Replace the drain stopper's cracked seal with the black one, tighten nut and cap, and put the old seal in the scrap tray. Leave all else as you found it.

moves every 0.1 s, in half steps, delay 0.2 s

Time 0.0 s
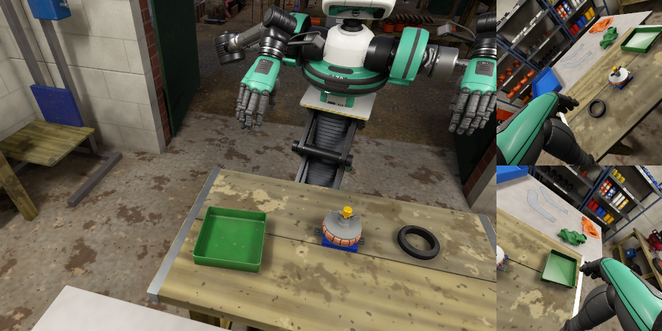C539 R512595415500600500457500410096t515488623i521606624m504606625r487607622l472604602e487584506 L629592413499600500542501591096t515512623i521394624m504394625r487393622l472396602e705585470

hold
B502499500
B507496500
B514492500
B521487500
R493504495 B528484500
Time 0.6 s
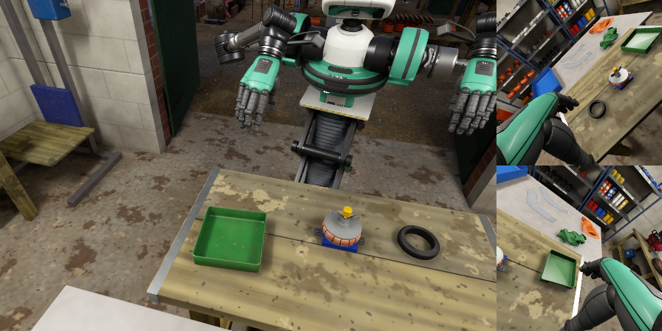C539 R511595414500600500457500409096t515488623i521606624m504606625r487607622l472604602e484584504 L627591411499600499542501591096t515512623i521394624m504394625r487393622l472396602e703585468

B533481500
B536479500
B537477500
B538477500
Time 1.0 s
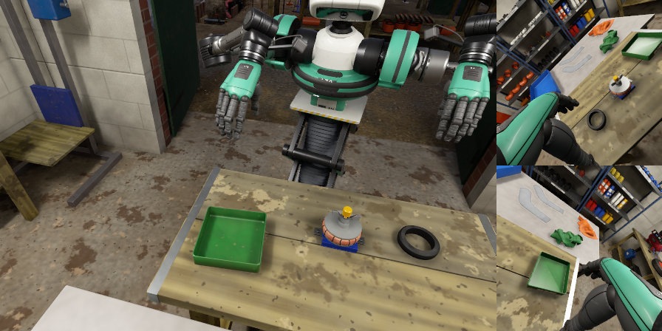C539 R497595404500600500457500410096t515488623i521606624m504606625r487607622l472604602e471584495 L613592402499600500542501591096t515512623i521394624m504394625r487393622l472396602e690585459

B538478500
B536479501
B533481501
B528484500
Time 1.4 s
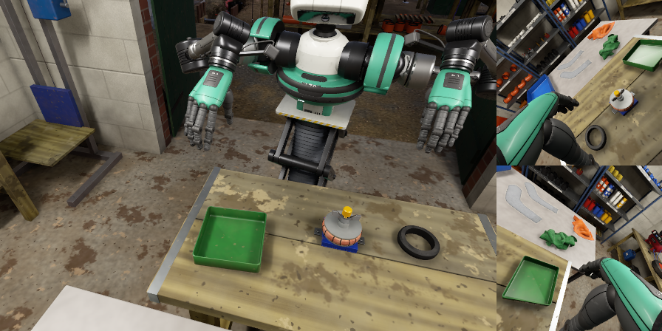C539 R483595395501600500457500409096t515488623i521606624m504606625r487607622l472604602e459584487 L599592393500600500542501591096t515512623i521394624m504394625r487393622l472396602e678585451

B522487500
B515491500
B509495500
hold
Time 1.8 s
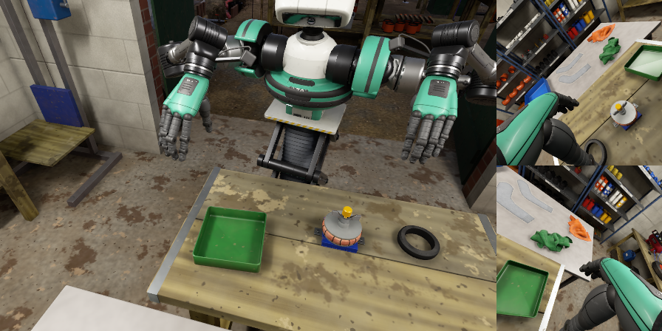C539 R472595387501600500458500409096t515488623i521606624m504606625r487607622l472604602e446584478 L588592385500600500542500591096t515512623i521394624m504394625r487393622l472396602e665585443

hold
L503498503
hold
hold
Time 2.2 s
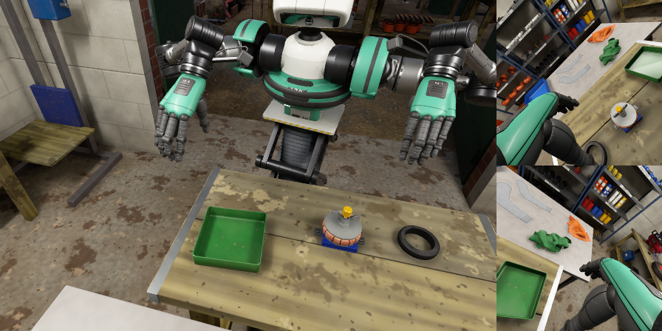C539 R472595387500600500458500409096t515488623i521606624m504606625r487607622l472604602e446584478 L588592385499600500542501591096t515512623i521394624m504394625r487393622l472396602e665584442

hold
hold
hold
hold
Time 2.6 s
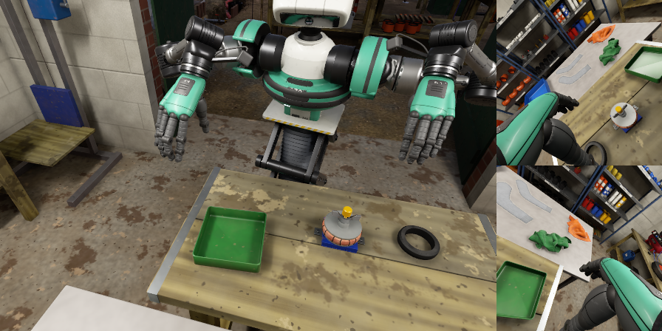C539 R472595387501600500458500409096t515488623i521606624m504606625r487607622l472604602e446584477 L588592385500600500542501591096t515512623i521394624m504394625r487393622l472396602e665584442

Lr500502500
Li501500500m501500500r500520501l501508504
Li502500500m502500500r501551487l503537506
Li502500500r502561457l507561486
Lr502540448l506552460
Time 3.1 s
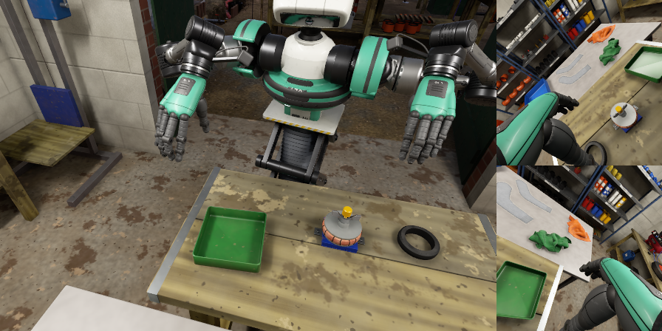C539 R472595387500600500458500409096t515488623i521606624m504606625r487607622l472604602e446584477 L588592385499600500542501591096t515512623i522395624m505394625r488407623l472402605e665584442

Lr502514464l504525456
Lr501501487
hold
R499500501 L499502501t500498501i500506501m500503500r500499496l500499495
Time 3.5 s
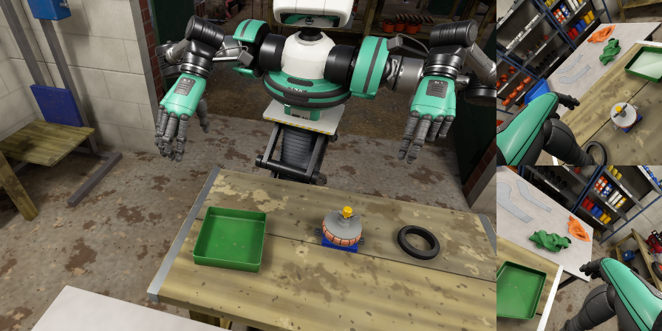C539 R472595387500600500458500409096t515488623i521606624m504606625r487607622l472604602e446584477 L588591385499600500542501591096t515512623i523394624m506394625r490460570l479462567e665584442

R491500508 L493510498500506500500t500492501i500511501m500508500r500500497
R481500518 L482524495501514499500t500489501i501514501m500512500
R463498534 L465546491501528499500t500488501i501512500m500512500e504484507
R446498550 L449564489500540500500t500488500i500511500m500512500e501478504
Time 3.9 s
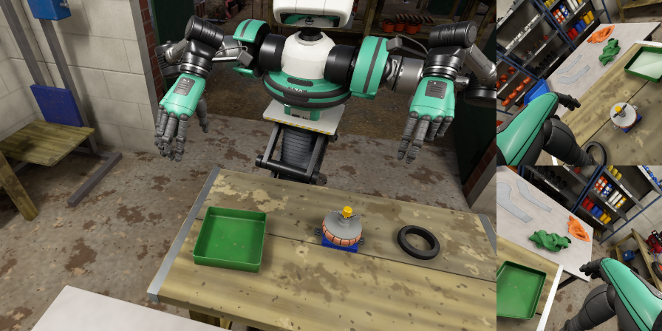C539 R471595388500600500458500409096t515488623i521606624m504606625r487607622l472604602e444584479 L587593384499600500545500589090t515507624i523404626m506400625r490460566l478461560e665583443

R432500560 L438578486499548501500t500488500i500511500m500512500e493454501
R427502565 L436582483500548500500t500488500i500511500m500512500e483432494
R425498566 L437580485501548501500t500488500i500505500m500512500e471440478
R426498568 L443574485500544503500t500491500i500505500m501505500
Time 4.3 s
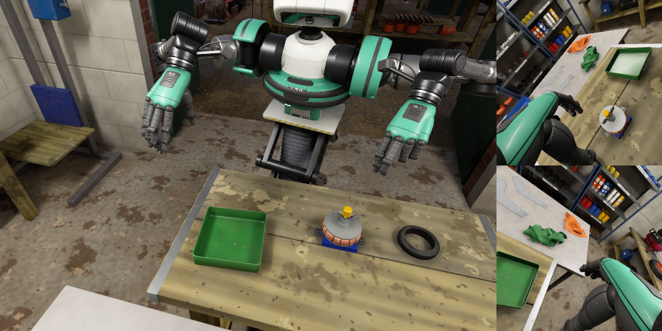C539 R459595399500600500458500409096t515488623i521606624m504606625r487607622l472604602e436586492 L577607382501600500569500572059t515492624i524419626m506416625r490460566l478461560e663573442

R426500568 L457554488498534504500t500497500m501504500
R428498566 L472534493499522501500t500502500i500501500m500501500
R432498562 L487516498499510501500t500493499i499504499m500505499r500500499l500500499
R440498556 Lt500498500i500501500m500501500r500499500l501500500
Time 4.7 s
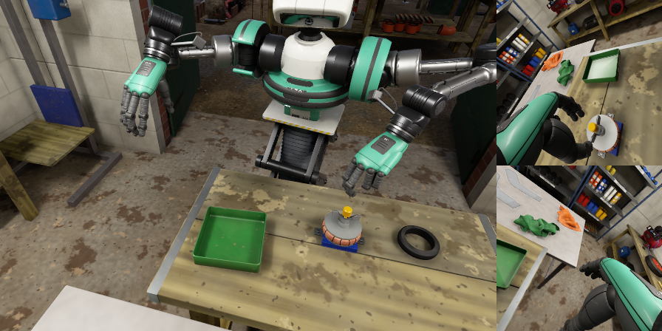C539 R443595413500600500458500409096t515488623i521606624m504606625r487607622l472604602e430588508 L566621379500600500586499550043t515482625i524425626m507424625r490460566l478461560e656566436

R454500542 Lt500494499i500504499m500503499r500500499
R472500526 Lt500502500i500499500m500499500r500500501
R488498511
R497498503
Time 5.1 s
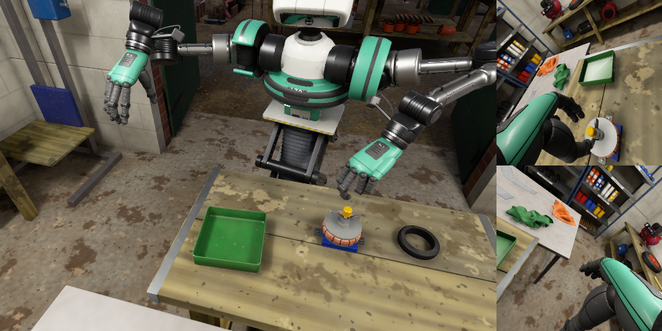C539 R432595423500600500458500409096t515488623i521606624m504606625r487607622l472604602e428589517 L565622379500600500588500548037t515479624i524427625m506427625r490460566l479461559e656566436

hold
hold
L500502497500520500500t500496500i500504500m500504500r500500499
L500504497500544500500t500490498m500504499l500500499
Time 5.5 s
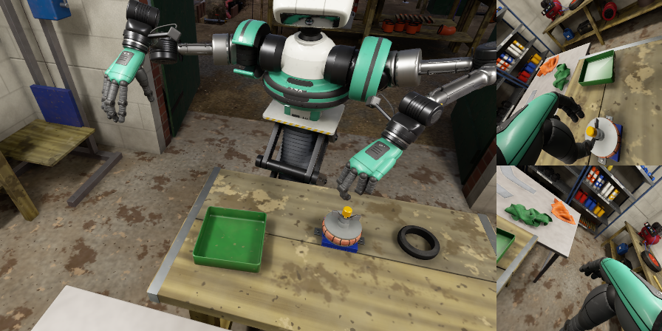C539 R431595424500600500458500409096t515488623i521606624m504606625r487607622l472604602e428589519 L565622379500600500588500548039t515481624i523426625m507426625r490460567l479461560e656566436

L500508494500568500500t500499500i500501500m500501500l499500500
L499512493500584500500t500496500i500502500m500502500
L496514493501598501500t501484496i499509498m499508498r500499498l500500498
L496514493501608501500t500497500i500502500m500501500r499500500l501500500
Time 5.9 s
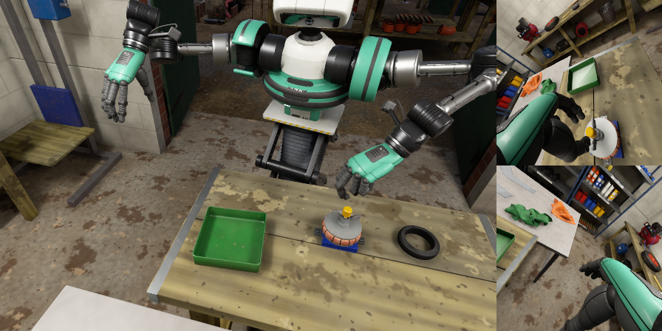C539 R431595424500600500458500409096t515488623i521606624m504606625r487607622l472604602e428589519 L565624378501600500600499506032t515476624i523429625m506429625r490460566l478461559e652568430

L496514493500614503500t500505501i501498500m500498501r500500501
L495514494500614503500
L496516496501614501500i500498501m500499501
L499518496500616500500
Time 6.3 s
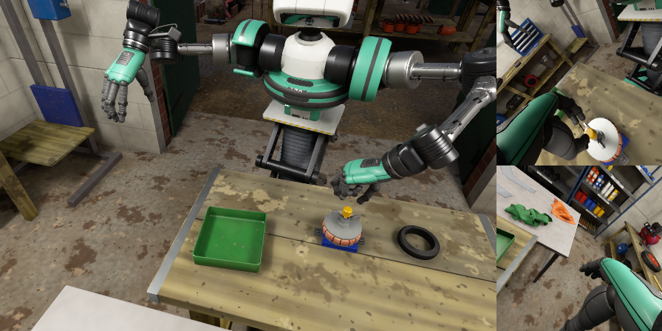C539 R431595424500600500458500409096t515488623i521606624m504606625r487607622l472604602e428589519 L564627376500600500573500432028t515474624i524431625m506430625r490460566l479461559e635566417

L500518497500616500500
L501518499500614500500
L500514500500596500500
L501510499499572499500
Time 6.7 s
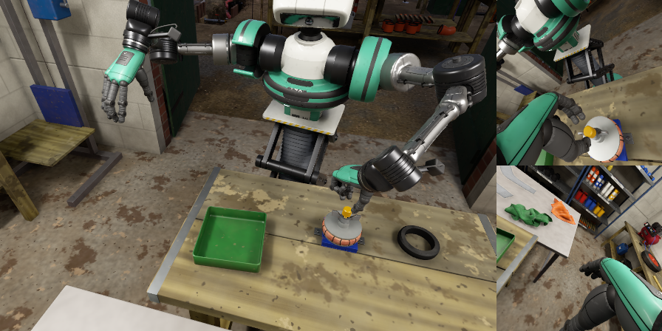C539 R431595424500600500458500409096t515488623i521606624m504606625r487607622l472604602e428589519 L563631376499600501498501400030t515475624i523430626m506430625r490460566l479461559e615568409

L503504500499542499500
L503502500499518499500
hold
hold
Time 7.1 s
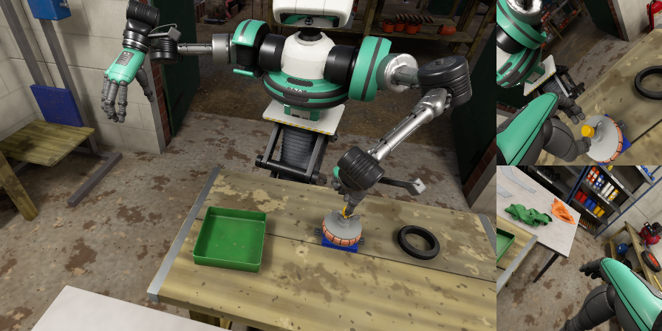C539 R431595424500600500458500409096t515488623i521606624m504606625r487607622l472604602e428589519 L564633376500600501464501407030t515475624i523430626m506430625r490460566l479461559e609569408

Li500502500m500501500
L500506500t500495501i500506500m500506500
L500512500t500490501i500506500m500505500
L501518499t500495500i500506500m500505500
L500516497t500495500i500505500m500505500
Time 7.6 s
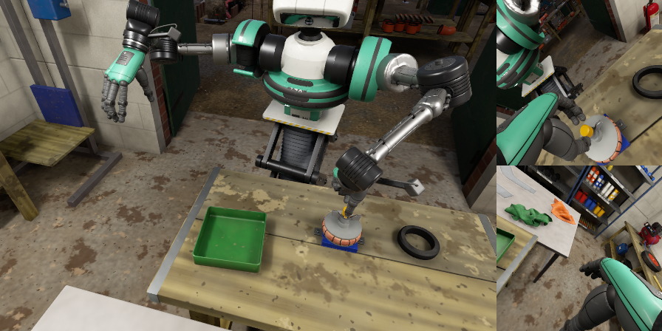C539 R431595424500600500458500409096t515488623i521606624m504606625r487607622l472604602e428589519 L564634376500600500463500407024t515473625i523434626m506434625r490460566l479461559e609569408

L500510500t500497499i500502499m500501499
L500506500499500501500t500491498i500503499m500502499r500500499l500500499
R500500500 Lt501485495i499505498m500504498r500500497l500500497
Lt501484495i499506498m500506498
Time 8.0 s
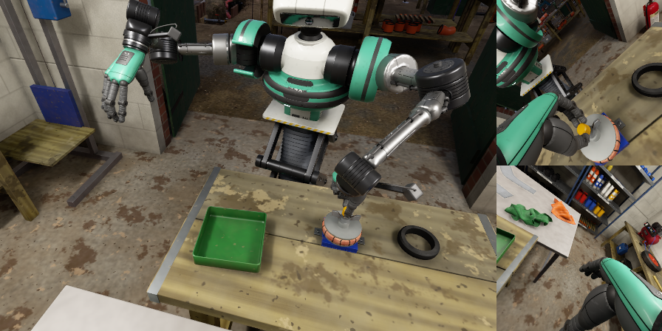C539 R431595424500600500458500409096t515488623i521606624m504606625r487607622l472604602e428589519 L564636376500600500463500407016t515469625i523439625m506437625r490460566l479461559e609570408

Li499507498r500500497l501500497
L500502500500498500500r500500497
L500502500500488500500l501499498
L500502500500476500500t502485495r500500497l500500498
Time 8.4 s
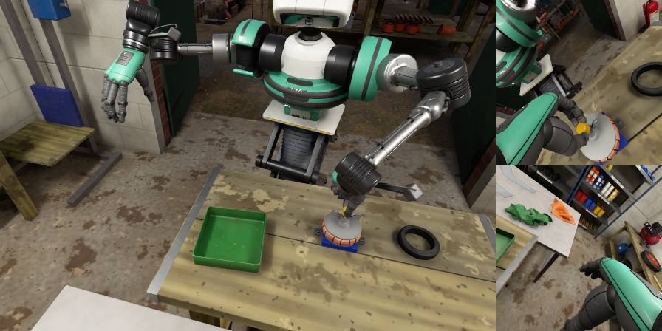C539 R431595424500600500458500409096t515488623i521606624m504606625r487607622l472604602e428589519 L564636376500600500464500407013t515467624i524439625m506437625r491460562l479461556e609570408

L503502500500464500500
L503502500500456500500m499507498r499500497l500500498
L500502500500456500500
L500502500500462500500
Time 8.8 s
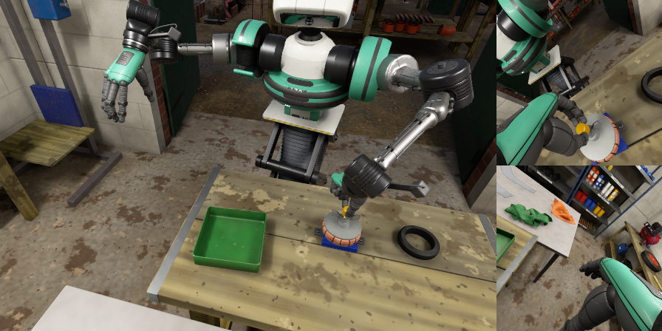C539 R431595424500600500458500409096t515488623i521606624m504606625r487607622l472604602e428589519 L564636375500600500482500402013t514466624i524440625m507436625r491460559l479461554e611570408

L500502500500476500500t506486496m500508497r500499499l500499499
hold
hold
L499502501500488500500t508486496r500499499l500499499
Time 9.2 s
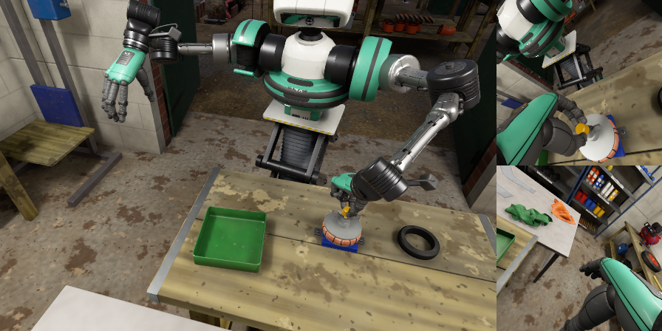C539 R431595424500600500458500409096t515488623i521606624m504606625r487607622l472604602e428589519 L564636375500600500504500400013t512466624i524440625m506436625r490459557l478459552e615571409

L501502501500476500500
L501502501500462500500
L503502503500454500500t508485495r500498499
L503502503500448500500e543490517
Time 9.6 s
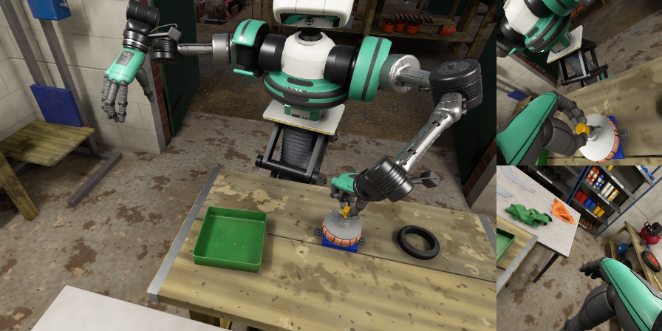C539 R431595424500600500458500409096t515488623i521606624m504606625r487607622l472604602e428589519 L564636376500600500519500402013t513466624i524440625m506436625r490458556l478459551e619571410

L501502501500446500500
L501500501500446500500
L503502503500448500500
L503502503500448500500t502485495
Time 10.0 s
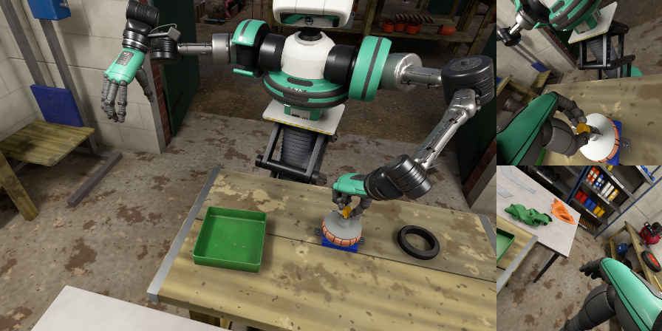C539 R431595424500600500458500409096t515488623i521606624m504606625r487607622l472604602e428589519 L564636376500600500554500416013t518466624i524439625m506438625r490457556l478458551e627569413

L503502503500450500500
L503502503500458500500
L503502503500468500500
L501502501500482500500
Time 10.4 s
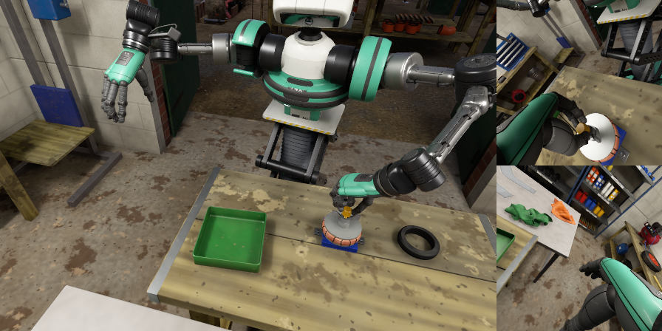C539 R431595424500600500458500409096t515488623i521606624m504606625r487607622l472604602e428589519 L564636376500600500577500436013t517466624i524439625m506438625r490457556l478458551e634569416

Lt501486496
hold
hold
L501502501500476500500t501488496i499505498m500505498
L500502500501450499500t500489497i499504499m500504499
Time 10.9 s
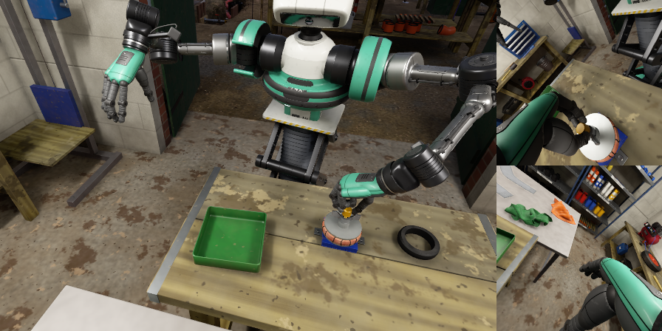C539 R431595424500600500458500409096t515488623i521606624m504606625r487607622l472604602e428589519 L564636376500600500583500445013t517467624i524439625m506438625r490457556l478458551e638569418

L501502501500420497500t500490497m500503499
L501502501499398499500t500491497i499503499
L499502501499396499500t500493498
L499502501500402500500e528468542
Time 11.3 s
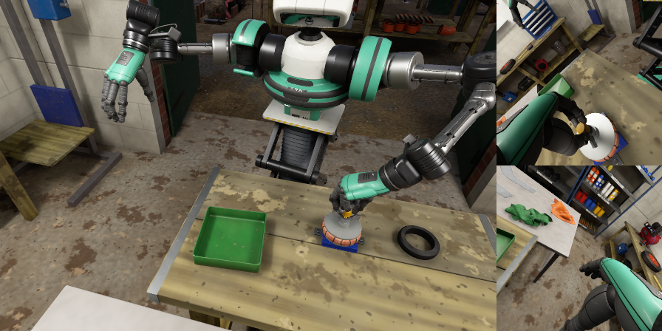C539 R431595424500600500458500409096t515488623i521606624m504606625r487607622l472604602e428589519 L564636376501600500599499484014t516466624i524438625m506436625r490457556l478458551e648569426

L497502500500414500500r499500501e496428534
L497502500499432501500t501493498l500500501
L499502501499444499500m500503499
L500504500500448500500i499502499l501500501e420390519
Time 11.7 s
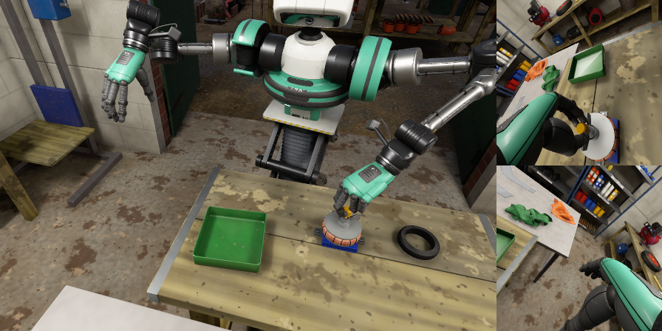C539 R431595424500600500458500409096t515488623i521606624m504606625r487607622l472604602e428589519 L564636376500600500587500549014t516467624i524439625m506437625r490457556l478458551e649557433

L500504500500448500500r500501501e406396519
L500504500500446497500e432438511
L499504499500446497500t500493498e475488496
L500502497500446500500e508522482
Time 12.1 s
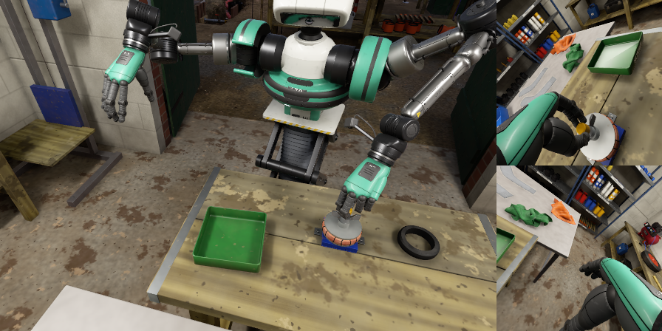C539 R431595424500600500458500409096t515488623i521606624m504606625r487607622l472604602e428589519 L564636377500600500566500575014t516467624i523438625m506437625r489457557l478458552e637541436

L500502497500446500500e517534474
L500502497499430499500e506546456
L500502497499404499500e481548441
L499502496499388499500e458550430
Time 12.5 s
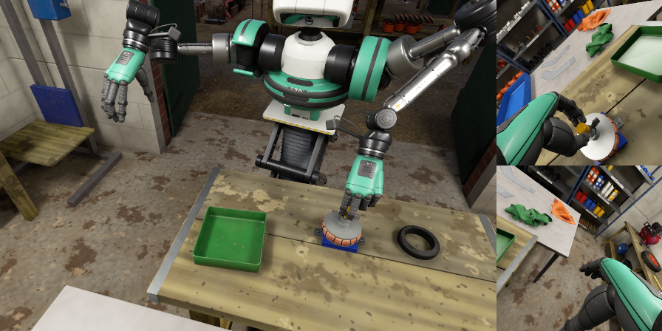C539 R431595424500600500458500409096t515488623i521606624m504606625r487607622l472604602e428589519 L563636377500600501528500596015t515468624i523438625m506437625r490458558l479459552e635545432

L502502496501384499500e441556430
L502502496501382499500e430552436
L503502497501382499500
L501502499501398499500i500501500m500501500
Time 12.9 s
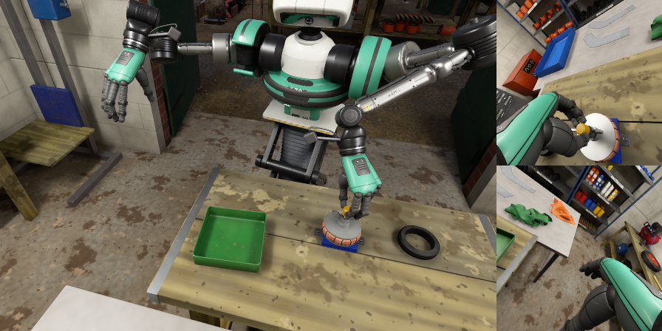C539 R431595424500600500457500409096t515488623i521606624m504606625r487607622l472604602e428589519 L563636376499600500451500587015t515468624i523439624m506437625r490458558l479459552e625555418

L500502500501422499500e443512479
L501502501501450499500
L503502500501478499500
hold
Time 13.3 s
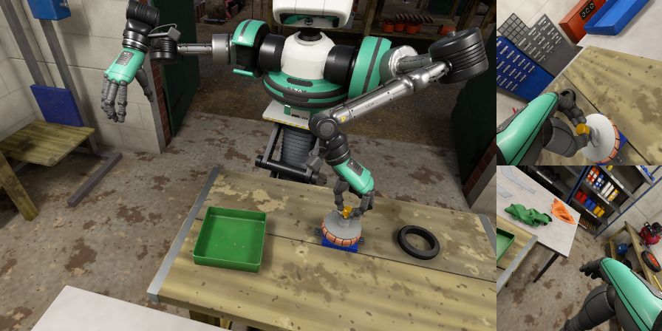C539 R431595424500600500458500409096t515488623i521606624m504606625r487607622l472604602e428589519 L563636376499600499408500538015t514468624i523439625m506437625r490458558l479459552e613557414

hold
L501496501t502495499i500501500
L501492501503502500500t500498500m500501500
L500488500503506500500t500501500i500499500m500499500
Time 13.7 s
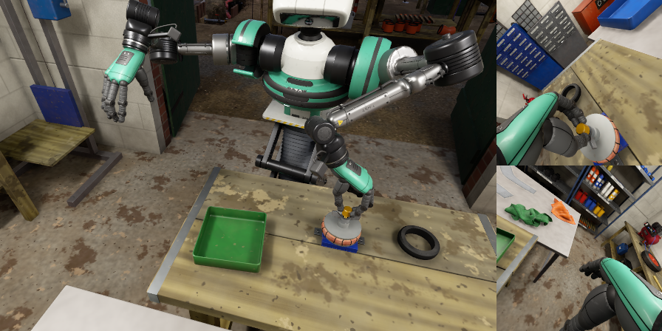C539 R431595424500600500458500409096t515488623i521606624m504606625r487607622l472604602e428589519 L563636376500600499406500533015t514468624i523439625m506437625r490458558l479459552e612557413

L500488500500514500500t500501500m500499500
L500490503500530500500t500502500i500498500m500498500
L501496504500550500500t500504500i500497500m500497500r500500501l500501501
L501500501500580500500i500497500m500498500r500500503l500502503
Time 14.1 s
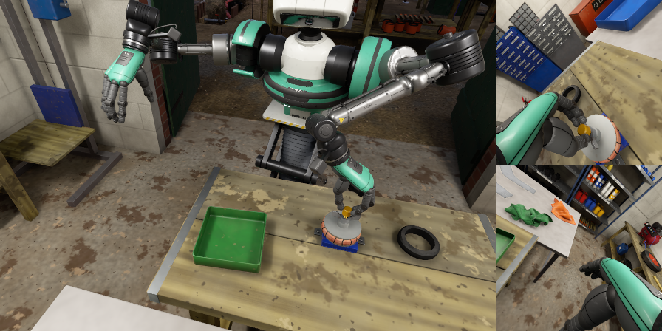C539 R431595424500600500458500409096t515488623i521606624m504606625r487607622l472604602e428589519 L563634376500600500409500541017t515469624i523438625m506436625r490458558l479459552e614556415

L503500500501604501500i500497500r500500504l501502503e591512525
L503498503501614501500r500499504l501501505
L503498503501616501500r500502504
L503500503500616503500r500502504l500500503
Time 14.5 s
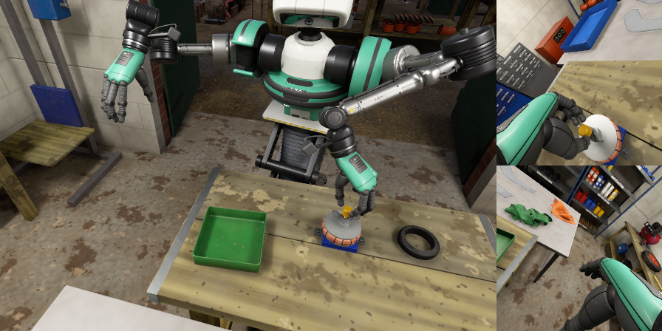C539 R431595424500600500458500409096t515488623i521606624m504606625r487607622l472604602e428589519 L563634376500600501449499586024t515473625i523434625m506433625r490458561l479461555e631557420

L501500501500616503500l500500502
L501500501499606501500e579556547
L503500500499596501500e548530537
L501498499501590501500
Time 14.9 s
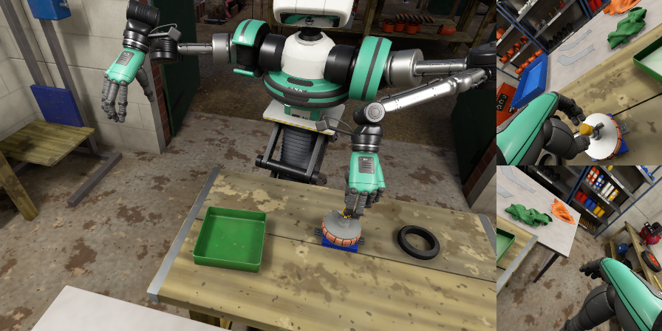C539 R431595424500600500458500409096t515488623i521606624m504606625r487607622l472604602e428589519 L564634377501600501531499595024t515473624i523434625m506433625r490460565l478461559e652569429

L501498499501586501500
L503500500501584501500
L503500497500584503500
L503498497500586503500
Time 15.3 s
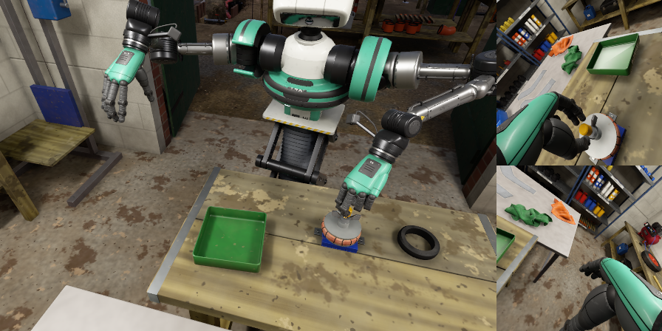C539 R431595424500600500458500409096t515488623i521606624m504606625r487607622l472604602e428589519 L564634377501600500582499557024t515473624i523434625m506433625r490460566l479461559e655573432

L501500499501588501500
L501500499501600501500
L500500497501610501500
L499500499500616503500
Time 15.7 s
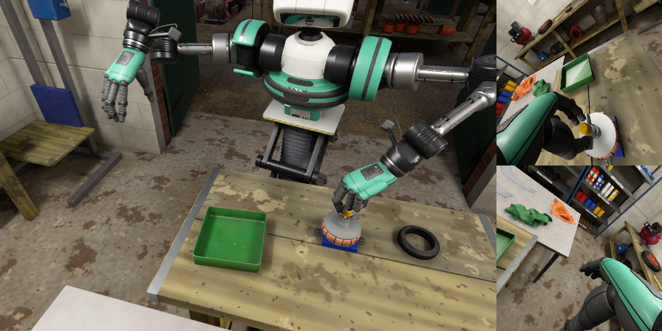C539 R431595424500600500458500409096t515488623i521606624m504606625r487607622l472604602e428589519 L565634376501600500600499498024t515473624i523434625m506433625r490460566l479461559e649572425

L497500500500618503500
L499500499501618501500
L499500499500618500500
L499500499500618500500
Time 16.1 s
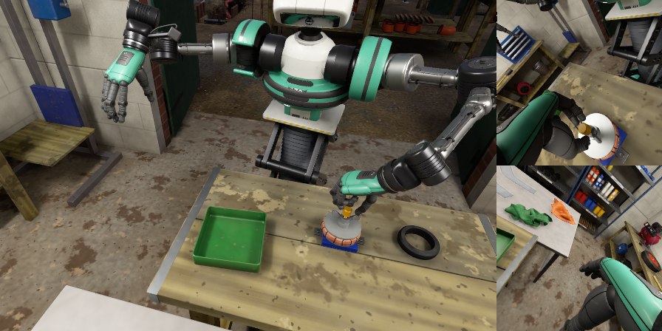C539 R431595424500600500458500409096t515488623i521606624m504606625r487607622l472604602e428589519 L564634376500600500565500424024t515473624i523434625m506433625r490460566l479461559e630571413

L499500499499614499500
L499502499499596499500
L500504500499570499500
L501504499499540499500
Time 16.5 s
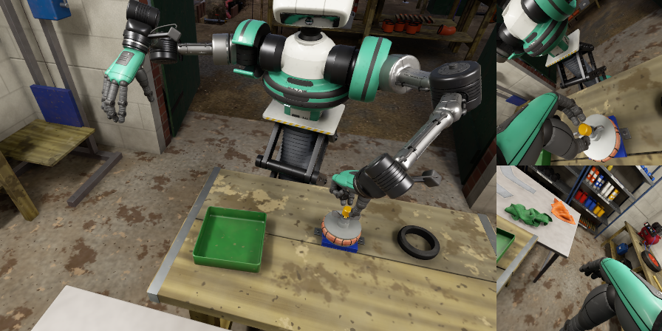C539 R431595424500600500458500409096t515488623i521606624m504606625r487607622l472604602e428589519 L564634375499600500488500401024t515473624i523434625m506433625r490460566l479461559e612571408

hold
hold
hold
L501504501t500497500i500501500m500502500
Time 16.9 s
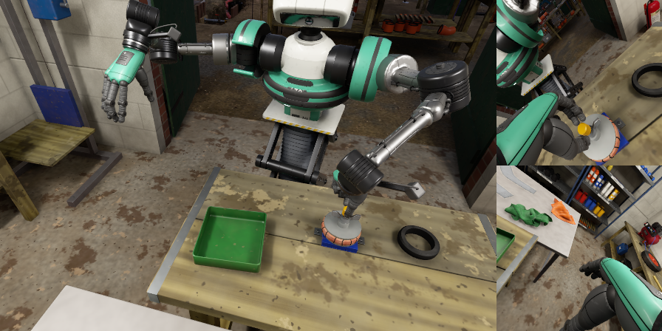C539 R431595424500600500458500409096t515488623i521606624m504606625r487607622l472604602e428589519 L564635375500600500464500407024t515473624i523434625m506433625r490460566l479461559e610571408

L501508501t500494500i500504500m500505500
L501508501m500505500
Lt500496500i500504500m500500499
Lt501500500i500504501m500499500
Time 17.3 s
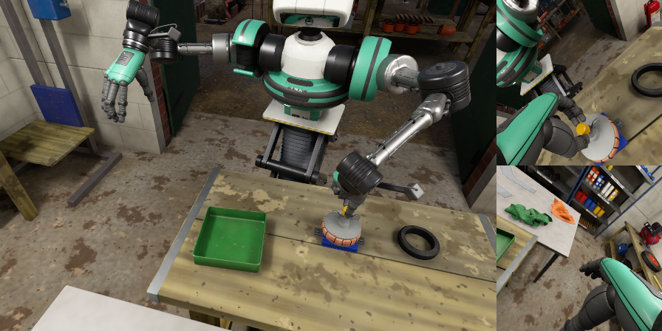C539 R431595424500600500458500409096t515488623i521606624m504606625r487607622l472604602e428589519 L564636375500600500464500407017t515469625i523437625m506436626r490460566l479461559e610571408

Lt501494498i500501500m500503499
Lt501489496i499503498m500507498r500500497l501500497
Lt501486495i499505497m500508497
Lt500491497i500503498m500506498r500500497
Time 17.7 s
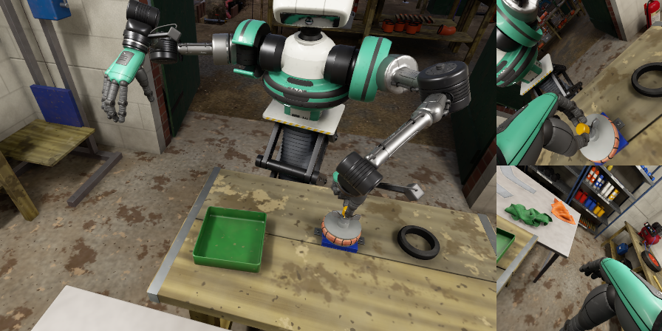C539 R431595424500600500458500409096t515488623i521606624m504606625r487607622l472604602e428589519 L564636375500600500464500407014t515467624i523438625m507436625r490460565l479461559e610571408

Lr500500497l501500497
L500498500500490500500i499502500
L500498500500476500500t500491498r500500497
L503500500500464500500r500499497l500500498
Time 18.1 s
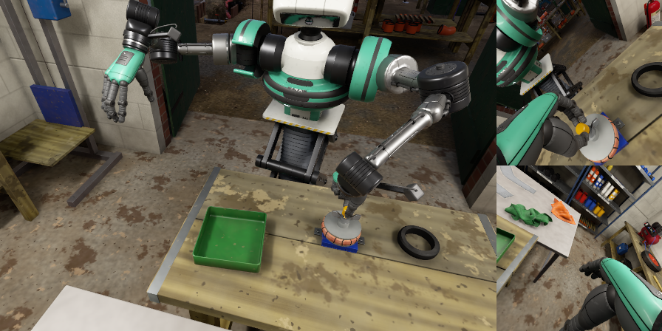C539 R431595424500600500458500409096t515488623i521606624m504606625r487607622l472604602e428589519 L564636375500600500466500406014t515467624i524438624m507436625r490460561l479461555e610571408

L503500500500458500500
L501500501500456500500
L500500500500462500500t501490497i500504499m499507498r500499498l500499499
L500498500500478500500t501491497i500503499m499506498
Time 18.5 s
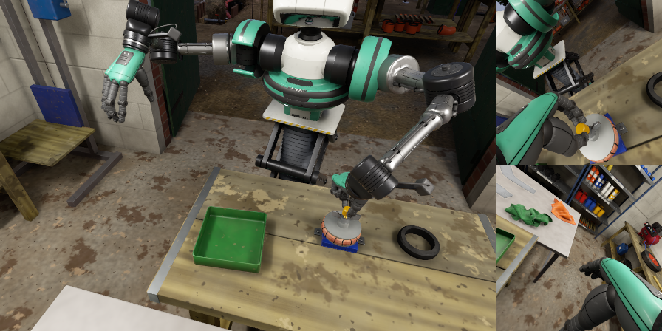C539 R431595424500600500458500409096t515488623i521606624m504606625r487607622l472604602e428589519 L564636376500600500495500400014t515467624i523438625m507436625r490459558l479461553e615572408

L500498500500492500500l500499499
L500500500r500499499l500499499
Ll500499499
L500500500500496500500t501493498i500502499r500499499l500499499
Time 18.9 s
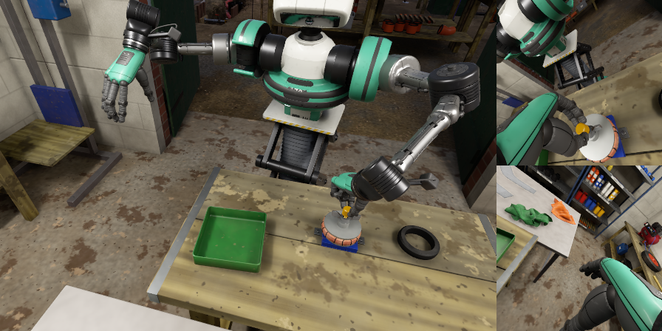C539 R431595424500600500458500409096t515488623i521606624m504606625r487607622l472604602e428589519 L564636376500600500505500400014t515466624i523439625m506436625r490458557l478459552e617572409

L500500500500476500500t500494498m500505498
L501498501499450499500t500495499i500501500m500505499
L503498500499420499500t500495499m500504499r499500501l501500501
L503500500500396500500
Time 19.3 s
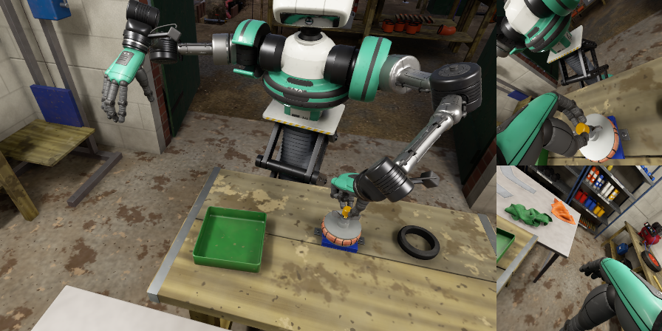C539 R431595424500600500458500409096t515488623i521606624m504606625r487607622l472604602e428589519 L564636376501600500523500403014t515467624i524438625m506436625r490457556l478458551e620572410

L501500501500384500500m500505498r500500501
L501498501499382499500i499502499
L501500501499380499500
L501500501497382500500
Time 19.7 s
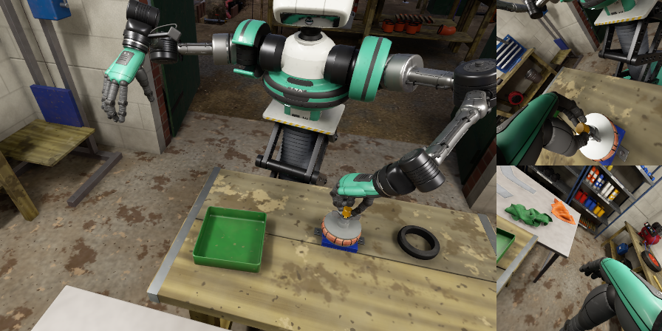C539 R431595424500600500458500409096t515488623i521606624m504606625r487607622l472604602e428589519 L564636376501600500586499448015t515467624i524438625m507436625r490458557l479458552e639572418

L500498500499394501500
L499498501499408501500
L499500501497416500500
L500500500499418499500e513478523
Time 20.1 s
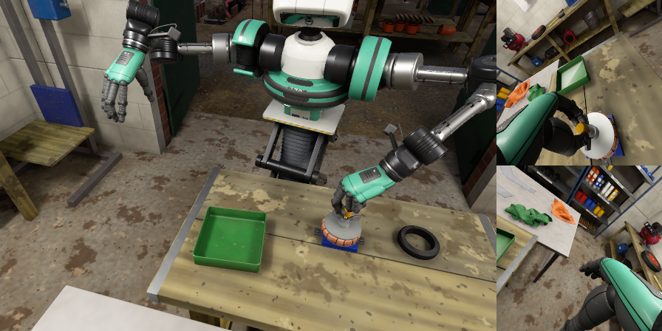C539 R431595424500600500458500409096t515488623i521606624m504606625r487607622l472604602e428589519 L564636376501600500597499523015t515467624i523438625m507436625r490458557l479458552e653573429

L500500500500418500500
L500500500500418500500e491470502
L499500499500414500500e485488487
L500500497499410499500e476502471
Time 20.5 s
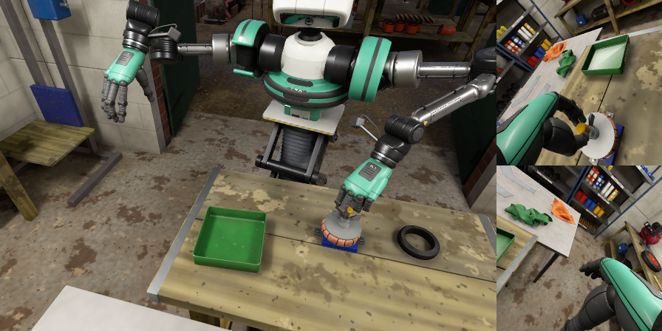C539 R431595424500600500458500409096t515488623i521606624m504606625r487607622l472604602e428589519 L564636377500600500568500573015t515467624i523438625m507436625r490458557l479458552e654568432

L500498497499400499500e449484457
L499498499500390500500t498496499r500500501l500500501
L499500499500384500500
L499500499499380499500
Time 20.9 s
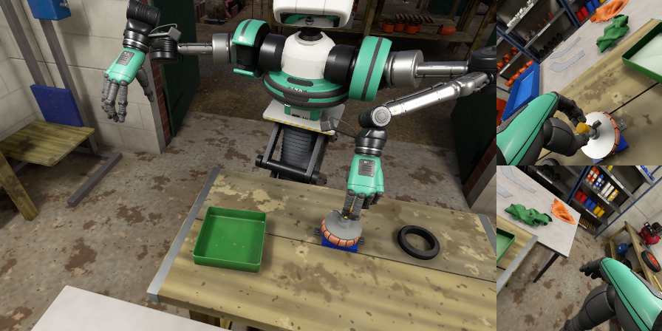C539 R431595424500600500458500409096t515488623i521606624m504606625r487607622l472604602e428589519 L563635377500600500504500600015t515467624i523438625m507436625r490458557l478458552e644564425

L499500499500380497500e383470456
L501500499501382499500
L501500499500398500500t500494498i500501500m500504499
L501500499499420499500
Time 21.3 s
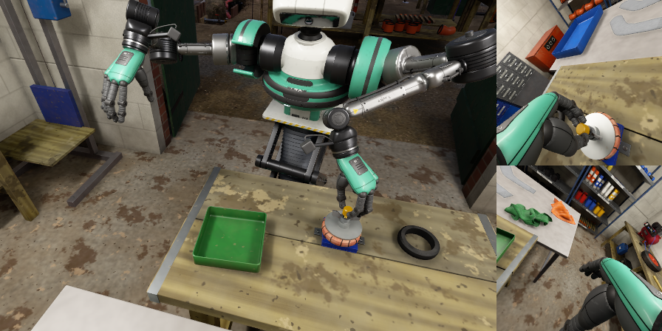C539 R431595424500600500458500409096t515488623i521606624m504606625r487607622l472604602e428589519 L563636376499600500426499567015t514468624i523439624m507437625r490458558l478458553e621557416

L501500501500450497500
hold
L501500501501496501500t501495499i500499500
Lt500496499m499504499r500501501l501501501
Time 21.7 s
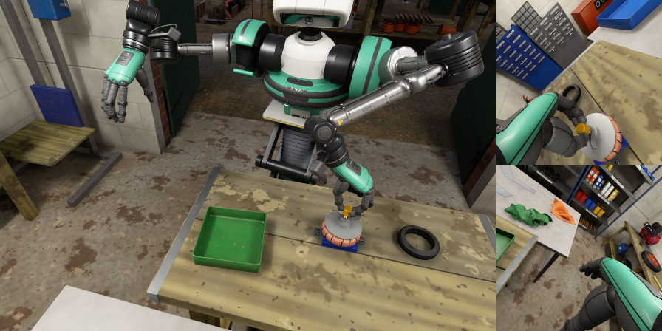C539 R431595424500600500458500409096t515488623i521606624m504606625r487607622l472604602e428589519 L563636376501600500406500533015t514467624i523438625m507436625r490458558l478458553e612557413

Lt500496499i500501500
L500498500500502500500t500498500i500501500m500502500l500500501
L501494501t499500500m501500500r500499499l500499499
L501490501500506500500t500501500i500499500m501499500
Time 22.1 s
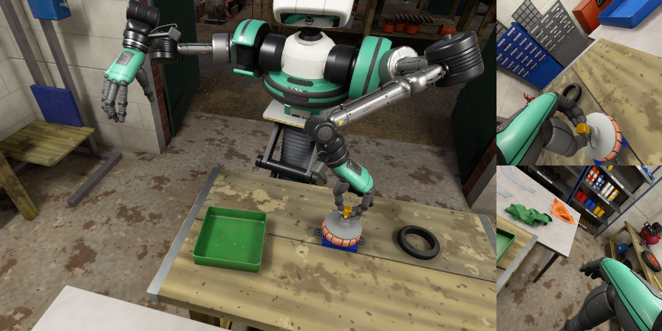C539 R431595424500600500458500409096t515488623i521606624m504606625r487607622l472604602e428589519 L563636376500600500406500533016t515468624i524438625m506436626r490458559l479459554e612557413

L501488501500510500500t500501500i500498500m500498500
L501490501499522501500t500502500i500497500m500498500
L501494501499540501500m500498500
L501498501500568500500t500503499r500500502l500502502e550500513
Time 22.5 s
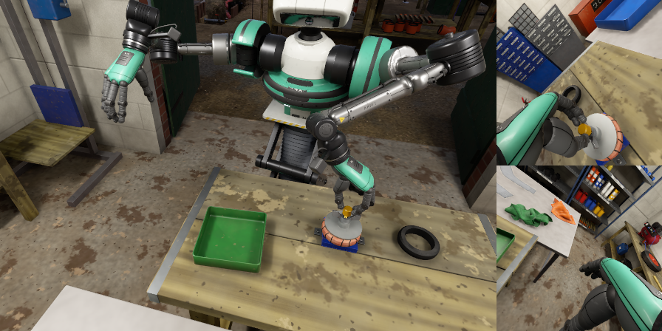C539 R431595424500600500458500409096t515488623i521606624m504606625r487607622l472604602e428589519 L563634376500600500409500541019t514470625i524436625m507434626r490457558l478458552e614556414

L503498500500596500500t500502500i500499500r499500503l500502503
L501500501500610500500i500499500m499500499r500502506l500501502
L501498501500614503500t501501500l500500502
L503498503500616503500r500500502
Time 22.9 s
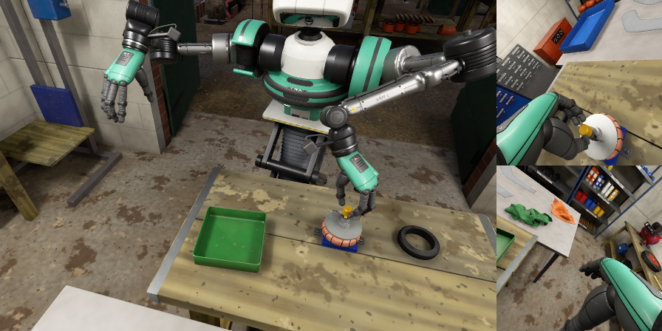C539 R431595424500600500458500409096t515488623i521606624m504606625r487607622l472604602e428589519 L563634376500600501451500587024t514472624i524434625m507433626r490458562l478460555e629557419

L503500503500616503500r500500502l500500502
L501500501500610500500
L501500499500600500500l500500502e559540541
L501500499500592503500
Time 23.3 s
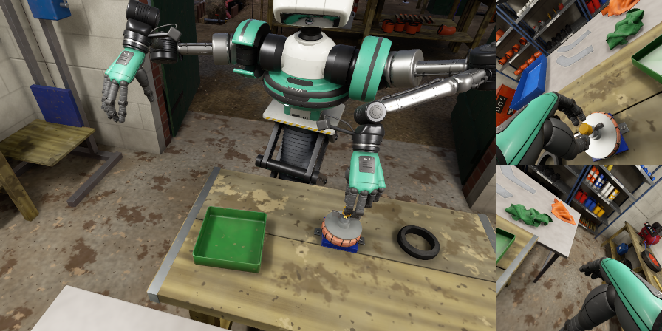C539 R431595424500600500458500409096t515488623i521606624m504606625r487607622l472604602e428589519 L564634377501600501532499595024t515473624i524434625m506433625r490459565l478460557e651568428

L501498499501586504500
L501498499501584501500l501500501
L503500497501584501500
L503500497500586503500
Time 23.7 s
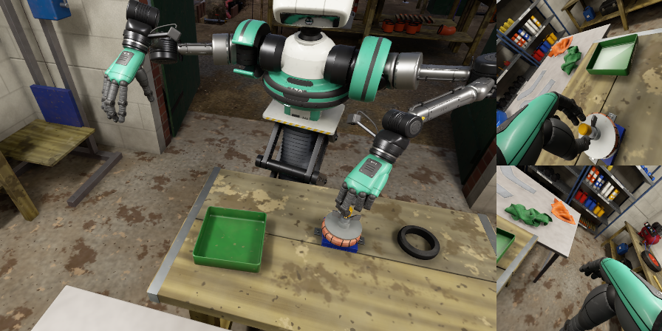C539 R431595424500600500458500409096t515488623i521606624m504606625r487607622l472604602e428589519 L564634377501600500582499557024t515473624i524434625m506433625r490459566l478460558e656574432

L501500499500586503500l500501501
L501498499500594500500
L500498497500606500500
L499500499501614501500
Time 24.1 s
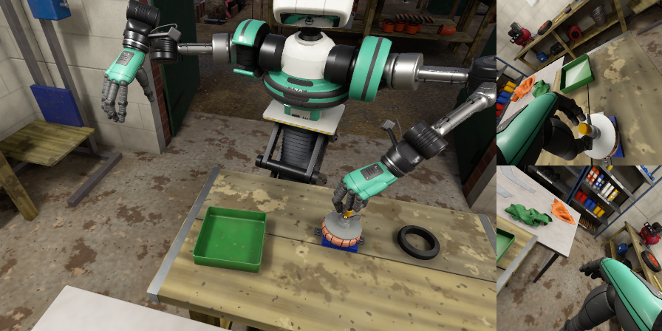C539 R431595424500600500458500409096t515488623i521606624m504606625r487607622l472604602e428589519 L565634376501600500600499497024t515473624i524434625m506433625r490459566l479461560e650573426

L499500499503616503500
L499500499500618503500
L499500499500618503500
L499500499500616500500
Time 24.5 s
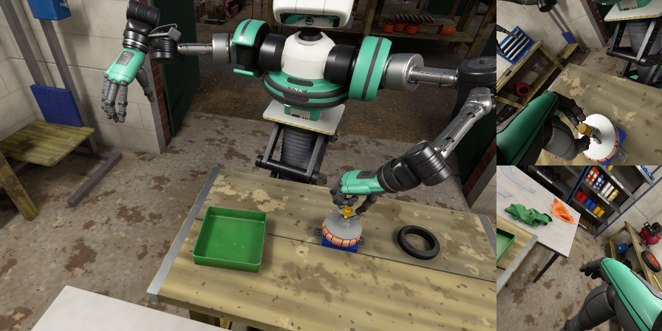C539 R431595424500600500458500409096t515488623i521606624m504606625r487607622l472604602e428589519 L565634376500600500564500423024t515473624i524434625m506433625r490459566l478461560e632571414

L499500499499616499500
L499502499499604499500
L500504500500582497500
L501504499500552497500
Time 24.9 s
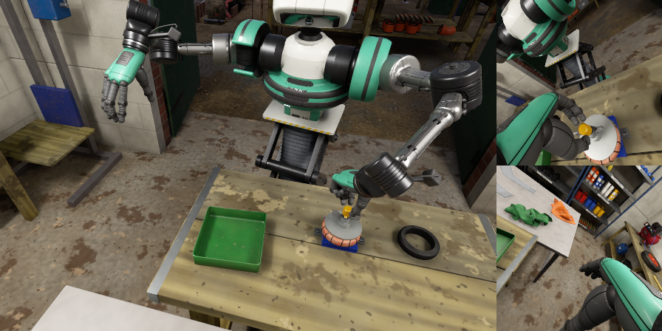C539 R431595424500600500458500409096t515488623i521606624m504606625r487607622l472604602e428589519 L564634375499600500496500400024t515473624i524434625m506433625r490459566l478461560e617571409

L501502499499524499500
hold
hold
hold
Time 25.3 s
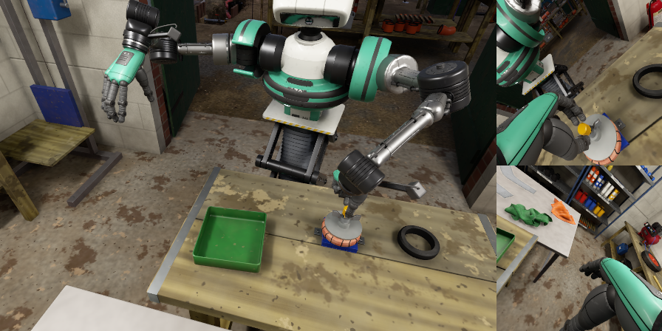C539 R431595424500600500458500409096t515488623i521606624m504606625r487607622l472604602e428589519 L564635375500600500465500406024t515473624i524434625m506433625r490459566l478461560e610571408

L501504501500498500500t500496500i500504500m500504500
L501508501
L501508501500498500500t500496500i500504500m500504500
Lt499500500i500499500m501500500
L500502500499496499500t500497499i500500499m500501499r500500498l500499498
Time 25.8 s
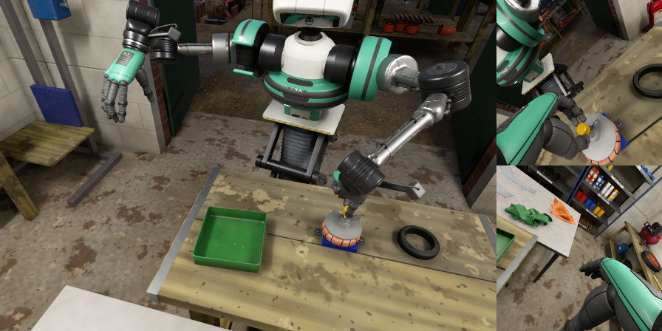C539 R431595424500600500458500409096t515488623i521606624m504606625r487607622l472604602e428589519 L564636375500600500466500406018t515470624i524437625m506436625r490459566l478461560e610571408

L501500499500492500500r500500497l501500497
L501500499500476500500i500502500m500502500l501500497
L503500500500456500500r500500497l500500498
L503500500499424499500l500499498
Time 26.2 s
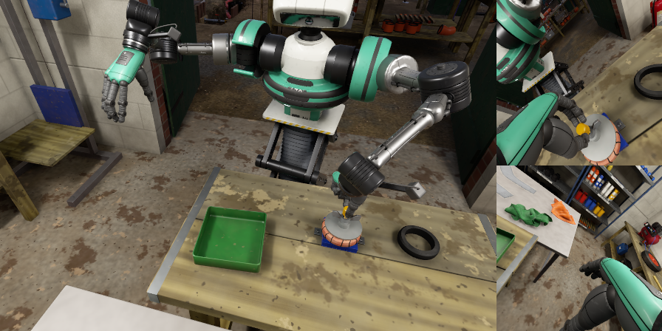C539 R431595424500600500458500409096t515488623i521606624m504606625r487607622l472604602e428589519 L564636375500600500470500404016t515468624i524438624m506436624r490459563l479461557e611571408

L503500500499398499500
L504500502500386500500t501498500
L504500502500382500500r500499499
L501498501500382500500t502497500m500503499l500500499
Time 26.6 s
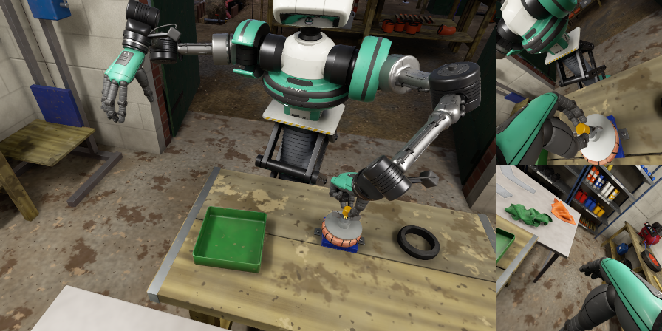C539 R431595424500600500458500409096t515488623i521606624m504606625r487607622l472604602e428589519 L564636376501600499519499402016t515468624i524438625m507436625r490459561l479460555e619572409

L501498501499382501500t502496499i499502499r500499498
L501500501499384501500l500499498
L501500501500386500500i499503499m499505499
L501500501499396499500
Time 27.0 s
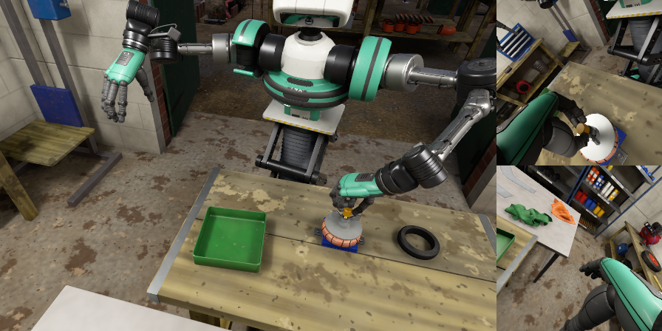C539 R431595424500600500458500409096t515488623i521606624m504606625r487607622l472604602e428589519 L564636376501600500591499459015t515467624i524438625m507436625r490458560l478460554e645573422

L500500503497408500500r499500499
L499500501497414500500
L500500500500418500500e512478522
L500500500499420499500
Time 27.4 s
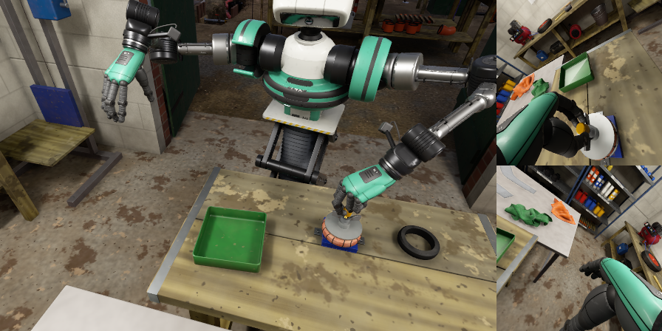C539 R431595424500600500458500409096t515488623i521606624m504606625r487607622l472604602e428589519 L564636376500600501595499530015t516467624i523438625m506437625r490458558l478459553e655573431

L501500501499420499500m500503499e493470504
L501500501499416499500t499496500e486494488
L500500500499412499500e477506472
L500500500499402499500e454486458
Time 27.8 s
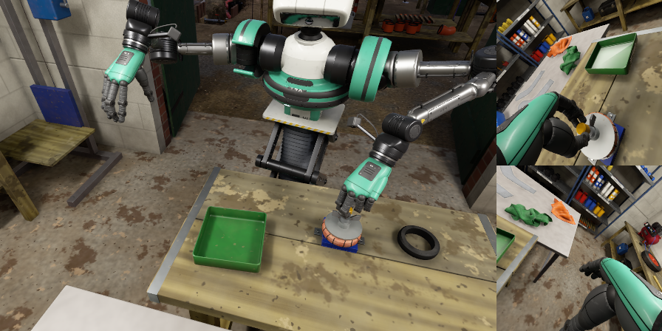C539 R431595424500600500458500409096t515488623i521606624m504606625r487607622l472604602e428589519 L564635377500600501563499578015t516468624i523438625m506437625r490458558l478459553e654568432

L499500499499392499500
L499500499499384499500
L499500499500382500500
L500500497500382500500e387470457
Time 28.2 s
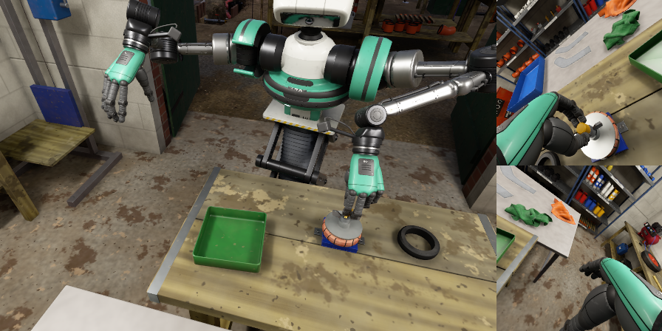C539 R431595424500600500458500409096t515488623i521606624m504606625r487607622l472604602e428589519 L563635377500600500495500600015t516468625i523438625m506438625r490458558l478459553e639561422

L501500499499382499500
L500500500500394497500
L500500500501418499500
L500500500500448500500
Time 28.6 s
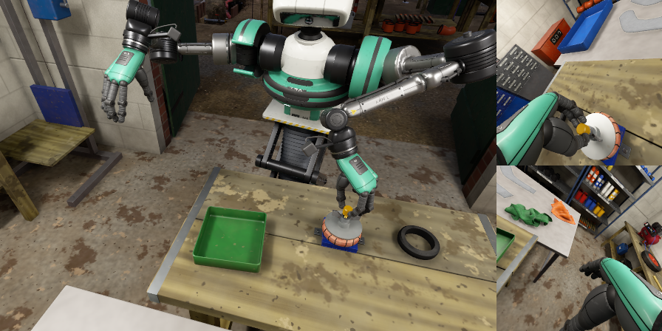C539 R431595424500600500458500409096t515488623i521606624m504606625r487607622l472604602e428589519 L563635376499600500427500569015t515468625i523439625m506438625r490458558l478459553e622557416

L501500501500478500500
hold
L501500501500500500500t500497499i500501500m500502499
Lr500500501l501500501
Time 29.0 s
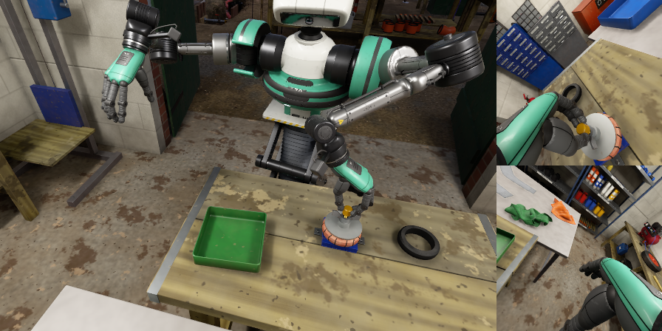C539 R431595424500600500458500409096t515488623i521606624m504606625r487607622l472604602e428589519 L563635376500600500406500533015t515468625i523439625m506438625r490458558l478459553e613557413

Lt500496498i500502500
L500498500500502500500t500498500i500501500m500501500
L500494500t500500501i500500499m500501500r500500499l500500499
L500492500500504500500t500501501i500499500m500499500
L500490500500508500500t500502500i500498500m500498500
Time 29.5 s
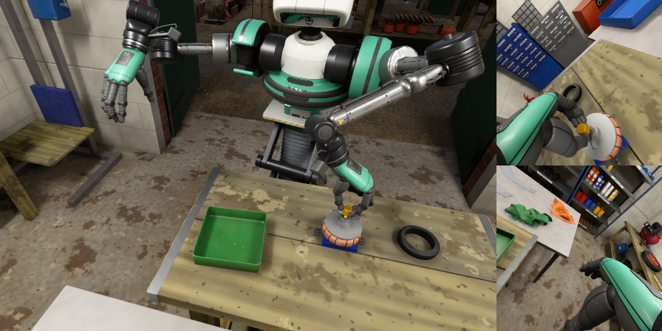C539 R431595424500600500458500409096t515488623i521606624m504606625r487607622l472604602e428589519 L563635376500600500406500534016t515469625i524438625m506437625r490458559l479459554e613557413

L500490500500522500500t500502499i500497500
L501494501500540500500t500503499i500497500m500497500l500500501e532498508
L501498501499566501500t500503500r500500502l500500502
L501498501500592503500l500500503
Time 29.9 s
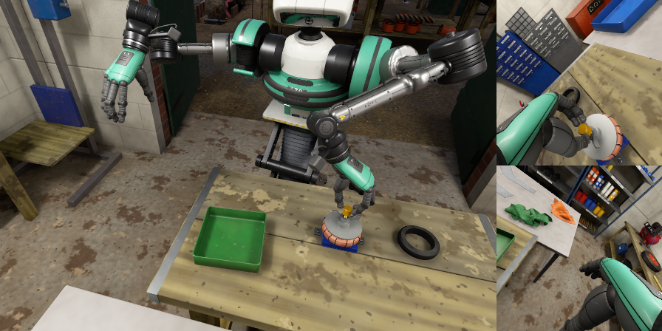C539 R431595424500600500458500409096t515488623i521606624m504606625r487607622l472604602e428589519 L563633376500600500413500548021t515471624i524435625m506435625r490458558l478459553e616556415

L501496501501608501500t500501500i500499500r500503504l501502505
L503498503500614500500r500502504l501502503
L503500503499616501500l501501503
L503500503500616503500r500500502e614572550
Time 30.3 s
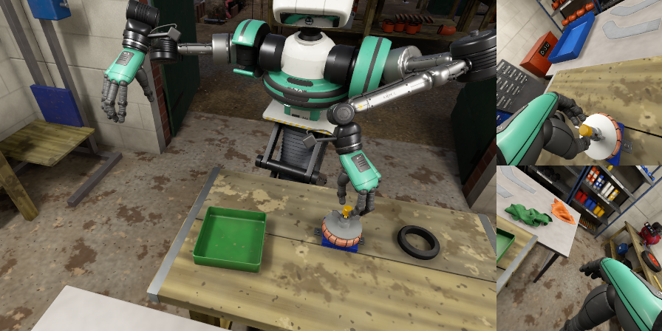C539 R431595424500600500458500409096t515488623i521606624m504606625r487607622l472604602e428589519 L563633376500600501468499595025t515473625i524434625m506433625r490461563l478461558e634558421

L503500500501612501500r500500502
L504500499500602500500l500500501e566554542
L503500497500596503500r500499501
L501500499500590503500r500499501
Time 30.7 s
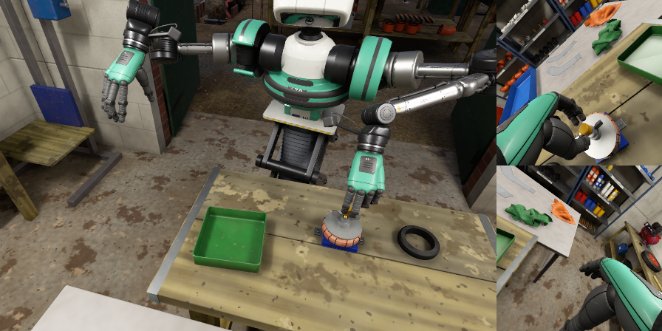C539 R431595424500600500458500409096t515488623i521606624m504606625r487607622l472604602e428589519 L564633377501600501539499592025t515473624i524434625m506433625r490461565l479461559e651569428

L501500499500588503500
L501500499501586501500
L503500497501588501500
L503500497501590501500
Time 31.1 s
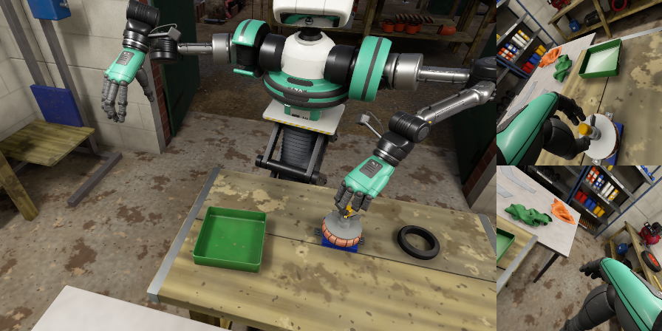C539 R431595424500600500458500409096t515488623i521606624m504606625r487607622l472604602e428589519 L564633377500600500591500543025t515473624i524433625m506433625r490460566l478461560e656575432

L501500499501598501500
L501498499501608501500
L499498499500616503500
L497500497500618503500
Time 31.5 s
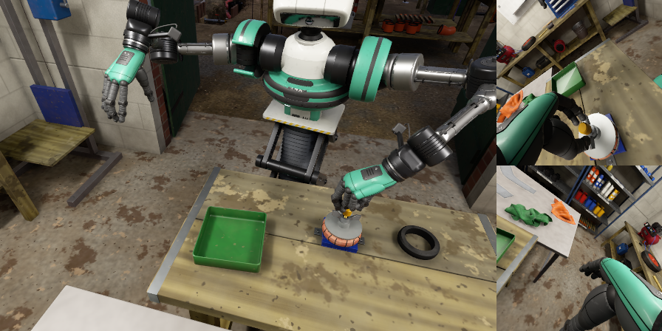C539 R431595424500600500458500409096t515488623i521606624m504606625r487607622l472604602e428589519 L565634376501600500596499473025t515473624i524433625m506433625r490460566l478461560e646572423

L499502499500618500500
L499500499500618500500
L499500499500616500500
L500500500500616500500
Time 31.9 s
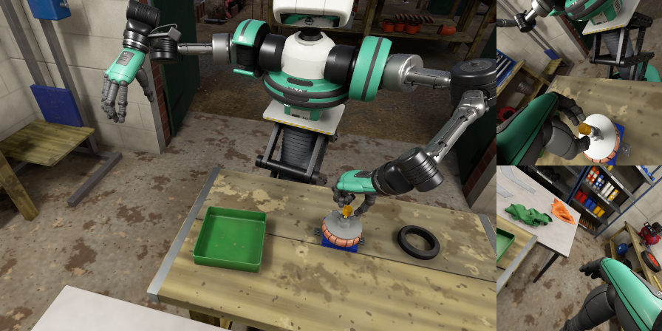C539 R431595424500600500458500409096t515488623i521606624m504606625r487607622l472604602e428589519 L564634375500600500543500410025t515473624i524433625m506433625r490460566l478461560e626571412

L500502500499600499500
L500506500500576497500
L500504500500546497500
L501502499499520499500
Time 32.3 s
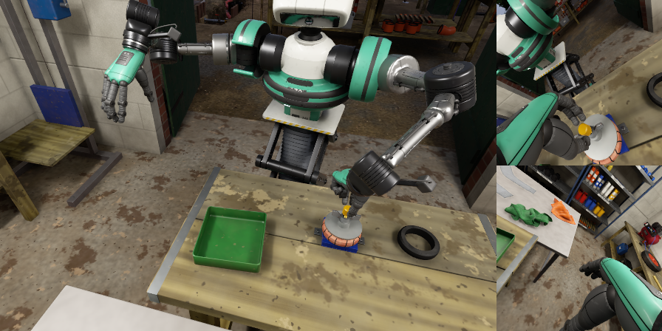C539 R431595424500600500458500409096t515488623i521606624m504606625r487607622l472604602e428589519 L564634376499600500473500404025t515473624i524433625m506433625r490460566l478461560e612571408

hold
hold
L501504501500498500500t500499500m500501500
L499508501500496500500t500495500i500504501m500505500
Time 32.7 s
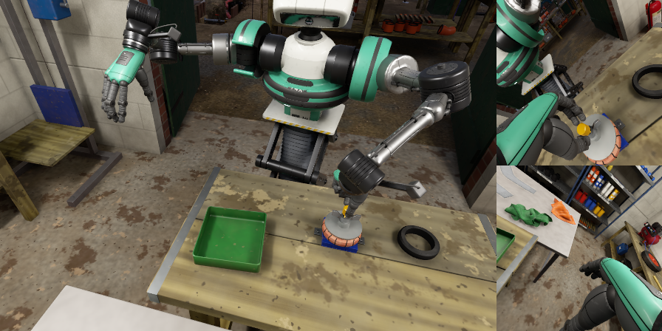C539 R431595424500600500458500409096t515488623i521606624m504606625r487607622l472604602e428589519 L564634375500600500465500406025t515473624i524433625m506433625r490460566l478461560e610571408

Li500504500
L500502500t500496500i500505500m500504500
L501500501500498500500t500498499i500501499m500501499l500500499
L501500501500492500500t500497499m500501499r500500497l501500497
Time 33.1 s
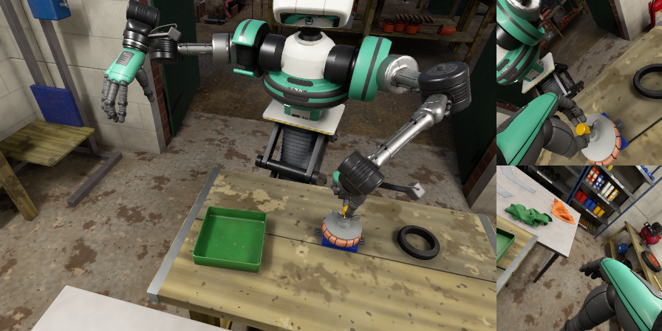C539 R431595424500600500458500409096t515488623i521606624m504606625r487607622l472604602e428589519 L564636375500600500467500406017t515469625i524438625m506437626r490460566l478461560e610571408

L501500499500476500500t500495499i500501500m500503499
L501500499500456500500r500500497l501500497
L503498500499426499500t501496499r500499498l500499498
L504498502499398499500t501497499r500499498
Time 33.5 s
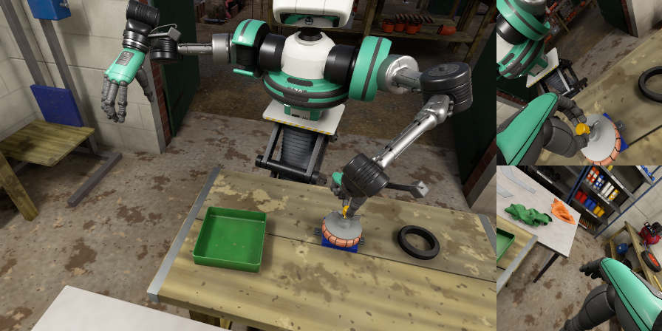C539 R431595424500600500458500409096t515488623i521606624m504606625r487607622l472604602e428589519 L564636375500600500483500401015t515468624i524438625m506437625r490460563l479461557e613572408

L504500502500384500500m500504499
L504498502500382500500
L501498501500382500500t501496499i499502499r500500499l500500499
L501498501500382500500m500505498r500499498
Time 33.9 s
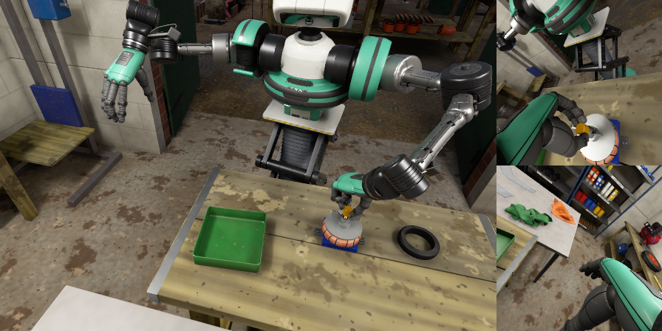C539 R431595424500600500458500409096t515488623i521606624m504606625r487607622l472604602e428589519 L564636376501600500558499419015t515468624i524438625m506436626r490459561l479460555e630572413

L501498501499384501500t501495499l500500499
L501498501497386500500r500499498l500499499
L500498503497396500500
L500498503499408501500t500496499i500503499
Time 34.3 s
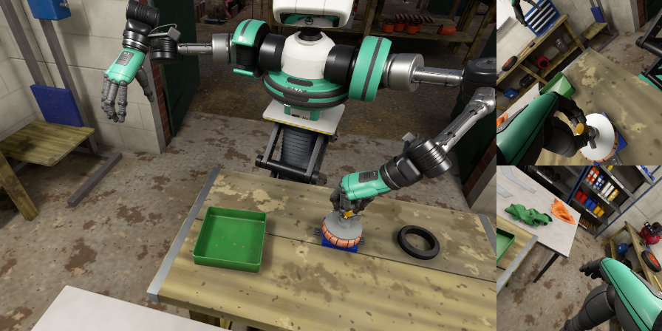C539 R431595424500600500458500409096t515488623i521606624m504606625r487607622l472604602e428589519 L564636376501600501598499479015t515467624i524438625m506437625r490458559l478460554e645573422

L499498501500414500500l501500499
L499500501499418499500
L500498500499418499500
L500498500499416499500e494480500
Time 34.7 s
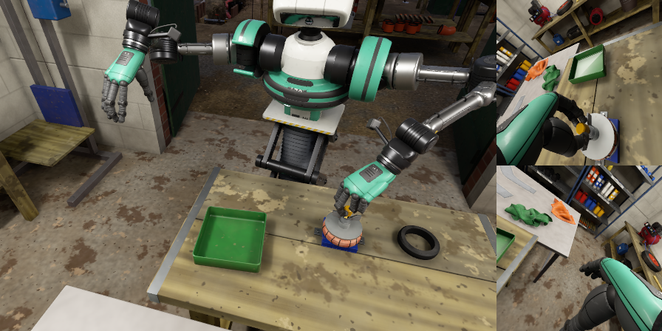C539 R431595424500600500458500409096t515488623i521606624m504606625r487607622l472604602e428589519 L564635376500600501586499551015t515467624i524438625m506437625r490458558l479459553e656573432

L500500500499414499500e484488485
L500498500497410500500e471494472
L499498499500402500500
L499500499500390500500e416444450
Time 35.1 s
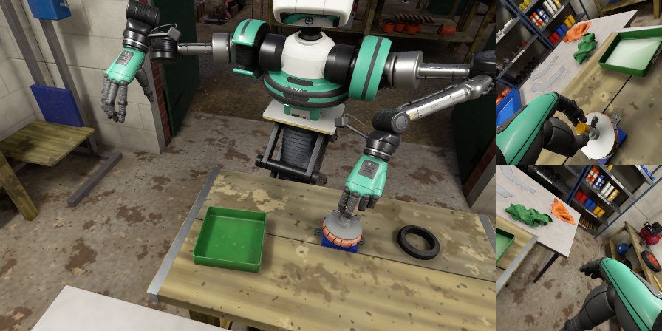C539 R431595424500600500458500409096t515488623i521606624m504606625r487607622l472604602e428589519 L564635377500600500540499591015t516467624i524438625m506437625r490458558l479459553e653571429

L499500499499384499500
L499500499499382499500
L499498499499382499500
L501498499499382499500
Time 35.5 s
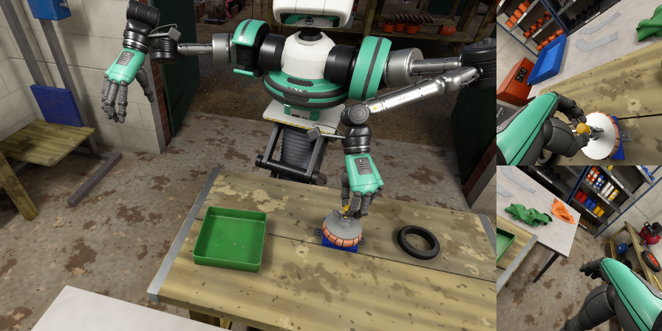C539 R431595424500600500458500409096t515488623i521606624m504606625r487607622l472604602e428589519 L563635376499600500461500592015t516468624i524439625m506438625r490458558l479459553e633559419

L500500500500396500500e419504471
L500500500501420499500
L500500500501452499500
L501498501500480500500
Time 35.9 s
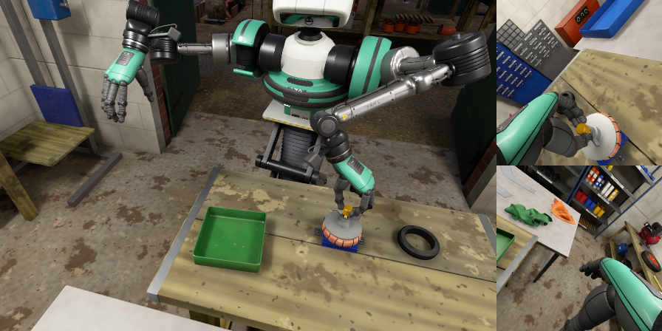C539 R431595424500600500458500409096t515488623i521606624m504606625r487607622l472604602e428589519 L563635376499600500411500546015t515468624i524439625m506438625r490458558l479459553e617557414

Li499501500m500502499
Lt500496499l500500501
L500500500i500501500r500500501
L500500500500500500500t500495499
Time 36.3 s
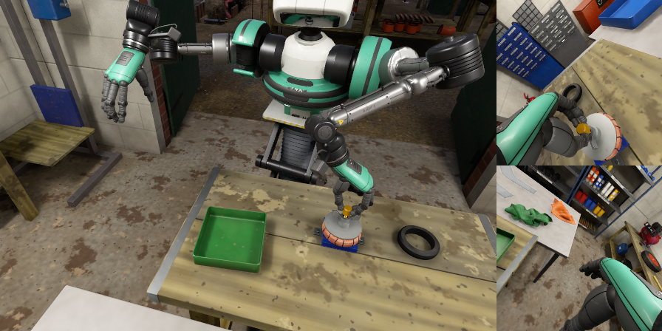C539 R431595424500600500458500409096t515488623i521606624m504606625r487607622l472604602e428589519 L563635376500600500406500533015t515468624i523439625m506437625r490458558l479459553e613558413

L501498501500498500500
L503496500m500503499
L501494499500500500500r500500499
L500492500500502500500i499502499
L500490500
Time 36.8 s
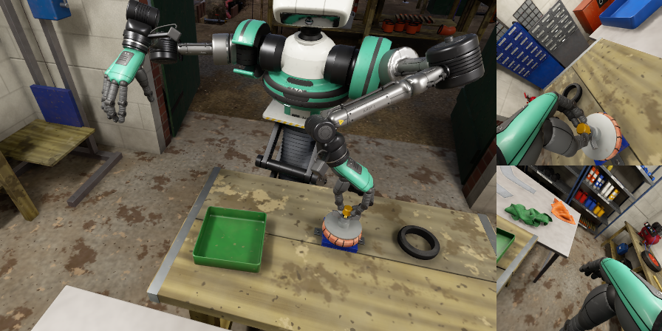C539 R431595424500600500458500409096t515488623i521606624m504606625r487607622l472604602e428589519 L563635376500600500405500532015t515468624i524438625m506437625r490458559l479459554e613558413

L500490500t500493498i499503499m500504499l500500499
Lm500505499r499500499
Lt500492497r499499498l500500498
Lt500492498
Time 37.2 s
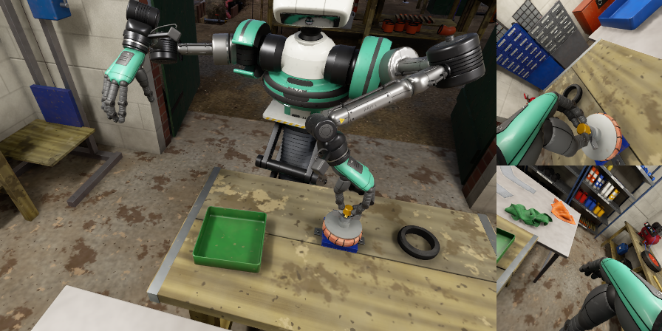C539 R431595424500600500458500409096t515488623i521606624m504606625r487607622l472604602e428589519 L563634376500600500406500533015t515468624i524439625m506437626r490458558l478459553e613558413

Li500504499l500499499
L500498503r500500499l500499499
L500502503
L501504501
L500504500t500494498i499502499
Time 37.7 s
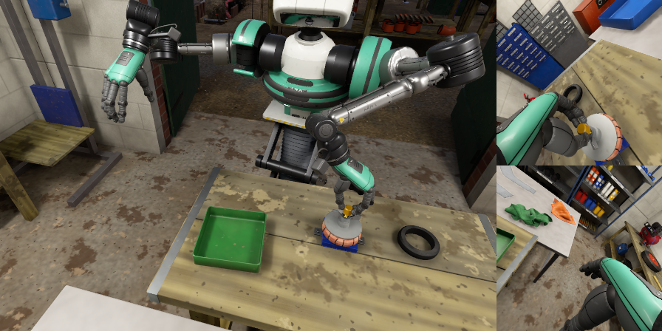C539 R431595424500600500458500409096t515488623i521606624m504606625r487607622l472604602e428589519 L563634376500600500406500533014t515468624i524439625m506437626r490457556l478458551e613558413

Li499501500m500504499r500500501l501501501
Lt500496499m500503499r500500502l501501502
Lr500501503l501501502
Lt500495499
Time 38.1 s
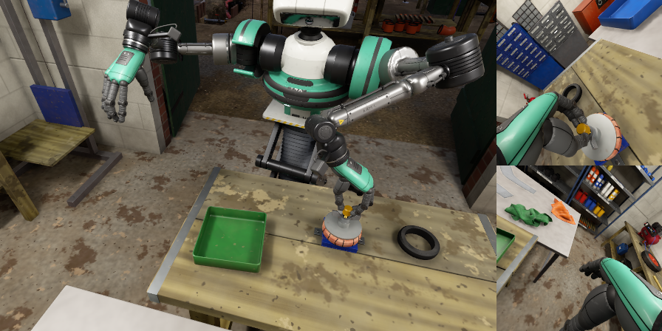C539 R431595424500600500458500409096t515488623i521606624m504606625r487607622l472604602e428589519 L563635376500600500406500533015t515468624i524439625m506438626r490457556l478458551e613558413

hold
L501498501t500497500i500501500m500501500r500500499
L501494501500502500500t500501500i500499500m500499500
L500492500500506500500
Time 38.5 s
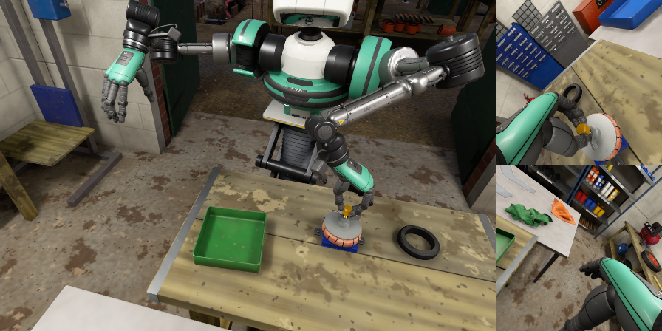C539 R431595424500600500458500409096t515488623i521606624m504606625r487607622l472604602e428589519 L563635376500600500406500533015t515469625i524439625m507438626r490458559l479459553e613558413

L500490500500508500500t500502500i500498500m500498500
L500490503500522500500t500502500i500497500m500498500
L500494503500542500500t500503500i500496500m500496500
L501498501500568500500r500501504l500501502
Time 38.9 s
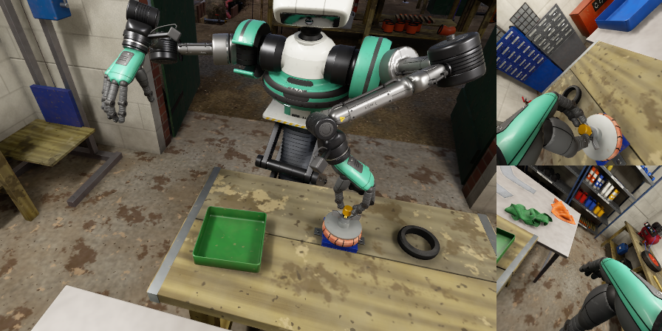C539 R431595424500600500458500409096t515488623i521606624m504606625r487607622l472604602e428589519 L563633376500600500409500541020t515471625i524436625m507435626r490458558l479459553e615557414

L503500500501594501500m500499499l501502503
L501498501500610503500r500500504l501502503e602520531
L503498503500616503500r500499503l501501503
L503500503499616501500r500500502l500500502
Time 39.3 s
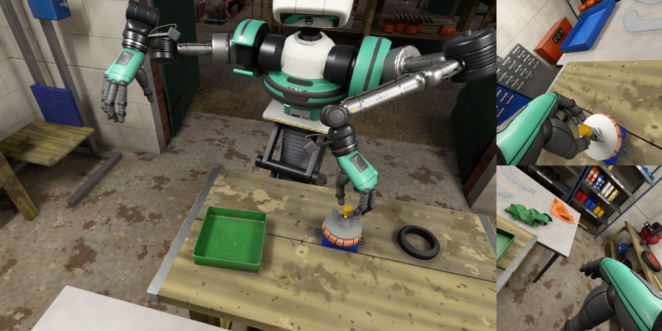C539 R431595424500600500458500409096t515488623i521606624m504606625r487607622l472604602e428589519 L563633376500600501451499587024t515473625i524434625m507433625r490459562l479461556e630558419

L501500501500616500500r500500502
L503500500501610501500l500500501
L503500500500602503500r500500502l500500501
L503500500500596503500r500501501l500500501e543558529
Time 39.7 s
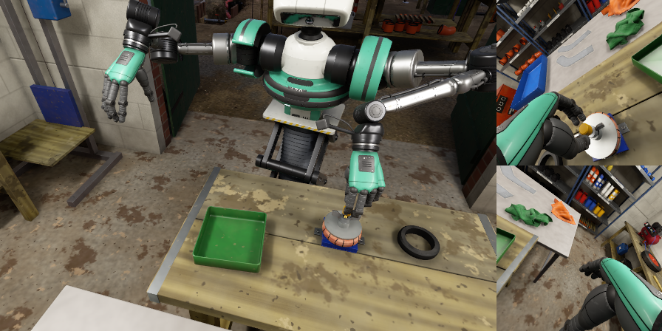C539 R431595424500600500458500409096t515488623i521606624m504606625r487607622l472604602e428589519 L564633377501600501532499595024t515473625i524434625m507433625r490459565l479461558e651569428

L501498499500590503500
L503500497501586501500
L503498497501586501500
L503500497501588501500
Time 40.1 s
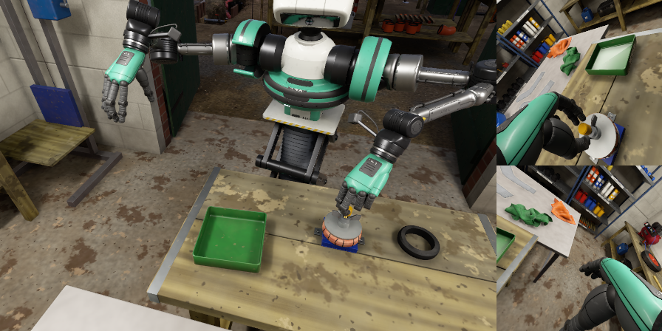C539 R431595424500600500458500409096t515488623i521606624m504606625r487607622l472604602e428589519 L564633377501600500583499555024t515473625i524434625m507433625r490460566l478461559e657577432

L501498499500592503500
L500500497501600501500
L500500497501610501500
L500500497500616503500e419492439
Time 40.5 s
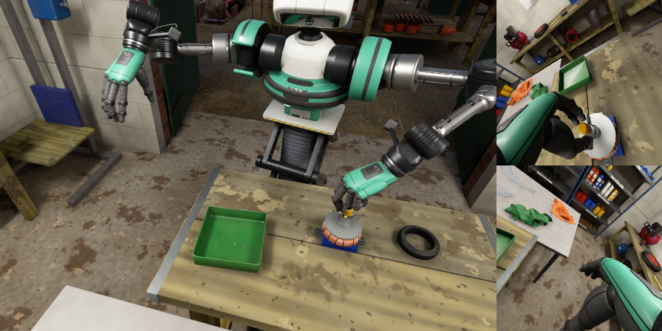C539 R431595424500600500458500409096t515488623i521606624m504606625r487607622l472604602e428589519 L565633376501600500600499491024t515473625i524434625m507433625r490460566l478461559e650574426

L499500499500616503500
L499500499501616501500
L499500499500618500500
L499500499500618500500
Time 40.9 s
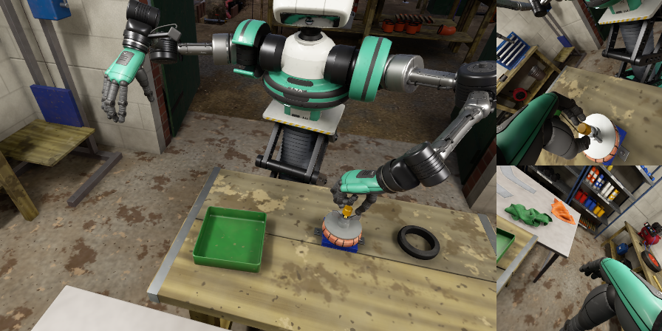C539 R431595424500600500458500409096t515488623i521606624m504606625r487607622l472604602e428589519 L565633376500600500560500420024t515473625i524434625m507433625r490460566l478461559e631573414

L499500499500616500500
L500502500500598497500e428486487
L500504500500574497500
L500502500499542499500
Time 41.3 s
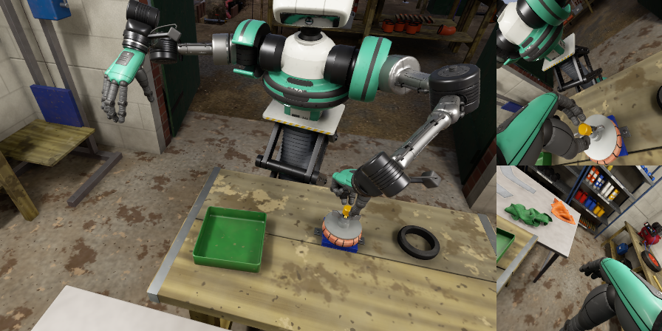C539 R431595424500600500458500409096t515488623i521606624m504606625r487607622l472604602e428589519 L564634376499600501484500401024t515473625i524434625m507433625r490460566l478461559e614572408

L503504500499516499500
hold
hold
L500504500t500497500i500502500m500501500
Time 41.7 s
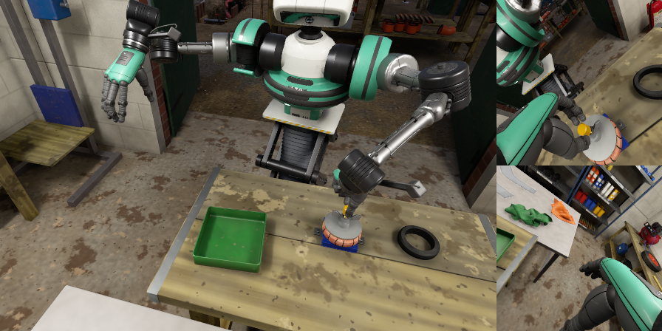C539 R431595424500600500458500409096t515488623i521606624m504606625r487607622l472604602e428588519 L564634375500600500465500406024t515473625i524434625m507433625r490460566l478461559e610571408

L500508500500498500500t500495500i500505500m500505500
hold
L500502500500498500500t500499500i500501500m499500500
L500500500499496499500t500495498i500500499m500501499r500500499l501499499
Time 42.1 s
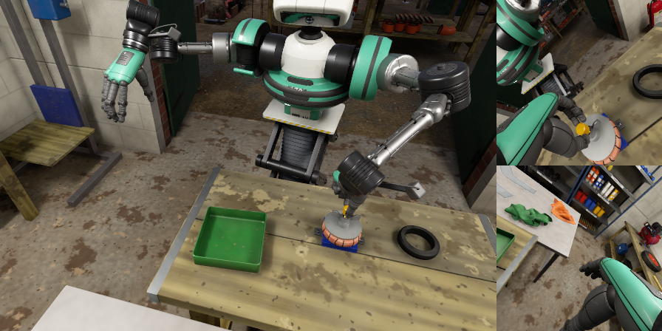C539 R431595424500600500458500409096t515488623i521606624m504606625r487607622l472604602e428588519 L564635375500600500466500406017t515469625i524438625m507436625r490460566l478461559e610571408

L500500500500492500500t500496498m500500499r500500497l501499498
L501500501500476500500t500495499i500502500m500502500l501500498
L501498501500456500500t500497499r500500497l500500498
L503498500499426499500m500503499r500499498l500499498
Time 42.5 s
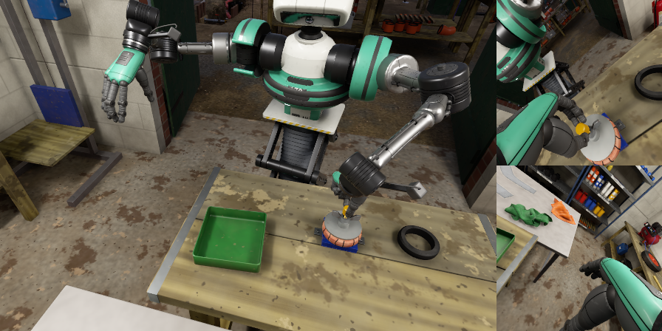C539 R431595424500600500458500409096t515488623i521606624m504606625r487607622l472604602e428588519 L564636375501600500474500403016t515468624i524438625m506435625r490460563l479461557e611572408

L503498500499398499500r500499498
L504498502499384501500t501496500
L503498503499382501500l500500499
L503498503500382500500t501496499m500503499r500499499
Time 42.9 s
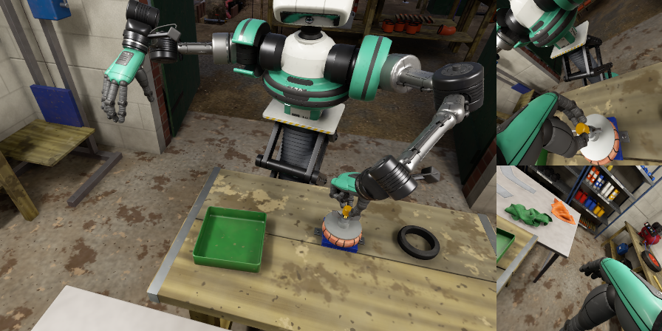C539 R431595424500600500458500409096t515488623i521606624m504606625r487607622l472604602e428588519 L564635375501600500530499404015t515468624i524438625m506436625r490459561l479460555e619572409

L500498503500382500500t501495499i499502499m500504499r500499498l500500499
L500498503500382500500t501494499i499503499m500505499l500500499
L500498503499384501500i499504499
L500498503499396501500r500500499l500499499e563504556
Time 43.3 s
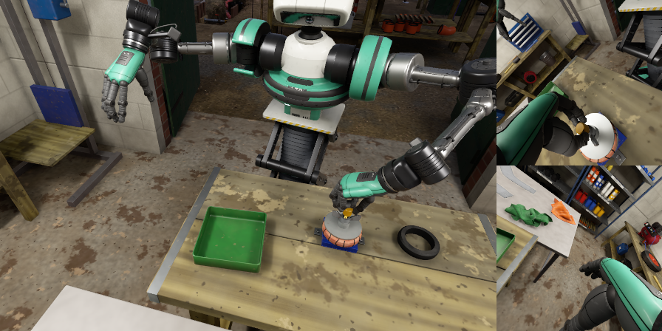C539 R431595424500600500458500409096t515488623i521606624m504606625r487607622l472604602e428588519 L565635376502600501595499470015t516467624i524438625m507436625r490458560l478460554e645572422

L499498501497408500500
L499500501499414499500t500496499i500503499m499503499e526484534
R500498500499500501500 L499500501499418499500t499497499i500502499l501500500
L499500501499420499500t499498499m500502499r500500501l501501501
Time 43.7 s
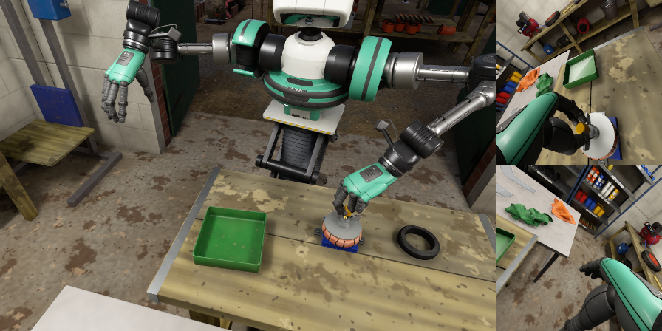C539 R431595424500600500458500409096t515488623i521606624m504606625r487607622l472604602e428589519 L564635376501600501595499532014t516467625i523438625m507436625r490458559l478459553e653573430

L499500501500420500500r500500502e486460502
L500500500500416500500t499495498i499503499m500503499l500501501e485484489
L499500499499410499500m500504499r499500500e477504472
L499500499499400499500r499500499l500500499e454488458
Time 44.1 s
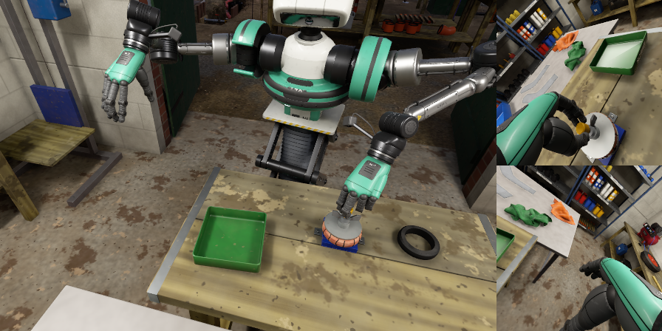C539 R431595424500600500458499409096t515488623i521606624m504606625r487607622l472604602e428589519 L564635377500600501555499583015t515467624i524438625m506436625r490458560l479460554e652565432

L499498499499390499500t500495499r500500498l500499499
L499498499499384499500
L499500499499382499500
L499500499499382499500e393484455
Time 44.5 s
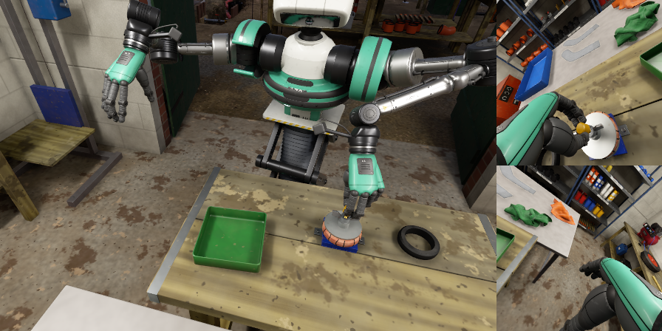C539 R431595424500600500458500409096t515488623i521606624m504606625r487607622l472604602e428589519 L563635376500600501481499598015t516468624i523438625m506437625r490458559l478459553e637558423

L501500499499382499500e408512457
R501498499 L501502499500398500500
L500500500500420500500
L500498500500450500500
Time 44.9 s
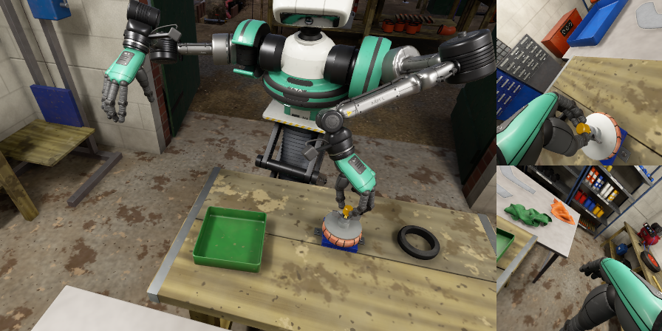C539 R431595424500600500458500409096t515488623i521606624m504606625r487607622l472604602e428589519 L563635376500600500420500559015t516468624i523438625m506437625r490458559l478459553e621557416

hold
Lt499495499i500502500
Lt499496499m500502499
Lr500500501
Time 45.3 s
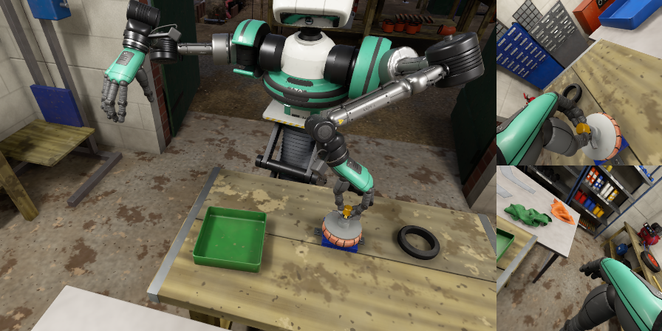C539 R431595424500600500458500409096t515488623i521606624m504606625r487607622l472604602e428589519 L563635376500600499406500533015t515468624i523438625m506437625r490458559l478459553e613558413

L500500500500498500500t500494498m500503499
hold
L501498501
L501494501r500500499
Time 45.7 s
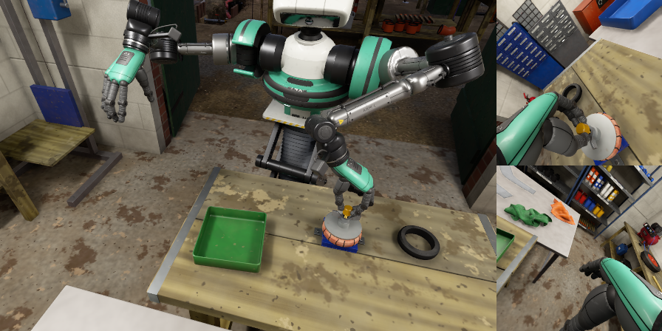C539 R431595424500600500458500409096t515488623i521606624m504606625r487607622l472604602e428589519 L563635376500600499405500532015t515467624i524438625m506436625r490458559l478459553e613558413

L500492500500502500500t500495499
L500490500
hold
hold
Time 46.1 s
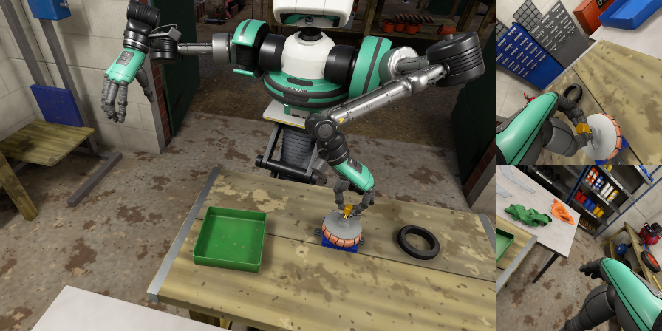C539 R431595424500600500458500409096t515488623i521606624m504606625r487607622l472604602e428589519 L563634376500600500406500533015t515467624i524438625m506436625r490458559l478459553e613557413

hold
L500484500500508500500
L496470504500520500500
L474470524500552500500e519486512
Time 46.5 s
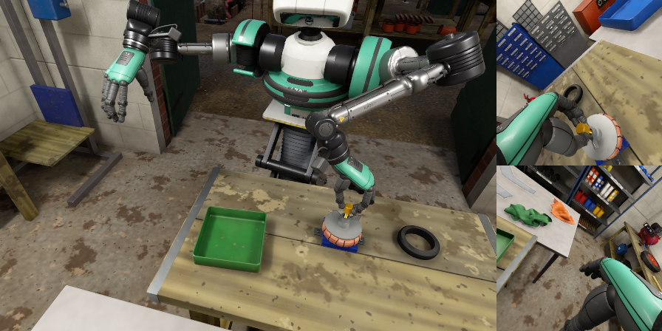C539 R431595424500600500458500409096t515488623i521606624m504606625r487607622l472604602e428589519 L563633376500600500406500535015t515467624i524438625m506436625r490458559l478459553e614557414

L447478549500582500500e521484514
L429488565500600500500e518490511
L422498569501604501500e521512499
L430518562501606501500t500494499i500503499m500504499e528522496
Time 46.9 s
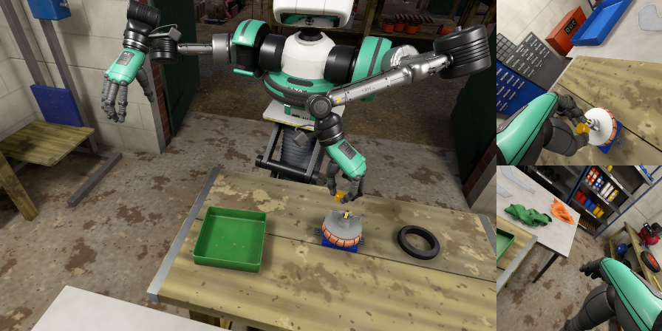C539 R431595424500600500458500409096t515488623i521606624m504606625r487607622l472604602e428589519 L553628384500600500437500577015t515467624i524438625m506436625r490458559l478459553e618553416

L441536551501608501500t500494498r500499499l500500499e535526497
L459558538501608501500e547532500
L475578526501608501500e557542502
L488592514501604504500m499504498
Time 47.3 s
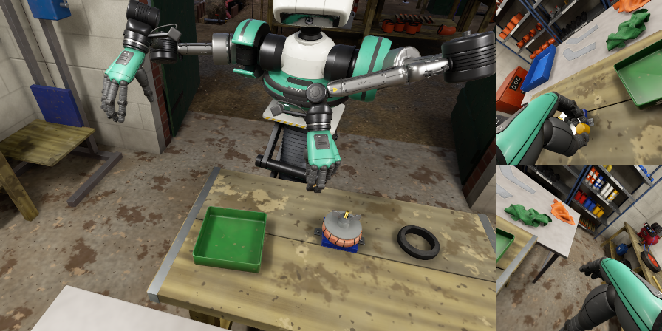C539 R431595424500600500458500409096t515488623i521606624m504606625r487607622l472604602e428589519 L541635396501600500510500600014t515467624i524439625m507437626r490458558l478459553e624559416

L497596506501594504500
L503580500500572503500
L503558497501548501500
L501538499501524501500
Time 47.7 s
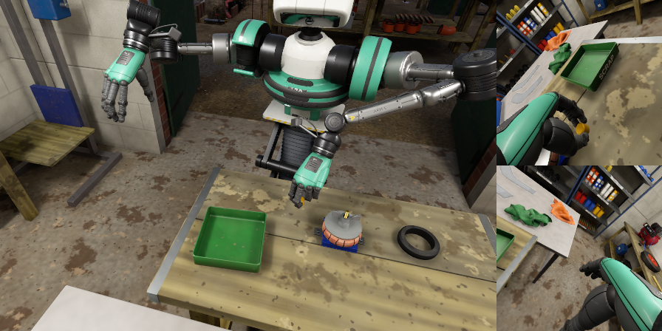C539 R431595424500600500458500409096t515488623i521606624m504606625r487607622l472604602e428589519 L539653398500600500570500572014t515467624i524439625m506437625r490458558l478459552e634568416

L501524499
Lt501495499m500503499
Lt501496499i499501499
Lt500496499m500502499r500501501l501500501
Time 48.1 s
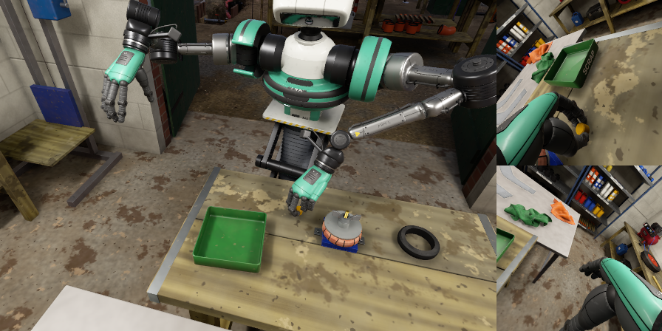C539 R431595424500600500458500409096t515488623i521606624m504606625r487607622l472604602e428589519 L539659398500600500577500564014t515467624i524439625m506437625r490458558l478459552e634570415

L500502500
hold
Lt500497499m500502500
Lt500499500i500501500m500501500
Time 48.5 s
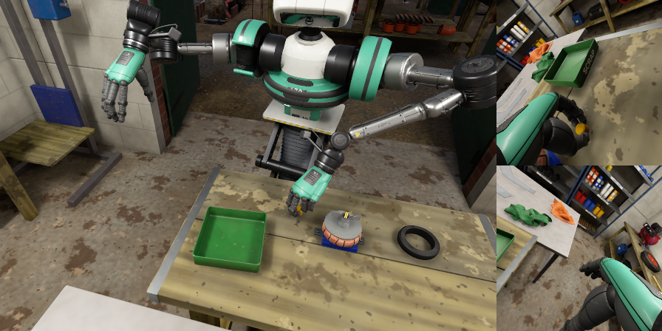C539 R431595424500600500458500409096t515488623i521606624m504606625r487607622l472604602e428589519 L539659398500600500577500564015t515468624i524439624m506437625r490458559l479459553e634571415

L500498500t500501500i500499500m500499500
Lt500501500i500498500
Lt500502500i500498500m500498500
Lt500503500i500497500m500497500
L500496500t500507500i500494500m500494500r500500501
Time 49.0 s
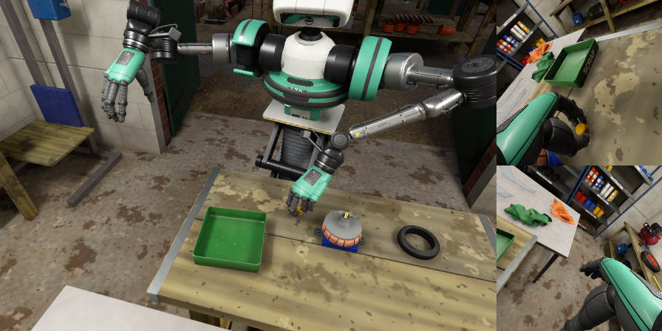C539 R431595424500600500458500409096t515488623i521606624m504606625r487607622l472604602e428589519 L539659398500600500577500564018t515469624i524437625m506436625r490459559l479459553e634570415

L500486500t500508500i500493500m500494500r500500502l500502502
L501470501500504500500i500494501l500501504
L501446501501524499500m501498500r500500502l500501504
L501426501501544499500r500500502l500500504
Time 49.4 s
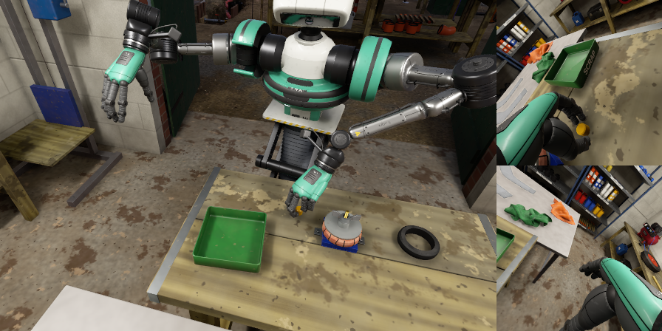C539 R431595424500600500458500409096t515488623i521606624m504606625r487607622l472604602e428589519 L539657397500600500577500564031t515476624i524430625m506429625r490459560l479460555e635569416

L503422497500554500500t500501500l500500502
L507430493500554500500m500499500r499500502l500500502
L510438491501554501500
L515442489501556501500r500500502
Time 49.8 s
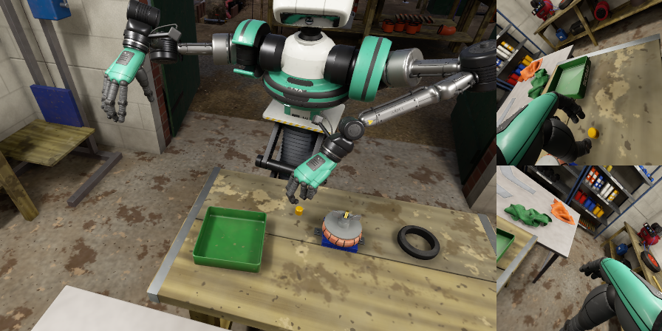C539 R431595424500600500458500409096t515488623i521606624m504606625r487607622l472604602e428589519 L540642397501600500593499538035t515478624i524428626m507428625r490459563l478461559e640562422

L529450479501564501500
L545458464500572500500
L558464454501578501500r500501501
L572474442503582500500
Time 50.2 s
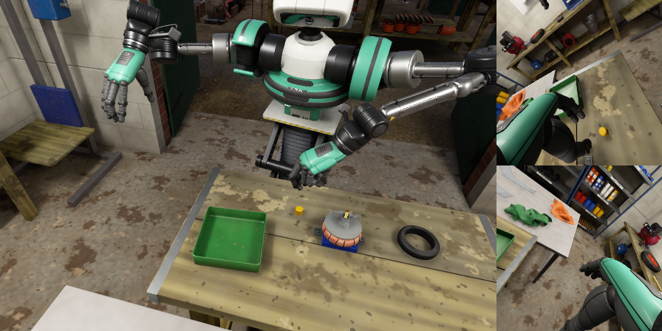C539 R431595424500600500458500409096t515488623i521606624m504606625r487607622l472604602e428589519 L545631393500600500600500496036t515479624i524428626m506427625r490459565l478461560e644569422

L579490435501586499500r500501501
L573514441500590500500
L556536454500584500500
L531556474501558499500
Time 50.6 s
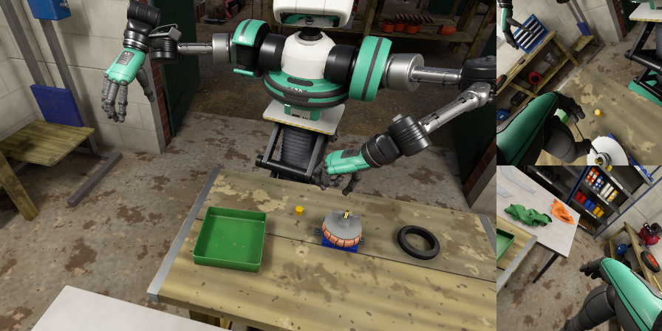C539 R431595424500600500458499409096t515488623i521606624m504606625r487607622l472604602e428589519 L560626381500600500580500440036t515479624i524428626m506427625r490460566l478461560e637572417

L512560492500532497500
L503550500
L501532501
hold
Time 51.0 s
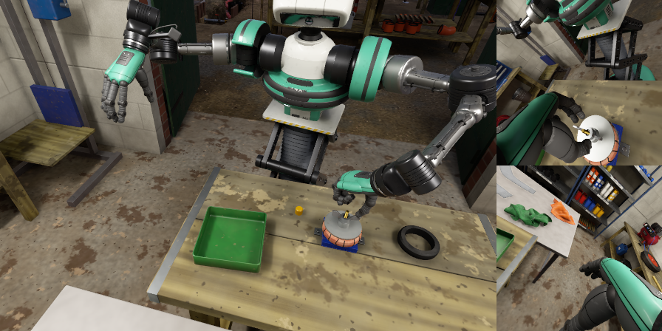C539 R431595424500600500458500409096t515488623i521606624m504606625r487607622l472604602e428589519 L565636376499600500554501416036t515479624i524428626m506427625r490460566l478461560e631574413

L501504501
hold
hold
L499500501500484500500
L499500501500470500500
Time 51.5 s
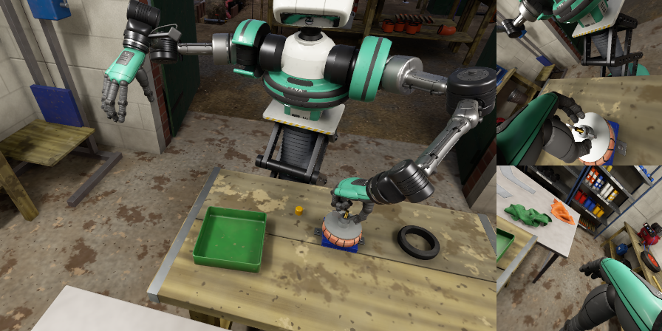C539 R431595424500600500458500409096t515488623i521606624m504606625r487607622l472604602e428589519 L565640377500600500553500415036t515479624i524428626m506427625r490460566l478461560e630576412

L500498503500464500500
L500498503500462500500
L499498501500462500500
L499498501500462500500
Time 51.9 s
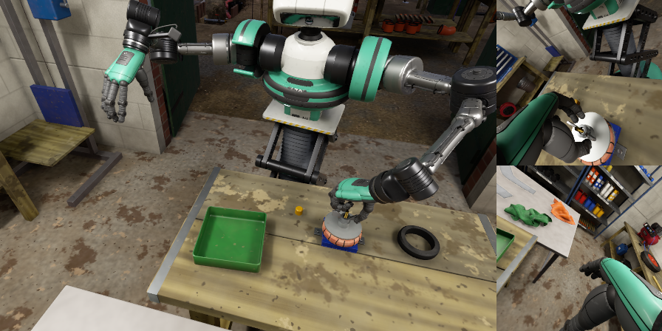C539 R431595424500600500458500409096t515488623i521606624m504606625r487607622l472604602e428589519 L565640377500600500569500428036t515479624i524428626m506427625r490460566l478461560e636576415

L499500501500462500500
L500498503500460500500
L499500501500458500500t505498500m499502500
L497500500500454500500t507498500
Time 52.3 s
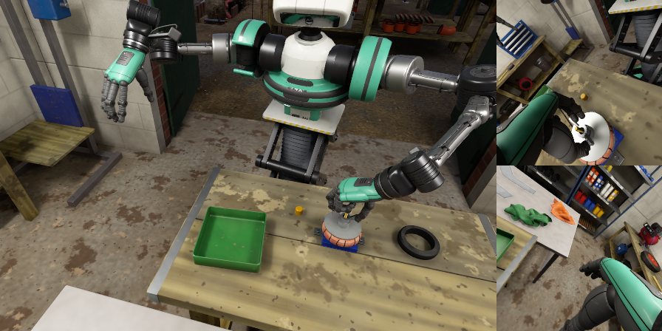C539 R431595424500600500458500409096t515488623i521606624m504606625r487607622l472604602e428589519 L565640377500600500586500450038t511480624i524428626m507426625r490460566l478461560e643576419

L497500500500450500500t508497501m498503500
L499500501500448500500t508497501
L499498501500454500500t506497500
L499498501500464500500
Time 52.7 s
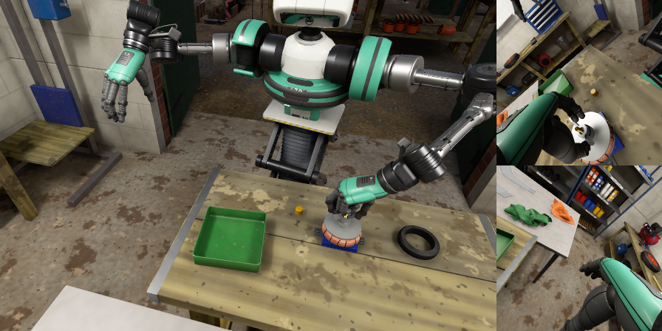C539 R431595424500600500458500409096t515488623i521606624m504606625r487607622l472604602e428589519 L564640377500600501598500481036t515479625i524428626m506428625r490460566l478461560e649577424

L499498501500480500500m501499500
Lt501499500
Lt500499500
hold
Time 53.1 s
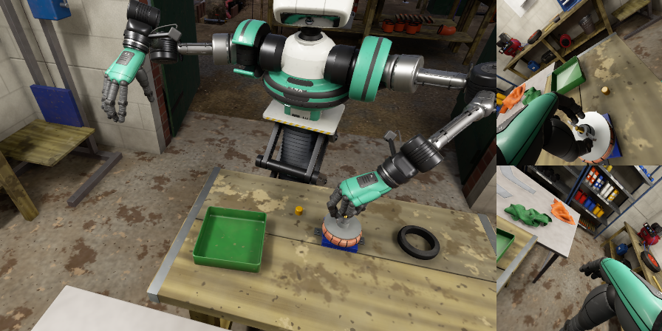C539 R431595424500600500458500409096t515488623i521606624m504606625r487607622l472604602e428589519 L564640377500600501600500503034t518478625i524428626m506429625r490460566l478461560e652577427

L500500500500496500500t499500500
L499500501499478499500
L497500500499456499500e513490518
L497498500499436499500t499500500
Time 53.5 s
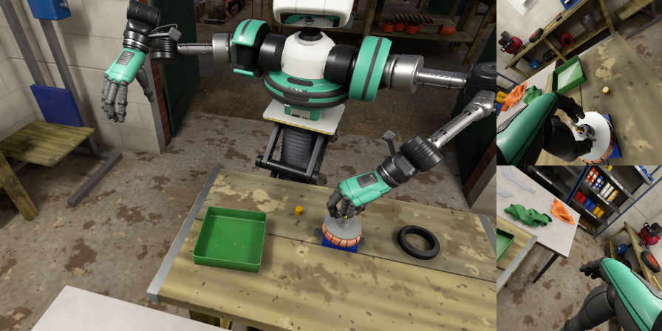C539 R431595424500600500458500409096t515488623i521606624m504606625r487607622l472604602e428589519 L564640377500600500600500509035t516478625i524428626m507428625r490460566l478461560e653577428

L497498500500426500500t500499499
L496498498500420500500
L496500498500420500500e494482500
L496498498499420499500t500499500m499501500e486490488
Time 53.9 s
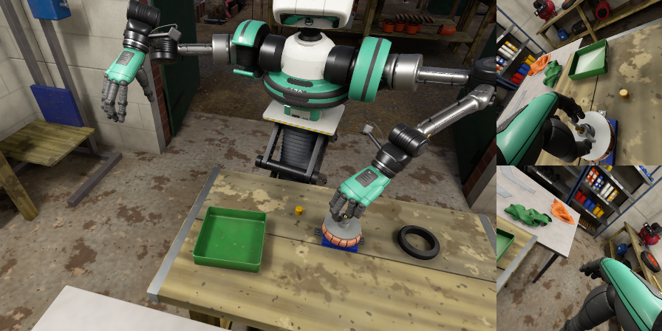C539 R431595424500600500458500409096t515488623i521606624m504606625r487607622l472604602e428589519 L563640377500600501583500556036t515479624i524428626m507427625r490460566l478461560e655574431

L497498497499412499500e474494475
L497500494499400499500
L499500493500392500500
L499498493500390500500t500500501e409448448
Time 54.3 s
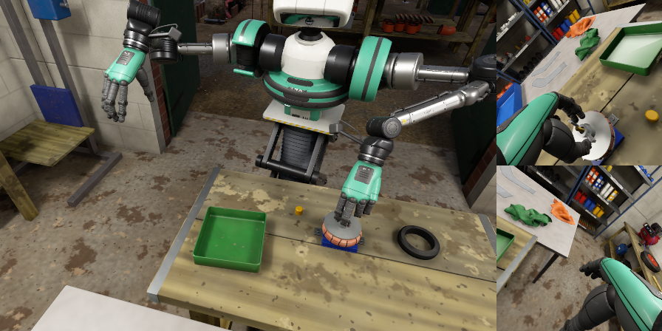C539 R431595424500600500458500409096t515488623i521606624m504606625r487607622l472604602e428589519 L563640377500600501533499594035t515478624i524428626m506427626r490460566l478461560e650571427

L500498494499390499500
L502500496499392499500m500500499
L503500497500392500500t501500500
L504500496501392499500t501499499
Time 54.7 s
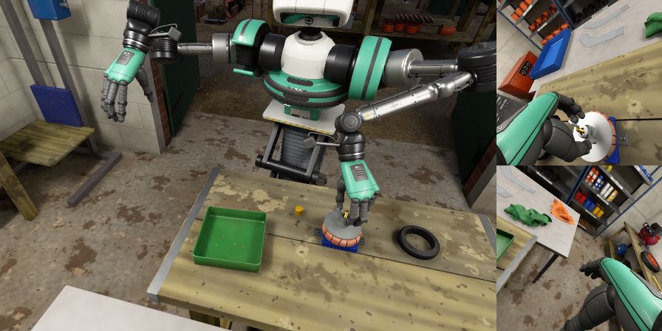C539 R431595424500600500458500409096t515488623i521606624m504606625r487607622l472604602e428589519 L563640375499600500456500590036t515479625i524428626m506428625r490460566l478461560e630561417

L503500497501406499500m500499500
L501500499500428497500
L503500500499456499500e475510490
L501500499500482500500
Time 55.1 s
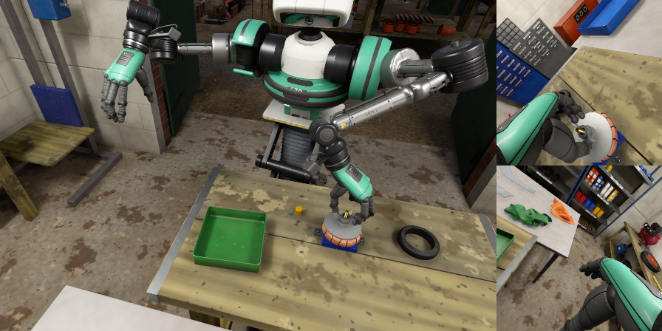C539 R431595424500600500458500409096t515488623i521606624m504606625r487607622l472604602e428589519 L563640375500600500409500542036t515479624i524428626m506428625r490460566l478461560e614561412

L501500499
hold
hold
L500496500500514500500
L499490501500536500500
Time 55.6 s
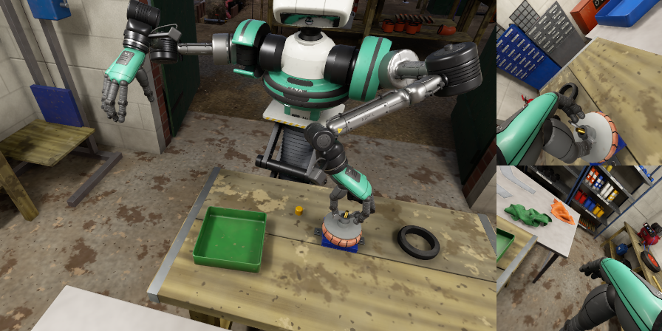C539 R431595424500600500458500409096t515488623i521606624m504606625r487607622l472604602e428589519 L563640375500600500406500535036t515479624i524428626m506427625r490460566l478461560e613562411

L499482501499568501500
L497474503500596503500
L498474504501612501500e600506535
L500480506500616500500
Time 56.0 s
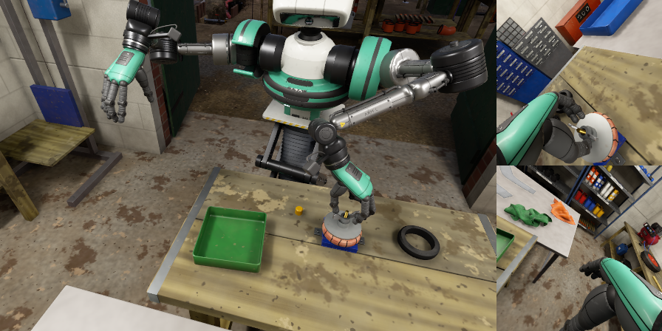C539 R431595424500600500458500409096t515488623i521606624m504606625r487607622l472604602e428589519 L563637375500600500424500565036t515479624i524428626m506427625r490460566l478461560e623559415

L500488506500616500500
L500494506501616501500
L501498507500612503500
L503500506500602503500e569552545
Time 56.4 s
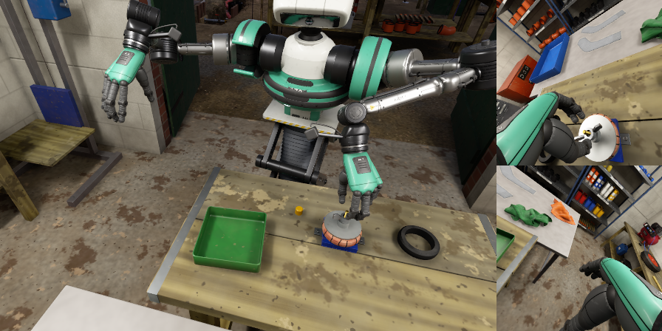C539 R431595424500600500458500409096t515488623i521606624m504606625r487607622l472604602e428589519 L562634376500600501499499600036t515478624i524428626m506427625r490460566l478461560e645567424

L503500503500594503500
L501500501501590501500
L504502502501588501500
L506500500501586501500
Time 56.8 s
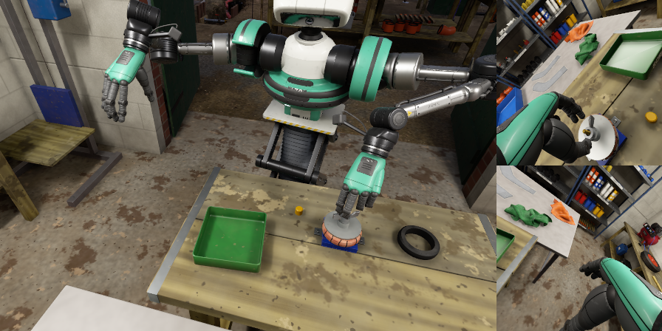C539 R431595424500600500458499409096t515488623i521606624m504606625r487607622l472604602e428589519 L563634377500600500567500575036t515478624i524428626m506427625r490460566l478461560e656575431

L506498500501586501500
L504500499501588501500
L504504499501596501500
L504510499500604503500
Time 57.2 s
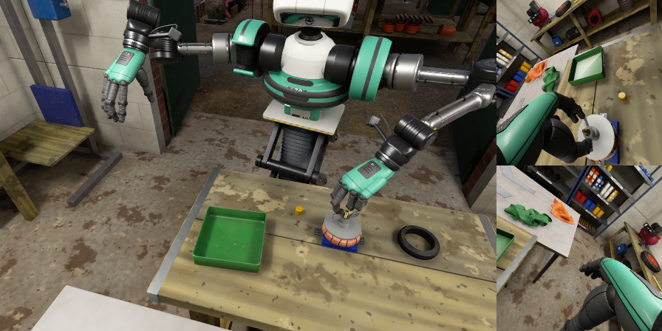C539 R431595424500600500458500409096t515488623i521606624m504606625r487607622l472604602e428589519 L564634377501600500596499529036t515478624i524428626m506427625r490460566l478461560e655576430

L503514500500598503500
L501518499500578503500
L501520499501546501500
L501520501500514500500
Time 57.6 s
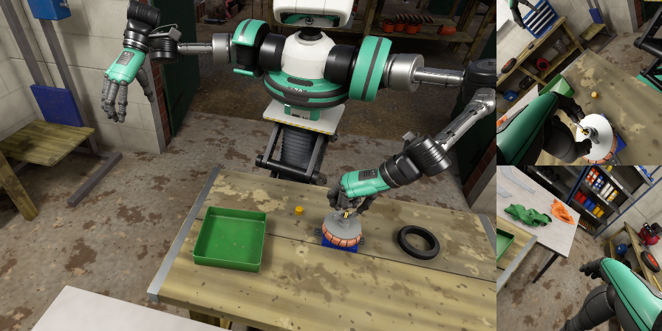C539 R431595424500600500458500409096t515488623i521606624m504606625r487607622l472604602e428589519 L565636377501600500592499460036t515478624i524428626m506427625r490460566l478461560e644573421

L501514501499484499500
L500506503499460499500
L499500501500432500500e551512535
L496500501500408500500
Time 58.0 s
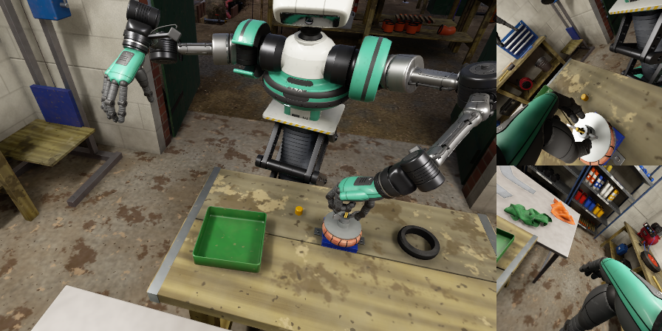C539 R431595424500600500458500409096t515488623i521606624m504606625r487607622l472604602e428589519 L565640377501600500587499450036t515478624i524428626m506427625r490460566l478461560e642574419

L496498501499400499500
L496496501500406500500m500501501e546514542
L494498500500414500500
L496500498500416500500
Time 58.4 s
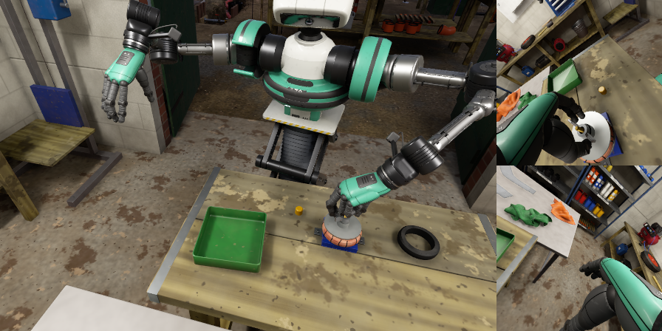C539 R431595424500600500458500409096t515488623i521606624m504606625r487607622l472604602e428589519 L564640377501600500599499511036t515479624i524428626m506427625r490460566l478461560e654577429

L496500498499416499500
L496498498499416499500e494488497
L497498497499412499500t500500501e482488484
L497500494499408499500
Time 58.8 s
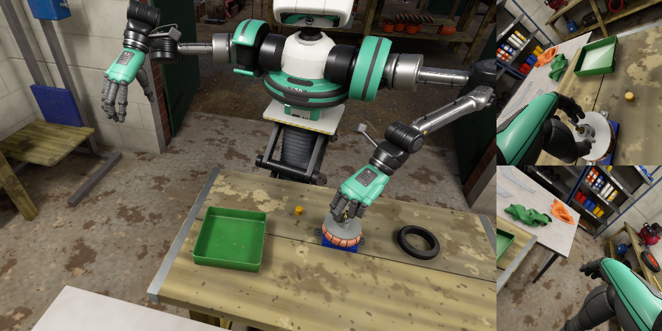C539 R431595424500600500458500409096t515488623i521606624m504606625r487607622l472604602e428589519 L563640377500600501575499566036t515479624i524428626m506428626r490460566l478461560e655576431

L499500493499402499500e445462458
L499500493499392499500m500500499
L500500494500386500500
L500500494500384500500
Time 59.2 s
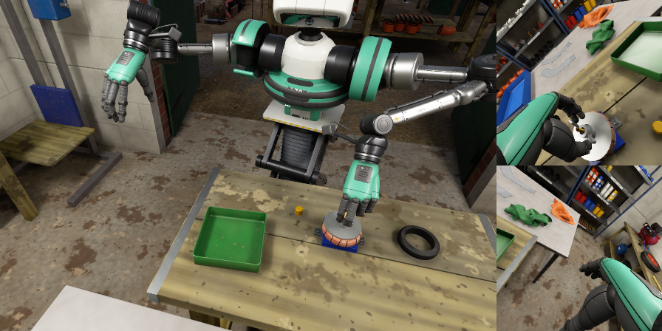C539 R431595424500600500458500409096t515488623i521606624m504606625r487607622l472604602e428589519 L562640377500600501526499596036t515480625i524428626m506428626r490460566l478461560e649571426

L503500494499384499500t501499499
L503500494500382497500
L503500497501394499500t501498499e418506470
L501500499501416499500
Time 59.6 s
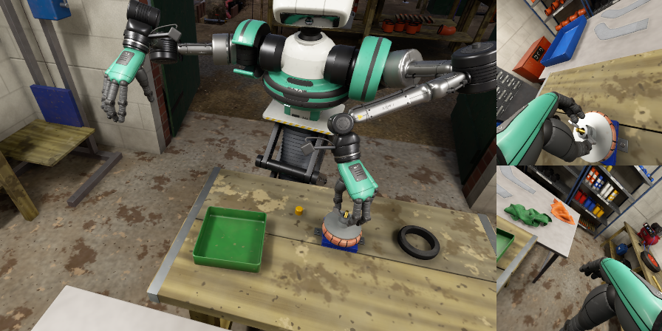C539 R431595424500600500458500409096t515488623i521606624m504606625r487607622l472604602e428589519 L563640375499600499438500578037t514480625i524428626m506428625r490460566l478461560e622561414

L503500500501444499500
L501498499501474501500t502498500
L501500499501492501500
Lt502498500
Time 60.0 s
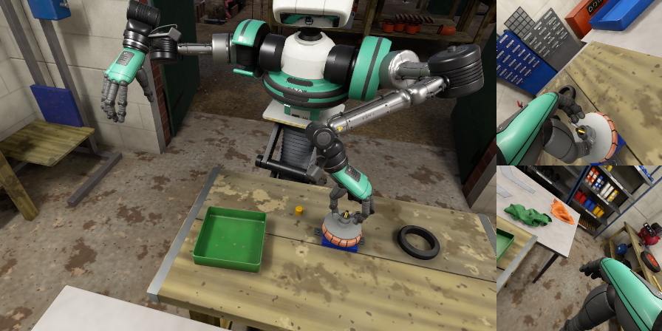C539 R431595424500600500458500409096t515488623i521606624m504606625r487607622l472604602e428589519 L563640375500600499407500536036t514479624i524428626m506428625r490460566l478461560e614563411

hold
L500496500500512500500t502498500
L499490501500534500500
L499484501500560500500
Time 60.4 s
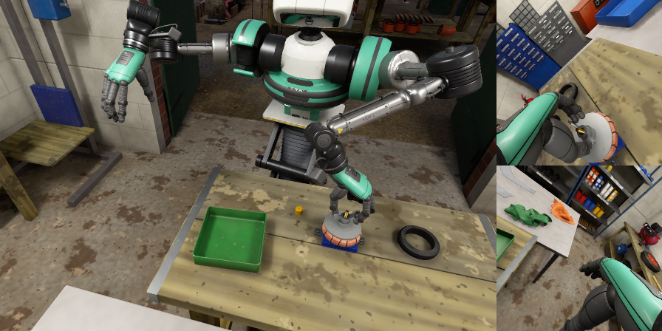C539 R431595424500600500458500409096t515488623i521606624m504606625r487607622l472604602e428589519 L563640375500600500406500535036t515479624i524428626m506428625r490460566l478461560e614563411

L497476503500590500500t500499500
L497474506501610501500t499501500
L498478507501616501500e609520541
L500486506500616500500
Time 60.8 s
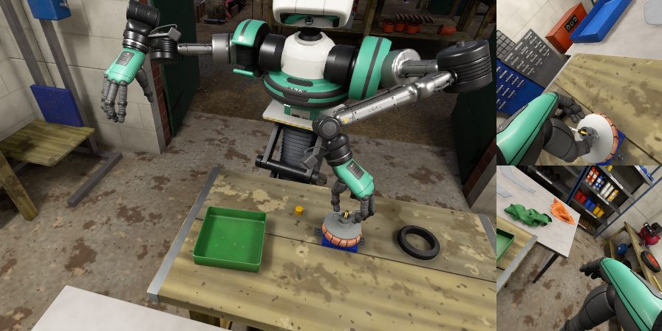C539 R431595424500600500458500409096t515488623i521606624m504606625r487607622l472604602e428589519 L562636375500600500436500577034t516477624i524428626m506428625r490460566l478461560e627560416

L501494504499616501500
L501498504500612503500
L503500506501604501500
L503500506501596501500e551542537
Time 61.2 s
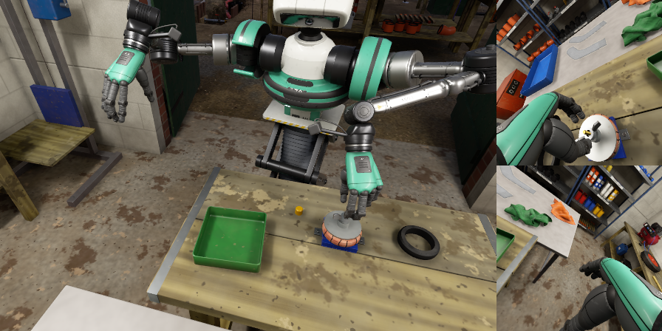C539 R431595424500600500458500409096t515488623i521606624m504606625r487607622l472604602e428589519 L562634376500600500516500599035t515478624i524428626m506428625r490460566l478461560e649570426

L503500503501592501500
L503498500500588503500
L506500500501586501500
L506500500501588501500
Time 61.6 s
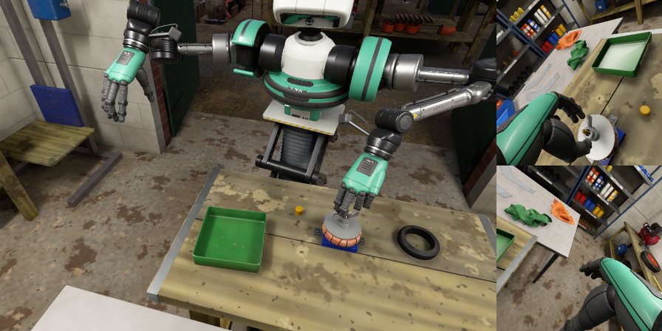C539 R431595424500600500458500409096t515488623i521606624m504606625r487607622l472604602e428589519 L563634377501600500576499565035t515478624i524428626m506428625r490460566l478461560e656577432

L506500500501590501500
L504502499501596501500
L504508499501606501500
L501514499501600501500
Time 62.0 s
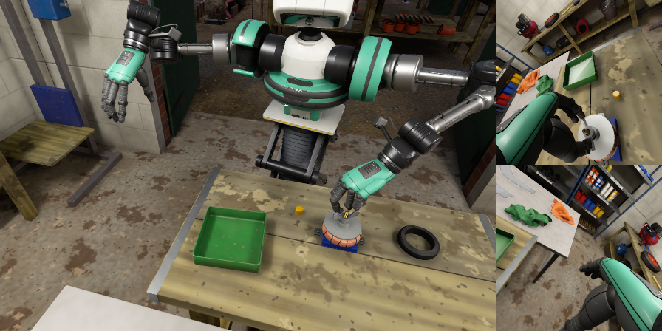C539 R431595424500600500458500409096t515488623i521606624m504606625r487607622l472604602e428589519 L564634377501600500600499507035t515478624i524428626m506428625r490460566l478461560e651575427

L501518499500580503500
L501520499500550503500
L501520501501518501500
L501516501500486500500
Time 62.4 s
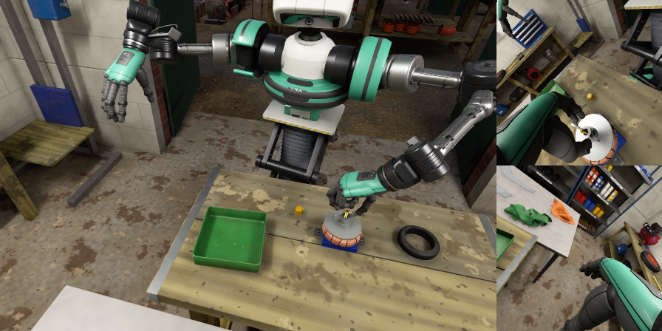C539 R431595424500600500458500409096t515488623i521606624m504606625r487607622l472604602e428589519 L564637377500600500584500446035t515478624i524428626m506428625r490460566l478461560e640574418

L500508503499462499500
L499500501499436499500
L496498501500410497500e562514546
L496498501500400500500
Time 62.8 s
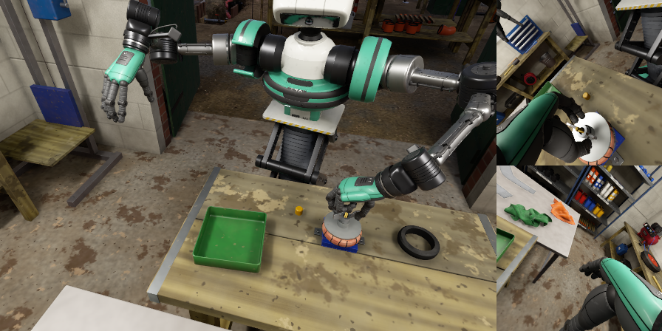C539 R431595424500600500458500409096t515488623i521606624m504606625r487607622l472604602e428589519 L564640377500600500591500458035t515478624i524428626m506428625r490460566l478461560e645575421

L496498501499406501500
L494498500500412500500m500500501
L494498500500416500500m500501501
L496498498500418500500
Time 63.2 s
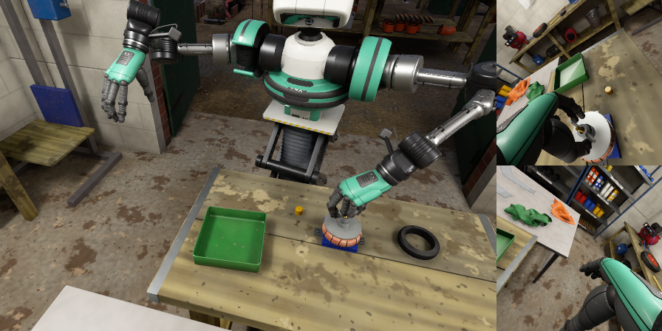C539 R431595424500600500458500409096t515488623i521606624m504606625r487607622l472604602e428589519 L564640377500600500597500525036t515479624i524428626m507427625r490460566l478461560e655577430

L497498497500418500500
L497500497499414499500
L499500496499408499500t501499500m500500499e461460473
L497500494500400497500
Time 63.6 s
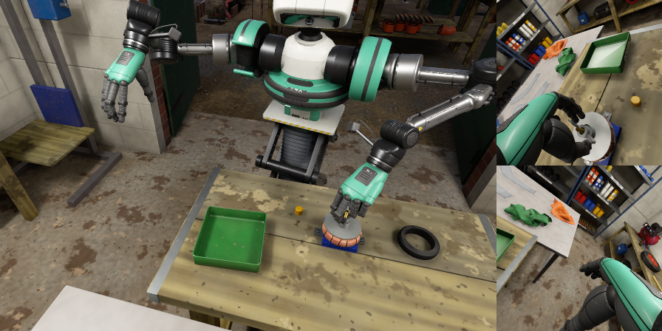C539 R431595424500600500458500409096t515488623i521606624m504606625r487607622l472604602e428589519 L563639377499600501566500575036t514479624i524428626m507428626r490460566l478461560e654573430

L499500493500392497500m499500499
L499500493499386499500e397446448
L502498493499382499500e393468449
L503500494500382497500t501498500
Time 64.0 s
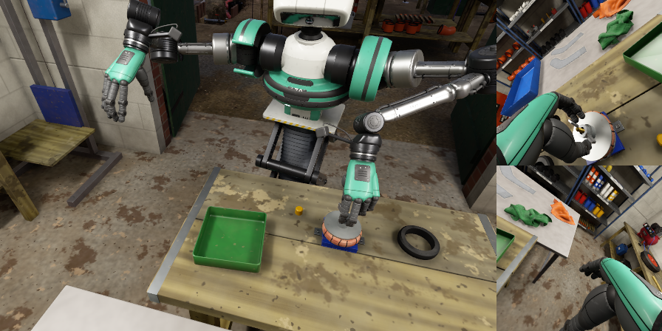C539 R431595424500600500458499409096t515488623i521606624m504606625r487607622l472604602e428589519 L562639376499600500499500600036t515479624i524428626m506428625r490460566l478461560e638562421

L503500494502382496500
L503500497502392496500m500500501
L501500499501414499500t501497500e440510479
L503500500501440499500t501497500
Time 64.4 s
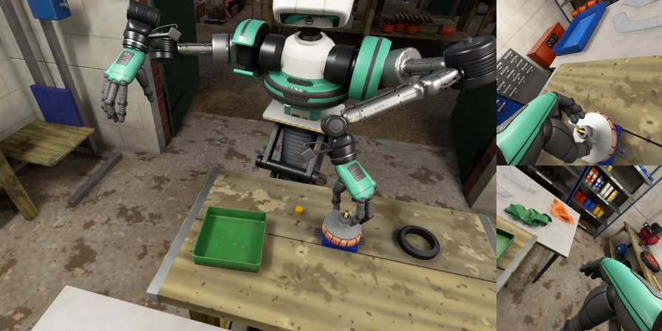C539 R431595424500600500458500409096t515488623i521606624m504606625r487607622l472604602e428589519 L563639375499600499424500565037t515480625i524428626m506428625r490460566l478461560e618559413

L503500500501470499500
hold
Lt502497500
Lt502497499
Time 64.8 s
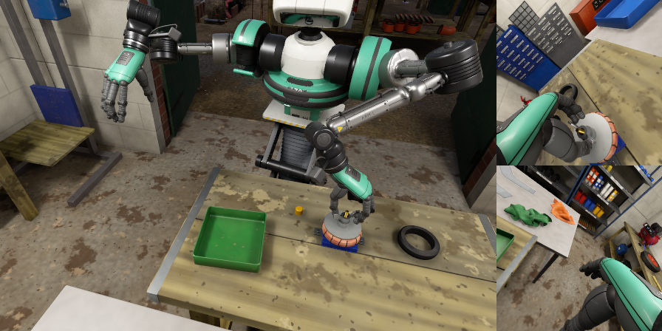C539 R431595424500600500458500409096t515488623i521606624m504606625r487607622l472604602e428589519 L563639375500600499406500535036t515479625i524428626m506428626r490460566l478461560e613561412

L500498500500508500500
L499492501501530501500t501497499
L499484501501558501500
L499476501501588501500t500499500
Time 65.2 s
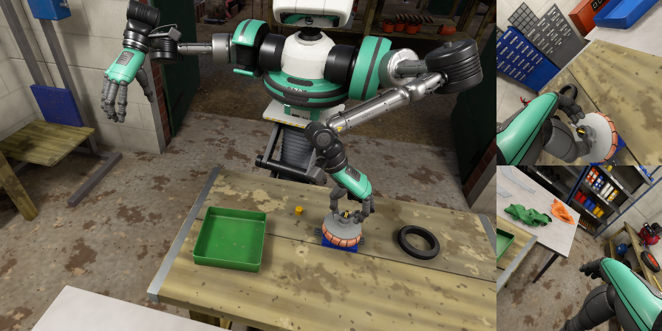C539 R431595424500600500458500409096t515488623i521606624m504606625r487607622l472604602e428589519 L563639375500600500410500543034t516478624i524428626m506428626r490460566l478461560e614560412

L498474504500608500500t499502501e592500532
L498478507499616501500e610518540
L498486507500616500500e614536544
L500494506501616501500
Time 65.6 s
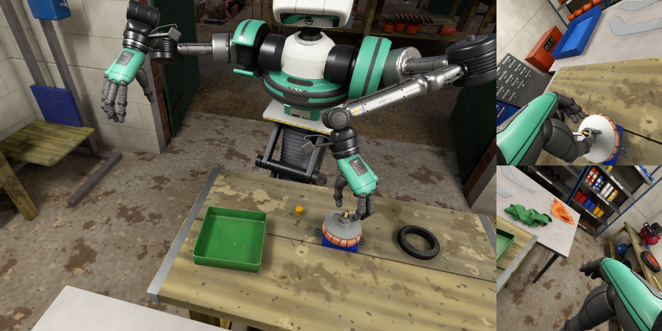C539 R431595424500600500458500409096t515488623i521606624m504606625r487607622l472604602e428589519 L562634375500600500462500592035t515478625i524428626m506428626r490460566l478461560e632560419

L501498504501612501500
L503500506500604503500e577554548
L503500506500598503500
L503500503501592501500
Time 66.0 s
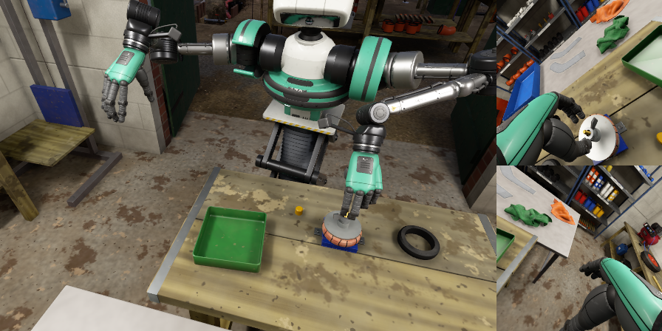C539 R431595424500600500458500409096t515488623i521606624m504606625r487607622l472604602e428589519 L562633377501600501533499595035t515479625i524428626m506428626r490460566l478461560e648568426

L504500502501588501500
L506500500501586501500
L506500500501586501500
L504500499501588501500
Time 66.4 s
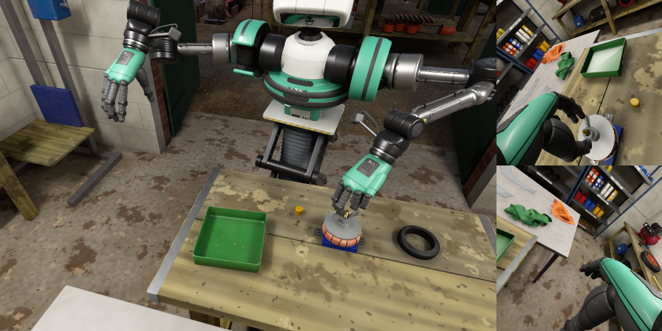C539 R431595424500600500458500409096t515488623i521606624m504606625r487607622l472604602e428589519 L563633377501600500584499554035t515479625i524428626m506428626r490460566l478461560e656576432

L504502499501592501500
L504508499501602501500
L503512500500602503500
L501518499500584503500
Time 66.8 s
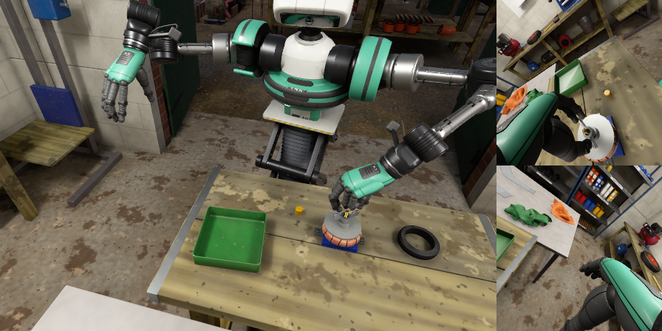C539 R431595424500600500458499409096t515488623i521606624m504606625r487607622l472604602e428589519 L564634377501600500600499492035t515479625i524428626m506428626r490460566l478461560e652574427

L501520499501556501500
L501520501
L501516501500494500500
L501508501499466499500
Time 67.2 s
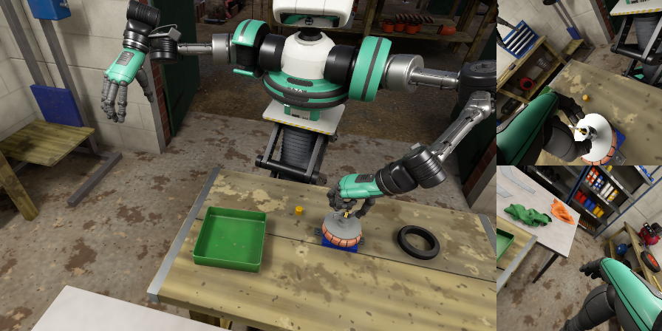C539 R431595424500600500458500409096t515488623i521606624m504606625r487607622l472604602e428589519 L564638377500600500582500442035t515479625i524428626m506428626r490460566l478461560e639574418

L499502501499440499500
L497500503499414499500
L497498503500402500500e563516551
L496498501499404501500
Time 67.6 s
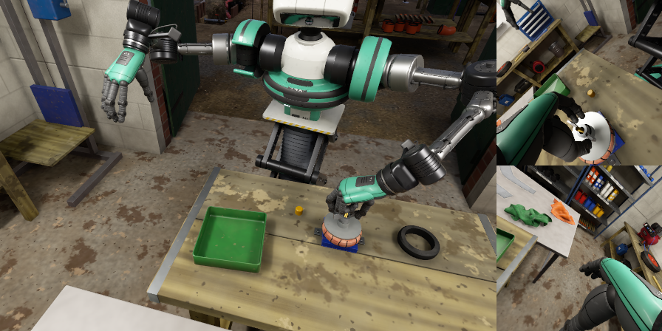C539 R431595424500600500458500409096t515488623i521606624m504606625r487607622l472604602e428589519 L564640377501600500598499480036t515479625i524428626m506427626r490460566l478461560e647574423

L494498500499412501500m501500499e535518533
L494498500500416500500m501501499
L496498498500416500500t501500499
L496498496499416499500
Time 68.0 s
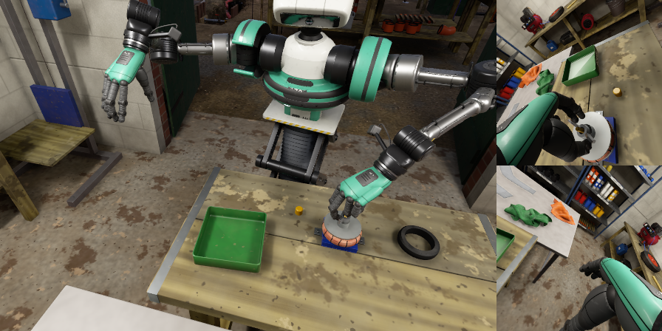C539 R431595424500600500458500409096t515488623i521606624m504606625r487607622l472604602e428589519 L563640377500600500593500536036t514479625i524428626m507427625r490460566l478461560e655577430

L496498496499414499500e481480485
L499498496499410499500m499500500e471480475
L499498496500404497500t501498500
L497500494500394497500
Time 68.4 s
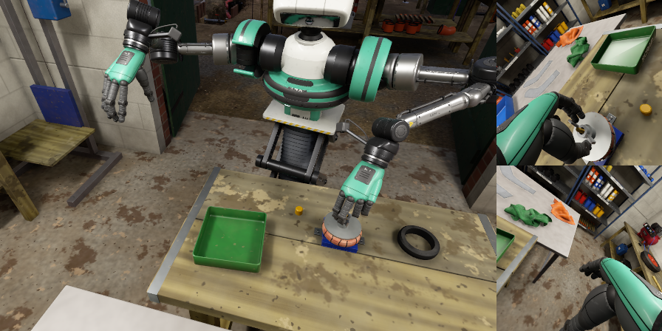C539 R431595424500600500458500409096t515488623i521606624m504606625r487607622l472604602e428589519 L562639377500600500555500583037t514480624i524428626m507428625r490460566l478461560e655575430

L499500493500386497500t501498500e400440445
L502498493500384497500
L503500494500382497500t502498500
L503500494500382497500e391486459
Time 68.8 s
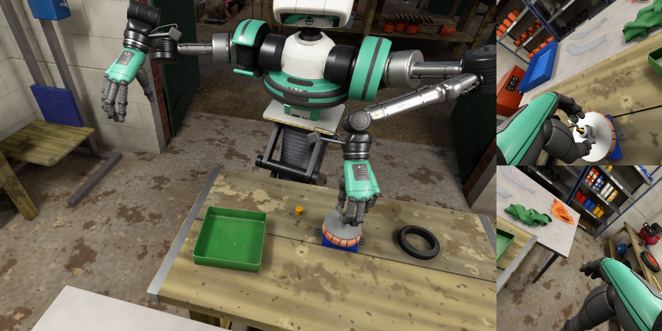C539 R431595424500600500458500409096t515488623i521606624m504606625r487607622l472604602e428589519 L562639376499600501482499598036t514479624i524428626m506428625r490460566l478461560e640565421

L502500496502388496500
L503500497502410496500
L503500500502434496500t501497500
L501500501501464499500
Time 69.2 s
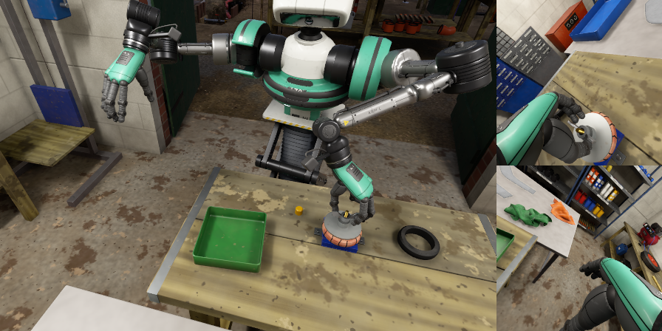C539 R431595424500600500458500409096t515488623i521606624m504606625r487607622l472604602e428589519 L563639375499600499413500549036t515479624i524428626m506428625r490460566l478461560e616561412

L501500501
hold
L501500499501500499500
Lt501498500
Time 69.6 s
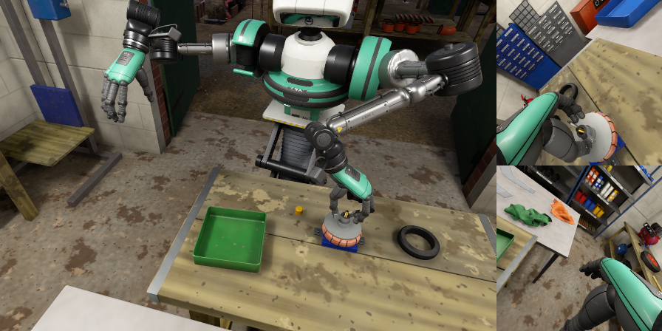C539 R431595424500600500458500409096t515488623i521606624m504606625r487607622l472604602e428589519 L563639375499600500406500535035t515479624i524428626m506428625r490460566l478461560e613562411

L500500500
hold
L501496501500512500500
L500490500500536500500
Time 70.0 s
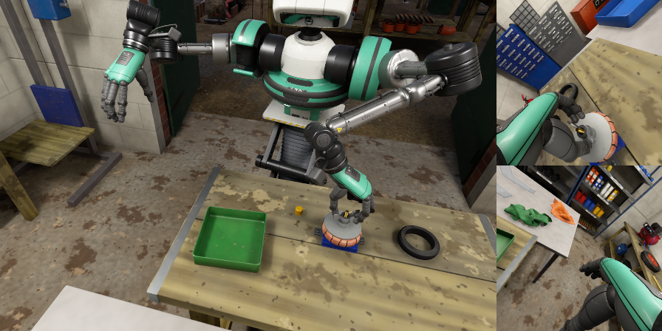C539 R431595424500600500458500409096t515488623i521606624m504606625r487607622l472604602e428589519 L563639375500600500406500535035t515478625i524428626m506428625r490460566l478461560e613562411

L499482501500566500500e549492515
L498476504500592500500t500501500
L498474504500610503500
L498480507501616501500t499502500
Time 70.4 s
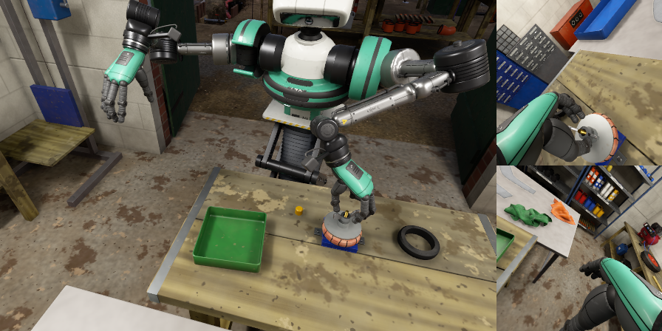C539 R431595424500600500458500409096t515488623i521606624m504606625r487607622l472604602e428589519 L562636375500600500430500571034t516477624i524428626m506428625r490460566l478461560e622560414

L498488507500616500500t499501500
L500494506500616500500
L501498504500612503500
L504500504500604503500
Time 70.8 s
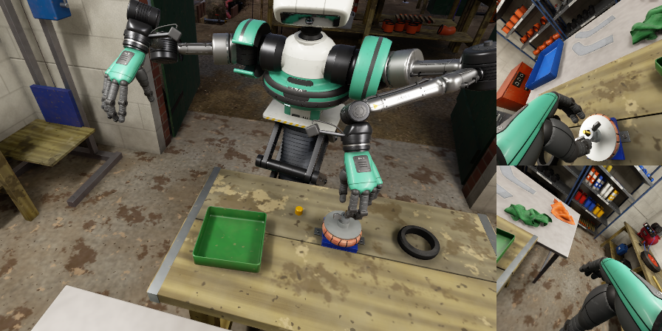C539 R431595424500600500458500409096t515488623i521606624m504606625r487607622l472604602e428589519 L562633376501600501508499600036t515479624i524428626m506428625r490460566l478461560e644566424

L504500504501596501500
L503500503501590501500
L504500502501588501500
L506500500501588501500
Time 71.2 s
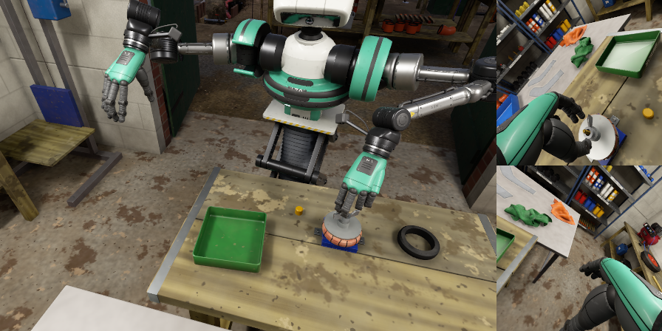C539 R431595424500600500458500409096t515488623i521606624m504606625r487607622l472604602e428589519 L563633377501600500571499570036t515479624i524428626m506428625r490460566l478461560e656576431

L504498499503588503500
L506500500503590503500
L504504499500596503500
L504508499500606503500
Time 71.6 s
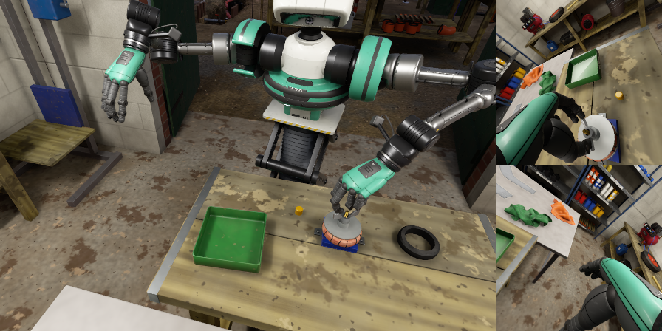C539 R431595424500600500458500409096t515488623i521606624m504606625r487607622l472604602e428589519 L564633377501600500599499513036t515479624i524428626m506428625r490460566l478461560e653576429

L504514499501598501500
L501520499501578501500
L500522500500546500500
L500518500499514501500
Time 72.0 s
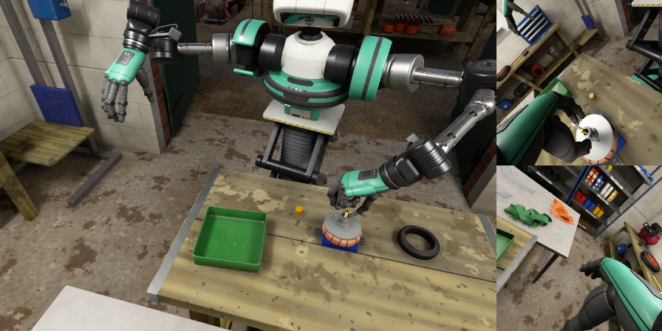C539 R431595424500600500458500409096t515488623i521606624m504606625r487607622l472604602e428589519 L565636377500600500586500449036t515479624i524428626m506428625r490460566l478461560e641574419

L501512501500484500500
L500506503500460500500
L499502501499432499500
L497498503499408499500e563516548
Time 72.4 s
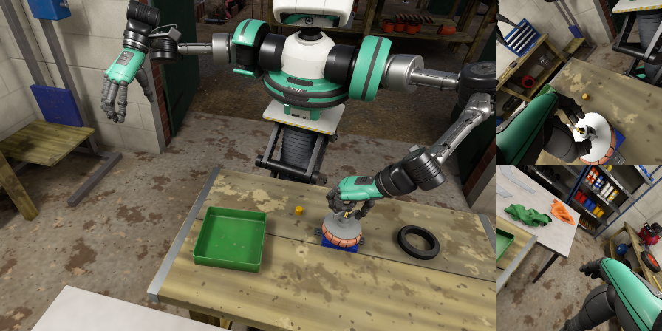C539 R431595424500600500458500409096t515488623i521606624m504606625r487607622l472604602e428589519 L564639377500600500589500454036t515479624i524428626m506428625r490460566l478461560e642574419

L497498503499400499500
L496498501500406500500
L494498500500414500500m500501500e529510528
L494498497500416500500
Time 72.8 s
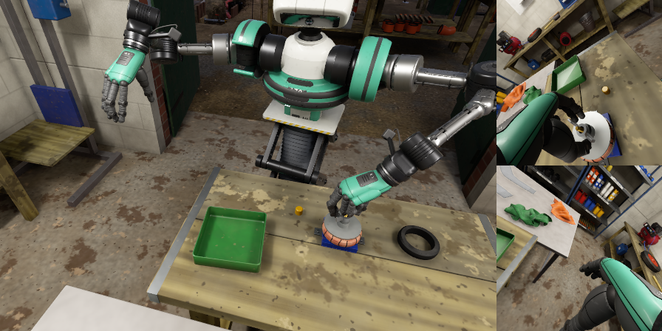C539 R431595424500600500458500409096t515488623i521606624m504606625r487607622l472604602e428589519 L564639377501600500598499519036t514479624i524428626m506427625r490460566l478461560e654577429

L494498497500416500500t501500500
L497498497499416499500m500501500
L497498497499412499500t501499500e484480485
L497498494499408499500e466484469
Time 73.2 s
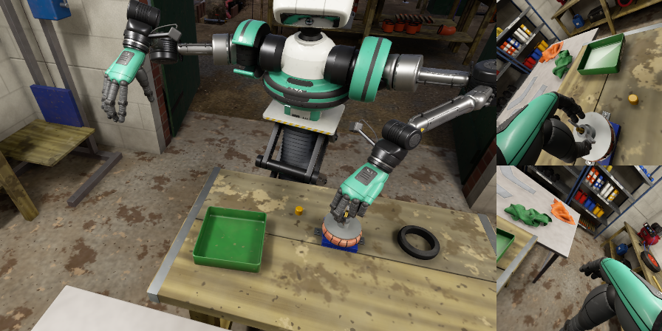C539 R431595424500600500458500409096t515488623i521606624m504606625r487607622l472604602e428589519 L563639377500600501570499571037t514480625i524428626m506427625r490460566l478461560e655576431

L497500494499402499500
L497500494499394499500
L499498493497386500500
L500498494499384499500
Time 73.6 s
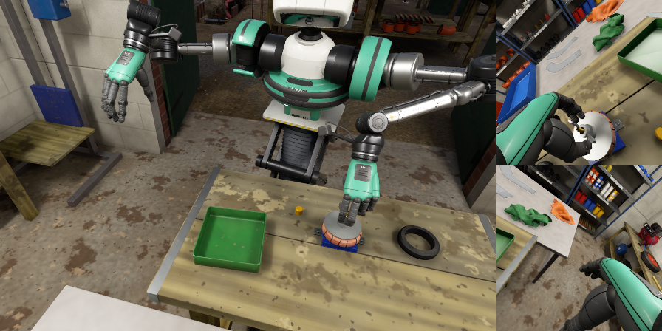C539 R431595424500600500458500409096t515488623i521606624m504606625r487607622l472604602e428589519 L562639376500600501507499600036t515479625i524428626m506428625r490460566l478461560e644569423

L503500494500382500500t501498499e391474456
L503500494500382500500
L503500497501394499500
L501500499501416499500t501497500
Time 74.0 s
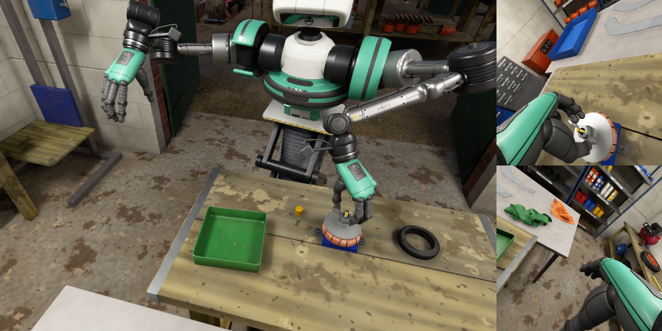C539 R431595424500600500458500409096t515488623i521606624m504606625r487607622l472604602e428589519 L563639375499600500438500578037t515480624i524428626m506428625r490460566l478461560e628562415

L501500499501444499500m500499500
L501500499500474500500
hold
hold
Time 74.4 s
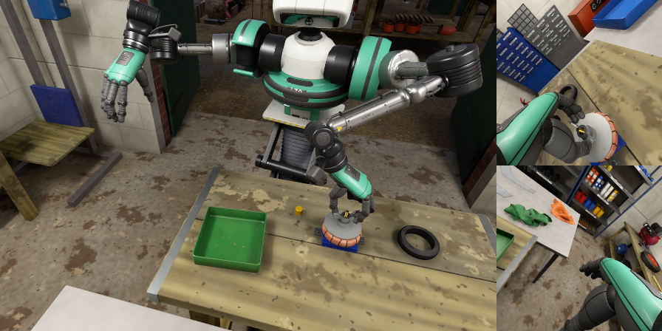C539 R431595424500600500458500409096t515488623i521606624m504606625r487607622l472604602e428589519 L563639375500600500406501535036t515479624i524428626m506428625r490460566l478461560e613563411

L501494499501524501500e522502504
L500486500501550501500
L500478503501580501500
L498474504501604501500t500501500
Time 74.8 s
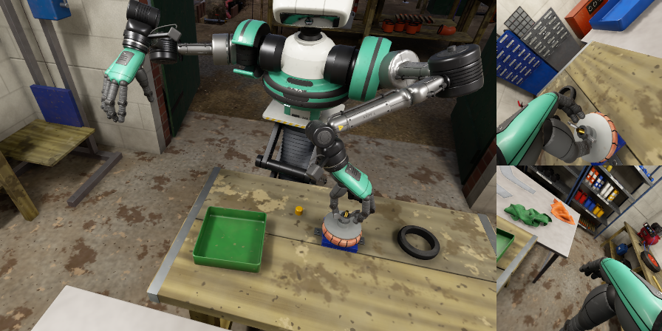C539 R431595424500600500458500409096t515488623i521606624m504606625r487607622l472604602e428589519 L563638375500600500411500546035t515478624i524428626m506427625r490460566l478461560e615563411

L497476506500614500500
L498482507500616500500e609530544
L500492506500616500500e613554548
L503498506501616501500
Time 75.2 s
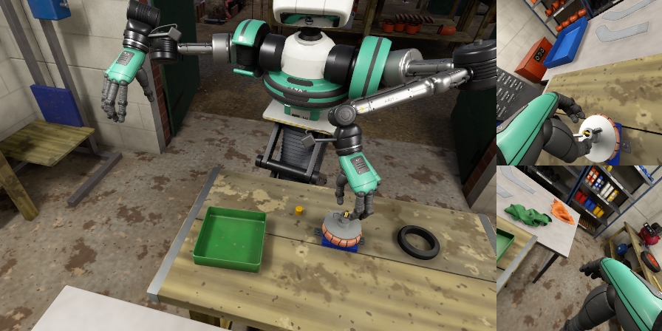C539 R431595424500600500458500409096t515488623i521606624m504606625r487607622l472604602e428589519 L562633376500600501476499597036t515478624i524428626m506427625r490460566l478461560e637563420

L503500506500610503500
L503500506500602503500
L503500503501596501500
L504498502501592501500
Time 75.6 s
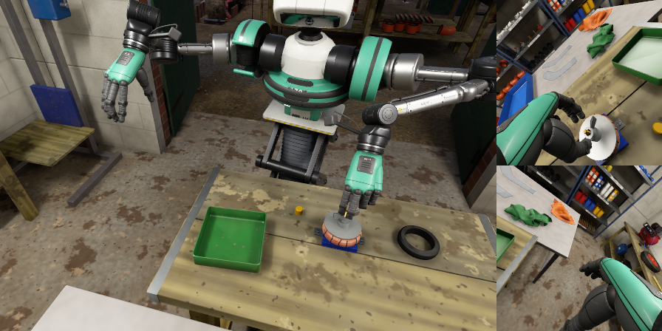C539 R431595424500600500458500409096t515488623i521606624m504606625r487607622l472604602e428589519 L563633377501600500553499585036t515479624i524428626m506427625r490460566l478461560e654575430

L504500502503590503500
L504500502503590503500
L506500500501590501500
L506502500501594501500e463492463
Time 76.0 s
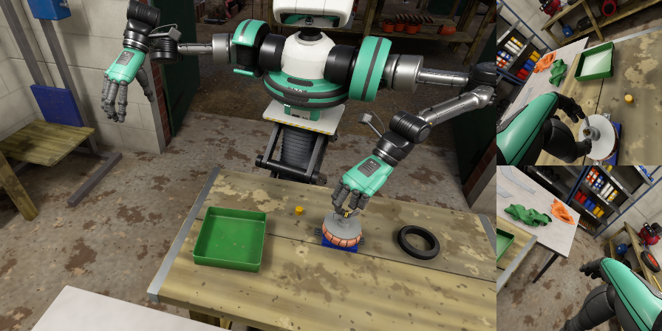C539 R431595424500600500458500409096t515488623i521606624m504606625r487607622l472604602e428589519 L563633377501600500591499542036t515479624i524428626m506427625r490460566l478461560e656578431

L504508499501604501500
L503514497500602503500
L501518499500584503500
L503520500501556501500
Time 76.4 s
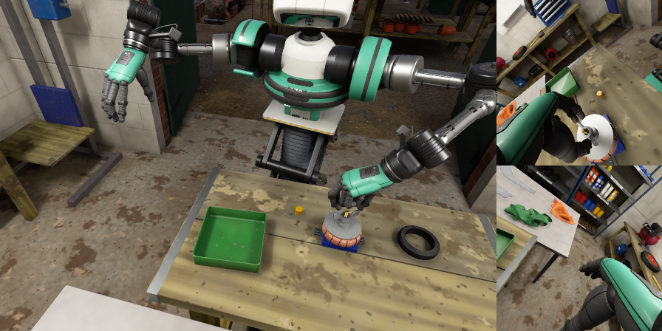C539 R431595424500600500458500409096t515488623i521606624m504606625r487607622l472604602e428589519 L565635377501600499593499464036t515479624i524428626m506427625r490460566l478461560e646576422

L503520500
L500516500500494500500e497494500
L499508501499466499500
L499500501499440499500
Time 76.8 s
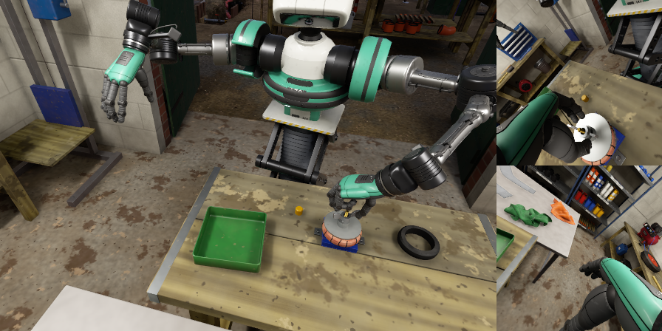C539 R431595424500600500458500409096t515488623i521606624m504606625r487607622l472604602e428589519 L565639377500600500583500445036t515479624i524428626m506427625r490460566l478461560e640575418

L497500503499414499500
L497500503500400500500
L496498501500404500500m500501500e551518543
L494498500500412500500
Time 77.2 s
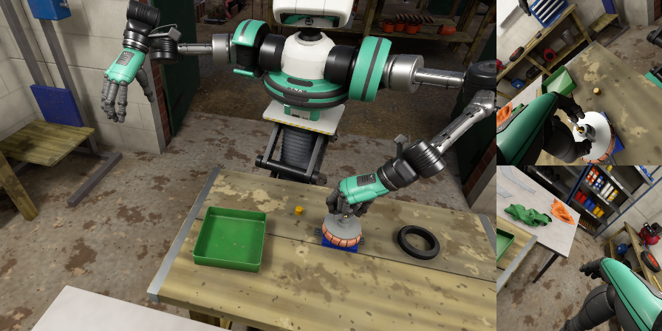C539 R431595424500600500458500409096t515488623i521606624m504606625r487607622l472604602e428589519 L564639377501600500600499498036t515479624i524428626m506427625r490460566l478461560e651576426

L496500498500416500500
L496500498499418499500
L496498498499416499500
L496498496499414499500e485486487
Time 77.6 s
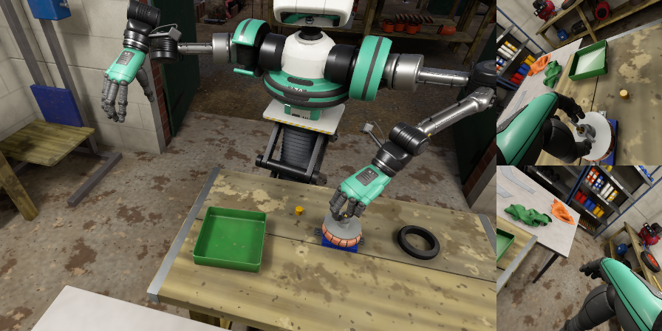C539 R431595424500600500458500409096t515488623i521606624m504606625r487607622l472604602e428589519 L563639377500600501587499550036t515479624i524428626m507427625r490460566l478461560e656577431

L497498494499410499500
L497500494499404499500e451466461
L499498493499394499500m499501500
L499500493500386500500
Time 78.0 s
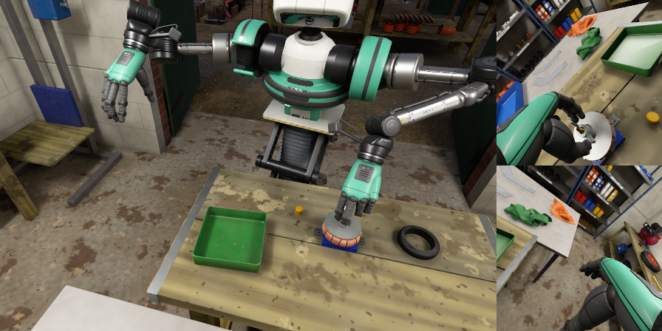C539 R431595424500600500458500409096t515488623i521606624m504606625r487607622l472604602e428589519 L563639377501600501541499591036t515479624i524428626m507428625r490460566l478461560e653574428

L500500494499384499500t501499501
L500500494499384499500
L503500494500382497500t501498500
L504500496501388499500
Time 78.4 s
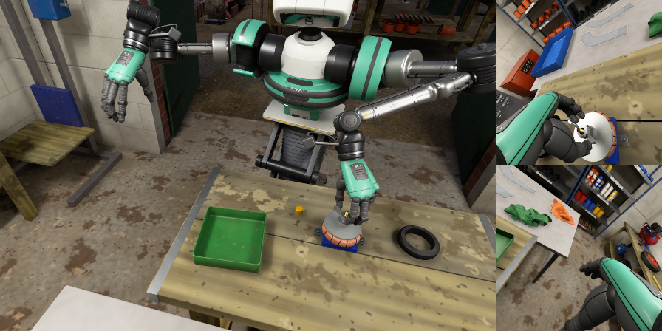C539 R431595424500600500458500409096t515488623i521606624m504606625r487607622l472604602e428589519 L562639375499600500452500588036t515480625i524428626m506428625r490460566l478461560e629562416

L503500497501410499500t501497499m501499500e434512476
L501500499501434499500
L503500500501464499500
hold
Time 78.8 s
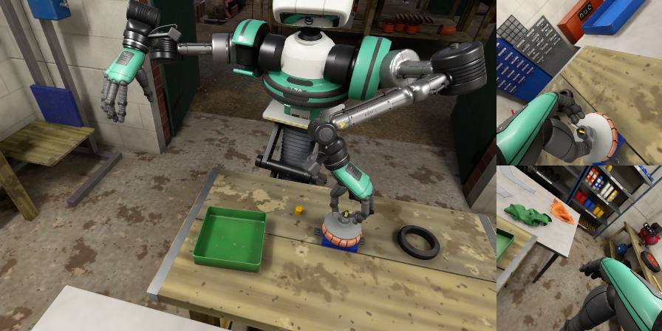C539 R431595424500600500458500409096t515488623i521606624m504606625r487607622l472604602e428589519 L563639375500600500408500540036t515479624i524428626m506428625r490460566l478461560e615563411

Lt501498500
hold
L500502500501504501500
L501506501501522501500
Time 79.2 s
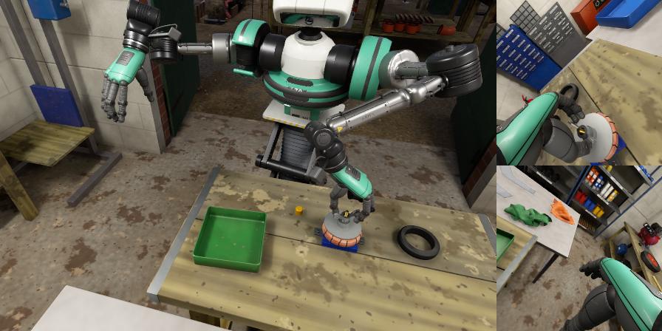C539 R431595424500600500458500409096t515488623i521606624m504606625r487607622l472604602e428589519 L563639375500600500406500535036t515479624i524428626m507428625r490460566l478461560e614563411

L501506504500544500500
L500504506500568500500
L500500503500586503500t500501500
L500498503501594501500
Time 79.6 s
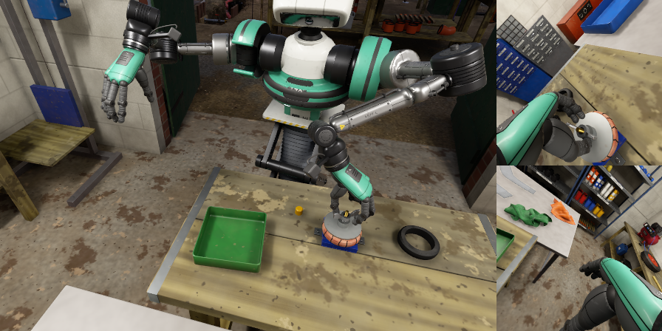C539 R431595424500600500458500409096t515488623i521606624m504606625r487607622l472604602e428589519 L563640375500600501421500561034t516477624i524428626m507428625r490460566l478461560e619562413

L500498503500592500500
L501504504499576501500e574526527
L503508506499554501500
L503506506500528500500
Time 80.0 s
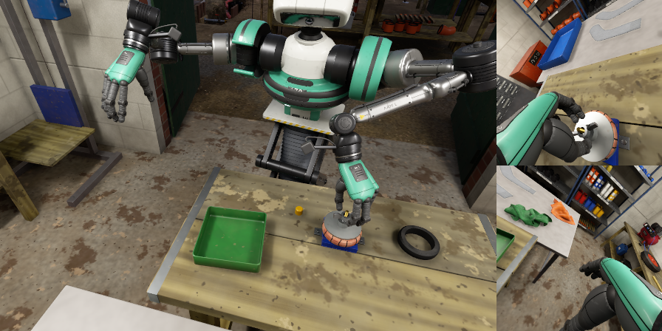C539 R431595424500600500458500409096t515488623i521606624m504606625r487607622l472604602e428589519 L563640376501600501468500595035t515478624i524428626m507428625r490460566l478461560e631562417

hold
hold
hold
Lt500497500i500504500m500504500
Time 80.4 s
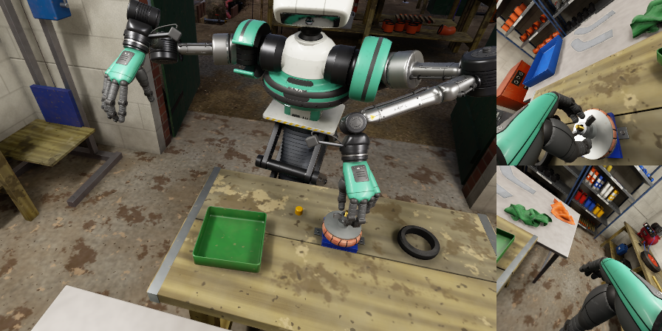C539 R431595424500600500458500409096t515488623i521606624m504606625r487607622l472604602e428589519 L563641377501600500485500599035t515478624i524428626m507428625r490460566l478461560e639566420

Lt500491500i500509500m500509500
Lt500498500i500501500m500501500
Lt500493499i500503499m500503499r500500498l501500498
Lt500497500i500505500m500505500r499500500l501500500
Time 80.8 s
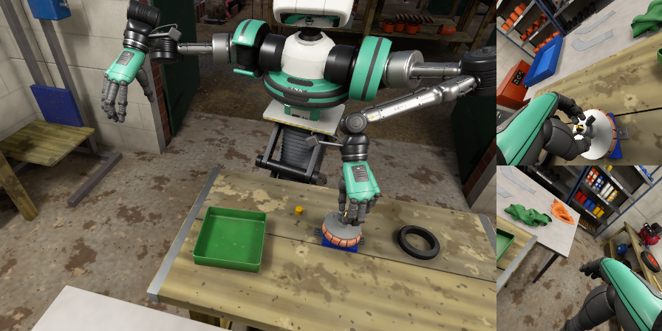C539 R431595424500600500458500409096t515488623i521606624m504606625r487607622l472604602e428589519 L563641377500600500485500599024t515473624i524434626m507433625r490460566l478461560e639566420

Lt500496500i500505500m500505500r500500501
Lt499497500i500504500m500505500r500500501l500500501
Lt500498499i500501499m500501499
L500500500t500494498i499503499m499502499r500500498l500500498
Lt501493498m499503498r500500497
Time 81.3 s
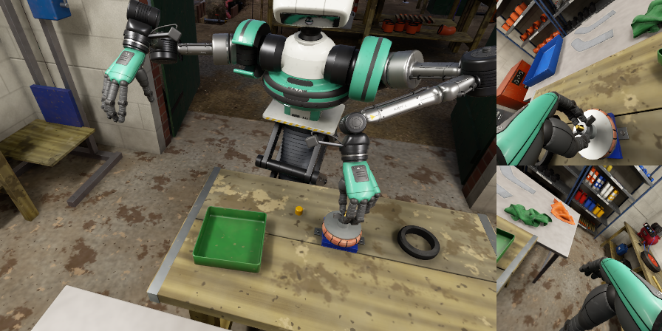C539 R431595424500600500458500409096t515488623i521606624m504606625r487607622l472604602e428589519 L563641376500600500485500599018t515469624i524437625m506436625r490460566l479461559e639566420

L500498500t501492498i499504499m500504499r500500497l501500497
L500496500r500500497
L501492499r500500497l501499497
L500490500i500504499r500500497
L500488500t500492498r500500497l500500498
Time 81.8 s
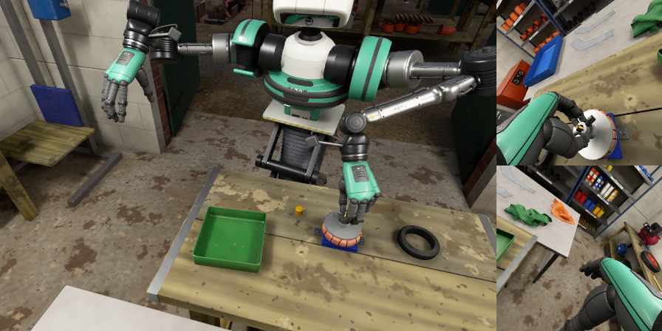C539 R431595424500600500458500409096t515488623i521606624m504606625r487607622l472604602e428589519 L563641376501600501485499599017t516469624i523437625m507437625r490460562l479460556e639566420

L499490501499500501500r500499497l500500498
L500492500
Li499505499m499505498r500499498l500499498
hold
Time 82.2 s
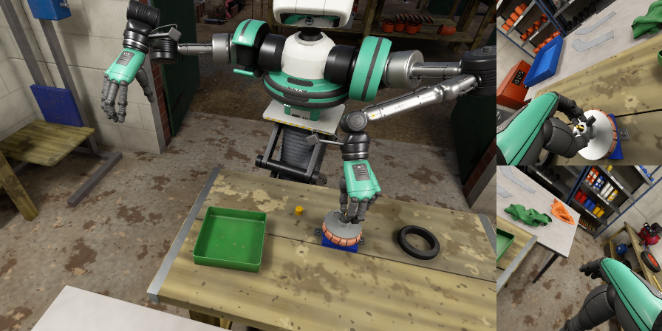C539 R431595424500600500458500409096t515488623i521606624m504606625r487607622l472604602e428589519 L563640376500600500485500599017t515469624i524437625m507437626r490459558l479460553e639566420

hold
L499500501t501492498r499499499l500499499
L500504503
L501506501
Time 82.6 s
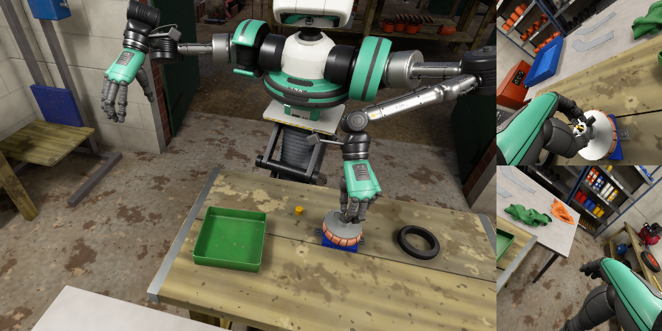C539 R431595424500600500458500409096t515488623i521606624m504606625r487607622l472604602e428589519 L563640376500600500485500599016t515469624i524438626m506437626r490459557l479459552e639566420

L501504501r500498499
hold
L500500500
hold
hold
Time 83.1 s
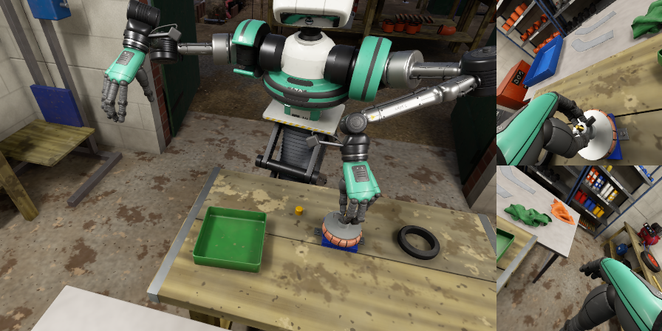C539 R431595424500600500458500409096t515488623i521606624m504606625r487607622l472604602e428589519 L563641376500600500485500599017t515470624i523438625m506438625r490457556l478458551e639566420

Lt501494499i499503499m500503499
L500498500t500498500i500501500m500501500
Lt500501500i500499500m500499500
L500496500500504500500t500501500i500499500m500499500
L497486500500522500500t500502500i500498500m500498500
L494474500500544500500t500502500i500497500m500497500
L496470501501574501500t500505500i500493500m500494500r500501501l500501501
L501474504501594501500t500506500i500492500m500493500r500501502l500500503
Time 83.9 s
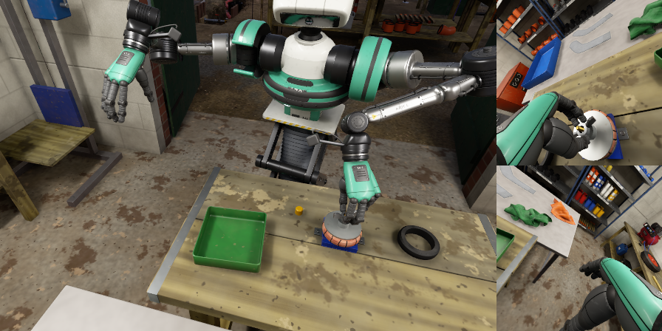C539 R431595424500600500458500409096t515488623i521606624m504606625r487607622l472604602e428589519 L563639376500600500496500600021t515472625i524436626m506436626r490457556l478458551e643567422

L504478504501598501500t500505500r500502506l500501504
L504482504500594500500r500501504l501503504
L503488503499592501500r500503504l501502504e526534519
L503496503500590503500r500502504l501501504e511524506
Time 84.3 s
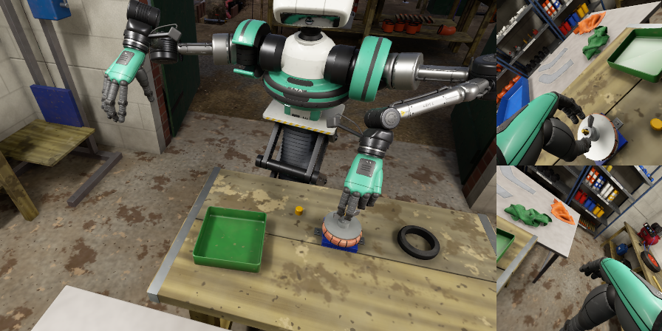C539 R431595424500600500458500409096t515488623i521606624m504606625r487607622l472604602e428589519 L563634377501600501557499582034t515478625i524428626m506428626r490459560l478459555e655575431

L504500502501590501500
L506500500501592501500
L506500500501594501500r500499501
L503506500501600501500r500499501
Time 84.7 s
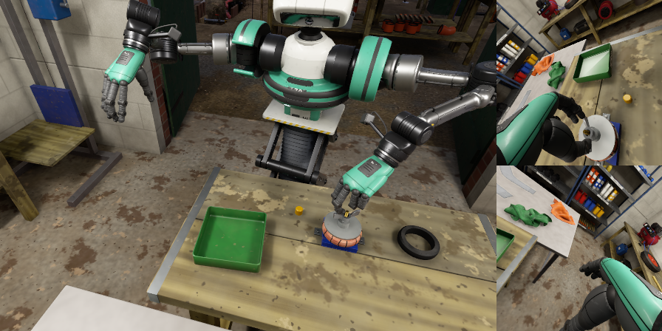C539 R431595424500600500458499409096t515488623i521606624m504606625r487607622l472604602e428589519 L564633377501600500595499531035t515478625i524428626m506428626r490461564l479461559e654577430

L503512500500604503500r500499501
L501516499500588503500e443502452
L501518499501564501500e453508464
L503520500500534500500e475506482
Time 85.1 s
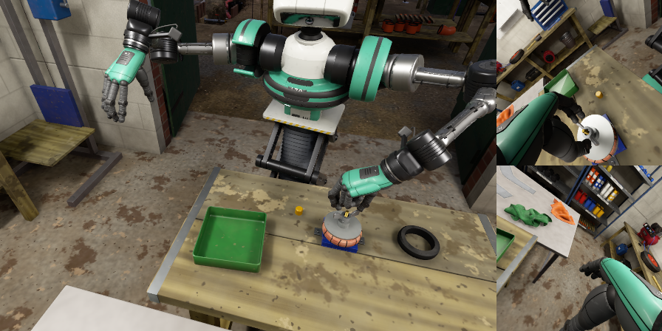C539 R431595424500600500458500409096t515488623i521606624m504606625r487607622l472604602e428589519 L565635377500600500592500461035t515478625i524428626m506428626r490460565l479461559e643575420

L501518501500506500500e496500498
L500512503500476500500e519504512
L499504501499450499500
L499498501499424499500
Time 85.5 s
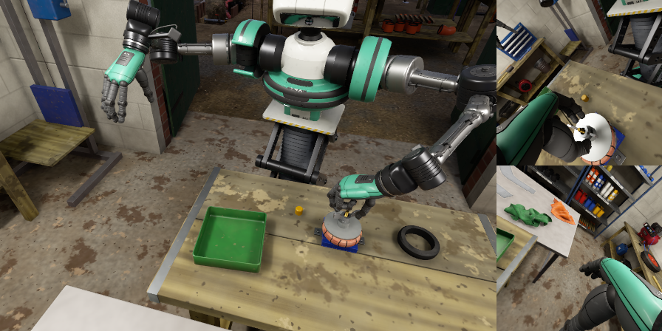C539 R431595424500600500458500409096t515488623i521606624m504606625r487607622l472604602e428589519 L565639377500600500583500445035t515478625i524428626m506428626r490460566l479461559e641576418

L497498503499404499500
L496498501500402500500
L494498500500410500500
L494500500500414500500
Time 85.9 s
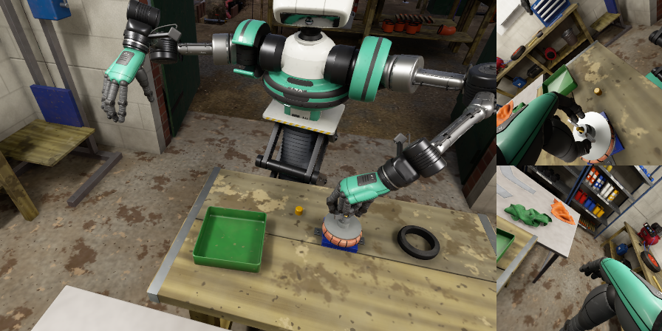C539 R431595424500600500458500409096t515488623i521606624m504606625r487607622l472604602e428589519 L564639377501600500600499500036t514478625i524428626m506427626r490460566l479461559e652577427

L496500498500416500500
L497498497499416499500t501500500m501500500
L497498497499414499500
L496498496499410499500m500501500e475478479
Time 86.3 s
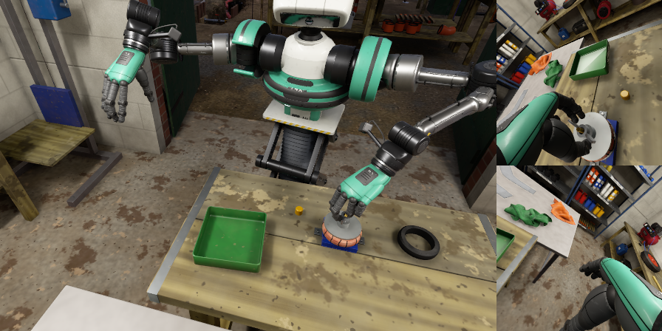C539 R431595424500600500458500409096t515488623i521606624m504606625r487607622l472604602e428589519 L563639377500600501582499557036t514479625i524428626m506428626r490460566l479461559e656576431

L497500494499408499500m500501499
L497500494499400499500
L499498493497390500500e413442450
L499500493499384501500m499500500
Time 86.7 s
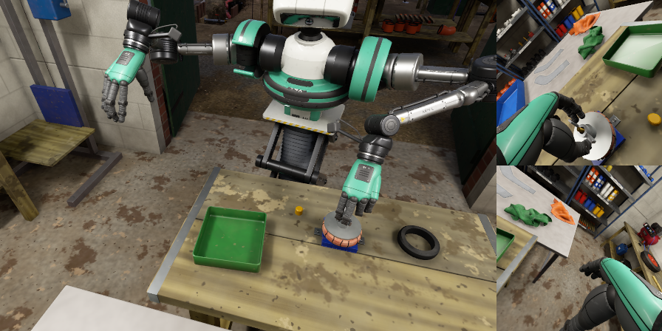C539 R431595424500600500458500409096t515488623i521606624m504606625r487607622l472604602e428589519 L563639377501600501539499592036t515479625i524428626m507428625r490460566l479461559e651572427

L500500494500382500500
L500500494501382499500
L502500496501384499500t501498499e400494465
L503500497501400499500
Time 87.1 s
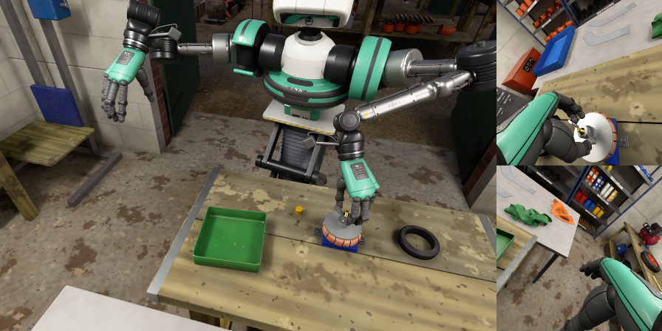C539 R431595424500600500458499409096t515488623i521606624m504606625r487607622l472604602e428589519 L562639375499600500459500591037t515480625i524428626m506428625r490460566l479461559e631562417

L501502499501424499500t502498499
L501500499501454499500t502498500
hold
L500500500501496501500
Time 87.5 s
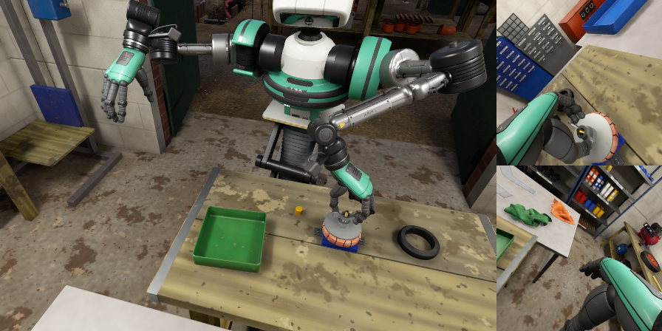C539 R431595424500600500458500409096t515488623i521606624m504606625r487607622l472604602e428589519 L563639375500600499408500539036t515479624i524428626m506428625r490460566l479461559e613561412

hold
hold
L500496500500516500500
L500490500500540500500
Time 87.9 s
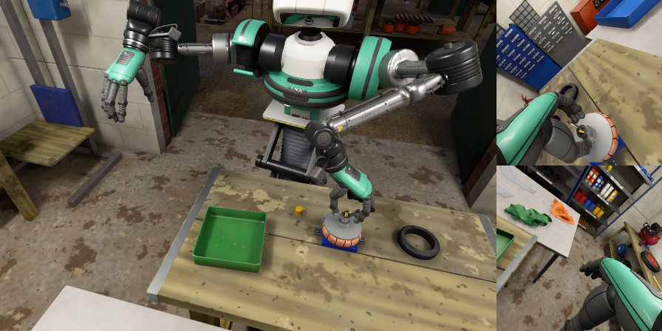C539 R431595424500600500458500409096t515488623i521606624m504606625r487607622l472604602e428589519 L563639375500600500406500535036t515479624i524428626m506428625r490460566l479461559e613561412

L499482501500572500500e553492516
L498474504501598501500
L498474507501612501500t499501500
L498480507500616500500
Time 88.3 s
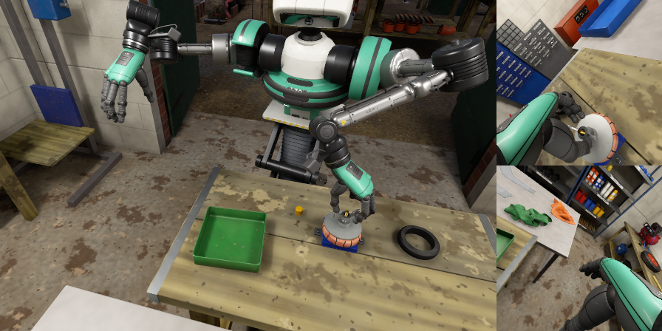C539 R431595424500600500458500409096t515488623i521606624m504606625r487607622l472604602e428589519 L563637375500600500420500560035t516478624i524428626m506428625r490460566l479461559e619560413

L500490506500616500500
L500496506501616501500e610562551
L503498506500612503500
L504500504500604503500
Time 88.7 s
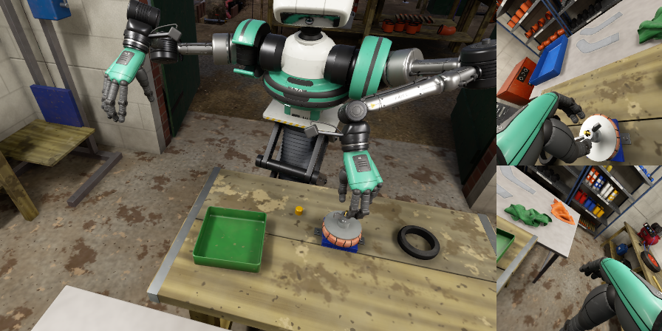C539 R431595424500600500458500409096t515488623i521606624m504606625r487607622l472604602e428589519 L562633376501600501490499600036t515479624i524428626m506428625r490460566l479461559e640563422

L504500504501598501500
L503500503501592501500
L504500502501590501500
L506500500501590501500
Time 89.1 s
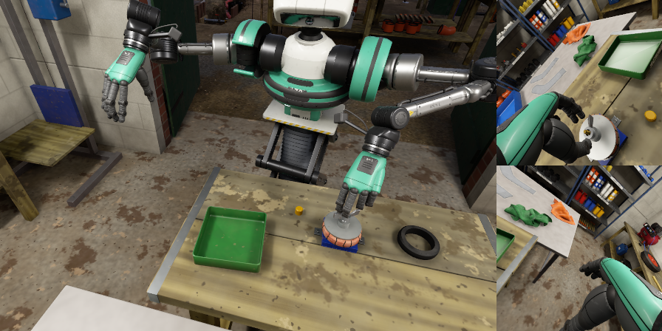C539 R431595424500600500458500409096t515488623i521606624m504606625r487607622l472604602e428589519 L563633377501600500563499578036t515479624i524428626m506428625r490460566l479461559e655575431

L506500500503590503500e484504480
L504500499503592503500
L506506500501600501500
L504512499500606503500
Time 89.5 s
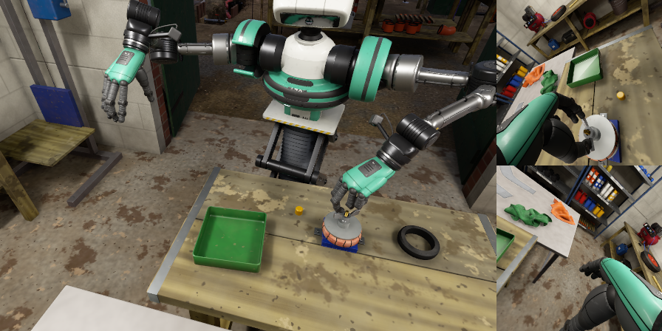C539 R431595424500600500458499409096t515488623i521606624m504606625r487607622l472604602e428588519 L564633377501600500599499515036t515479624i524428626m506428625r490460566l479461559e653577428

L501516499500592503500
L501520499500566503500
L501520499500532500500
L501518501500502500500
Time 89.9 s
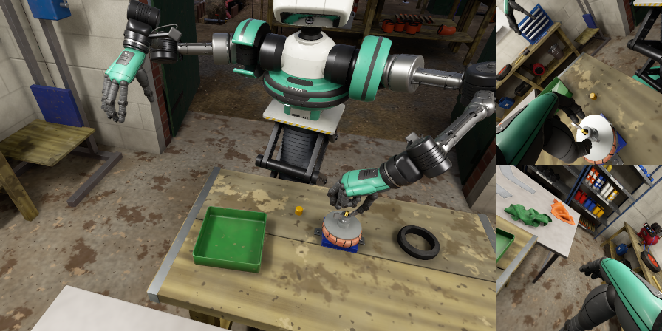C539 R431595424500600500458500409096t515488623i521606624m504606625r487607622l472604602e428589519 L565636377500600500586500450036t515479624i524428626m506428625r490460566l479461559e641575418

L500510503500474500500
L500504503499450499500
L499500501499422499500
L496498501499402499500
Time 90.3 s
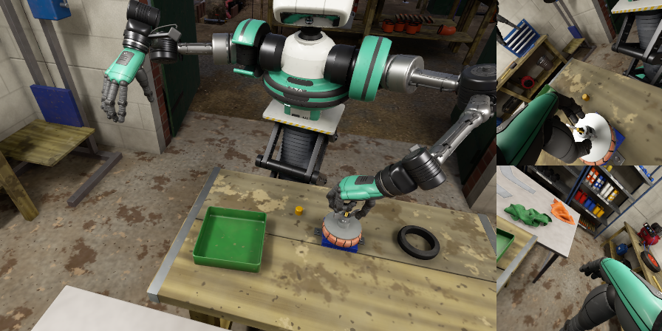C539 R431595424500600500458500409096t515488623i521606624m504606625r487607622l472604602e428589519 L565639377500600500588500453036t515479624i524428626m506428625r490460566l479461559e644576420

L496498501500402500500
L494498500500410500500
L494498500500414500500
L494498497500416500500
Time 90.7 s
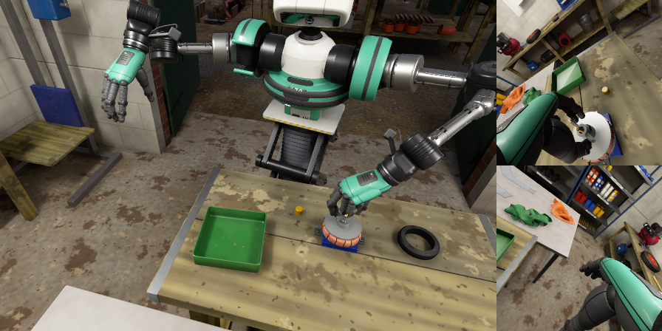C539 R431595424500600500458500409096t515488623i521606624m504606625r487607622l472604602e428589519 L564639377501600500598499518036t515479624i524428626m506427625r490460566l479461559e654577429

L496498496499416499500
L497500497499414499500e489488491
L499500496499410499500e478488479
L497500494500408500500m500500501
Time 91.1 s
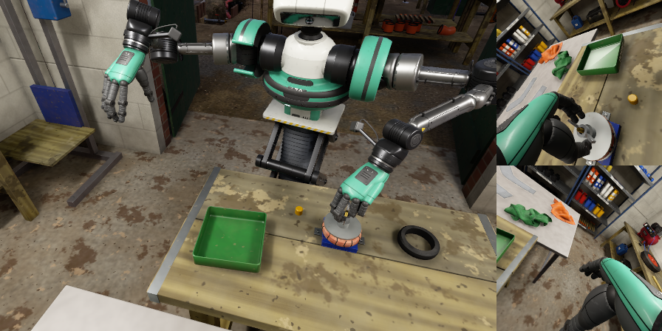C539 R431595424500600500458500409096t515488623i521606624m504606625r487607622l472604602e428589519 L563639377501600501576499565037t515479624i524428626m506428625r490460566l479461559e655575431

L496498493499398499500
L499498493499390499500e409442448
L499500493499384499500
L500500494500382500500m500499500
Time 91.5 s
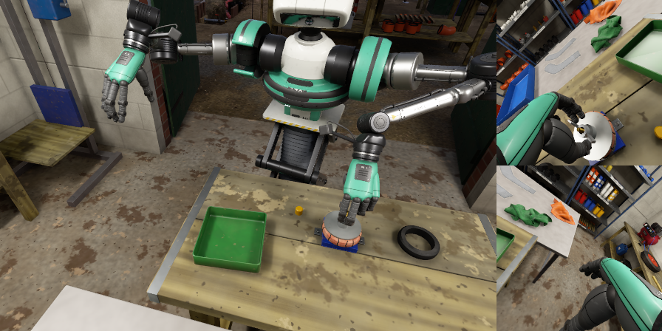C539 R431595424500600500458500409096t515488623i521606624m504606625r487607622l472604602e428589519 L562639376500600501519499598036t515479624i524428626m506428626r490460566l479461559e647569425

L503500494499384499500t501498501
L503500494500386497500t501498500m500500499e405498465
L501500499501402499500t501497500
L501502499503426500500t502497500
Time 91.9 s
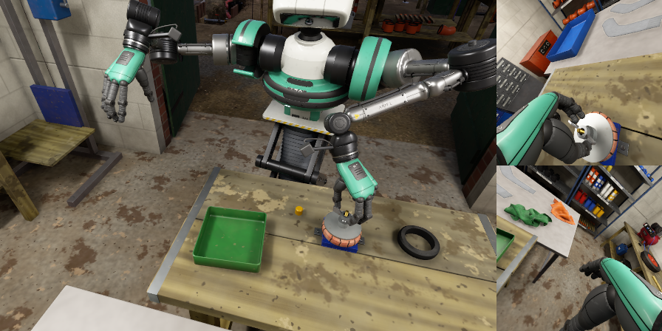C539 R431595424500600500458500409096t515488623i521606624m504606625r487607622l472604602e428589519 L563639375500600499432500573038t514481625i524428626m506427626r490460566l479461559e620561413

L501502499503456500500t502497500
hold
L503500500500496500500
hold
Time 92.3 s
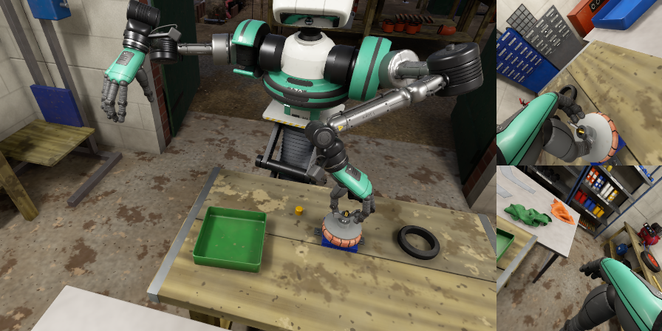C539 R431595424500600500458500409096t515488623i521606624m504606625r487607622l472604602e428589519 L563639375500600500406500535035t514478625i524428626m506428625r490460566l479461559e613562411

hold
L499496499500524500500
L497488500500550500500t502499499
L499478501501580501500
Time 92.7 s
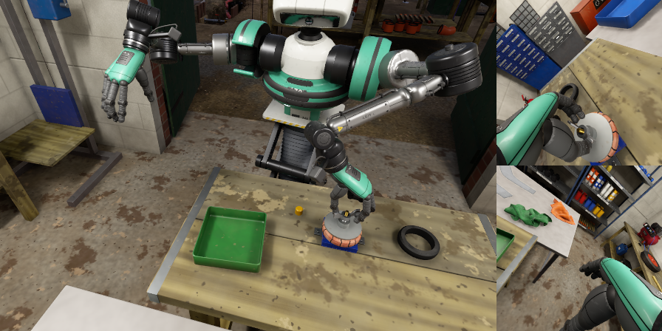C539 R431595424500600500458500409096t515488623i521606624m504606625r487607622l472604602e428589519 L563639375500600500407500536035t515478625i524428626m506428625r490460566l479461559e614562412

L498474504501604501500t500501500
L498476507501616501500e606512538
L498482507499616501500t499501500e613534543
L500492506499616501500e613552548
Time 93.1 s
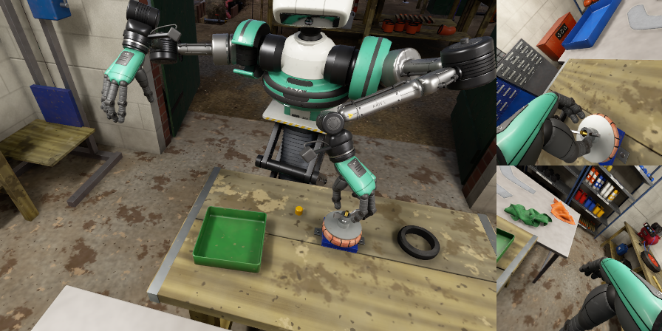C539 R431595424500600500458500409096t515488623i521606624m504606625r487607622l472604602e428589519 L562634375500600501447499585035t516478624i524428626m506428625r490460566l479461559e631561418

L501498507501616501500
L503500506501610501500
L504498504500602503500
L506500503500596503500
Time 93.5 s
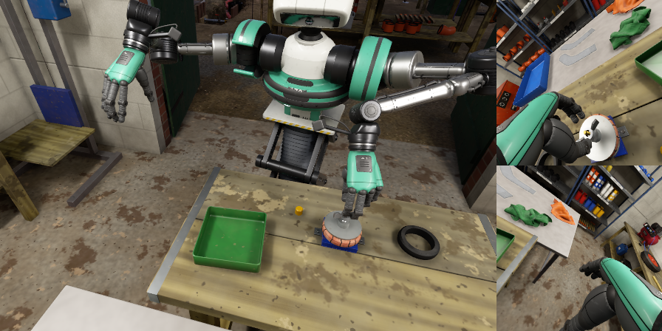C539 R431595424500600500458500409096t515488623i521606624m504606625r487607622l472604602e428589519 L562633377501600501528499596035t516478624i524428626m506428625r490460566l479461559e651572428

L504500502501592501500
L504500502501590501500
L503500500501590501500
L504500499501590501500e477496475
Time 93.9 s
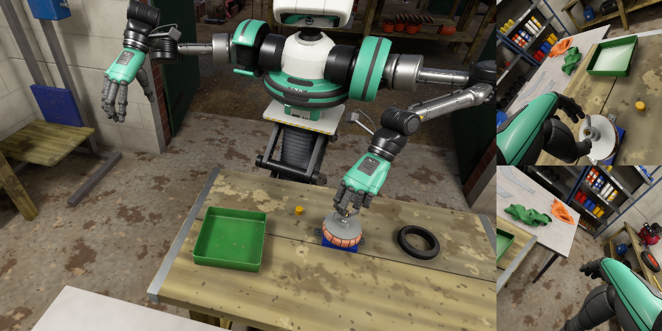C539 R431595424500600500458500409096t515488623i521606624m504606625r487607622l472604602e428589519 L563633377501600500583499556035t516478624i524428626m506428625r490460566l479461559e656578431

L506502500501594501500
L506508500501602501500
L504512499500602503500
L501518499500586503500
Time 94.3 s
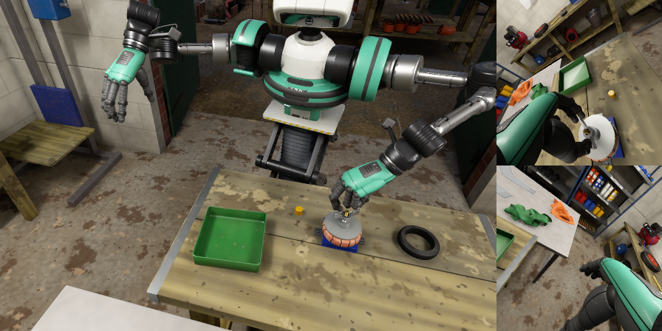C539 R431595424500600500458500409096t515488623i521606624m504606625r487607622l472604602e428589519 L564633377501600500600499492035t516478624i524428626m506428625r490460566l479461559e649576425

L501520499501558501500
L500520500
L500516500500492500500
L501508501500464500500e525496518
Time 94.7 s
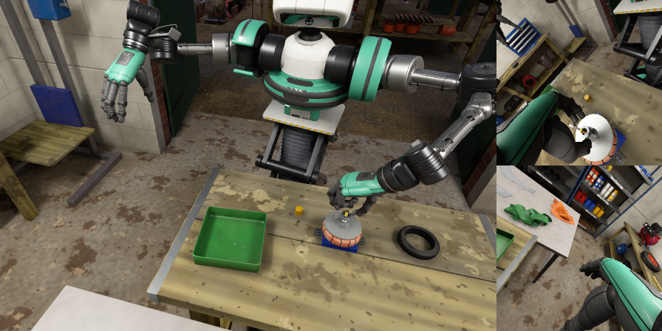C539 R431595424500600500458500409096t515488623i521606624m504606625r487607622l472604602e428589519 L565637377500600500582500442036t516478624i524428626m506428625r490460566l479461559e640575418

L500502503499440499500
L497500503499416499500
L494500503499402499500
L496498501500404500500
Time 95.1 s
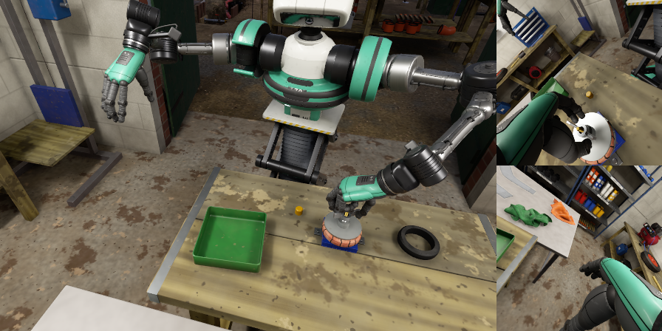C539 R431595424500600500458500409096t515488623i521606624m504606625r487607622l472604602e428589519 L565639377501600500593499463036t516478624i524428626m506428625r490460566l479461559e644574421

L494498500500412500500e537512534
L496500498500416500500t500500501
L494500497500416500500
L496498496499416499500m500500501
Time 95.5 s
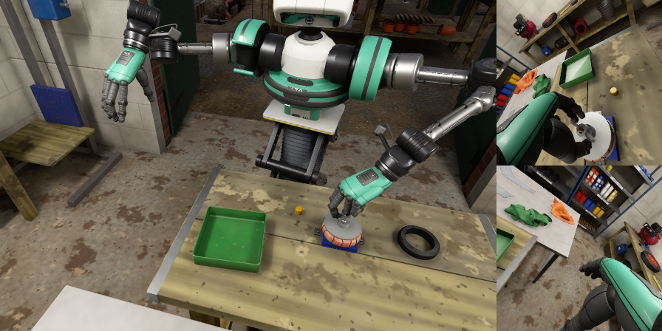C539 R431595424500600500458500409096t515488623i521606624m504606625r487607622l472604602e428589519 L563639377501600500593499536036t515479624i524428626m506428625r490460566l479461559e655577431

L497498497499412499500e482484487
L497500494499408499500
L499500493500404500500e451464464
L499500493499396499500
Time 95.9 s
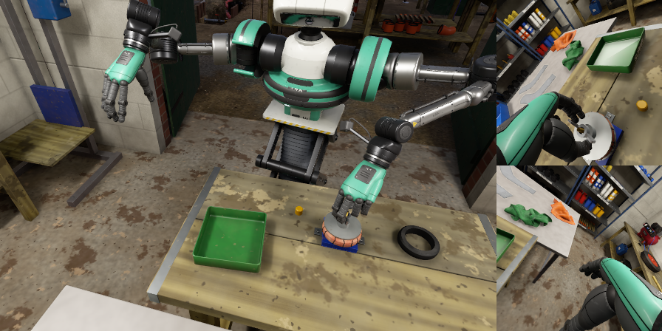C539 R431595424500600500458500409096t515488623i521606624m504606625r487607622l472604602e428589519 L563639377501600501555499584037t515479625i524428626m507428626r490460566l479461559e652572429

L499502493499388499500
L499500493499384499500m499499500e390454449
L500500494500384500500t500499499
L502500496500384500500
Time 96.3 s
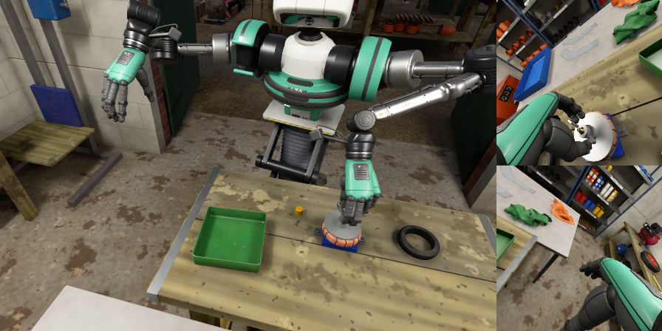C539 R431595424500600500458500409096t515488623i521606624m504606625r487607622l472604602e428589519 L562639376500600501482500598036t515479625i524428626m506428626r490460566l479461559e634562419

L503500497500388500500
L501500499501408499500m501500500
L501500499501436499500
L501500499501466499500
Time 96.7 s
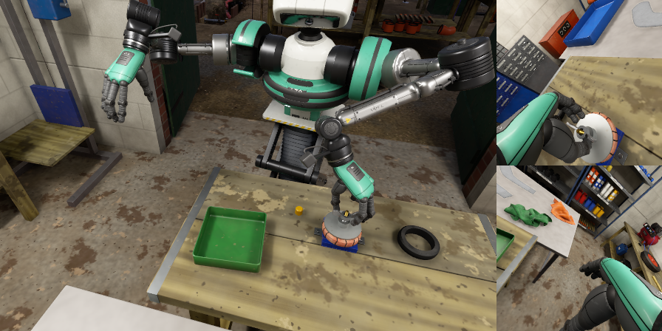C539 R431595424500600500458500409096t515488623i521606624m504606625r487607622l472604602e428589519 L563639375499600500416500554036t515479624i524428626m506427626r490460566l479461559e615560413

hold
hold
L501500501500504500500
L501502504499520501500e518502502
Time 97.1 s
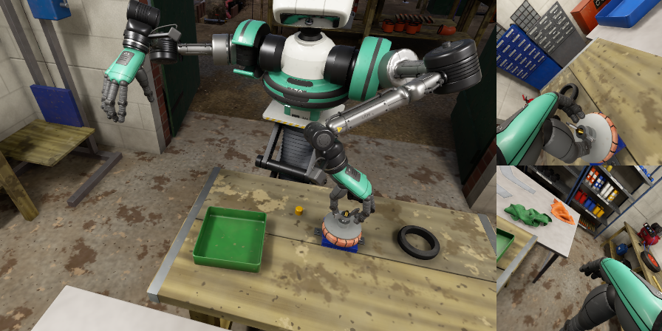C539 R431595424500600500458500409096t515488623i521606624m504606625r487607622l472604602e428589519 L563639374500600500406500534036t515479624i524428626m507427626r490460566l479461559e612561412

L500504506500542503500
L500502506501566501500
L500500503500586500500
L500498503500596500500
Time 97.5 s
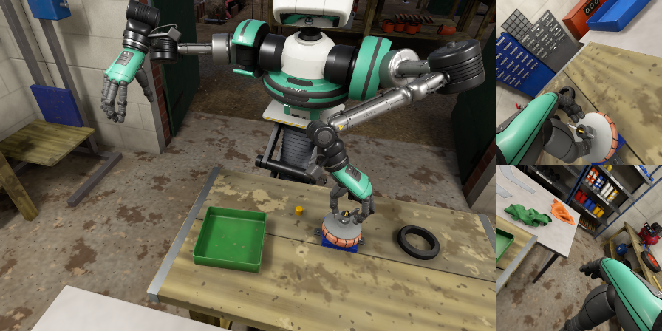C539 R431595424500600500458500409096t515488623i521606624m504606625r487607622l472604602e428589519 L563640375499600500415499553036t515479624i524428626m507427626r490460566l479461559e618560413

L500498503499594501500e587518529
L503504506499576501500
L505508506500554500500
L501506504500530500500
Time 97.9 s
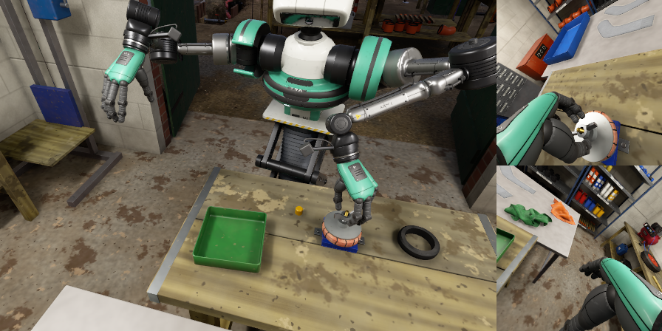C539 R431595424500600500458500409096t515488623i521606624m504606625r487607622l472604602e428589519 L563639376500600500467500594036t515479624i524428626m507427626r490460566l479461559e634563419

hold
hold
hold
Lt500498501i500504500m500504500
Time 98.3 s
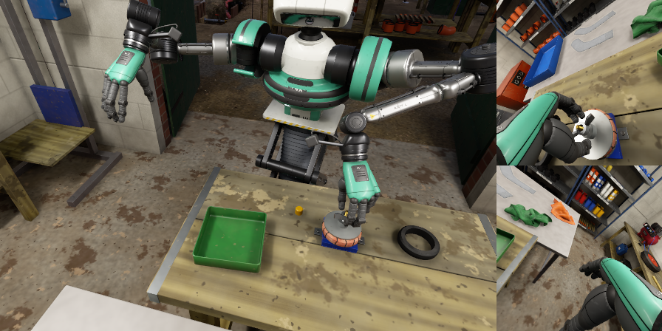C539 R431595424500600500458500409096t515488623i521606624m504606625r487607622l472604602e428589519 L563641377500600500485500599036t515479624i524428626m507427626r490460566l479461559e638564420

Lt500493501i500510500m500509500
Lt500494500i500506500m500506500
Lt501493499i500504499m500504499r500500499l500500499
Lt500497500i500503500m500503500r500500501l500500501
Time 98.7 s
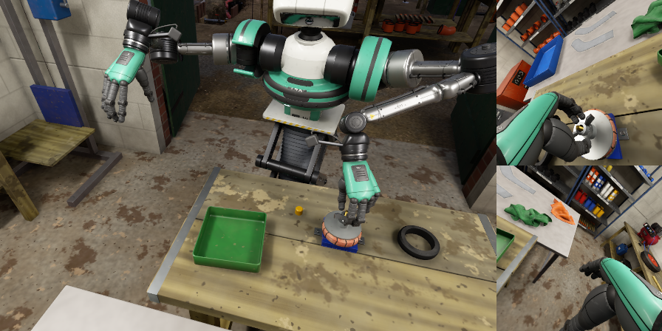C539 R431595424500600500458500409096t515488623i521606624m504606625r487607622l472604602e428589519 L563641376500600500485500599029t515476625i524432626m507432626r490460566l479461559e638564420

Lt500496500i500504500m500504500r500500501l500500501
Lt500499500i500501500m500501500
Lt500496499i500501499m500502499r500500499l500500499
Lt501492498i499503499m499503498r500500497l501500497
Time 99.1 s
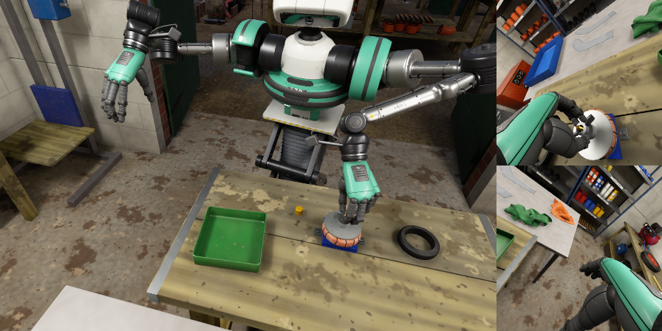C539 R431595424500600500458500409096t515488623i521606624m504606625r487607622l472604602e428589519 L563641376500600500485500599018t515470625i524437626m507437626r490460566l479461560e638564420

hold
L500498500t500492498i499505499m500505498r500500497l501499497
L500496500r500500497
L501492499r500500497l500500498
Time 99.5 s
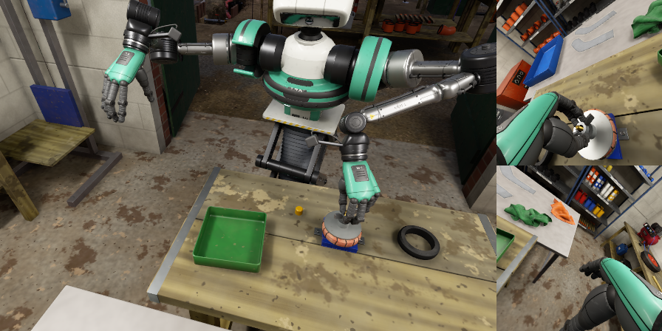C539 R431595424500600500458500409096t515488623i521606624m504606625r487607622l472604602e428589519 L563641376500600500485500599017t515469624i523437625m506437625r490460563l479461557e638564420

L501490499r500500497l500500498
L501490501
Lr500499497l500499498
hold
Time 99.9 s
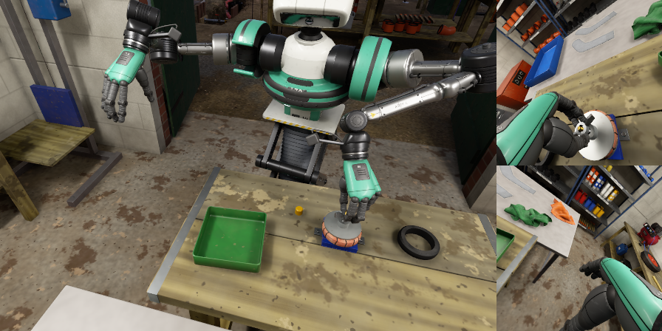C539 R431595424500600500458500409096t515488623i521606624m504606625r487607622l472604602e428589519 L563639376500600500485500599016t515469624i524438625m507438625r490460560l479460554e639564421

L500498500r500499498l500499498
hold
Lr499499499l500499498
hold
L500494500
L500482500r500499499
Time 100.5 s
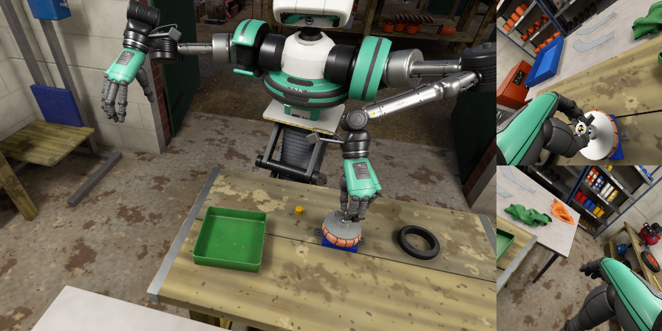C539 R431595424500600500458500409096t515488623i521606624m504606625r487607622l472604602e428589519 L563639376500600500485500599016t515469624i524438625m507438625r490458557l478458551e639564421

L500458500501504501500
L499432499501508501500
L484436482500512500500
L459464453500516500500
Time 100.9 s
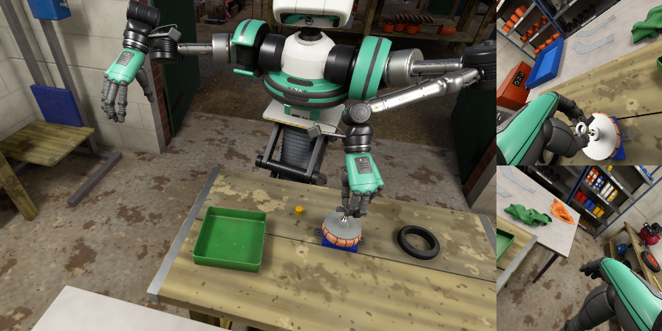C539 R431595424500600500458500409096t515488623i521606624m504606625r487607622l472604602e428589519 L563631376500600501487499599016t515469624i524438625m507438625r490458556l478458551e641562423

L442494431500518500500
L434510422500518500500e435498465
L437526425500520500500
L443544433499522501500
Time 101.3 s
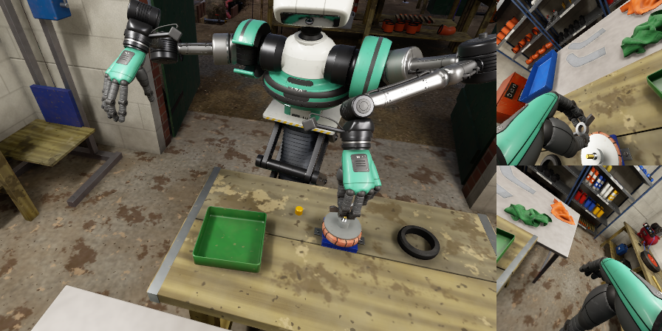C539 R431595424500600500457500409096t515488623i521606624m504606625r487607622l472604602e428589519 L553627364500600501500499600016t515469624i524438625m507438625r490458556l478458551e631559419

L457562447499522501500
L473584468499522501500
L486596485499520501500
L496596496499518501500
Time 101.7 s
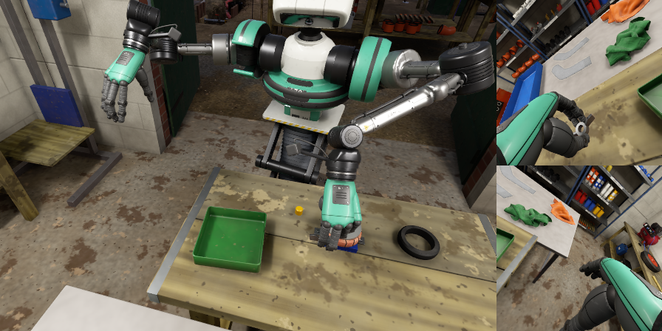C539 R431595424500600500458500409096t515488623i521606624m504606625r487607622l472604602e428589519 L543637353501600501513499599016t515469624i524438625m507438625r490458556l478458551e622562413

L500582500499514501500
L501560501499508501500
L501536501499504501500t501492498m500502500
L501524501m500501500
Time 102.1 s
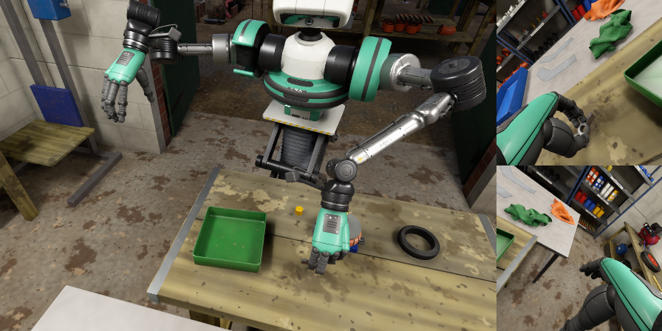C539 R431595424500600500458500409096t515488623i521606624m504606625r487607622l472604602e428589519 L542656352500600501526499597008t515464623i523441625m506441624r490458556l478458551e618570409

L504520502t501499500i500501500m500502500
hold
Lt501508503i501497501m500497501r500502507l501502507
L503518497t501509504
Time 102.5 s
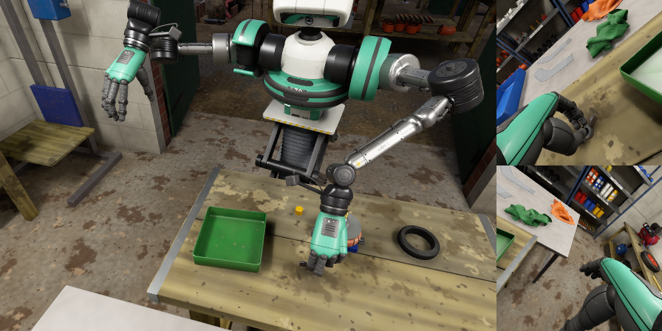C539 R431595425500600499458499409096t515488623i521606624m504606625r487607622l472604602e428589519 L542657352500600500526501596002t515459621i523442624m506443624r490458556l478458551e618571409

Lt501510504
L504516502t501512504r500500502
L504512502t501512503r500500502l500500502
L504504502t501513503r500500502
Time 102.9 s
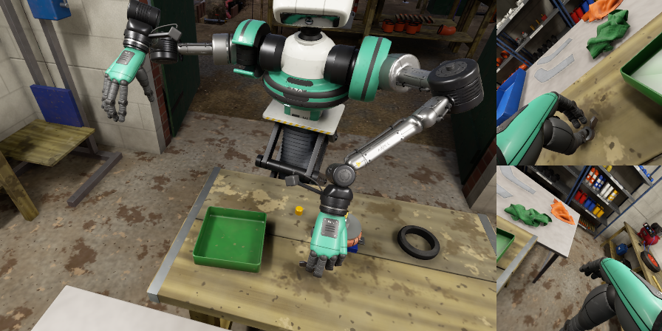C539 R431595424500600499458499409096t515488623i521606624m504606625r487607622l472604602e428589519 L542657352500600500526501596007t514462623i524439625m507439625r490459563l479460557e618571409

Lt502514503r500500502
Lt501513502
L500498500500500500500t501511502
L500500500
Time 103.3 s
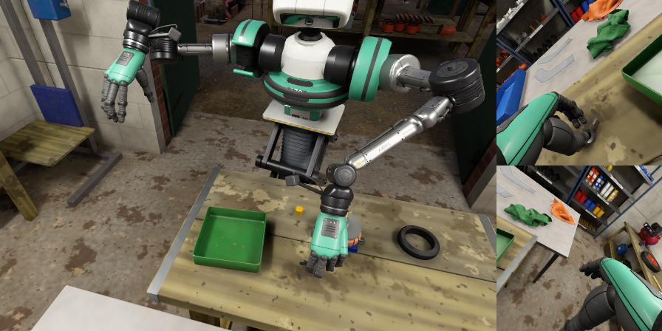C539 R431595424500600500458500409096t515488623i521606624m504606625r487607622l472604602e428589519 L542656351500600500526500596014t515468625i524439625m507439625r490460565l479460559e618571409

hold
Lt500498499
Lt500496499
Lt500495499
Lt500494499
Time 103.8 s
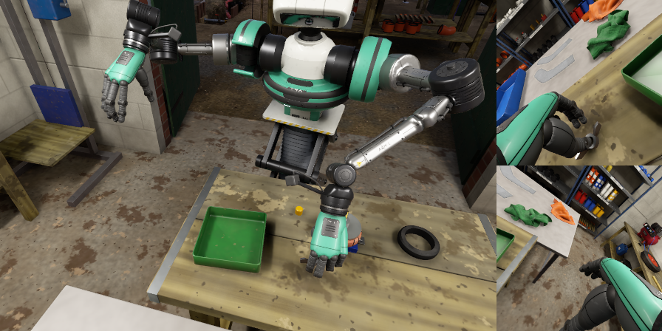C539 R431595424500600500458500409096t515488623i521606624m504606625r487607622l472604602e428589519 L542656351500600500527500596020t516474626i524439625m507439625r490459566l479460559e618571409

Lt499494499
Lt499494499
hold
Lt500496499
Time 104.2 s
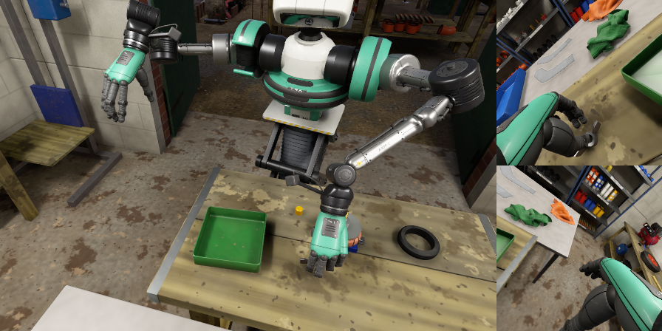C539 R431595424500600500458500409096t515488623i521606624m504606625r487607622l472604602e428589519 L542656351500600500526500596015t515469625i524439625m507439625r490460566l479460559e618571409

L500496500
L500488500t500499500
L500480500t500502500
L500474500
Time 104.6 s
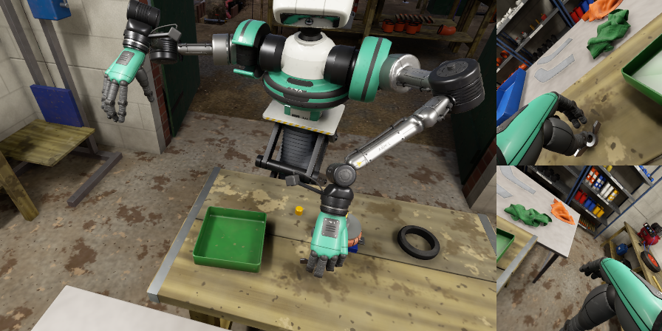C539 R431595424500600500458500409096t515488623i521606624m504606625r487607622l472604602e428589519 L542656351500600500526500596010t515465624i524439625m507439625r490460566l479460559e618570409

L500476500
hold
hold
hold
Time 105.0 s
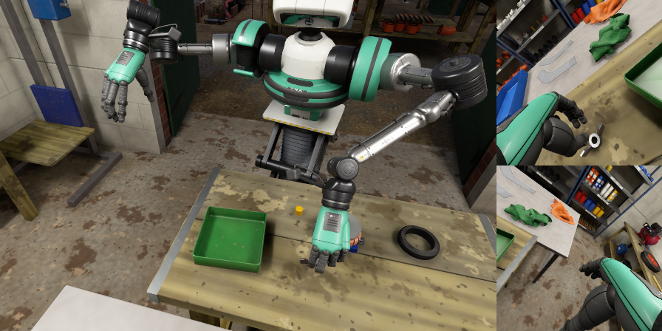C539 R431595424500600500458500409096t515488623i521606624m504606625r487607622l472604602e428589519 L542651351500600500526500596013t515467624i524439625m507439625r490459566l479460559e619568410

L500486500t500507500i500493500m500494500
L500470500t500512500i500488500m500488500
L500444500t500512500i500488500m500488500
L501422504i500493500
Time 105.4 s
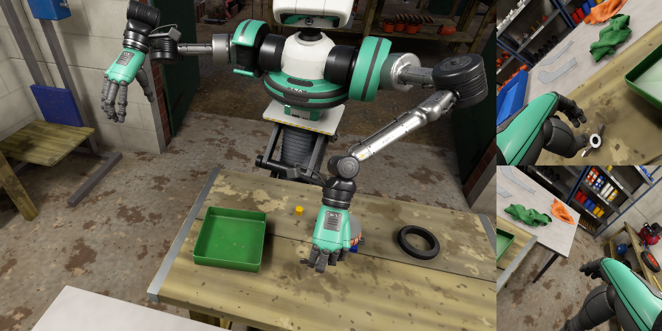C539 R431595424500600500458500409096t515488623i521606624m504606625r487607622l472604602e428589519 L542649351500600500526500596025t515473624i524433625m507433625r490460566l479460559e619567411

L512412516
L527416532
L545436551
L558456566
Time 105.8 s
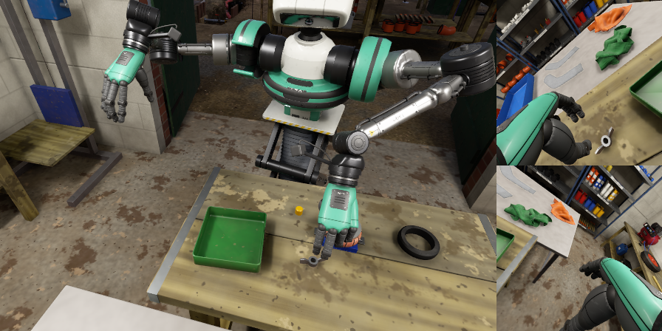C539 R431595424500600500458500409096t515488623i521606624m504606625r487607622l472604602e428589519 L544634353500600500526501597039t515480624i524426625m507426625r490459566l479460559e623563414

L566474575e589518543
L565484576
L557508567
R500500500 L546532553
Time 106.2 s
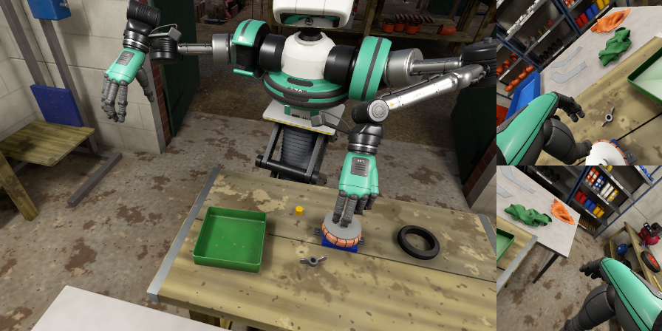C539 R431595424500600500458500409096t515488623i521606624m504606625r487607622l472604602e428589519 L557625369499600499526501597039t515480624i524426625m507426625r490459566l479460559e643564424

L527556532
L509566510
L501568501
L499560501
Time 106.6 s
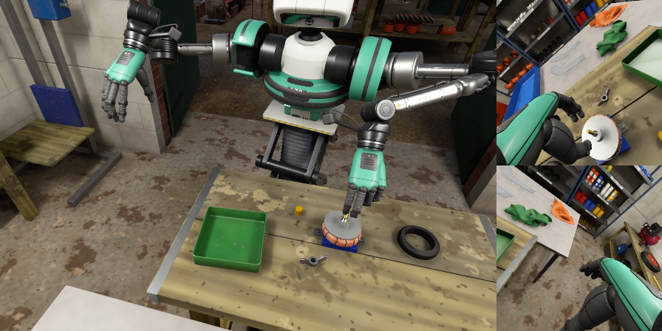C539 R431595424500600500458500409096t515488623i521606624m504606625r487607622l472604602e428589519 L564635377500600500526500597039t515480624i524426625m507426625r490459566l479460559e650570427

L499546501
L500530500
L500516500
hold
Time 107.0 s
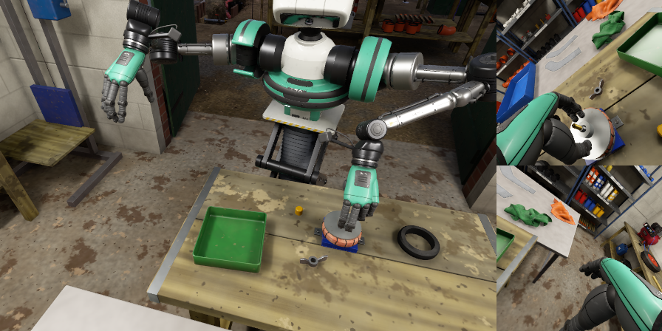C539 R431595424500600500458500409096t515488623i521606624m504606625r487607622l472604602e428589519 L563645377500600500526500596039t515480624i524426625m507426625r490459566l479460559e648571425

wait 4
L501498499
hold
L500498500
hold
hold
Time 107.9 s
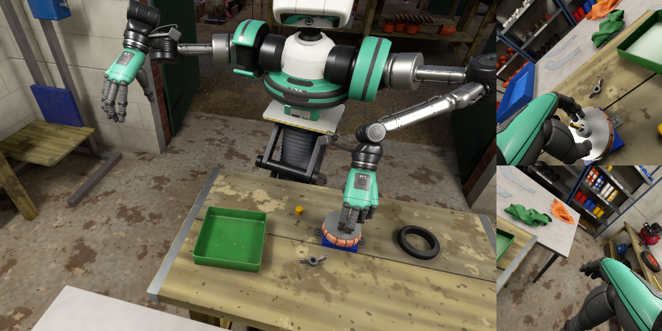C539 R431595424500600500458500409096t515488623i521606624m504606625r487607622l472604602e428589519 L563646376500600500526500596039t515480624i524426625m507426625r490459566l479460559e648572425

L500500503t500495500i500506500m500505500
Lt500489500i500511500m500510500
L500500503t500495500i500505500m500505500
Lt501496500i499501500
Lt501493499i499502499m500502499r500500497l500500498
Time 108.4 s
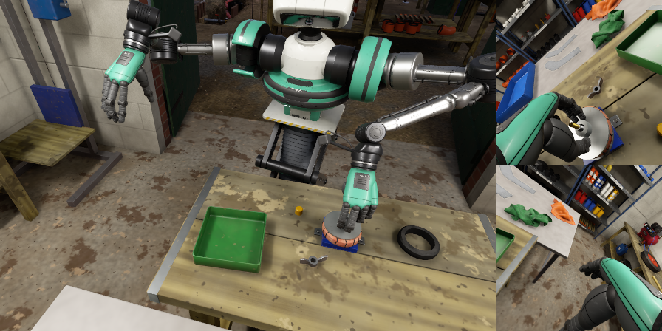C539 R431595424500600500458500409096t515488623i521606624m504606625r487607622l472604602e428589519 L563646377500600500526500597025t515473624i524433626m507433625r490459566l479460559e648571425

Lt501494499m500502499
Lt500494499i500504499m500504499r500500497l501500497
Li500504499r500500497
L500498500l501499498
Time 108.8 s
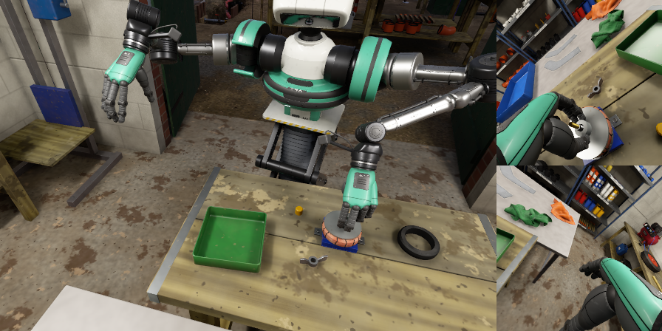C539 R431595424500600500458500409096t515488623i521606624m504606625r487607622l472604602e428589519 L563646377500600500526500596022t515471624i524434625m507433625r490460562l479460556e648571425

Lt500493498i499504499m499504499r500500497l500500498
L500494500l500500498
L500490500i500505499r500499497l500500498
L500486500t501493498m500504499l500499498
L499486501r500499498l500499498
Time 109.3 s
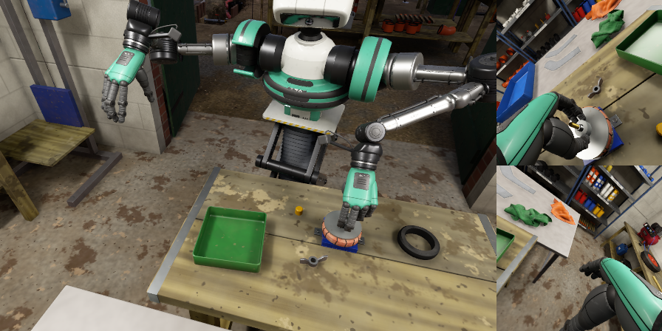C539 R431595424500600500458500409096t515488623i521606624m504606625r487607622l472604602e428589519 L563645377500600500526500596022t515471624i523434625m506433625r490460559l479460554e648571425

Lt501492498i499504499m500504499r500499498
L500494500t501491498m500505499l500499499
Lt501490498i499505499r499499499
Lm500505498r499499499
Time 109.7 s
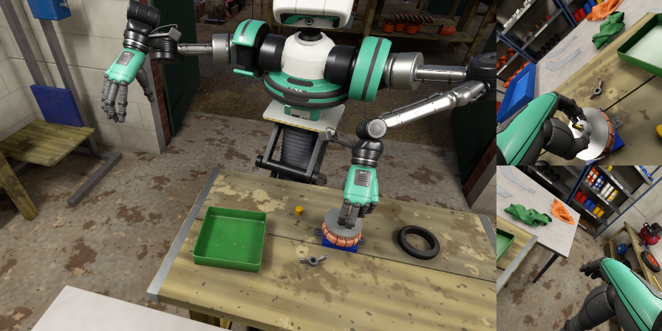C539 R431595424500600500458500409096t515488623i521606624m504606625r487607622l472604602e428589519 L563643377500600500526500596022t515471624i524435625m506434625r490458556l478459552e649571426

L501496501i499506499
L501486501t501489497m500506498
L500472500
L499444501e508498509
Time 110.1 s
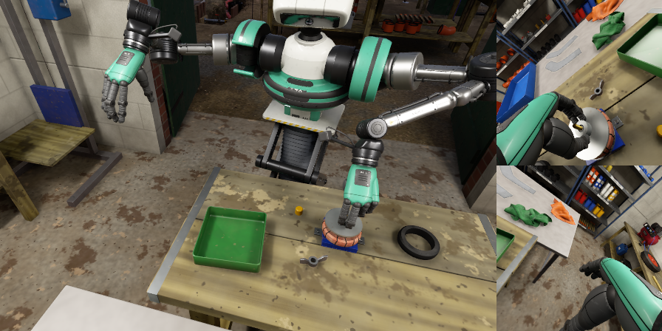C539 R431595424500600500458500409096t515488623i521606624m504606625r487607622l472604602e428589519 L563643377500600500526500596021t515471624i524435625m506434625r490457556l478458551e649571426

L500420500
L501404499
L502406490
L503442456
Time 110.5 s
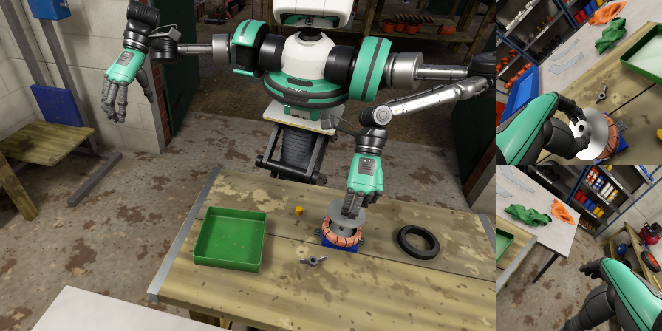C539 R431595424500600500458500409096t515488623i521606624m504606625r487607622l472604602e428589519 L563630377500600500526500597021t515471624i523435625m506434625r490457556l478458551e651569429

L505486420
L507514401
L508526400
L508542408
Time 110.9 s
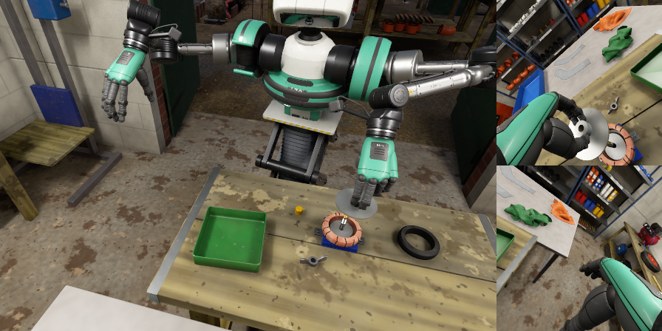C539 R431595424500600500458499409096t515488623i521606624m504606625r487607622l472604602e428589519 L564620365500600500526500597021t515471624i523435625m506434625r490457556l478458551e647565426

L508560420
L506580445e473524471
L504594469
L502598487
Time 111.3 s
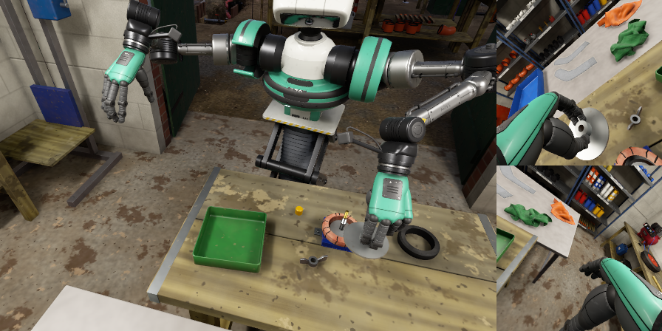C539 R431595424500600500458500409096t515488623i521606624m504606625r487607622l472604602e428589519 L566630347500600501526499596021t515471624i523435625m506434625r490457556l478458551e639566420

L500592497
L500572503
L500548503
L501528501
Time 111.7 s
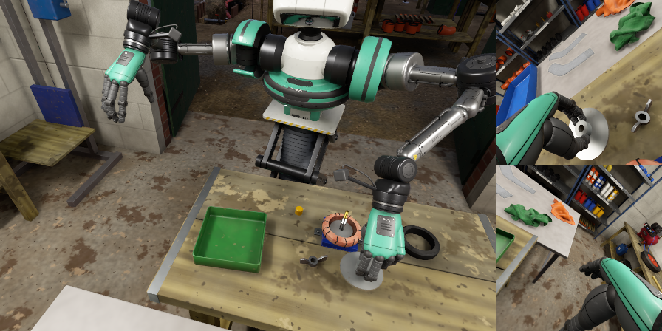C539 R431595424500600500458500409096t515488623i521606624m504606625r487607622l472604602e428589519 L566650344500600500526500596021t515471624i523435625m506434625r490457556l478458551e636571416

L501518501
L501510501
hold
hold
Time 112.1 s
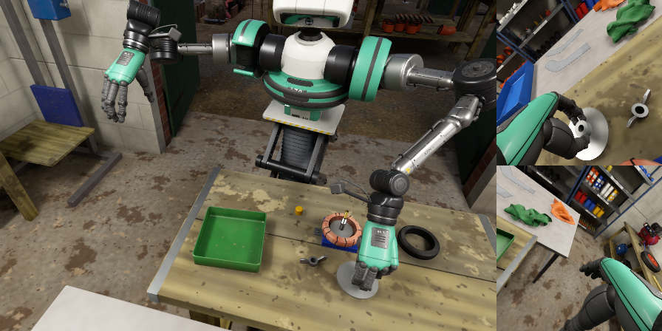C539 R431595424500600500458500409096t515488623i521606624m504606625r487607622l472604602e428589519 L566656344500600500526500596021t515471624i523435625m506434625r490457556l478458551e635573415

hold
Lt500495499i500503499m500503499
L501502501t500499500i500500501m500501500
Lt500501500i500499500m500499500
Lt500501500i500498500m500498500
Lt500502500i500497500m500497500
L501500501t500503500i500497500m500497500
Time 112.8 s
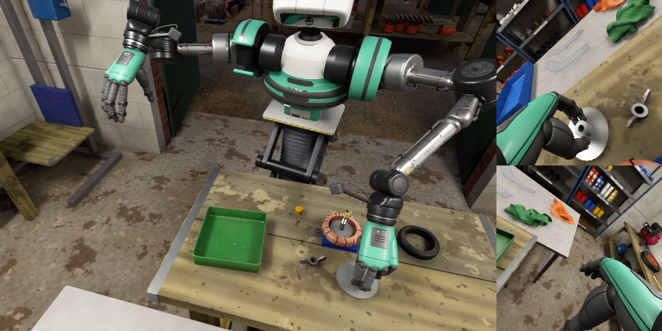C539 R431595424500600500458500409096t515488623i521606624m504606625r487607622l472604602e428589519 L566656344500600500526500596024t515473624i524434626m506433625r490457556l478458551e635573415

L500488500t500508500i500492500m500492500r500500503l501502502
L500472500500502500500t500513500i500487500m500488500r500501503l500501503
L499446501500506500500t500517500i500484500m500484500r500502507l501502506
L500424503500510500500t500518500i500483500m500483500r500501504l500500504
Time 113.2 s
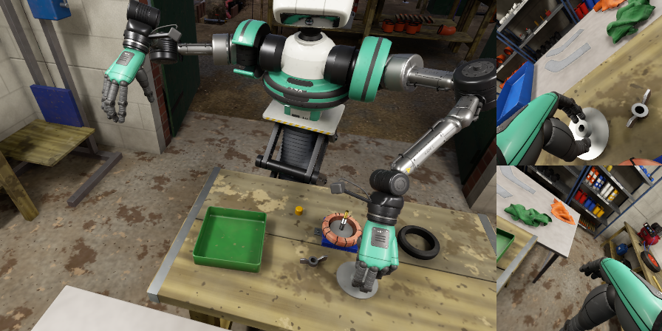C539 R431595424500600500458500409096t515488623i521606624m504606625r487607622l472604602e428589519 L566654344500600500527500596041t515480624i524425626m506424625r490458558l478460553e635572416

L500408508500514500500t500518500i500483499m500483500l500500502
L498406518500518500500t500518500i500485500m500483500r500500502l500500502
L497422547500522500500t500515498i500486498m500486499
L496446575501522499500r500500502
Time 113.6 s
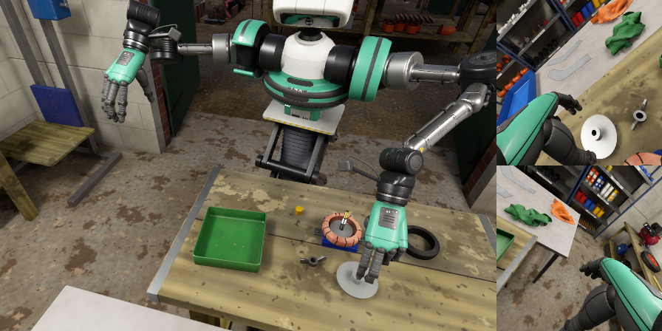C539 R431595424500600500458500409096t515488623i521606624m504606625r487607622l472604602e428589519 L566636346500600499536501593087t515504625i524402626m506402626r490459563l478460557e640568420

L493472593501520499500i500497499m500497500r500500502l501500501
L493490599500520500500
L492502594501518501500
L492508583503516500500r500501501
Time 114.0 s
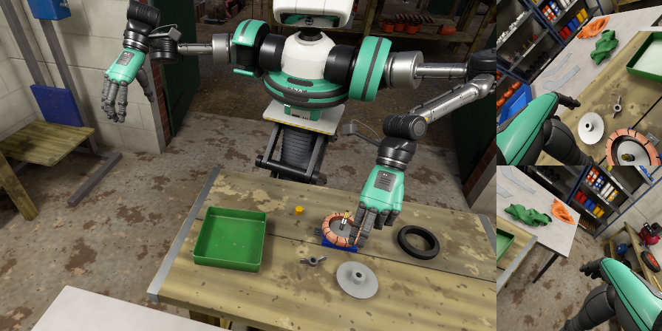C539 R431595424500600500458500409096t515488623i521606624m504606625r487607622l472604602e428589519 L564628364500600499550501587096t515512623i524395625m507394625r490459565l479460559e650570428

L496518555501512499500
L499524525501508499500
L500516508
L499506501
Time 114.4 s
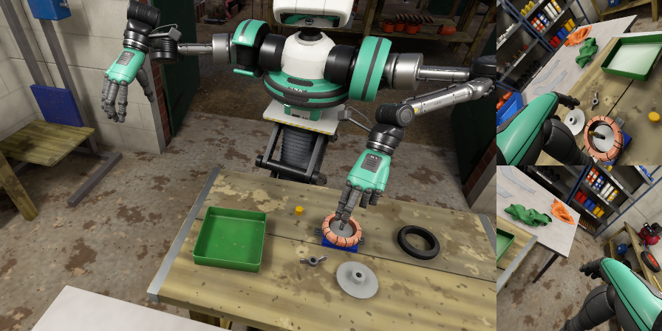C539 R431595424500600500458500409096t515488623i521606624m504606625r487607622l472604602e428589519 L563631376500600499557501582096t515513623i524394624m507394625r490460566l479460559e655574431

hold
hold
L501510499
L500526497
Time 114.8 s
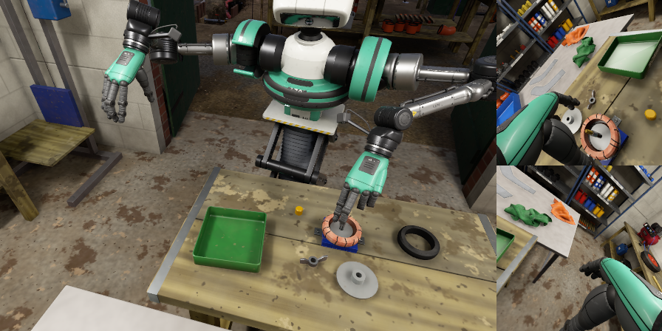C539 R431595424500600500458500409096t515488623i521606624m504606625r487607622l472604602e428589519 L563632377500600500558500582096t515513623i524394624m507394625r490460566l479460559e655574431

L500548494
L500564494
L500564497
L500556500499500501500
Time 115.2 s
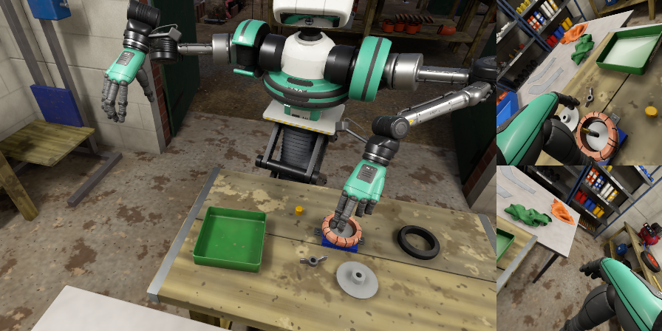C539 R431595424500600500458500409096t515488623i521606624m504606625r487607622l472604602e428589519 L563642376500600500558500582096t515513623i524394624m507394625r490460566l479460559e654575429

L500542500
L501530501
L501514501
hold
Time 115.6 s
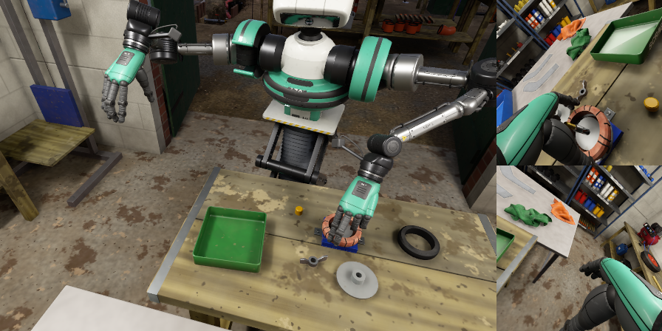C539 R431595424500600500458500409096t515488623i521606624m504606625r487607622l472604602e428589519 L563651376500600500558500581096t515513623i524394624m507394625r490460566l479460559e652576427

hold
Lt500492502i500503501m500503500
L500500500t500489502i500508501m500508500
Lt500494502i500503501m500501500
Lt500491501i500502500m500502500r500499498l500500499
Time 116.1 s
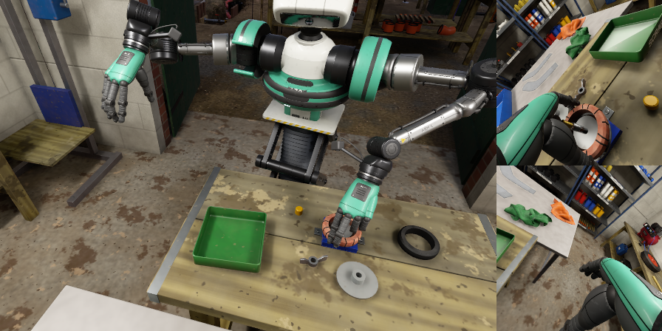C539 R431595424500600500458500409096t515488623i521606624m504606625r487607622l472604602e428589519 L563652376500600500558500581095t515507624i524397625m506398625r490460566l479460559e652576427

Li500502501m500501500r500500497l500500497
Lr500500497
Lr500500497l500500498
L499498501t501493501m500502500l500499498
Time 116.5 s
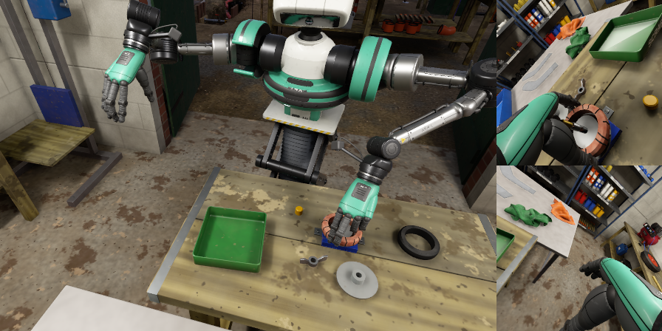C539 R431595424500600500458500409096t515488623i521606624m504606625r487607622l472604602e428589519 L564652376500600500558500582092t515505624i524398625m507399625r490460563l478460557e652576427

L500496503r500499498
L500492503t501493501r500499498
L498488504
L498486504t500494501
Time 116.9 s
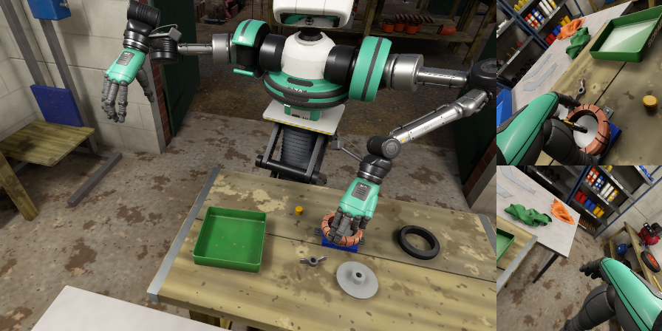C539 R431595424500600500458500409096t515488623i521606624m504606625r487607622l472604602e428589519 L563651376500600500558500582090t515503624i524398626m506399625r490459561l478459555e652576428

L500486503i499503501
hold
L500496500m500502500
hold
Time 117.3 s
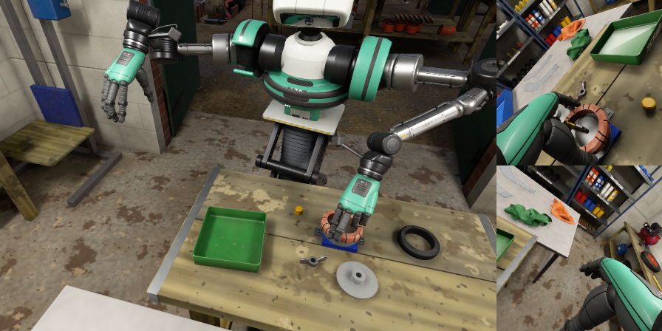C539 R431595424500600500458500409096t515488623i521606624m504606625r487607622l472604602e428589519 L563649377500600500558500581088t515502625i524398626m506399625r490459560l478459555e653576428

hold
L500484500
L500466500e511504509
L500436500
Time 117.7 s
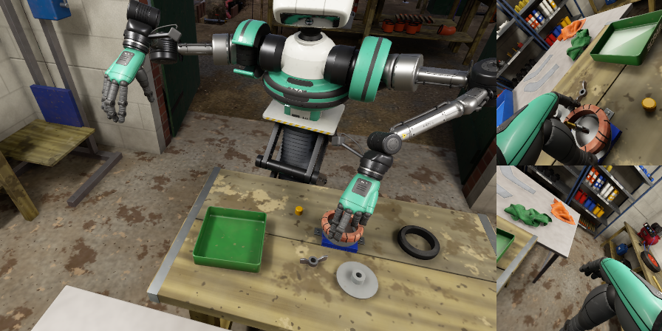C539 R431595424500600500458500409096t515488623i521606624m504606625r487607622l472604602e428589519 L563648376500600500558500582087t515502625i524398626m506400625r490459560l478459555e653576429

L501412501
L500394500500502500500
L496394498501506499500
L475414490501510499500
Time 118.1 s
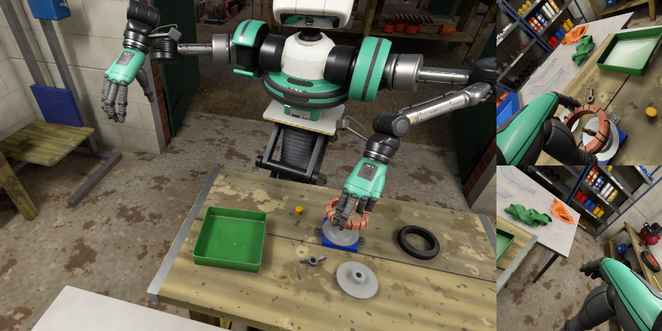C539 R431595424500600500458500409096t515488623i521606624m504606625r487607622l472604602e428589519 L563631376500600499558501581087t515502625i524399626m506400625r490459560l478459555e656574431

L447442481500514500500
L421478467500514500500
L404504461500514500500e412452448
L397518459500512500500e403470445
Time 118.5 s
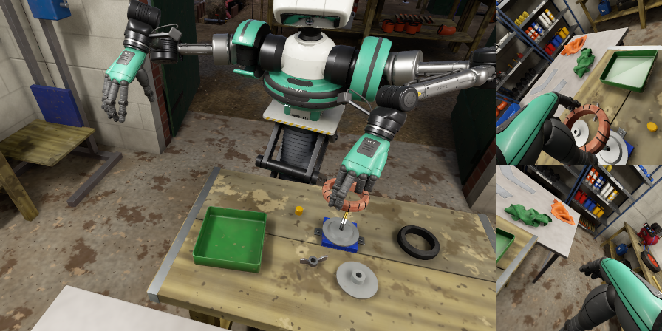C539 R431595424500600500458499409096t515488623i521606624m504606625r487607622l472604602e428589519 L556618373500600500564500577087t515502625i524399626m506400625r490459560l478459555e651567429

L398522460500512503500
L400528462500514503500
L407540464499514501500
L429562470499514501500
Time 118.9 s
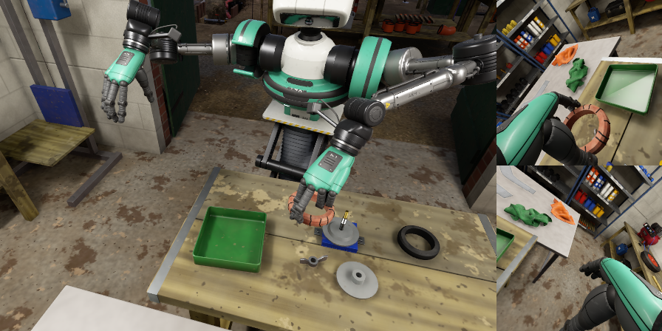C539 R431595424500600500458500409096t515488623i521606624m504606625r487607622l472604602e428589519 L535622365500600501571499570087t515502625i524399626m506400625r490459560l478459555e631559418

L454576480499514501500
L479566489499510501500
L494544497499506501500
L503522500
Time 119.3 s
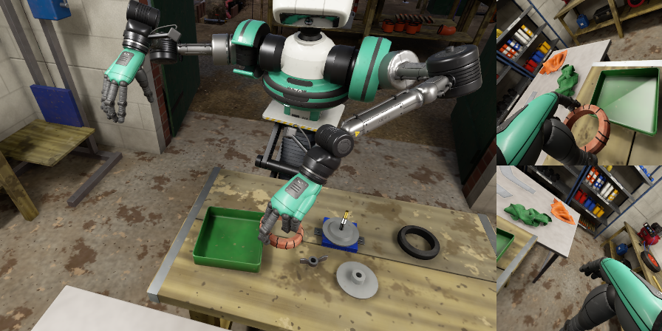C539 R431595424500600500458500409096t515488623i521606624m504606625r487607622l472604602e428589519 L521635360501600501578499562087t515502625i524399626m506400625r490459560l478459555e614563411

L503508500
hold
hold
B500496500
B500486500
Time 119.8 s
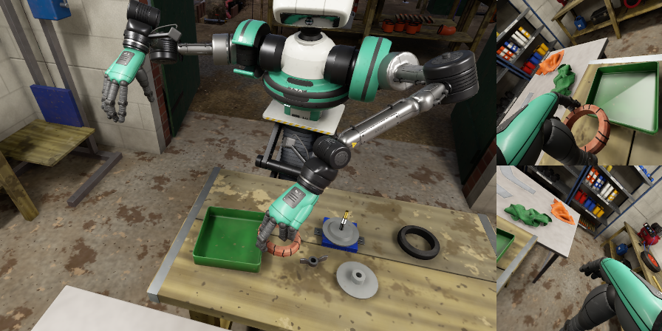C539 R431595424500600500458500409096t515488623i521606624m504606625r487607622l472604602e428589519 L520639359500600500579500561087t515502625i524399626m506400625r490459560l478459555e613566410

B500472500
B500460500
B500453500
B500452499
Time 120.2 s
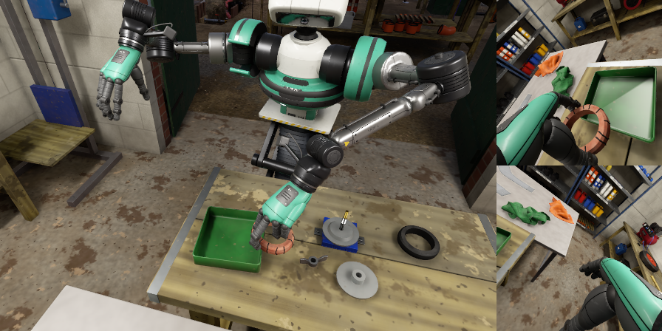C539 R423595428499600500458500409096t515488623i521606624m504606625r487607622l472604602e419589523 L512639363500600500579500561087t515502625i524399626m506400625r490459560l478459555e603566414

B500457499
B500467500
B500481501
hold
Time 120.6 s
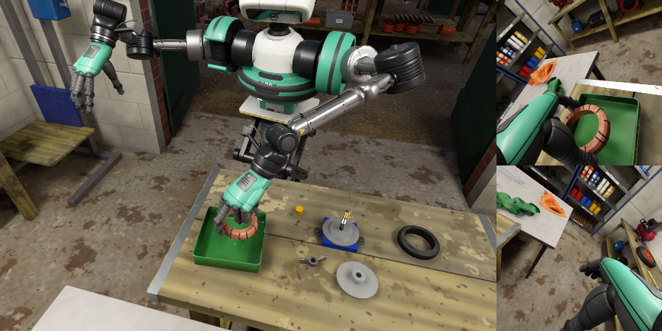C539 R405596436500600499457500410096t515488623i521606624m504606625r487607622l472604602e405589530 L495639371501600500579500561087t515502625i524399626m506400625r490459560l478459555e590566420

hold
hold
hold
hold
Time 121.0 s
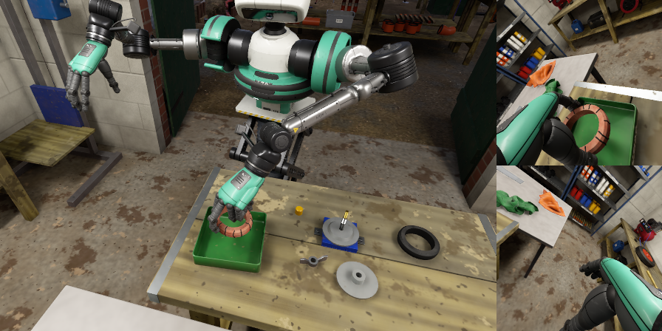C539 R405595436500600500458500409096t515488623i521606624m504606625r487607622l472604602e401589532 L494639372500600500579500561087t515502625i524399626m506400625r490459560l478459555e586566422

hold
hold
hold
hold
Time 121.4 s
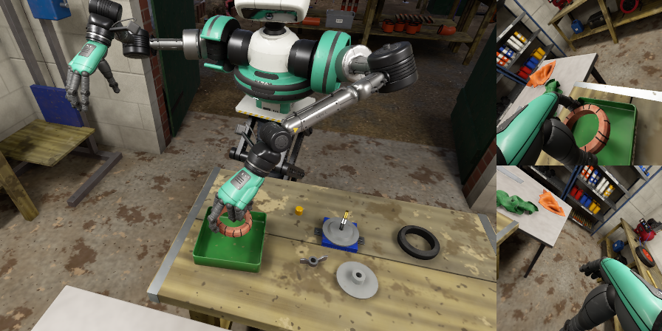C539 R403595437500600500457500410096t515488623i521606624m504606625r487607622l472604602e401589532 L493639372500600500579500561087t515502625i524399626m506400625r490459560l478459555e585566423

hold
L499512496500504500500
L498528491500510500500
L499552493
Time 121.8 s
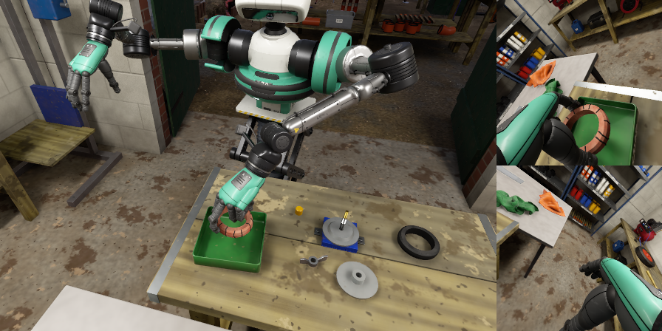C539 R404595437500600500457500409096t515488623i521606624m504606625r487607622l472604602e401589532 L493640372500600500580500560087t515502625i524399626m506400625r490459560l478459555e585566422

L499566496
L499560499499502501500
L499542501
L501526501
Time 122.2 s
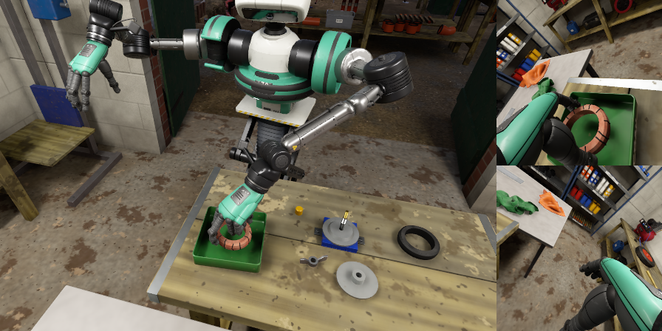C539 R404595437500600500457500409096t515488623i521606624m504606625r487607622l472604602e401589532 L493651371500600500582500557087t515502625i524399626m506400625r490459560l478459555e583571421

L501518501
L500512500
L500504500
hold
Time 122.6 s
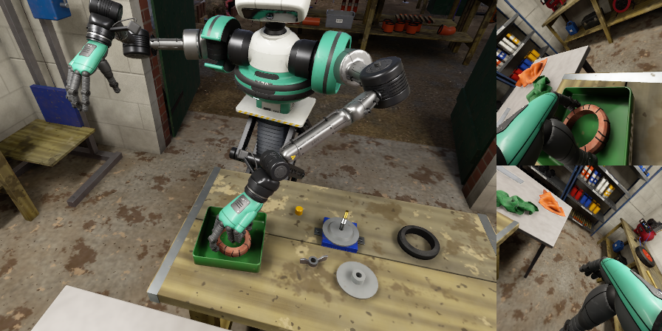C539 R404595437500600500457500409096t515488623i521606624m504606625r487607622l472604602e401589532 L493656371500600500583500556087t515502625i523399626m506400625r490459560l478459555e582574420

hold
L500500500501500499500
Lt500499500i500501500m500499500r500500501l501501501
Lt500506499i500498499m500496500r500501503l501501503
L501500501t500510499i500496499m500494500r500502504l500501504
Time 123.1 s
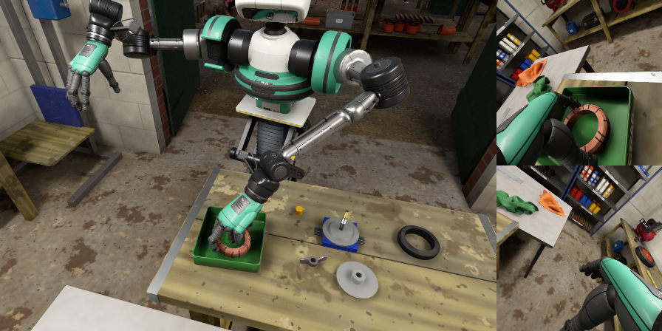C539 R404595437500600500457500409096t515488623i521606624m504606625r487607622l472604602e401589532 L493656371500600500582500557087t515502625i523398626m506400625r490459560l478459555e582574420

Lt500508499i501495499m500495500l500501504
L500498500t501505499i501495498r500500502l500500502
L500486500t500501500i500498499
L500468500r500499501
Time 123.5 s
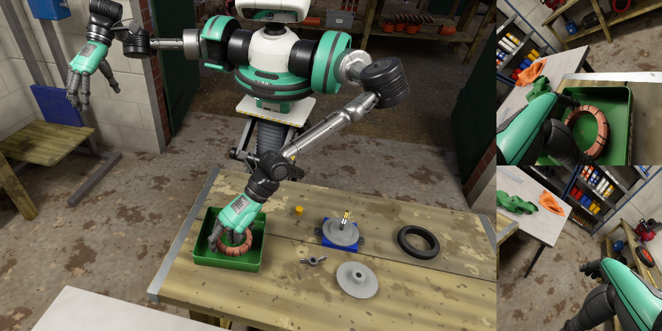C539 R404595437500600500457500409096t515488623i521606624m504606625r487607622l472604602e401589532 L493656371500600500582500557096t515512623i524395625m506394625r490461564l478461559e582574420

L500438500r500499501
L503414500
L510400502
L524402502
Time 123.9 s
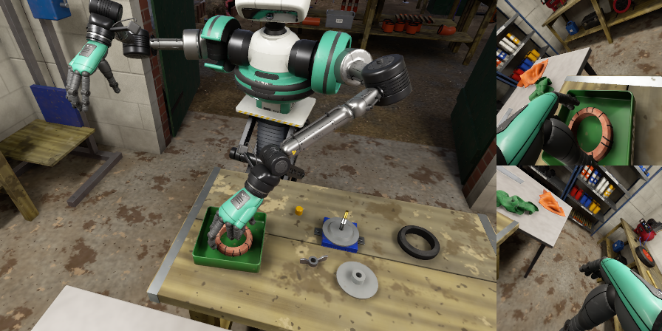C539 R404595437500600500457500409096t515488623i521606624m504606625r487607622l472604602e401589532 L493650371500600500582500557096t515513623i523394624m506394625r490460565l478461559e583571420

L557426499
L589458499
L608482499
L612494500
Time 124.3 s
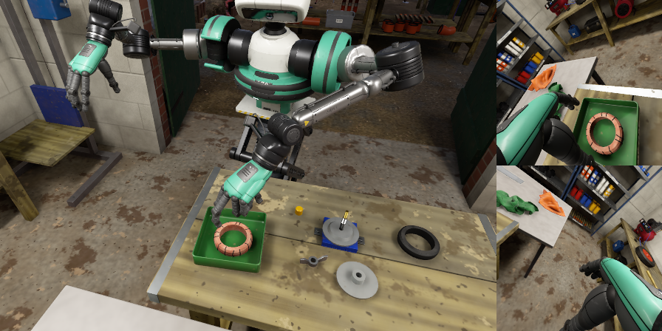C539 R403595437500600500458500409096t515488623i521606624m504606625r487607622l472604602e401589532 L501630371500600500582500557096t515513623i523394624m506394625r490460566l478461559e596565426

L612500500
L610500499
L610500499
L610500499
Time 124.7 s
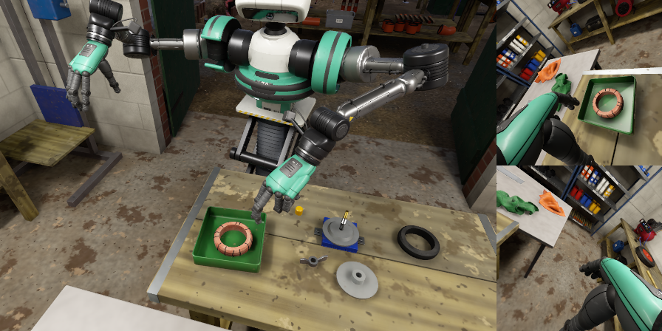C539 R404595437500600500458500409096t515488623i521606624m504606625r487607622l472604602e401589532 L525628371500600500582500557096t515513623i523394624m506394625r490460566l478461559e615570434

L612502500
L612502500
L610500499
L610498499
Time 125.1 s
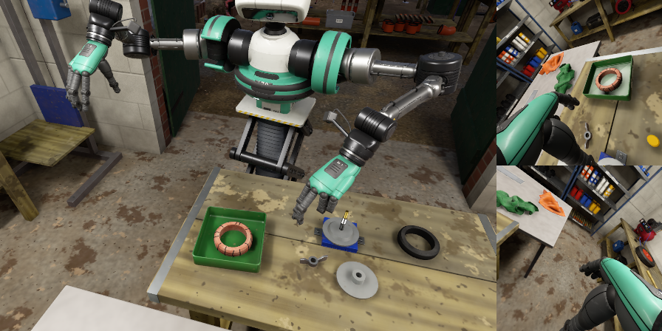C539 R404595437500600500458500409096t515488623i521606624m504606625r487607622l472604602e401589532 L548629371500600500582500557096t515513623i523394624m506394625r490460566l478461559e630580444

L610498499
L610500499
L612500498
L613498499
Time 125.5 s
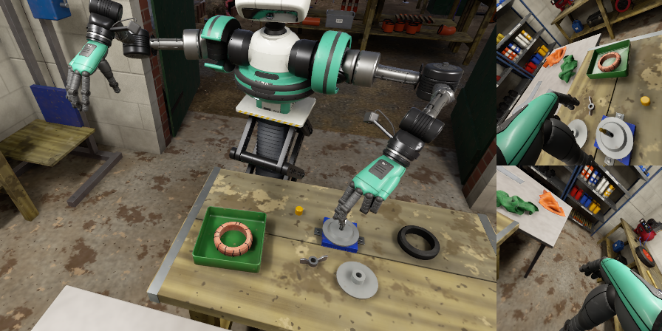C539 R404595437500600500457500409096t515488623i521606624m504606625r487607622l472604602e401589532 L569629371500600500582500557096t515513623i523394624m506394625r490460566l478461559e636588452

L613498499500500500500e514526530
L610504499
L605522499
L593542498
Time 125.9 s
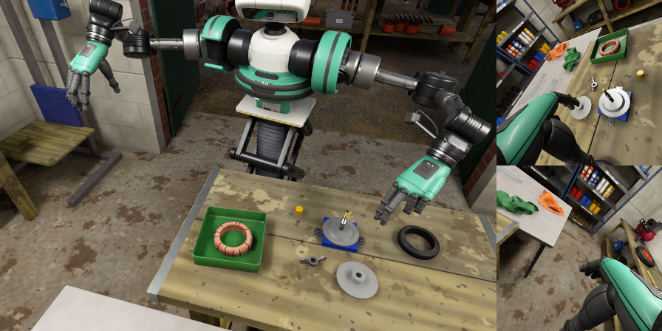C539 R404595437500600500458500409096t515488623i521606624m504606625r487607622l472604602e401589532 L595629370499600500582501557096t515513623i523394624m506394625r490460566l478461559e640597461

L564566498
L534580499
L514568501
L506544500
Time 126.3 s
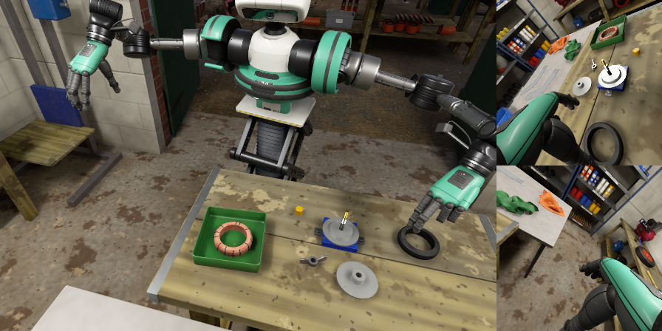C539 R404595437500600500457500409096t515488623i521606624m504606625r487607622l472604602e401589532 L611637370499600500582501557096t515513623i523394624m506394625r490460566l478461559e641600463

L500520500
hold
hold
hold
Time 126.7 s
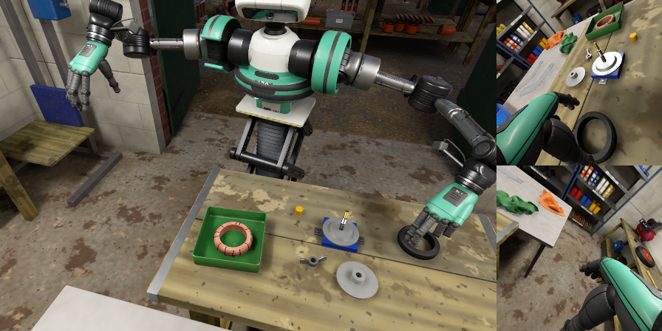C539 R404595437500600500457500409096t515488623i521606624m504606625r487607622l472604602e401589532 L613648370500600500582500557096t515513623i523394624m506394625r490460566l478461559e641602464

L501510501e501498501
L503522503e501498501
L503532503e501500504
L501538501e500500500
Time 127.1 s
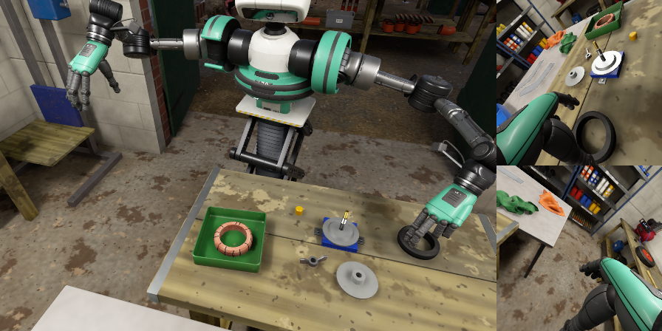C539 R404595437500600500457500409096t515488623i521606624m504606625r487607622l472604602e401589532 L613650371500600500582500557096t515513623i523394624m506394625r490460566l478461559e641601465

L501536501
L501526499
L500514500
hold
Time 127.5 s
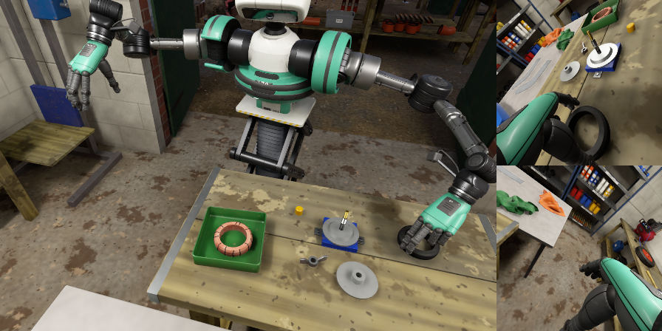C539 R404595437500600500458500409096t515488623i521606624m504606625r487607622l472604602e401589532 L614657371500600500582500557096t515513623i523394624m506394625r490460566l478461559e641602464

hold
hold
Lt500495502i500510502m500506500
Lt500489502m500510500
Lt500490501i500508501m500505500
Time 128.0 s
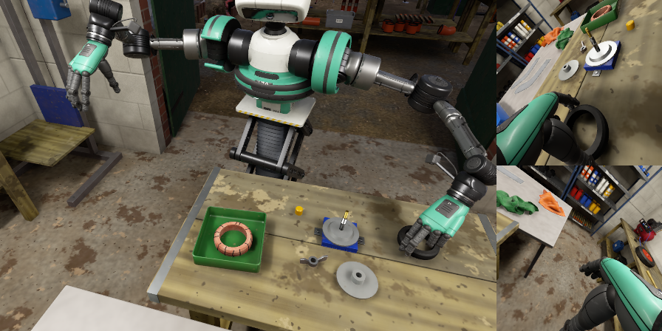C539 R404595437500600500457500409096t515488623i521606624m504606625r487607622l472604602e401589532 L613658371500600500582500557096t515512623i523394624m506394625r490460566l478461559e641602464

Lt500495501m500505500
Lt500499501i501500500m500501500
Lt501495502i500502500m500503500r500500499l501500499
Lr500500497l501500497
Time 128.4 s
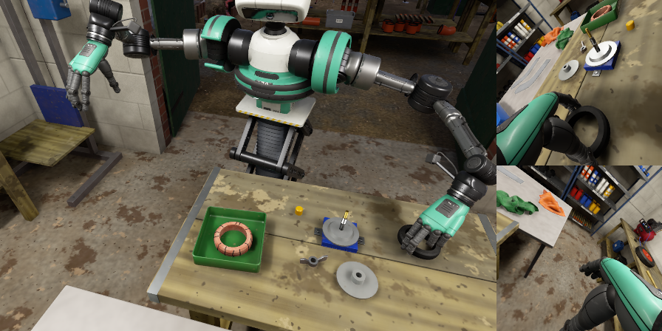C539 R404595437500600500457500409096t515488623i521606624m504606625r487607622l472604602e401589532 L614658371500600500582500557091t514508623i524403625m506402625r490460566l478461559e641602464

Lt500495501
L500492500t500496501i500503501m500503500r500500497
L500480500t500495501m500504500r500500497l500500498
L500472500r500499498
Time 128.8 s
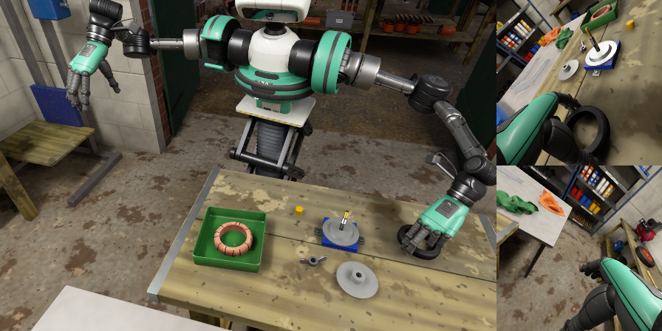C539 R404595437500600500457500409096t515488623i521606624m504606625r487607622l472604602e401589532 L613658371500600500582500557087t515506625i524403625m506403625r490460563l479461557e641602464

L500470500r500499498l500499498
L500474500
Li500502500
hold
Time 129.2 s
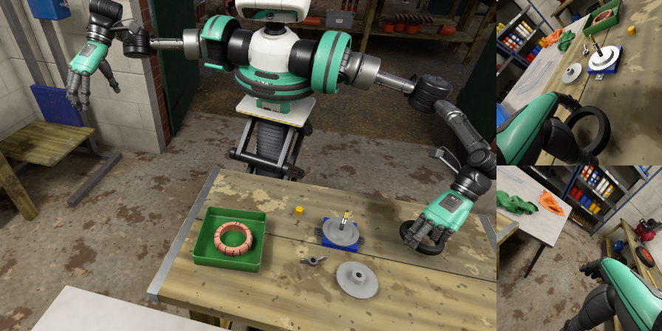C539 R404595437500600500457500409096t515488623i521606624m504606625r487607622l472604602e401589532 L613652371500600500582500557085t515504625i524404626m507404625r490459560l479460554e641602465

hold
hold
L500484500i500502500
L500466500
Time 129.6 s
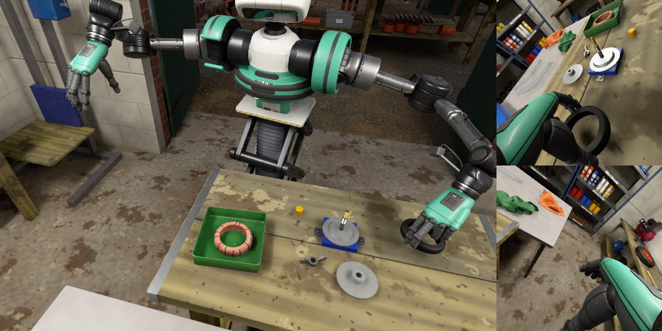C539 R404595437500600500457500409096t515488623i521606624m504606625r487607622l472604602e401589532 L613652371500600500582500557084t515504625i524405626m507404625r490459560l479459554e641602465

L500436500
L497414503
L480404505
L459410505
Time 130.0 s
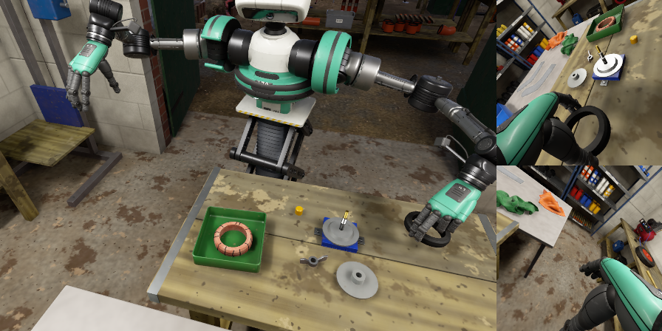C539 R404595437500600500457500409096t515488623i521606624m504606625r487607622l472604602e401589532 L613640371500600500582500557084t515504625i524405625m507404625r490459560l479459554e641601464

L429434508
L405462512e499480490
L393484514500500500500
L390492514
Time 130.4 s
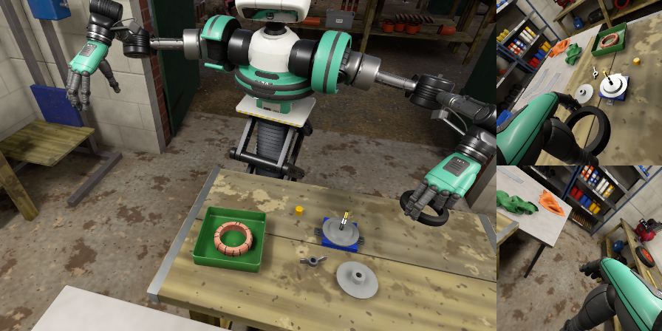C539 R404595437500600500457500409096t515488623i521606624m504606625r487607622l472604602e401589532 L600626372500600500582500557084t515504625i524405625m507404625r490459560l479459554e641598462

L390494514
L390496514500500500500
L395504513
L405516512
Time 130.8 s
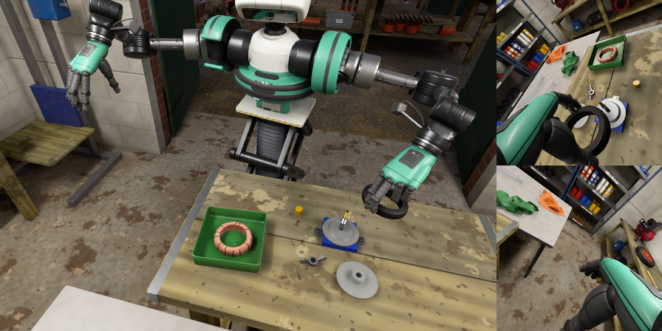C539 R404595437500600500457500409096t515488623i521606624m504606625r487607622l472604602e401589532 L579625375500600500582500557084t515504625i524405625m507404625r490459560l479459554e640595459

L442542508
L480564505
L501574501
L503570500
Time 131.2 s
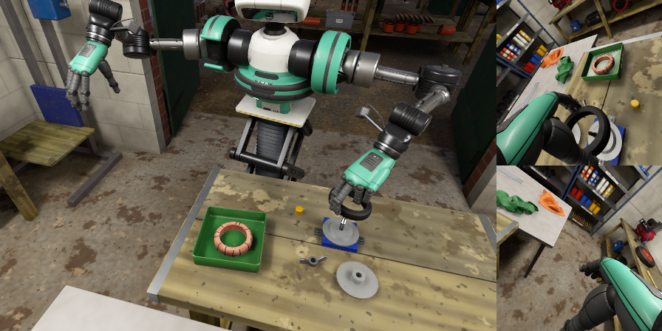C539 R403595437500600500458500409096t515488623i521606624m504606625r487607622l472604602e401589532 L563633377501600500582499557084t515504625i524405625m507404625r490459560l479459554e637590453

L501556499
L500540500
L501520501
hold
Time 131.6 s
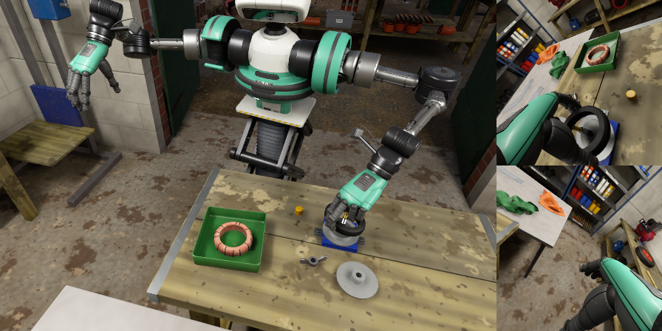C539 R404595437500600500457500409096t515488623i521606624m504606625r487607622l472604602e401589532 L563644377500600500582500557084t515504625i524405625m507404625r490459560l479459554e637591453

hold
L500498500
hold
L500506500
L500514500
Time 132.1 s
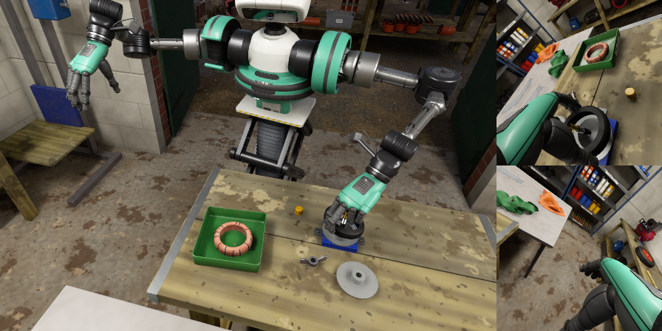C539 R404595437500600500457500409096t515488623i521606624m504606625r487607622l472604602e401589532 L563646377500600500582500557084t515504625i524405625m507404625r490459560l479459554e637591454

L500518500
L500518500
L500516500
L501514501
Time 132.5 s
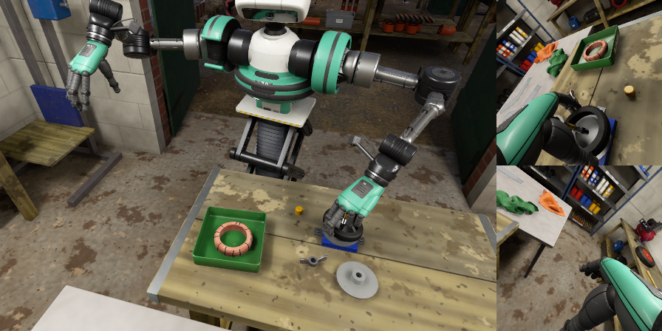C539 R404595437500600500457500409096t515488623i521606624m504606625r487607622l472604602e401589532 L563650377500600500582500557084t515504625i524405625m507404625r490459560l479459554e637591453

L501508501
hold
hold
hold
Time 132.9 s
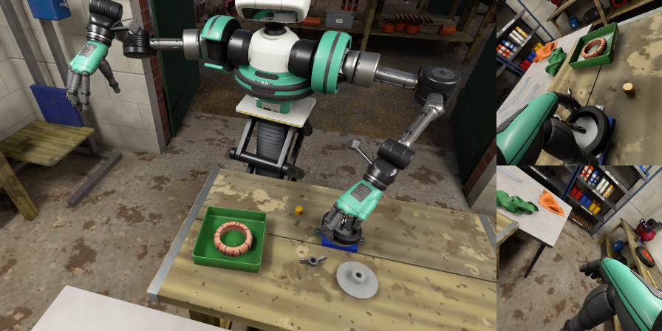C539 R404595437500600500457500409096t515488623i521606624m504606625r487607622l472604602e401589532 L563652377500600500582500557084t515504625i524405625m507404625r490459560l479459554e637591453

hold
L501502501
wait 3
Lt500497501i500502501m500502501
Lt500502500i500497501m500497501r500500502l500500502
L500498500t500506498i500492499m500492500r500502503l500500503
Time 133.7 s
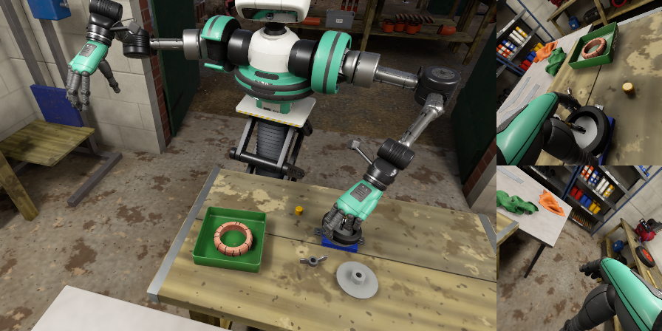C539 R404595437500600500457500409096t515488623i521606624m504606625r487607622l472604602e401589532 L563652377500600500582500557085t515504625i524404625m507403625r490459560l479459554e637591453

L500498500t500507498i500492499m500492500r500502504
Lt500506498i500493498m500494499
L500498500t500503499i500497499r500500502l500500502
L500490500m500499500
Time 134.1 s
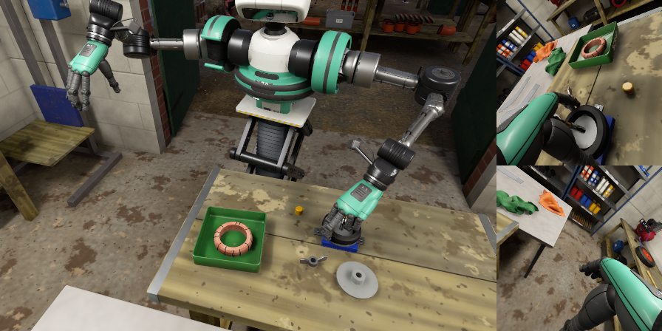C539 R404595437500600500458500409096t515488623i521606624m504606625r487607622l472604602e401589532 L563652377500600500582500557096t515512623i524394624m507394625r490461564l479460557e637591453

L500478500r500499501l500501501
L499458501r500499501l500501501
L499440501
L500430500
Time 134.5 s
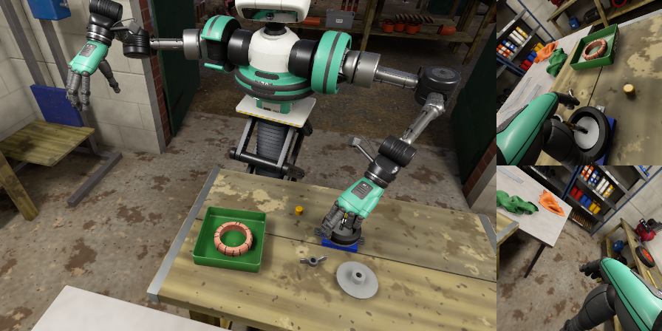C539 R404595437500600500457500409096t515488623i521606624m504606625r487607622l472604602e401589532 L563647377500600500582500557096t515512623i524394624m507393625r490460565l478460559e637591454

L500434500
L500450500
L500468500
L500484500
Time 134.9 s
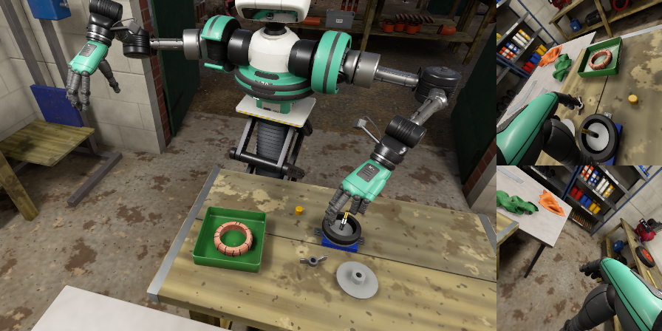C539 R404595437500600500457500409096t515488623i521606624m504606625r487607622l472604602e401589532 L563634377500600500582500557096t515512623i524394624m507393625r490460566l478461559e637590454

hold
hold
hold
hold
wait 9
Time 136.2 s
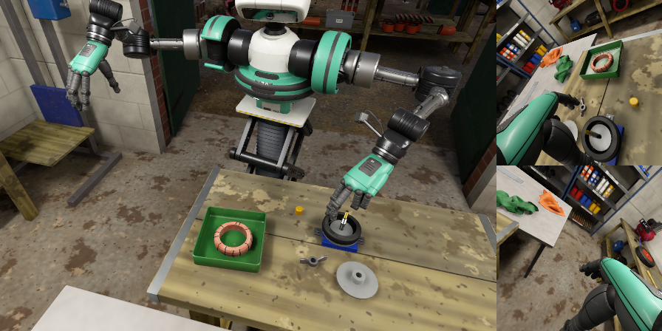C539 R404595437500600500457500409096t515488623i521606624m504606625r487607622l472604602e401589532 L563632377500600500582500557096t515512623i524394624m507393625r490460566l478461559e637590454

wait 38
L500488497t500492502i500506502m500503500
L502480487t500487502i500513502m500508500
L503480459t500484501i500515501m500512500
L507488431t500488500i500511500m500512500e472460458
L509496410t500490500i500509500m500512500e460456447
L510506401t500488500i500511500m500512500e447462440
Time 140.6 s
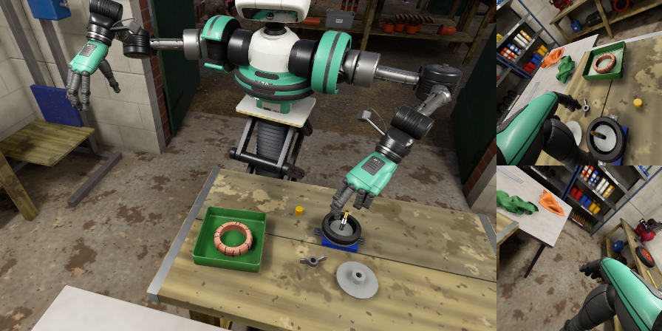C539 R404595437500600500457499409096t515488623i521606624m504606625r487607622l472604602e401589532 L564629371500600500582500557076t515498625i524409626m507403625r490460566l478461559e634584449

L508520406499500501500t500487500i500510500m500512500
L508542417t500495500i500510500m500512500
L505562441t500498500i500505500m500505500e451494458
L504572463t500498500i500504500m500505500e462496470
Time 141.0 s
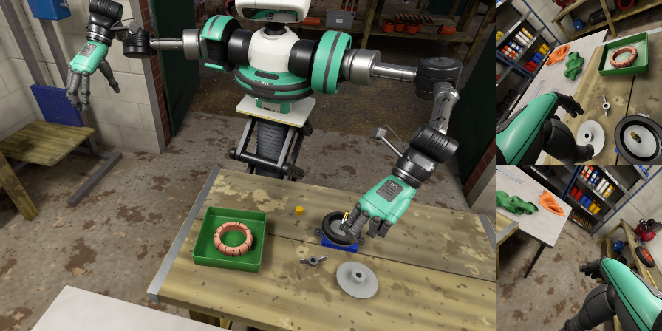C539 R404595437500600500457500409096t515488623i521606624m504606625r487607622l472604602e401589532 L566632351500600500582500557049t515484625i524421626m507419625r490460566l478461559e622578436

L505560485t500497500
L503538497t500497499i500503499m500503499
L501518501t501488498i499507499m500507499r500500498l501500498
Lt500499500i500499500m500501500r499500500l501500500
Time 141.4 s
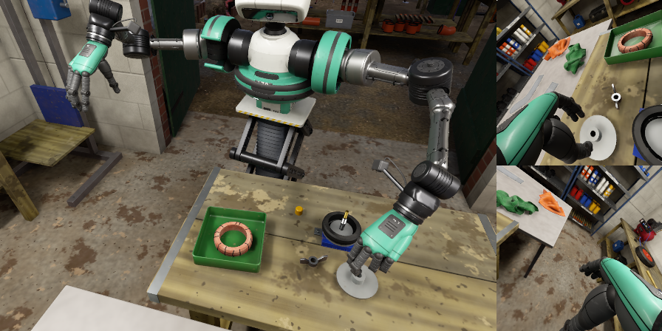C539 R404595437500600500457500409096t515488623i521606624m504606625r487607622l472604602e401589532 L566645344500600500582500557041t515481625i524426626m507425625r490460566l478461559e617579432

Lm500499501
Lt499505501r500500501
L501502501i500499500
L503510500
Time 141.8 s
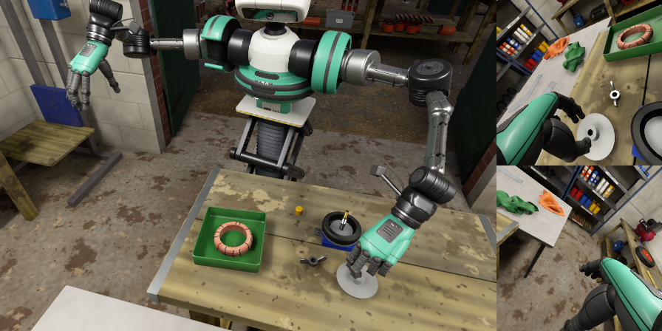C539 R404595437500600500457500409096t515488623i521606624m504606625r487607622l472604602e401589532 L566646344500600500582500557037t515479624i524426625m507427625r490460566l479461559e617579432

L503520500
L501530499
L500538500
L501536501
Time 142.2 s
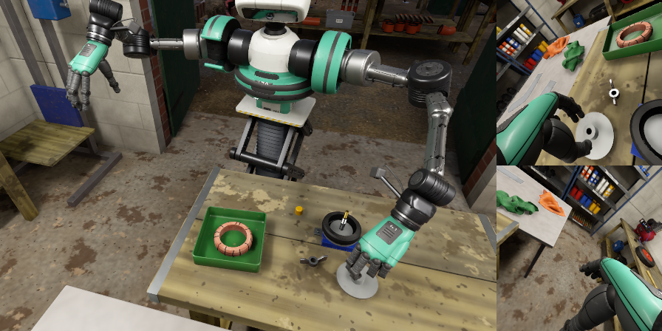C539 R404595437500600500457500409096t515488623i521606624m504606625r487607622l472604602e401589532 L567648345500600500582500557038t515480625i524426625m507427626r490460566l479461559e616580432

L501526501
L500514500
hold
hold
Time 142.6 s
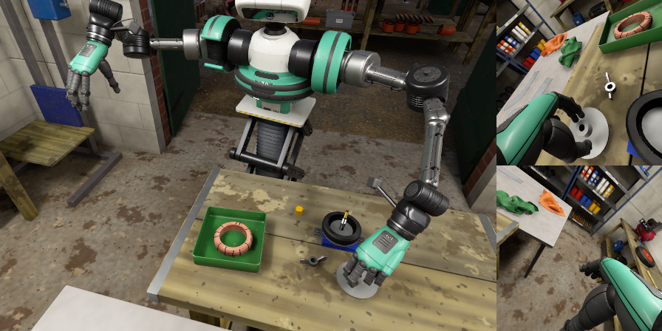C539 R404595437500600500457500409096t515488623i521606624m504606625r487607622l472604602e401589532 L567656344500600500582500557038t515480625i524426625m507427626r490460566l479461559e615582431

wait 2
Lt500496500i500503500m500504500
Lt500491500i500509500m500509500
Lt500494500i500511500m500506500
Lt500495500i500506500m500506500
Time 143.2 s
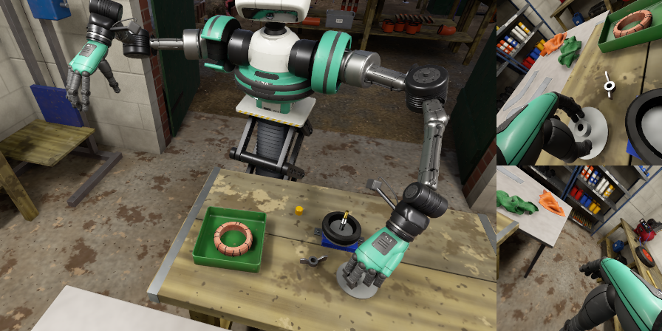C539 R404595437500600500457500409096t515488623i521606624m504606625r487607622l472604602e401589532 L567656344500600500582500557034t515478625i523428625m507429626r490460566l479461559e615582431

Lm500502500
Lt500495499i500501499m500503499
Lt501491498i500503499m499504498r500500497l500500497
hold
Lt501491498i499505499m500505498r500500497
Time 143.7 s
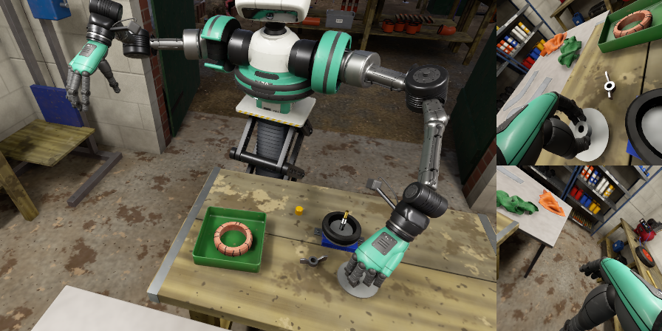C539 R404595437500600500457500409096t515488623i521606624m504606625r487607622l472604602e401589532 L567656344500600499582500557023t515473625i524435626m507434626r490460566l479461559e615582431

L500496500r500500497l501499498
L500494500t500491498m500506498l501499498
L500486500r500500497l500499498
L500478503r500500497l500500498
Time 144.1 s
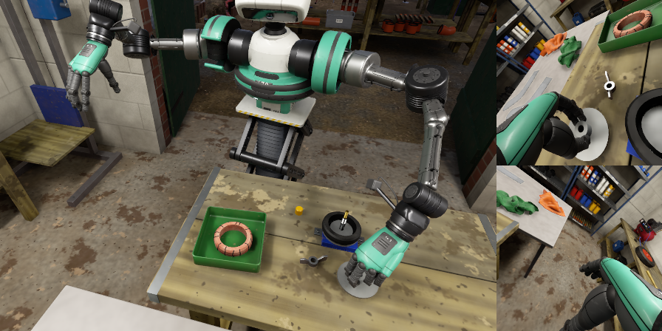C539 R404595437500600500457500409096t515488623i521606624m504606625r487607622l472604602e401589532 L567656344500600500582500557021t515472625i524436625m507435626r490460561l479460555e615582431

L500470503t500490497l500500498
L500468500r500499498l500499498
L500478500t501489497i499505499l500499498
Lt501488497m500506498r499499499
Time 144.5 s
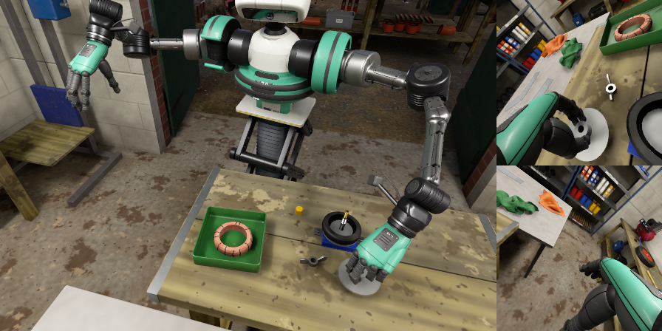C539 R404595437500600500457500409096t515488623i521606624m504606625r487607622l472604602e401589532 L567651345500600500582500557021t515472624i523436625m506435625r491460558l479459553e616580432

Lr499499499
hold
L500496500r500499499
Re500498500 L500482500e497488500
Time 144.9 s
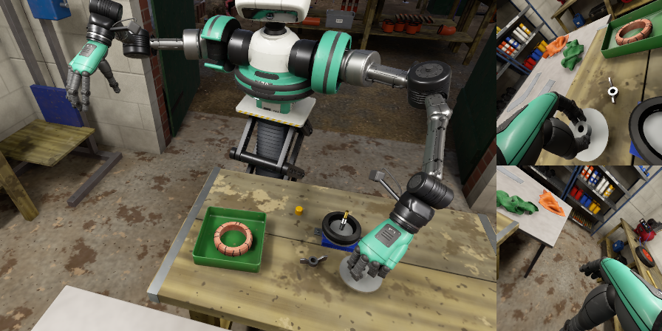C539 R404595437500600500457500409096t515488623i521606624m504606625r487607622l472604602e401589532 L567650344500600500582500557021t515472624i523436626m506435626r490459557l478459551e616580432

L500464500
L500434500
L500412506
L497406530
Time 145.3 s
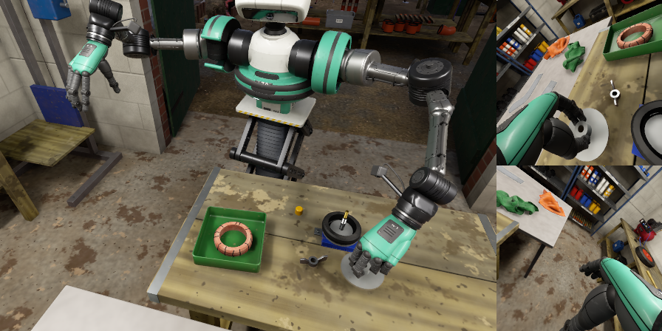C539 R404595437500600500457500409096t515488623i521606624m504606625r487607622l472604602e401589532 L567643344500600500582500557021t515472624i523436626m506435626r490458556l478459551e617577433

L496420561
L495448589
L493476607
L490496610
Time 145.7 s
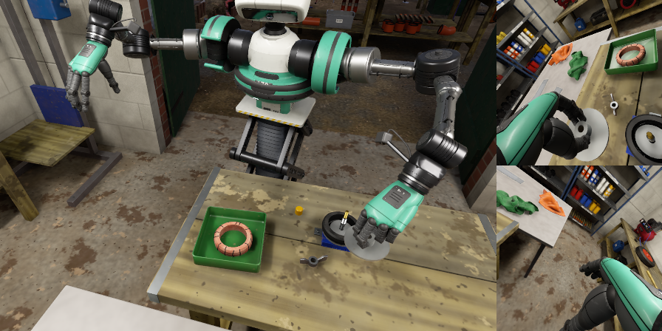C539 R404595437500600500458500409096t515488623i521606624m504606625r487607622l472604602e401589532 L566627355500600499582501557021t515472624i523436626m506435626r490458556l478459551e626575442

L489502600
L493514569
L497522535
L498518513
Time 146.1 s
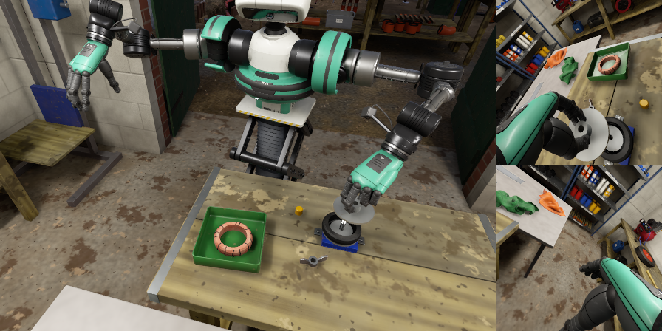C539 R404595437500600500457500409096t515488623i521606624m504606625r487607622l472604602e401589532 L564627375499600499582501557021t515472624i523436626m506435626r490458556l478459551e637589453

hold
hold
L501498501
hold
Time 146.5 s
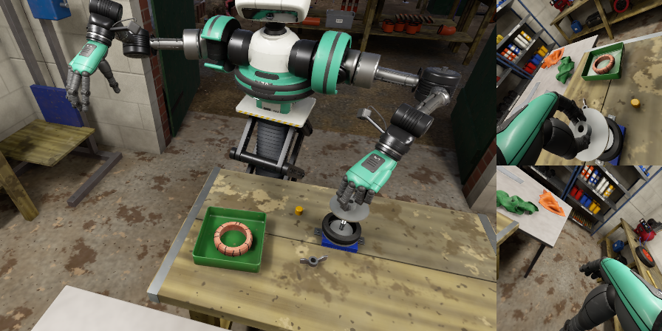C539 R404595437500600500457500409096t515488623i521606624m504606625r487607622l472604602e401589532 L564630377500600500582500557021t515472624i523436626m506435626r490458556l478459551e637590454

L500502500
L496506498
L497508500
L499506501
L500506500
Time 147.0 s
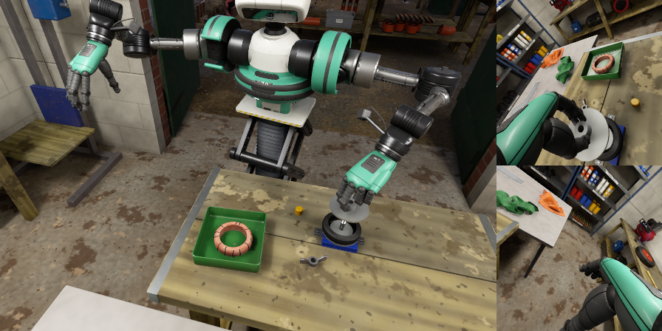C539 R404595437500600500457500409096t515488623i521606624m504606625r487607622l472604602e401589532 L564631377500600500582500557021t515472624i523436626m506435626r490458556l478459551e637590454

L500504500
hold
Lt500489497i500506498r500499499
hold
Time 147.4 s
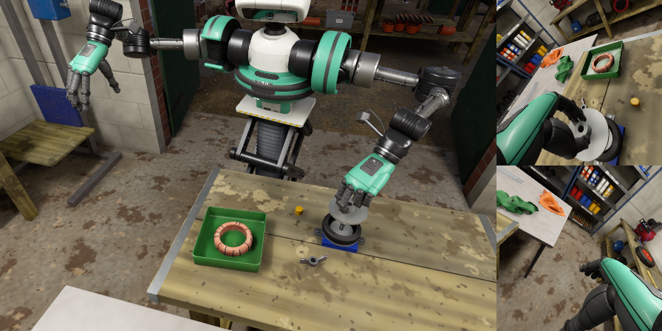C539 R404595437500600500457500409096t515488623i521606624m504606625r487607622l472604602e401589532 L564632376500600500582500557021t515472624i523436626m506435626r490458556l478459551e637590454

hold
L501510501
L501520501
L500528500
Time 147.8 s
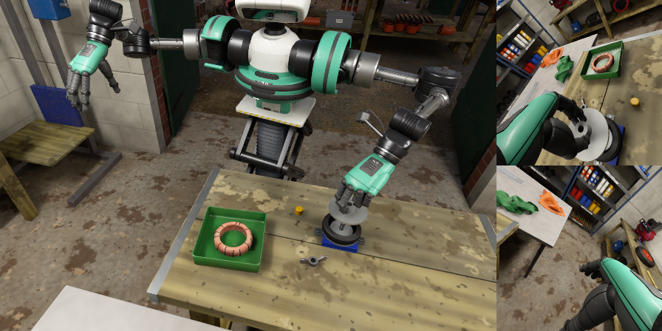C539 R404595437500600500457500409096t515488623i521606624m504606625r487607622l472604602e401589532 L564632376500600500582500557021t515472624i524437625m507435626r490457556l478459551e637591454

L499532501
L499534501
L500534500
L500528500
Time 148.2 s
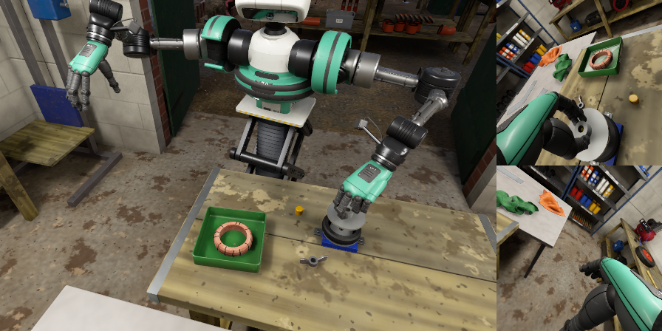C539 R404595437500600500457500409096t515488623i521606624m504606625r487607622l472604602e401589532 L564639377500600500582500557021t515472624i524437625m507435626r490457556l478459551e637591454

L501524501
L500516500
L500512500
hold
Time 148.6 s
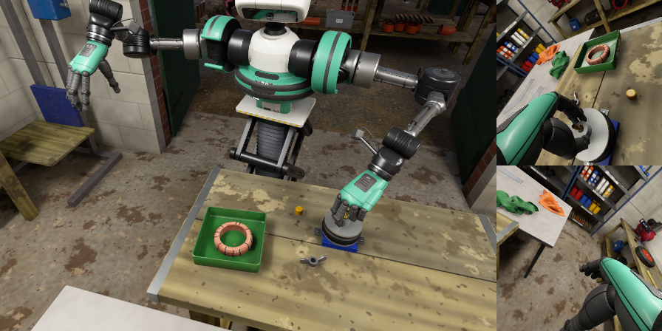C539 R404595437500600500457500409096t515488623i521606624m504606625r487607622l472604602e401589532 L564644377500600500582500557021t515472624i524437625m507435626r490457556l478459551e637592454

hold
hold
Lt501494499i499502500m500503499
Lt500501500i500501500m500501500
Li500499500m500499500
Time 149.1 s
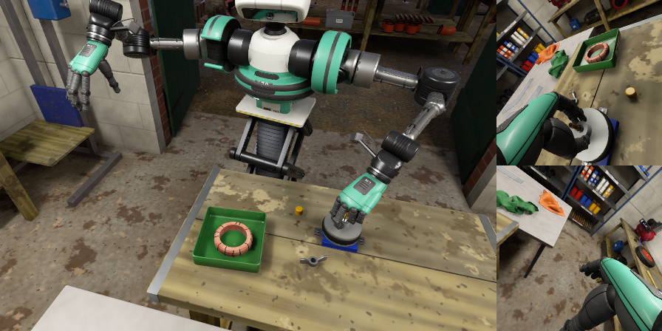C539 R404595437500600500457500409096t515488623i521606624m504606625r487607622l472604602e401589532 L564646377500600500582500557021t515472624i524437625m507435626r490457556l478459551e637592454

Lt500501500i500498500m500498500
Lt500501500i500497500m500497500
L500496500t500502500i500497500m500497500
L500488500t500506500i500493500m500494500r500500503l500500502
L500474500t500505500r500501504l500501503
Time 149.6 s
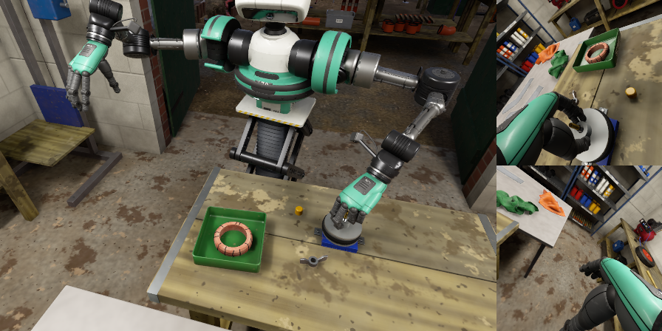C539 R404595437500600500457500409096t515488623i521606624m504606625r487607622l472604602e401589532 L564646377500600500582500557026t514474624i524434625m507432626r490457556l478459551e637592454

L501448501r500502507l501502506
L500424500500496500500
L496408498501478499500r500500503l500500503
L490408493501458499500m500500499r500500502l500500502
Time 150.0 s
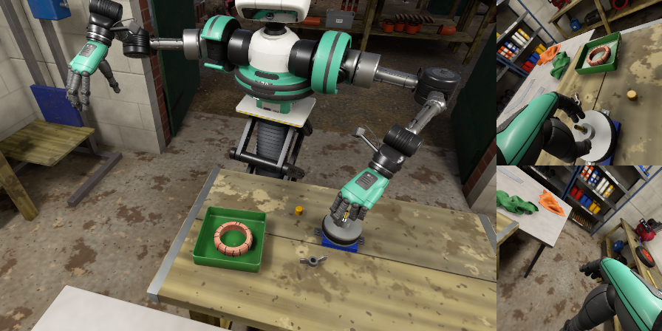C539 R404595437500600500457500409096t515488623i521606624m504606625r487607622l472604602e401589532 L564640376500600500582500557037t514479624i524428626m507427626r490459560l478460555e637592454

L467446470500444500500r500500502l500500502
L443490447500440500500e455406449
L431522433501440499500r500500502e431398433
L428538433500440500500r500501501
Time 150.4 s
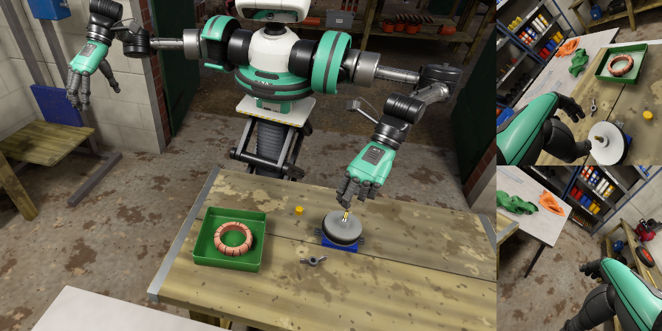C539 R404595437500600500457499409096t515488623i521606624m504606625r487607622l472604602e401589532 L561623374500600500565500576037t514480624i524427626m507427625r490459564l479460559e636585452

L436556442497438500500
L450572454497436500500
L469584472497440500500
L485584487499448499500
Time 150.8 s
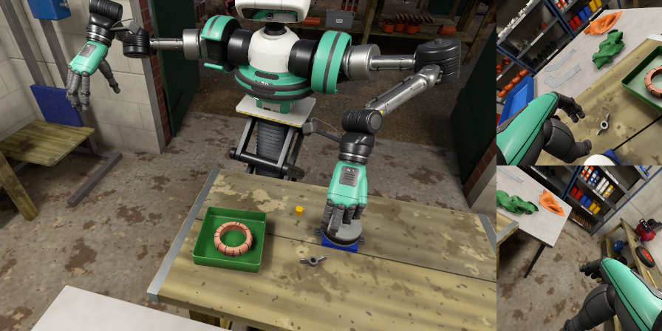C539 R404595437500600500457500409096t515488623i521606624m504606625r487607622l472604602e401589532 L547630361500600501526499597037t514480624i524427626m507427625r490460566l479460559e618566437

L496566496500462500500
L500542500500476500500
L503520500
hold
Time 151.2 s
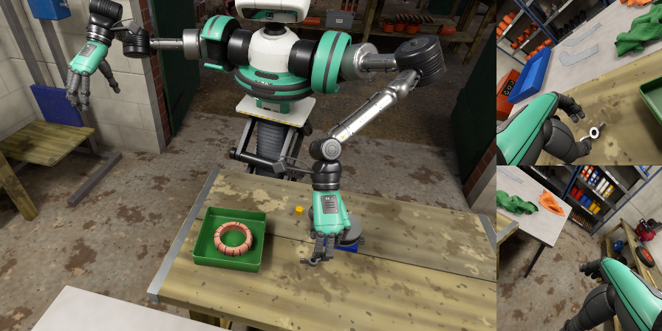C539 R404595437500600500457500409096t515488623i521606624m504606625r487607622l472604602e401589532 L542647356500600500487500599037t514480624i524427626m507427625r490460566l479460559e602565428

hold
hold
L500510500
L500522500
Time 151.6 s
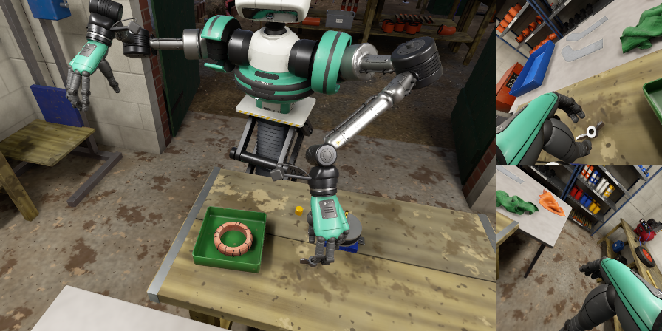C539 R404595437500600500457500409096t515488623i521606624m504606625r487607622l472604602e401589532 L542649356500600500485500599037t514480624i524427626m507427625r490460566l479460559e601565427

L500532500
L500538500
L500536500499502501500
L500526500
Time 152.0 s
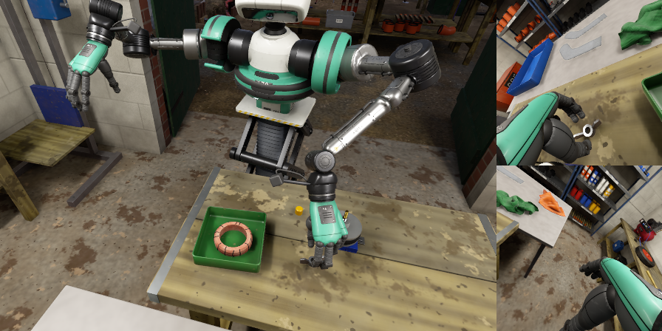C539 R404595437500600500457500409096t515488623i521606624m504606625r487607622l472604602e401589532 L542654356500600500485500599037t514480624i524427626m507427625r490460566l479460559e600566427

L500512500
hold
L501500501
hold
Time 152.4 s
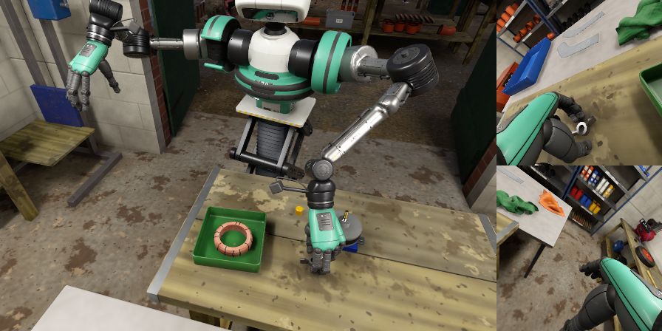C539 R404595437500600500457500409096t515488623i521606624m504606625r487607622l472604602e401589532 L542659356500600500486500599037t514480624i524427626m507427625r490460566l479460559e599568425

Lt501497500i500503500m500502500
Lt501491500i500509500m500508500
Lt500488500i500511500m500511500
Lt500495500i500506500m500507500
Lt500496500i499504500m500505500
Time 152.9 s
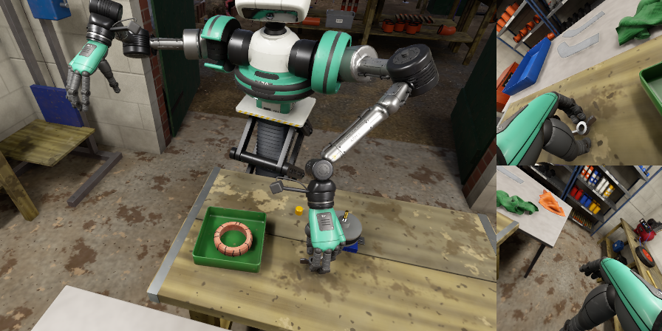C539 R404595437500600500457500409096t515488623i521606624m504606625r487607622l472604602e401589532 L542659356500600500486500599026t515474625i524433626m507432625r490460566l479460559e599569425

Lt500498499i499502499m499500500
Lt501493498i499504499m499502499r500499498l500500498
Lt501492497r500500497
Lt501493498i500505499m500503499r500500497l501500497
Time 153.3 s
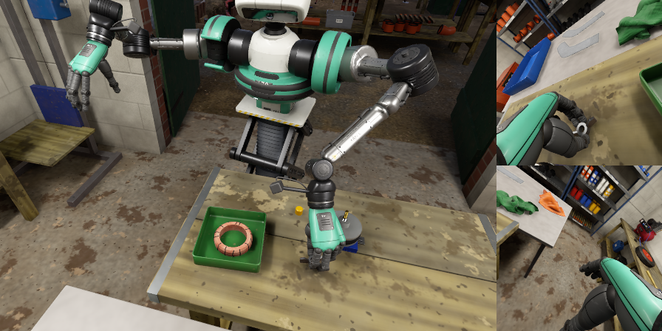C539 R404595437500600500457500409096t515488623i521606624m504606625r487607622l472604602e401589532 L542659356500600500486500599017t515470624i524438625m506437625r490460565l479460559e599569425

L500498500t500495499i500504499r500500497
L500494500t500496499r500500497l501499498
L500486500t500495499m500502499r500500497l500500498
L500478500r500499498l500500498
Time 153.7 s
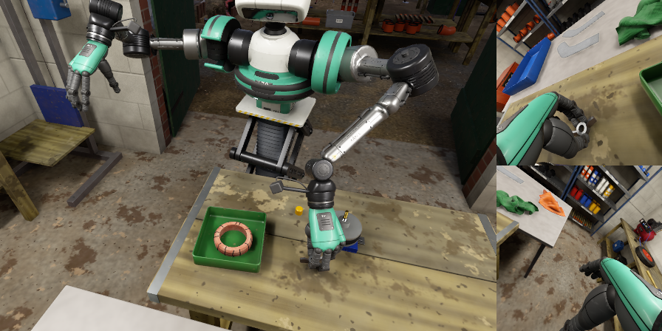C539 R404595437500600500457500409096t515488623i521606624m504606625r487607622l472604602e401589532 L542659356500600500486500599017t515469624i524438626m506437625r490460561l479460556e599568425

L500472500
L500470500
L500480500r499499499l500499499
hold
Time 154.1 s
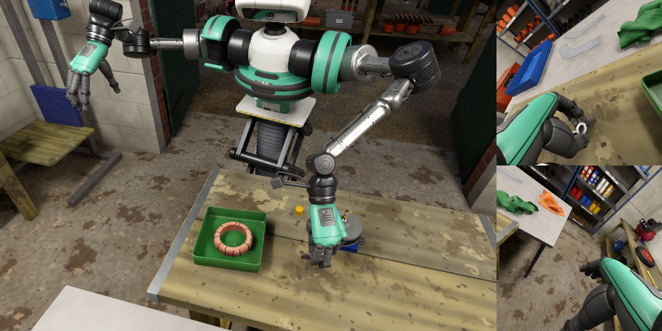C539 R404595437500600500457500409096t515488623i521606624m504606625r487607622l472604602e401589532 L542654356500600500486500599017t514469624i524438626m506437625r491459559l479460554e600566427

hold
L500486500
L499468501500494500500
L499438501500472500500
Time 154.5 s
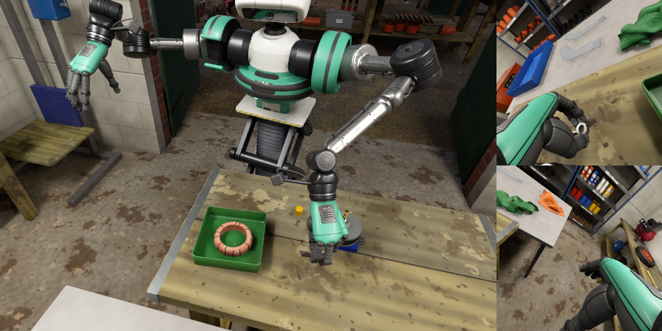C539 R404595437500600500457500409096t515488623i521606624m504606625r487607622l472604602e401589532 L542652356500600500486500599017t514469624i524438626m506437625r490458559l478459553e601566427

L503416503500446500500
L516410515501420499500
L533420530501402499500t501494499i499504499m500503499r500499499e469478499
L553446552500398497500t501493498i499505499l500500499e493498498
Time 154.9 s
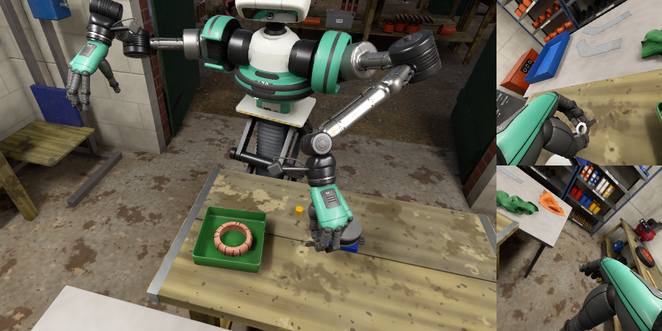C539 R404595437500600500457500409096t515488623i521606624m504606625r487607622l472604602e401589532 L544637357499600500452500588017t514469624i524438626m506437625r490458559l478459553e597559428

L569474567500400497500t501492498r500499498
L576494571501408499500m500504499l500499499
L571502565501418499500l500499499e519496509
L549512544503436497500i499505498
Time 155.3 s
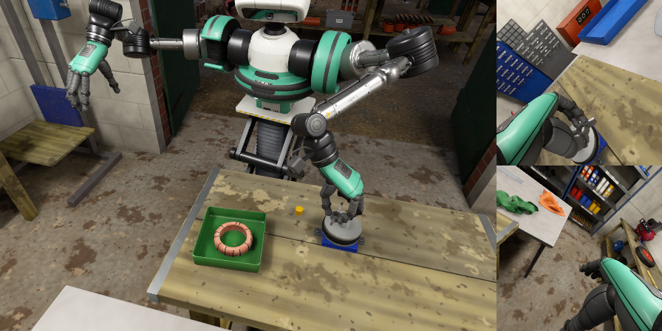C539 R404595437500600500458500409096t515488623i521606624m504606625r487607622l472604602e401589532 L556629370499600499406500535016t514469624i524439626m506437625r490457557l478459552e598559429

L525520524503456497500
L508518509501476499500
Lt501494499i499503499m500502499
L501500501501498499500l501501501
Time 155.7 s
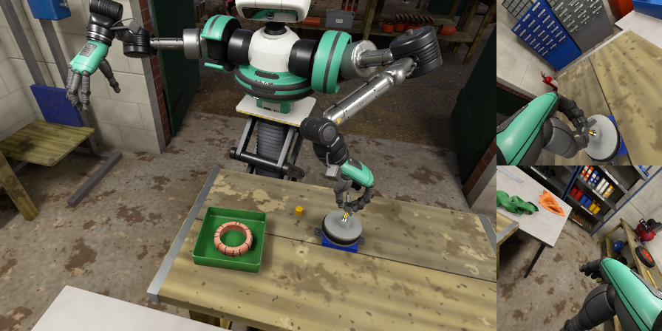C539 R404595437500600500457500409096t515488623i521606624m504606625r487607622l472604602e401589532 L563633376500600500400500501016t514469624i524439625m506437625r490457557l478458551e599559429

Lt501494499r500500501
L501500501
L501504499
L504508499
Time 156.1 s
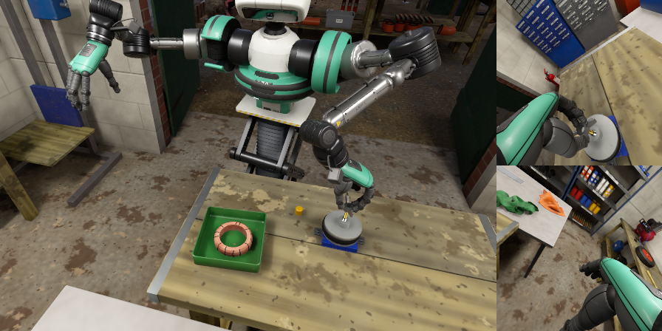C539 R404595437500600500457500409096t515488623i521606624m504606625r487607622l472604602e401589532 L563633376500600500400500500017t514470624i523439625m506437625r490457558l478459552e598560429

L503508500
L501508501
L500506500
L500506500
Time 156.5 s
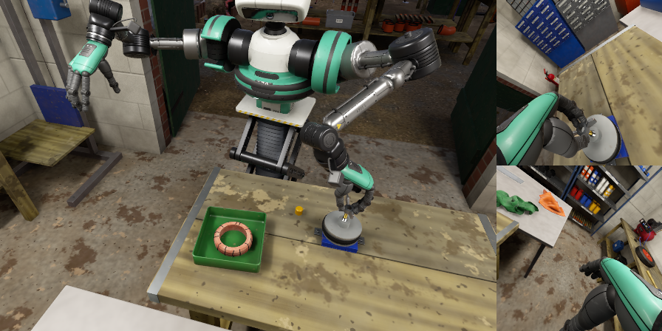C539 R404595437500600500457500409096t515488623i521606624m504606625r487607622l472604602e401589532 L564635376500600500400500500017t514470624i523439625m506437625r490457558l478459552e599560428

hold
hold
hold
hold
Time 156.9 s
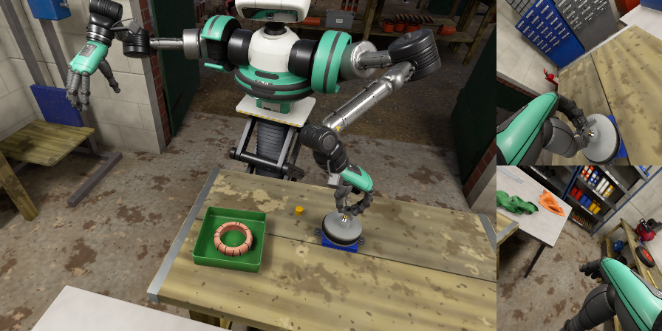C539 R404595437500600500457500409096t515488623i521606624m504606625r487607622l472604602e401589532 L564635376500600500400500500017t514470624i523439625m506437625r490457558l478459552e598560428

hold
L500498500
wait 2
L500506500
L500516500
L500522500
L500522500
L500516500
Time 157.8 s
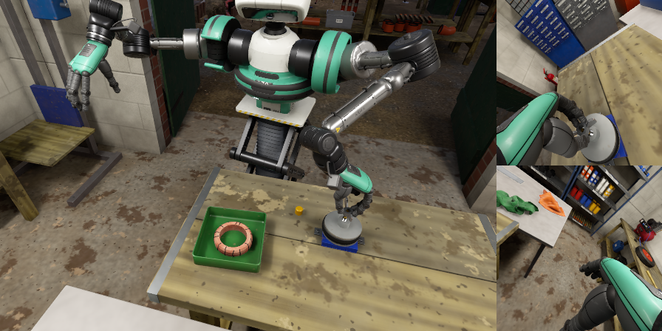C539 R404595437500600500457500409096t515488623i521606624m504606625r487607622l472604602e401589532 L564638376500600500400500500017t514470624i523439625m506437625r490457558l478459552e598561428

L500508500
L501504501
Lt501492498m500503499
Lt501491498
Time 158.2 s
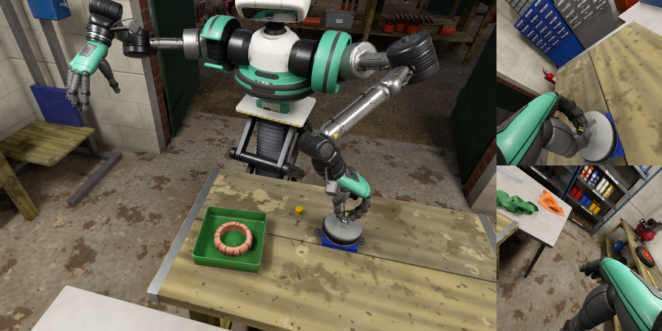C539 R404595437500600500457500409096t515488623i521606624m504606625r487607622l472604602e401589532 L564640376500600500400500500016t514470624i523439625m506437625r490457558l478459552e597562427

Li500504499r500500499l500499499
Lt501493498i500503499
Lt500498500i500501500m500501500l501500500
L501502501t500501500i499499500m500499500r500500501l500501501
Lt500501500i499498500m500498500
L500500500500502500500t500502500i500498500m500498500
L501498501500508500500t500502500i500497500m500497500
L501492504500518500500t500506500i500494500m500494500r500500501l501500501
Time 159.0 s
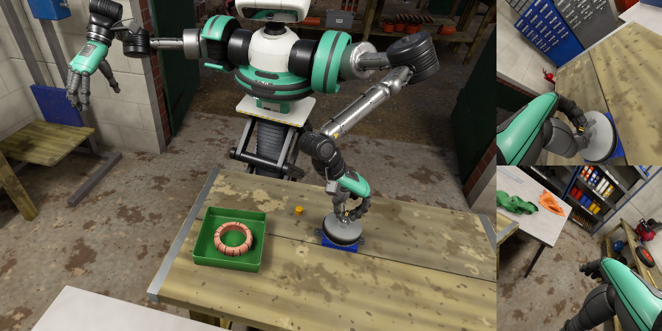C539 R404595437500600500457500409096t515488623i521606624m504606625r487607622l472604602e401589532 L564640376500600500400500500019t514471625i523438625m506436625r490458558l478459552e598562427

L503490506500534500500t501507500i500492500m500493500r500501504
L503490506500552500500i500493500r500501504l500500502
L504492504500578503500r500500503l501502503
L504496502500602503500r500500502l501502503
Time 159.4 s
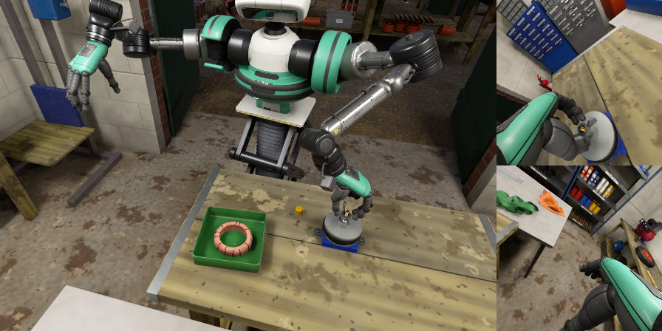C539 R404595437500600500457500409096t515488623i521606624m504606625r487607622l472604602e401589532 L564639376501600500402501519032t515478625i523430625m506429625r490458560l478459554e603560430

L503498500500612500500r500500502l501501503
L503498500500614500500r500500502
L501500499500612503500r500500502l500500502e608594570
L501500499500610503500r500501501l500500502
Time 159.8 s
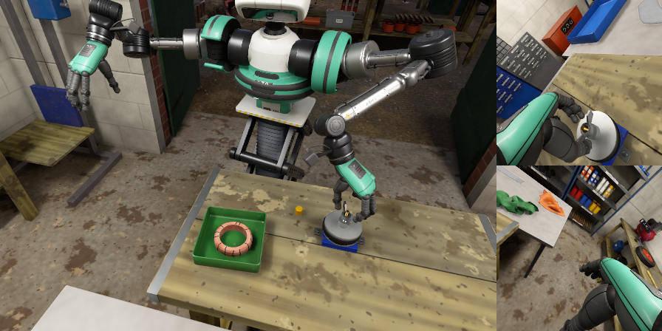C539 R404595437500600500458500409096t515488623i521606624m504606625r487607622l472604602e401589532 L565638377500600500440500580036t515479625i523428625m506428625r490458564l479461557e622566441

L501500499499606501500i501500500r500501501
L500500497499604501500r500501501
L500500497500602500500e518588535
L499500499500602500500i500501500
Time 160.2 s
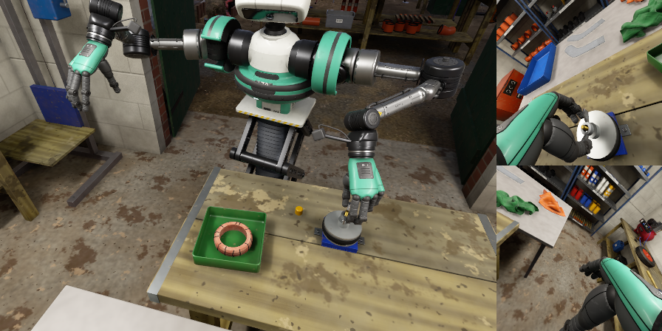C539 R404595437500600500458500409096t515488623i521606624m504606625r487607622l472604602e401589532 L565638377500600501506499600036t516479625i523427625m506428625r490459565l479461559e636586452

L499500499499600501500
L499502501499598501500i500502500
L500500500500596500500e479400462
L501498499500594500500
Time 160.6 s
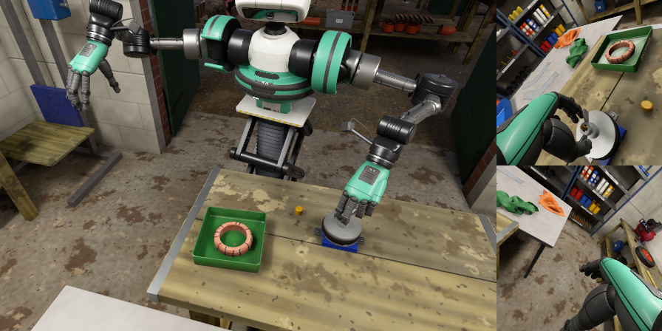C539 R404595437500600500457500409096t515488623i521606624m504606625r487607622l472604602e401589532 L564639376500600500577500564036t515479625i524427625m506428625r490460566l479461559e637592454

L497500500501596501500
L494500500501600501500i500503500
L496502501501608501500
L496502501500616503500
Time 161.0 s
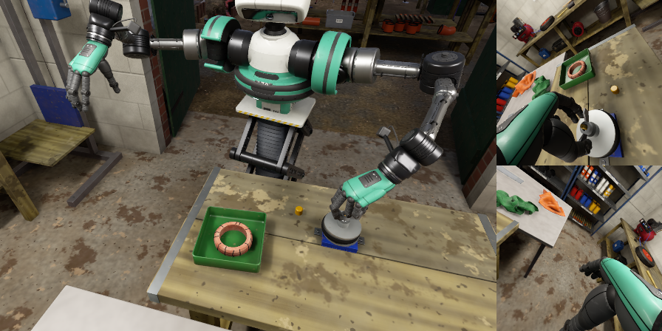C539 R404595437500600500457500409096t515488623i521606624m504606625r487607622l472604602e401589532 L565638375501600500600499510037t515479625i524426626m506428625r490460566l479461559e630576446

L494502503500618503500
L496502504501616501500
L498502504500616500500
L500502503500604500500
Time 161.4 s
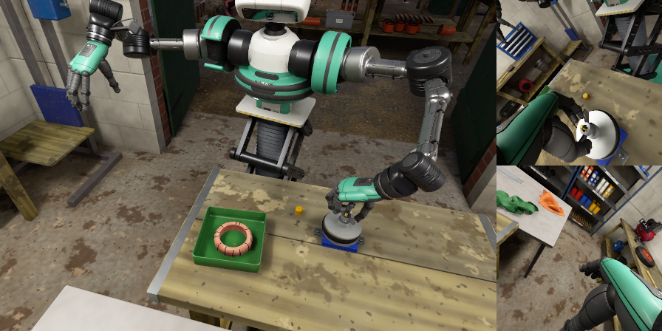C539 R404595437500600500457500410096t515488623i521606624m504606625r487607622l472604602e401589532 L563639375500600499568500426036t515479625i524428626m506428625r490460566l479461559e606572427

L501500501500582500500
L503500500501554499500i500501499
L503500500500526500500
hold
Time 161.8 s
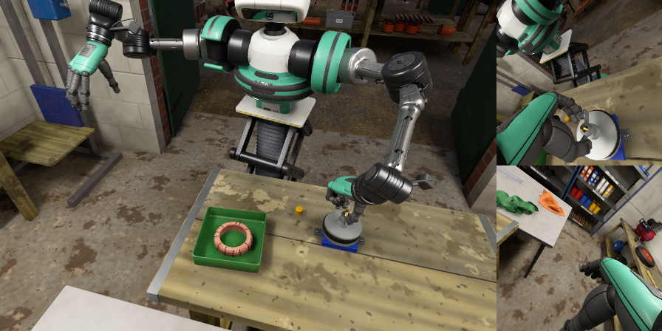C539 R404595437500600500457500409096t515488623i521606624m504606625r487607622l472604602e401589532 L563639376500600500506500400036t515479625i524429626m506428625r490460566l479461559e594572423

Li501500500
L500500500
L500498500501490499500
L501492499501468499500
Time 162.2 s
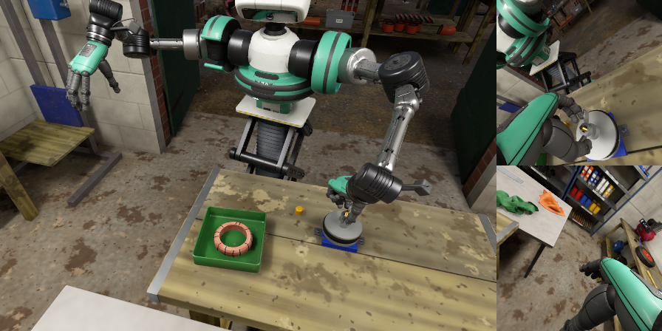C539 R404595437500600500457500409096t515488623i521606624m504606625r487607622l472604602e401589532 L563639376500600500499500400036t515479625i524429625m506428625r490460566l479461559e594572423

L503484497500440500500
L504476499497412500500i499499501
L503474500499394499500e578484537
L503476500500386500500
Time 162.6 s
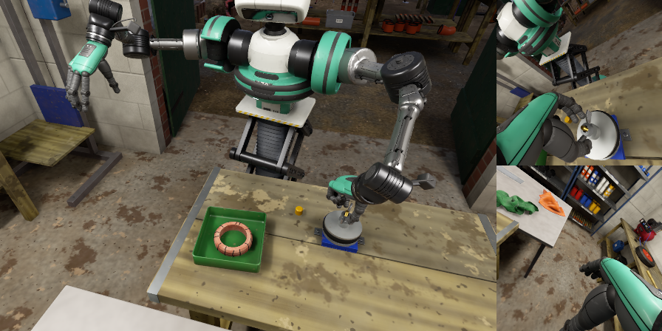C539 R404595437500600500458500409096t515488623i521606624m504606625r487607622l472604602e401589532 L563637375500600500530500405036t515479625i524429625m506428625r490460566l479461559e601571425

L503484500500384500500
L504492502500386500500
L504496502500388500500
L503498503499394501500
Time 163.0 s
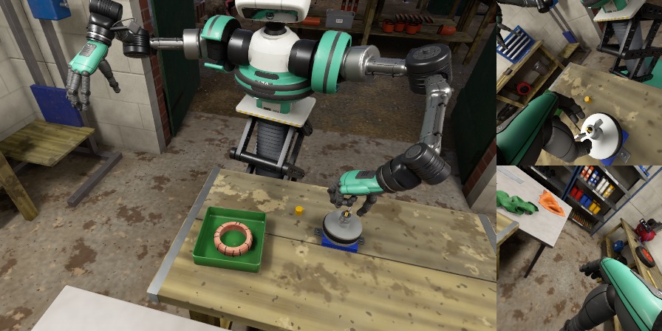C539 R404595437500600500458500409096t515488623i521606624m504606625r487607622l472604602e401589532 L564633375501600500586499448036t515479625i523427626m506428625r490460566l479461559e615570434

L500500503497400500500
L498500504500402500500
L497498503500404500500
L499498501499402499500
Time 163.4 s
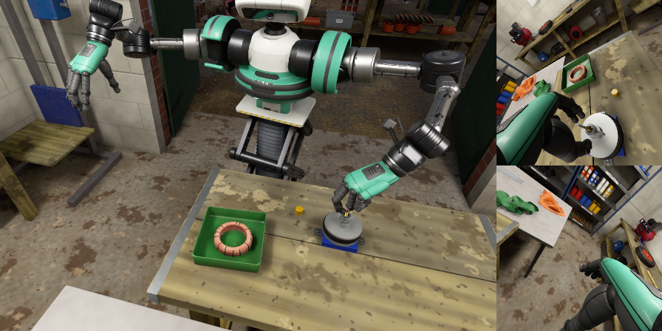C539 R404595437500600500458500409096t515488623i521606624m504606625r487607622l472604602e401589532 L565633376501600500595499532036t515479625i523428626m506428625r490460566l479461559e636584452

L503498500499398499500
L504502499499396499500
L504508502500396497500
L503514503500402497500
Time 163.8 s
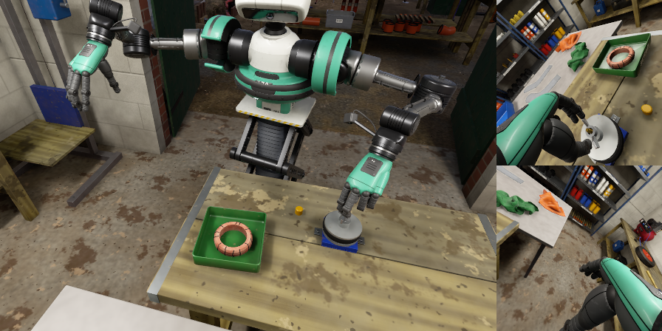C539 R404595437500600500457500410096t515488623i521606624m504606625r487607622l472604602e401589532 L564633376499600500551501586036t515479625i523428626m506428625r490460566l479461559e638597455

L501518501500420497500
L500520500500444500500
L500520500
L503516500500502500500
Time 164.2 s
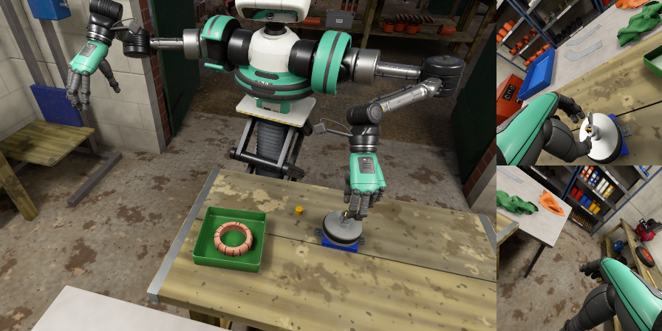C539 R404595437500600500457500409096t515488623i521606624m504606625r487607622l472604602e401589532 L564636377500600500490500599036t515479625i523428626m506428625r490460566l479461559e632575449

L504508499500530500500
L503502500500552500500
L501500499501574501500
L499500499501588501500e516626532
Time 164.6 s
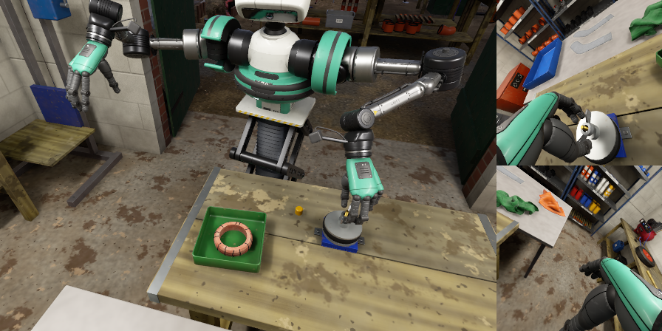C539 R404595437500600500458500409096t515488623i521606624m504606625r487607622l472604602e401589532 L565638376500600500497500600036t515479625i523428626m506428625r490460566l479461559e635583451

L499500499500598500500i500501499
L499502499500602500500
L496500498499598501500i501501499
L500500500499588501500e491392473
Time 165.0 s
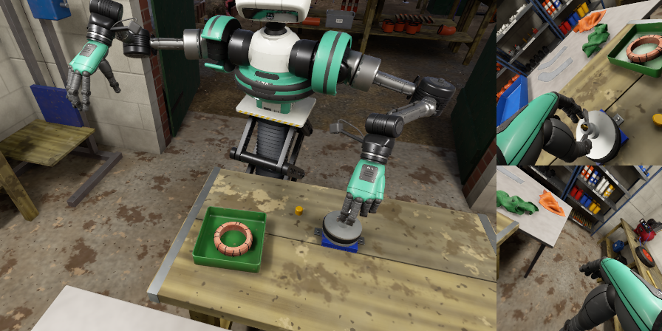C539 R404595437500600500457500409096t515488623i521606624m504606625r487607622l472604602e401589532 L565639376500600501558499581036t515479625i523427626m506428625r490460566l479461559e637600455

L503498500500580500500e476372465
L501498499500584500500
L494500500501594501500
L494500500501600504500i500503500
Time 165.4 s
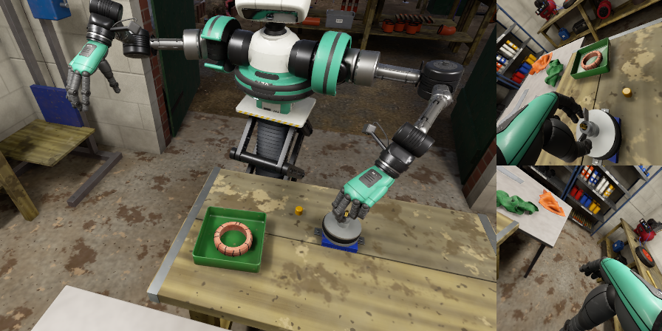C539 R404595437500600500457500409096t515488623i521606624m504606625r487607622l472604602e401589532 L565639376501600500595499532037t515479625i524426625m506428625r490460566l479461559e632578448

L493500501501608504500
L494500503500612503500i500503500
L496500504501614501500i500503500
L498502504500614500500
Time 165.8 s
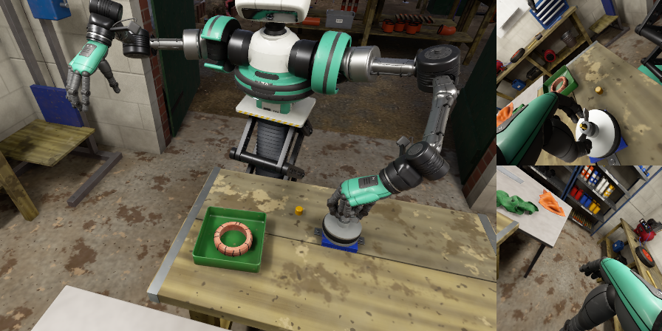C539 R404595437500600500457500409096t515488623i521606624m504606625r487607622l472604602e401589532 L564639375500600500591500459036t515479625i524427625m506428625r490460566l479461559e615571433

L498502504500614500500
L500500503500602500500i500501500
L501500501501580501500
L501500501500554500500
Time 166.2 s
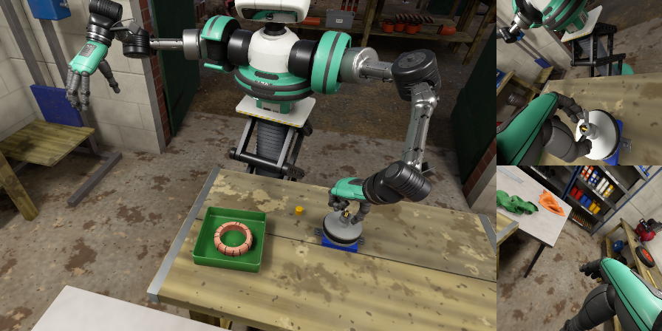C539 R404595437500600500457500410096t515488623i521606624m504606625r487607622l472604602e401589532 L563639376500600500532500405035t515479625i524429625m506428625r490460566l479461559e597572424

L501500501500526500500
Li500499500
Li500499500
hold
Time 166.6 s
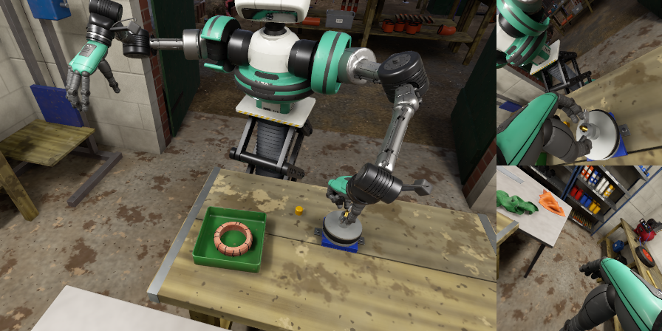C539 R404595437500600500458500409096t515488623i521606624m504606625r487607622l472604602e401589532 L563639376499600500499500400035t515479625i524429625m506428625r490460566l479461559e593572423

hold
L503500500i500499500
L503502500
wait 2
Li501499500
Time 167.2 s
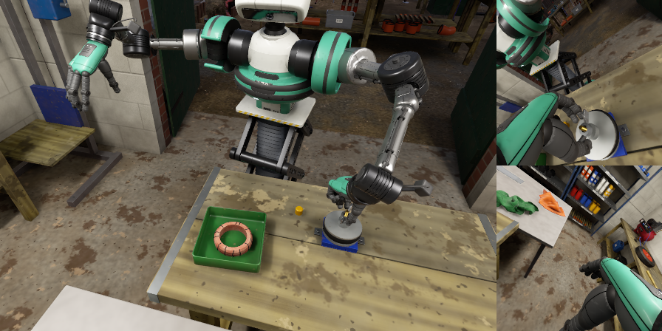C539 R404595437500600500457500409096t515488623i521606624m504606625r487607622l472604602e401589532 L563639376500600500500500400036t515479625i523428625m506428625r490460566l479461559e593572422

hold
L501500501500498500500
L503494500499480499500
L503488497499454499500i501498501
L503480497500424500500e542492516
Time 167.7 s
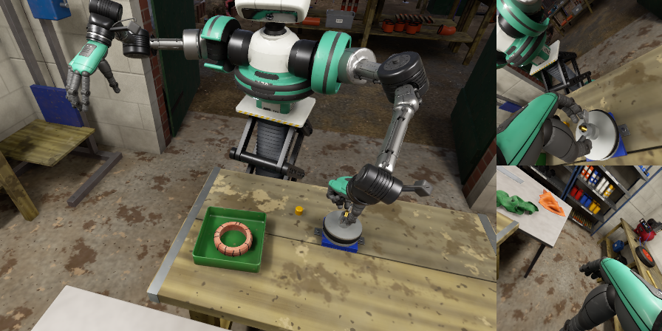C539 R404595437500600500457500409096t515488623i521606624m504606625r487607622l472604602e401589532 L563639376500600500502500400036t515479625i524428625m506428625r490460566l479461559e594572423

L501474499500400500500i499500500e567486531
L501474499500388500500e586488543
L503480500500386500500e597492558
L503486500500386500500
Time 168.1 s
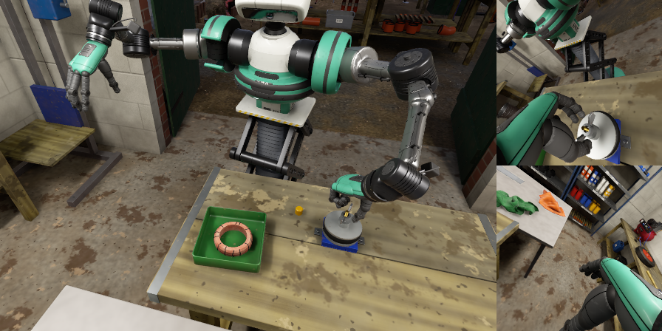C539 R404595437500600500458500409096t515488623i521606624m504606625r487607622l472604602e401589532 L564635375501600500558499418037t515479625i524427626m506428625r490460566l479461559e607570429

L503494503500386500500
L503498503499390499500
L503498503499396499500
L500498503499406501500
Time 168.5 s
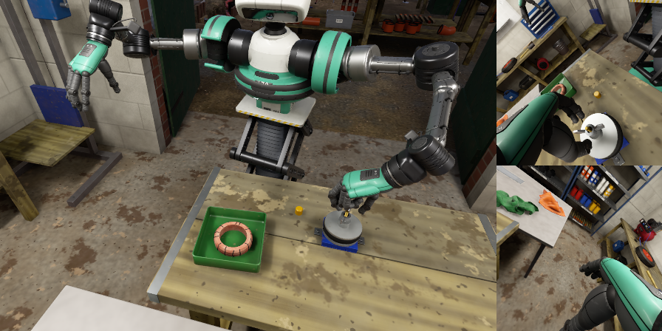C539 R404595437500600500458500409096t515488623i521606624m504606625r487607622l472604602e401589532 L565633375501600501597499478036t515479625i523427625m506428625r490460566l479461559e622570439

L497500503499416501500
L496500501500420500500e526622531
L500498500499410499500
L506498500500398497500
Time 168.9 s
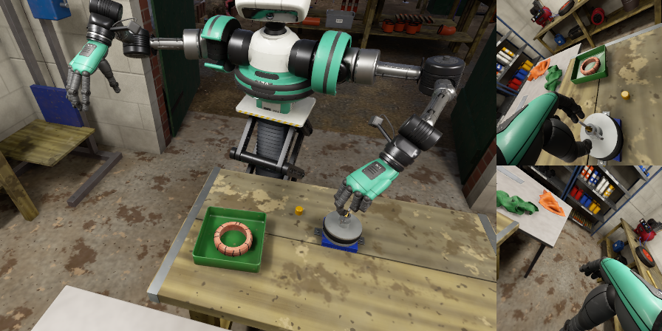C539 R404595437500600500458500409096t515488623i521606624m504606625r487607622l472604602e401589532 L565633376500600501586500551036t515479625i523427625m506428625r490460566l479461559e637592453

L506500500499394499500
L503506500499398499500
L501512501500406497500e481364468
L504516502500422497500
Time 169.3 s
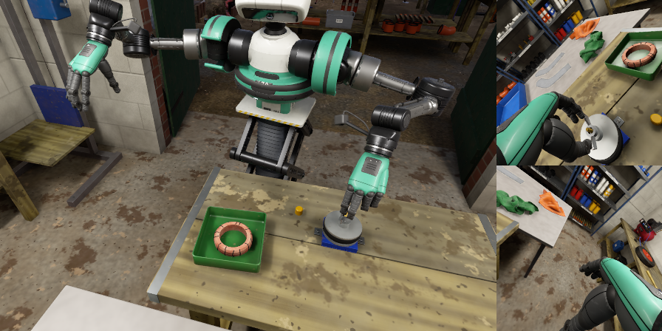C539 R404595437500600500457500410096t515488623i521606624m504606625r487607622l472604602e401589532 L564633376499600500540500592036t515479625i523427625m506428625r490460566l479461559e637598455

L499522501500444500500
L500520500
L500516500500502500500
L503508500500530500500
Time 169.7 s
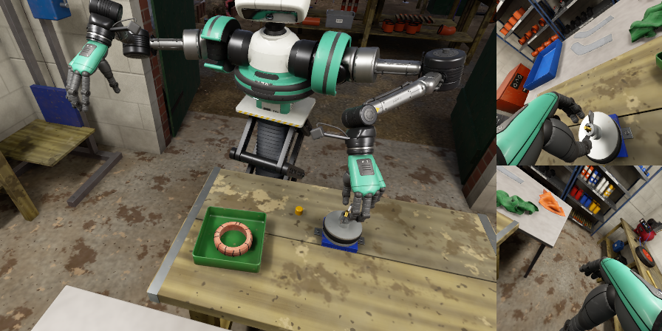C539 R403595437500600500457500409096t515488623i521606624m504606625r487607622l472604602e401589532 L565637377500600500482500598036t515479625i523427625m506428625r490460566l479461559e631574448

L504502499500552500500
L501498499500570500500
L499500499500582500500
L499502499500594500500
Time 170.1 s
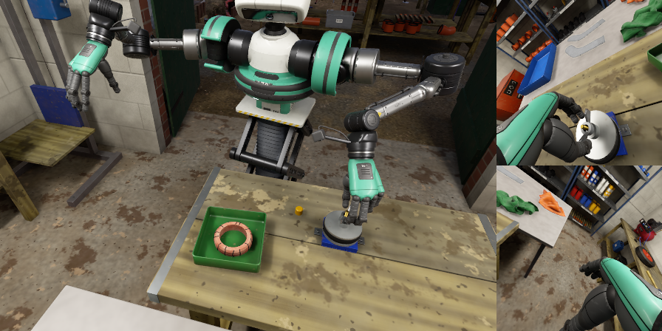C539 R404595437500600500458500409096t515488623i521606624m504606625r487607622l472604602e401589532 L565639376500600500502500600036t515479625i523427625m506428625r490460566l479461559e635583451

L499502499500602500500t499499500i501501500
L499500499500592500500e499474490
L499498499499568501500
L500498500499550501500e494466481
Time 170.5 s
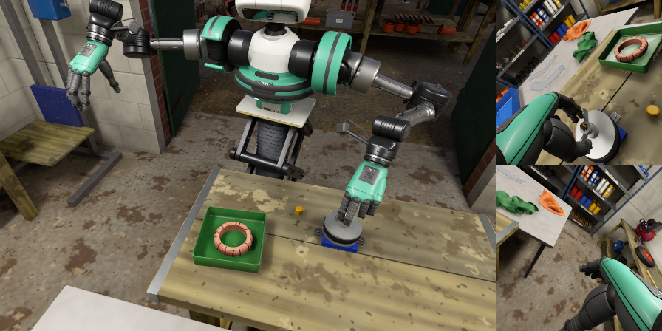C539 R404595437500600500457500409096t515488623i521606624m504606625r487607622l472604602e401589532 L565639376500600501563499578036t515479625i523427625m506428625r490460566l479461559e637603456

L500500500500542500500e487514482
L501498499500540500500
L499498499500544500500
L500502500500566500500
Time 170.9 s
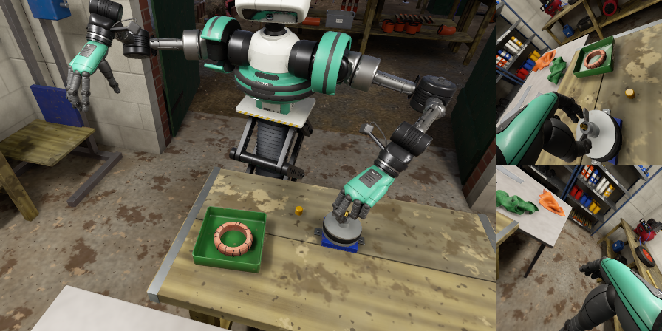C539 R404595437500600500457500409096t515488623i521606624m504606625r487607622l472604602e401589532 L565639376500600500589500546036t515478625i524427626m506428625r490460566l479461559e636599452

L499500499500594500500i500502500
L497500500500612500500
L496500501500612500500i500503499
L499498501500594500500e430484439
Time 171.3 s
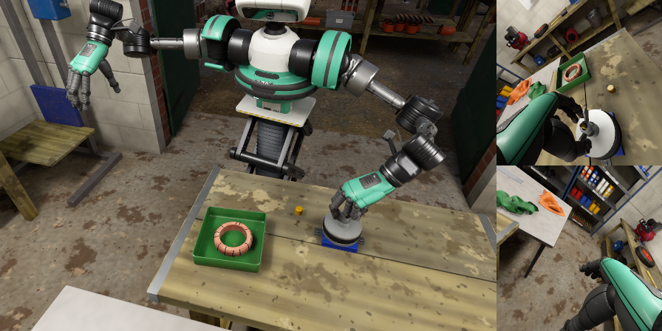C539 R404595437500600500457500409096t515488623i521606624m504606625r487607622l472604602e401589532 L564639375500600500599500489036t515478625i524427626m506428625r490460566l479461559e620613439

L501498501500574500500e455468457
L503498503499562499500e469462466
L499498501499558499500e476452474
L499500501500556500500e481434474
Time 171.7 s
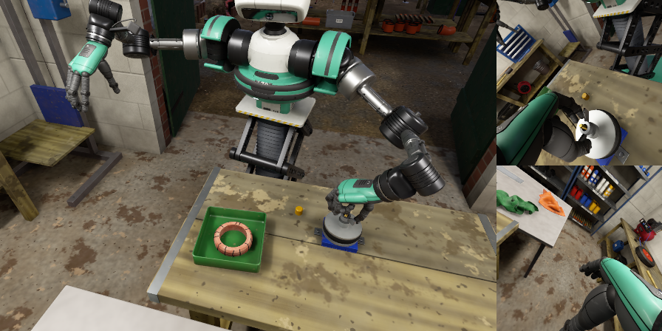C539 R403595437500600500457500410096t515488623i521606624m504606625r487607622l472604602e401589532 L564639375500600500573501432035t515478625i524428625m506428625r490460566l479461559e608609429

L499500501500556500500e483426478
L501500501500556500500i500501500e477428481
L501500501500556500500e472434485
L503500503500556500500e471440486
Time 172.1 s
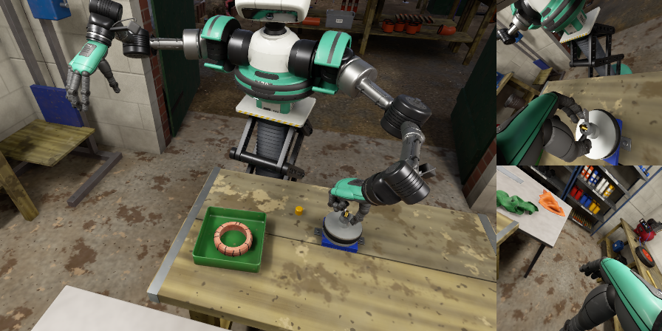C539 R404595437500600500457500410096t515488623i521606624m504606625r487607622l472604602e401589532 L563639376500600500544500410035t515478625i524428625m506428625r490460566l479461559e605598425

L503502503501552499500i500501500e469452487
L501502501501534499500
hold
hold
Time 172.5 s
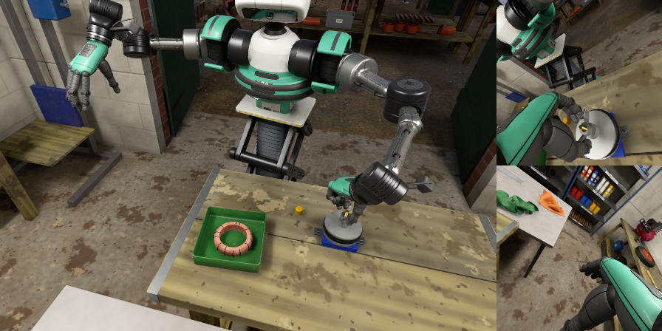C539 R404595437500600500457500409096t515488623i521606624m504606625r487607622l472604602e401589532 L563639376500600500505500400035t515478625i524428625m506428625r490460566l479461559e599586422

hold
L503494500500476500500e511494506
L503488500500450500500i500500501
L504478499500422500500
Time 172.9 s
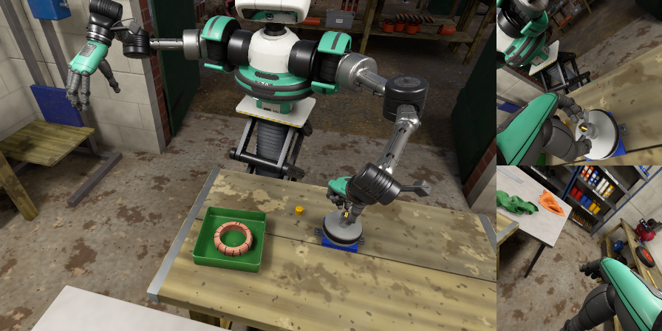C539 R404595437500600500457500409096t515488623i521606624m504606625r487607622l472604602e401589532 L563639376500600500499500400035t515478625i524429625m506428625r490460566l479461559e598585422

L504476499500400500500i500499500
L504476499500390500500e583494546
L503482500500386500500
L501488501500386500500
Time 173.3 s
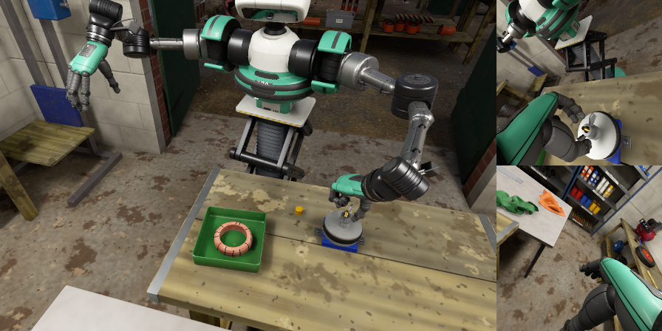C539 R404595437500600500458500409096t515488623i521606624m504606625r487607622l472604602e401589532 L564635375500600500558500419035t515478625i524428626m506428625r490460566l479461559e612584428

L501494501500386500500
L501496501497386500500
L501498501497386500500
L503498503499390501500
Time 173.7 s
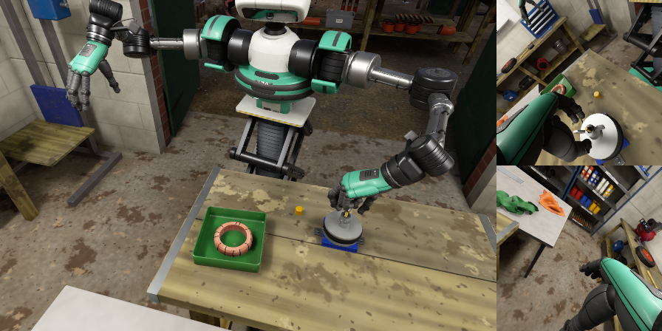C539 R404595437500600500457500409096t515488623i521606624m504606625r487607622l472604602e401589532 L564634375501600501597499478035t515478625i524428625m506428625r490460566l479461559e625586439

L503498503499394501500
L500498503497398500500
L500498503499400499500
L500502503500400500500
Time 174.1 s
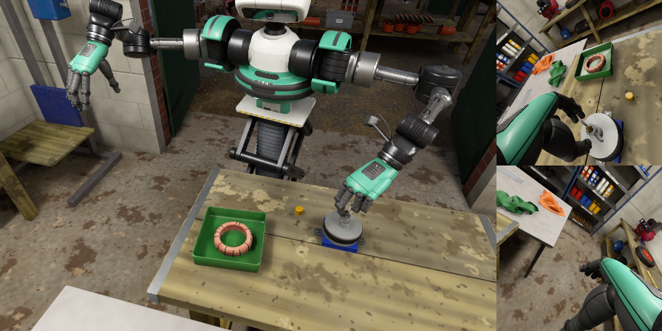C539 R404595437500600500457500409096t515488623i521606624m504606625r487607622l472604602e401589532 L565633376500600501579499562035t515478625i524428625m506428625r490460566l479461559e638590455

L499508501500398500500
L499512501499404499500
L500518500499420499500
L500522500499446499500
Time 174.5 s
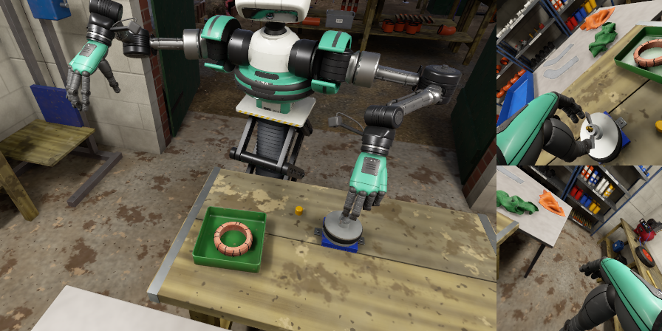C539 R404595437500600500457500409096t515488623i521606624m504606625r487607622l472604602e401589532 L565634376499600501518500598035t515478625i524428625m506428625r490460566l479461559e636589452

L500520500
L501516501501506499500
L501508501500532500500
L500504500500556500500
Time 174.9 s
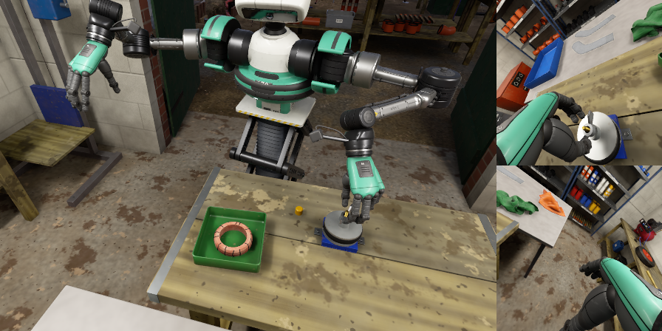C539 R404595437500600500458500409096t515488623i521606624m504606625r487607622l472604602e401589532 L565638376500600500486500599035t515478625i524428625m506428625r490460566l479461559e634589448

L500500500501580501500
L501500499501596501500
L500498497501598501500
L497498497500596503500
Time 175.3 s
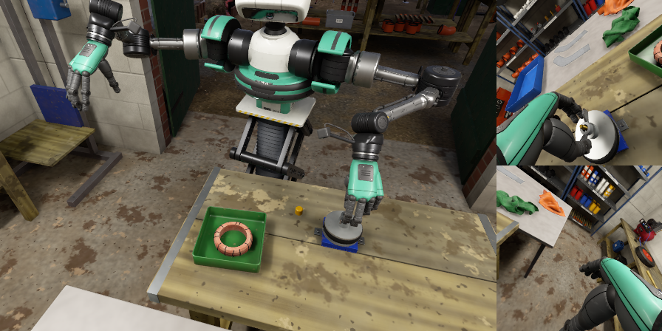C539 R404595437500600500457500409096t515488623i521606624m504606625r487607622l472604602e401589532 L565639376500600501524499597036t515478625i524427625m506428625r490460566l479461559e637590454

L497498497500596503500i500502500
L499498499499598501500
Re499500499 L497500500499600501500e467486449
L497500500501606501500
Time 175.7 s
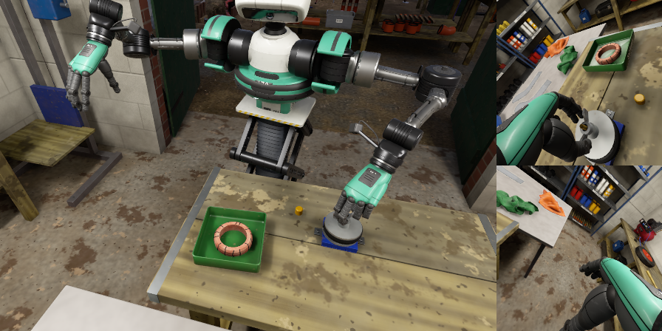C539 R404595437500600500457500409096t515488623i521606624m504606625r487607622l472604602e401589532 L565639375500600501586499552036t515478625i524427626m506428625r490460566l479461559e636590452

L499496499500612503500i500502500
L499502501501614501500e424488420
L497500500499612501500i501503499
L497498500499612501500e411488433
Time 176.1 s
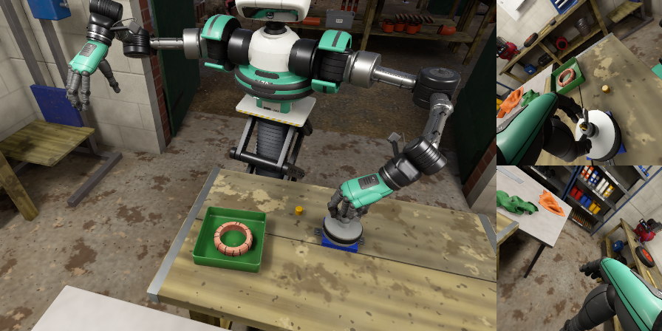C539 R404595437500600500457500409096t515488623i521606624m504606625r487607622l472604602e401589532 L564640375500600500597500477036t515478625i523427626m506428625r490460566l479461559e623586437

L500500503500612500500
L501500504500612500500
L500500503501602499500e426496464
L500500503501580499500i500501500
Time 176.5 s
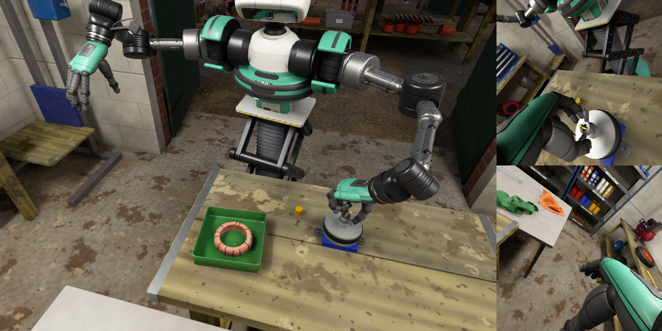C539 R404595437500600500457500409096t515488623i521606624m504606625r487607622l472604602e401589532 L564640375500600499549500413035t515478625i524428625m506428625r490460566l479461559e606585425

L500500503500552500500
L501500501500524500500i499501500
Li499500500
hold
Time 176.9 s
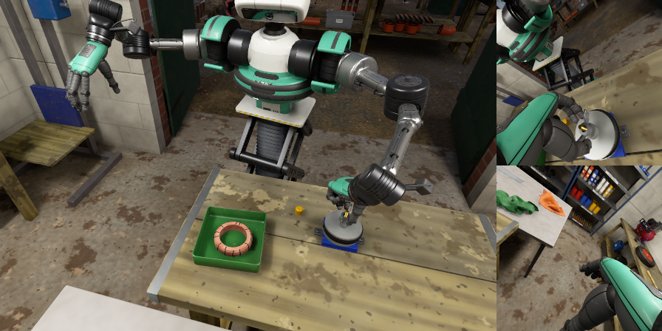C539 R403595437500600500457500409096t515488623i521606624m504606625r487607622l472604602e401589532 L563640376500600500500500400035t515478625i524429625m506428625r490460566l479461559e599584422

hold
L500494500500478500500
L500488500500452500500i501500500e524494511
L501480499499422499500i501499500e543494517
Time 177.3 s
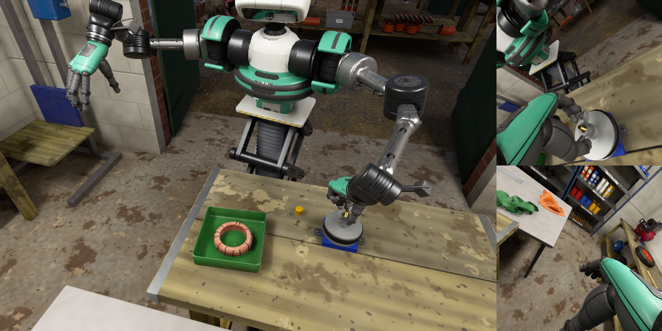C539 R404595437500600500457500409096t515488623i521606624m504606625r487607622l472604602e401589532 L564640376500600500501500400035t515478625i523429625m506428625r490460566l479461559e599584422

L503474497499402499500e565494532
L504476499500390500500e583498546
L503480500500388500500
L503488500500388500500
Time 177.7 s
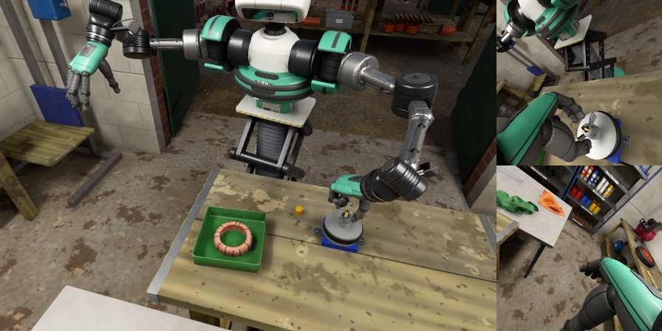C539 R404595437500600500458500409096t515488623i521606624m504606625r487607622l472604602e401589532 L564636375501600500557499418035t515478625i524428625m506428625r490460566l479461559e612583428

L503494500499388501500
L501496501499386501500
L501496501499388501500
L503498503497392500500
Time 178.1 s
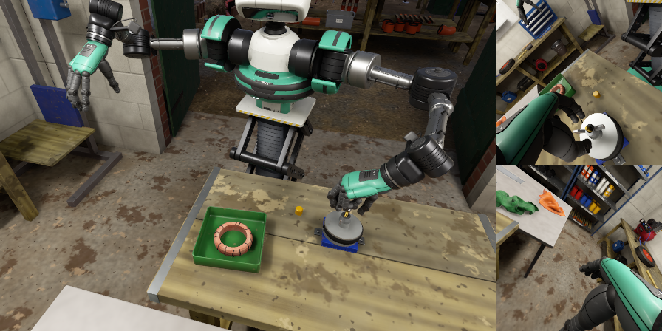C539 R404595437500600500457500409096t515488623i521606624m504606625r487607622l472604602e401589532 L565634375501600501599499486035t515478625i524428625m506428625r490460566l479461559e629586443

L501498504497396500500
L500498503497398500500
L500498503499400501500
L500502503500400500500
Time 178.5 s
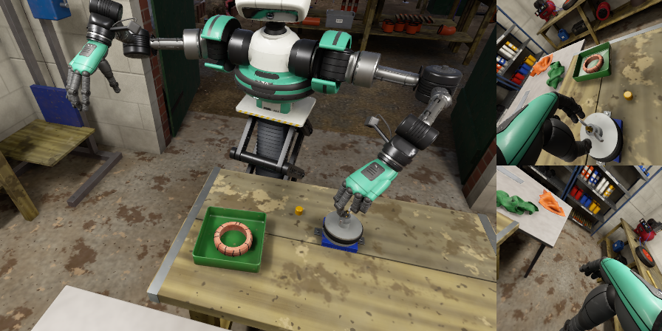C539 R404595437500600500457500409096t515488623i521606624m504606625r487607622l472604602e401589532 L565634376501600500580499560035t515478625i524428625m506428625r490460566l479461559e638589455

L501506501499400499500
L500512500499406499500
L499518501499422499500
L499522501500446500500
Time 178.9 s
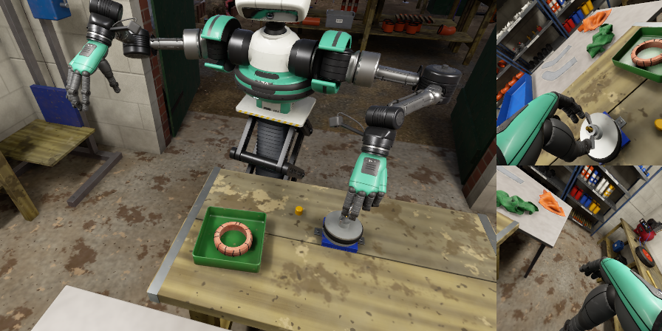C539 R404595437500600500457500409096t515488623i521606624m504606625r487607622l472604602e401589532 L565635376500600500521500598035t515478625i524428625m506428625r490460566l479461559e637589453

L500520500
L501516499501506499500
L500508500500532500500
L500502500500556500500
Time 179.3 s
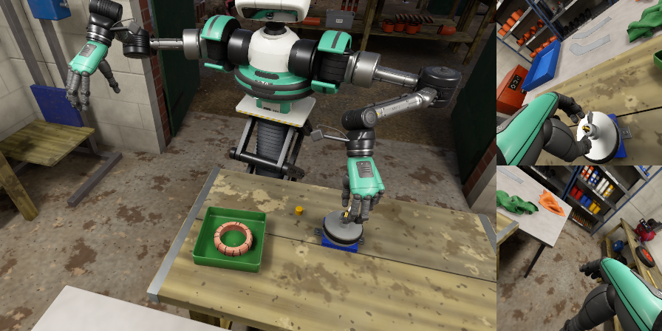C539 R404595437500600500458500409096t515488623i521606624m504606625r487607622l472604602e401589532 L565639376499600500491500600035t515478625i524428625m506428625r490460566l479461559e634589449

L501500499500578500500
L501500499500594500500
L499500499501598501500
L499500499500598503500
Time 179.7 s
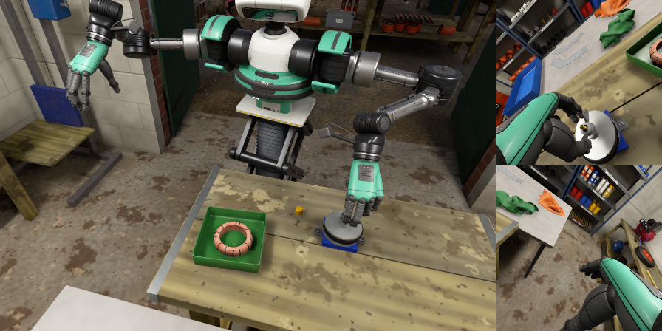C539 R404595437500600500458500409096t515488623i521606624m504606625r487607622l472604602e401589532 L565639376500600500527500596036t515478625i524427625m506428625r490460566l479461559e637590454

L499500499500600503500
L499500499501600501500i500502500
L497500500501604501500e463488442
Re500496500 L497500500500608503500e448478431
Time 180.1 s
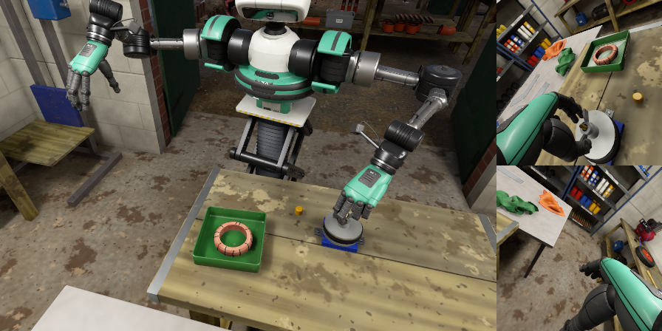C539 R404595437500600500457500409096t515488623i521606624m504606625r487607622l472604602e401589532 L565640376500600500588499548036t515478625i524426625m506428625r490460566l479461559e635589451

L499498499499612501500i499502500
L499500499499612501500
L497500500501612501500e415488431
L499502501500610500500i500503500
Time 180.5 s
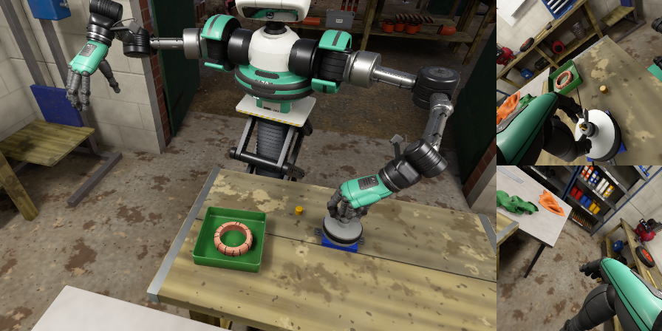C539 R404595437500600500457500409096t515488623i521606624m504606625r487607622l472604602e401589532 L564640375501600500596500471036t515478625i523427626m506428625r490460566l479461559e622586436

L500500503500610500500
L501502504500610500500i501503500e420494457
L500500503500598500500
L501500501500576500500
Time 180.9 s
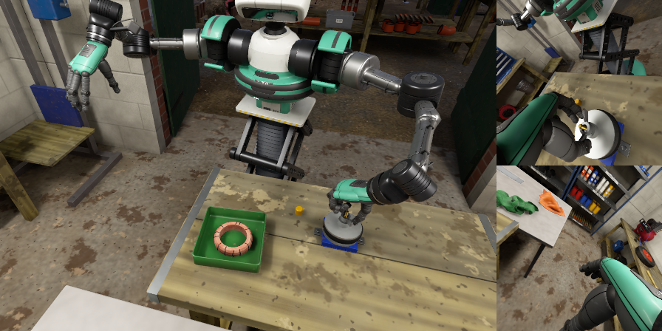C539 R404595437500600500457500409096t515488623i521606624m504606625r487607622l472604602e401589532 L564640376500600500546500411035t515478625i523428626m506428625r490460566l479461559e604584424

L501500501500546500500
hold
Li500501499
hold
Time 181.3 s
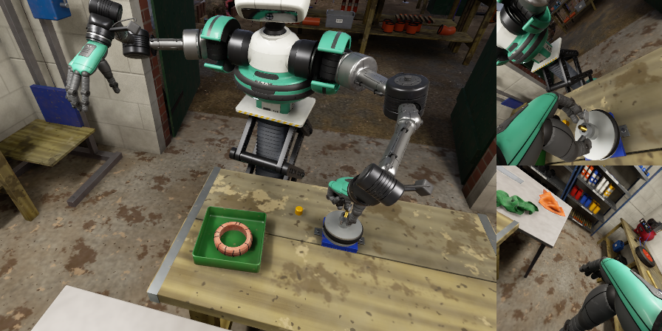C539 R403595437500600500457500409096t515488623i521606624m504606625r487607622l472604602e401589532 L564640376500600500501500400035t515478625i524429626m506428625r490460566l479461559e599584422

hold
L500500500500498500500i500499500
L500494500500478500500
L500488497500454500500e519492509
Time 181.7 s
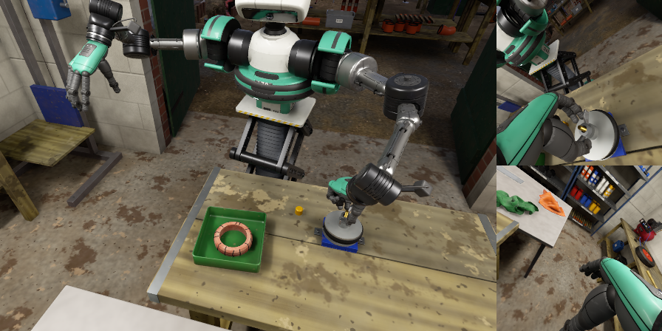C539 R404595437500600500457500409096t515488623i521606624m504606625r487607622l472604602e401589532 L564640376500600500500500400035t515478625i524429625m506428625r490460566l479461559e599584422

L503480497500424500500
L503474497499402499500
L503476500500390500500
L503480500500388500500e588500555
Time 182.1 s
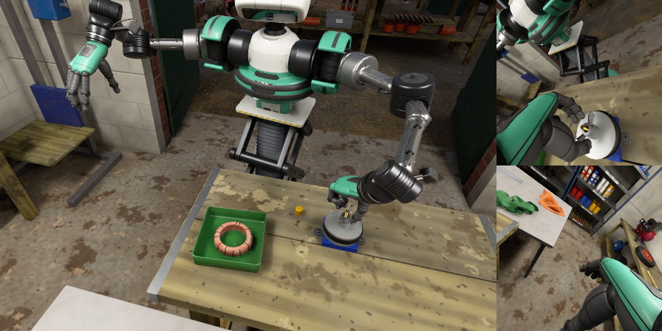C539 R404595437500600500458500409096t515488623i521606624m504606625r487607622l472604602e401589532 L564637375501600500549499413035t515478625i524428625m506428625r490460566l479461559e607583426

L503486500500388500500e591502569
L501494501500388500500
L501498501499388501500
L501498501497388500500
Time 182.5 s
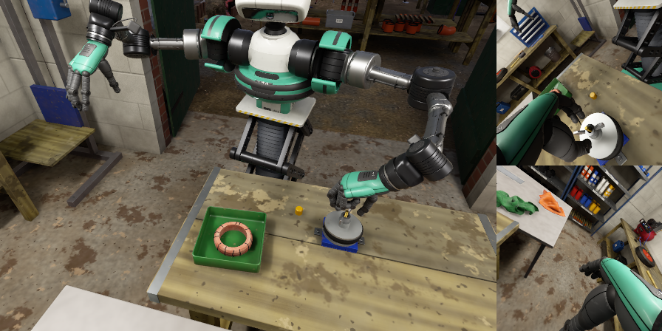C539 R404595437500600500458500409096t515488623i521606624m504606625r487607622l472604602e401589532 L564634375501600501594499466035t515478625i524428625m506428625r490460566l479461559e621584435

L503498503497392500500
L500498503497396500500
L500498503499398501500
L500498503499400501500
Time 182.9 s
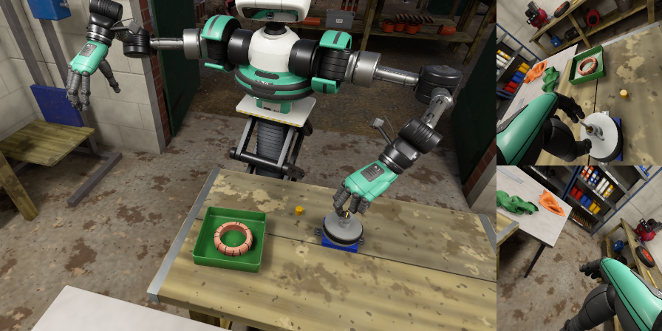C539 R404595437500600500457500409096t515488623i521606624m504606625r487607622l472604602e401589532 L565634376501600501586499552035t515478625i524428625m506428625r490460566l479461559e636589452

L500500503499402501500
L500508503499400499500
L501514501499404499500
L500518500499422499500
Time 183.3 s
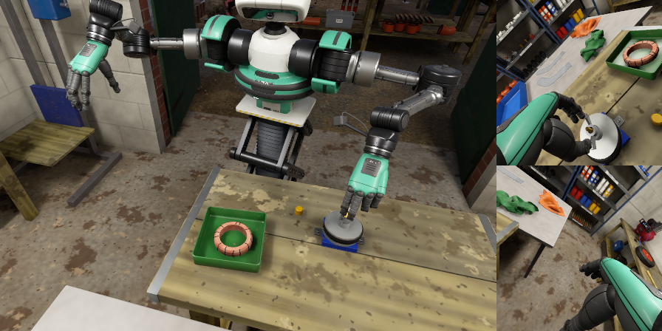C539 R404595437500600500457500409096t515488623i521606624m504606625r487607622l472604602e401589532 L565634376499600500539500592035t515478625i524428625m506428625r490460566l479461559e638590456

L500520500500446500500
L500522500501476499500
L501518501501506499500
L500508500500534500500
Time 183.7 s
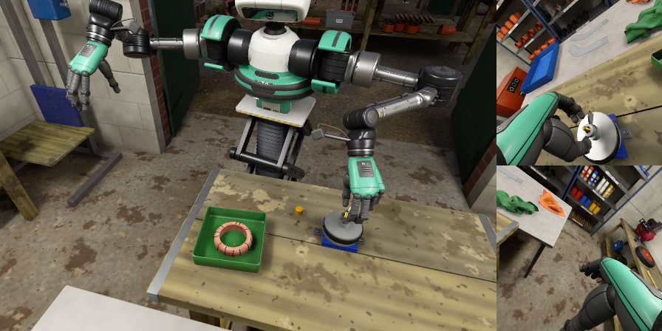C539 R404595437500600500458500409096t515488623i521606624m504606625r487607622l472604602e401589532 L565639376499600500490500600035t515478625i524428625m506428625r490460566l479461559e634589449

L500502500500556500500
L501500499500578500500
L501500499501594501500
L500498497501598501500
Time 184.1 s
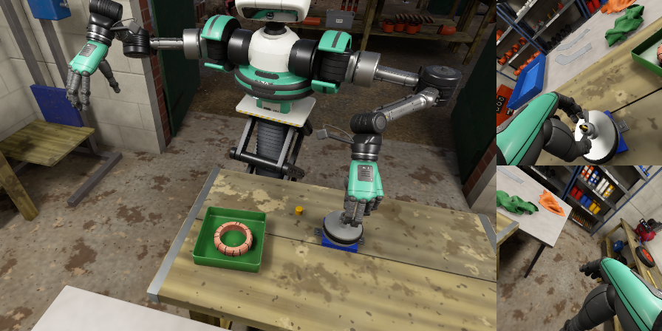C539 R404595437500600500458500409096t515488623i521606624m504606625r487607622l472604602e401589532 L565640376500600500528500596035t515478625i523428625m506428625r490460566l479461559e637590454

L499498499500598503500
L499500499500598503500
L499500499500600503500t500501500
Re499500499 L496500498500604500500e460482442
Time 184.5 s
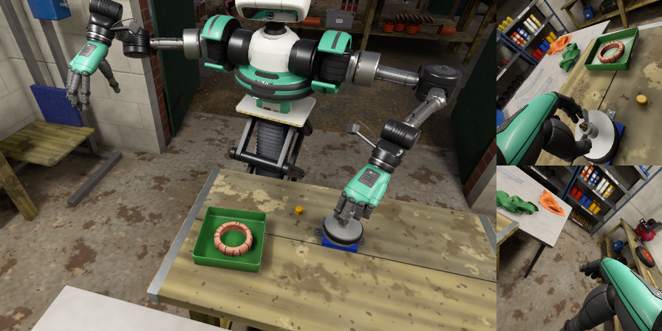C539 R404595437500600500457500409096t515488623i521606624m504606625r487607622l472604602e401589532 L565640376500600501583500555036t515478625i523427625m506428625r490460566l479461559e637590453

L497500500500608500500
L499496499499612501500i501501501
L499500501501612501500e422482425
L497500500501612501500
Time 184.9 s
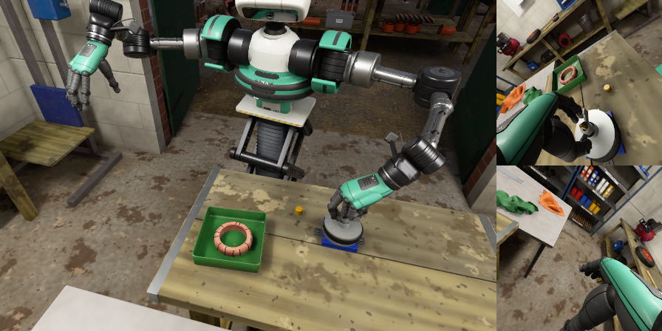C539 R404595437500600500457500409096t515488623i521606624m504606625r487607622l472604602e401589532 L564640375501600500598499481037t515479625i524426626m506428625r490460566l479461559e626586440

L499500501501610501500i500502500
L498502504500610500500e413492447
L500502503500610500500i500502499
L500500503500596500500
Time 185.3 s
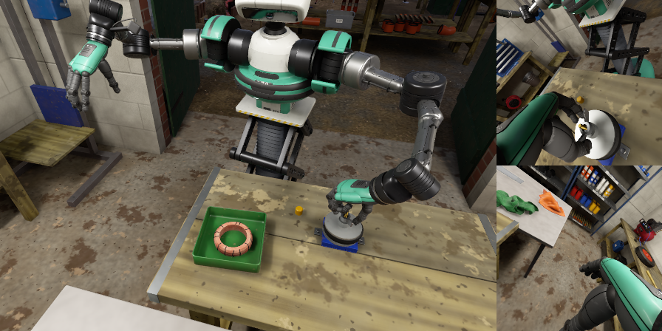C539 R404595437500600500457500410096t515488623i521606624m504606625r487607622l472604602e401589532 L564640375500600500562500422036t515479625i524427626m506428625r490460566l479461559e613585429

L500500503500574500500i500501499
L501500501500546500500
L503500500500520500500
hold
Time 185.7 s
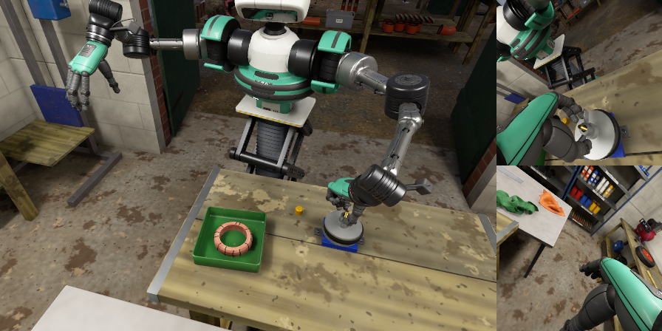C539 R404595437500600500457500409096t515488623i521606624m504606625r487607622l472604602e401589532 L563640376500600500501500400036t515479625i524428625m506428625r490460566l479461559e599584422

hold
L500498500501496499500
L500494500501478499500e504494502
L501488499499454499500
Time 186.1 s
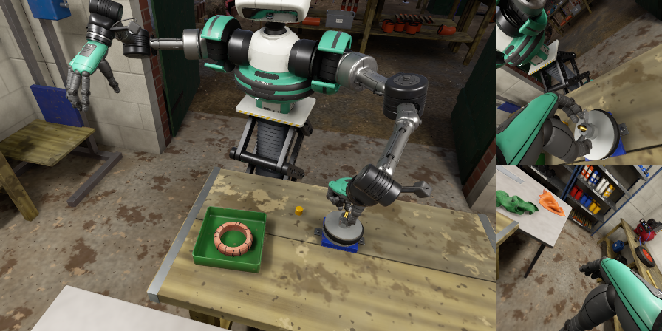C539 R404595437500600500457500409096t515488623i521606624m504606625r487607622l472604602e401589532 L564640376500600500500500400036t515479625i524428625m506428625r490460566l479461559e598584422

L503478497499424499500i500499501
L503474500500402500500e568498533
L503476500499390501500i500499500e586496546
L503480500499388501500e591500555
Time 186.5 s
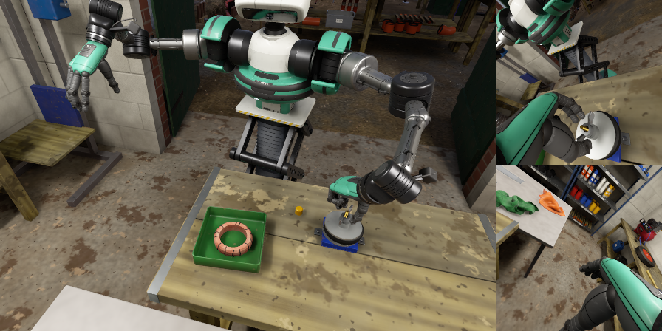C539 R404595437500600500458500409096t515488623i521606624m504606625r487607622l472604602e401589532 L564637375501600500549500413036t515479625i524428626m506428625r490460566l479461559e607583426

L503488500500388500500e591508566
L500494500500388500500e586516573
L501498501499386501500
L503498503499388501500
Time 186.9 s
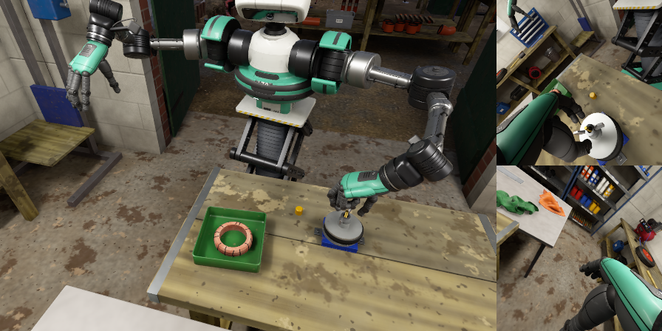C539 R404595437500600500457500409096t515488623i521606624m504606625r487607622l472604602e401589532 L564634375501600501597499475036t515479625i524427625m506428625r490460566l479461559e625584438

L503498503497392500500
L500498503497396500500
L500498503499398501500
L500498503499402501500
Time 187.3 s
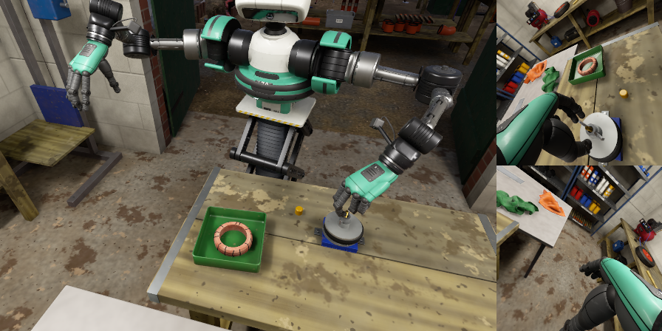C539 R404595437500600500457500409096t515488623i521606624m504606625r487607622l472604602e401589532 L565634376501600501590499544036t515479625i524427625m506428625r490460566l479461559e635588450

L500502503500402500500
L501508501500400500500
L500514500499404499500
L500518500499420499500
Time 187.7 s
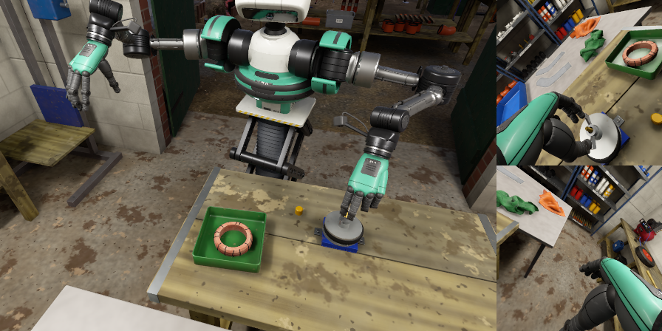C539 R404595437500600500457500409096t515488623i521606624m504606625r487607622l472604602e401589532 L565635376499600500531500595036t515479625i524427625m506428625r490460566l479461559e638590455

L500520500499446499500
L500520500
L500518500501506499500
L500510500501532499500
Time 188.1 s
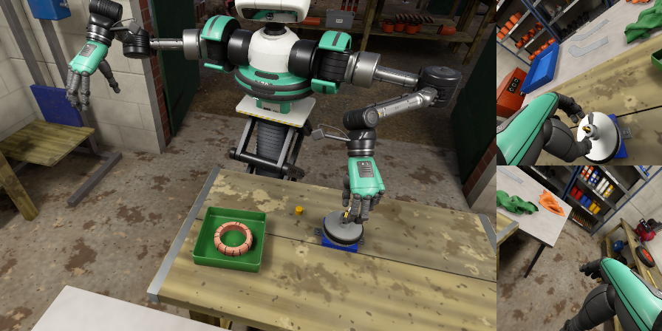C539 R404595437500600500458500409096t515488623i521606624m504606625r487607622l472604602e401589532 L565639376499600499490501600036t515479625i524427625m506428625r490460566l479461559e634589449

L501502499501556499500
L501498499501578501500
L501500499501594501500
L500500500500598503500i500501500
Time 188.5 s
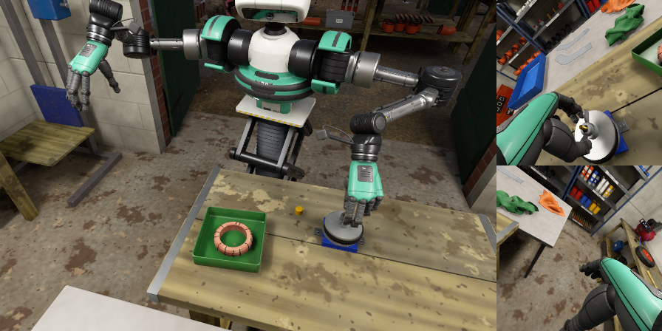C539 R404595437500600500458500409096t515488623i521606624m504606625r487607622l472604602e401589532 L565640376500600500520500598036t515479625i524427625m506428625r490460566l479461559e636590452

L499498499500598503500
L499500499500598503500
L497500497501598501500
Re499500499 L499500499500600500500i500503500e463478445
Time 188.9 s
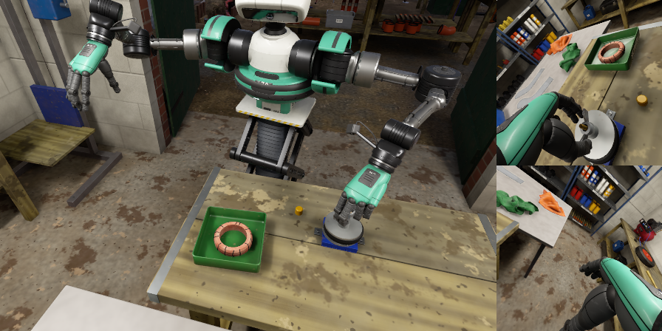C539 R404595437500600500457500409096t515488623i521606624m504606625r487607622l472604602e401589532 L565640376500600501583499555037t515479625i524426625m506428625r490460566l479461559e637590453

L497500500500606503500
L499496499500610503500
L499502501501612501500
L497500500499612501500e414486427
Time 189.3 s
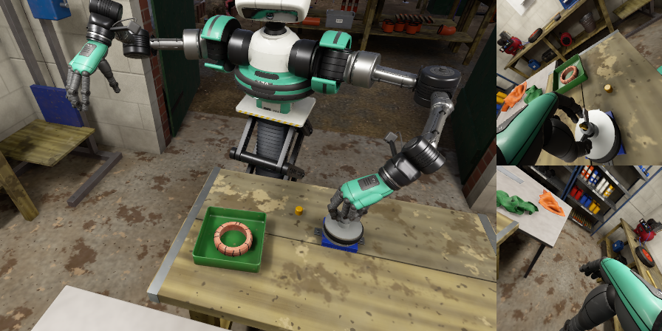C539 R404595437500600500457499409096t515488623i521606624m504606625r487607622l472604602e401589532 L564640375500600501599500483037t515479625i524427626m506428625r490460566l479461559e626586440

L499500501499610501500i500504499
L500500503500610500500
L500502503500610500500e415492455
L499500501500598500500
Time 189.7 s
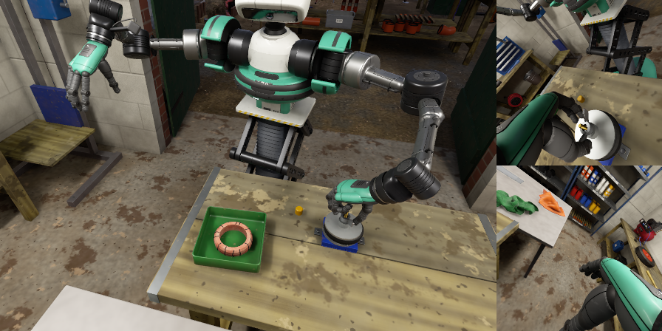C539 R404595437500600500457500409096t515488623i521606624m504606625r487607622l472604602e401589532 L564640375500600500556500417036t515479625i524428625m506428625r490460566l479461559e609584427

L501498501501578499500
L501500501501550499500
L501500501500522500500i499502500
hold
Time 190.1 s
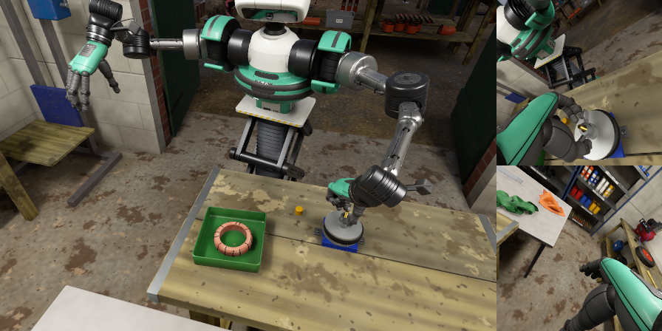C539 R404595437500600500457500409096t515488623i521606624m504606625r487607622l472604602e401589532 L563640376500600501502501400036t515479625i524429625m506428625r490460566l479461559e598583422

hold
hold
L500494497499476499500i501501500
L500488497499450499500
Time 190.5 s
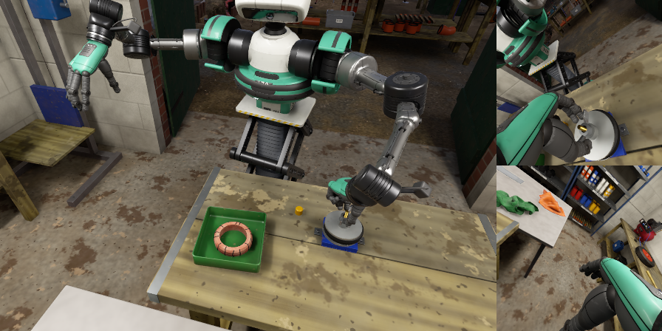C539 R404595437500600500457500409096t515488623i521606624m504606625r487607622l472604602e401589532 L564640376500600500499500400036t515479625i523429625m506428625r490460566l479461559e598583422

L503480497500422500500i501499500e543496517
L504474499500402500500e565494530
L503474500500390500500e584492547
L503480500500386500500
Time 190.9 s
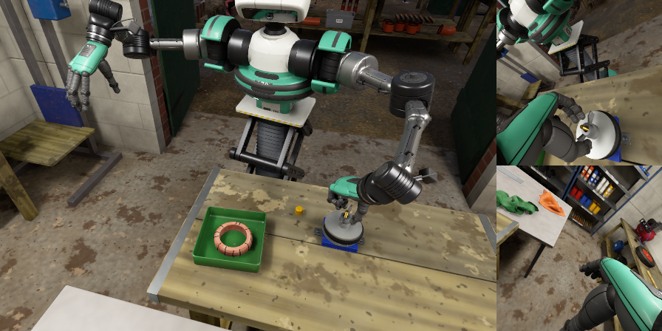C539 R404595437500600500458500409096t515488623i521606624m504606625r487607622l472604602e401589532 L564638375501600500540500409036t515479625i524429625m506428625r490460566l479461559e603583424

L503488500500386500500
L501496501500386500500
L501498501499386501500
L501498501497386500500
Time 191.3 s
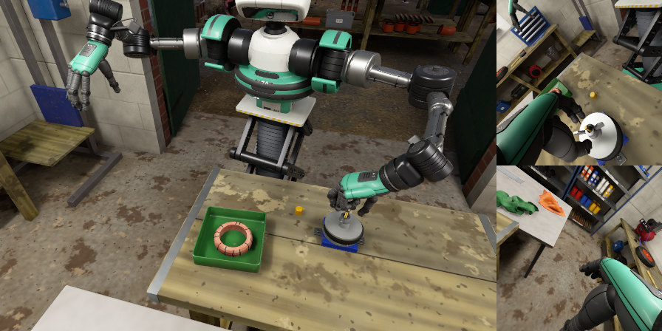C539 R404595437500600500458500409096t515488623i521606624m504606625r487607622l472604602e401589532 L564635375501600501597499477036t515479625i524428625m506428625r490460566l479461559e625584439

L501498504497390500500
L500496503497396500500
L500498503497398500500
L500500503499400501500
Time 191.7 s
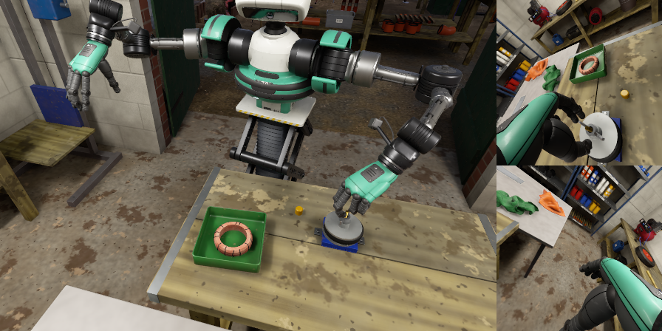C539 R404595437500600500457500409096t515488623i521606624m504606625r487607622l472604602e401589532 L565634376501600501584499554036t515479625i524428625m506428625r490460566l479461559e636589453

L500502503499400501500
L500508503500398500500
L500512500499404499500
L500518500499420499500
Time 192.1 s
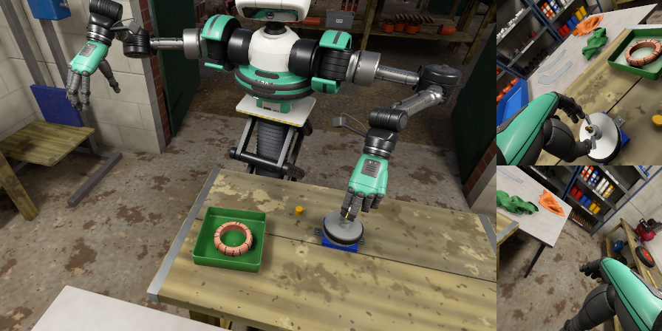C539 R404595437500600500457500409096t515488623i521606624m504606625r487607622l472604602e401589532 L565635376499600500536500593036t515479625i524428625m506428625r490460566l479461559e638590456

L499520501499446499500
L499522501
L500518500501506499500
L503510500501530499500
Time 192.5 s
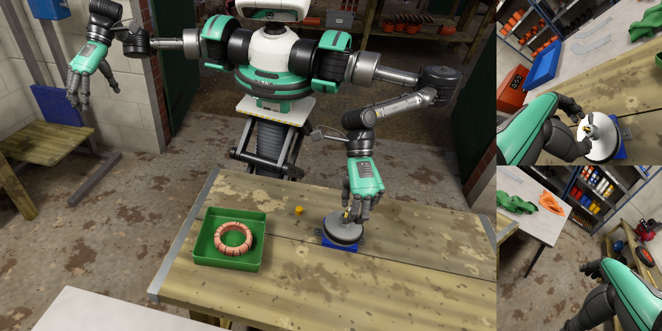C539 R404595437500600500458500409096t515488623i521606624m504606625r487607622l472604602e401589532 L564639376499600499487501599036t515479625i524428625m506428625r490460566l479461559e634588449

L503502500501554501500
L501498499501580501500
L500498497501594501500e517512530
L499498499500598500500
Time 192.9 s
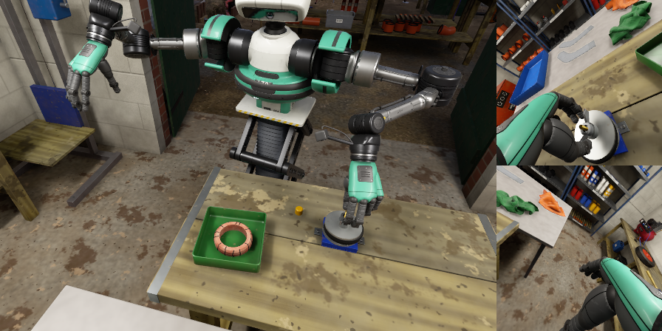C539 R404595437500600500458500409096t515488623i521606624m504606625r487607622l472604602e401589532 L565640376500600500515500599036t515479625i524428625m506428625r490460566l479461559e636589452

L499498499499592501500t499499500
L497498497500576503500i499501500
L499498499500556503500
L500498500499532501500
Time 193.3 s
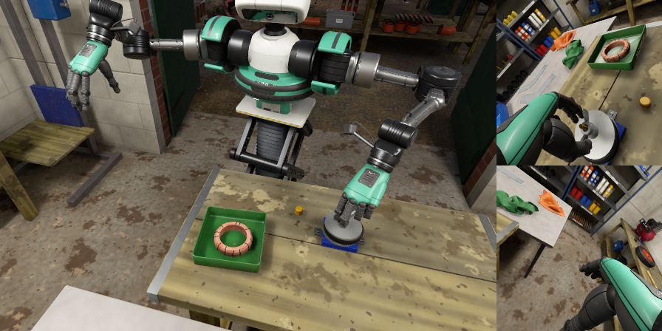C539 R404595437500600500457500409096t515488623i521606624m504606625r487607622l472604602e401589532 L565640375500600501577500564036t515479625i524427625m506428625r490460566l479461559e637590454

L500498500
hold
Lt500499499
L500498500500508500500i501501499
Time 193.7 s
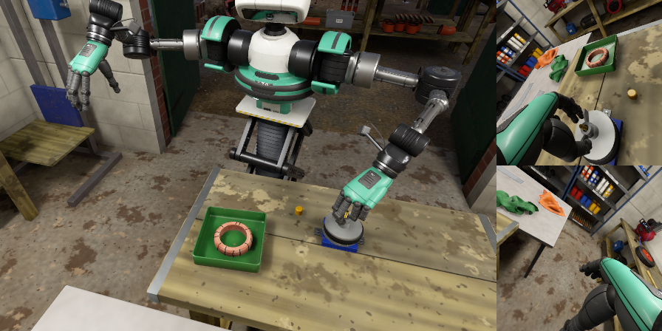C539 R404595437500600500457500409096t515488623i521606624m504606625r487607622l472604602e401589532 L565640375500600500585500552036t515479625i523427626m506428625r490460566l479461559e637590453

L500500500500536500500
L500500500501564499500
L500498500501578501500t499500500
L499498501501576501500t500497500m500501500
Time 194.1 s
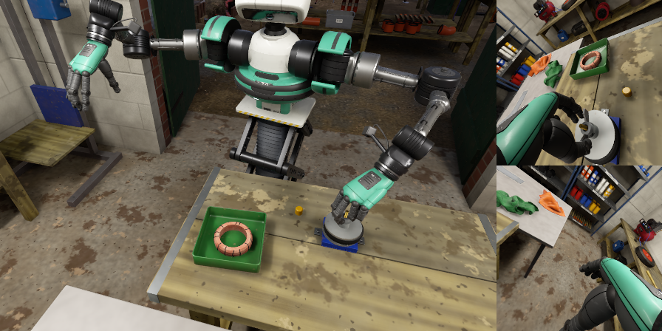C539 R404595437500600500457500409096t515488623i521606624m504606625r487607622l472604602e401589532 L565640375500600500595500531036t516478624i524427625m506428625r490460566l479461559e634590449

L499498501499546501500t500493499i499503500m500503500r500500497l500500498
L500498500500516500500t501492499i499504500l501500497
L501498501500502500500t500503501i500501501m500499501r500500501l500500501
Lt499505501r500500502l500500502
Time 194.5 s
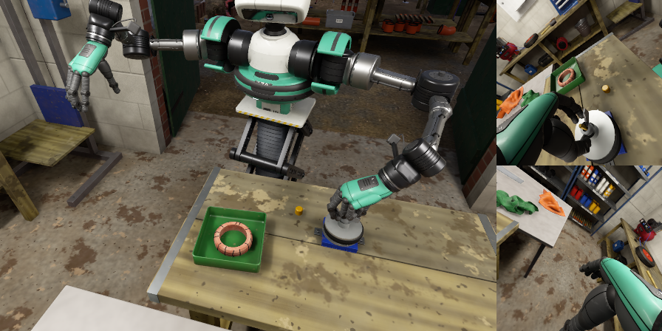C539 R404595437500600500458500409096t515488623i521606624m504606625r487607622l472604602e401589532 L564640375500600500600500496030t516474624i523428625m506430625r490460564l479461558e629589443

L501500501500508500500t499506501
L500500500500536500500t500502500m500499500
L500500500500564500500
L499500501500578500500i501501499e444490448
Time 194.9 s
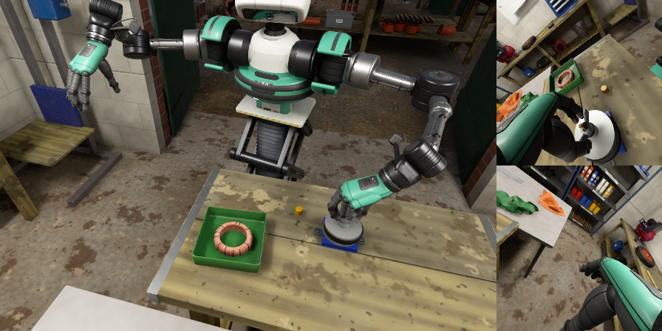C539 R404595437500600500457500409096t515488623i521606624m504606625r487607622l472604602e401589532 L564640375500600500599500485037t515480625i523427626m506428626r490460566l479461560e627589441

L499500501500574500500
L500498500500546500500
hold
Li500501500
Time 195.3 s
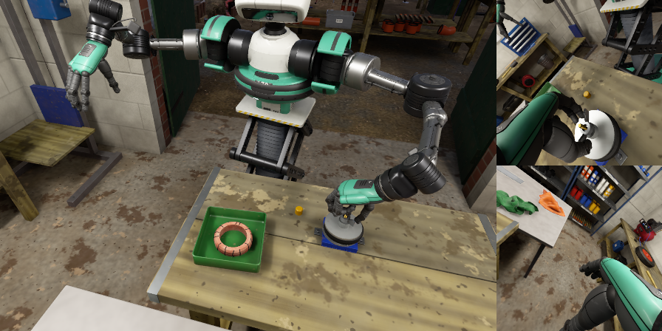C539 R403595437500600500457500409096t515488623i521606624m504606625r487607622l472604602e401589532 L564640375500600500581500442036t515479624i524427625m506428626r490460566l479461560e617588432

hold
L500500500
hold
L500500500500518500500i499502500
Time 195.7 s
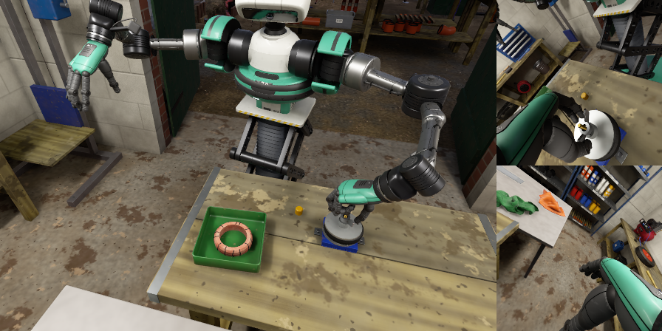C539 R404595437500600500457500409096t515488623i521606624m504606625r487607622l472604602e401589532 L564640375500600500581500441036t515479624i524427625m506428626r490460566l479461560e617588431

L499500501500550500500
L499500501500572500500
L499500501500580500500
L499500501500564500500e454494477
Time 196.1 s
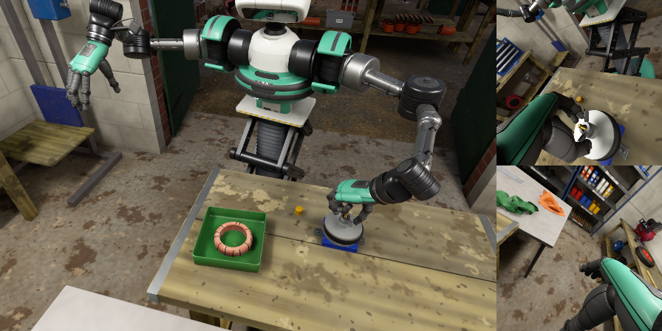C539 R404595437500600500457499410096t515488623i521606624m504606625r487607622l472604602e401589532 L564640375500600500565500424036t515479624i523428625m506428626r490460566l479461560e613588429

L501500501500532500500
hold
Li501501500
L500500500
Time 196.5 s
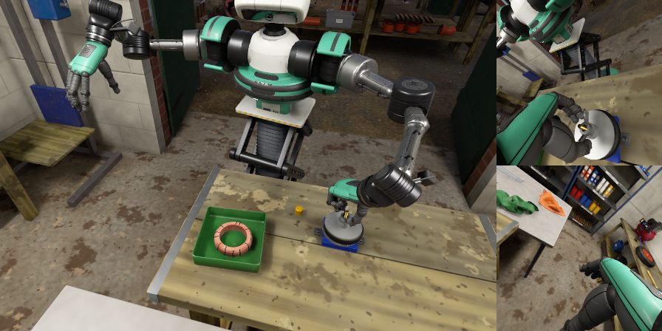C539 R403595437500600500457500409096t515488623i521606624m504606625r487607622l472604602e401590532 L564640376500600500534500406036t515479624i523428625m506428626r490460566l479461560e604587424

Li501501499
L500500500500502500500i501500499
L501500501500526500500
L500500503500558500500e468490489
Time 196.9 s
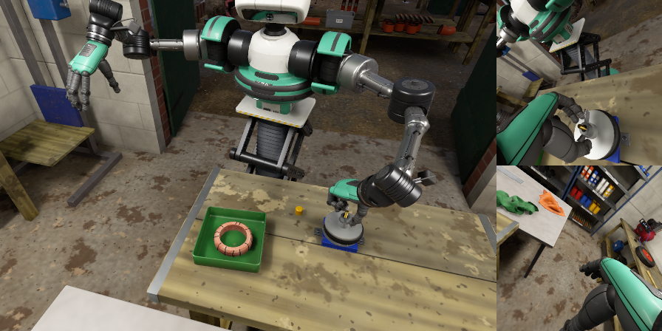C539 R404595437500600500457500409096t515488623i521606624m504606625r487607622l472604602e401590532 L564640376500600500533500406036t515479624i524428625m506428626r490460566l479461560e604587424

L497500503500576500500e460474486
L497498503500578500500i500500501e461456490
L500500503500554500500
L503498500500524500500
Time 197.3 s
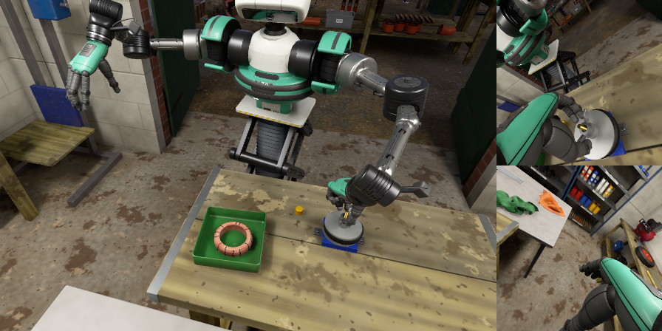C539 R404595437500600500457500409096t515488623i521606624m504606625r487607622l472604602e401589532 L563641376500600500486500401036t515479624i524428625m506428626r490460566l479461560e597583421

hold
Li500499500
hold
hold
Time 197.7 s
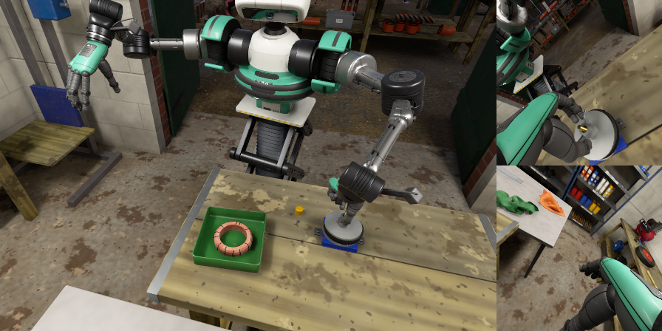C539 R404595437500600500457500409096t515488623i521606624m504606625r487607622l472604602e401589532 L564640376500600500475500403036t515479624i524429625m506428626r490460566l479461560e596581421

L500494500500478500500i500499500
L501486499500450500500
L503480497499422499500e529494511
L503476497499402499500
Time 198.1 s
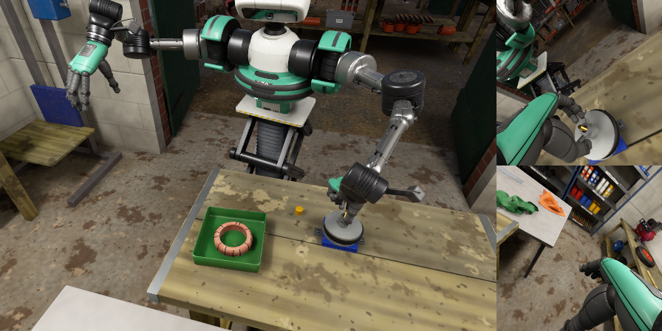C539 R404595437500600500457500409096t515488623i521606624m504606625r487607622l472604602e401589532 L564639376500600500492500400036t515479624i524427625m506428626r490460566l479461560e597582422

L501474499500392500500
L503480500499388501500
L503488500499388501500e593502553
L503494500500388500500e591504563
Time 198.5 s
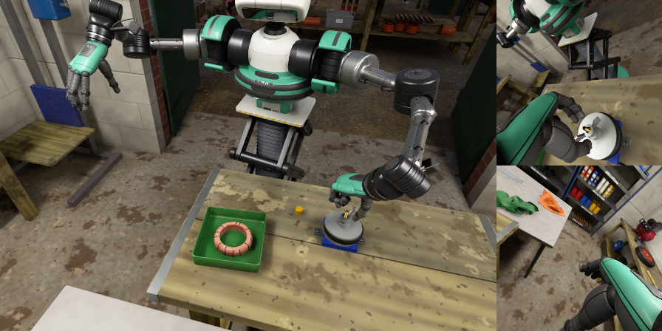C539 R404595437500600500457500409096t515488623i521606624m504606625r487607622l472604602e401589532 L564635375501600500562499422036t515479624i524427625m506428626r490460566l479461560e610582428

L503496500500388500500
L503496500499388501500
L503498503497388500500
L501498504497388500500
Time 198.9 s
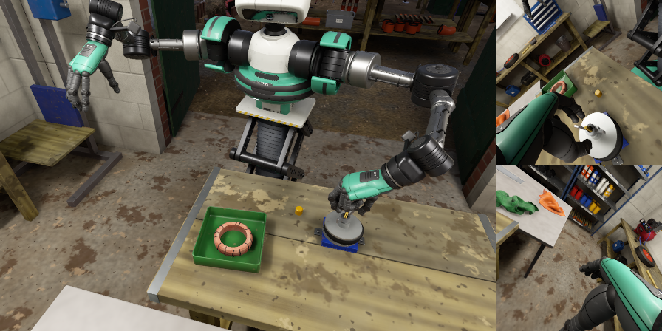C539 R404595437500600500457500409096t515488623i521606624m504606625r487607622l472604602e401589532 L565634375501600501598499482036t515479624i524427625m506428626r490460566l479461560e624583438

L500498503497392500500
L500498503499396501500
L500504503499398501500
L499508501497400500500
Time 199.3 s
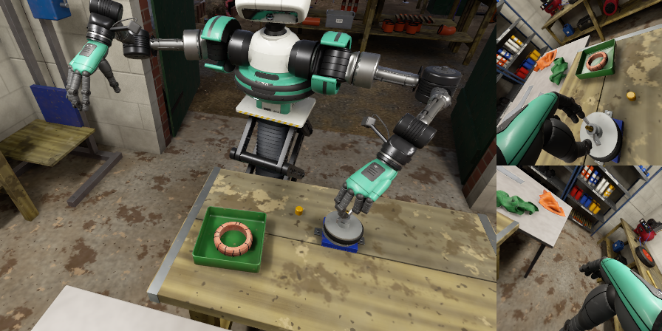C539 R404595437500600500457500409096t515488623i521606624m504606625r487607622l472604602e401589532 L565634376501600501576499565036t515479624i524427625m506428626r490460566l479461560e637590454

L499512501499410499500
L500516500500426500500
L500520500500454500500
L500522500500484500500
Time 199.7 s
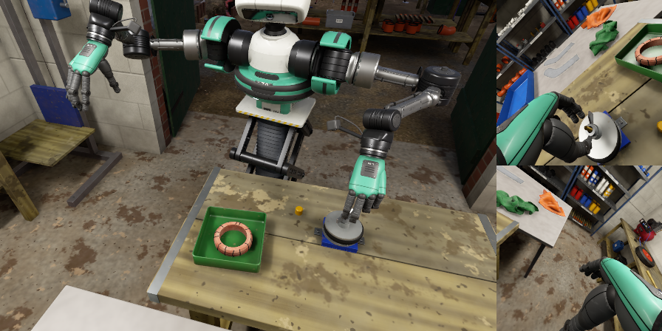C539 R404595437500600500457500409096t515488623i521606624m504606625r487607622l472604602e401589532 L565636376500600500528500596036t515479624i524427625m506428626r490460566l479461560e638591455

L500516500500514500500
L500506500500538500500
L500500500500560500500
L501500499500580500500
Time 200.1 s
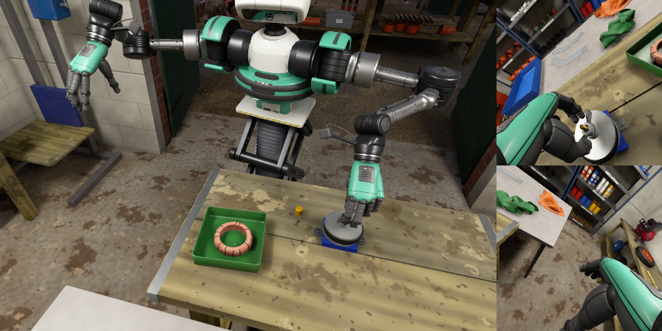C539 R404595437500600500458500409096t515488623i521606624m504606625r487607622l472604602e401589532 L565640376499600500523500597036t515479624i524427625m506428626r490460566l479461560e637590454

L500500497501588501500
L500498497500578503500i500501500
L499498499499560501500
L499498501499534501500t499499500i500502500
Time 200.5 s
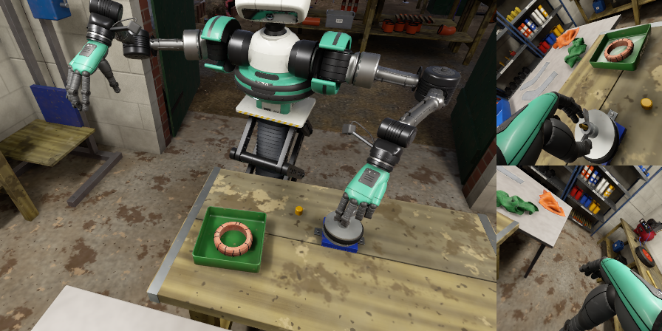C539 R404595437500600500457500409096t515488623i521606624m504606625r487607622l472604602e401589532 L565640376500600501571499571037t516479625i524427625m506428626r490460566l479461560e638591455

hold
L501500501500502500500
hold
L500500500500508500500
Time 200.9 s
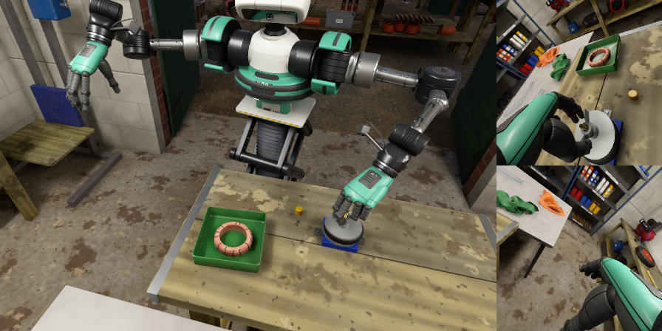C539 R404595437500600500457500409096t515488623i521606624m504606625r487607622l472604602e401589532 L565640375499600500584500554036t515479625i524427626m506428626r490460566l479461560e637590453

L500500500500536500500
L500500500501566499500
L499500499500580500500
L497500500499574501500i500503499
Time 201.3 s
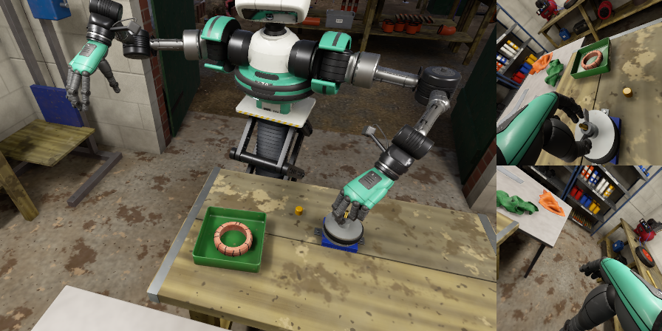C539 R404595437500600500457500409096t515488623i521606624m504606625r487607622l472604602e401589532 L565640375500600501595500532036t515478625i524427626m506428626r490460566l479461560e634589450

L499500501499546501500
hold
L501498501
hold
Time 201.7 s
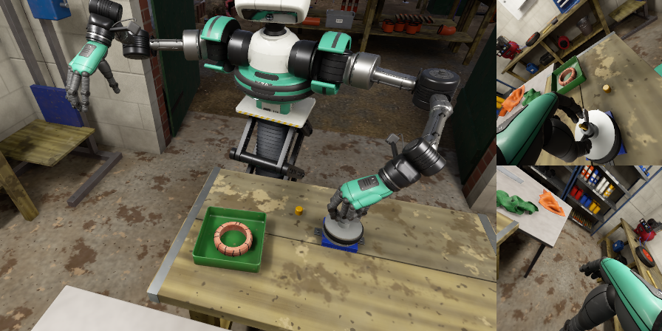C539 R404595437500600500457500409096t515488623i521606624m504606625r487607622l472604602e401589532 L564640375500600500600500498036t515479625i523428625m506428626r490460566l479461560e630588443

L501498501501508499500i501503500
L501500501501536499500
L501500501500564500500
L500500503500580500500e444488448
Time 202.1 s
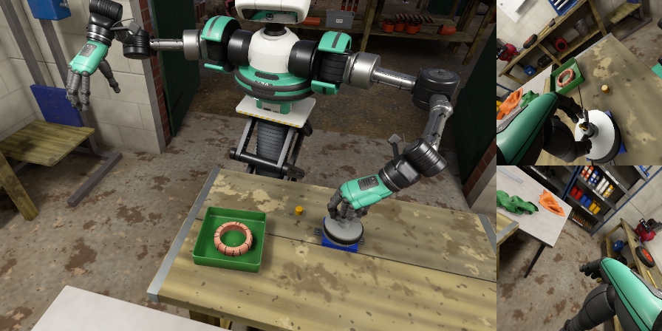C539 R404595437500600500457500410096t515488623i521606624m504606625r487607622l472604602e401589532 L564640375500600500599500488036t515479625i524427625m506428626r490460566l479461560e628588441

L500500503500576500500t499500500
L503500503500548500500
L504500504i501505499
Lt494499499i502505499
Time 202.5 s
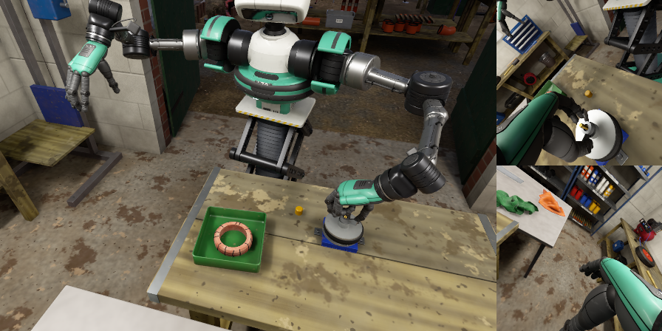C539 R403595437500600500457500410096t515488623i521606624m504606625r487607622l472604602e401589532 L563640375500600500583500444038t519480625i523427626m506428626r490460566l479461560e618586432

Lt493498499
L506500503501506499500t492498499
L504500504501524499500i503505499
L504500504500538500500t491497499i503506499
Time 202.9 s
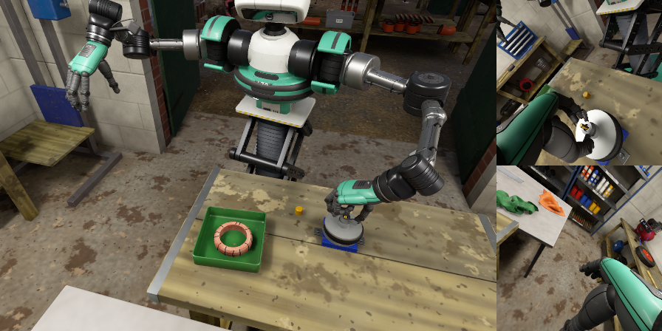C539 R403595437500600500457500410096t515488623i521606624m504606625r487607622l472604602e401589532 L563640375500600500582500443038t519480624i522427625m506428626r490460566l479461560e617586432

L507500505500530500500t488497499
L508500506t485496499
Li505507499
Lt482496499
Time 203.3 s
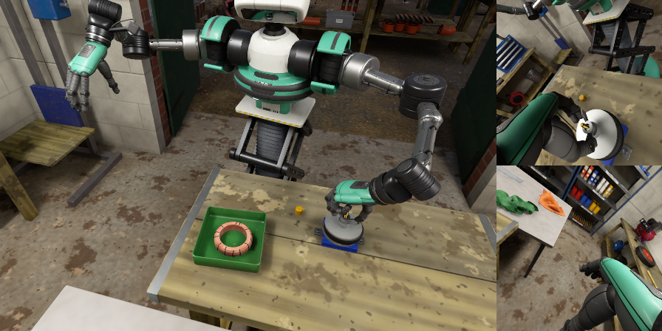C539 R403596437500600500457500409096t515488623i521606624m504606625r487607622l472604602e401589532 L563640375499600500573500431038t525481624i521426625m506428626r490460566l479461560e613586429

L508500506500504497500t479499499i505503500m500496500
L508500506500490497500t478500498i506502500
L508500506501470499500t476500497
L510500505500448500500t476500497i507501500
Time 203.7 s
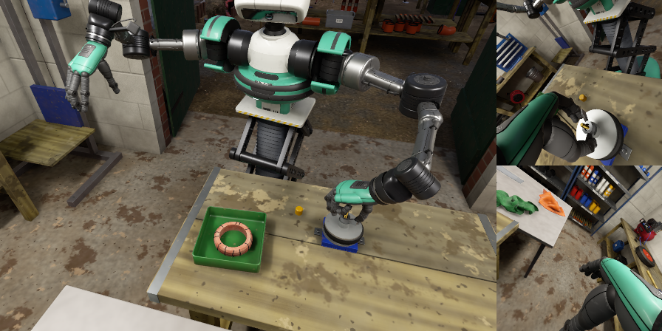C539 R403595437500600500457500409096t515488623i521606624m504606625r487607622l472604602e401589532 L563640375500600500576500435040t522481625i521426626m506425626r490460566l479461560e615586430

L510500505499432499500t478500497i507501499e556498543
L508498503499424499500t482501497
L504498502500424500500t487503498i504500500
L503498500500438500500i502499500
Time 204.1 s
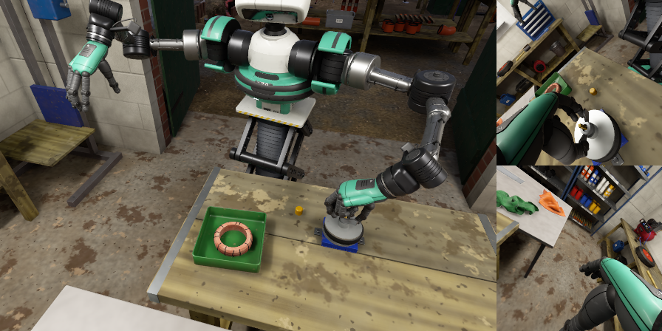C539 R404595437500600500458500409096t515488623i521606624m504606625r487607622l472604602e401589532 L564640375501600500596499471038t508479623i527427625m506424626r490460566l479461560e623587436

L501498501500456500500t508503502i499498500
L500498500499476501500t515501503i496497501
Lt515501503i496498501
Lt509500501i496499500
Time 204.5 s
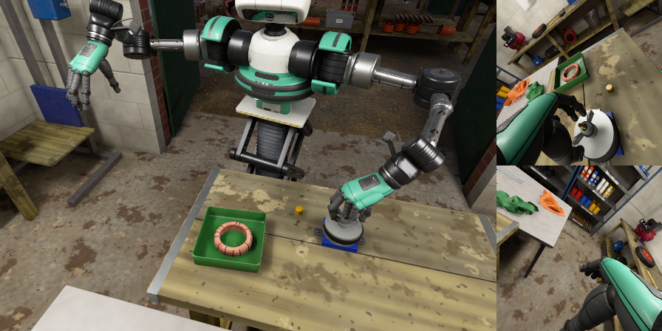C539 R404595437500600500458500409096t515488623i521606624m504606625r487607622l472604602e401590531 L565640375500600501599500512043t506483623i528425625m506424626r490460566l479461560e632589446

hold
L501496501t501496500i499503500m500503500
L501484501t501490499i499505500m500505499l500500499
L500464500500498500500t500497500i500502500m500503500l501500500
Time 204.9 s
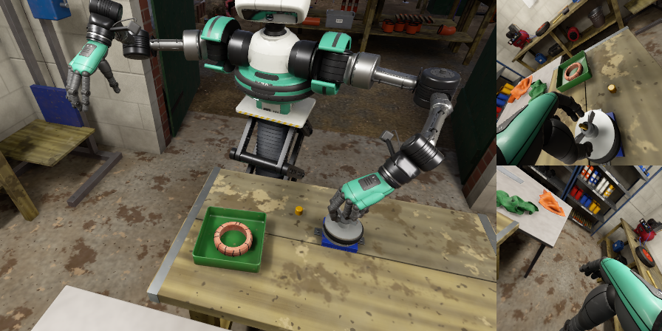C539 R404595437500600500458500409096t515488623i521606624m504606625r487607622l472604602e401590531 L565640375500600500599500512042t515482625i524425625m506425626r490460566l479461560e632589446

L499436501500490497500t501491498i500505499m500505498l500500499
L491422508500482497500t500503500i500499500m500499500l500500501
L465442533500472500500i500499500
L440476556500466500500t499505501
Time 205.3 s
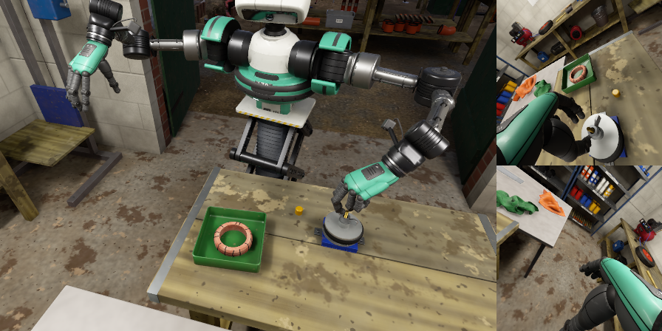C539 R404595437500600500457500409096t515488623i521606624m504606625r487607622l472604602e401590531 L564628376501600500598499519030t516474623i524429625m506430624r490460566l479461559e633587447

L424504570500464500500
L422520572500464500500
L428542566500462500500
L437562555500460500500
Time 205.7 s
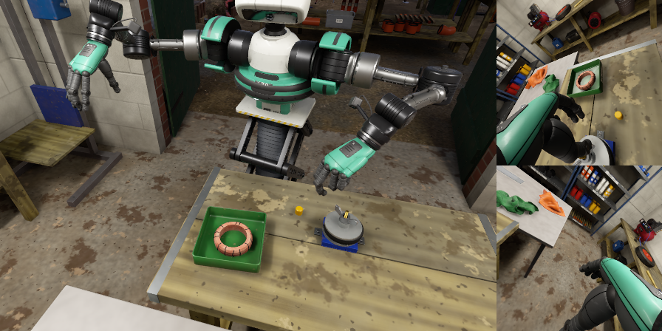C539 R404595437500600500457500409096t515488623i521606624m504606625r487607622l472604602e401590531 L549627389501600500590499543037t515479624i524427625m506427625r490460566l479461560e635589451

L457580536501462501500
L477582519500466503500
L491566508500476503500
L499542501500486500500
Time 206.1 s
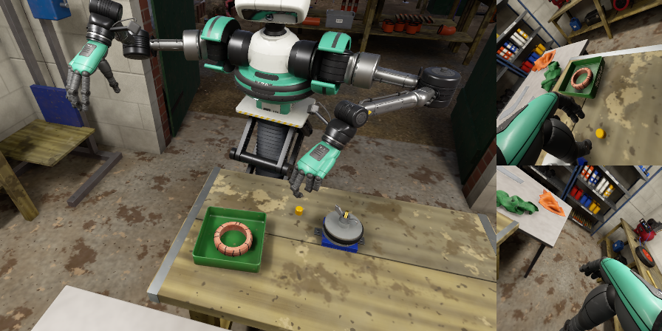C539 R404595437500600500457500409096t515488623i521606624m504606625r487607622l472604602e401590531 L540640397501600500578499563037t515479624i524427625m506427625r490460566l479461560e635590450

L500520500
L500504500500498500500
hold
hold
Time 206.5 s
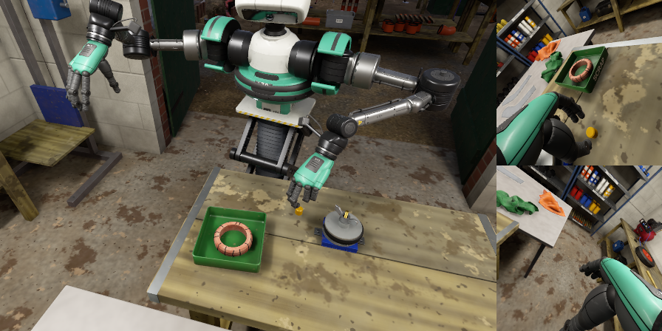C539 R404595437500600500457500409096t515488623i521606624m504606625r487607622l472604602e401590531 L539648398500600501571500570037t515479624i524427625m506427625r490460566l479461560e634591449

L501510499
L503522497
L503534497
L501538499
L501534501
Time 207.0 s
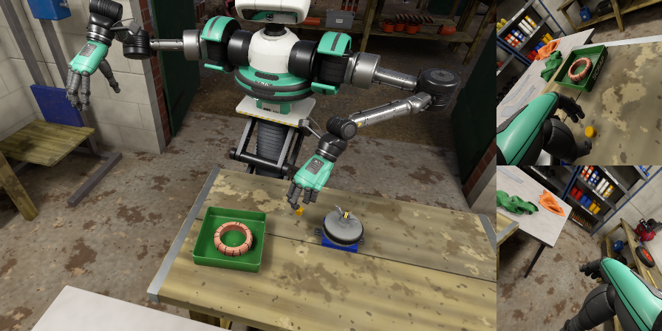C539 R404595437500600500457500409096t515488623i521606624m504606625r487607622l472604602e401590532 L540651397500600501571500570037t515479624i524427625m506427625r490460566l479461560e634591449

L501526501e499498496
L500514500e499494496
hold
L500500500
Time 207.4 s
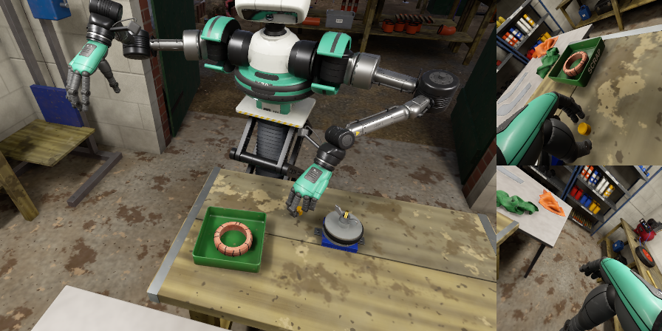C539 R404595437500600500457500409096t515488623i521606624m504606625r487607622l472604602e401589532 L540658398500600501571499570037t515479624i524427625m506427625r490460566l479461560e633592448

hold
Lt500496500i500502500m500502500
Lt500491500i500508500m500508500
Lt500494500i500506500m500506500
Lt500495499i500502500m500502500r500500499l500500499
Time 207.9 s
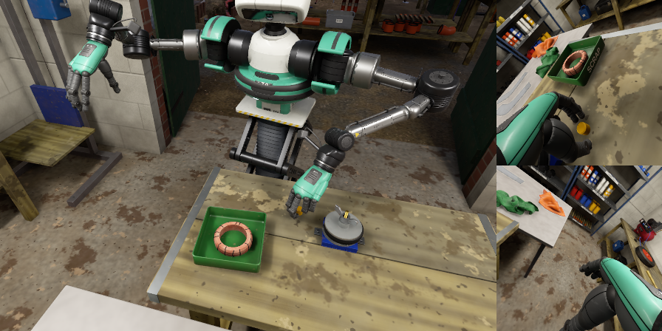C539 R404595437500600500457500409096t515488623i521606624m504606625r487607622l472604602e401589532 L540658397500600501571500570034t515477624i524429625m506428625r490460566l479461560e633591448

Lt500499500i500501500m500502500r500500501
Lt500497500i500504500m500505500r500500501
Lt500497500
Lt500496500i500504500m500504500
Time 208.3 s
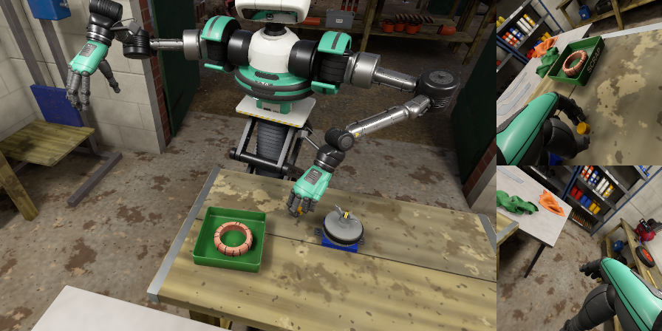C539 R404595437500600500457500409096t515488623i521606624m504606625r487607622l472604602e401589532 L540658397500600501571500570021t515471624i524435625m506435625r490460566l478461559e633591448

Lt500496499r500500499
Lt500494498i500502499m500502499r500500497l501499498
hold
Lt500494498i499504499m500504498r500500497l501500497
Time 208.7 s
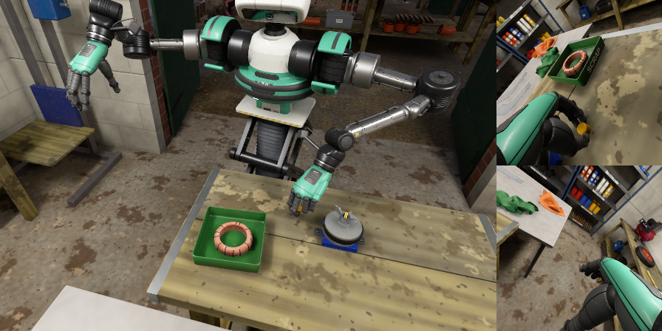C539 R404595437500600500457500409096t515488623i521606624m504606625r487607622l472604602e401589532 L540658397500600501571500570016t515468624i524437625m506438625r490460565l479461559e633591448

L500496500t501494499r500500497l500500498
L500486500r500500497l500500498
L501478501r500500497l500500498
L501472501
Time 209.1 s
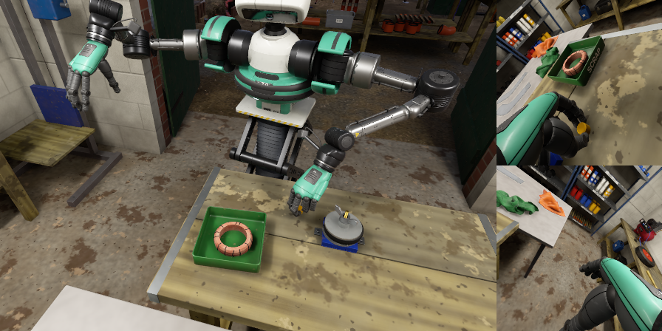C539 R404595437500600500457500409096t515488623i521606624m504606625r487607622l472604602e401589532 L540658397500600501571499570015t515468624i523438625m507438625r490460562l479460556e633591448

L500472500i500503499r500499498l500499498
L500480500
L500492500
Lr499499499l500499499
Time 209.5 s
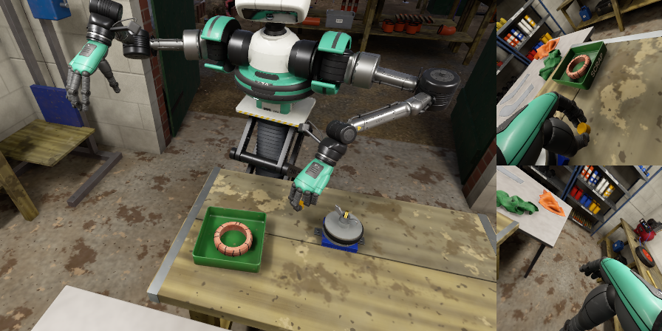C539 R404595437500600500457500409096t515488623i521606624m504606625r487607622l472604602e401589532 L540652397500600501571500570015t515468624i524438625m507438625r490459559l479459553e634590449

hold
L500498500
L500484500
L500466500499494499500
L500436500499466499500
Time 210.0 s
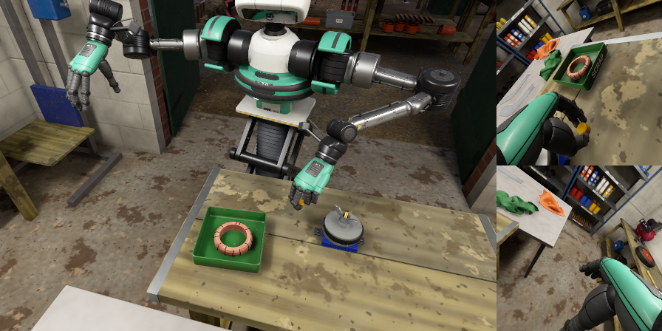C539 R404595437500600500457500409096t515488623i521606624m504606625r487607622l472604602e401589532 L540651397500600501571500570015t515468624i524438625m507438625r490458558l478458552e634590449

L502410496500434500500
L516408482500408500500
L537424466499392499500
L559450446499388499500e465472459
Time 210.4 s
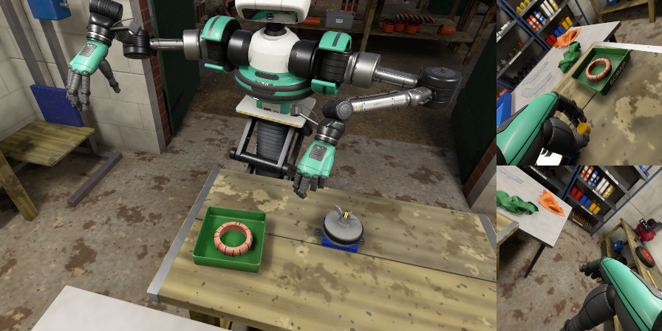C539 R404595437500600500457500409096t515488623i521606624m504606625r487607622l472604602e401589532 L541635396500600501537499593015t515468624i524438625m507438625r490458558l478458552e632588446

L575476431499392499500e466474463
L582490427499398499500e469482469
L578502434500408497500e467490470
L554512453500428497500e469492472
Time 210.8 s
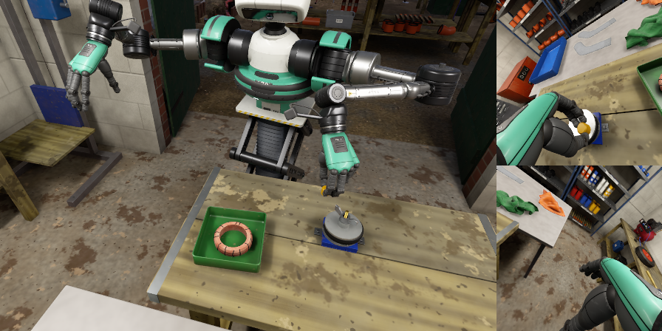C539 R404595437500600500457500410096t515488623i521606624m504606625r487607622l472604602e401589532 L556628383499600500461499592015t515468624i524438625m507438625r490458558l478458552e626583439

L529520473500450497500
L512516489499472499500
hold
hold
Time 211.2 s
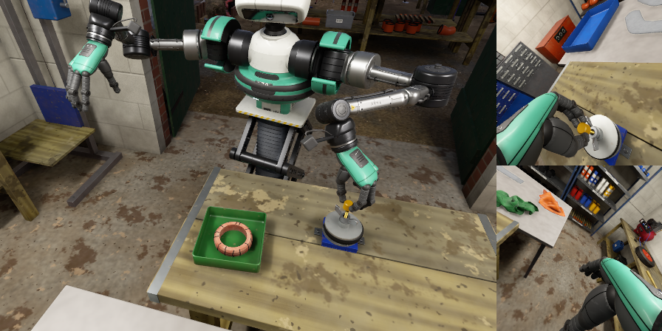C539 R404595437500600500457500409096t515488623i521606624m504606625r487607622l472604602e401589532 L563631376500600500429500570015t515468624i524438625m507438625r490458558l478458552e621582435

hold
L501506501
L501510501
L501512501
L500510500
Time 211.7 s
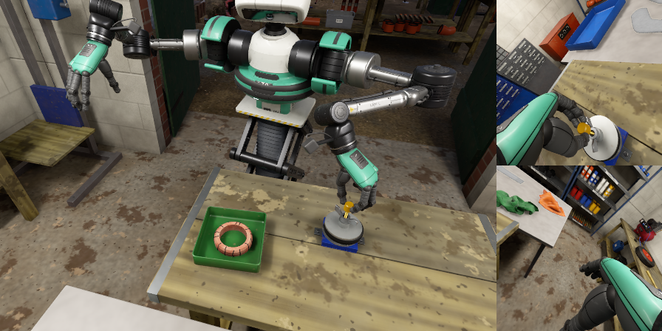C539 R404595437500600500457500409096t515488623i521606624m504606625r487607622l472604602e401589532 L564632376500600500428500570015t515468624i524438625m507438625r490458558l478458552e621582435

L499508501
L499506501
L500504500
hold
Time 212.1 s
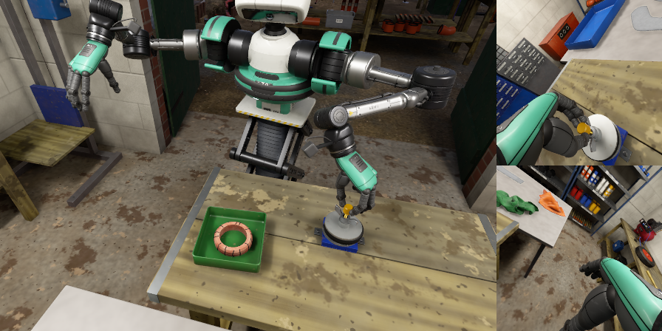C539 R404595437500600500457500409096t515488623i521606624m504606625r487607622l472604602e401589532 L563634376500600500428500570015t515468624i524438625m507438625r490458558l478458552e621583435

hold
hold
L500502500
L500504500
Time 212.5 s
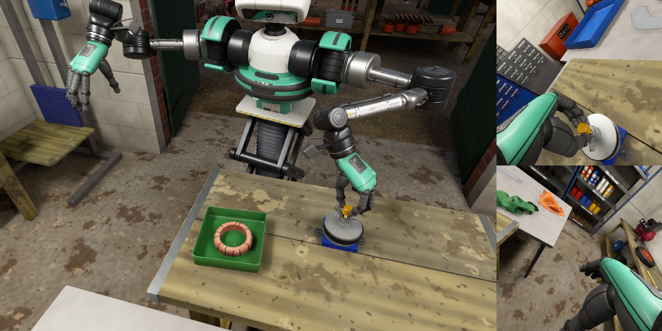C539 R404595437500600500457500409096t515488623i521606624m504606625r487607622l472604602e401589532 L563635376500600500428500570015t515468624i524438625m507438625r490458558l478458552e621583435

L500506500
L500506500
Lt501493498m500502499r500499499
hold
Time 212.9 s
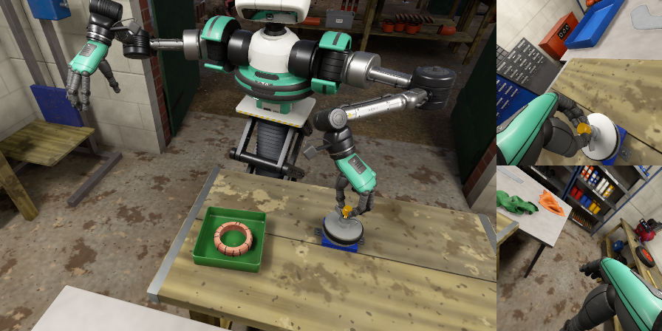C539 R404595437500600500457500409096t515488623i521606624m504606625r487607622l472604602e401589532 L563635376500600500428500570014t515468624i524439625m507439625r490458558l478458552e621583435

hold
L500496500t500497499i500501500m500501500
L500490500500498500500t500500501i500500501m500501500
L499488499500494500500t500501500i500499500m500499500r500501500
L499486499500488500500t500501500i500499500m500499500
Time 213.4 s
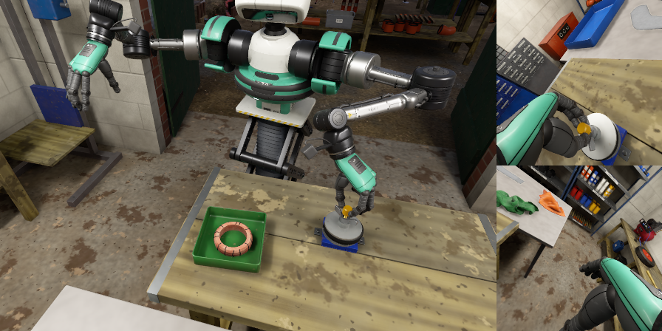C539 R404595437500600500457500409096t515488623i521606624m504606625r487607622l472604602e401589532 L563635376500600500428500570015t515468624i524438625m507438625r490457557l478458552e621583435

L500490500500474500500t500502499i500497499m500498499
L500496500500456500500t500503500m500497500r500500502l500501501
L499502499501432499500i500497500r500500503l500502504e450486467
L499504499501418499500t500502500r500501503l500500503e442470466
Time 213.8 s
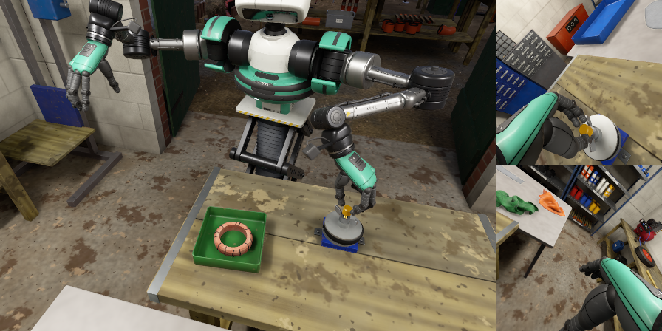C539 R404595437500600500457499410096t515488623i521606624m504606625r487607622l472604602e401589532 L563633376500600500416500554020t515471624i524436625m507436624r490459558l478459552e617582432

L500502497501424499500m500499500r500500502l500500503e446464474
L501502499500444500500r500500502l500500503e460470483
L501502501500470500500r500500502l500500502
L501500501500490500500r500500502l501500502
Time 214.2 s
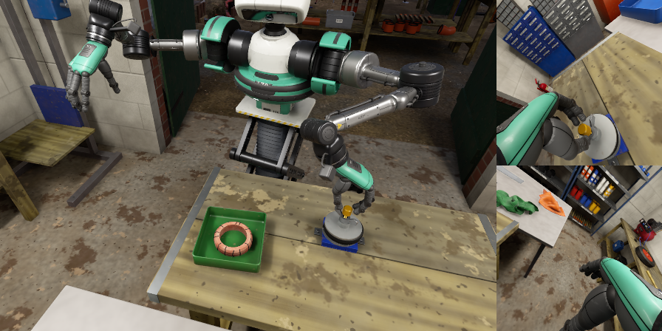C539 R404595437500600500457500409096t515488623i521606624m504606625r487607622l472604602e401590532 L563634376500600500400500509024t515473624i524434625m507434625r490459561l478460556e608578427

Lr500500502
Lr500500502
L500500500r500500502l500501501
hold
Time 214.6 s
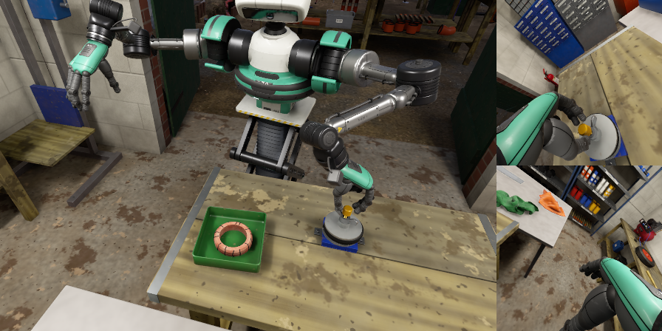C539 R404595437500600500457500409096t515488623i521606624m504606625r487607622l472604602e401589532 L563634376500600500400500501024t515473624i524434625m507434625r490459564l479460559e605576426

L500502500t500496500i500504500m500504500r500501501
L500506500500502500500r500501501
L500508500t500496500i500504500m500504500l501500500
Lt500499500i499500500m499500500
L500502500500502500500t501498500i499500500r500500498l501500498
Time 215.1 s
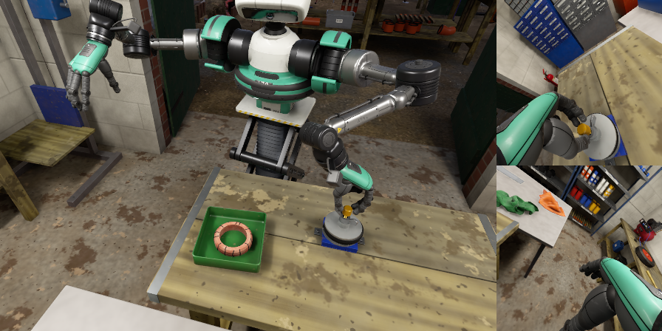C539 R404595437500600500457500409096t515488623i521606624m504606625r487607622l472604602e401589532 L563635376500600500400500502018t515470624i524437625m507437625r490460566l478461559e605576426

L500502500500504500500t501497499m500501500r500500497
L500500500500516500500t500496499i500503499m500503499r500500497l500500497
L500500500500532500500i500502499r500500497
L501500501499558501500t500498500l500500498e537496523
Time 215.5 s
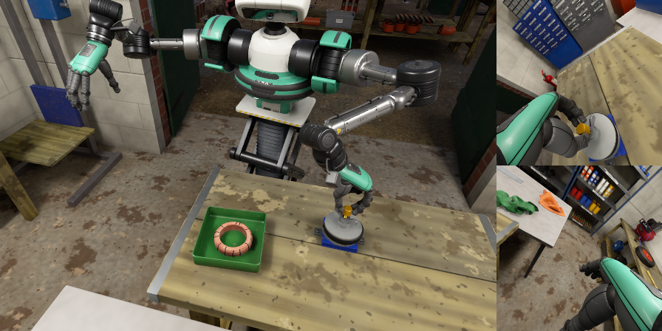C539 R404595437500600500457500409096t515488623i521606624m504606625r487607622l472604602e401589532 L563635376500600500400500504016t515469624i523437625m506437625r490460564l479461558e606576426

L500500503499590501500i500501500m500502500r500499498l500499498
L501500504500610500500t500497499
L503500506500616500500t500495499m500502500r500499499
L504500504501616501500i500502500m500503499r500499498
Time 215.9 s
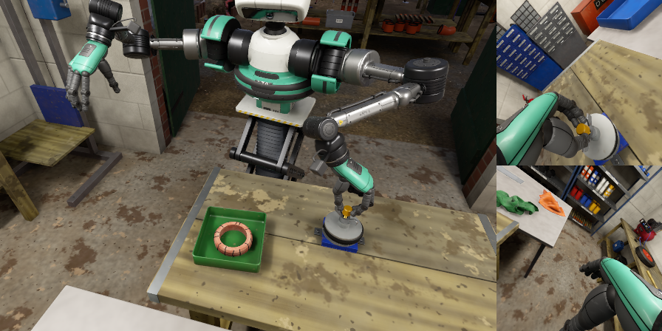C539 R404595437500600500458500409096t515488623i521606624m504606625r487607622l472604602e401589532 L563635376500600500410500544016t515469624i523438625m506437625r490460561l479460555e613576430

L503498503501616501500t499495499l500500499
L504500502499614501500i499504499m500504499
L506500503499612501500t498495499r500499499
L506500503501606501500l501499499e533536554
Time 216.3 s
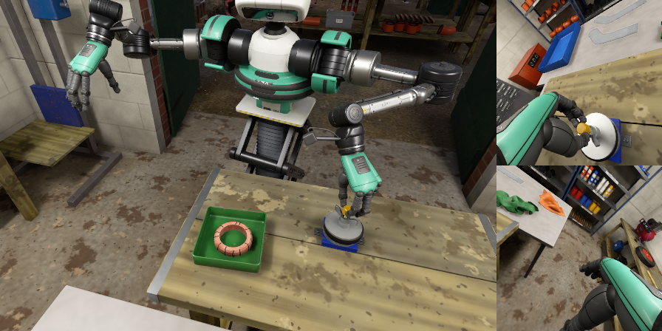C539 R404595437500600500457500409096t515488623i521606624m504606625r487607622l472604602e401589532 L563635377501600501484499599015t516468624i524438625m506437625r490459559l478460554e634587449

L504500502501602501500
L506500500503600503500
L506500500503598503500
L506500500501598504500
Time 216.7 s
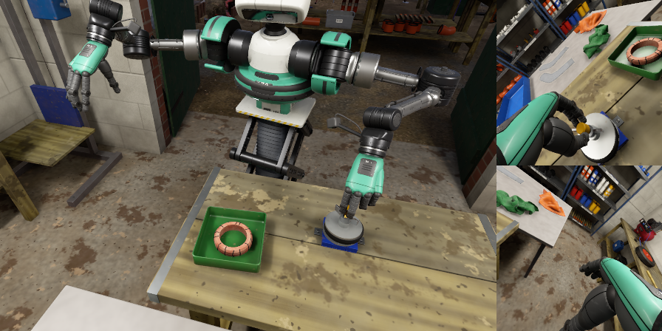C539 R404595437500600500457500409096t515488623i521606624m504606625r487607622l472604602e401590531 L564635377501600500557499582015t515468624i523438625m506437625r490458558l479459553e638591456

L504500499503600503500e475474455
Re498496504 L506500497501606501500e459460440
L504500496501612501500
L504500496501614501500
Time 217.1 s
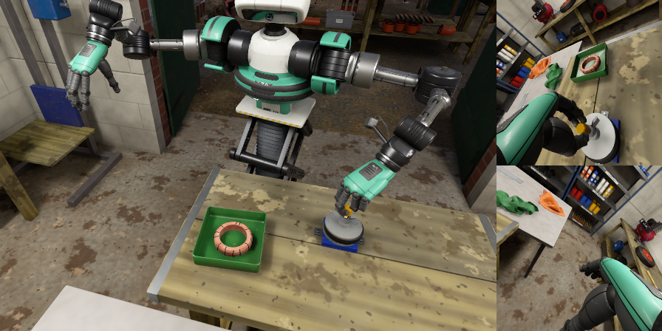C539 R404595437500600500457499409096t515488623i521606624m504606625r487607622l472604602e401589532 L565635377501600500597499524015t515467624i523438625m506437625r490458558l479459553e633586447

L502502496504616502500
L502502496504618502500
L500502497503618500500e398486431
L499502496501618499500
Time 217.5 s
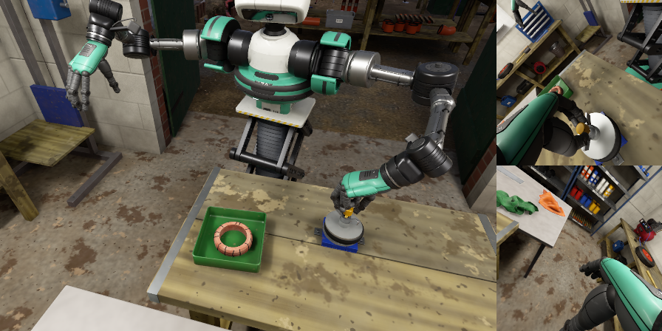C539 R404595437500600500457499409096t515488623i521606624m504606625r487607622l472604602e401589532 L565635376500600499583499444015t515467624i523438625m506437626r490458558l479459553e616581432

L499502496501606499500e415492458
L499502499503584497500
L500500500503556497500
L500500500501526499500
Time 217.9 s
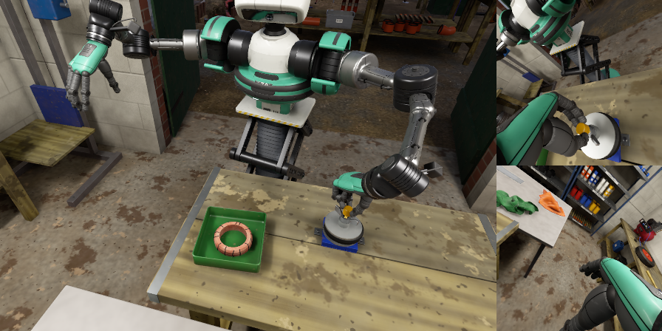C539 R403595437500600500457500409096t515488623i521606624m504606625r487607622l472604602e401589532 L565635376499600499517499402014t514467624i523439625m506437626r490458558l479459553e600579423

Lt500496499i500502500
Lt500497499i500501500l500501500
Ll500501501
L501500499t500498499m500502499
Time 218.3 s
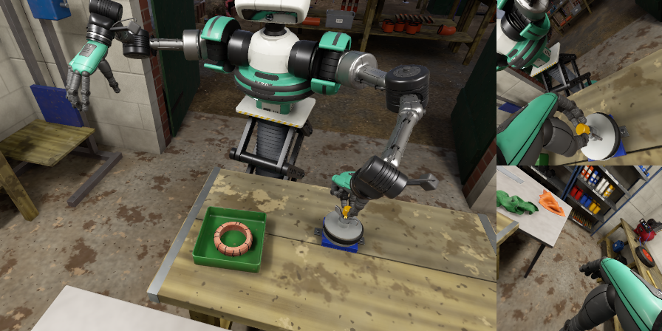C539 R404595437500600500457500409096t515488623i521606624m504606625r487607622l472604602e401589532 L565635376500600500500500400015t514468624i523439625m506437625r490458558l479459553e598579422

L501496499t500499500i500501500m500501500l500499500
L500492500500496500500t500501500i500499500m500499500
L500488500500492500500t500502500i500498500m500498500
L500490500500480500500t500502500i500498500e507492505
L501494501500462500500t500503500i500497500m500498500e518494508
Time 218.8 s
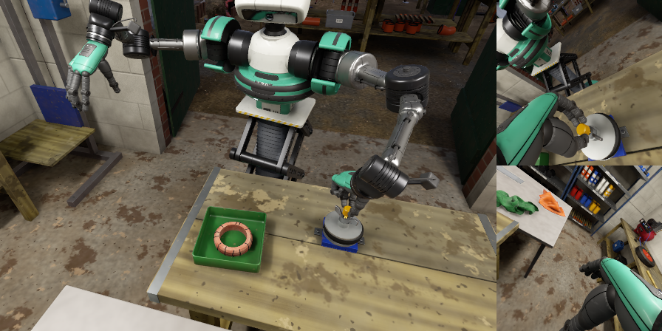C539 R404595437500600500457500409096t515488623i521606624m504606625r487607622l472604602e401589532 L565634375500600500502500400018t514469624i523438626m506435626r490458558l478459553e598578423

L503498503500438500500t501503500i500497500m500498500r500500502l501501502
L503498503500412500500i500497500r500502503l500502503
L504498502500392500500r500501503l500500503e583506540
L503498503500384500500l500500503
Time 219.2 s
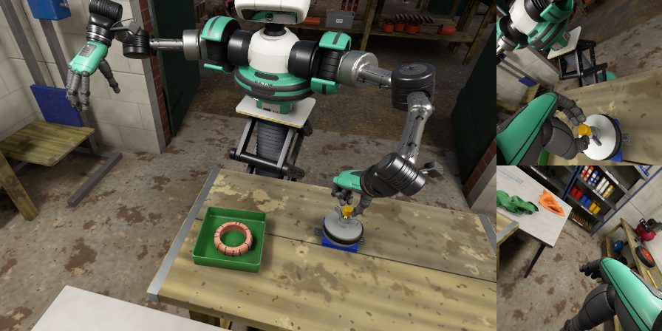C539 R404595437500600500458500409096t515488623i521606624m504606625r487607622l472604602e401589532 L565634376501600500544499410024t514473624i523434626m506433626r490458560l479460555e606579426

L501498504499384501500r500500502l500500502
L500498506497384500500
L498498504499384499500r500500502l500500501
L497496503499386501500r500500502l500500501
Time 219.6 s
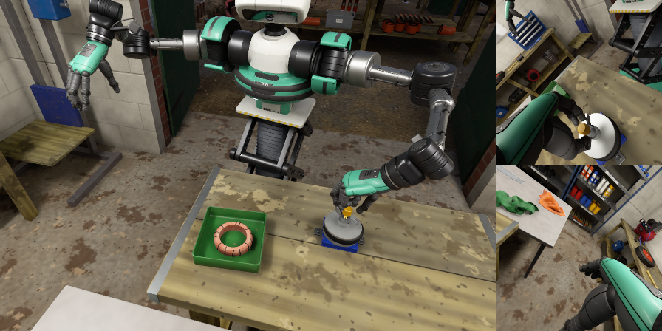C539 R404595437500600500457500409096t515488623i521606624m504606625r487607622l472604602e401589532 L565634376501600500596499473025t515473624i523433626m506433626r490459563l478460558e626582439

L497498503499390501500
L497498503497394500500r500500502
L496498501497398500500r500501501l501501501
L496498501499398501500
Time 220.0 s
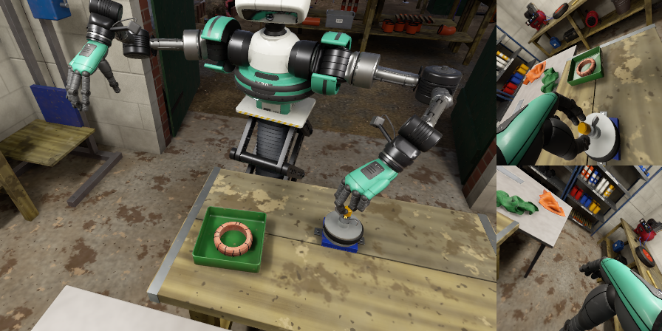C539 R404595437500600500457500409096t515488623i521606624m504606625r487607622l472604602e401589532 L565633377501600501586499551025t515473624i523433626m506433626r490459565l478460559e637590453

L497498500500398500500
L497500500499396499500
L496500498499392499500
Re499500501 L497500497499388499500e456454437
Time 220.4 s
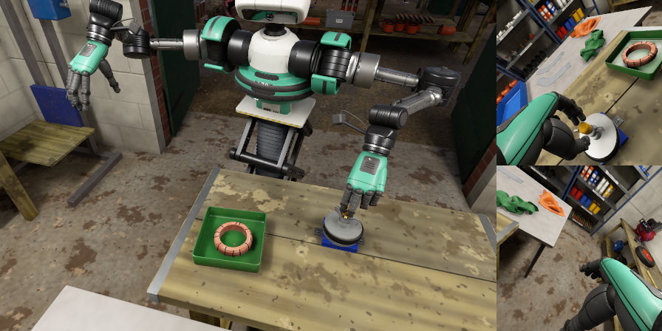C539 R404595437500600500457500409096t515488623i521606624m504606625r487607622l472604602e401589532 L564633377500600501529500596025t515473624i523433626m506433626r490460566l479461560e638591454

L497500497501384499500
L500496494500382497500
L497502497500382497500e411448421
L497500497500382497500
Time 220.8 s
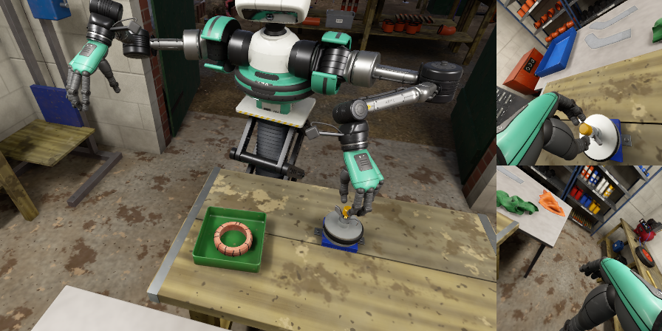C539 R404595437500600500457500409096t515488623i521606624m504606625r487607622l472604602e401589532 L563633377499600500449499586025t515473624i523433626m506433626r490460566l479461560e626581440

L500500497503384497500e406468440
L501502499503398497500
L500504500503420497500
L500506500501452499500
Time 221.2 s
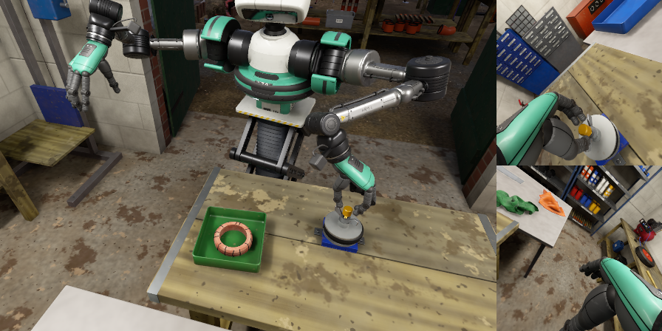C539 R404595437500600500458499409096t515488623i521606624m504606625r487607622l472604602e401589532 L563633376499600499403500523025t515473624i523433626m506433626r490460566l479461560e609574428

L500502500500480500500
hold
hold
Li500501499m500502499
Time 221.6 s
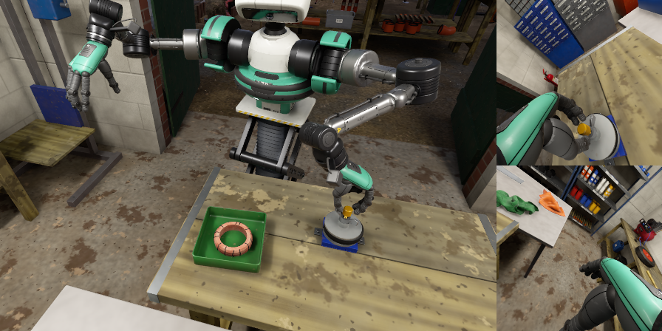C539 R404595437500600500457500409096t515488623i521606624m504606625r487607622l472604602e401589532 L563634376500600500400500500025t515473624i523433626m506433626r490460566l479461560e605575426

L500504500t500496500i500506499m500506499
L500508500500502500500i500505500
Lt500496500m500504500
L500502500500502500500t500499500i500498500m501500500
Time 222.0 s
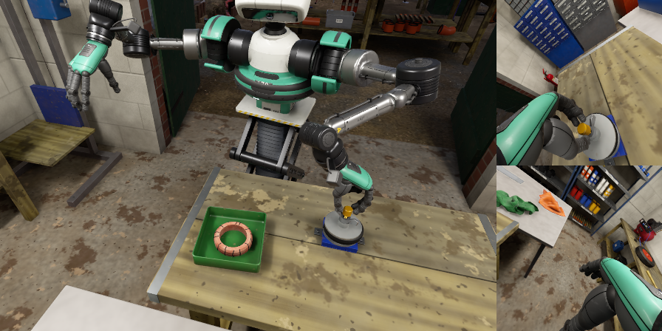C539 R404595437500600500457500409096t515488623i521606624m504606625r487607622l472604602e401589532 L563635376500600500400500501018t515470624i524438625m506437625r490460566l479461560e605575426

L500502500500504500500t501496498i500499499m500501499r500499498l500500498
L500502500500508500500t501495498i500500499r500500497
L500500500500524500500t500494499i500503500m500503500l500500497
L500500500500544500500m500504500r500500497
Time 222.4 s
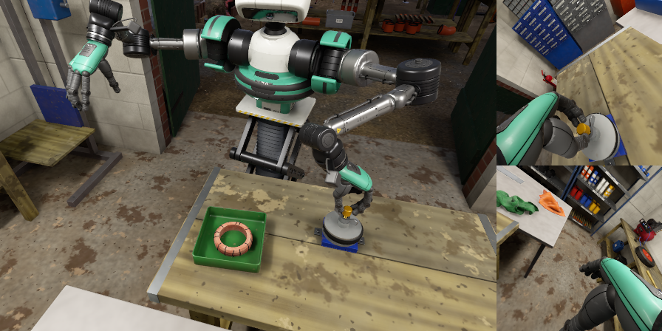C539 R404595437500600500457500409096t515488623i521606624m504606625r487607622l472604602e401589532 L563635376500600500400500505016t515469623i523437624m506437624r491460564l479461558e605575426

L501500501500574500500r500500497l501499498e547500527
L503500503501600501500l501499498
L501500504501614501500r499499498l500499498
L501500504500616500500
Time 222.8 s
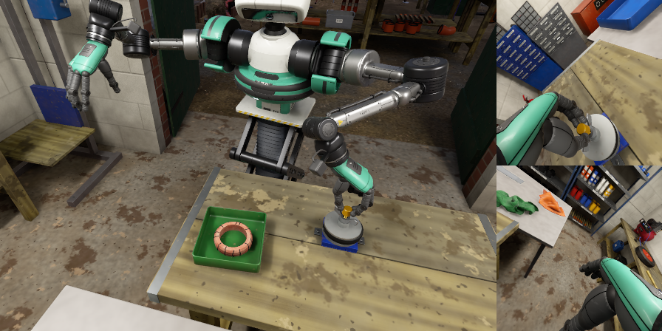C539 R404595437500600500457500409096t515488623i521606624m504606625r487607622l472604602e401589532 L563635376500600500410500544015t515469624i524439625m506438625r491460561l479460556e611575429

L503500506499618501500
L504500504500616503500r500499498l500500498
L506500503501612501500
L506500503501608501500
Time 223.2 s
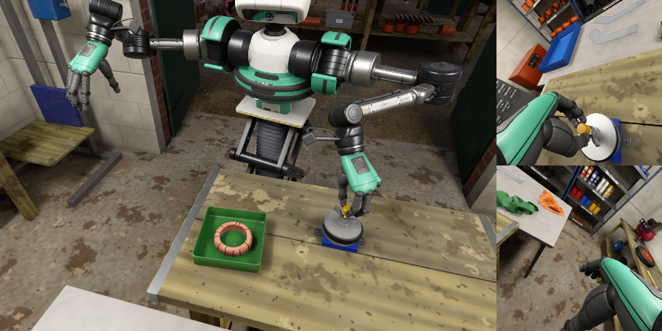C539 R404595437500600500458500409096t515488623i521606624m504606625r487607622l472604602e401589532 L563635377500600501484499599015t516468624i524438625m506438625r490459559l478459554e632586447

L504500502500604503500
L506502500500600503500
L506500500500598503500
L506500500503598503500t498497499i499503499m500504498
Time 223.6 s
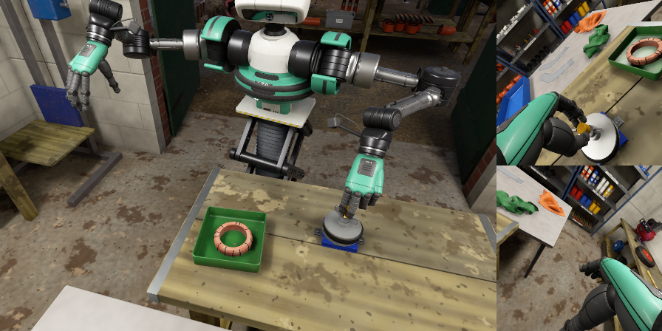C539 R404595437500600500457500409096t515488623i521606624m504606625r487607622l472604602e401589532 L564635377501600500549499587015t516467624i524438625m506437625r490458558l478459552e638591455

L506502500503600503500
L504500499501604501500
Re500498500 L504500499501610501500e450462434
L503502497504614502500m500504499
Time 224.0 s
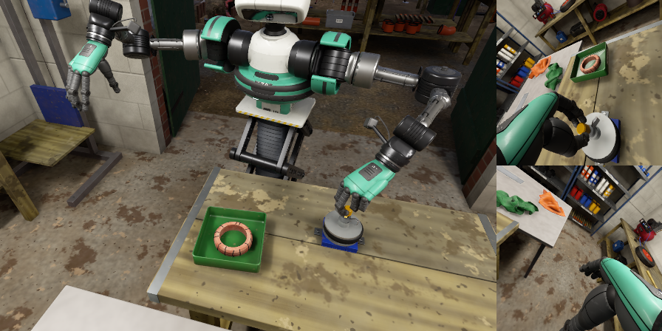C539 R404595437500600500457500409096t515488623i521606624m504606625r487607622l472604602e401589532 L565635377501600499597499524015t515468624i523438625m506437625r490458558l478459552e634588449

L504500496504616502500m500503499
L502502496501618501500m500504499e408474421
L500502497501618501500m500504499
L500502497503616500500
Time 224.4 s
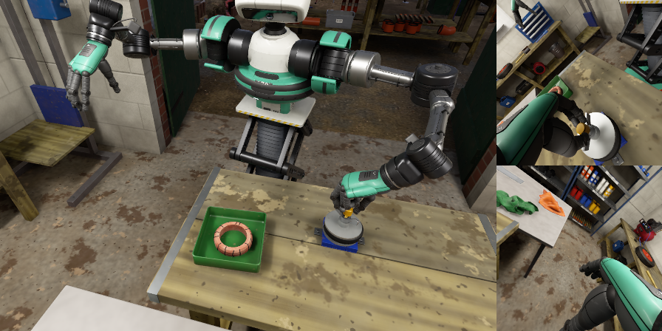C539 R404595437500600500457500409096t515488623i521606624m504606625r487607622l472604602e401589532 L565636376500600499582499443015t515468624i523438625m506437625r490458558l478459552e619581433

L499502496501614499500e406488451
L500502497501596499500
L500500497501572499500
L500500500501540499500e473490492
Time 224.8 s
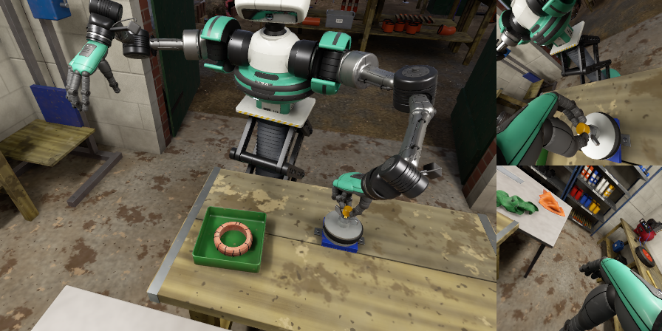C539 R404595437500600500457500409096t515488623i521606624m504606625r487607622l472604602e401589532 L565636376499600499517499401015t514468624i523438625m506437625r490458558l478459552e601579424

hold
L501500499
hold
hold
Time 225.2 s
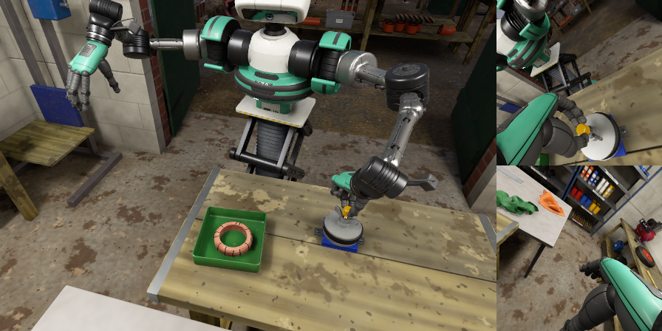C539 R404595437500600500457500409096t515488623i521606624m504606625r487607622l472604602e401589532 L565636376499600500499500400015t514468624i523439625m506437625r490458558l478459552e598578423

L500498500i500501499m500503499
L500494500500498500500t500499500i500501500m500501500
L501490499500494500500t500501500i500499500m500499500
L501488499500488500500t500501500i500499500m500499500
L501490501500470500500t500502500i500498500m500499500
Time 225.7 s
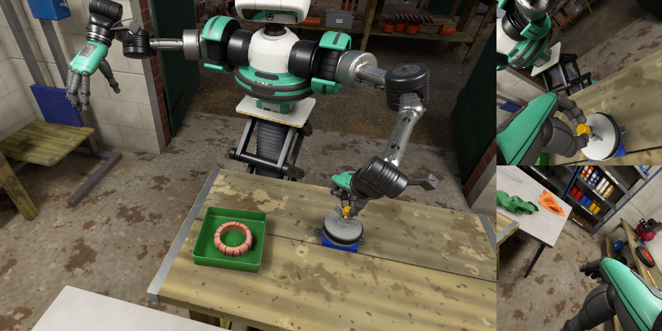C539 R404595437500600500457500409096t515488623i521606624m504606625r487607622l472604602e401589532 L565635375500600500501500400017t514469624i523438625m506436626r490458558l478459552e598578423

L501496501500448500500t500503500i500497500m500498499
L503500503499420499500t500503500r500500502l500500502
L503500503499398499500t501502500i500498500l500500503e578504537
L504496504500386500500i500498500r500503504l500501503
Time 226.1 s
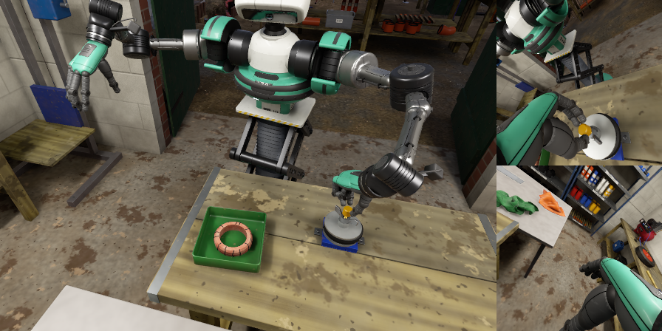C539 R404595437500600500457500409096t515488623i521606624m504606625r487607622l472604602e401589532 L565634376500600499537499407022t514472624i523435625m506434625r490458558l478460553e604579425

L503496506500384500500t501501500r500503504l500500502
L501498504499384501500l500500502
L498498504499384501500r500500502
L498498504499386501500l500500502
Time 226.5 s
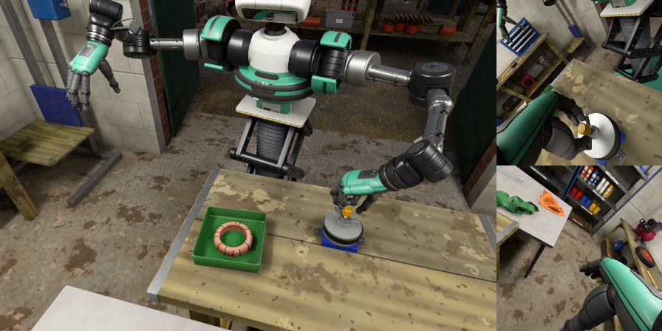C539 R404595437500600500458500409096t515488623i521606624m504606625r487607622l472604602e401589532 L565634376501600500590499456024t515473624i523433625m506433625r490461563l478460556e619580434

L497498503499388501500r500499501
L497498503497392500500r500499501
L497498503497396500500r500499502l501501502
L496498501499398501500
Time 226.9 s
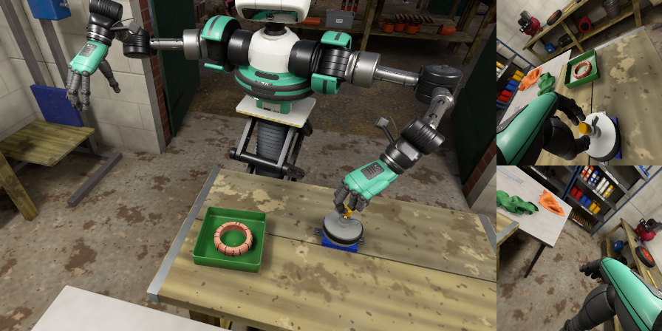C539 R404595437500600500457500409096t515488623i521606624m504606625r487607622l472604602e401589532 L565634377501600500590499544025t515473624i523433625m506433625r490460564l478460558e636589452

L496500501500398500500
L497500500500398500500
L496498498499394499500
Re499500499 L496500498500388497500e463462442
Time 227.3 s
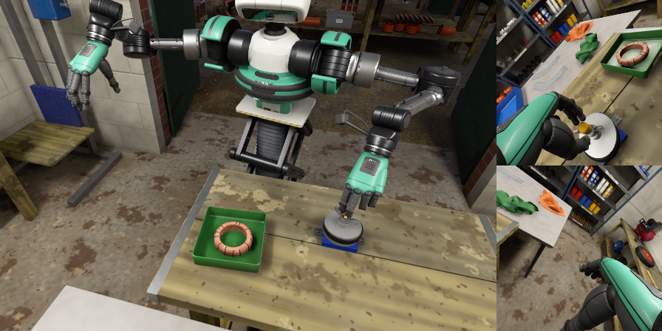C539 R404595437500600500457500409096t515488623i521606624m504606625r487607622l472604602e401589532 L564633377500600500536500593025t515473624i523433625m506433625r490460566l479461560e638591455

L496500496500386497500
L499498496499384499500e428440422
L499502499500382497500
L500498497502382496500e408452427
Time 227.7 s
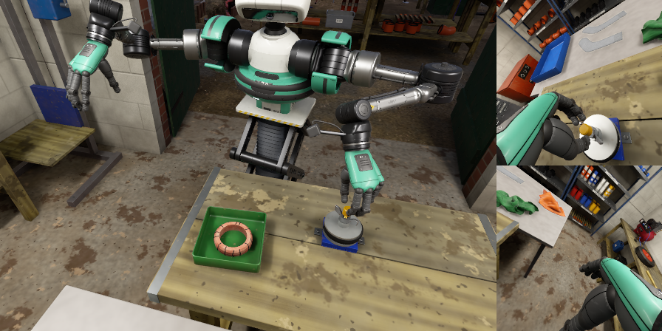C539 R404595437500600500458500409096t515488623i521606624m504606625r487607622l472604602e401589532 L563634377499600500457499590025t515473624i523433625m506433625r490460566l479461560e628582442

L500502497503384497500
L500500497503390497500e414480448
L499502499503410497500
L500504500501438499500
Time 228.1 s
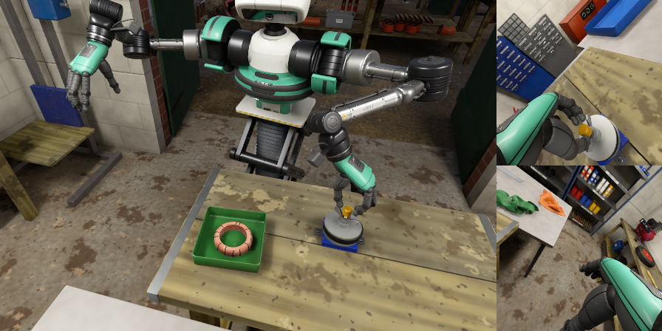C539 R404595437500600500457500409096t515488623i521606624m504606625r487607622l472604602e401589532 L563634376499600500404499529025t515473624i523433625m506433625r490460566l479461560e610575429

L501502501501470499500
hold
hold
L500500500500500500500
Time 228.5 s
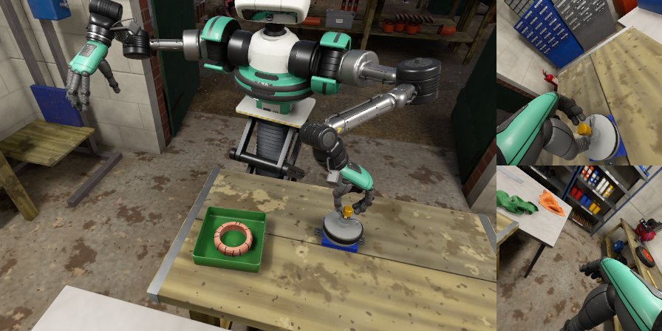C539 R404595437500600500457500409096t515488623i521606624m504606625r487607622l472604602e401589532 L563634376500600500400500501025t515473624i523433625m506433625r490460566l479461560e604575426

hold
L500502500t500497500i500502500m500503500
L500506500500502500500t500496500i500504500m500504500
L500508500t500496500m500504500
L500506500t500497500i500504500m500499500
L499502501500502500500i500499500m500501500
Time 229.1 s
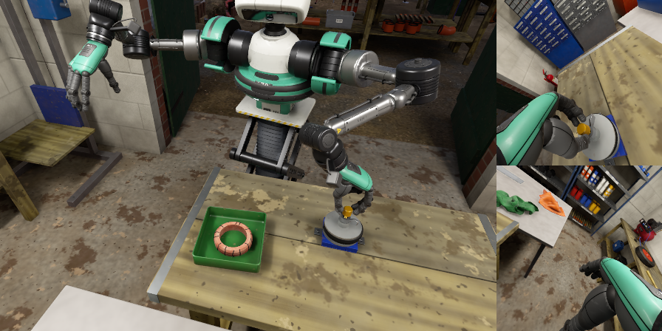C539 R404595437500600500457500409096t515488623i521606624m504606625r487607622l472604602e401589532 L563635376500600500400500501019t515470624i523436625m506436625r490460566l479461560e604575426

L499502501500504500500t500497499i500499500r500500497l500500498
L500500500500510500500t500498499
L501500501500526500500t500498499i500501500m500503499r500500497l501500497
L501500501500550500500r500499498
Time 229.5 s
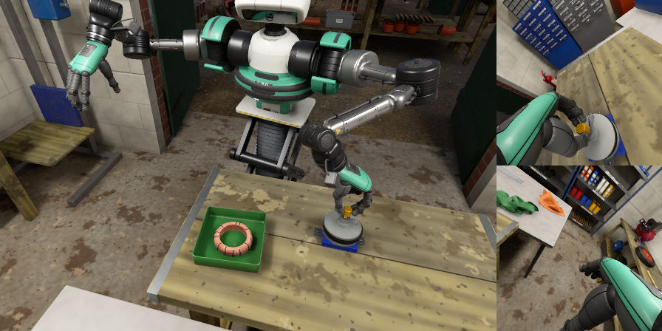C539 R404595437500600500457500409096t515488623i521606624m504606625r487607622l472604602e401589532 L563636376500600500400500504017t515468624i523436625m506436625r490460564l479461559e605575426

L501500501499580501500r500499498l500499498e558500534
L503498503500604503500i500501500
L503498506501616501500t500496500r500499498l500499499
L503500506500618500500t499496499l500500499
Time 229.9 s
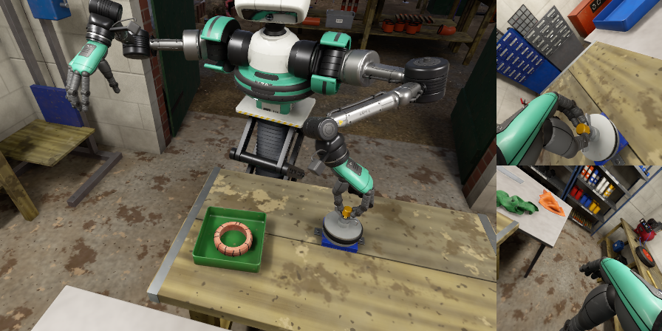C539 R404595437500600500458500409096t515488623i521606624m504606625r487607622l472604602e401589532 L563636376500600500412500547016t516468624i523437625m506437625r490459562l479460556e611576429

L501500504499616501500t499495499i500502499m500503499r500499498l500500498
L503500503499614501500m500504499
L504498502501612501500r499500498
L504498502501608501500l500499499
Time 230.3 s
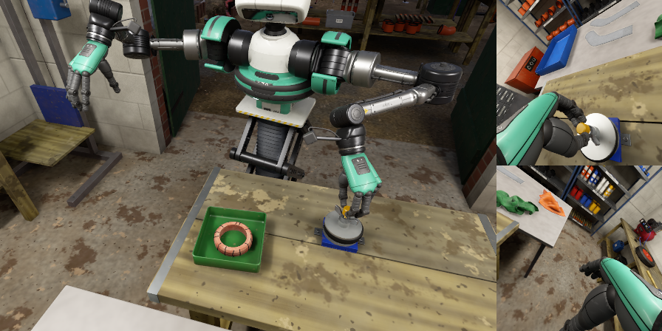C539 R404595437500600500457500409096t515488623i521606624m504606625r487607622l472604602e401589532 L563636377500600500488500599015t516467624i524438625m506437625r490458559l478460554e633586447

L504500502500604503500
L504500502500600503500
L504498499500598503500
L504500499503598503500
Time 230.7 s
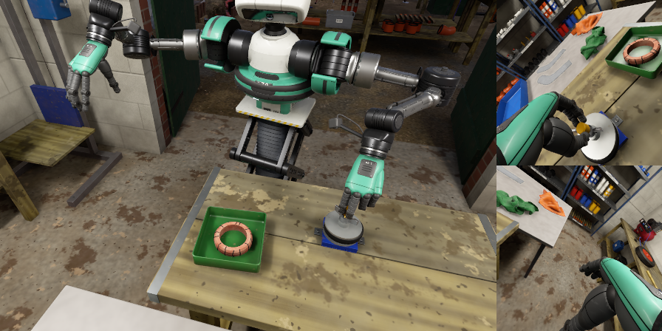C539 R404595437500600500457500409096t515488623i521606624m504606625r487607622l472604602e401589532 L564636377501600500560499580015t516467624i524438625m506437625r490458558l478459553e638591456

L504500499503600503500
L504500499503604503500
L503500497503610503500e448462431
Re500502500 L503500497501614501500
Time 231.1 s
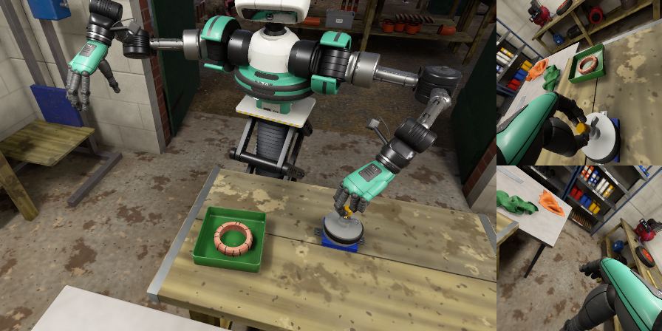C539 R404595437500600500457500409096t515488623i521606624m504606625r487607622l472604602e401589532 L565636377501600499598499520015t516467624i524437625m506436625r489458558l478459553e634588449

L503500497501616501500t498497499e417466419
L500502497503618500500
L499500496503618500500e398480428
L497502497503618500500
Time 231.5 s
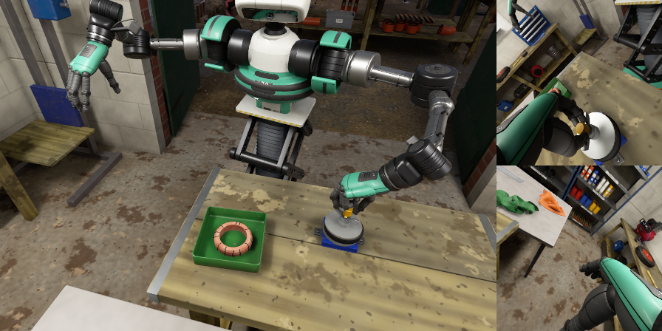C539 R404595437500600499457499409096t515488623i521606624m504606625r487607622l472604602e401589532 L565636376500600498580499440015t515467624i524437625m506436625r489458558l478459553e618581433

L499500496501612499500e408488454
L497500497501592499500
L499500499501566499500
L500500500501534499500t501497499m500505498
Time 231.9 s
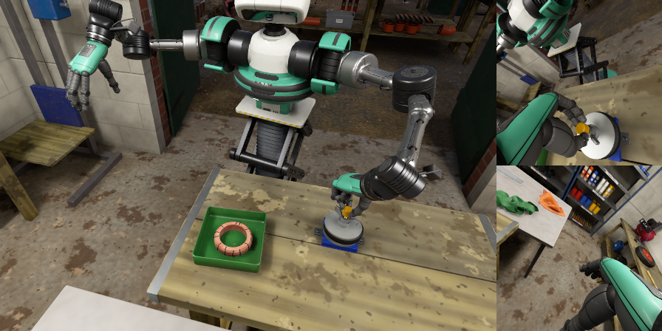C539 R404595437500600500458499409096t515488623i521606624m504606625r487607622l472604602e401590531 L565636375499600499521499402015t514467624i524438625m506436625r489458558l478459553e604580425

hold
hold
L500496500t500497500i500501500m500503499
L501492499501496499500t500499500m500501500e494490500
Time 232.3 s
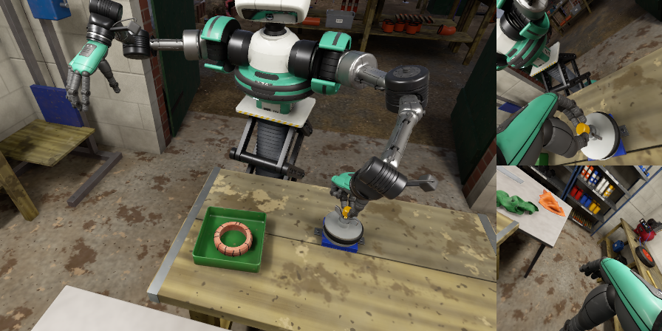C539 R404595437500600500457500409096t515488623i521606624m504606625r487607622l472604602e401589532 L564636375500600500499500400015t515467624i524438625m506437625r489458558l478459553e598579422

L501490499500494500500t500501500i500499500m500499500
L500488500500488500500i500498500m500499500
L501490501500470500500t500502500i500498500m500498500
L503494503500448500500t500502500m500499499
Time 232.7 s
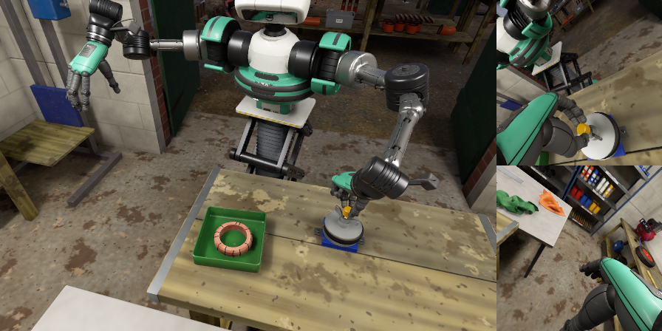C539 R404595437500600500457500409096t515488623i521606624m504606625r487607622l472604602e401590531 L565635375500600500503500400017t515468624i524437625m507435626r489458558l478459553e598578422

L503500503500420500500t500503500i500499500r500500502l500500502
L503500503500398500500t500503500i500498500m500499500r500501505e576504536
L503498503500386500500r500500504l501502503
L503496506500384500500r500499503l501502503
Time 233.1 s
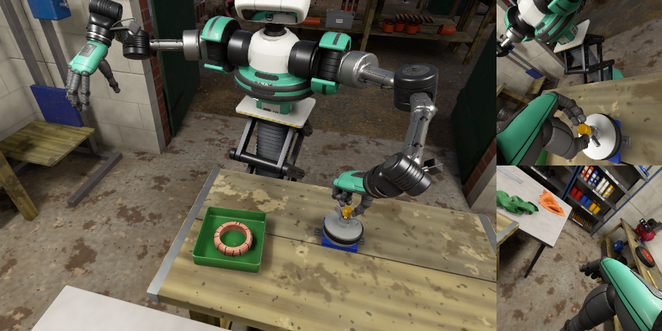C539 R404595437500600500458500409096t515488623i521606624m504606625r487607622l472604602e401590531 L565634376501600500555500417022t515472624i524435625m507434625r490459560l478459554e609579427

L503498506499384499500r500500502l500500502
L498498504497384500500r500500502l500500502
L497498503499386501500
L497498503499388501500r500500501l501501502
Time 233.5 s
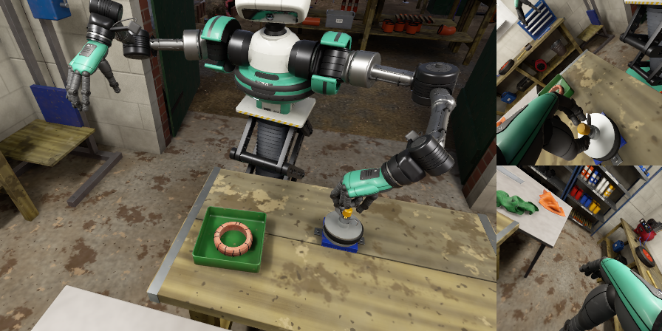C539 R404595437500600500457500409096t515488623i521606624m504606625r487607622l472604602e401589532 L565634376502600500599499486024t515472624i524434625m507433625r490459564l478460557e628584442

L497498503497392500500r500501501l501500501
L497498503497396500500l501500501
L496500501500398500500r500501501
L496500501500398500500
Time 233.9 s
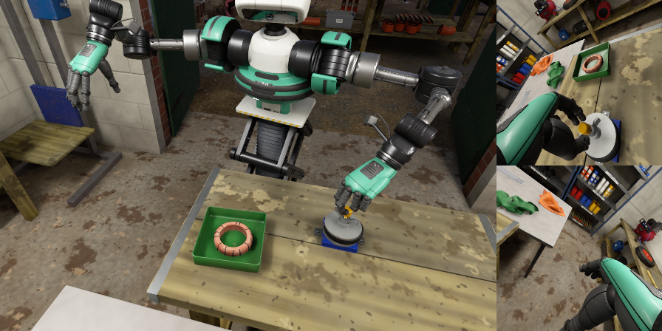C539 R404595437500600500457500409096t515488623i521606624m504606625r487607622l472604602e401589532 L565634377501600500580499560024t515473624i524434625m507433625r490459565l479461559e638591454

L496498498499396499500
L496498498499394499500
Re499500499 L496498498499390499500e464462446
L497502497499386499500
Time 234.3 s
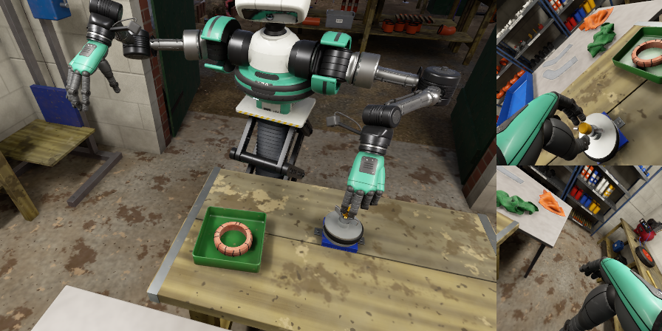C539 R404595437500600500457500409096t515488623i521606624m504606625r487607622l472604602e401589532 L564634377500600501527499596024t515473624i524434625m507433625r490460566l479461559e638591455

L500498494499384499500e430440424
L500502497500382497500
L500500497502382496500
L499500499503382497500e405464435
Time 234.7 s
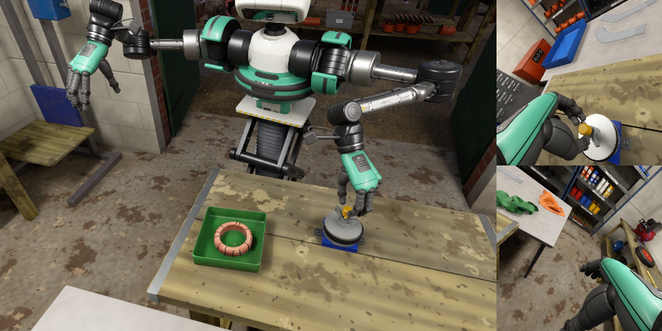C539 R404595437500600500457499409096t515488623i521606624m504606625r487607622l472604602e401590531 L563634376498600499448500585024t515473624i524434625m507433625r490460566l479461559e628582442

L499502499503390497500
L499502499503412497500
L500506500501438499500
L503502500501468499500
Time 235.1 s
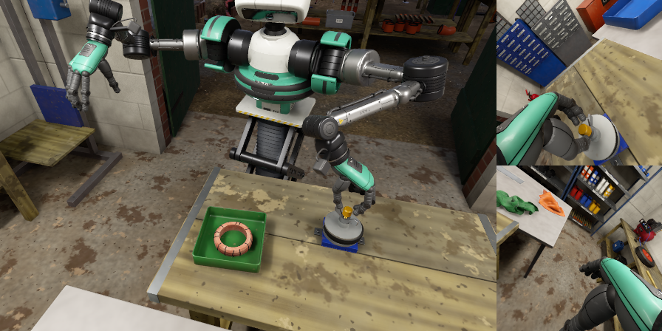C539 R404595437500600500457499409096t515488623i521606624m504606625r487607622l472604602e401589531 L563634376500600500402500521024t515473624i524434625m507433625r490460566l479461559e610575429

L501500501
L499498501500500500500
hold
L500500500t500497500i500502500m500504500
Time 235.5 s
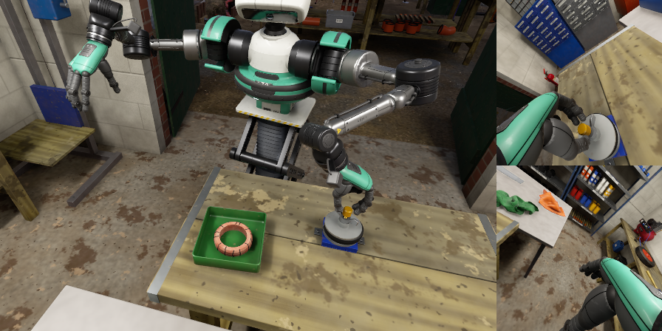C539 R404595437500600500457500409096t515488623i521606624m504606625r487607622l472604602e401590532 L563635376500600500400500500024t515473624i524434625m507433625r490460566l479461559e604575426

L500506500500502500500t500496500i500503500m500505500
L501508501m500505500
L501506501500502500500t500497501i500503501m500499500
Lt500498499i499500500m500501499
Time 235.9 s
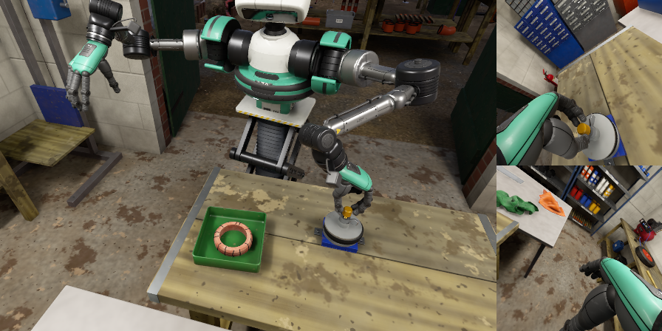C539 R404595437500600500457500409096t515488623i521606624m504606625r487607622l472604602e401590532 L563635376500600500400500501018t515470624i524436625m507436625r490460566l479461559e604575426

L500502500501504501500t501496498i499500499m500502499r500500497l500500498
L500502500500512500500
L501500501500528500500t500497500i500501500m500504500r500500497l501500497e515492511
L503500503500548500500r500500497
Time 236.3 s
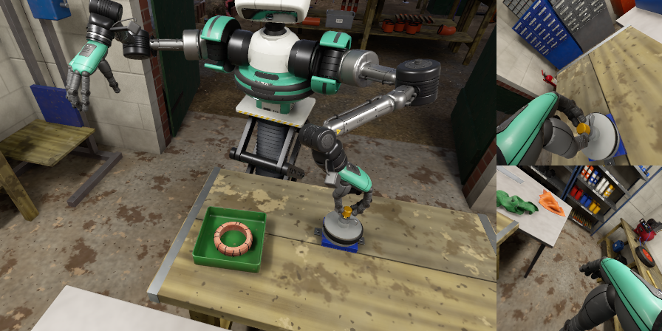C539 R404595437500600500457500409096t515488623i521606624m504606625r487607622l472604602e401590532 L563636376500600500400500506016t515468623i523437624m507437625r490460564l479461558e605576426

L503500503499580501500r500499498l500499498
L503500503500604503500m500502499
L503500503501616501500r500499499
L503500503500618500500
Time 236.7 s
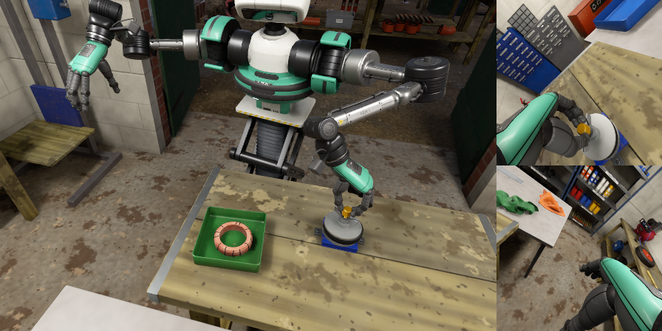C539 R403595437500600500458500409096t515488623i521606624m504606625r487607622l472604602e401590532 L563636376500600500412500547015t516468624i523438625m507438625r490460561l479460555e612575430

L503500503500618500500t499496499i500501500
L503500503499616501500t499495499i500502500m500503499r500499499l500500499
L504500502499612501500m499504499r500499498
L504500502500608503500l501500499
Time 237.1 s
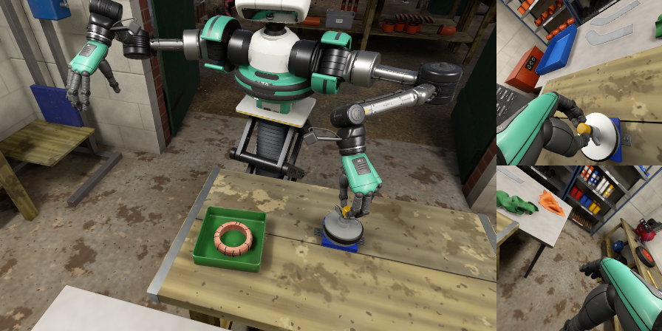C539 R404595437500600500457500409096t515488623i521606624m504606625r487607622l472604602e401590532 L564636377500600501488499599015t516468624i523438625m507438625r490459561l478460555e633586447

L506500500500604503500t498496499l501500499
L506500500500602503500
L504500499500600503500
L504500499501598501500
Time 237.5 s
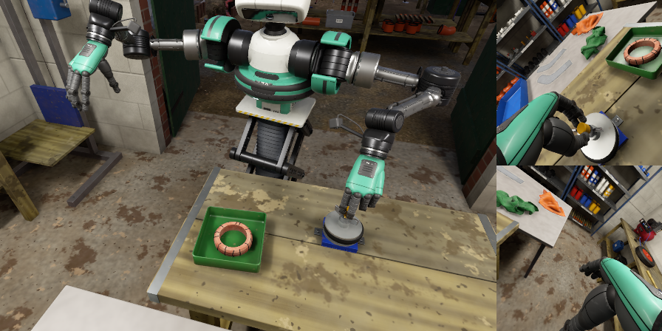C539 R404595437500600500457500409096t515488623i521606624m504606625r487607622l472604602e401590532 L564636377501600500552499585015t516467624i524437625m506437625r490458559l479460554e638591455

L506500497501600501500
L504500496501604501500
Re500498500 L503500497503610503500e448462431
L502502496503616503500
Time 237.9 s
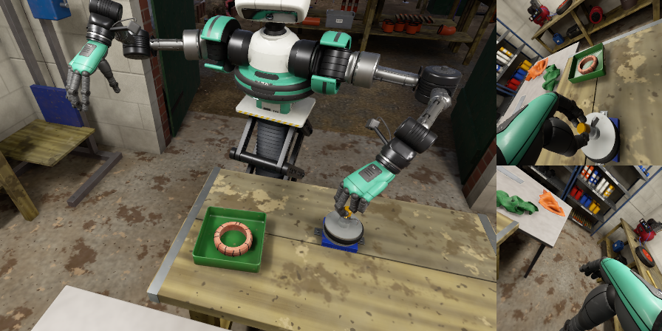C539 R404595437500600500457499409096t515488623i521606624m504606625r487607622l472604602e401590532 L565636376501600500598499520015t515467624i524437626m506437626r490458559l479460554e633588448

L503500494500618503500
L500502497501618501500e407476425
L499502496501618501500
L499502496501618499500
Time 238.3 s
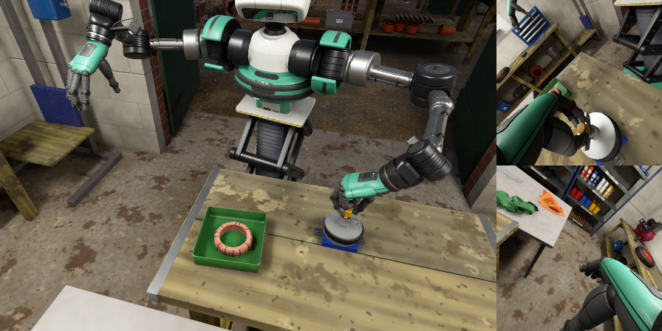C539 R404595437500600500457499409096t515488623i521606624m504606625r487607622l472604602e401589532 L565636376500600499580499440015t515467624i524437626m506437626r490458559l479460554e617581432

L497502497501612499500t499497499i499503499m501506498e410490455
L499500499501592499500
L499500499501566499500
L500500500501534499500e476492492
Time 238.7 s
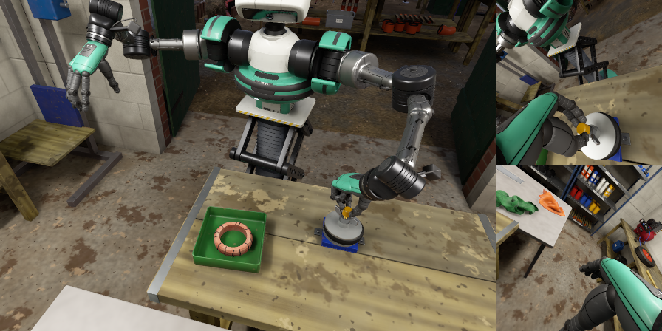C539 R404595437500600500457500409096t515488623i521606624m504606625r487607622l472604602e401590531 L564636376500600499514499401015t515468624i523438625m507438625r490458559l479460554e600579423

hold
hold
Lt499497499m499504498
L500500497t500498500i500501500m500502499
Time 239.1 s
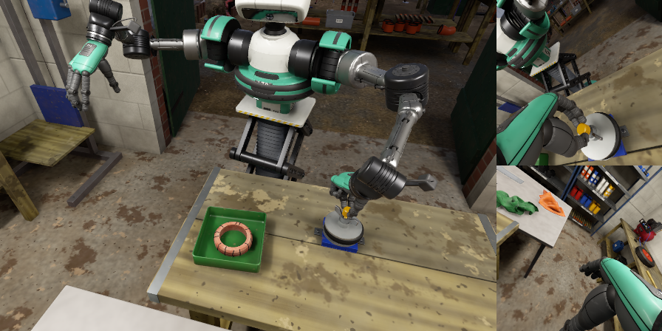C539 R404595437500600500457500409096t515488623i521606624m504606625r487607622l472604602e401589532 L564636376500600500499500400015t515468624i523438625m507438625r490458559l479460554e597578422

L501496499t500499500i500501500m500501500
L501492499500498500500t500501500i500499500m501500500
L503490500500494500500t500502500i500499500m500499500
L503490500500486500500t500502500i500498500m500498500
L503492500500468500500t500503500i500497500
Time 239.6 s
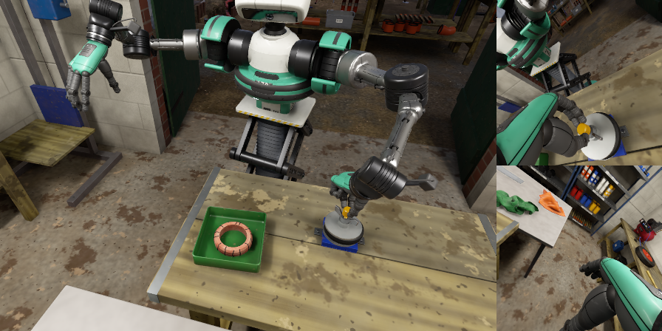C539 R404595437500600500457500409096t515488623i521606624m504606625r487607622l472604602e401589532 L564635375500600500501500400017t515469624i523437625m507436626r490458559l479460554e598578423

L501496501500446500500i500498500m500498500
L503500503500418500500t500502500m500498499r500500502l500500502e557506524
L503500503500396500500i500499500r500500503l500502503
L504498504500386500500t500501500r500499504e595506553
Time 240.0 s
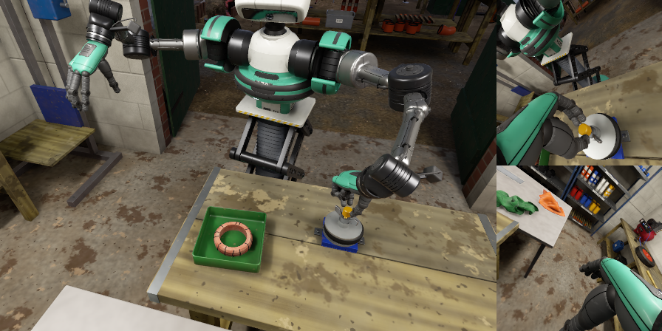C539 R404595437500600500457500409096t515488623i521606624m504606625r487607622l472604602e401590532 L565634376500600500530500405022t515472624i523434625m507434626r490458559l479460554e604579425

L501496504500384500500r500500502l501501503
L500496506499384501500r500500502
L500498506497384500500m499500500
L498498504497386500500r500501502l500500501
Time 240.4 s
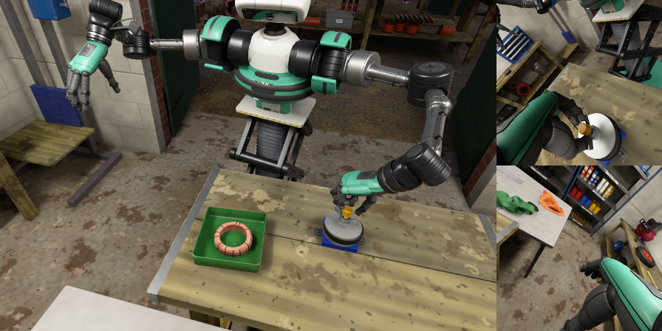C539 R404595437500600500458500409096t515488623i521606624m504606625r487607622l472604602e401589532 L565634376501600501590499457024t515473624i523433625m507433625r490458563l479462557e624581438

L497498503499388501500l500500501
L496498501499392501500
L496498501500396500500r500501501
L496498501500398500500
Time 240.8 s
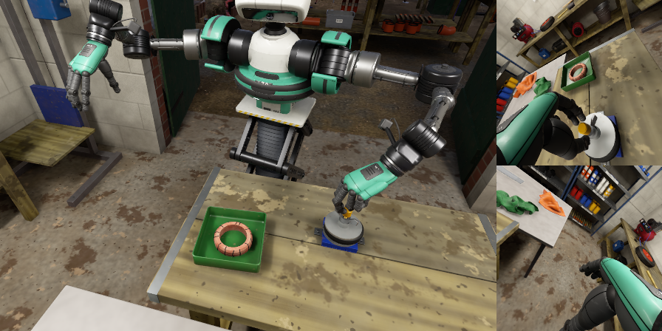C539 R404595437500600500457500409096t515488623i521606624m504606625r487607622l472604602e401589532 L565634377501600501593499538024t514473624i523433625m506433625r490459565l479462559e636589452

L496500501499398499500
L497500500499398499500
L497500500499394499500
Re499500499 L496500498499388499500e461462443
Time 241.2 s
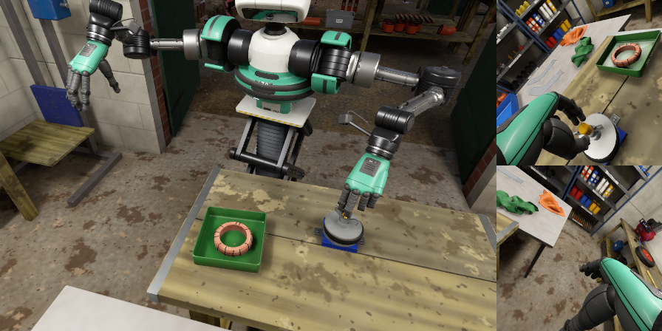C539 R404595437500600500457500409096t515488623i521606624m504606625r487607622l472604602e401589532 L564634377500600501551499586024t514473624i523433625m506433625r490460566l479461559e638591456

L497500497499384499500
L500498494500384497500
L500502497503384497500e415442423
L500500497502382496500
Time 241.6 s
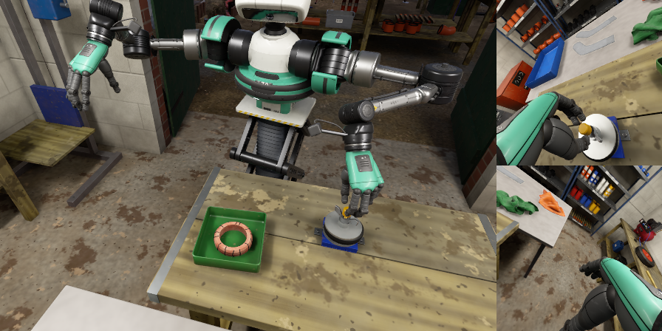C539 R404595437500600500457500409096t515488623i521606624m504606625r487607622l472604602e401589532 L563634377499600500475500597024t514473624i523433625m506433625r490460566l479461559e631584446

L500498497502382496500
L499502499503392497500e414482448
L500504500503414497500
L500502500500442497500
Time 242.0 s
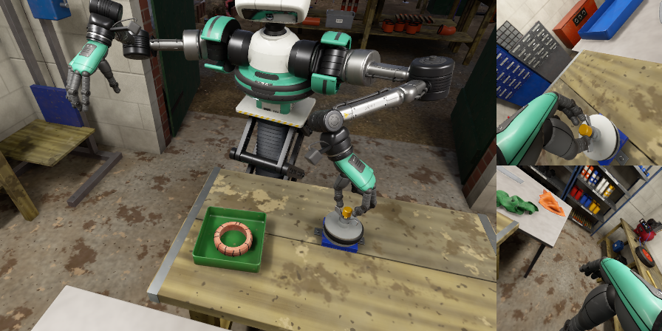C539 R404595437500600500457499409096t515488623i521606624m504606625r487607622l472604602e401590531 L563634376499600499411499545024t515473624i523433625m506433625r490460566l479461559e614575431

L501502501501472499500
hold
L500500500500500500500
hold
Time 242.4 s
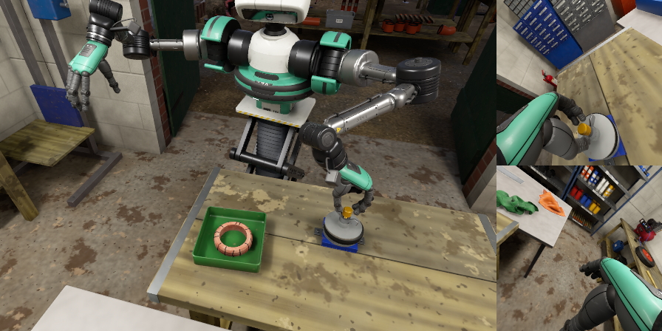C539 R404595437500600500457500409096t515488623i521606624m504606625r487607622l472604602e401590531 L563635376500600500400500501024t515473624i523433625m506433625r490460566l479461559e604575426

L500502500t500496500i500505500m500504500
L500506500t500495500
L501508501500502500500i500505500m500505500
Li500501500m500501500
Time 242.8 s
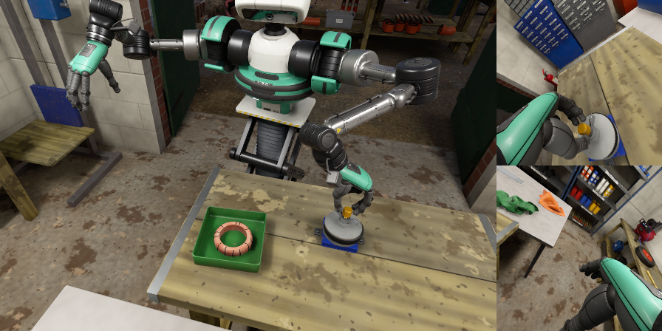C539 R404595437500600500457500409096t515488623i521606624m504606625r487607622l472604602e401590531 L563635375500600500400500501018t515470624i523437626m506435625r490460566l479461559e604575426

L500502500500502500500t501497499i500501499m500501499r500500498l500499498
L500502500500504500500t501496498i500501499r500500497
L500502500500512500500t501494498i500504499m500503499l501500497
L500500503500528500500r500500497l501500498
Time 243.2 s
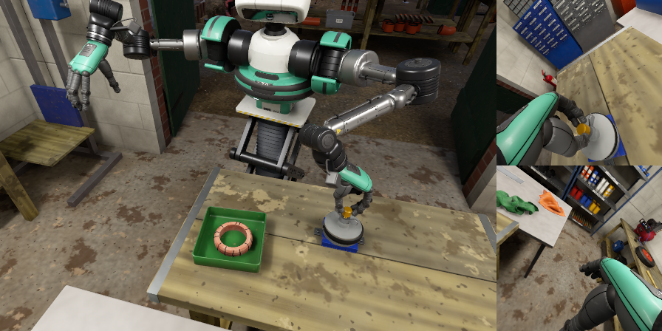C539 R404595437500600500457500409096t515488623i521606624m504606625r487607622l472604602e401590531 L563636376500600500400500503015t515468624i523438625m506436624r490460564l479461558e605575426

L501500504500552500500t500496500m500503500r500500497l500500498
L501500504501584501500t499497500i499502500m500502500e558504534
L503500503501606501500t498496499r499499498l500499499
L503500503500616503500t498495499
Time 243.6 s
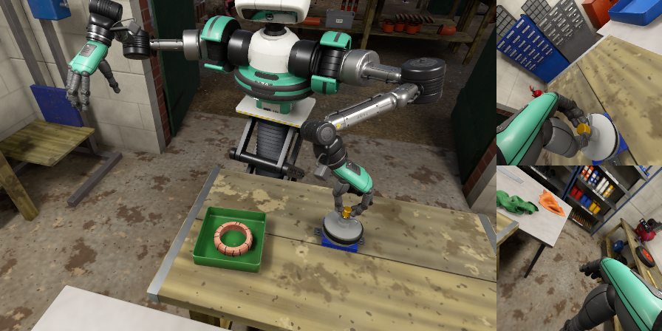C539 R404595437500600500457500409096t515488623i521606624m504606625r487607622l472604602e401590531 L563636376500600500408500540015t516468624i524439625m506438625r490460561l479461555e612576430

L503500503499618501500i500503499l500499499e590542574
L504500504499618501500t496495499i500504499r500499499
L503500503500616500500t494495498
L503500503501612501500
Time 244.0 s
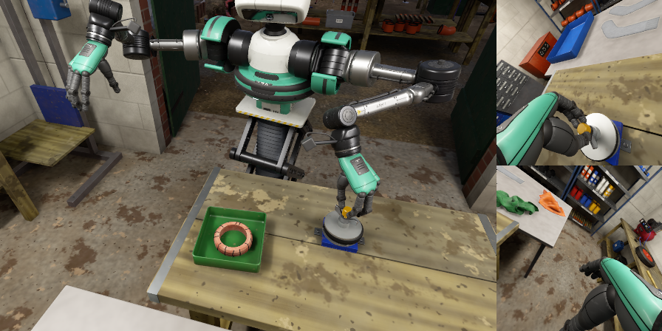C539 R404595437500600500458500409096t515488623i521606624m504606625r487607622l472604602e401590531 L564636377500600501469499595014t519467624i524437626m506439624r490459559l478459554e630583444

L503500500500610503500
L503500500500606503500
L500500500500602503500m501498501r500500499
L499500501500600503500m501496502l501500499
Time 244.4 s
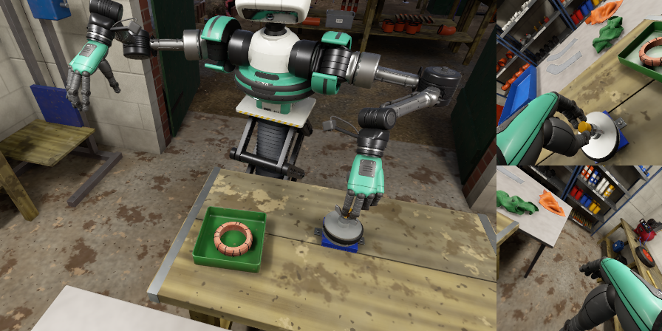C539 R404595437500600500458500409096t515488623i521606624m504606625r487607622l472604602e401590531 L565636377501600501546499589013t517466624i524435627m505441624r490458559l478459554e638591455

L499498501500598503500
L500500503501600501500t498498500
L501500501503606500500i499508497m500501499
L500500500501614501500t499498500i499507498l500500501e445462426
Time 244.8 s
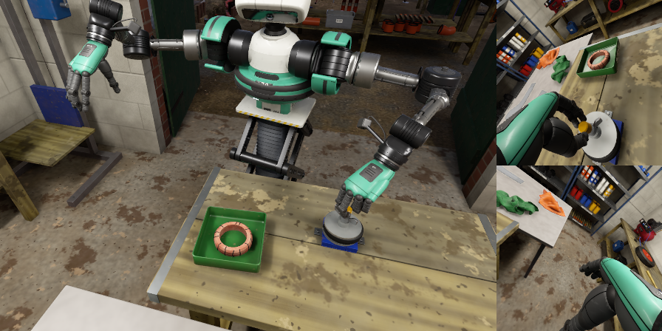C539 R404595437500600500457500410096t515488623i521606624m504606625r487607622l472604602e401590532 L565636376501600500593499537015t514467624i524435626m506438625r490458558l479459553e636589451

L500500500501618501500r500500501
L501500499501618501500t499496499e414468419
L500500497501618501500t498498499m500499500
L500500497500618500500t498497499m500498501
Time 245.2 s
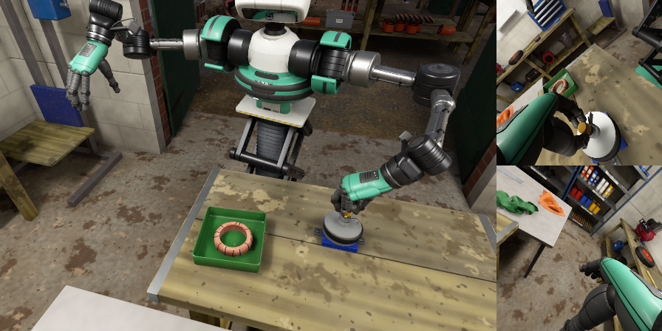C539 R404595437500600500457500410096t515488623i521606624m504606625r487607622l472604602e401589532 L565636376500600500590500457014t515467624i524436626m506440624r490458559l478459554e621582436

L500502500500618500500i499508498e405488447
L500502500500610500500t498496499i500506498m500501500
L500498500500590500500t498495498i500506498e436486472
L500500500501562499500i500507498r500500499l500500499
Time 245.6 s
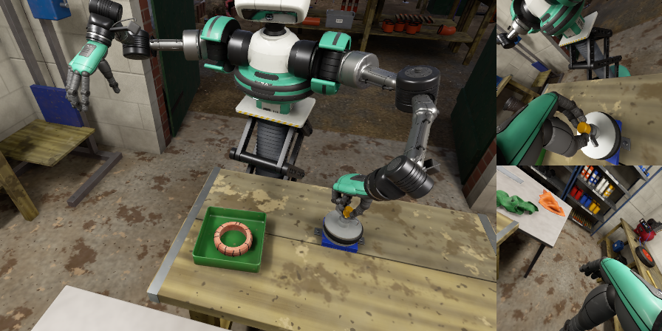C539 R404595437500600500457500409096t515488623i521606624m504606625r487607622l472604602e401590531 L564636375500600500537500407015t515468624i523437626m506439625r490458559l478459554e606580426

L501500499501532499500
L503500500
Lt497495499
hold
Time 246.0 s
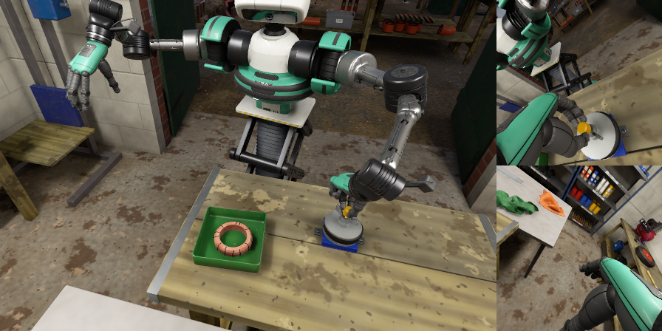C539 R404595437500600500458500409096t515488623i521606624m504606625r487607622l472604602e401590531 L564636376500600501499501400014t516468624i524437626m506440624r490459558l478459553e597579422

Lt497492498i498507498m500502499
L503500500499502501500t498487496i498510497m500504498r500499499
L504500499499504501500t498486496i498511497m500505498l501499499
L504498499500512500500r500499498
L503500500500520500500l500499499
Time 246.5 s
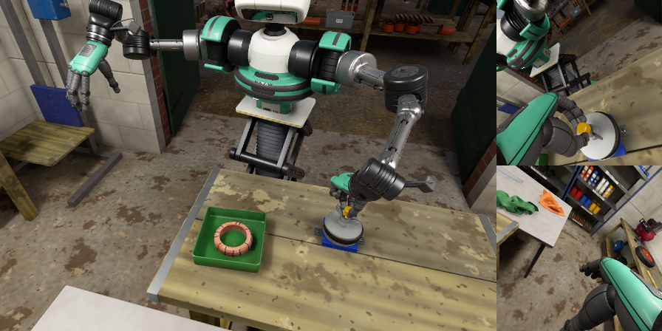C539 R404595437500600500457500409096t515488623i521606624m504606625r487607622l472604602e401590531 L564636375500600500498500400013t515467624i524438626m506440624r490458558l478459553e597578422

L501500499500530500500
L501500499500538500500l500500499e486486499
L501500499499538499500
L501500499499532499500t495487496m501503499e489484500
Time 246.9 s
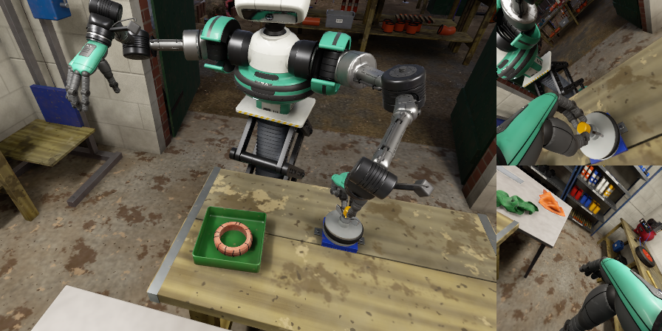C539 R403595437500600500457500409096t515488623i521606624m504606625r487607622l472604602e401590531 L564636375500600501478501403013t517467624i524437626m505441624r490457556l478458551e595577422

L503500500500518500500
hold
hold
L504498499500498500500t493489496m500501499
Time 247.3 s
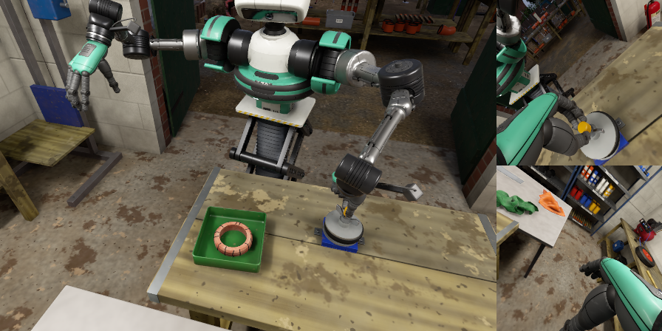C539 R403595437500600500457500409096t515488623i521606624m504606625r487607622l472604602e401589532 L564636376500600500464500407012t518467624i524437626m506442624r490457556l478458551e594575422

L504496499500494500500t497495499i499505499
Re500498500 L504488499499490501500t500501500i500499500m501500500e501490501
L503478500497486500500m500499500e503482503
L503470500499486499500t500501500i500499500m500498500e498480504
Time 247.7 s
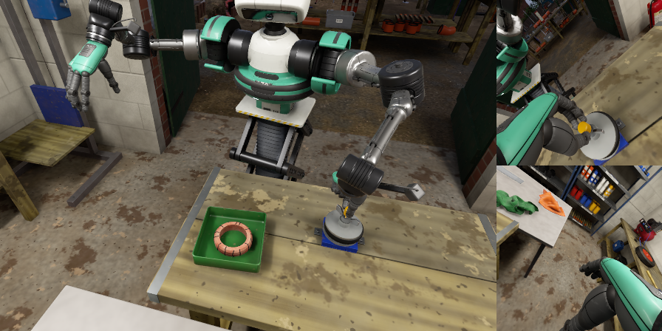C539 R404595437500600500458500409096t515488623i521606624m504606625r487607622l472604602e401589532 L564635375500600500468500405014t519468625i524436627m506441624r490457556l478458551e594575422

Re500494503 L500470500500486500500t500502500i500498500m500498500e496480504
Re500504494 L499482501t499505500i500496500m500495501r500502502l500501501
Lt498504500i500498499m500495501r500501504l501502505
Lt497503500m500496501l500501504
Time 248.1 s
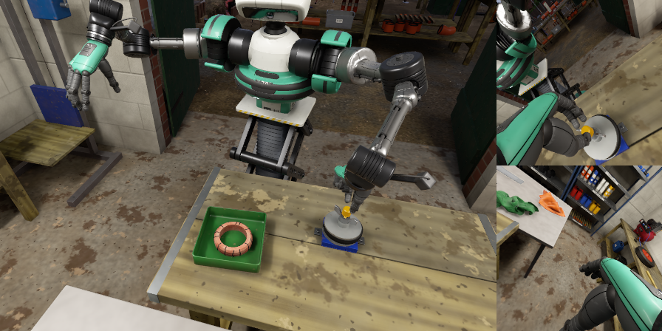C539 R404595437500600500457500410096t515488623i521606624m504606625r487607622l472604602e401589532 L565630376500600500477500403020t518470625i524433626m506438624r490458557l478459551e593571423

Lm500497500r500501506l500501503
L501498501500496500500t499502500i500499500m500497500l500500502
L501488501500480500500t499507500i500494500m500492500r500501505
L503476500500456500500t500512500i500488500m500488500r500500502l500500502
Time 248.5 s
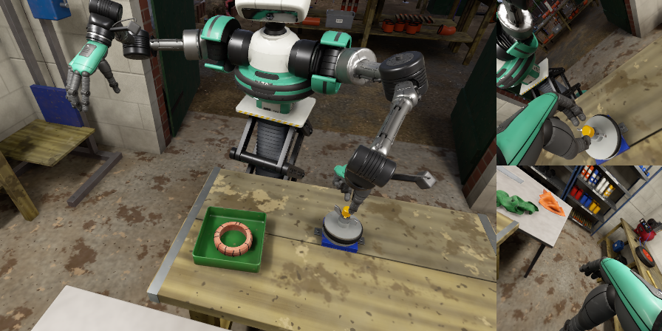C539 R404595437500600500457500409096t515488623i521606624m504606625r487607622l472604602e401590531 L564630375500600500478500403025t516473625i524432626m506433625r490460563l478460556e594571423

L508460503500426500500t500516500i500484500m500484500r500500501
L518452505500400500500t500517500i500483500m500483500l500500502
L532452508500388500500t500518500i500483500m500483500l501501502e597512544
L543456512500386500500t500518500i500483500m500483500r500500501
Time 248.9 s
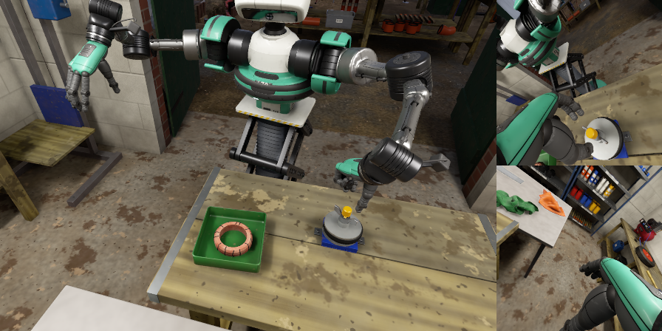C539 R403595437500600500458500409096t515488623i521606624m504606625r487607622l472604602e401590531 L566623376500600500527500404059t515490625i524415626m506416625r490460565l478460558e602571426

L552460512500384500500t500517498i500488499m500484500
L553462514500384500500t500510498i500491498
L555464515500384500500
L552468515500390500500
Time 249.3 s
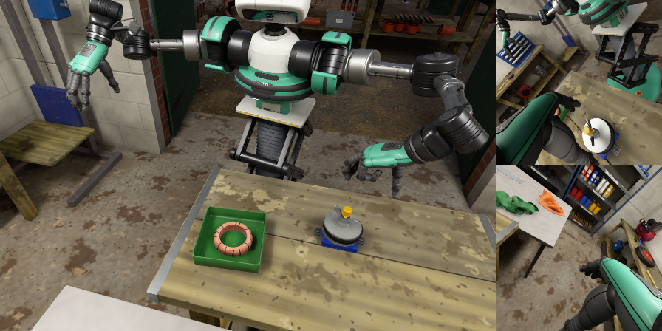C539 R404595437500600500458500409096t515488623i521606624m504606625r487607622l472604602e401590531 L576614378500600500590500456096t515511623i524399626m506395626r490460566l479461560e625577440

L541474509500412500500
L527482505500438500500
L513490502500468500500
hold
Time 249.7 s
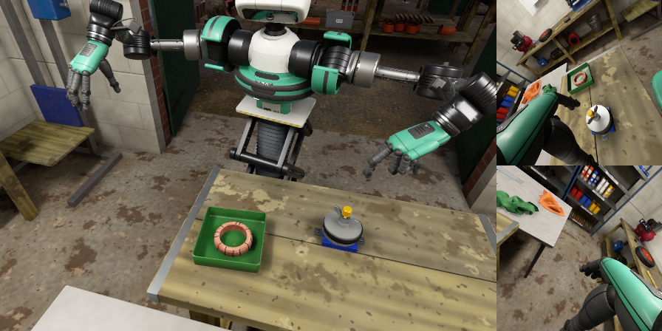C539 R404595437500600500457499409096t515488623i521606624m504606625r487607622l472604602e401590531 L584609380500600500599500516096t515512623i524396625m506394625r490460566l479461560e636587452

hold
L500500500501500499500
hold
hold
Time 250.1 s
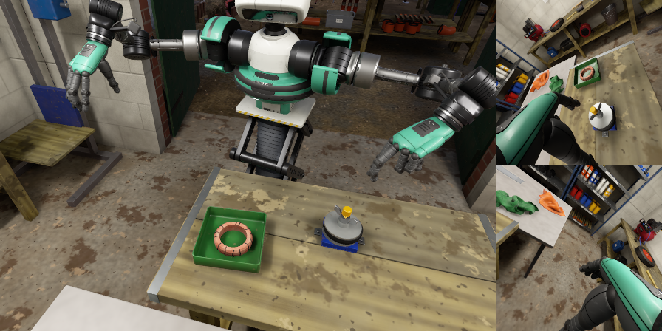C539 R404595437500600500457500409096t515488623i521606624m504606625r487607622l472604602e401590531 L585608380500600500597500525096t515512623i524396625m506394625r490460566l479461560e638589455

hold
hold
hold
hold
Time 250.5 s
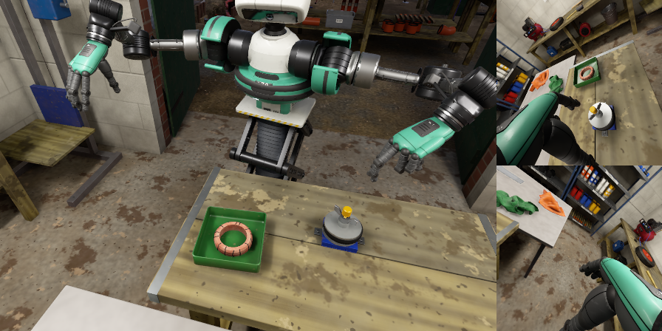C539 R404595437500600500457500409096t515488623i521606624m504606625r487607622l472604602e401590531 L585609380500600500597500525096t515512623i524396625m506394625r490460566l479461560e638589455

hold
hold
hold
hold
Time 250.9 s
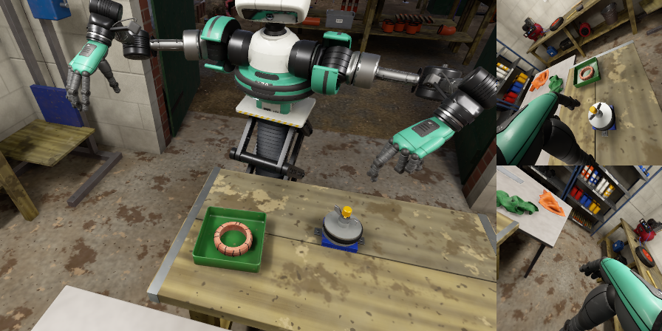C539 R404595437500600500457500409096t515488623i521606624m504606625r487607622l472604602e401590531 L585609380500600500597500525096t515512623i524396625m506394625r490460566l479461560e638589455

done
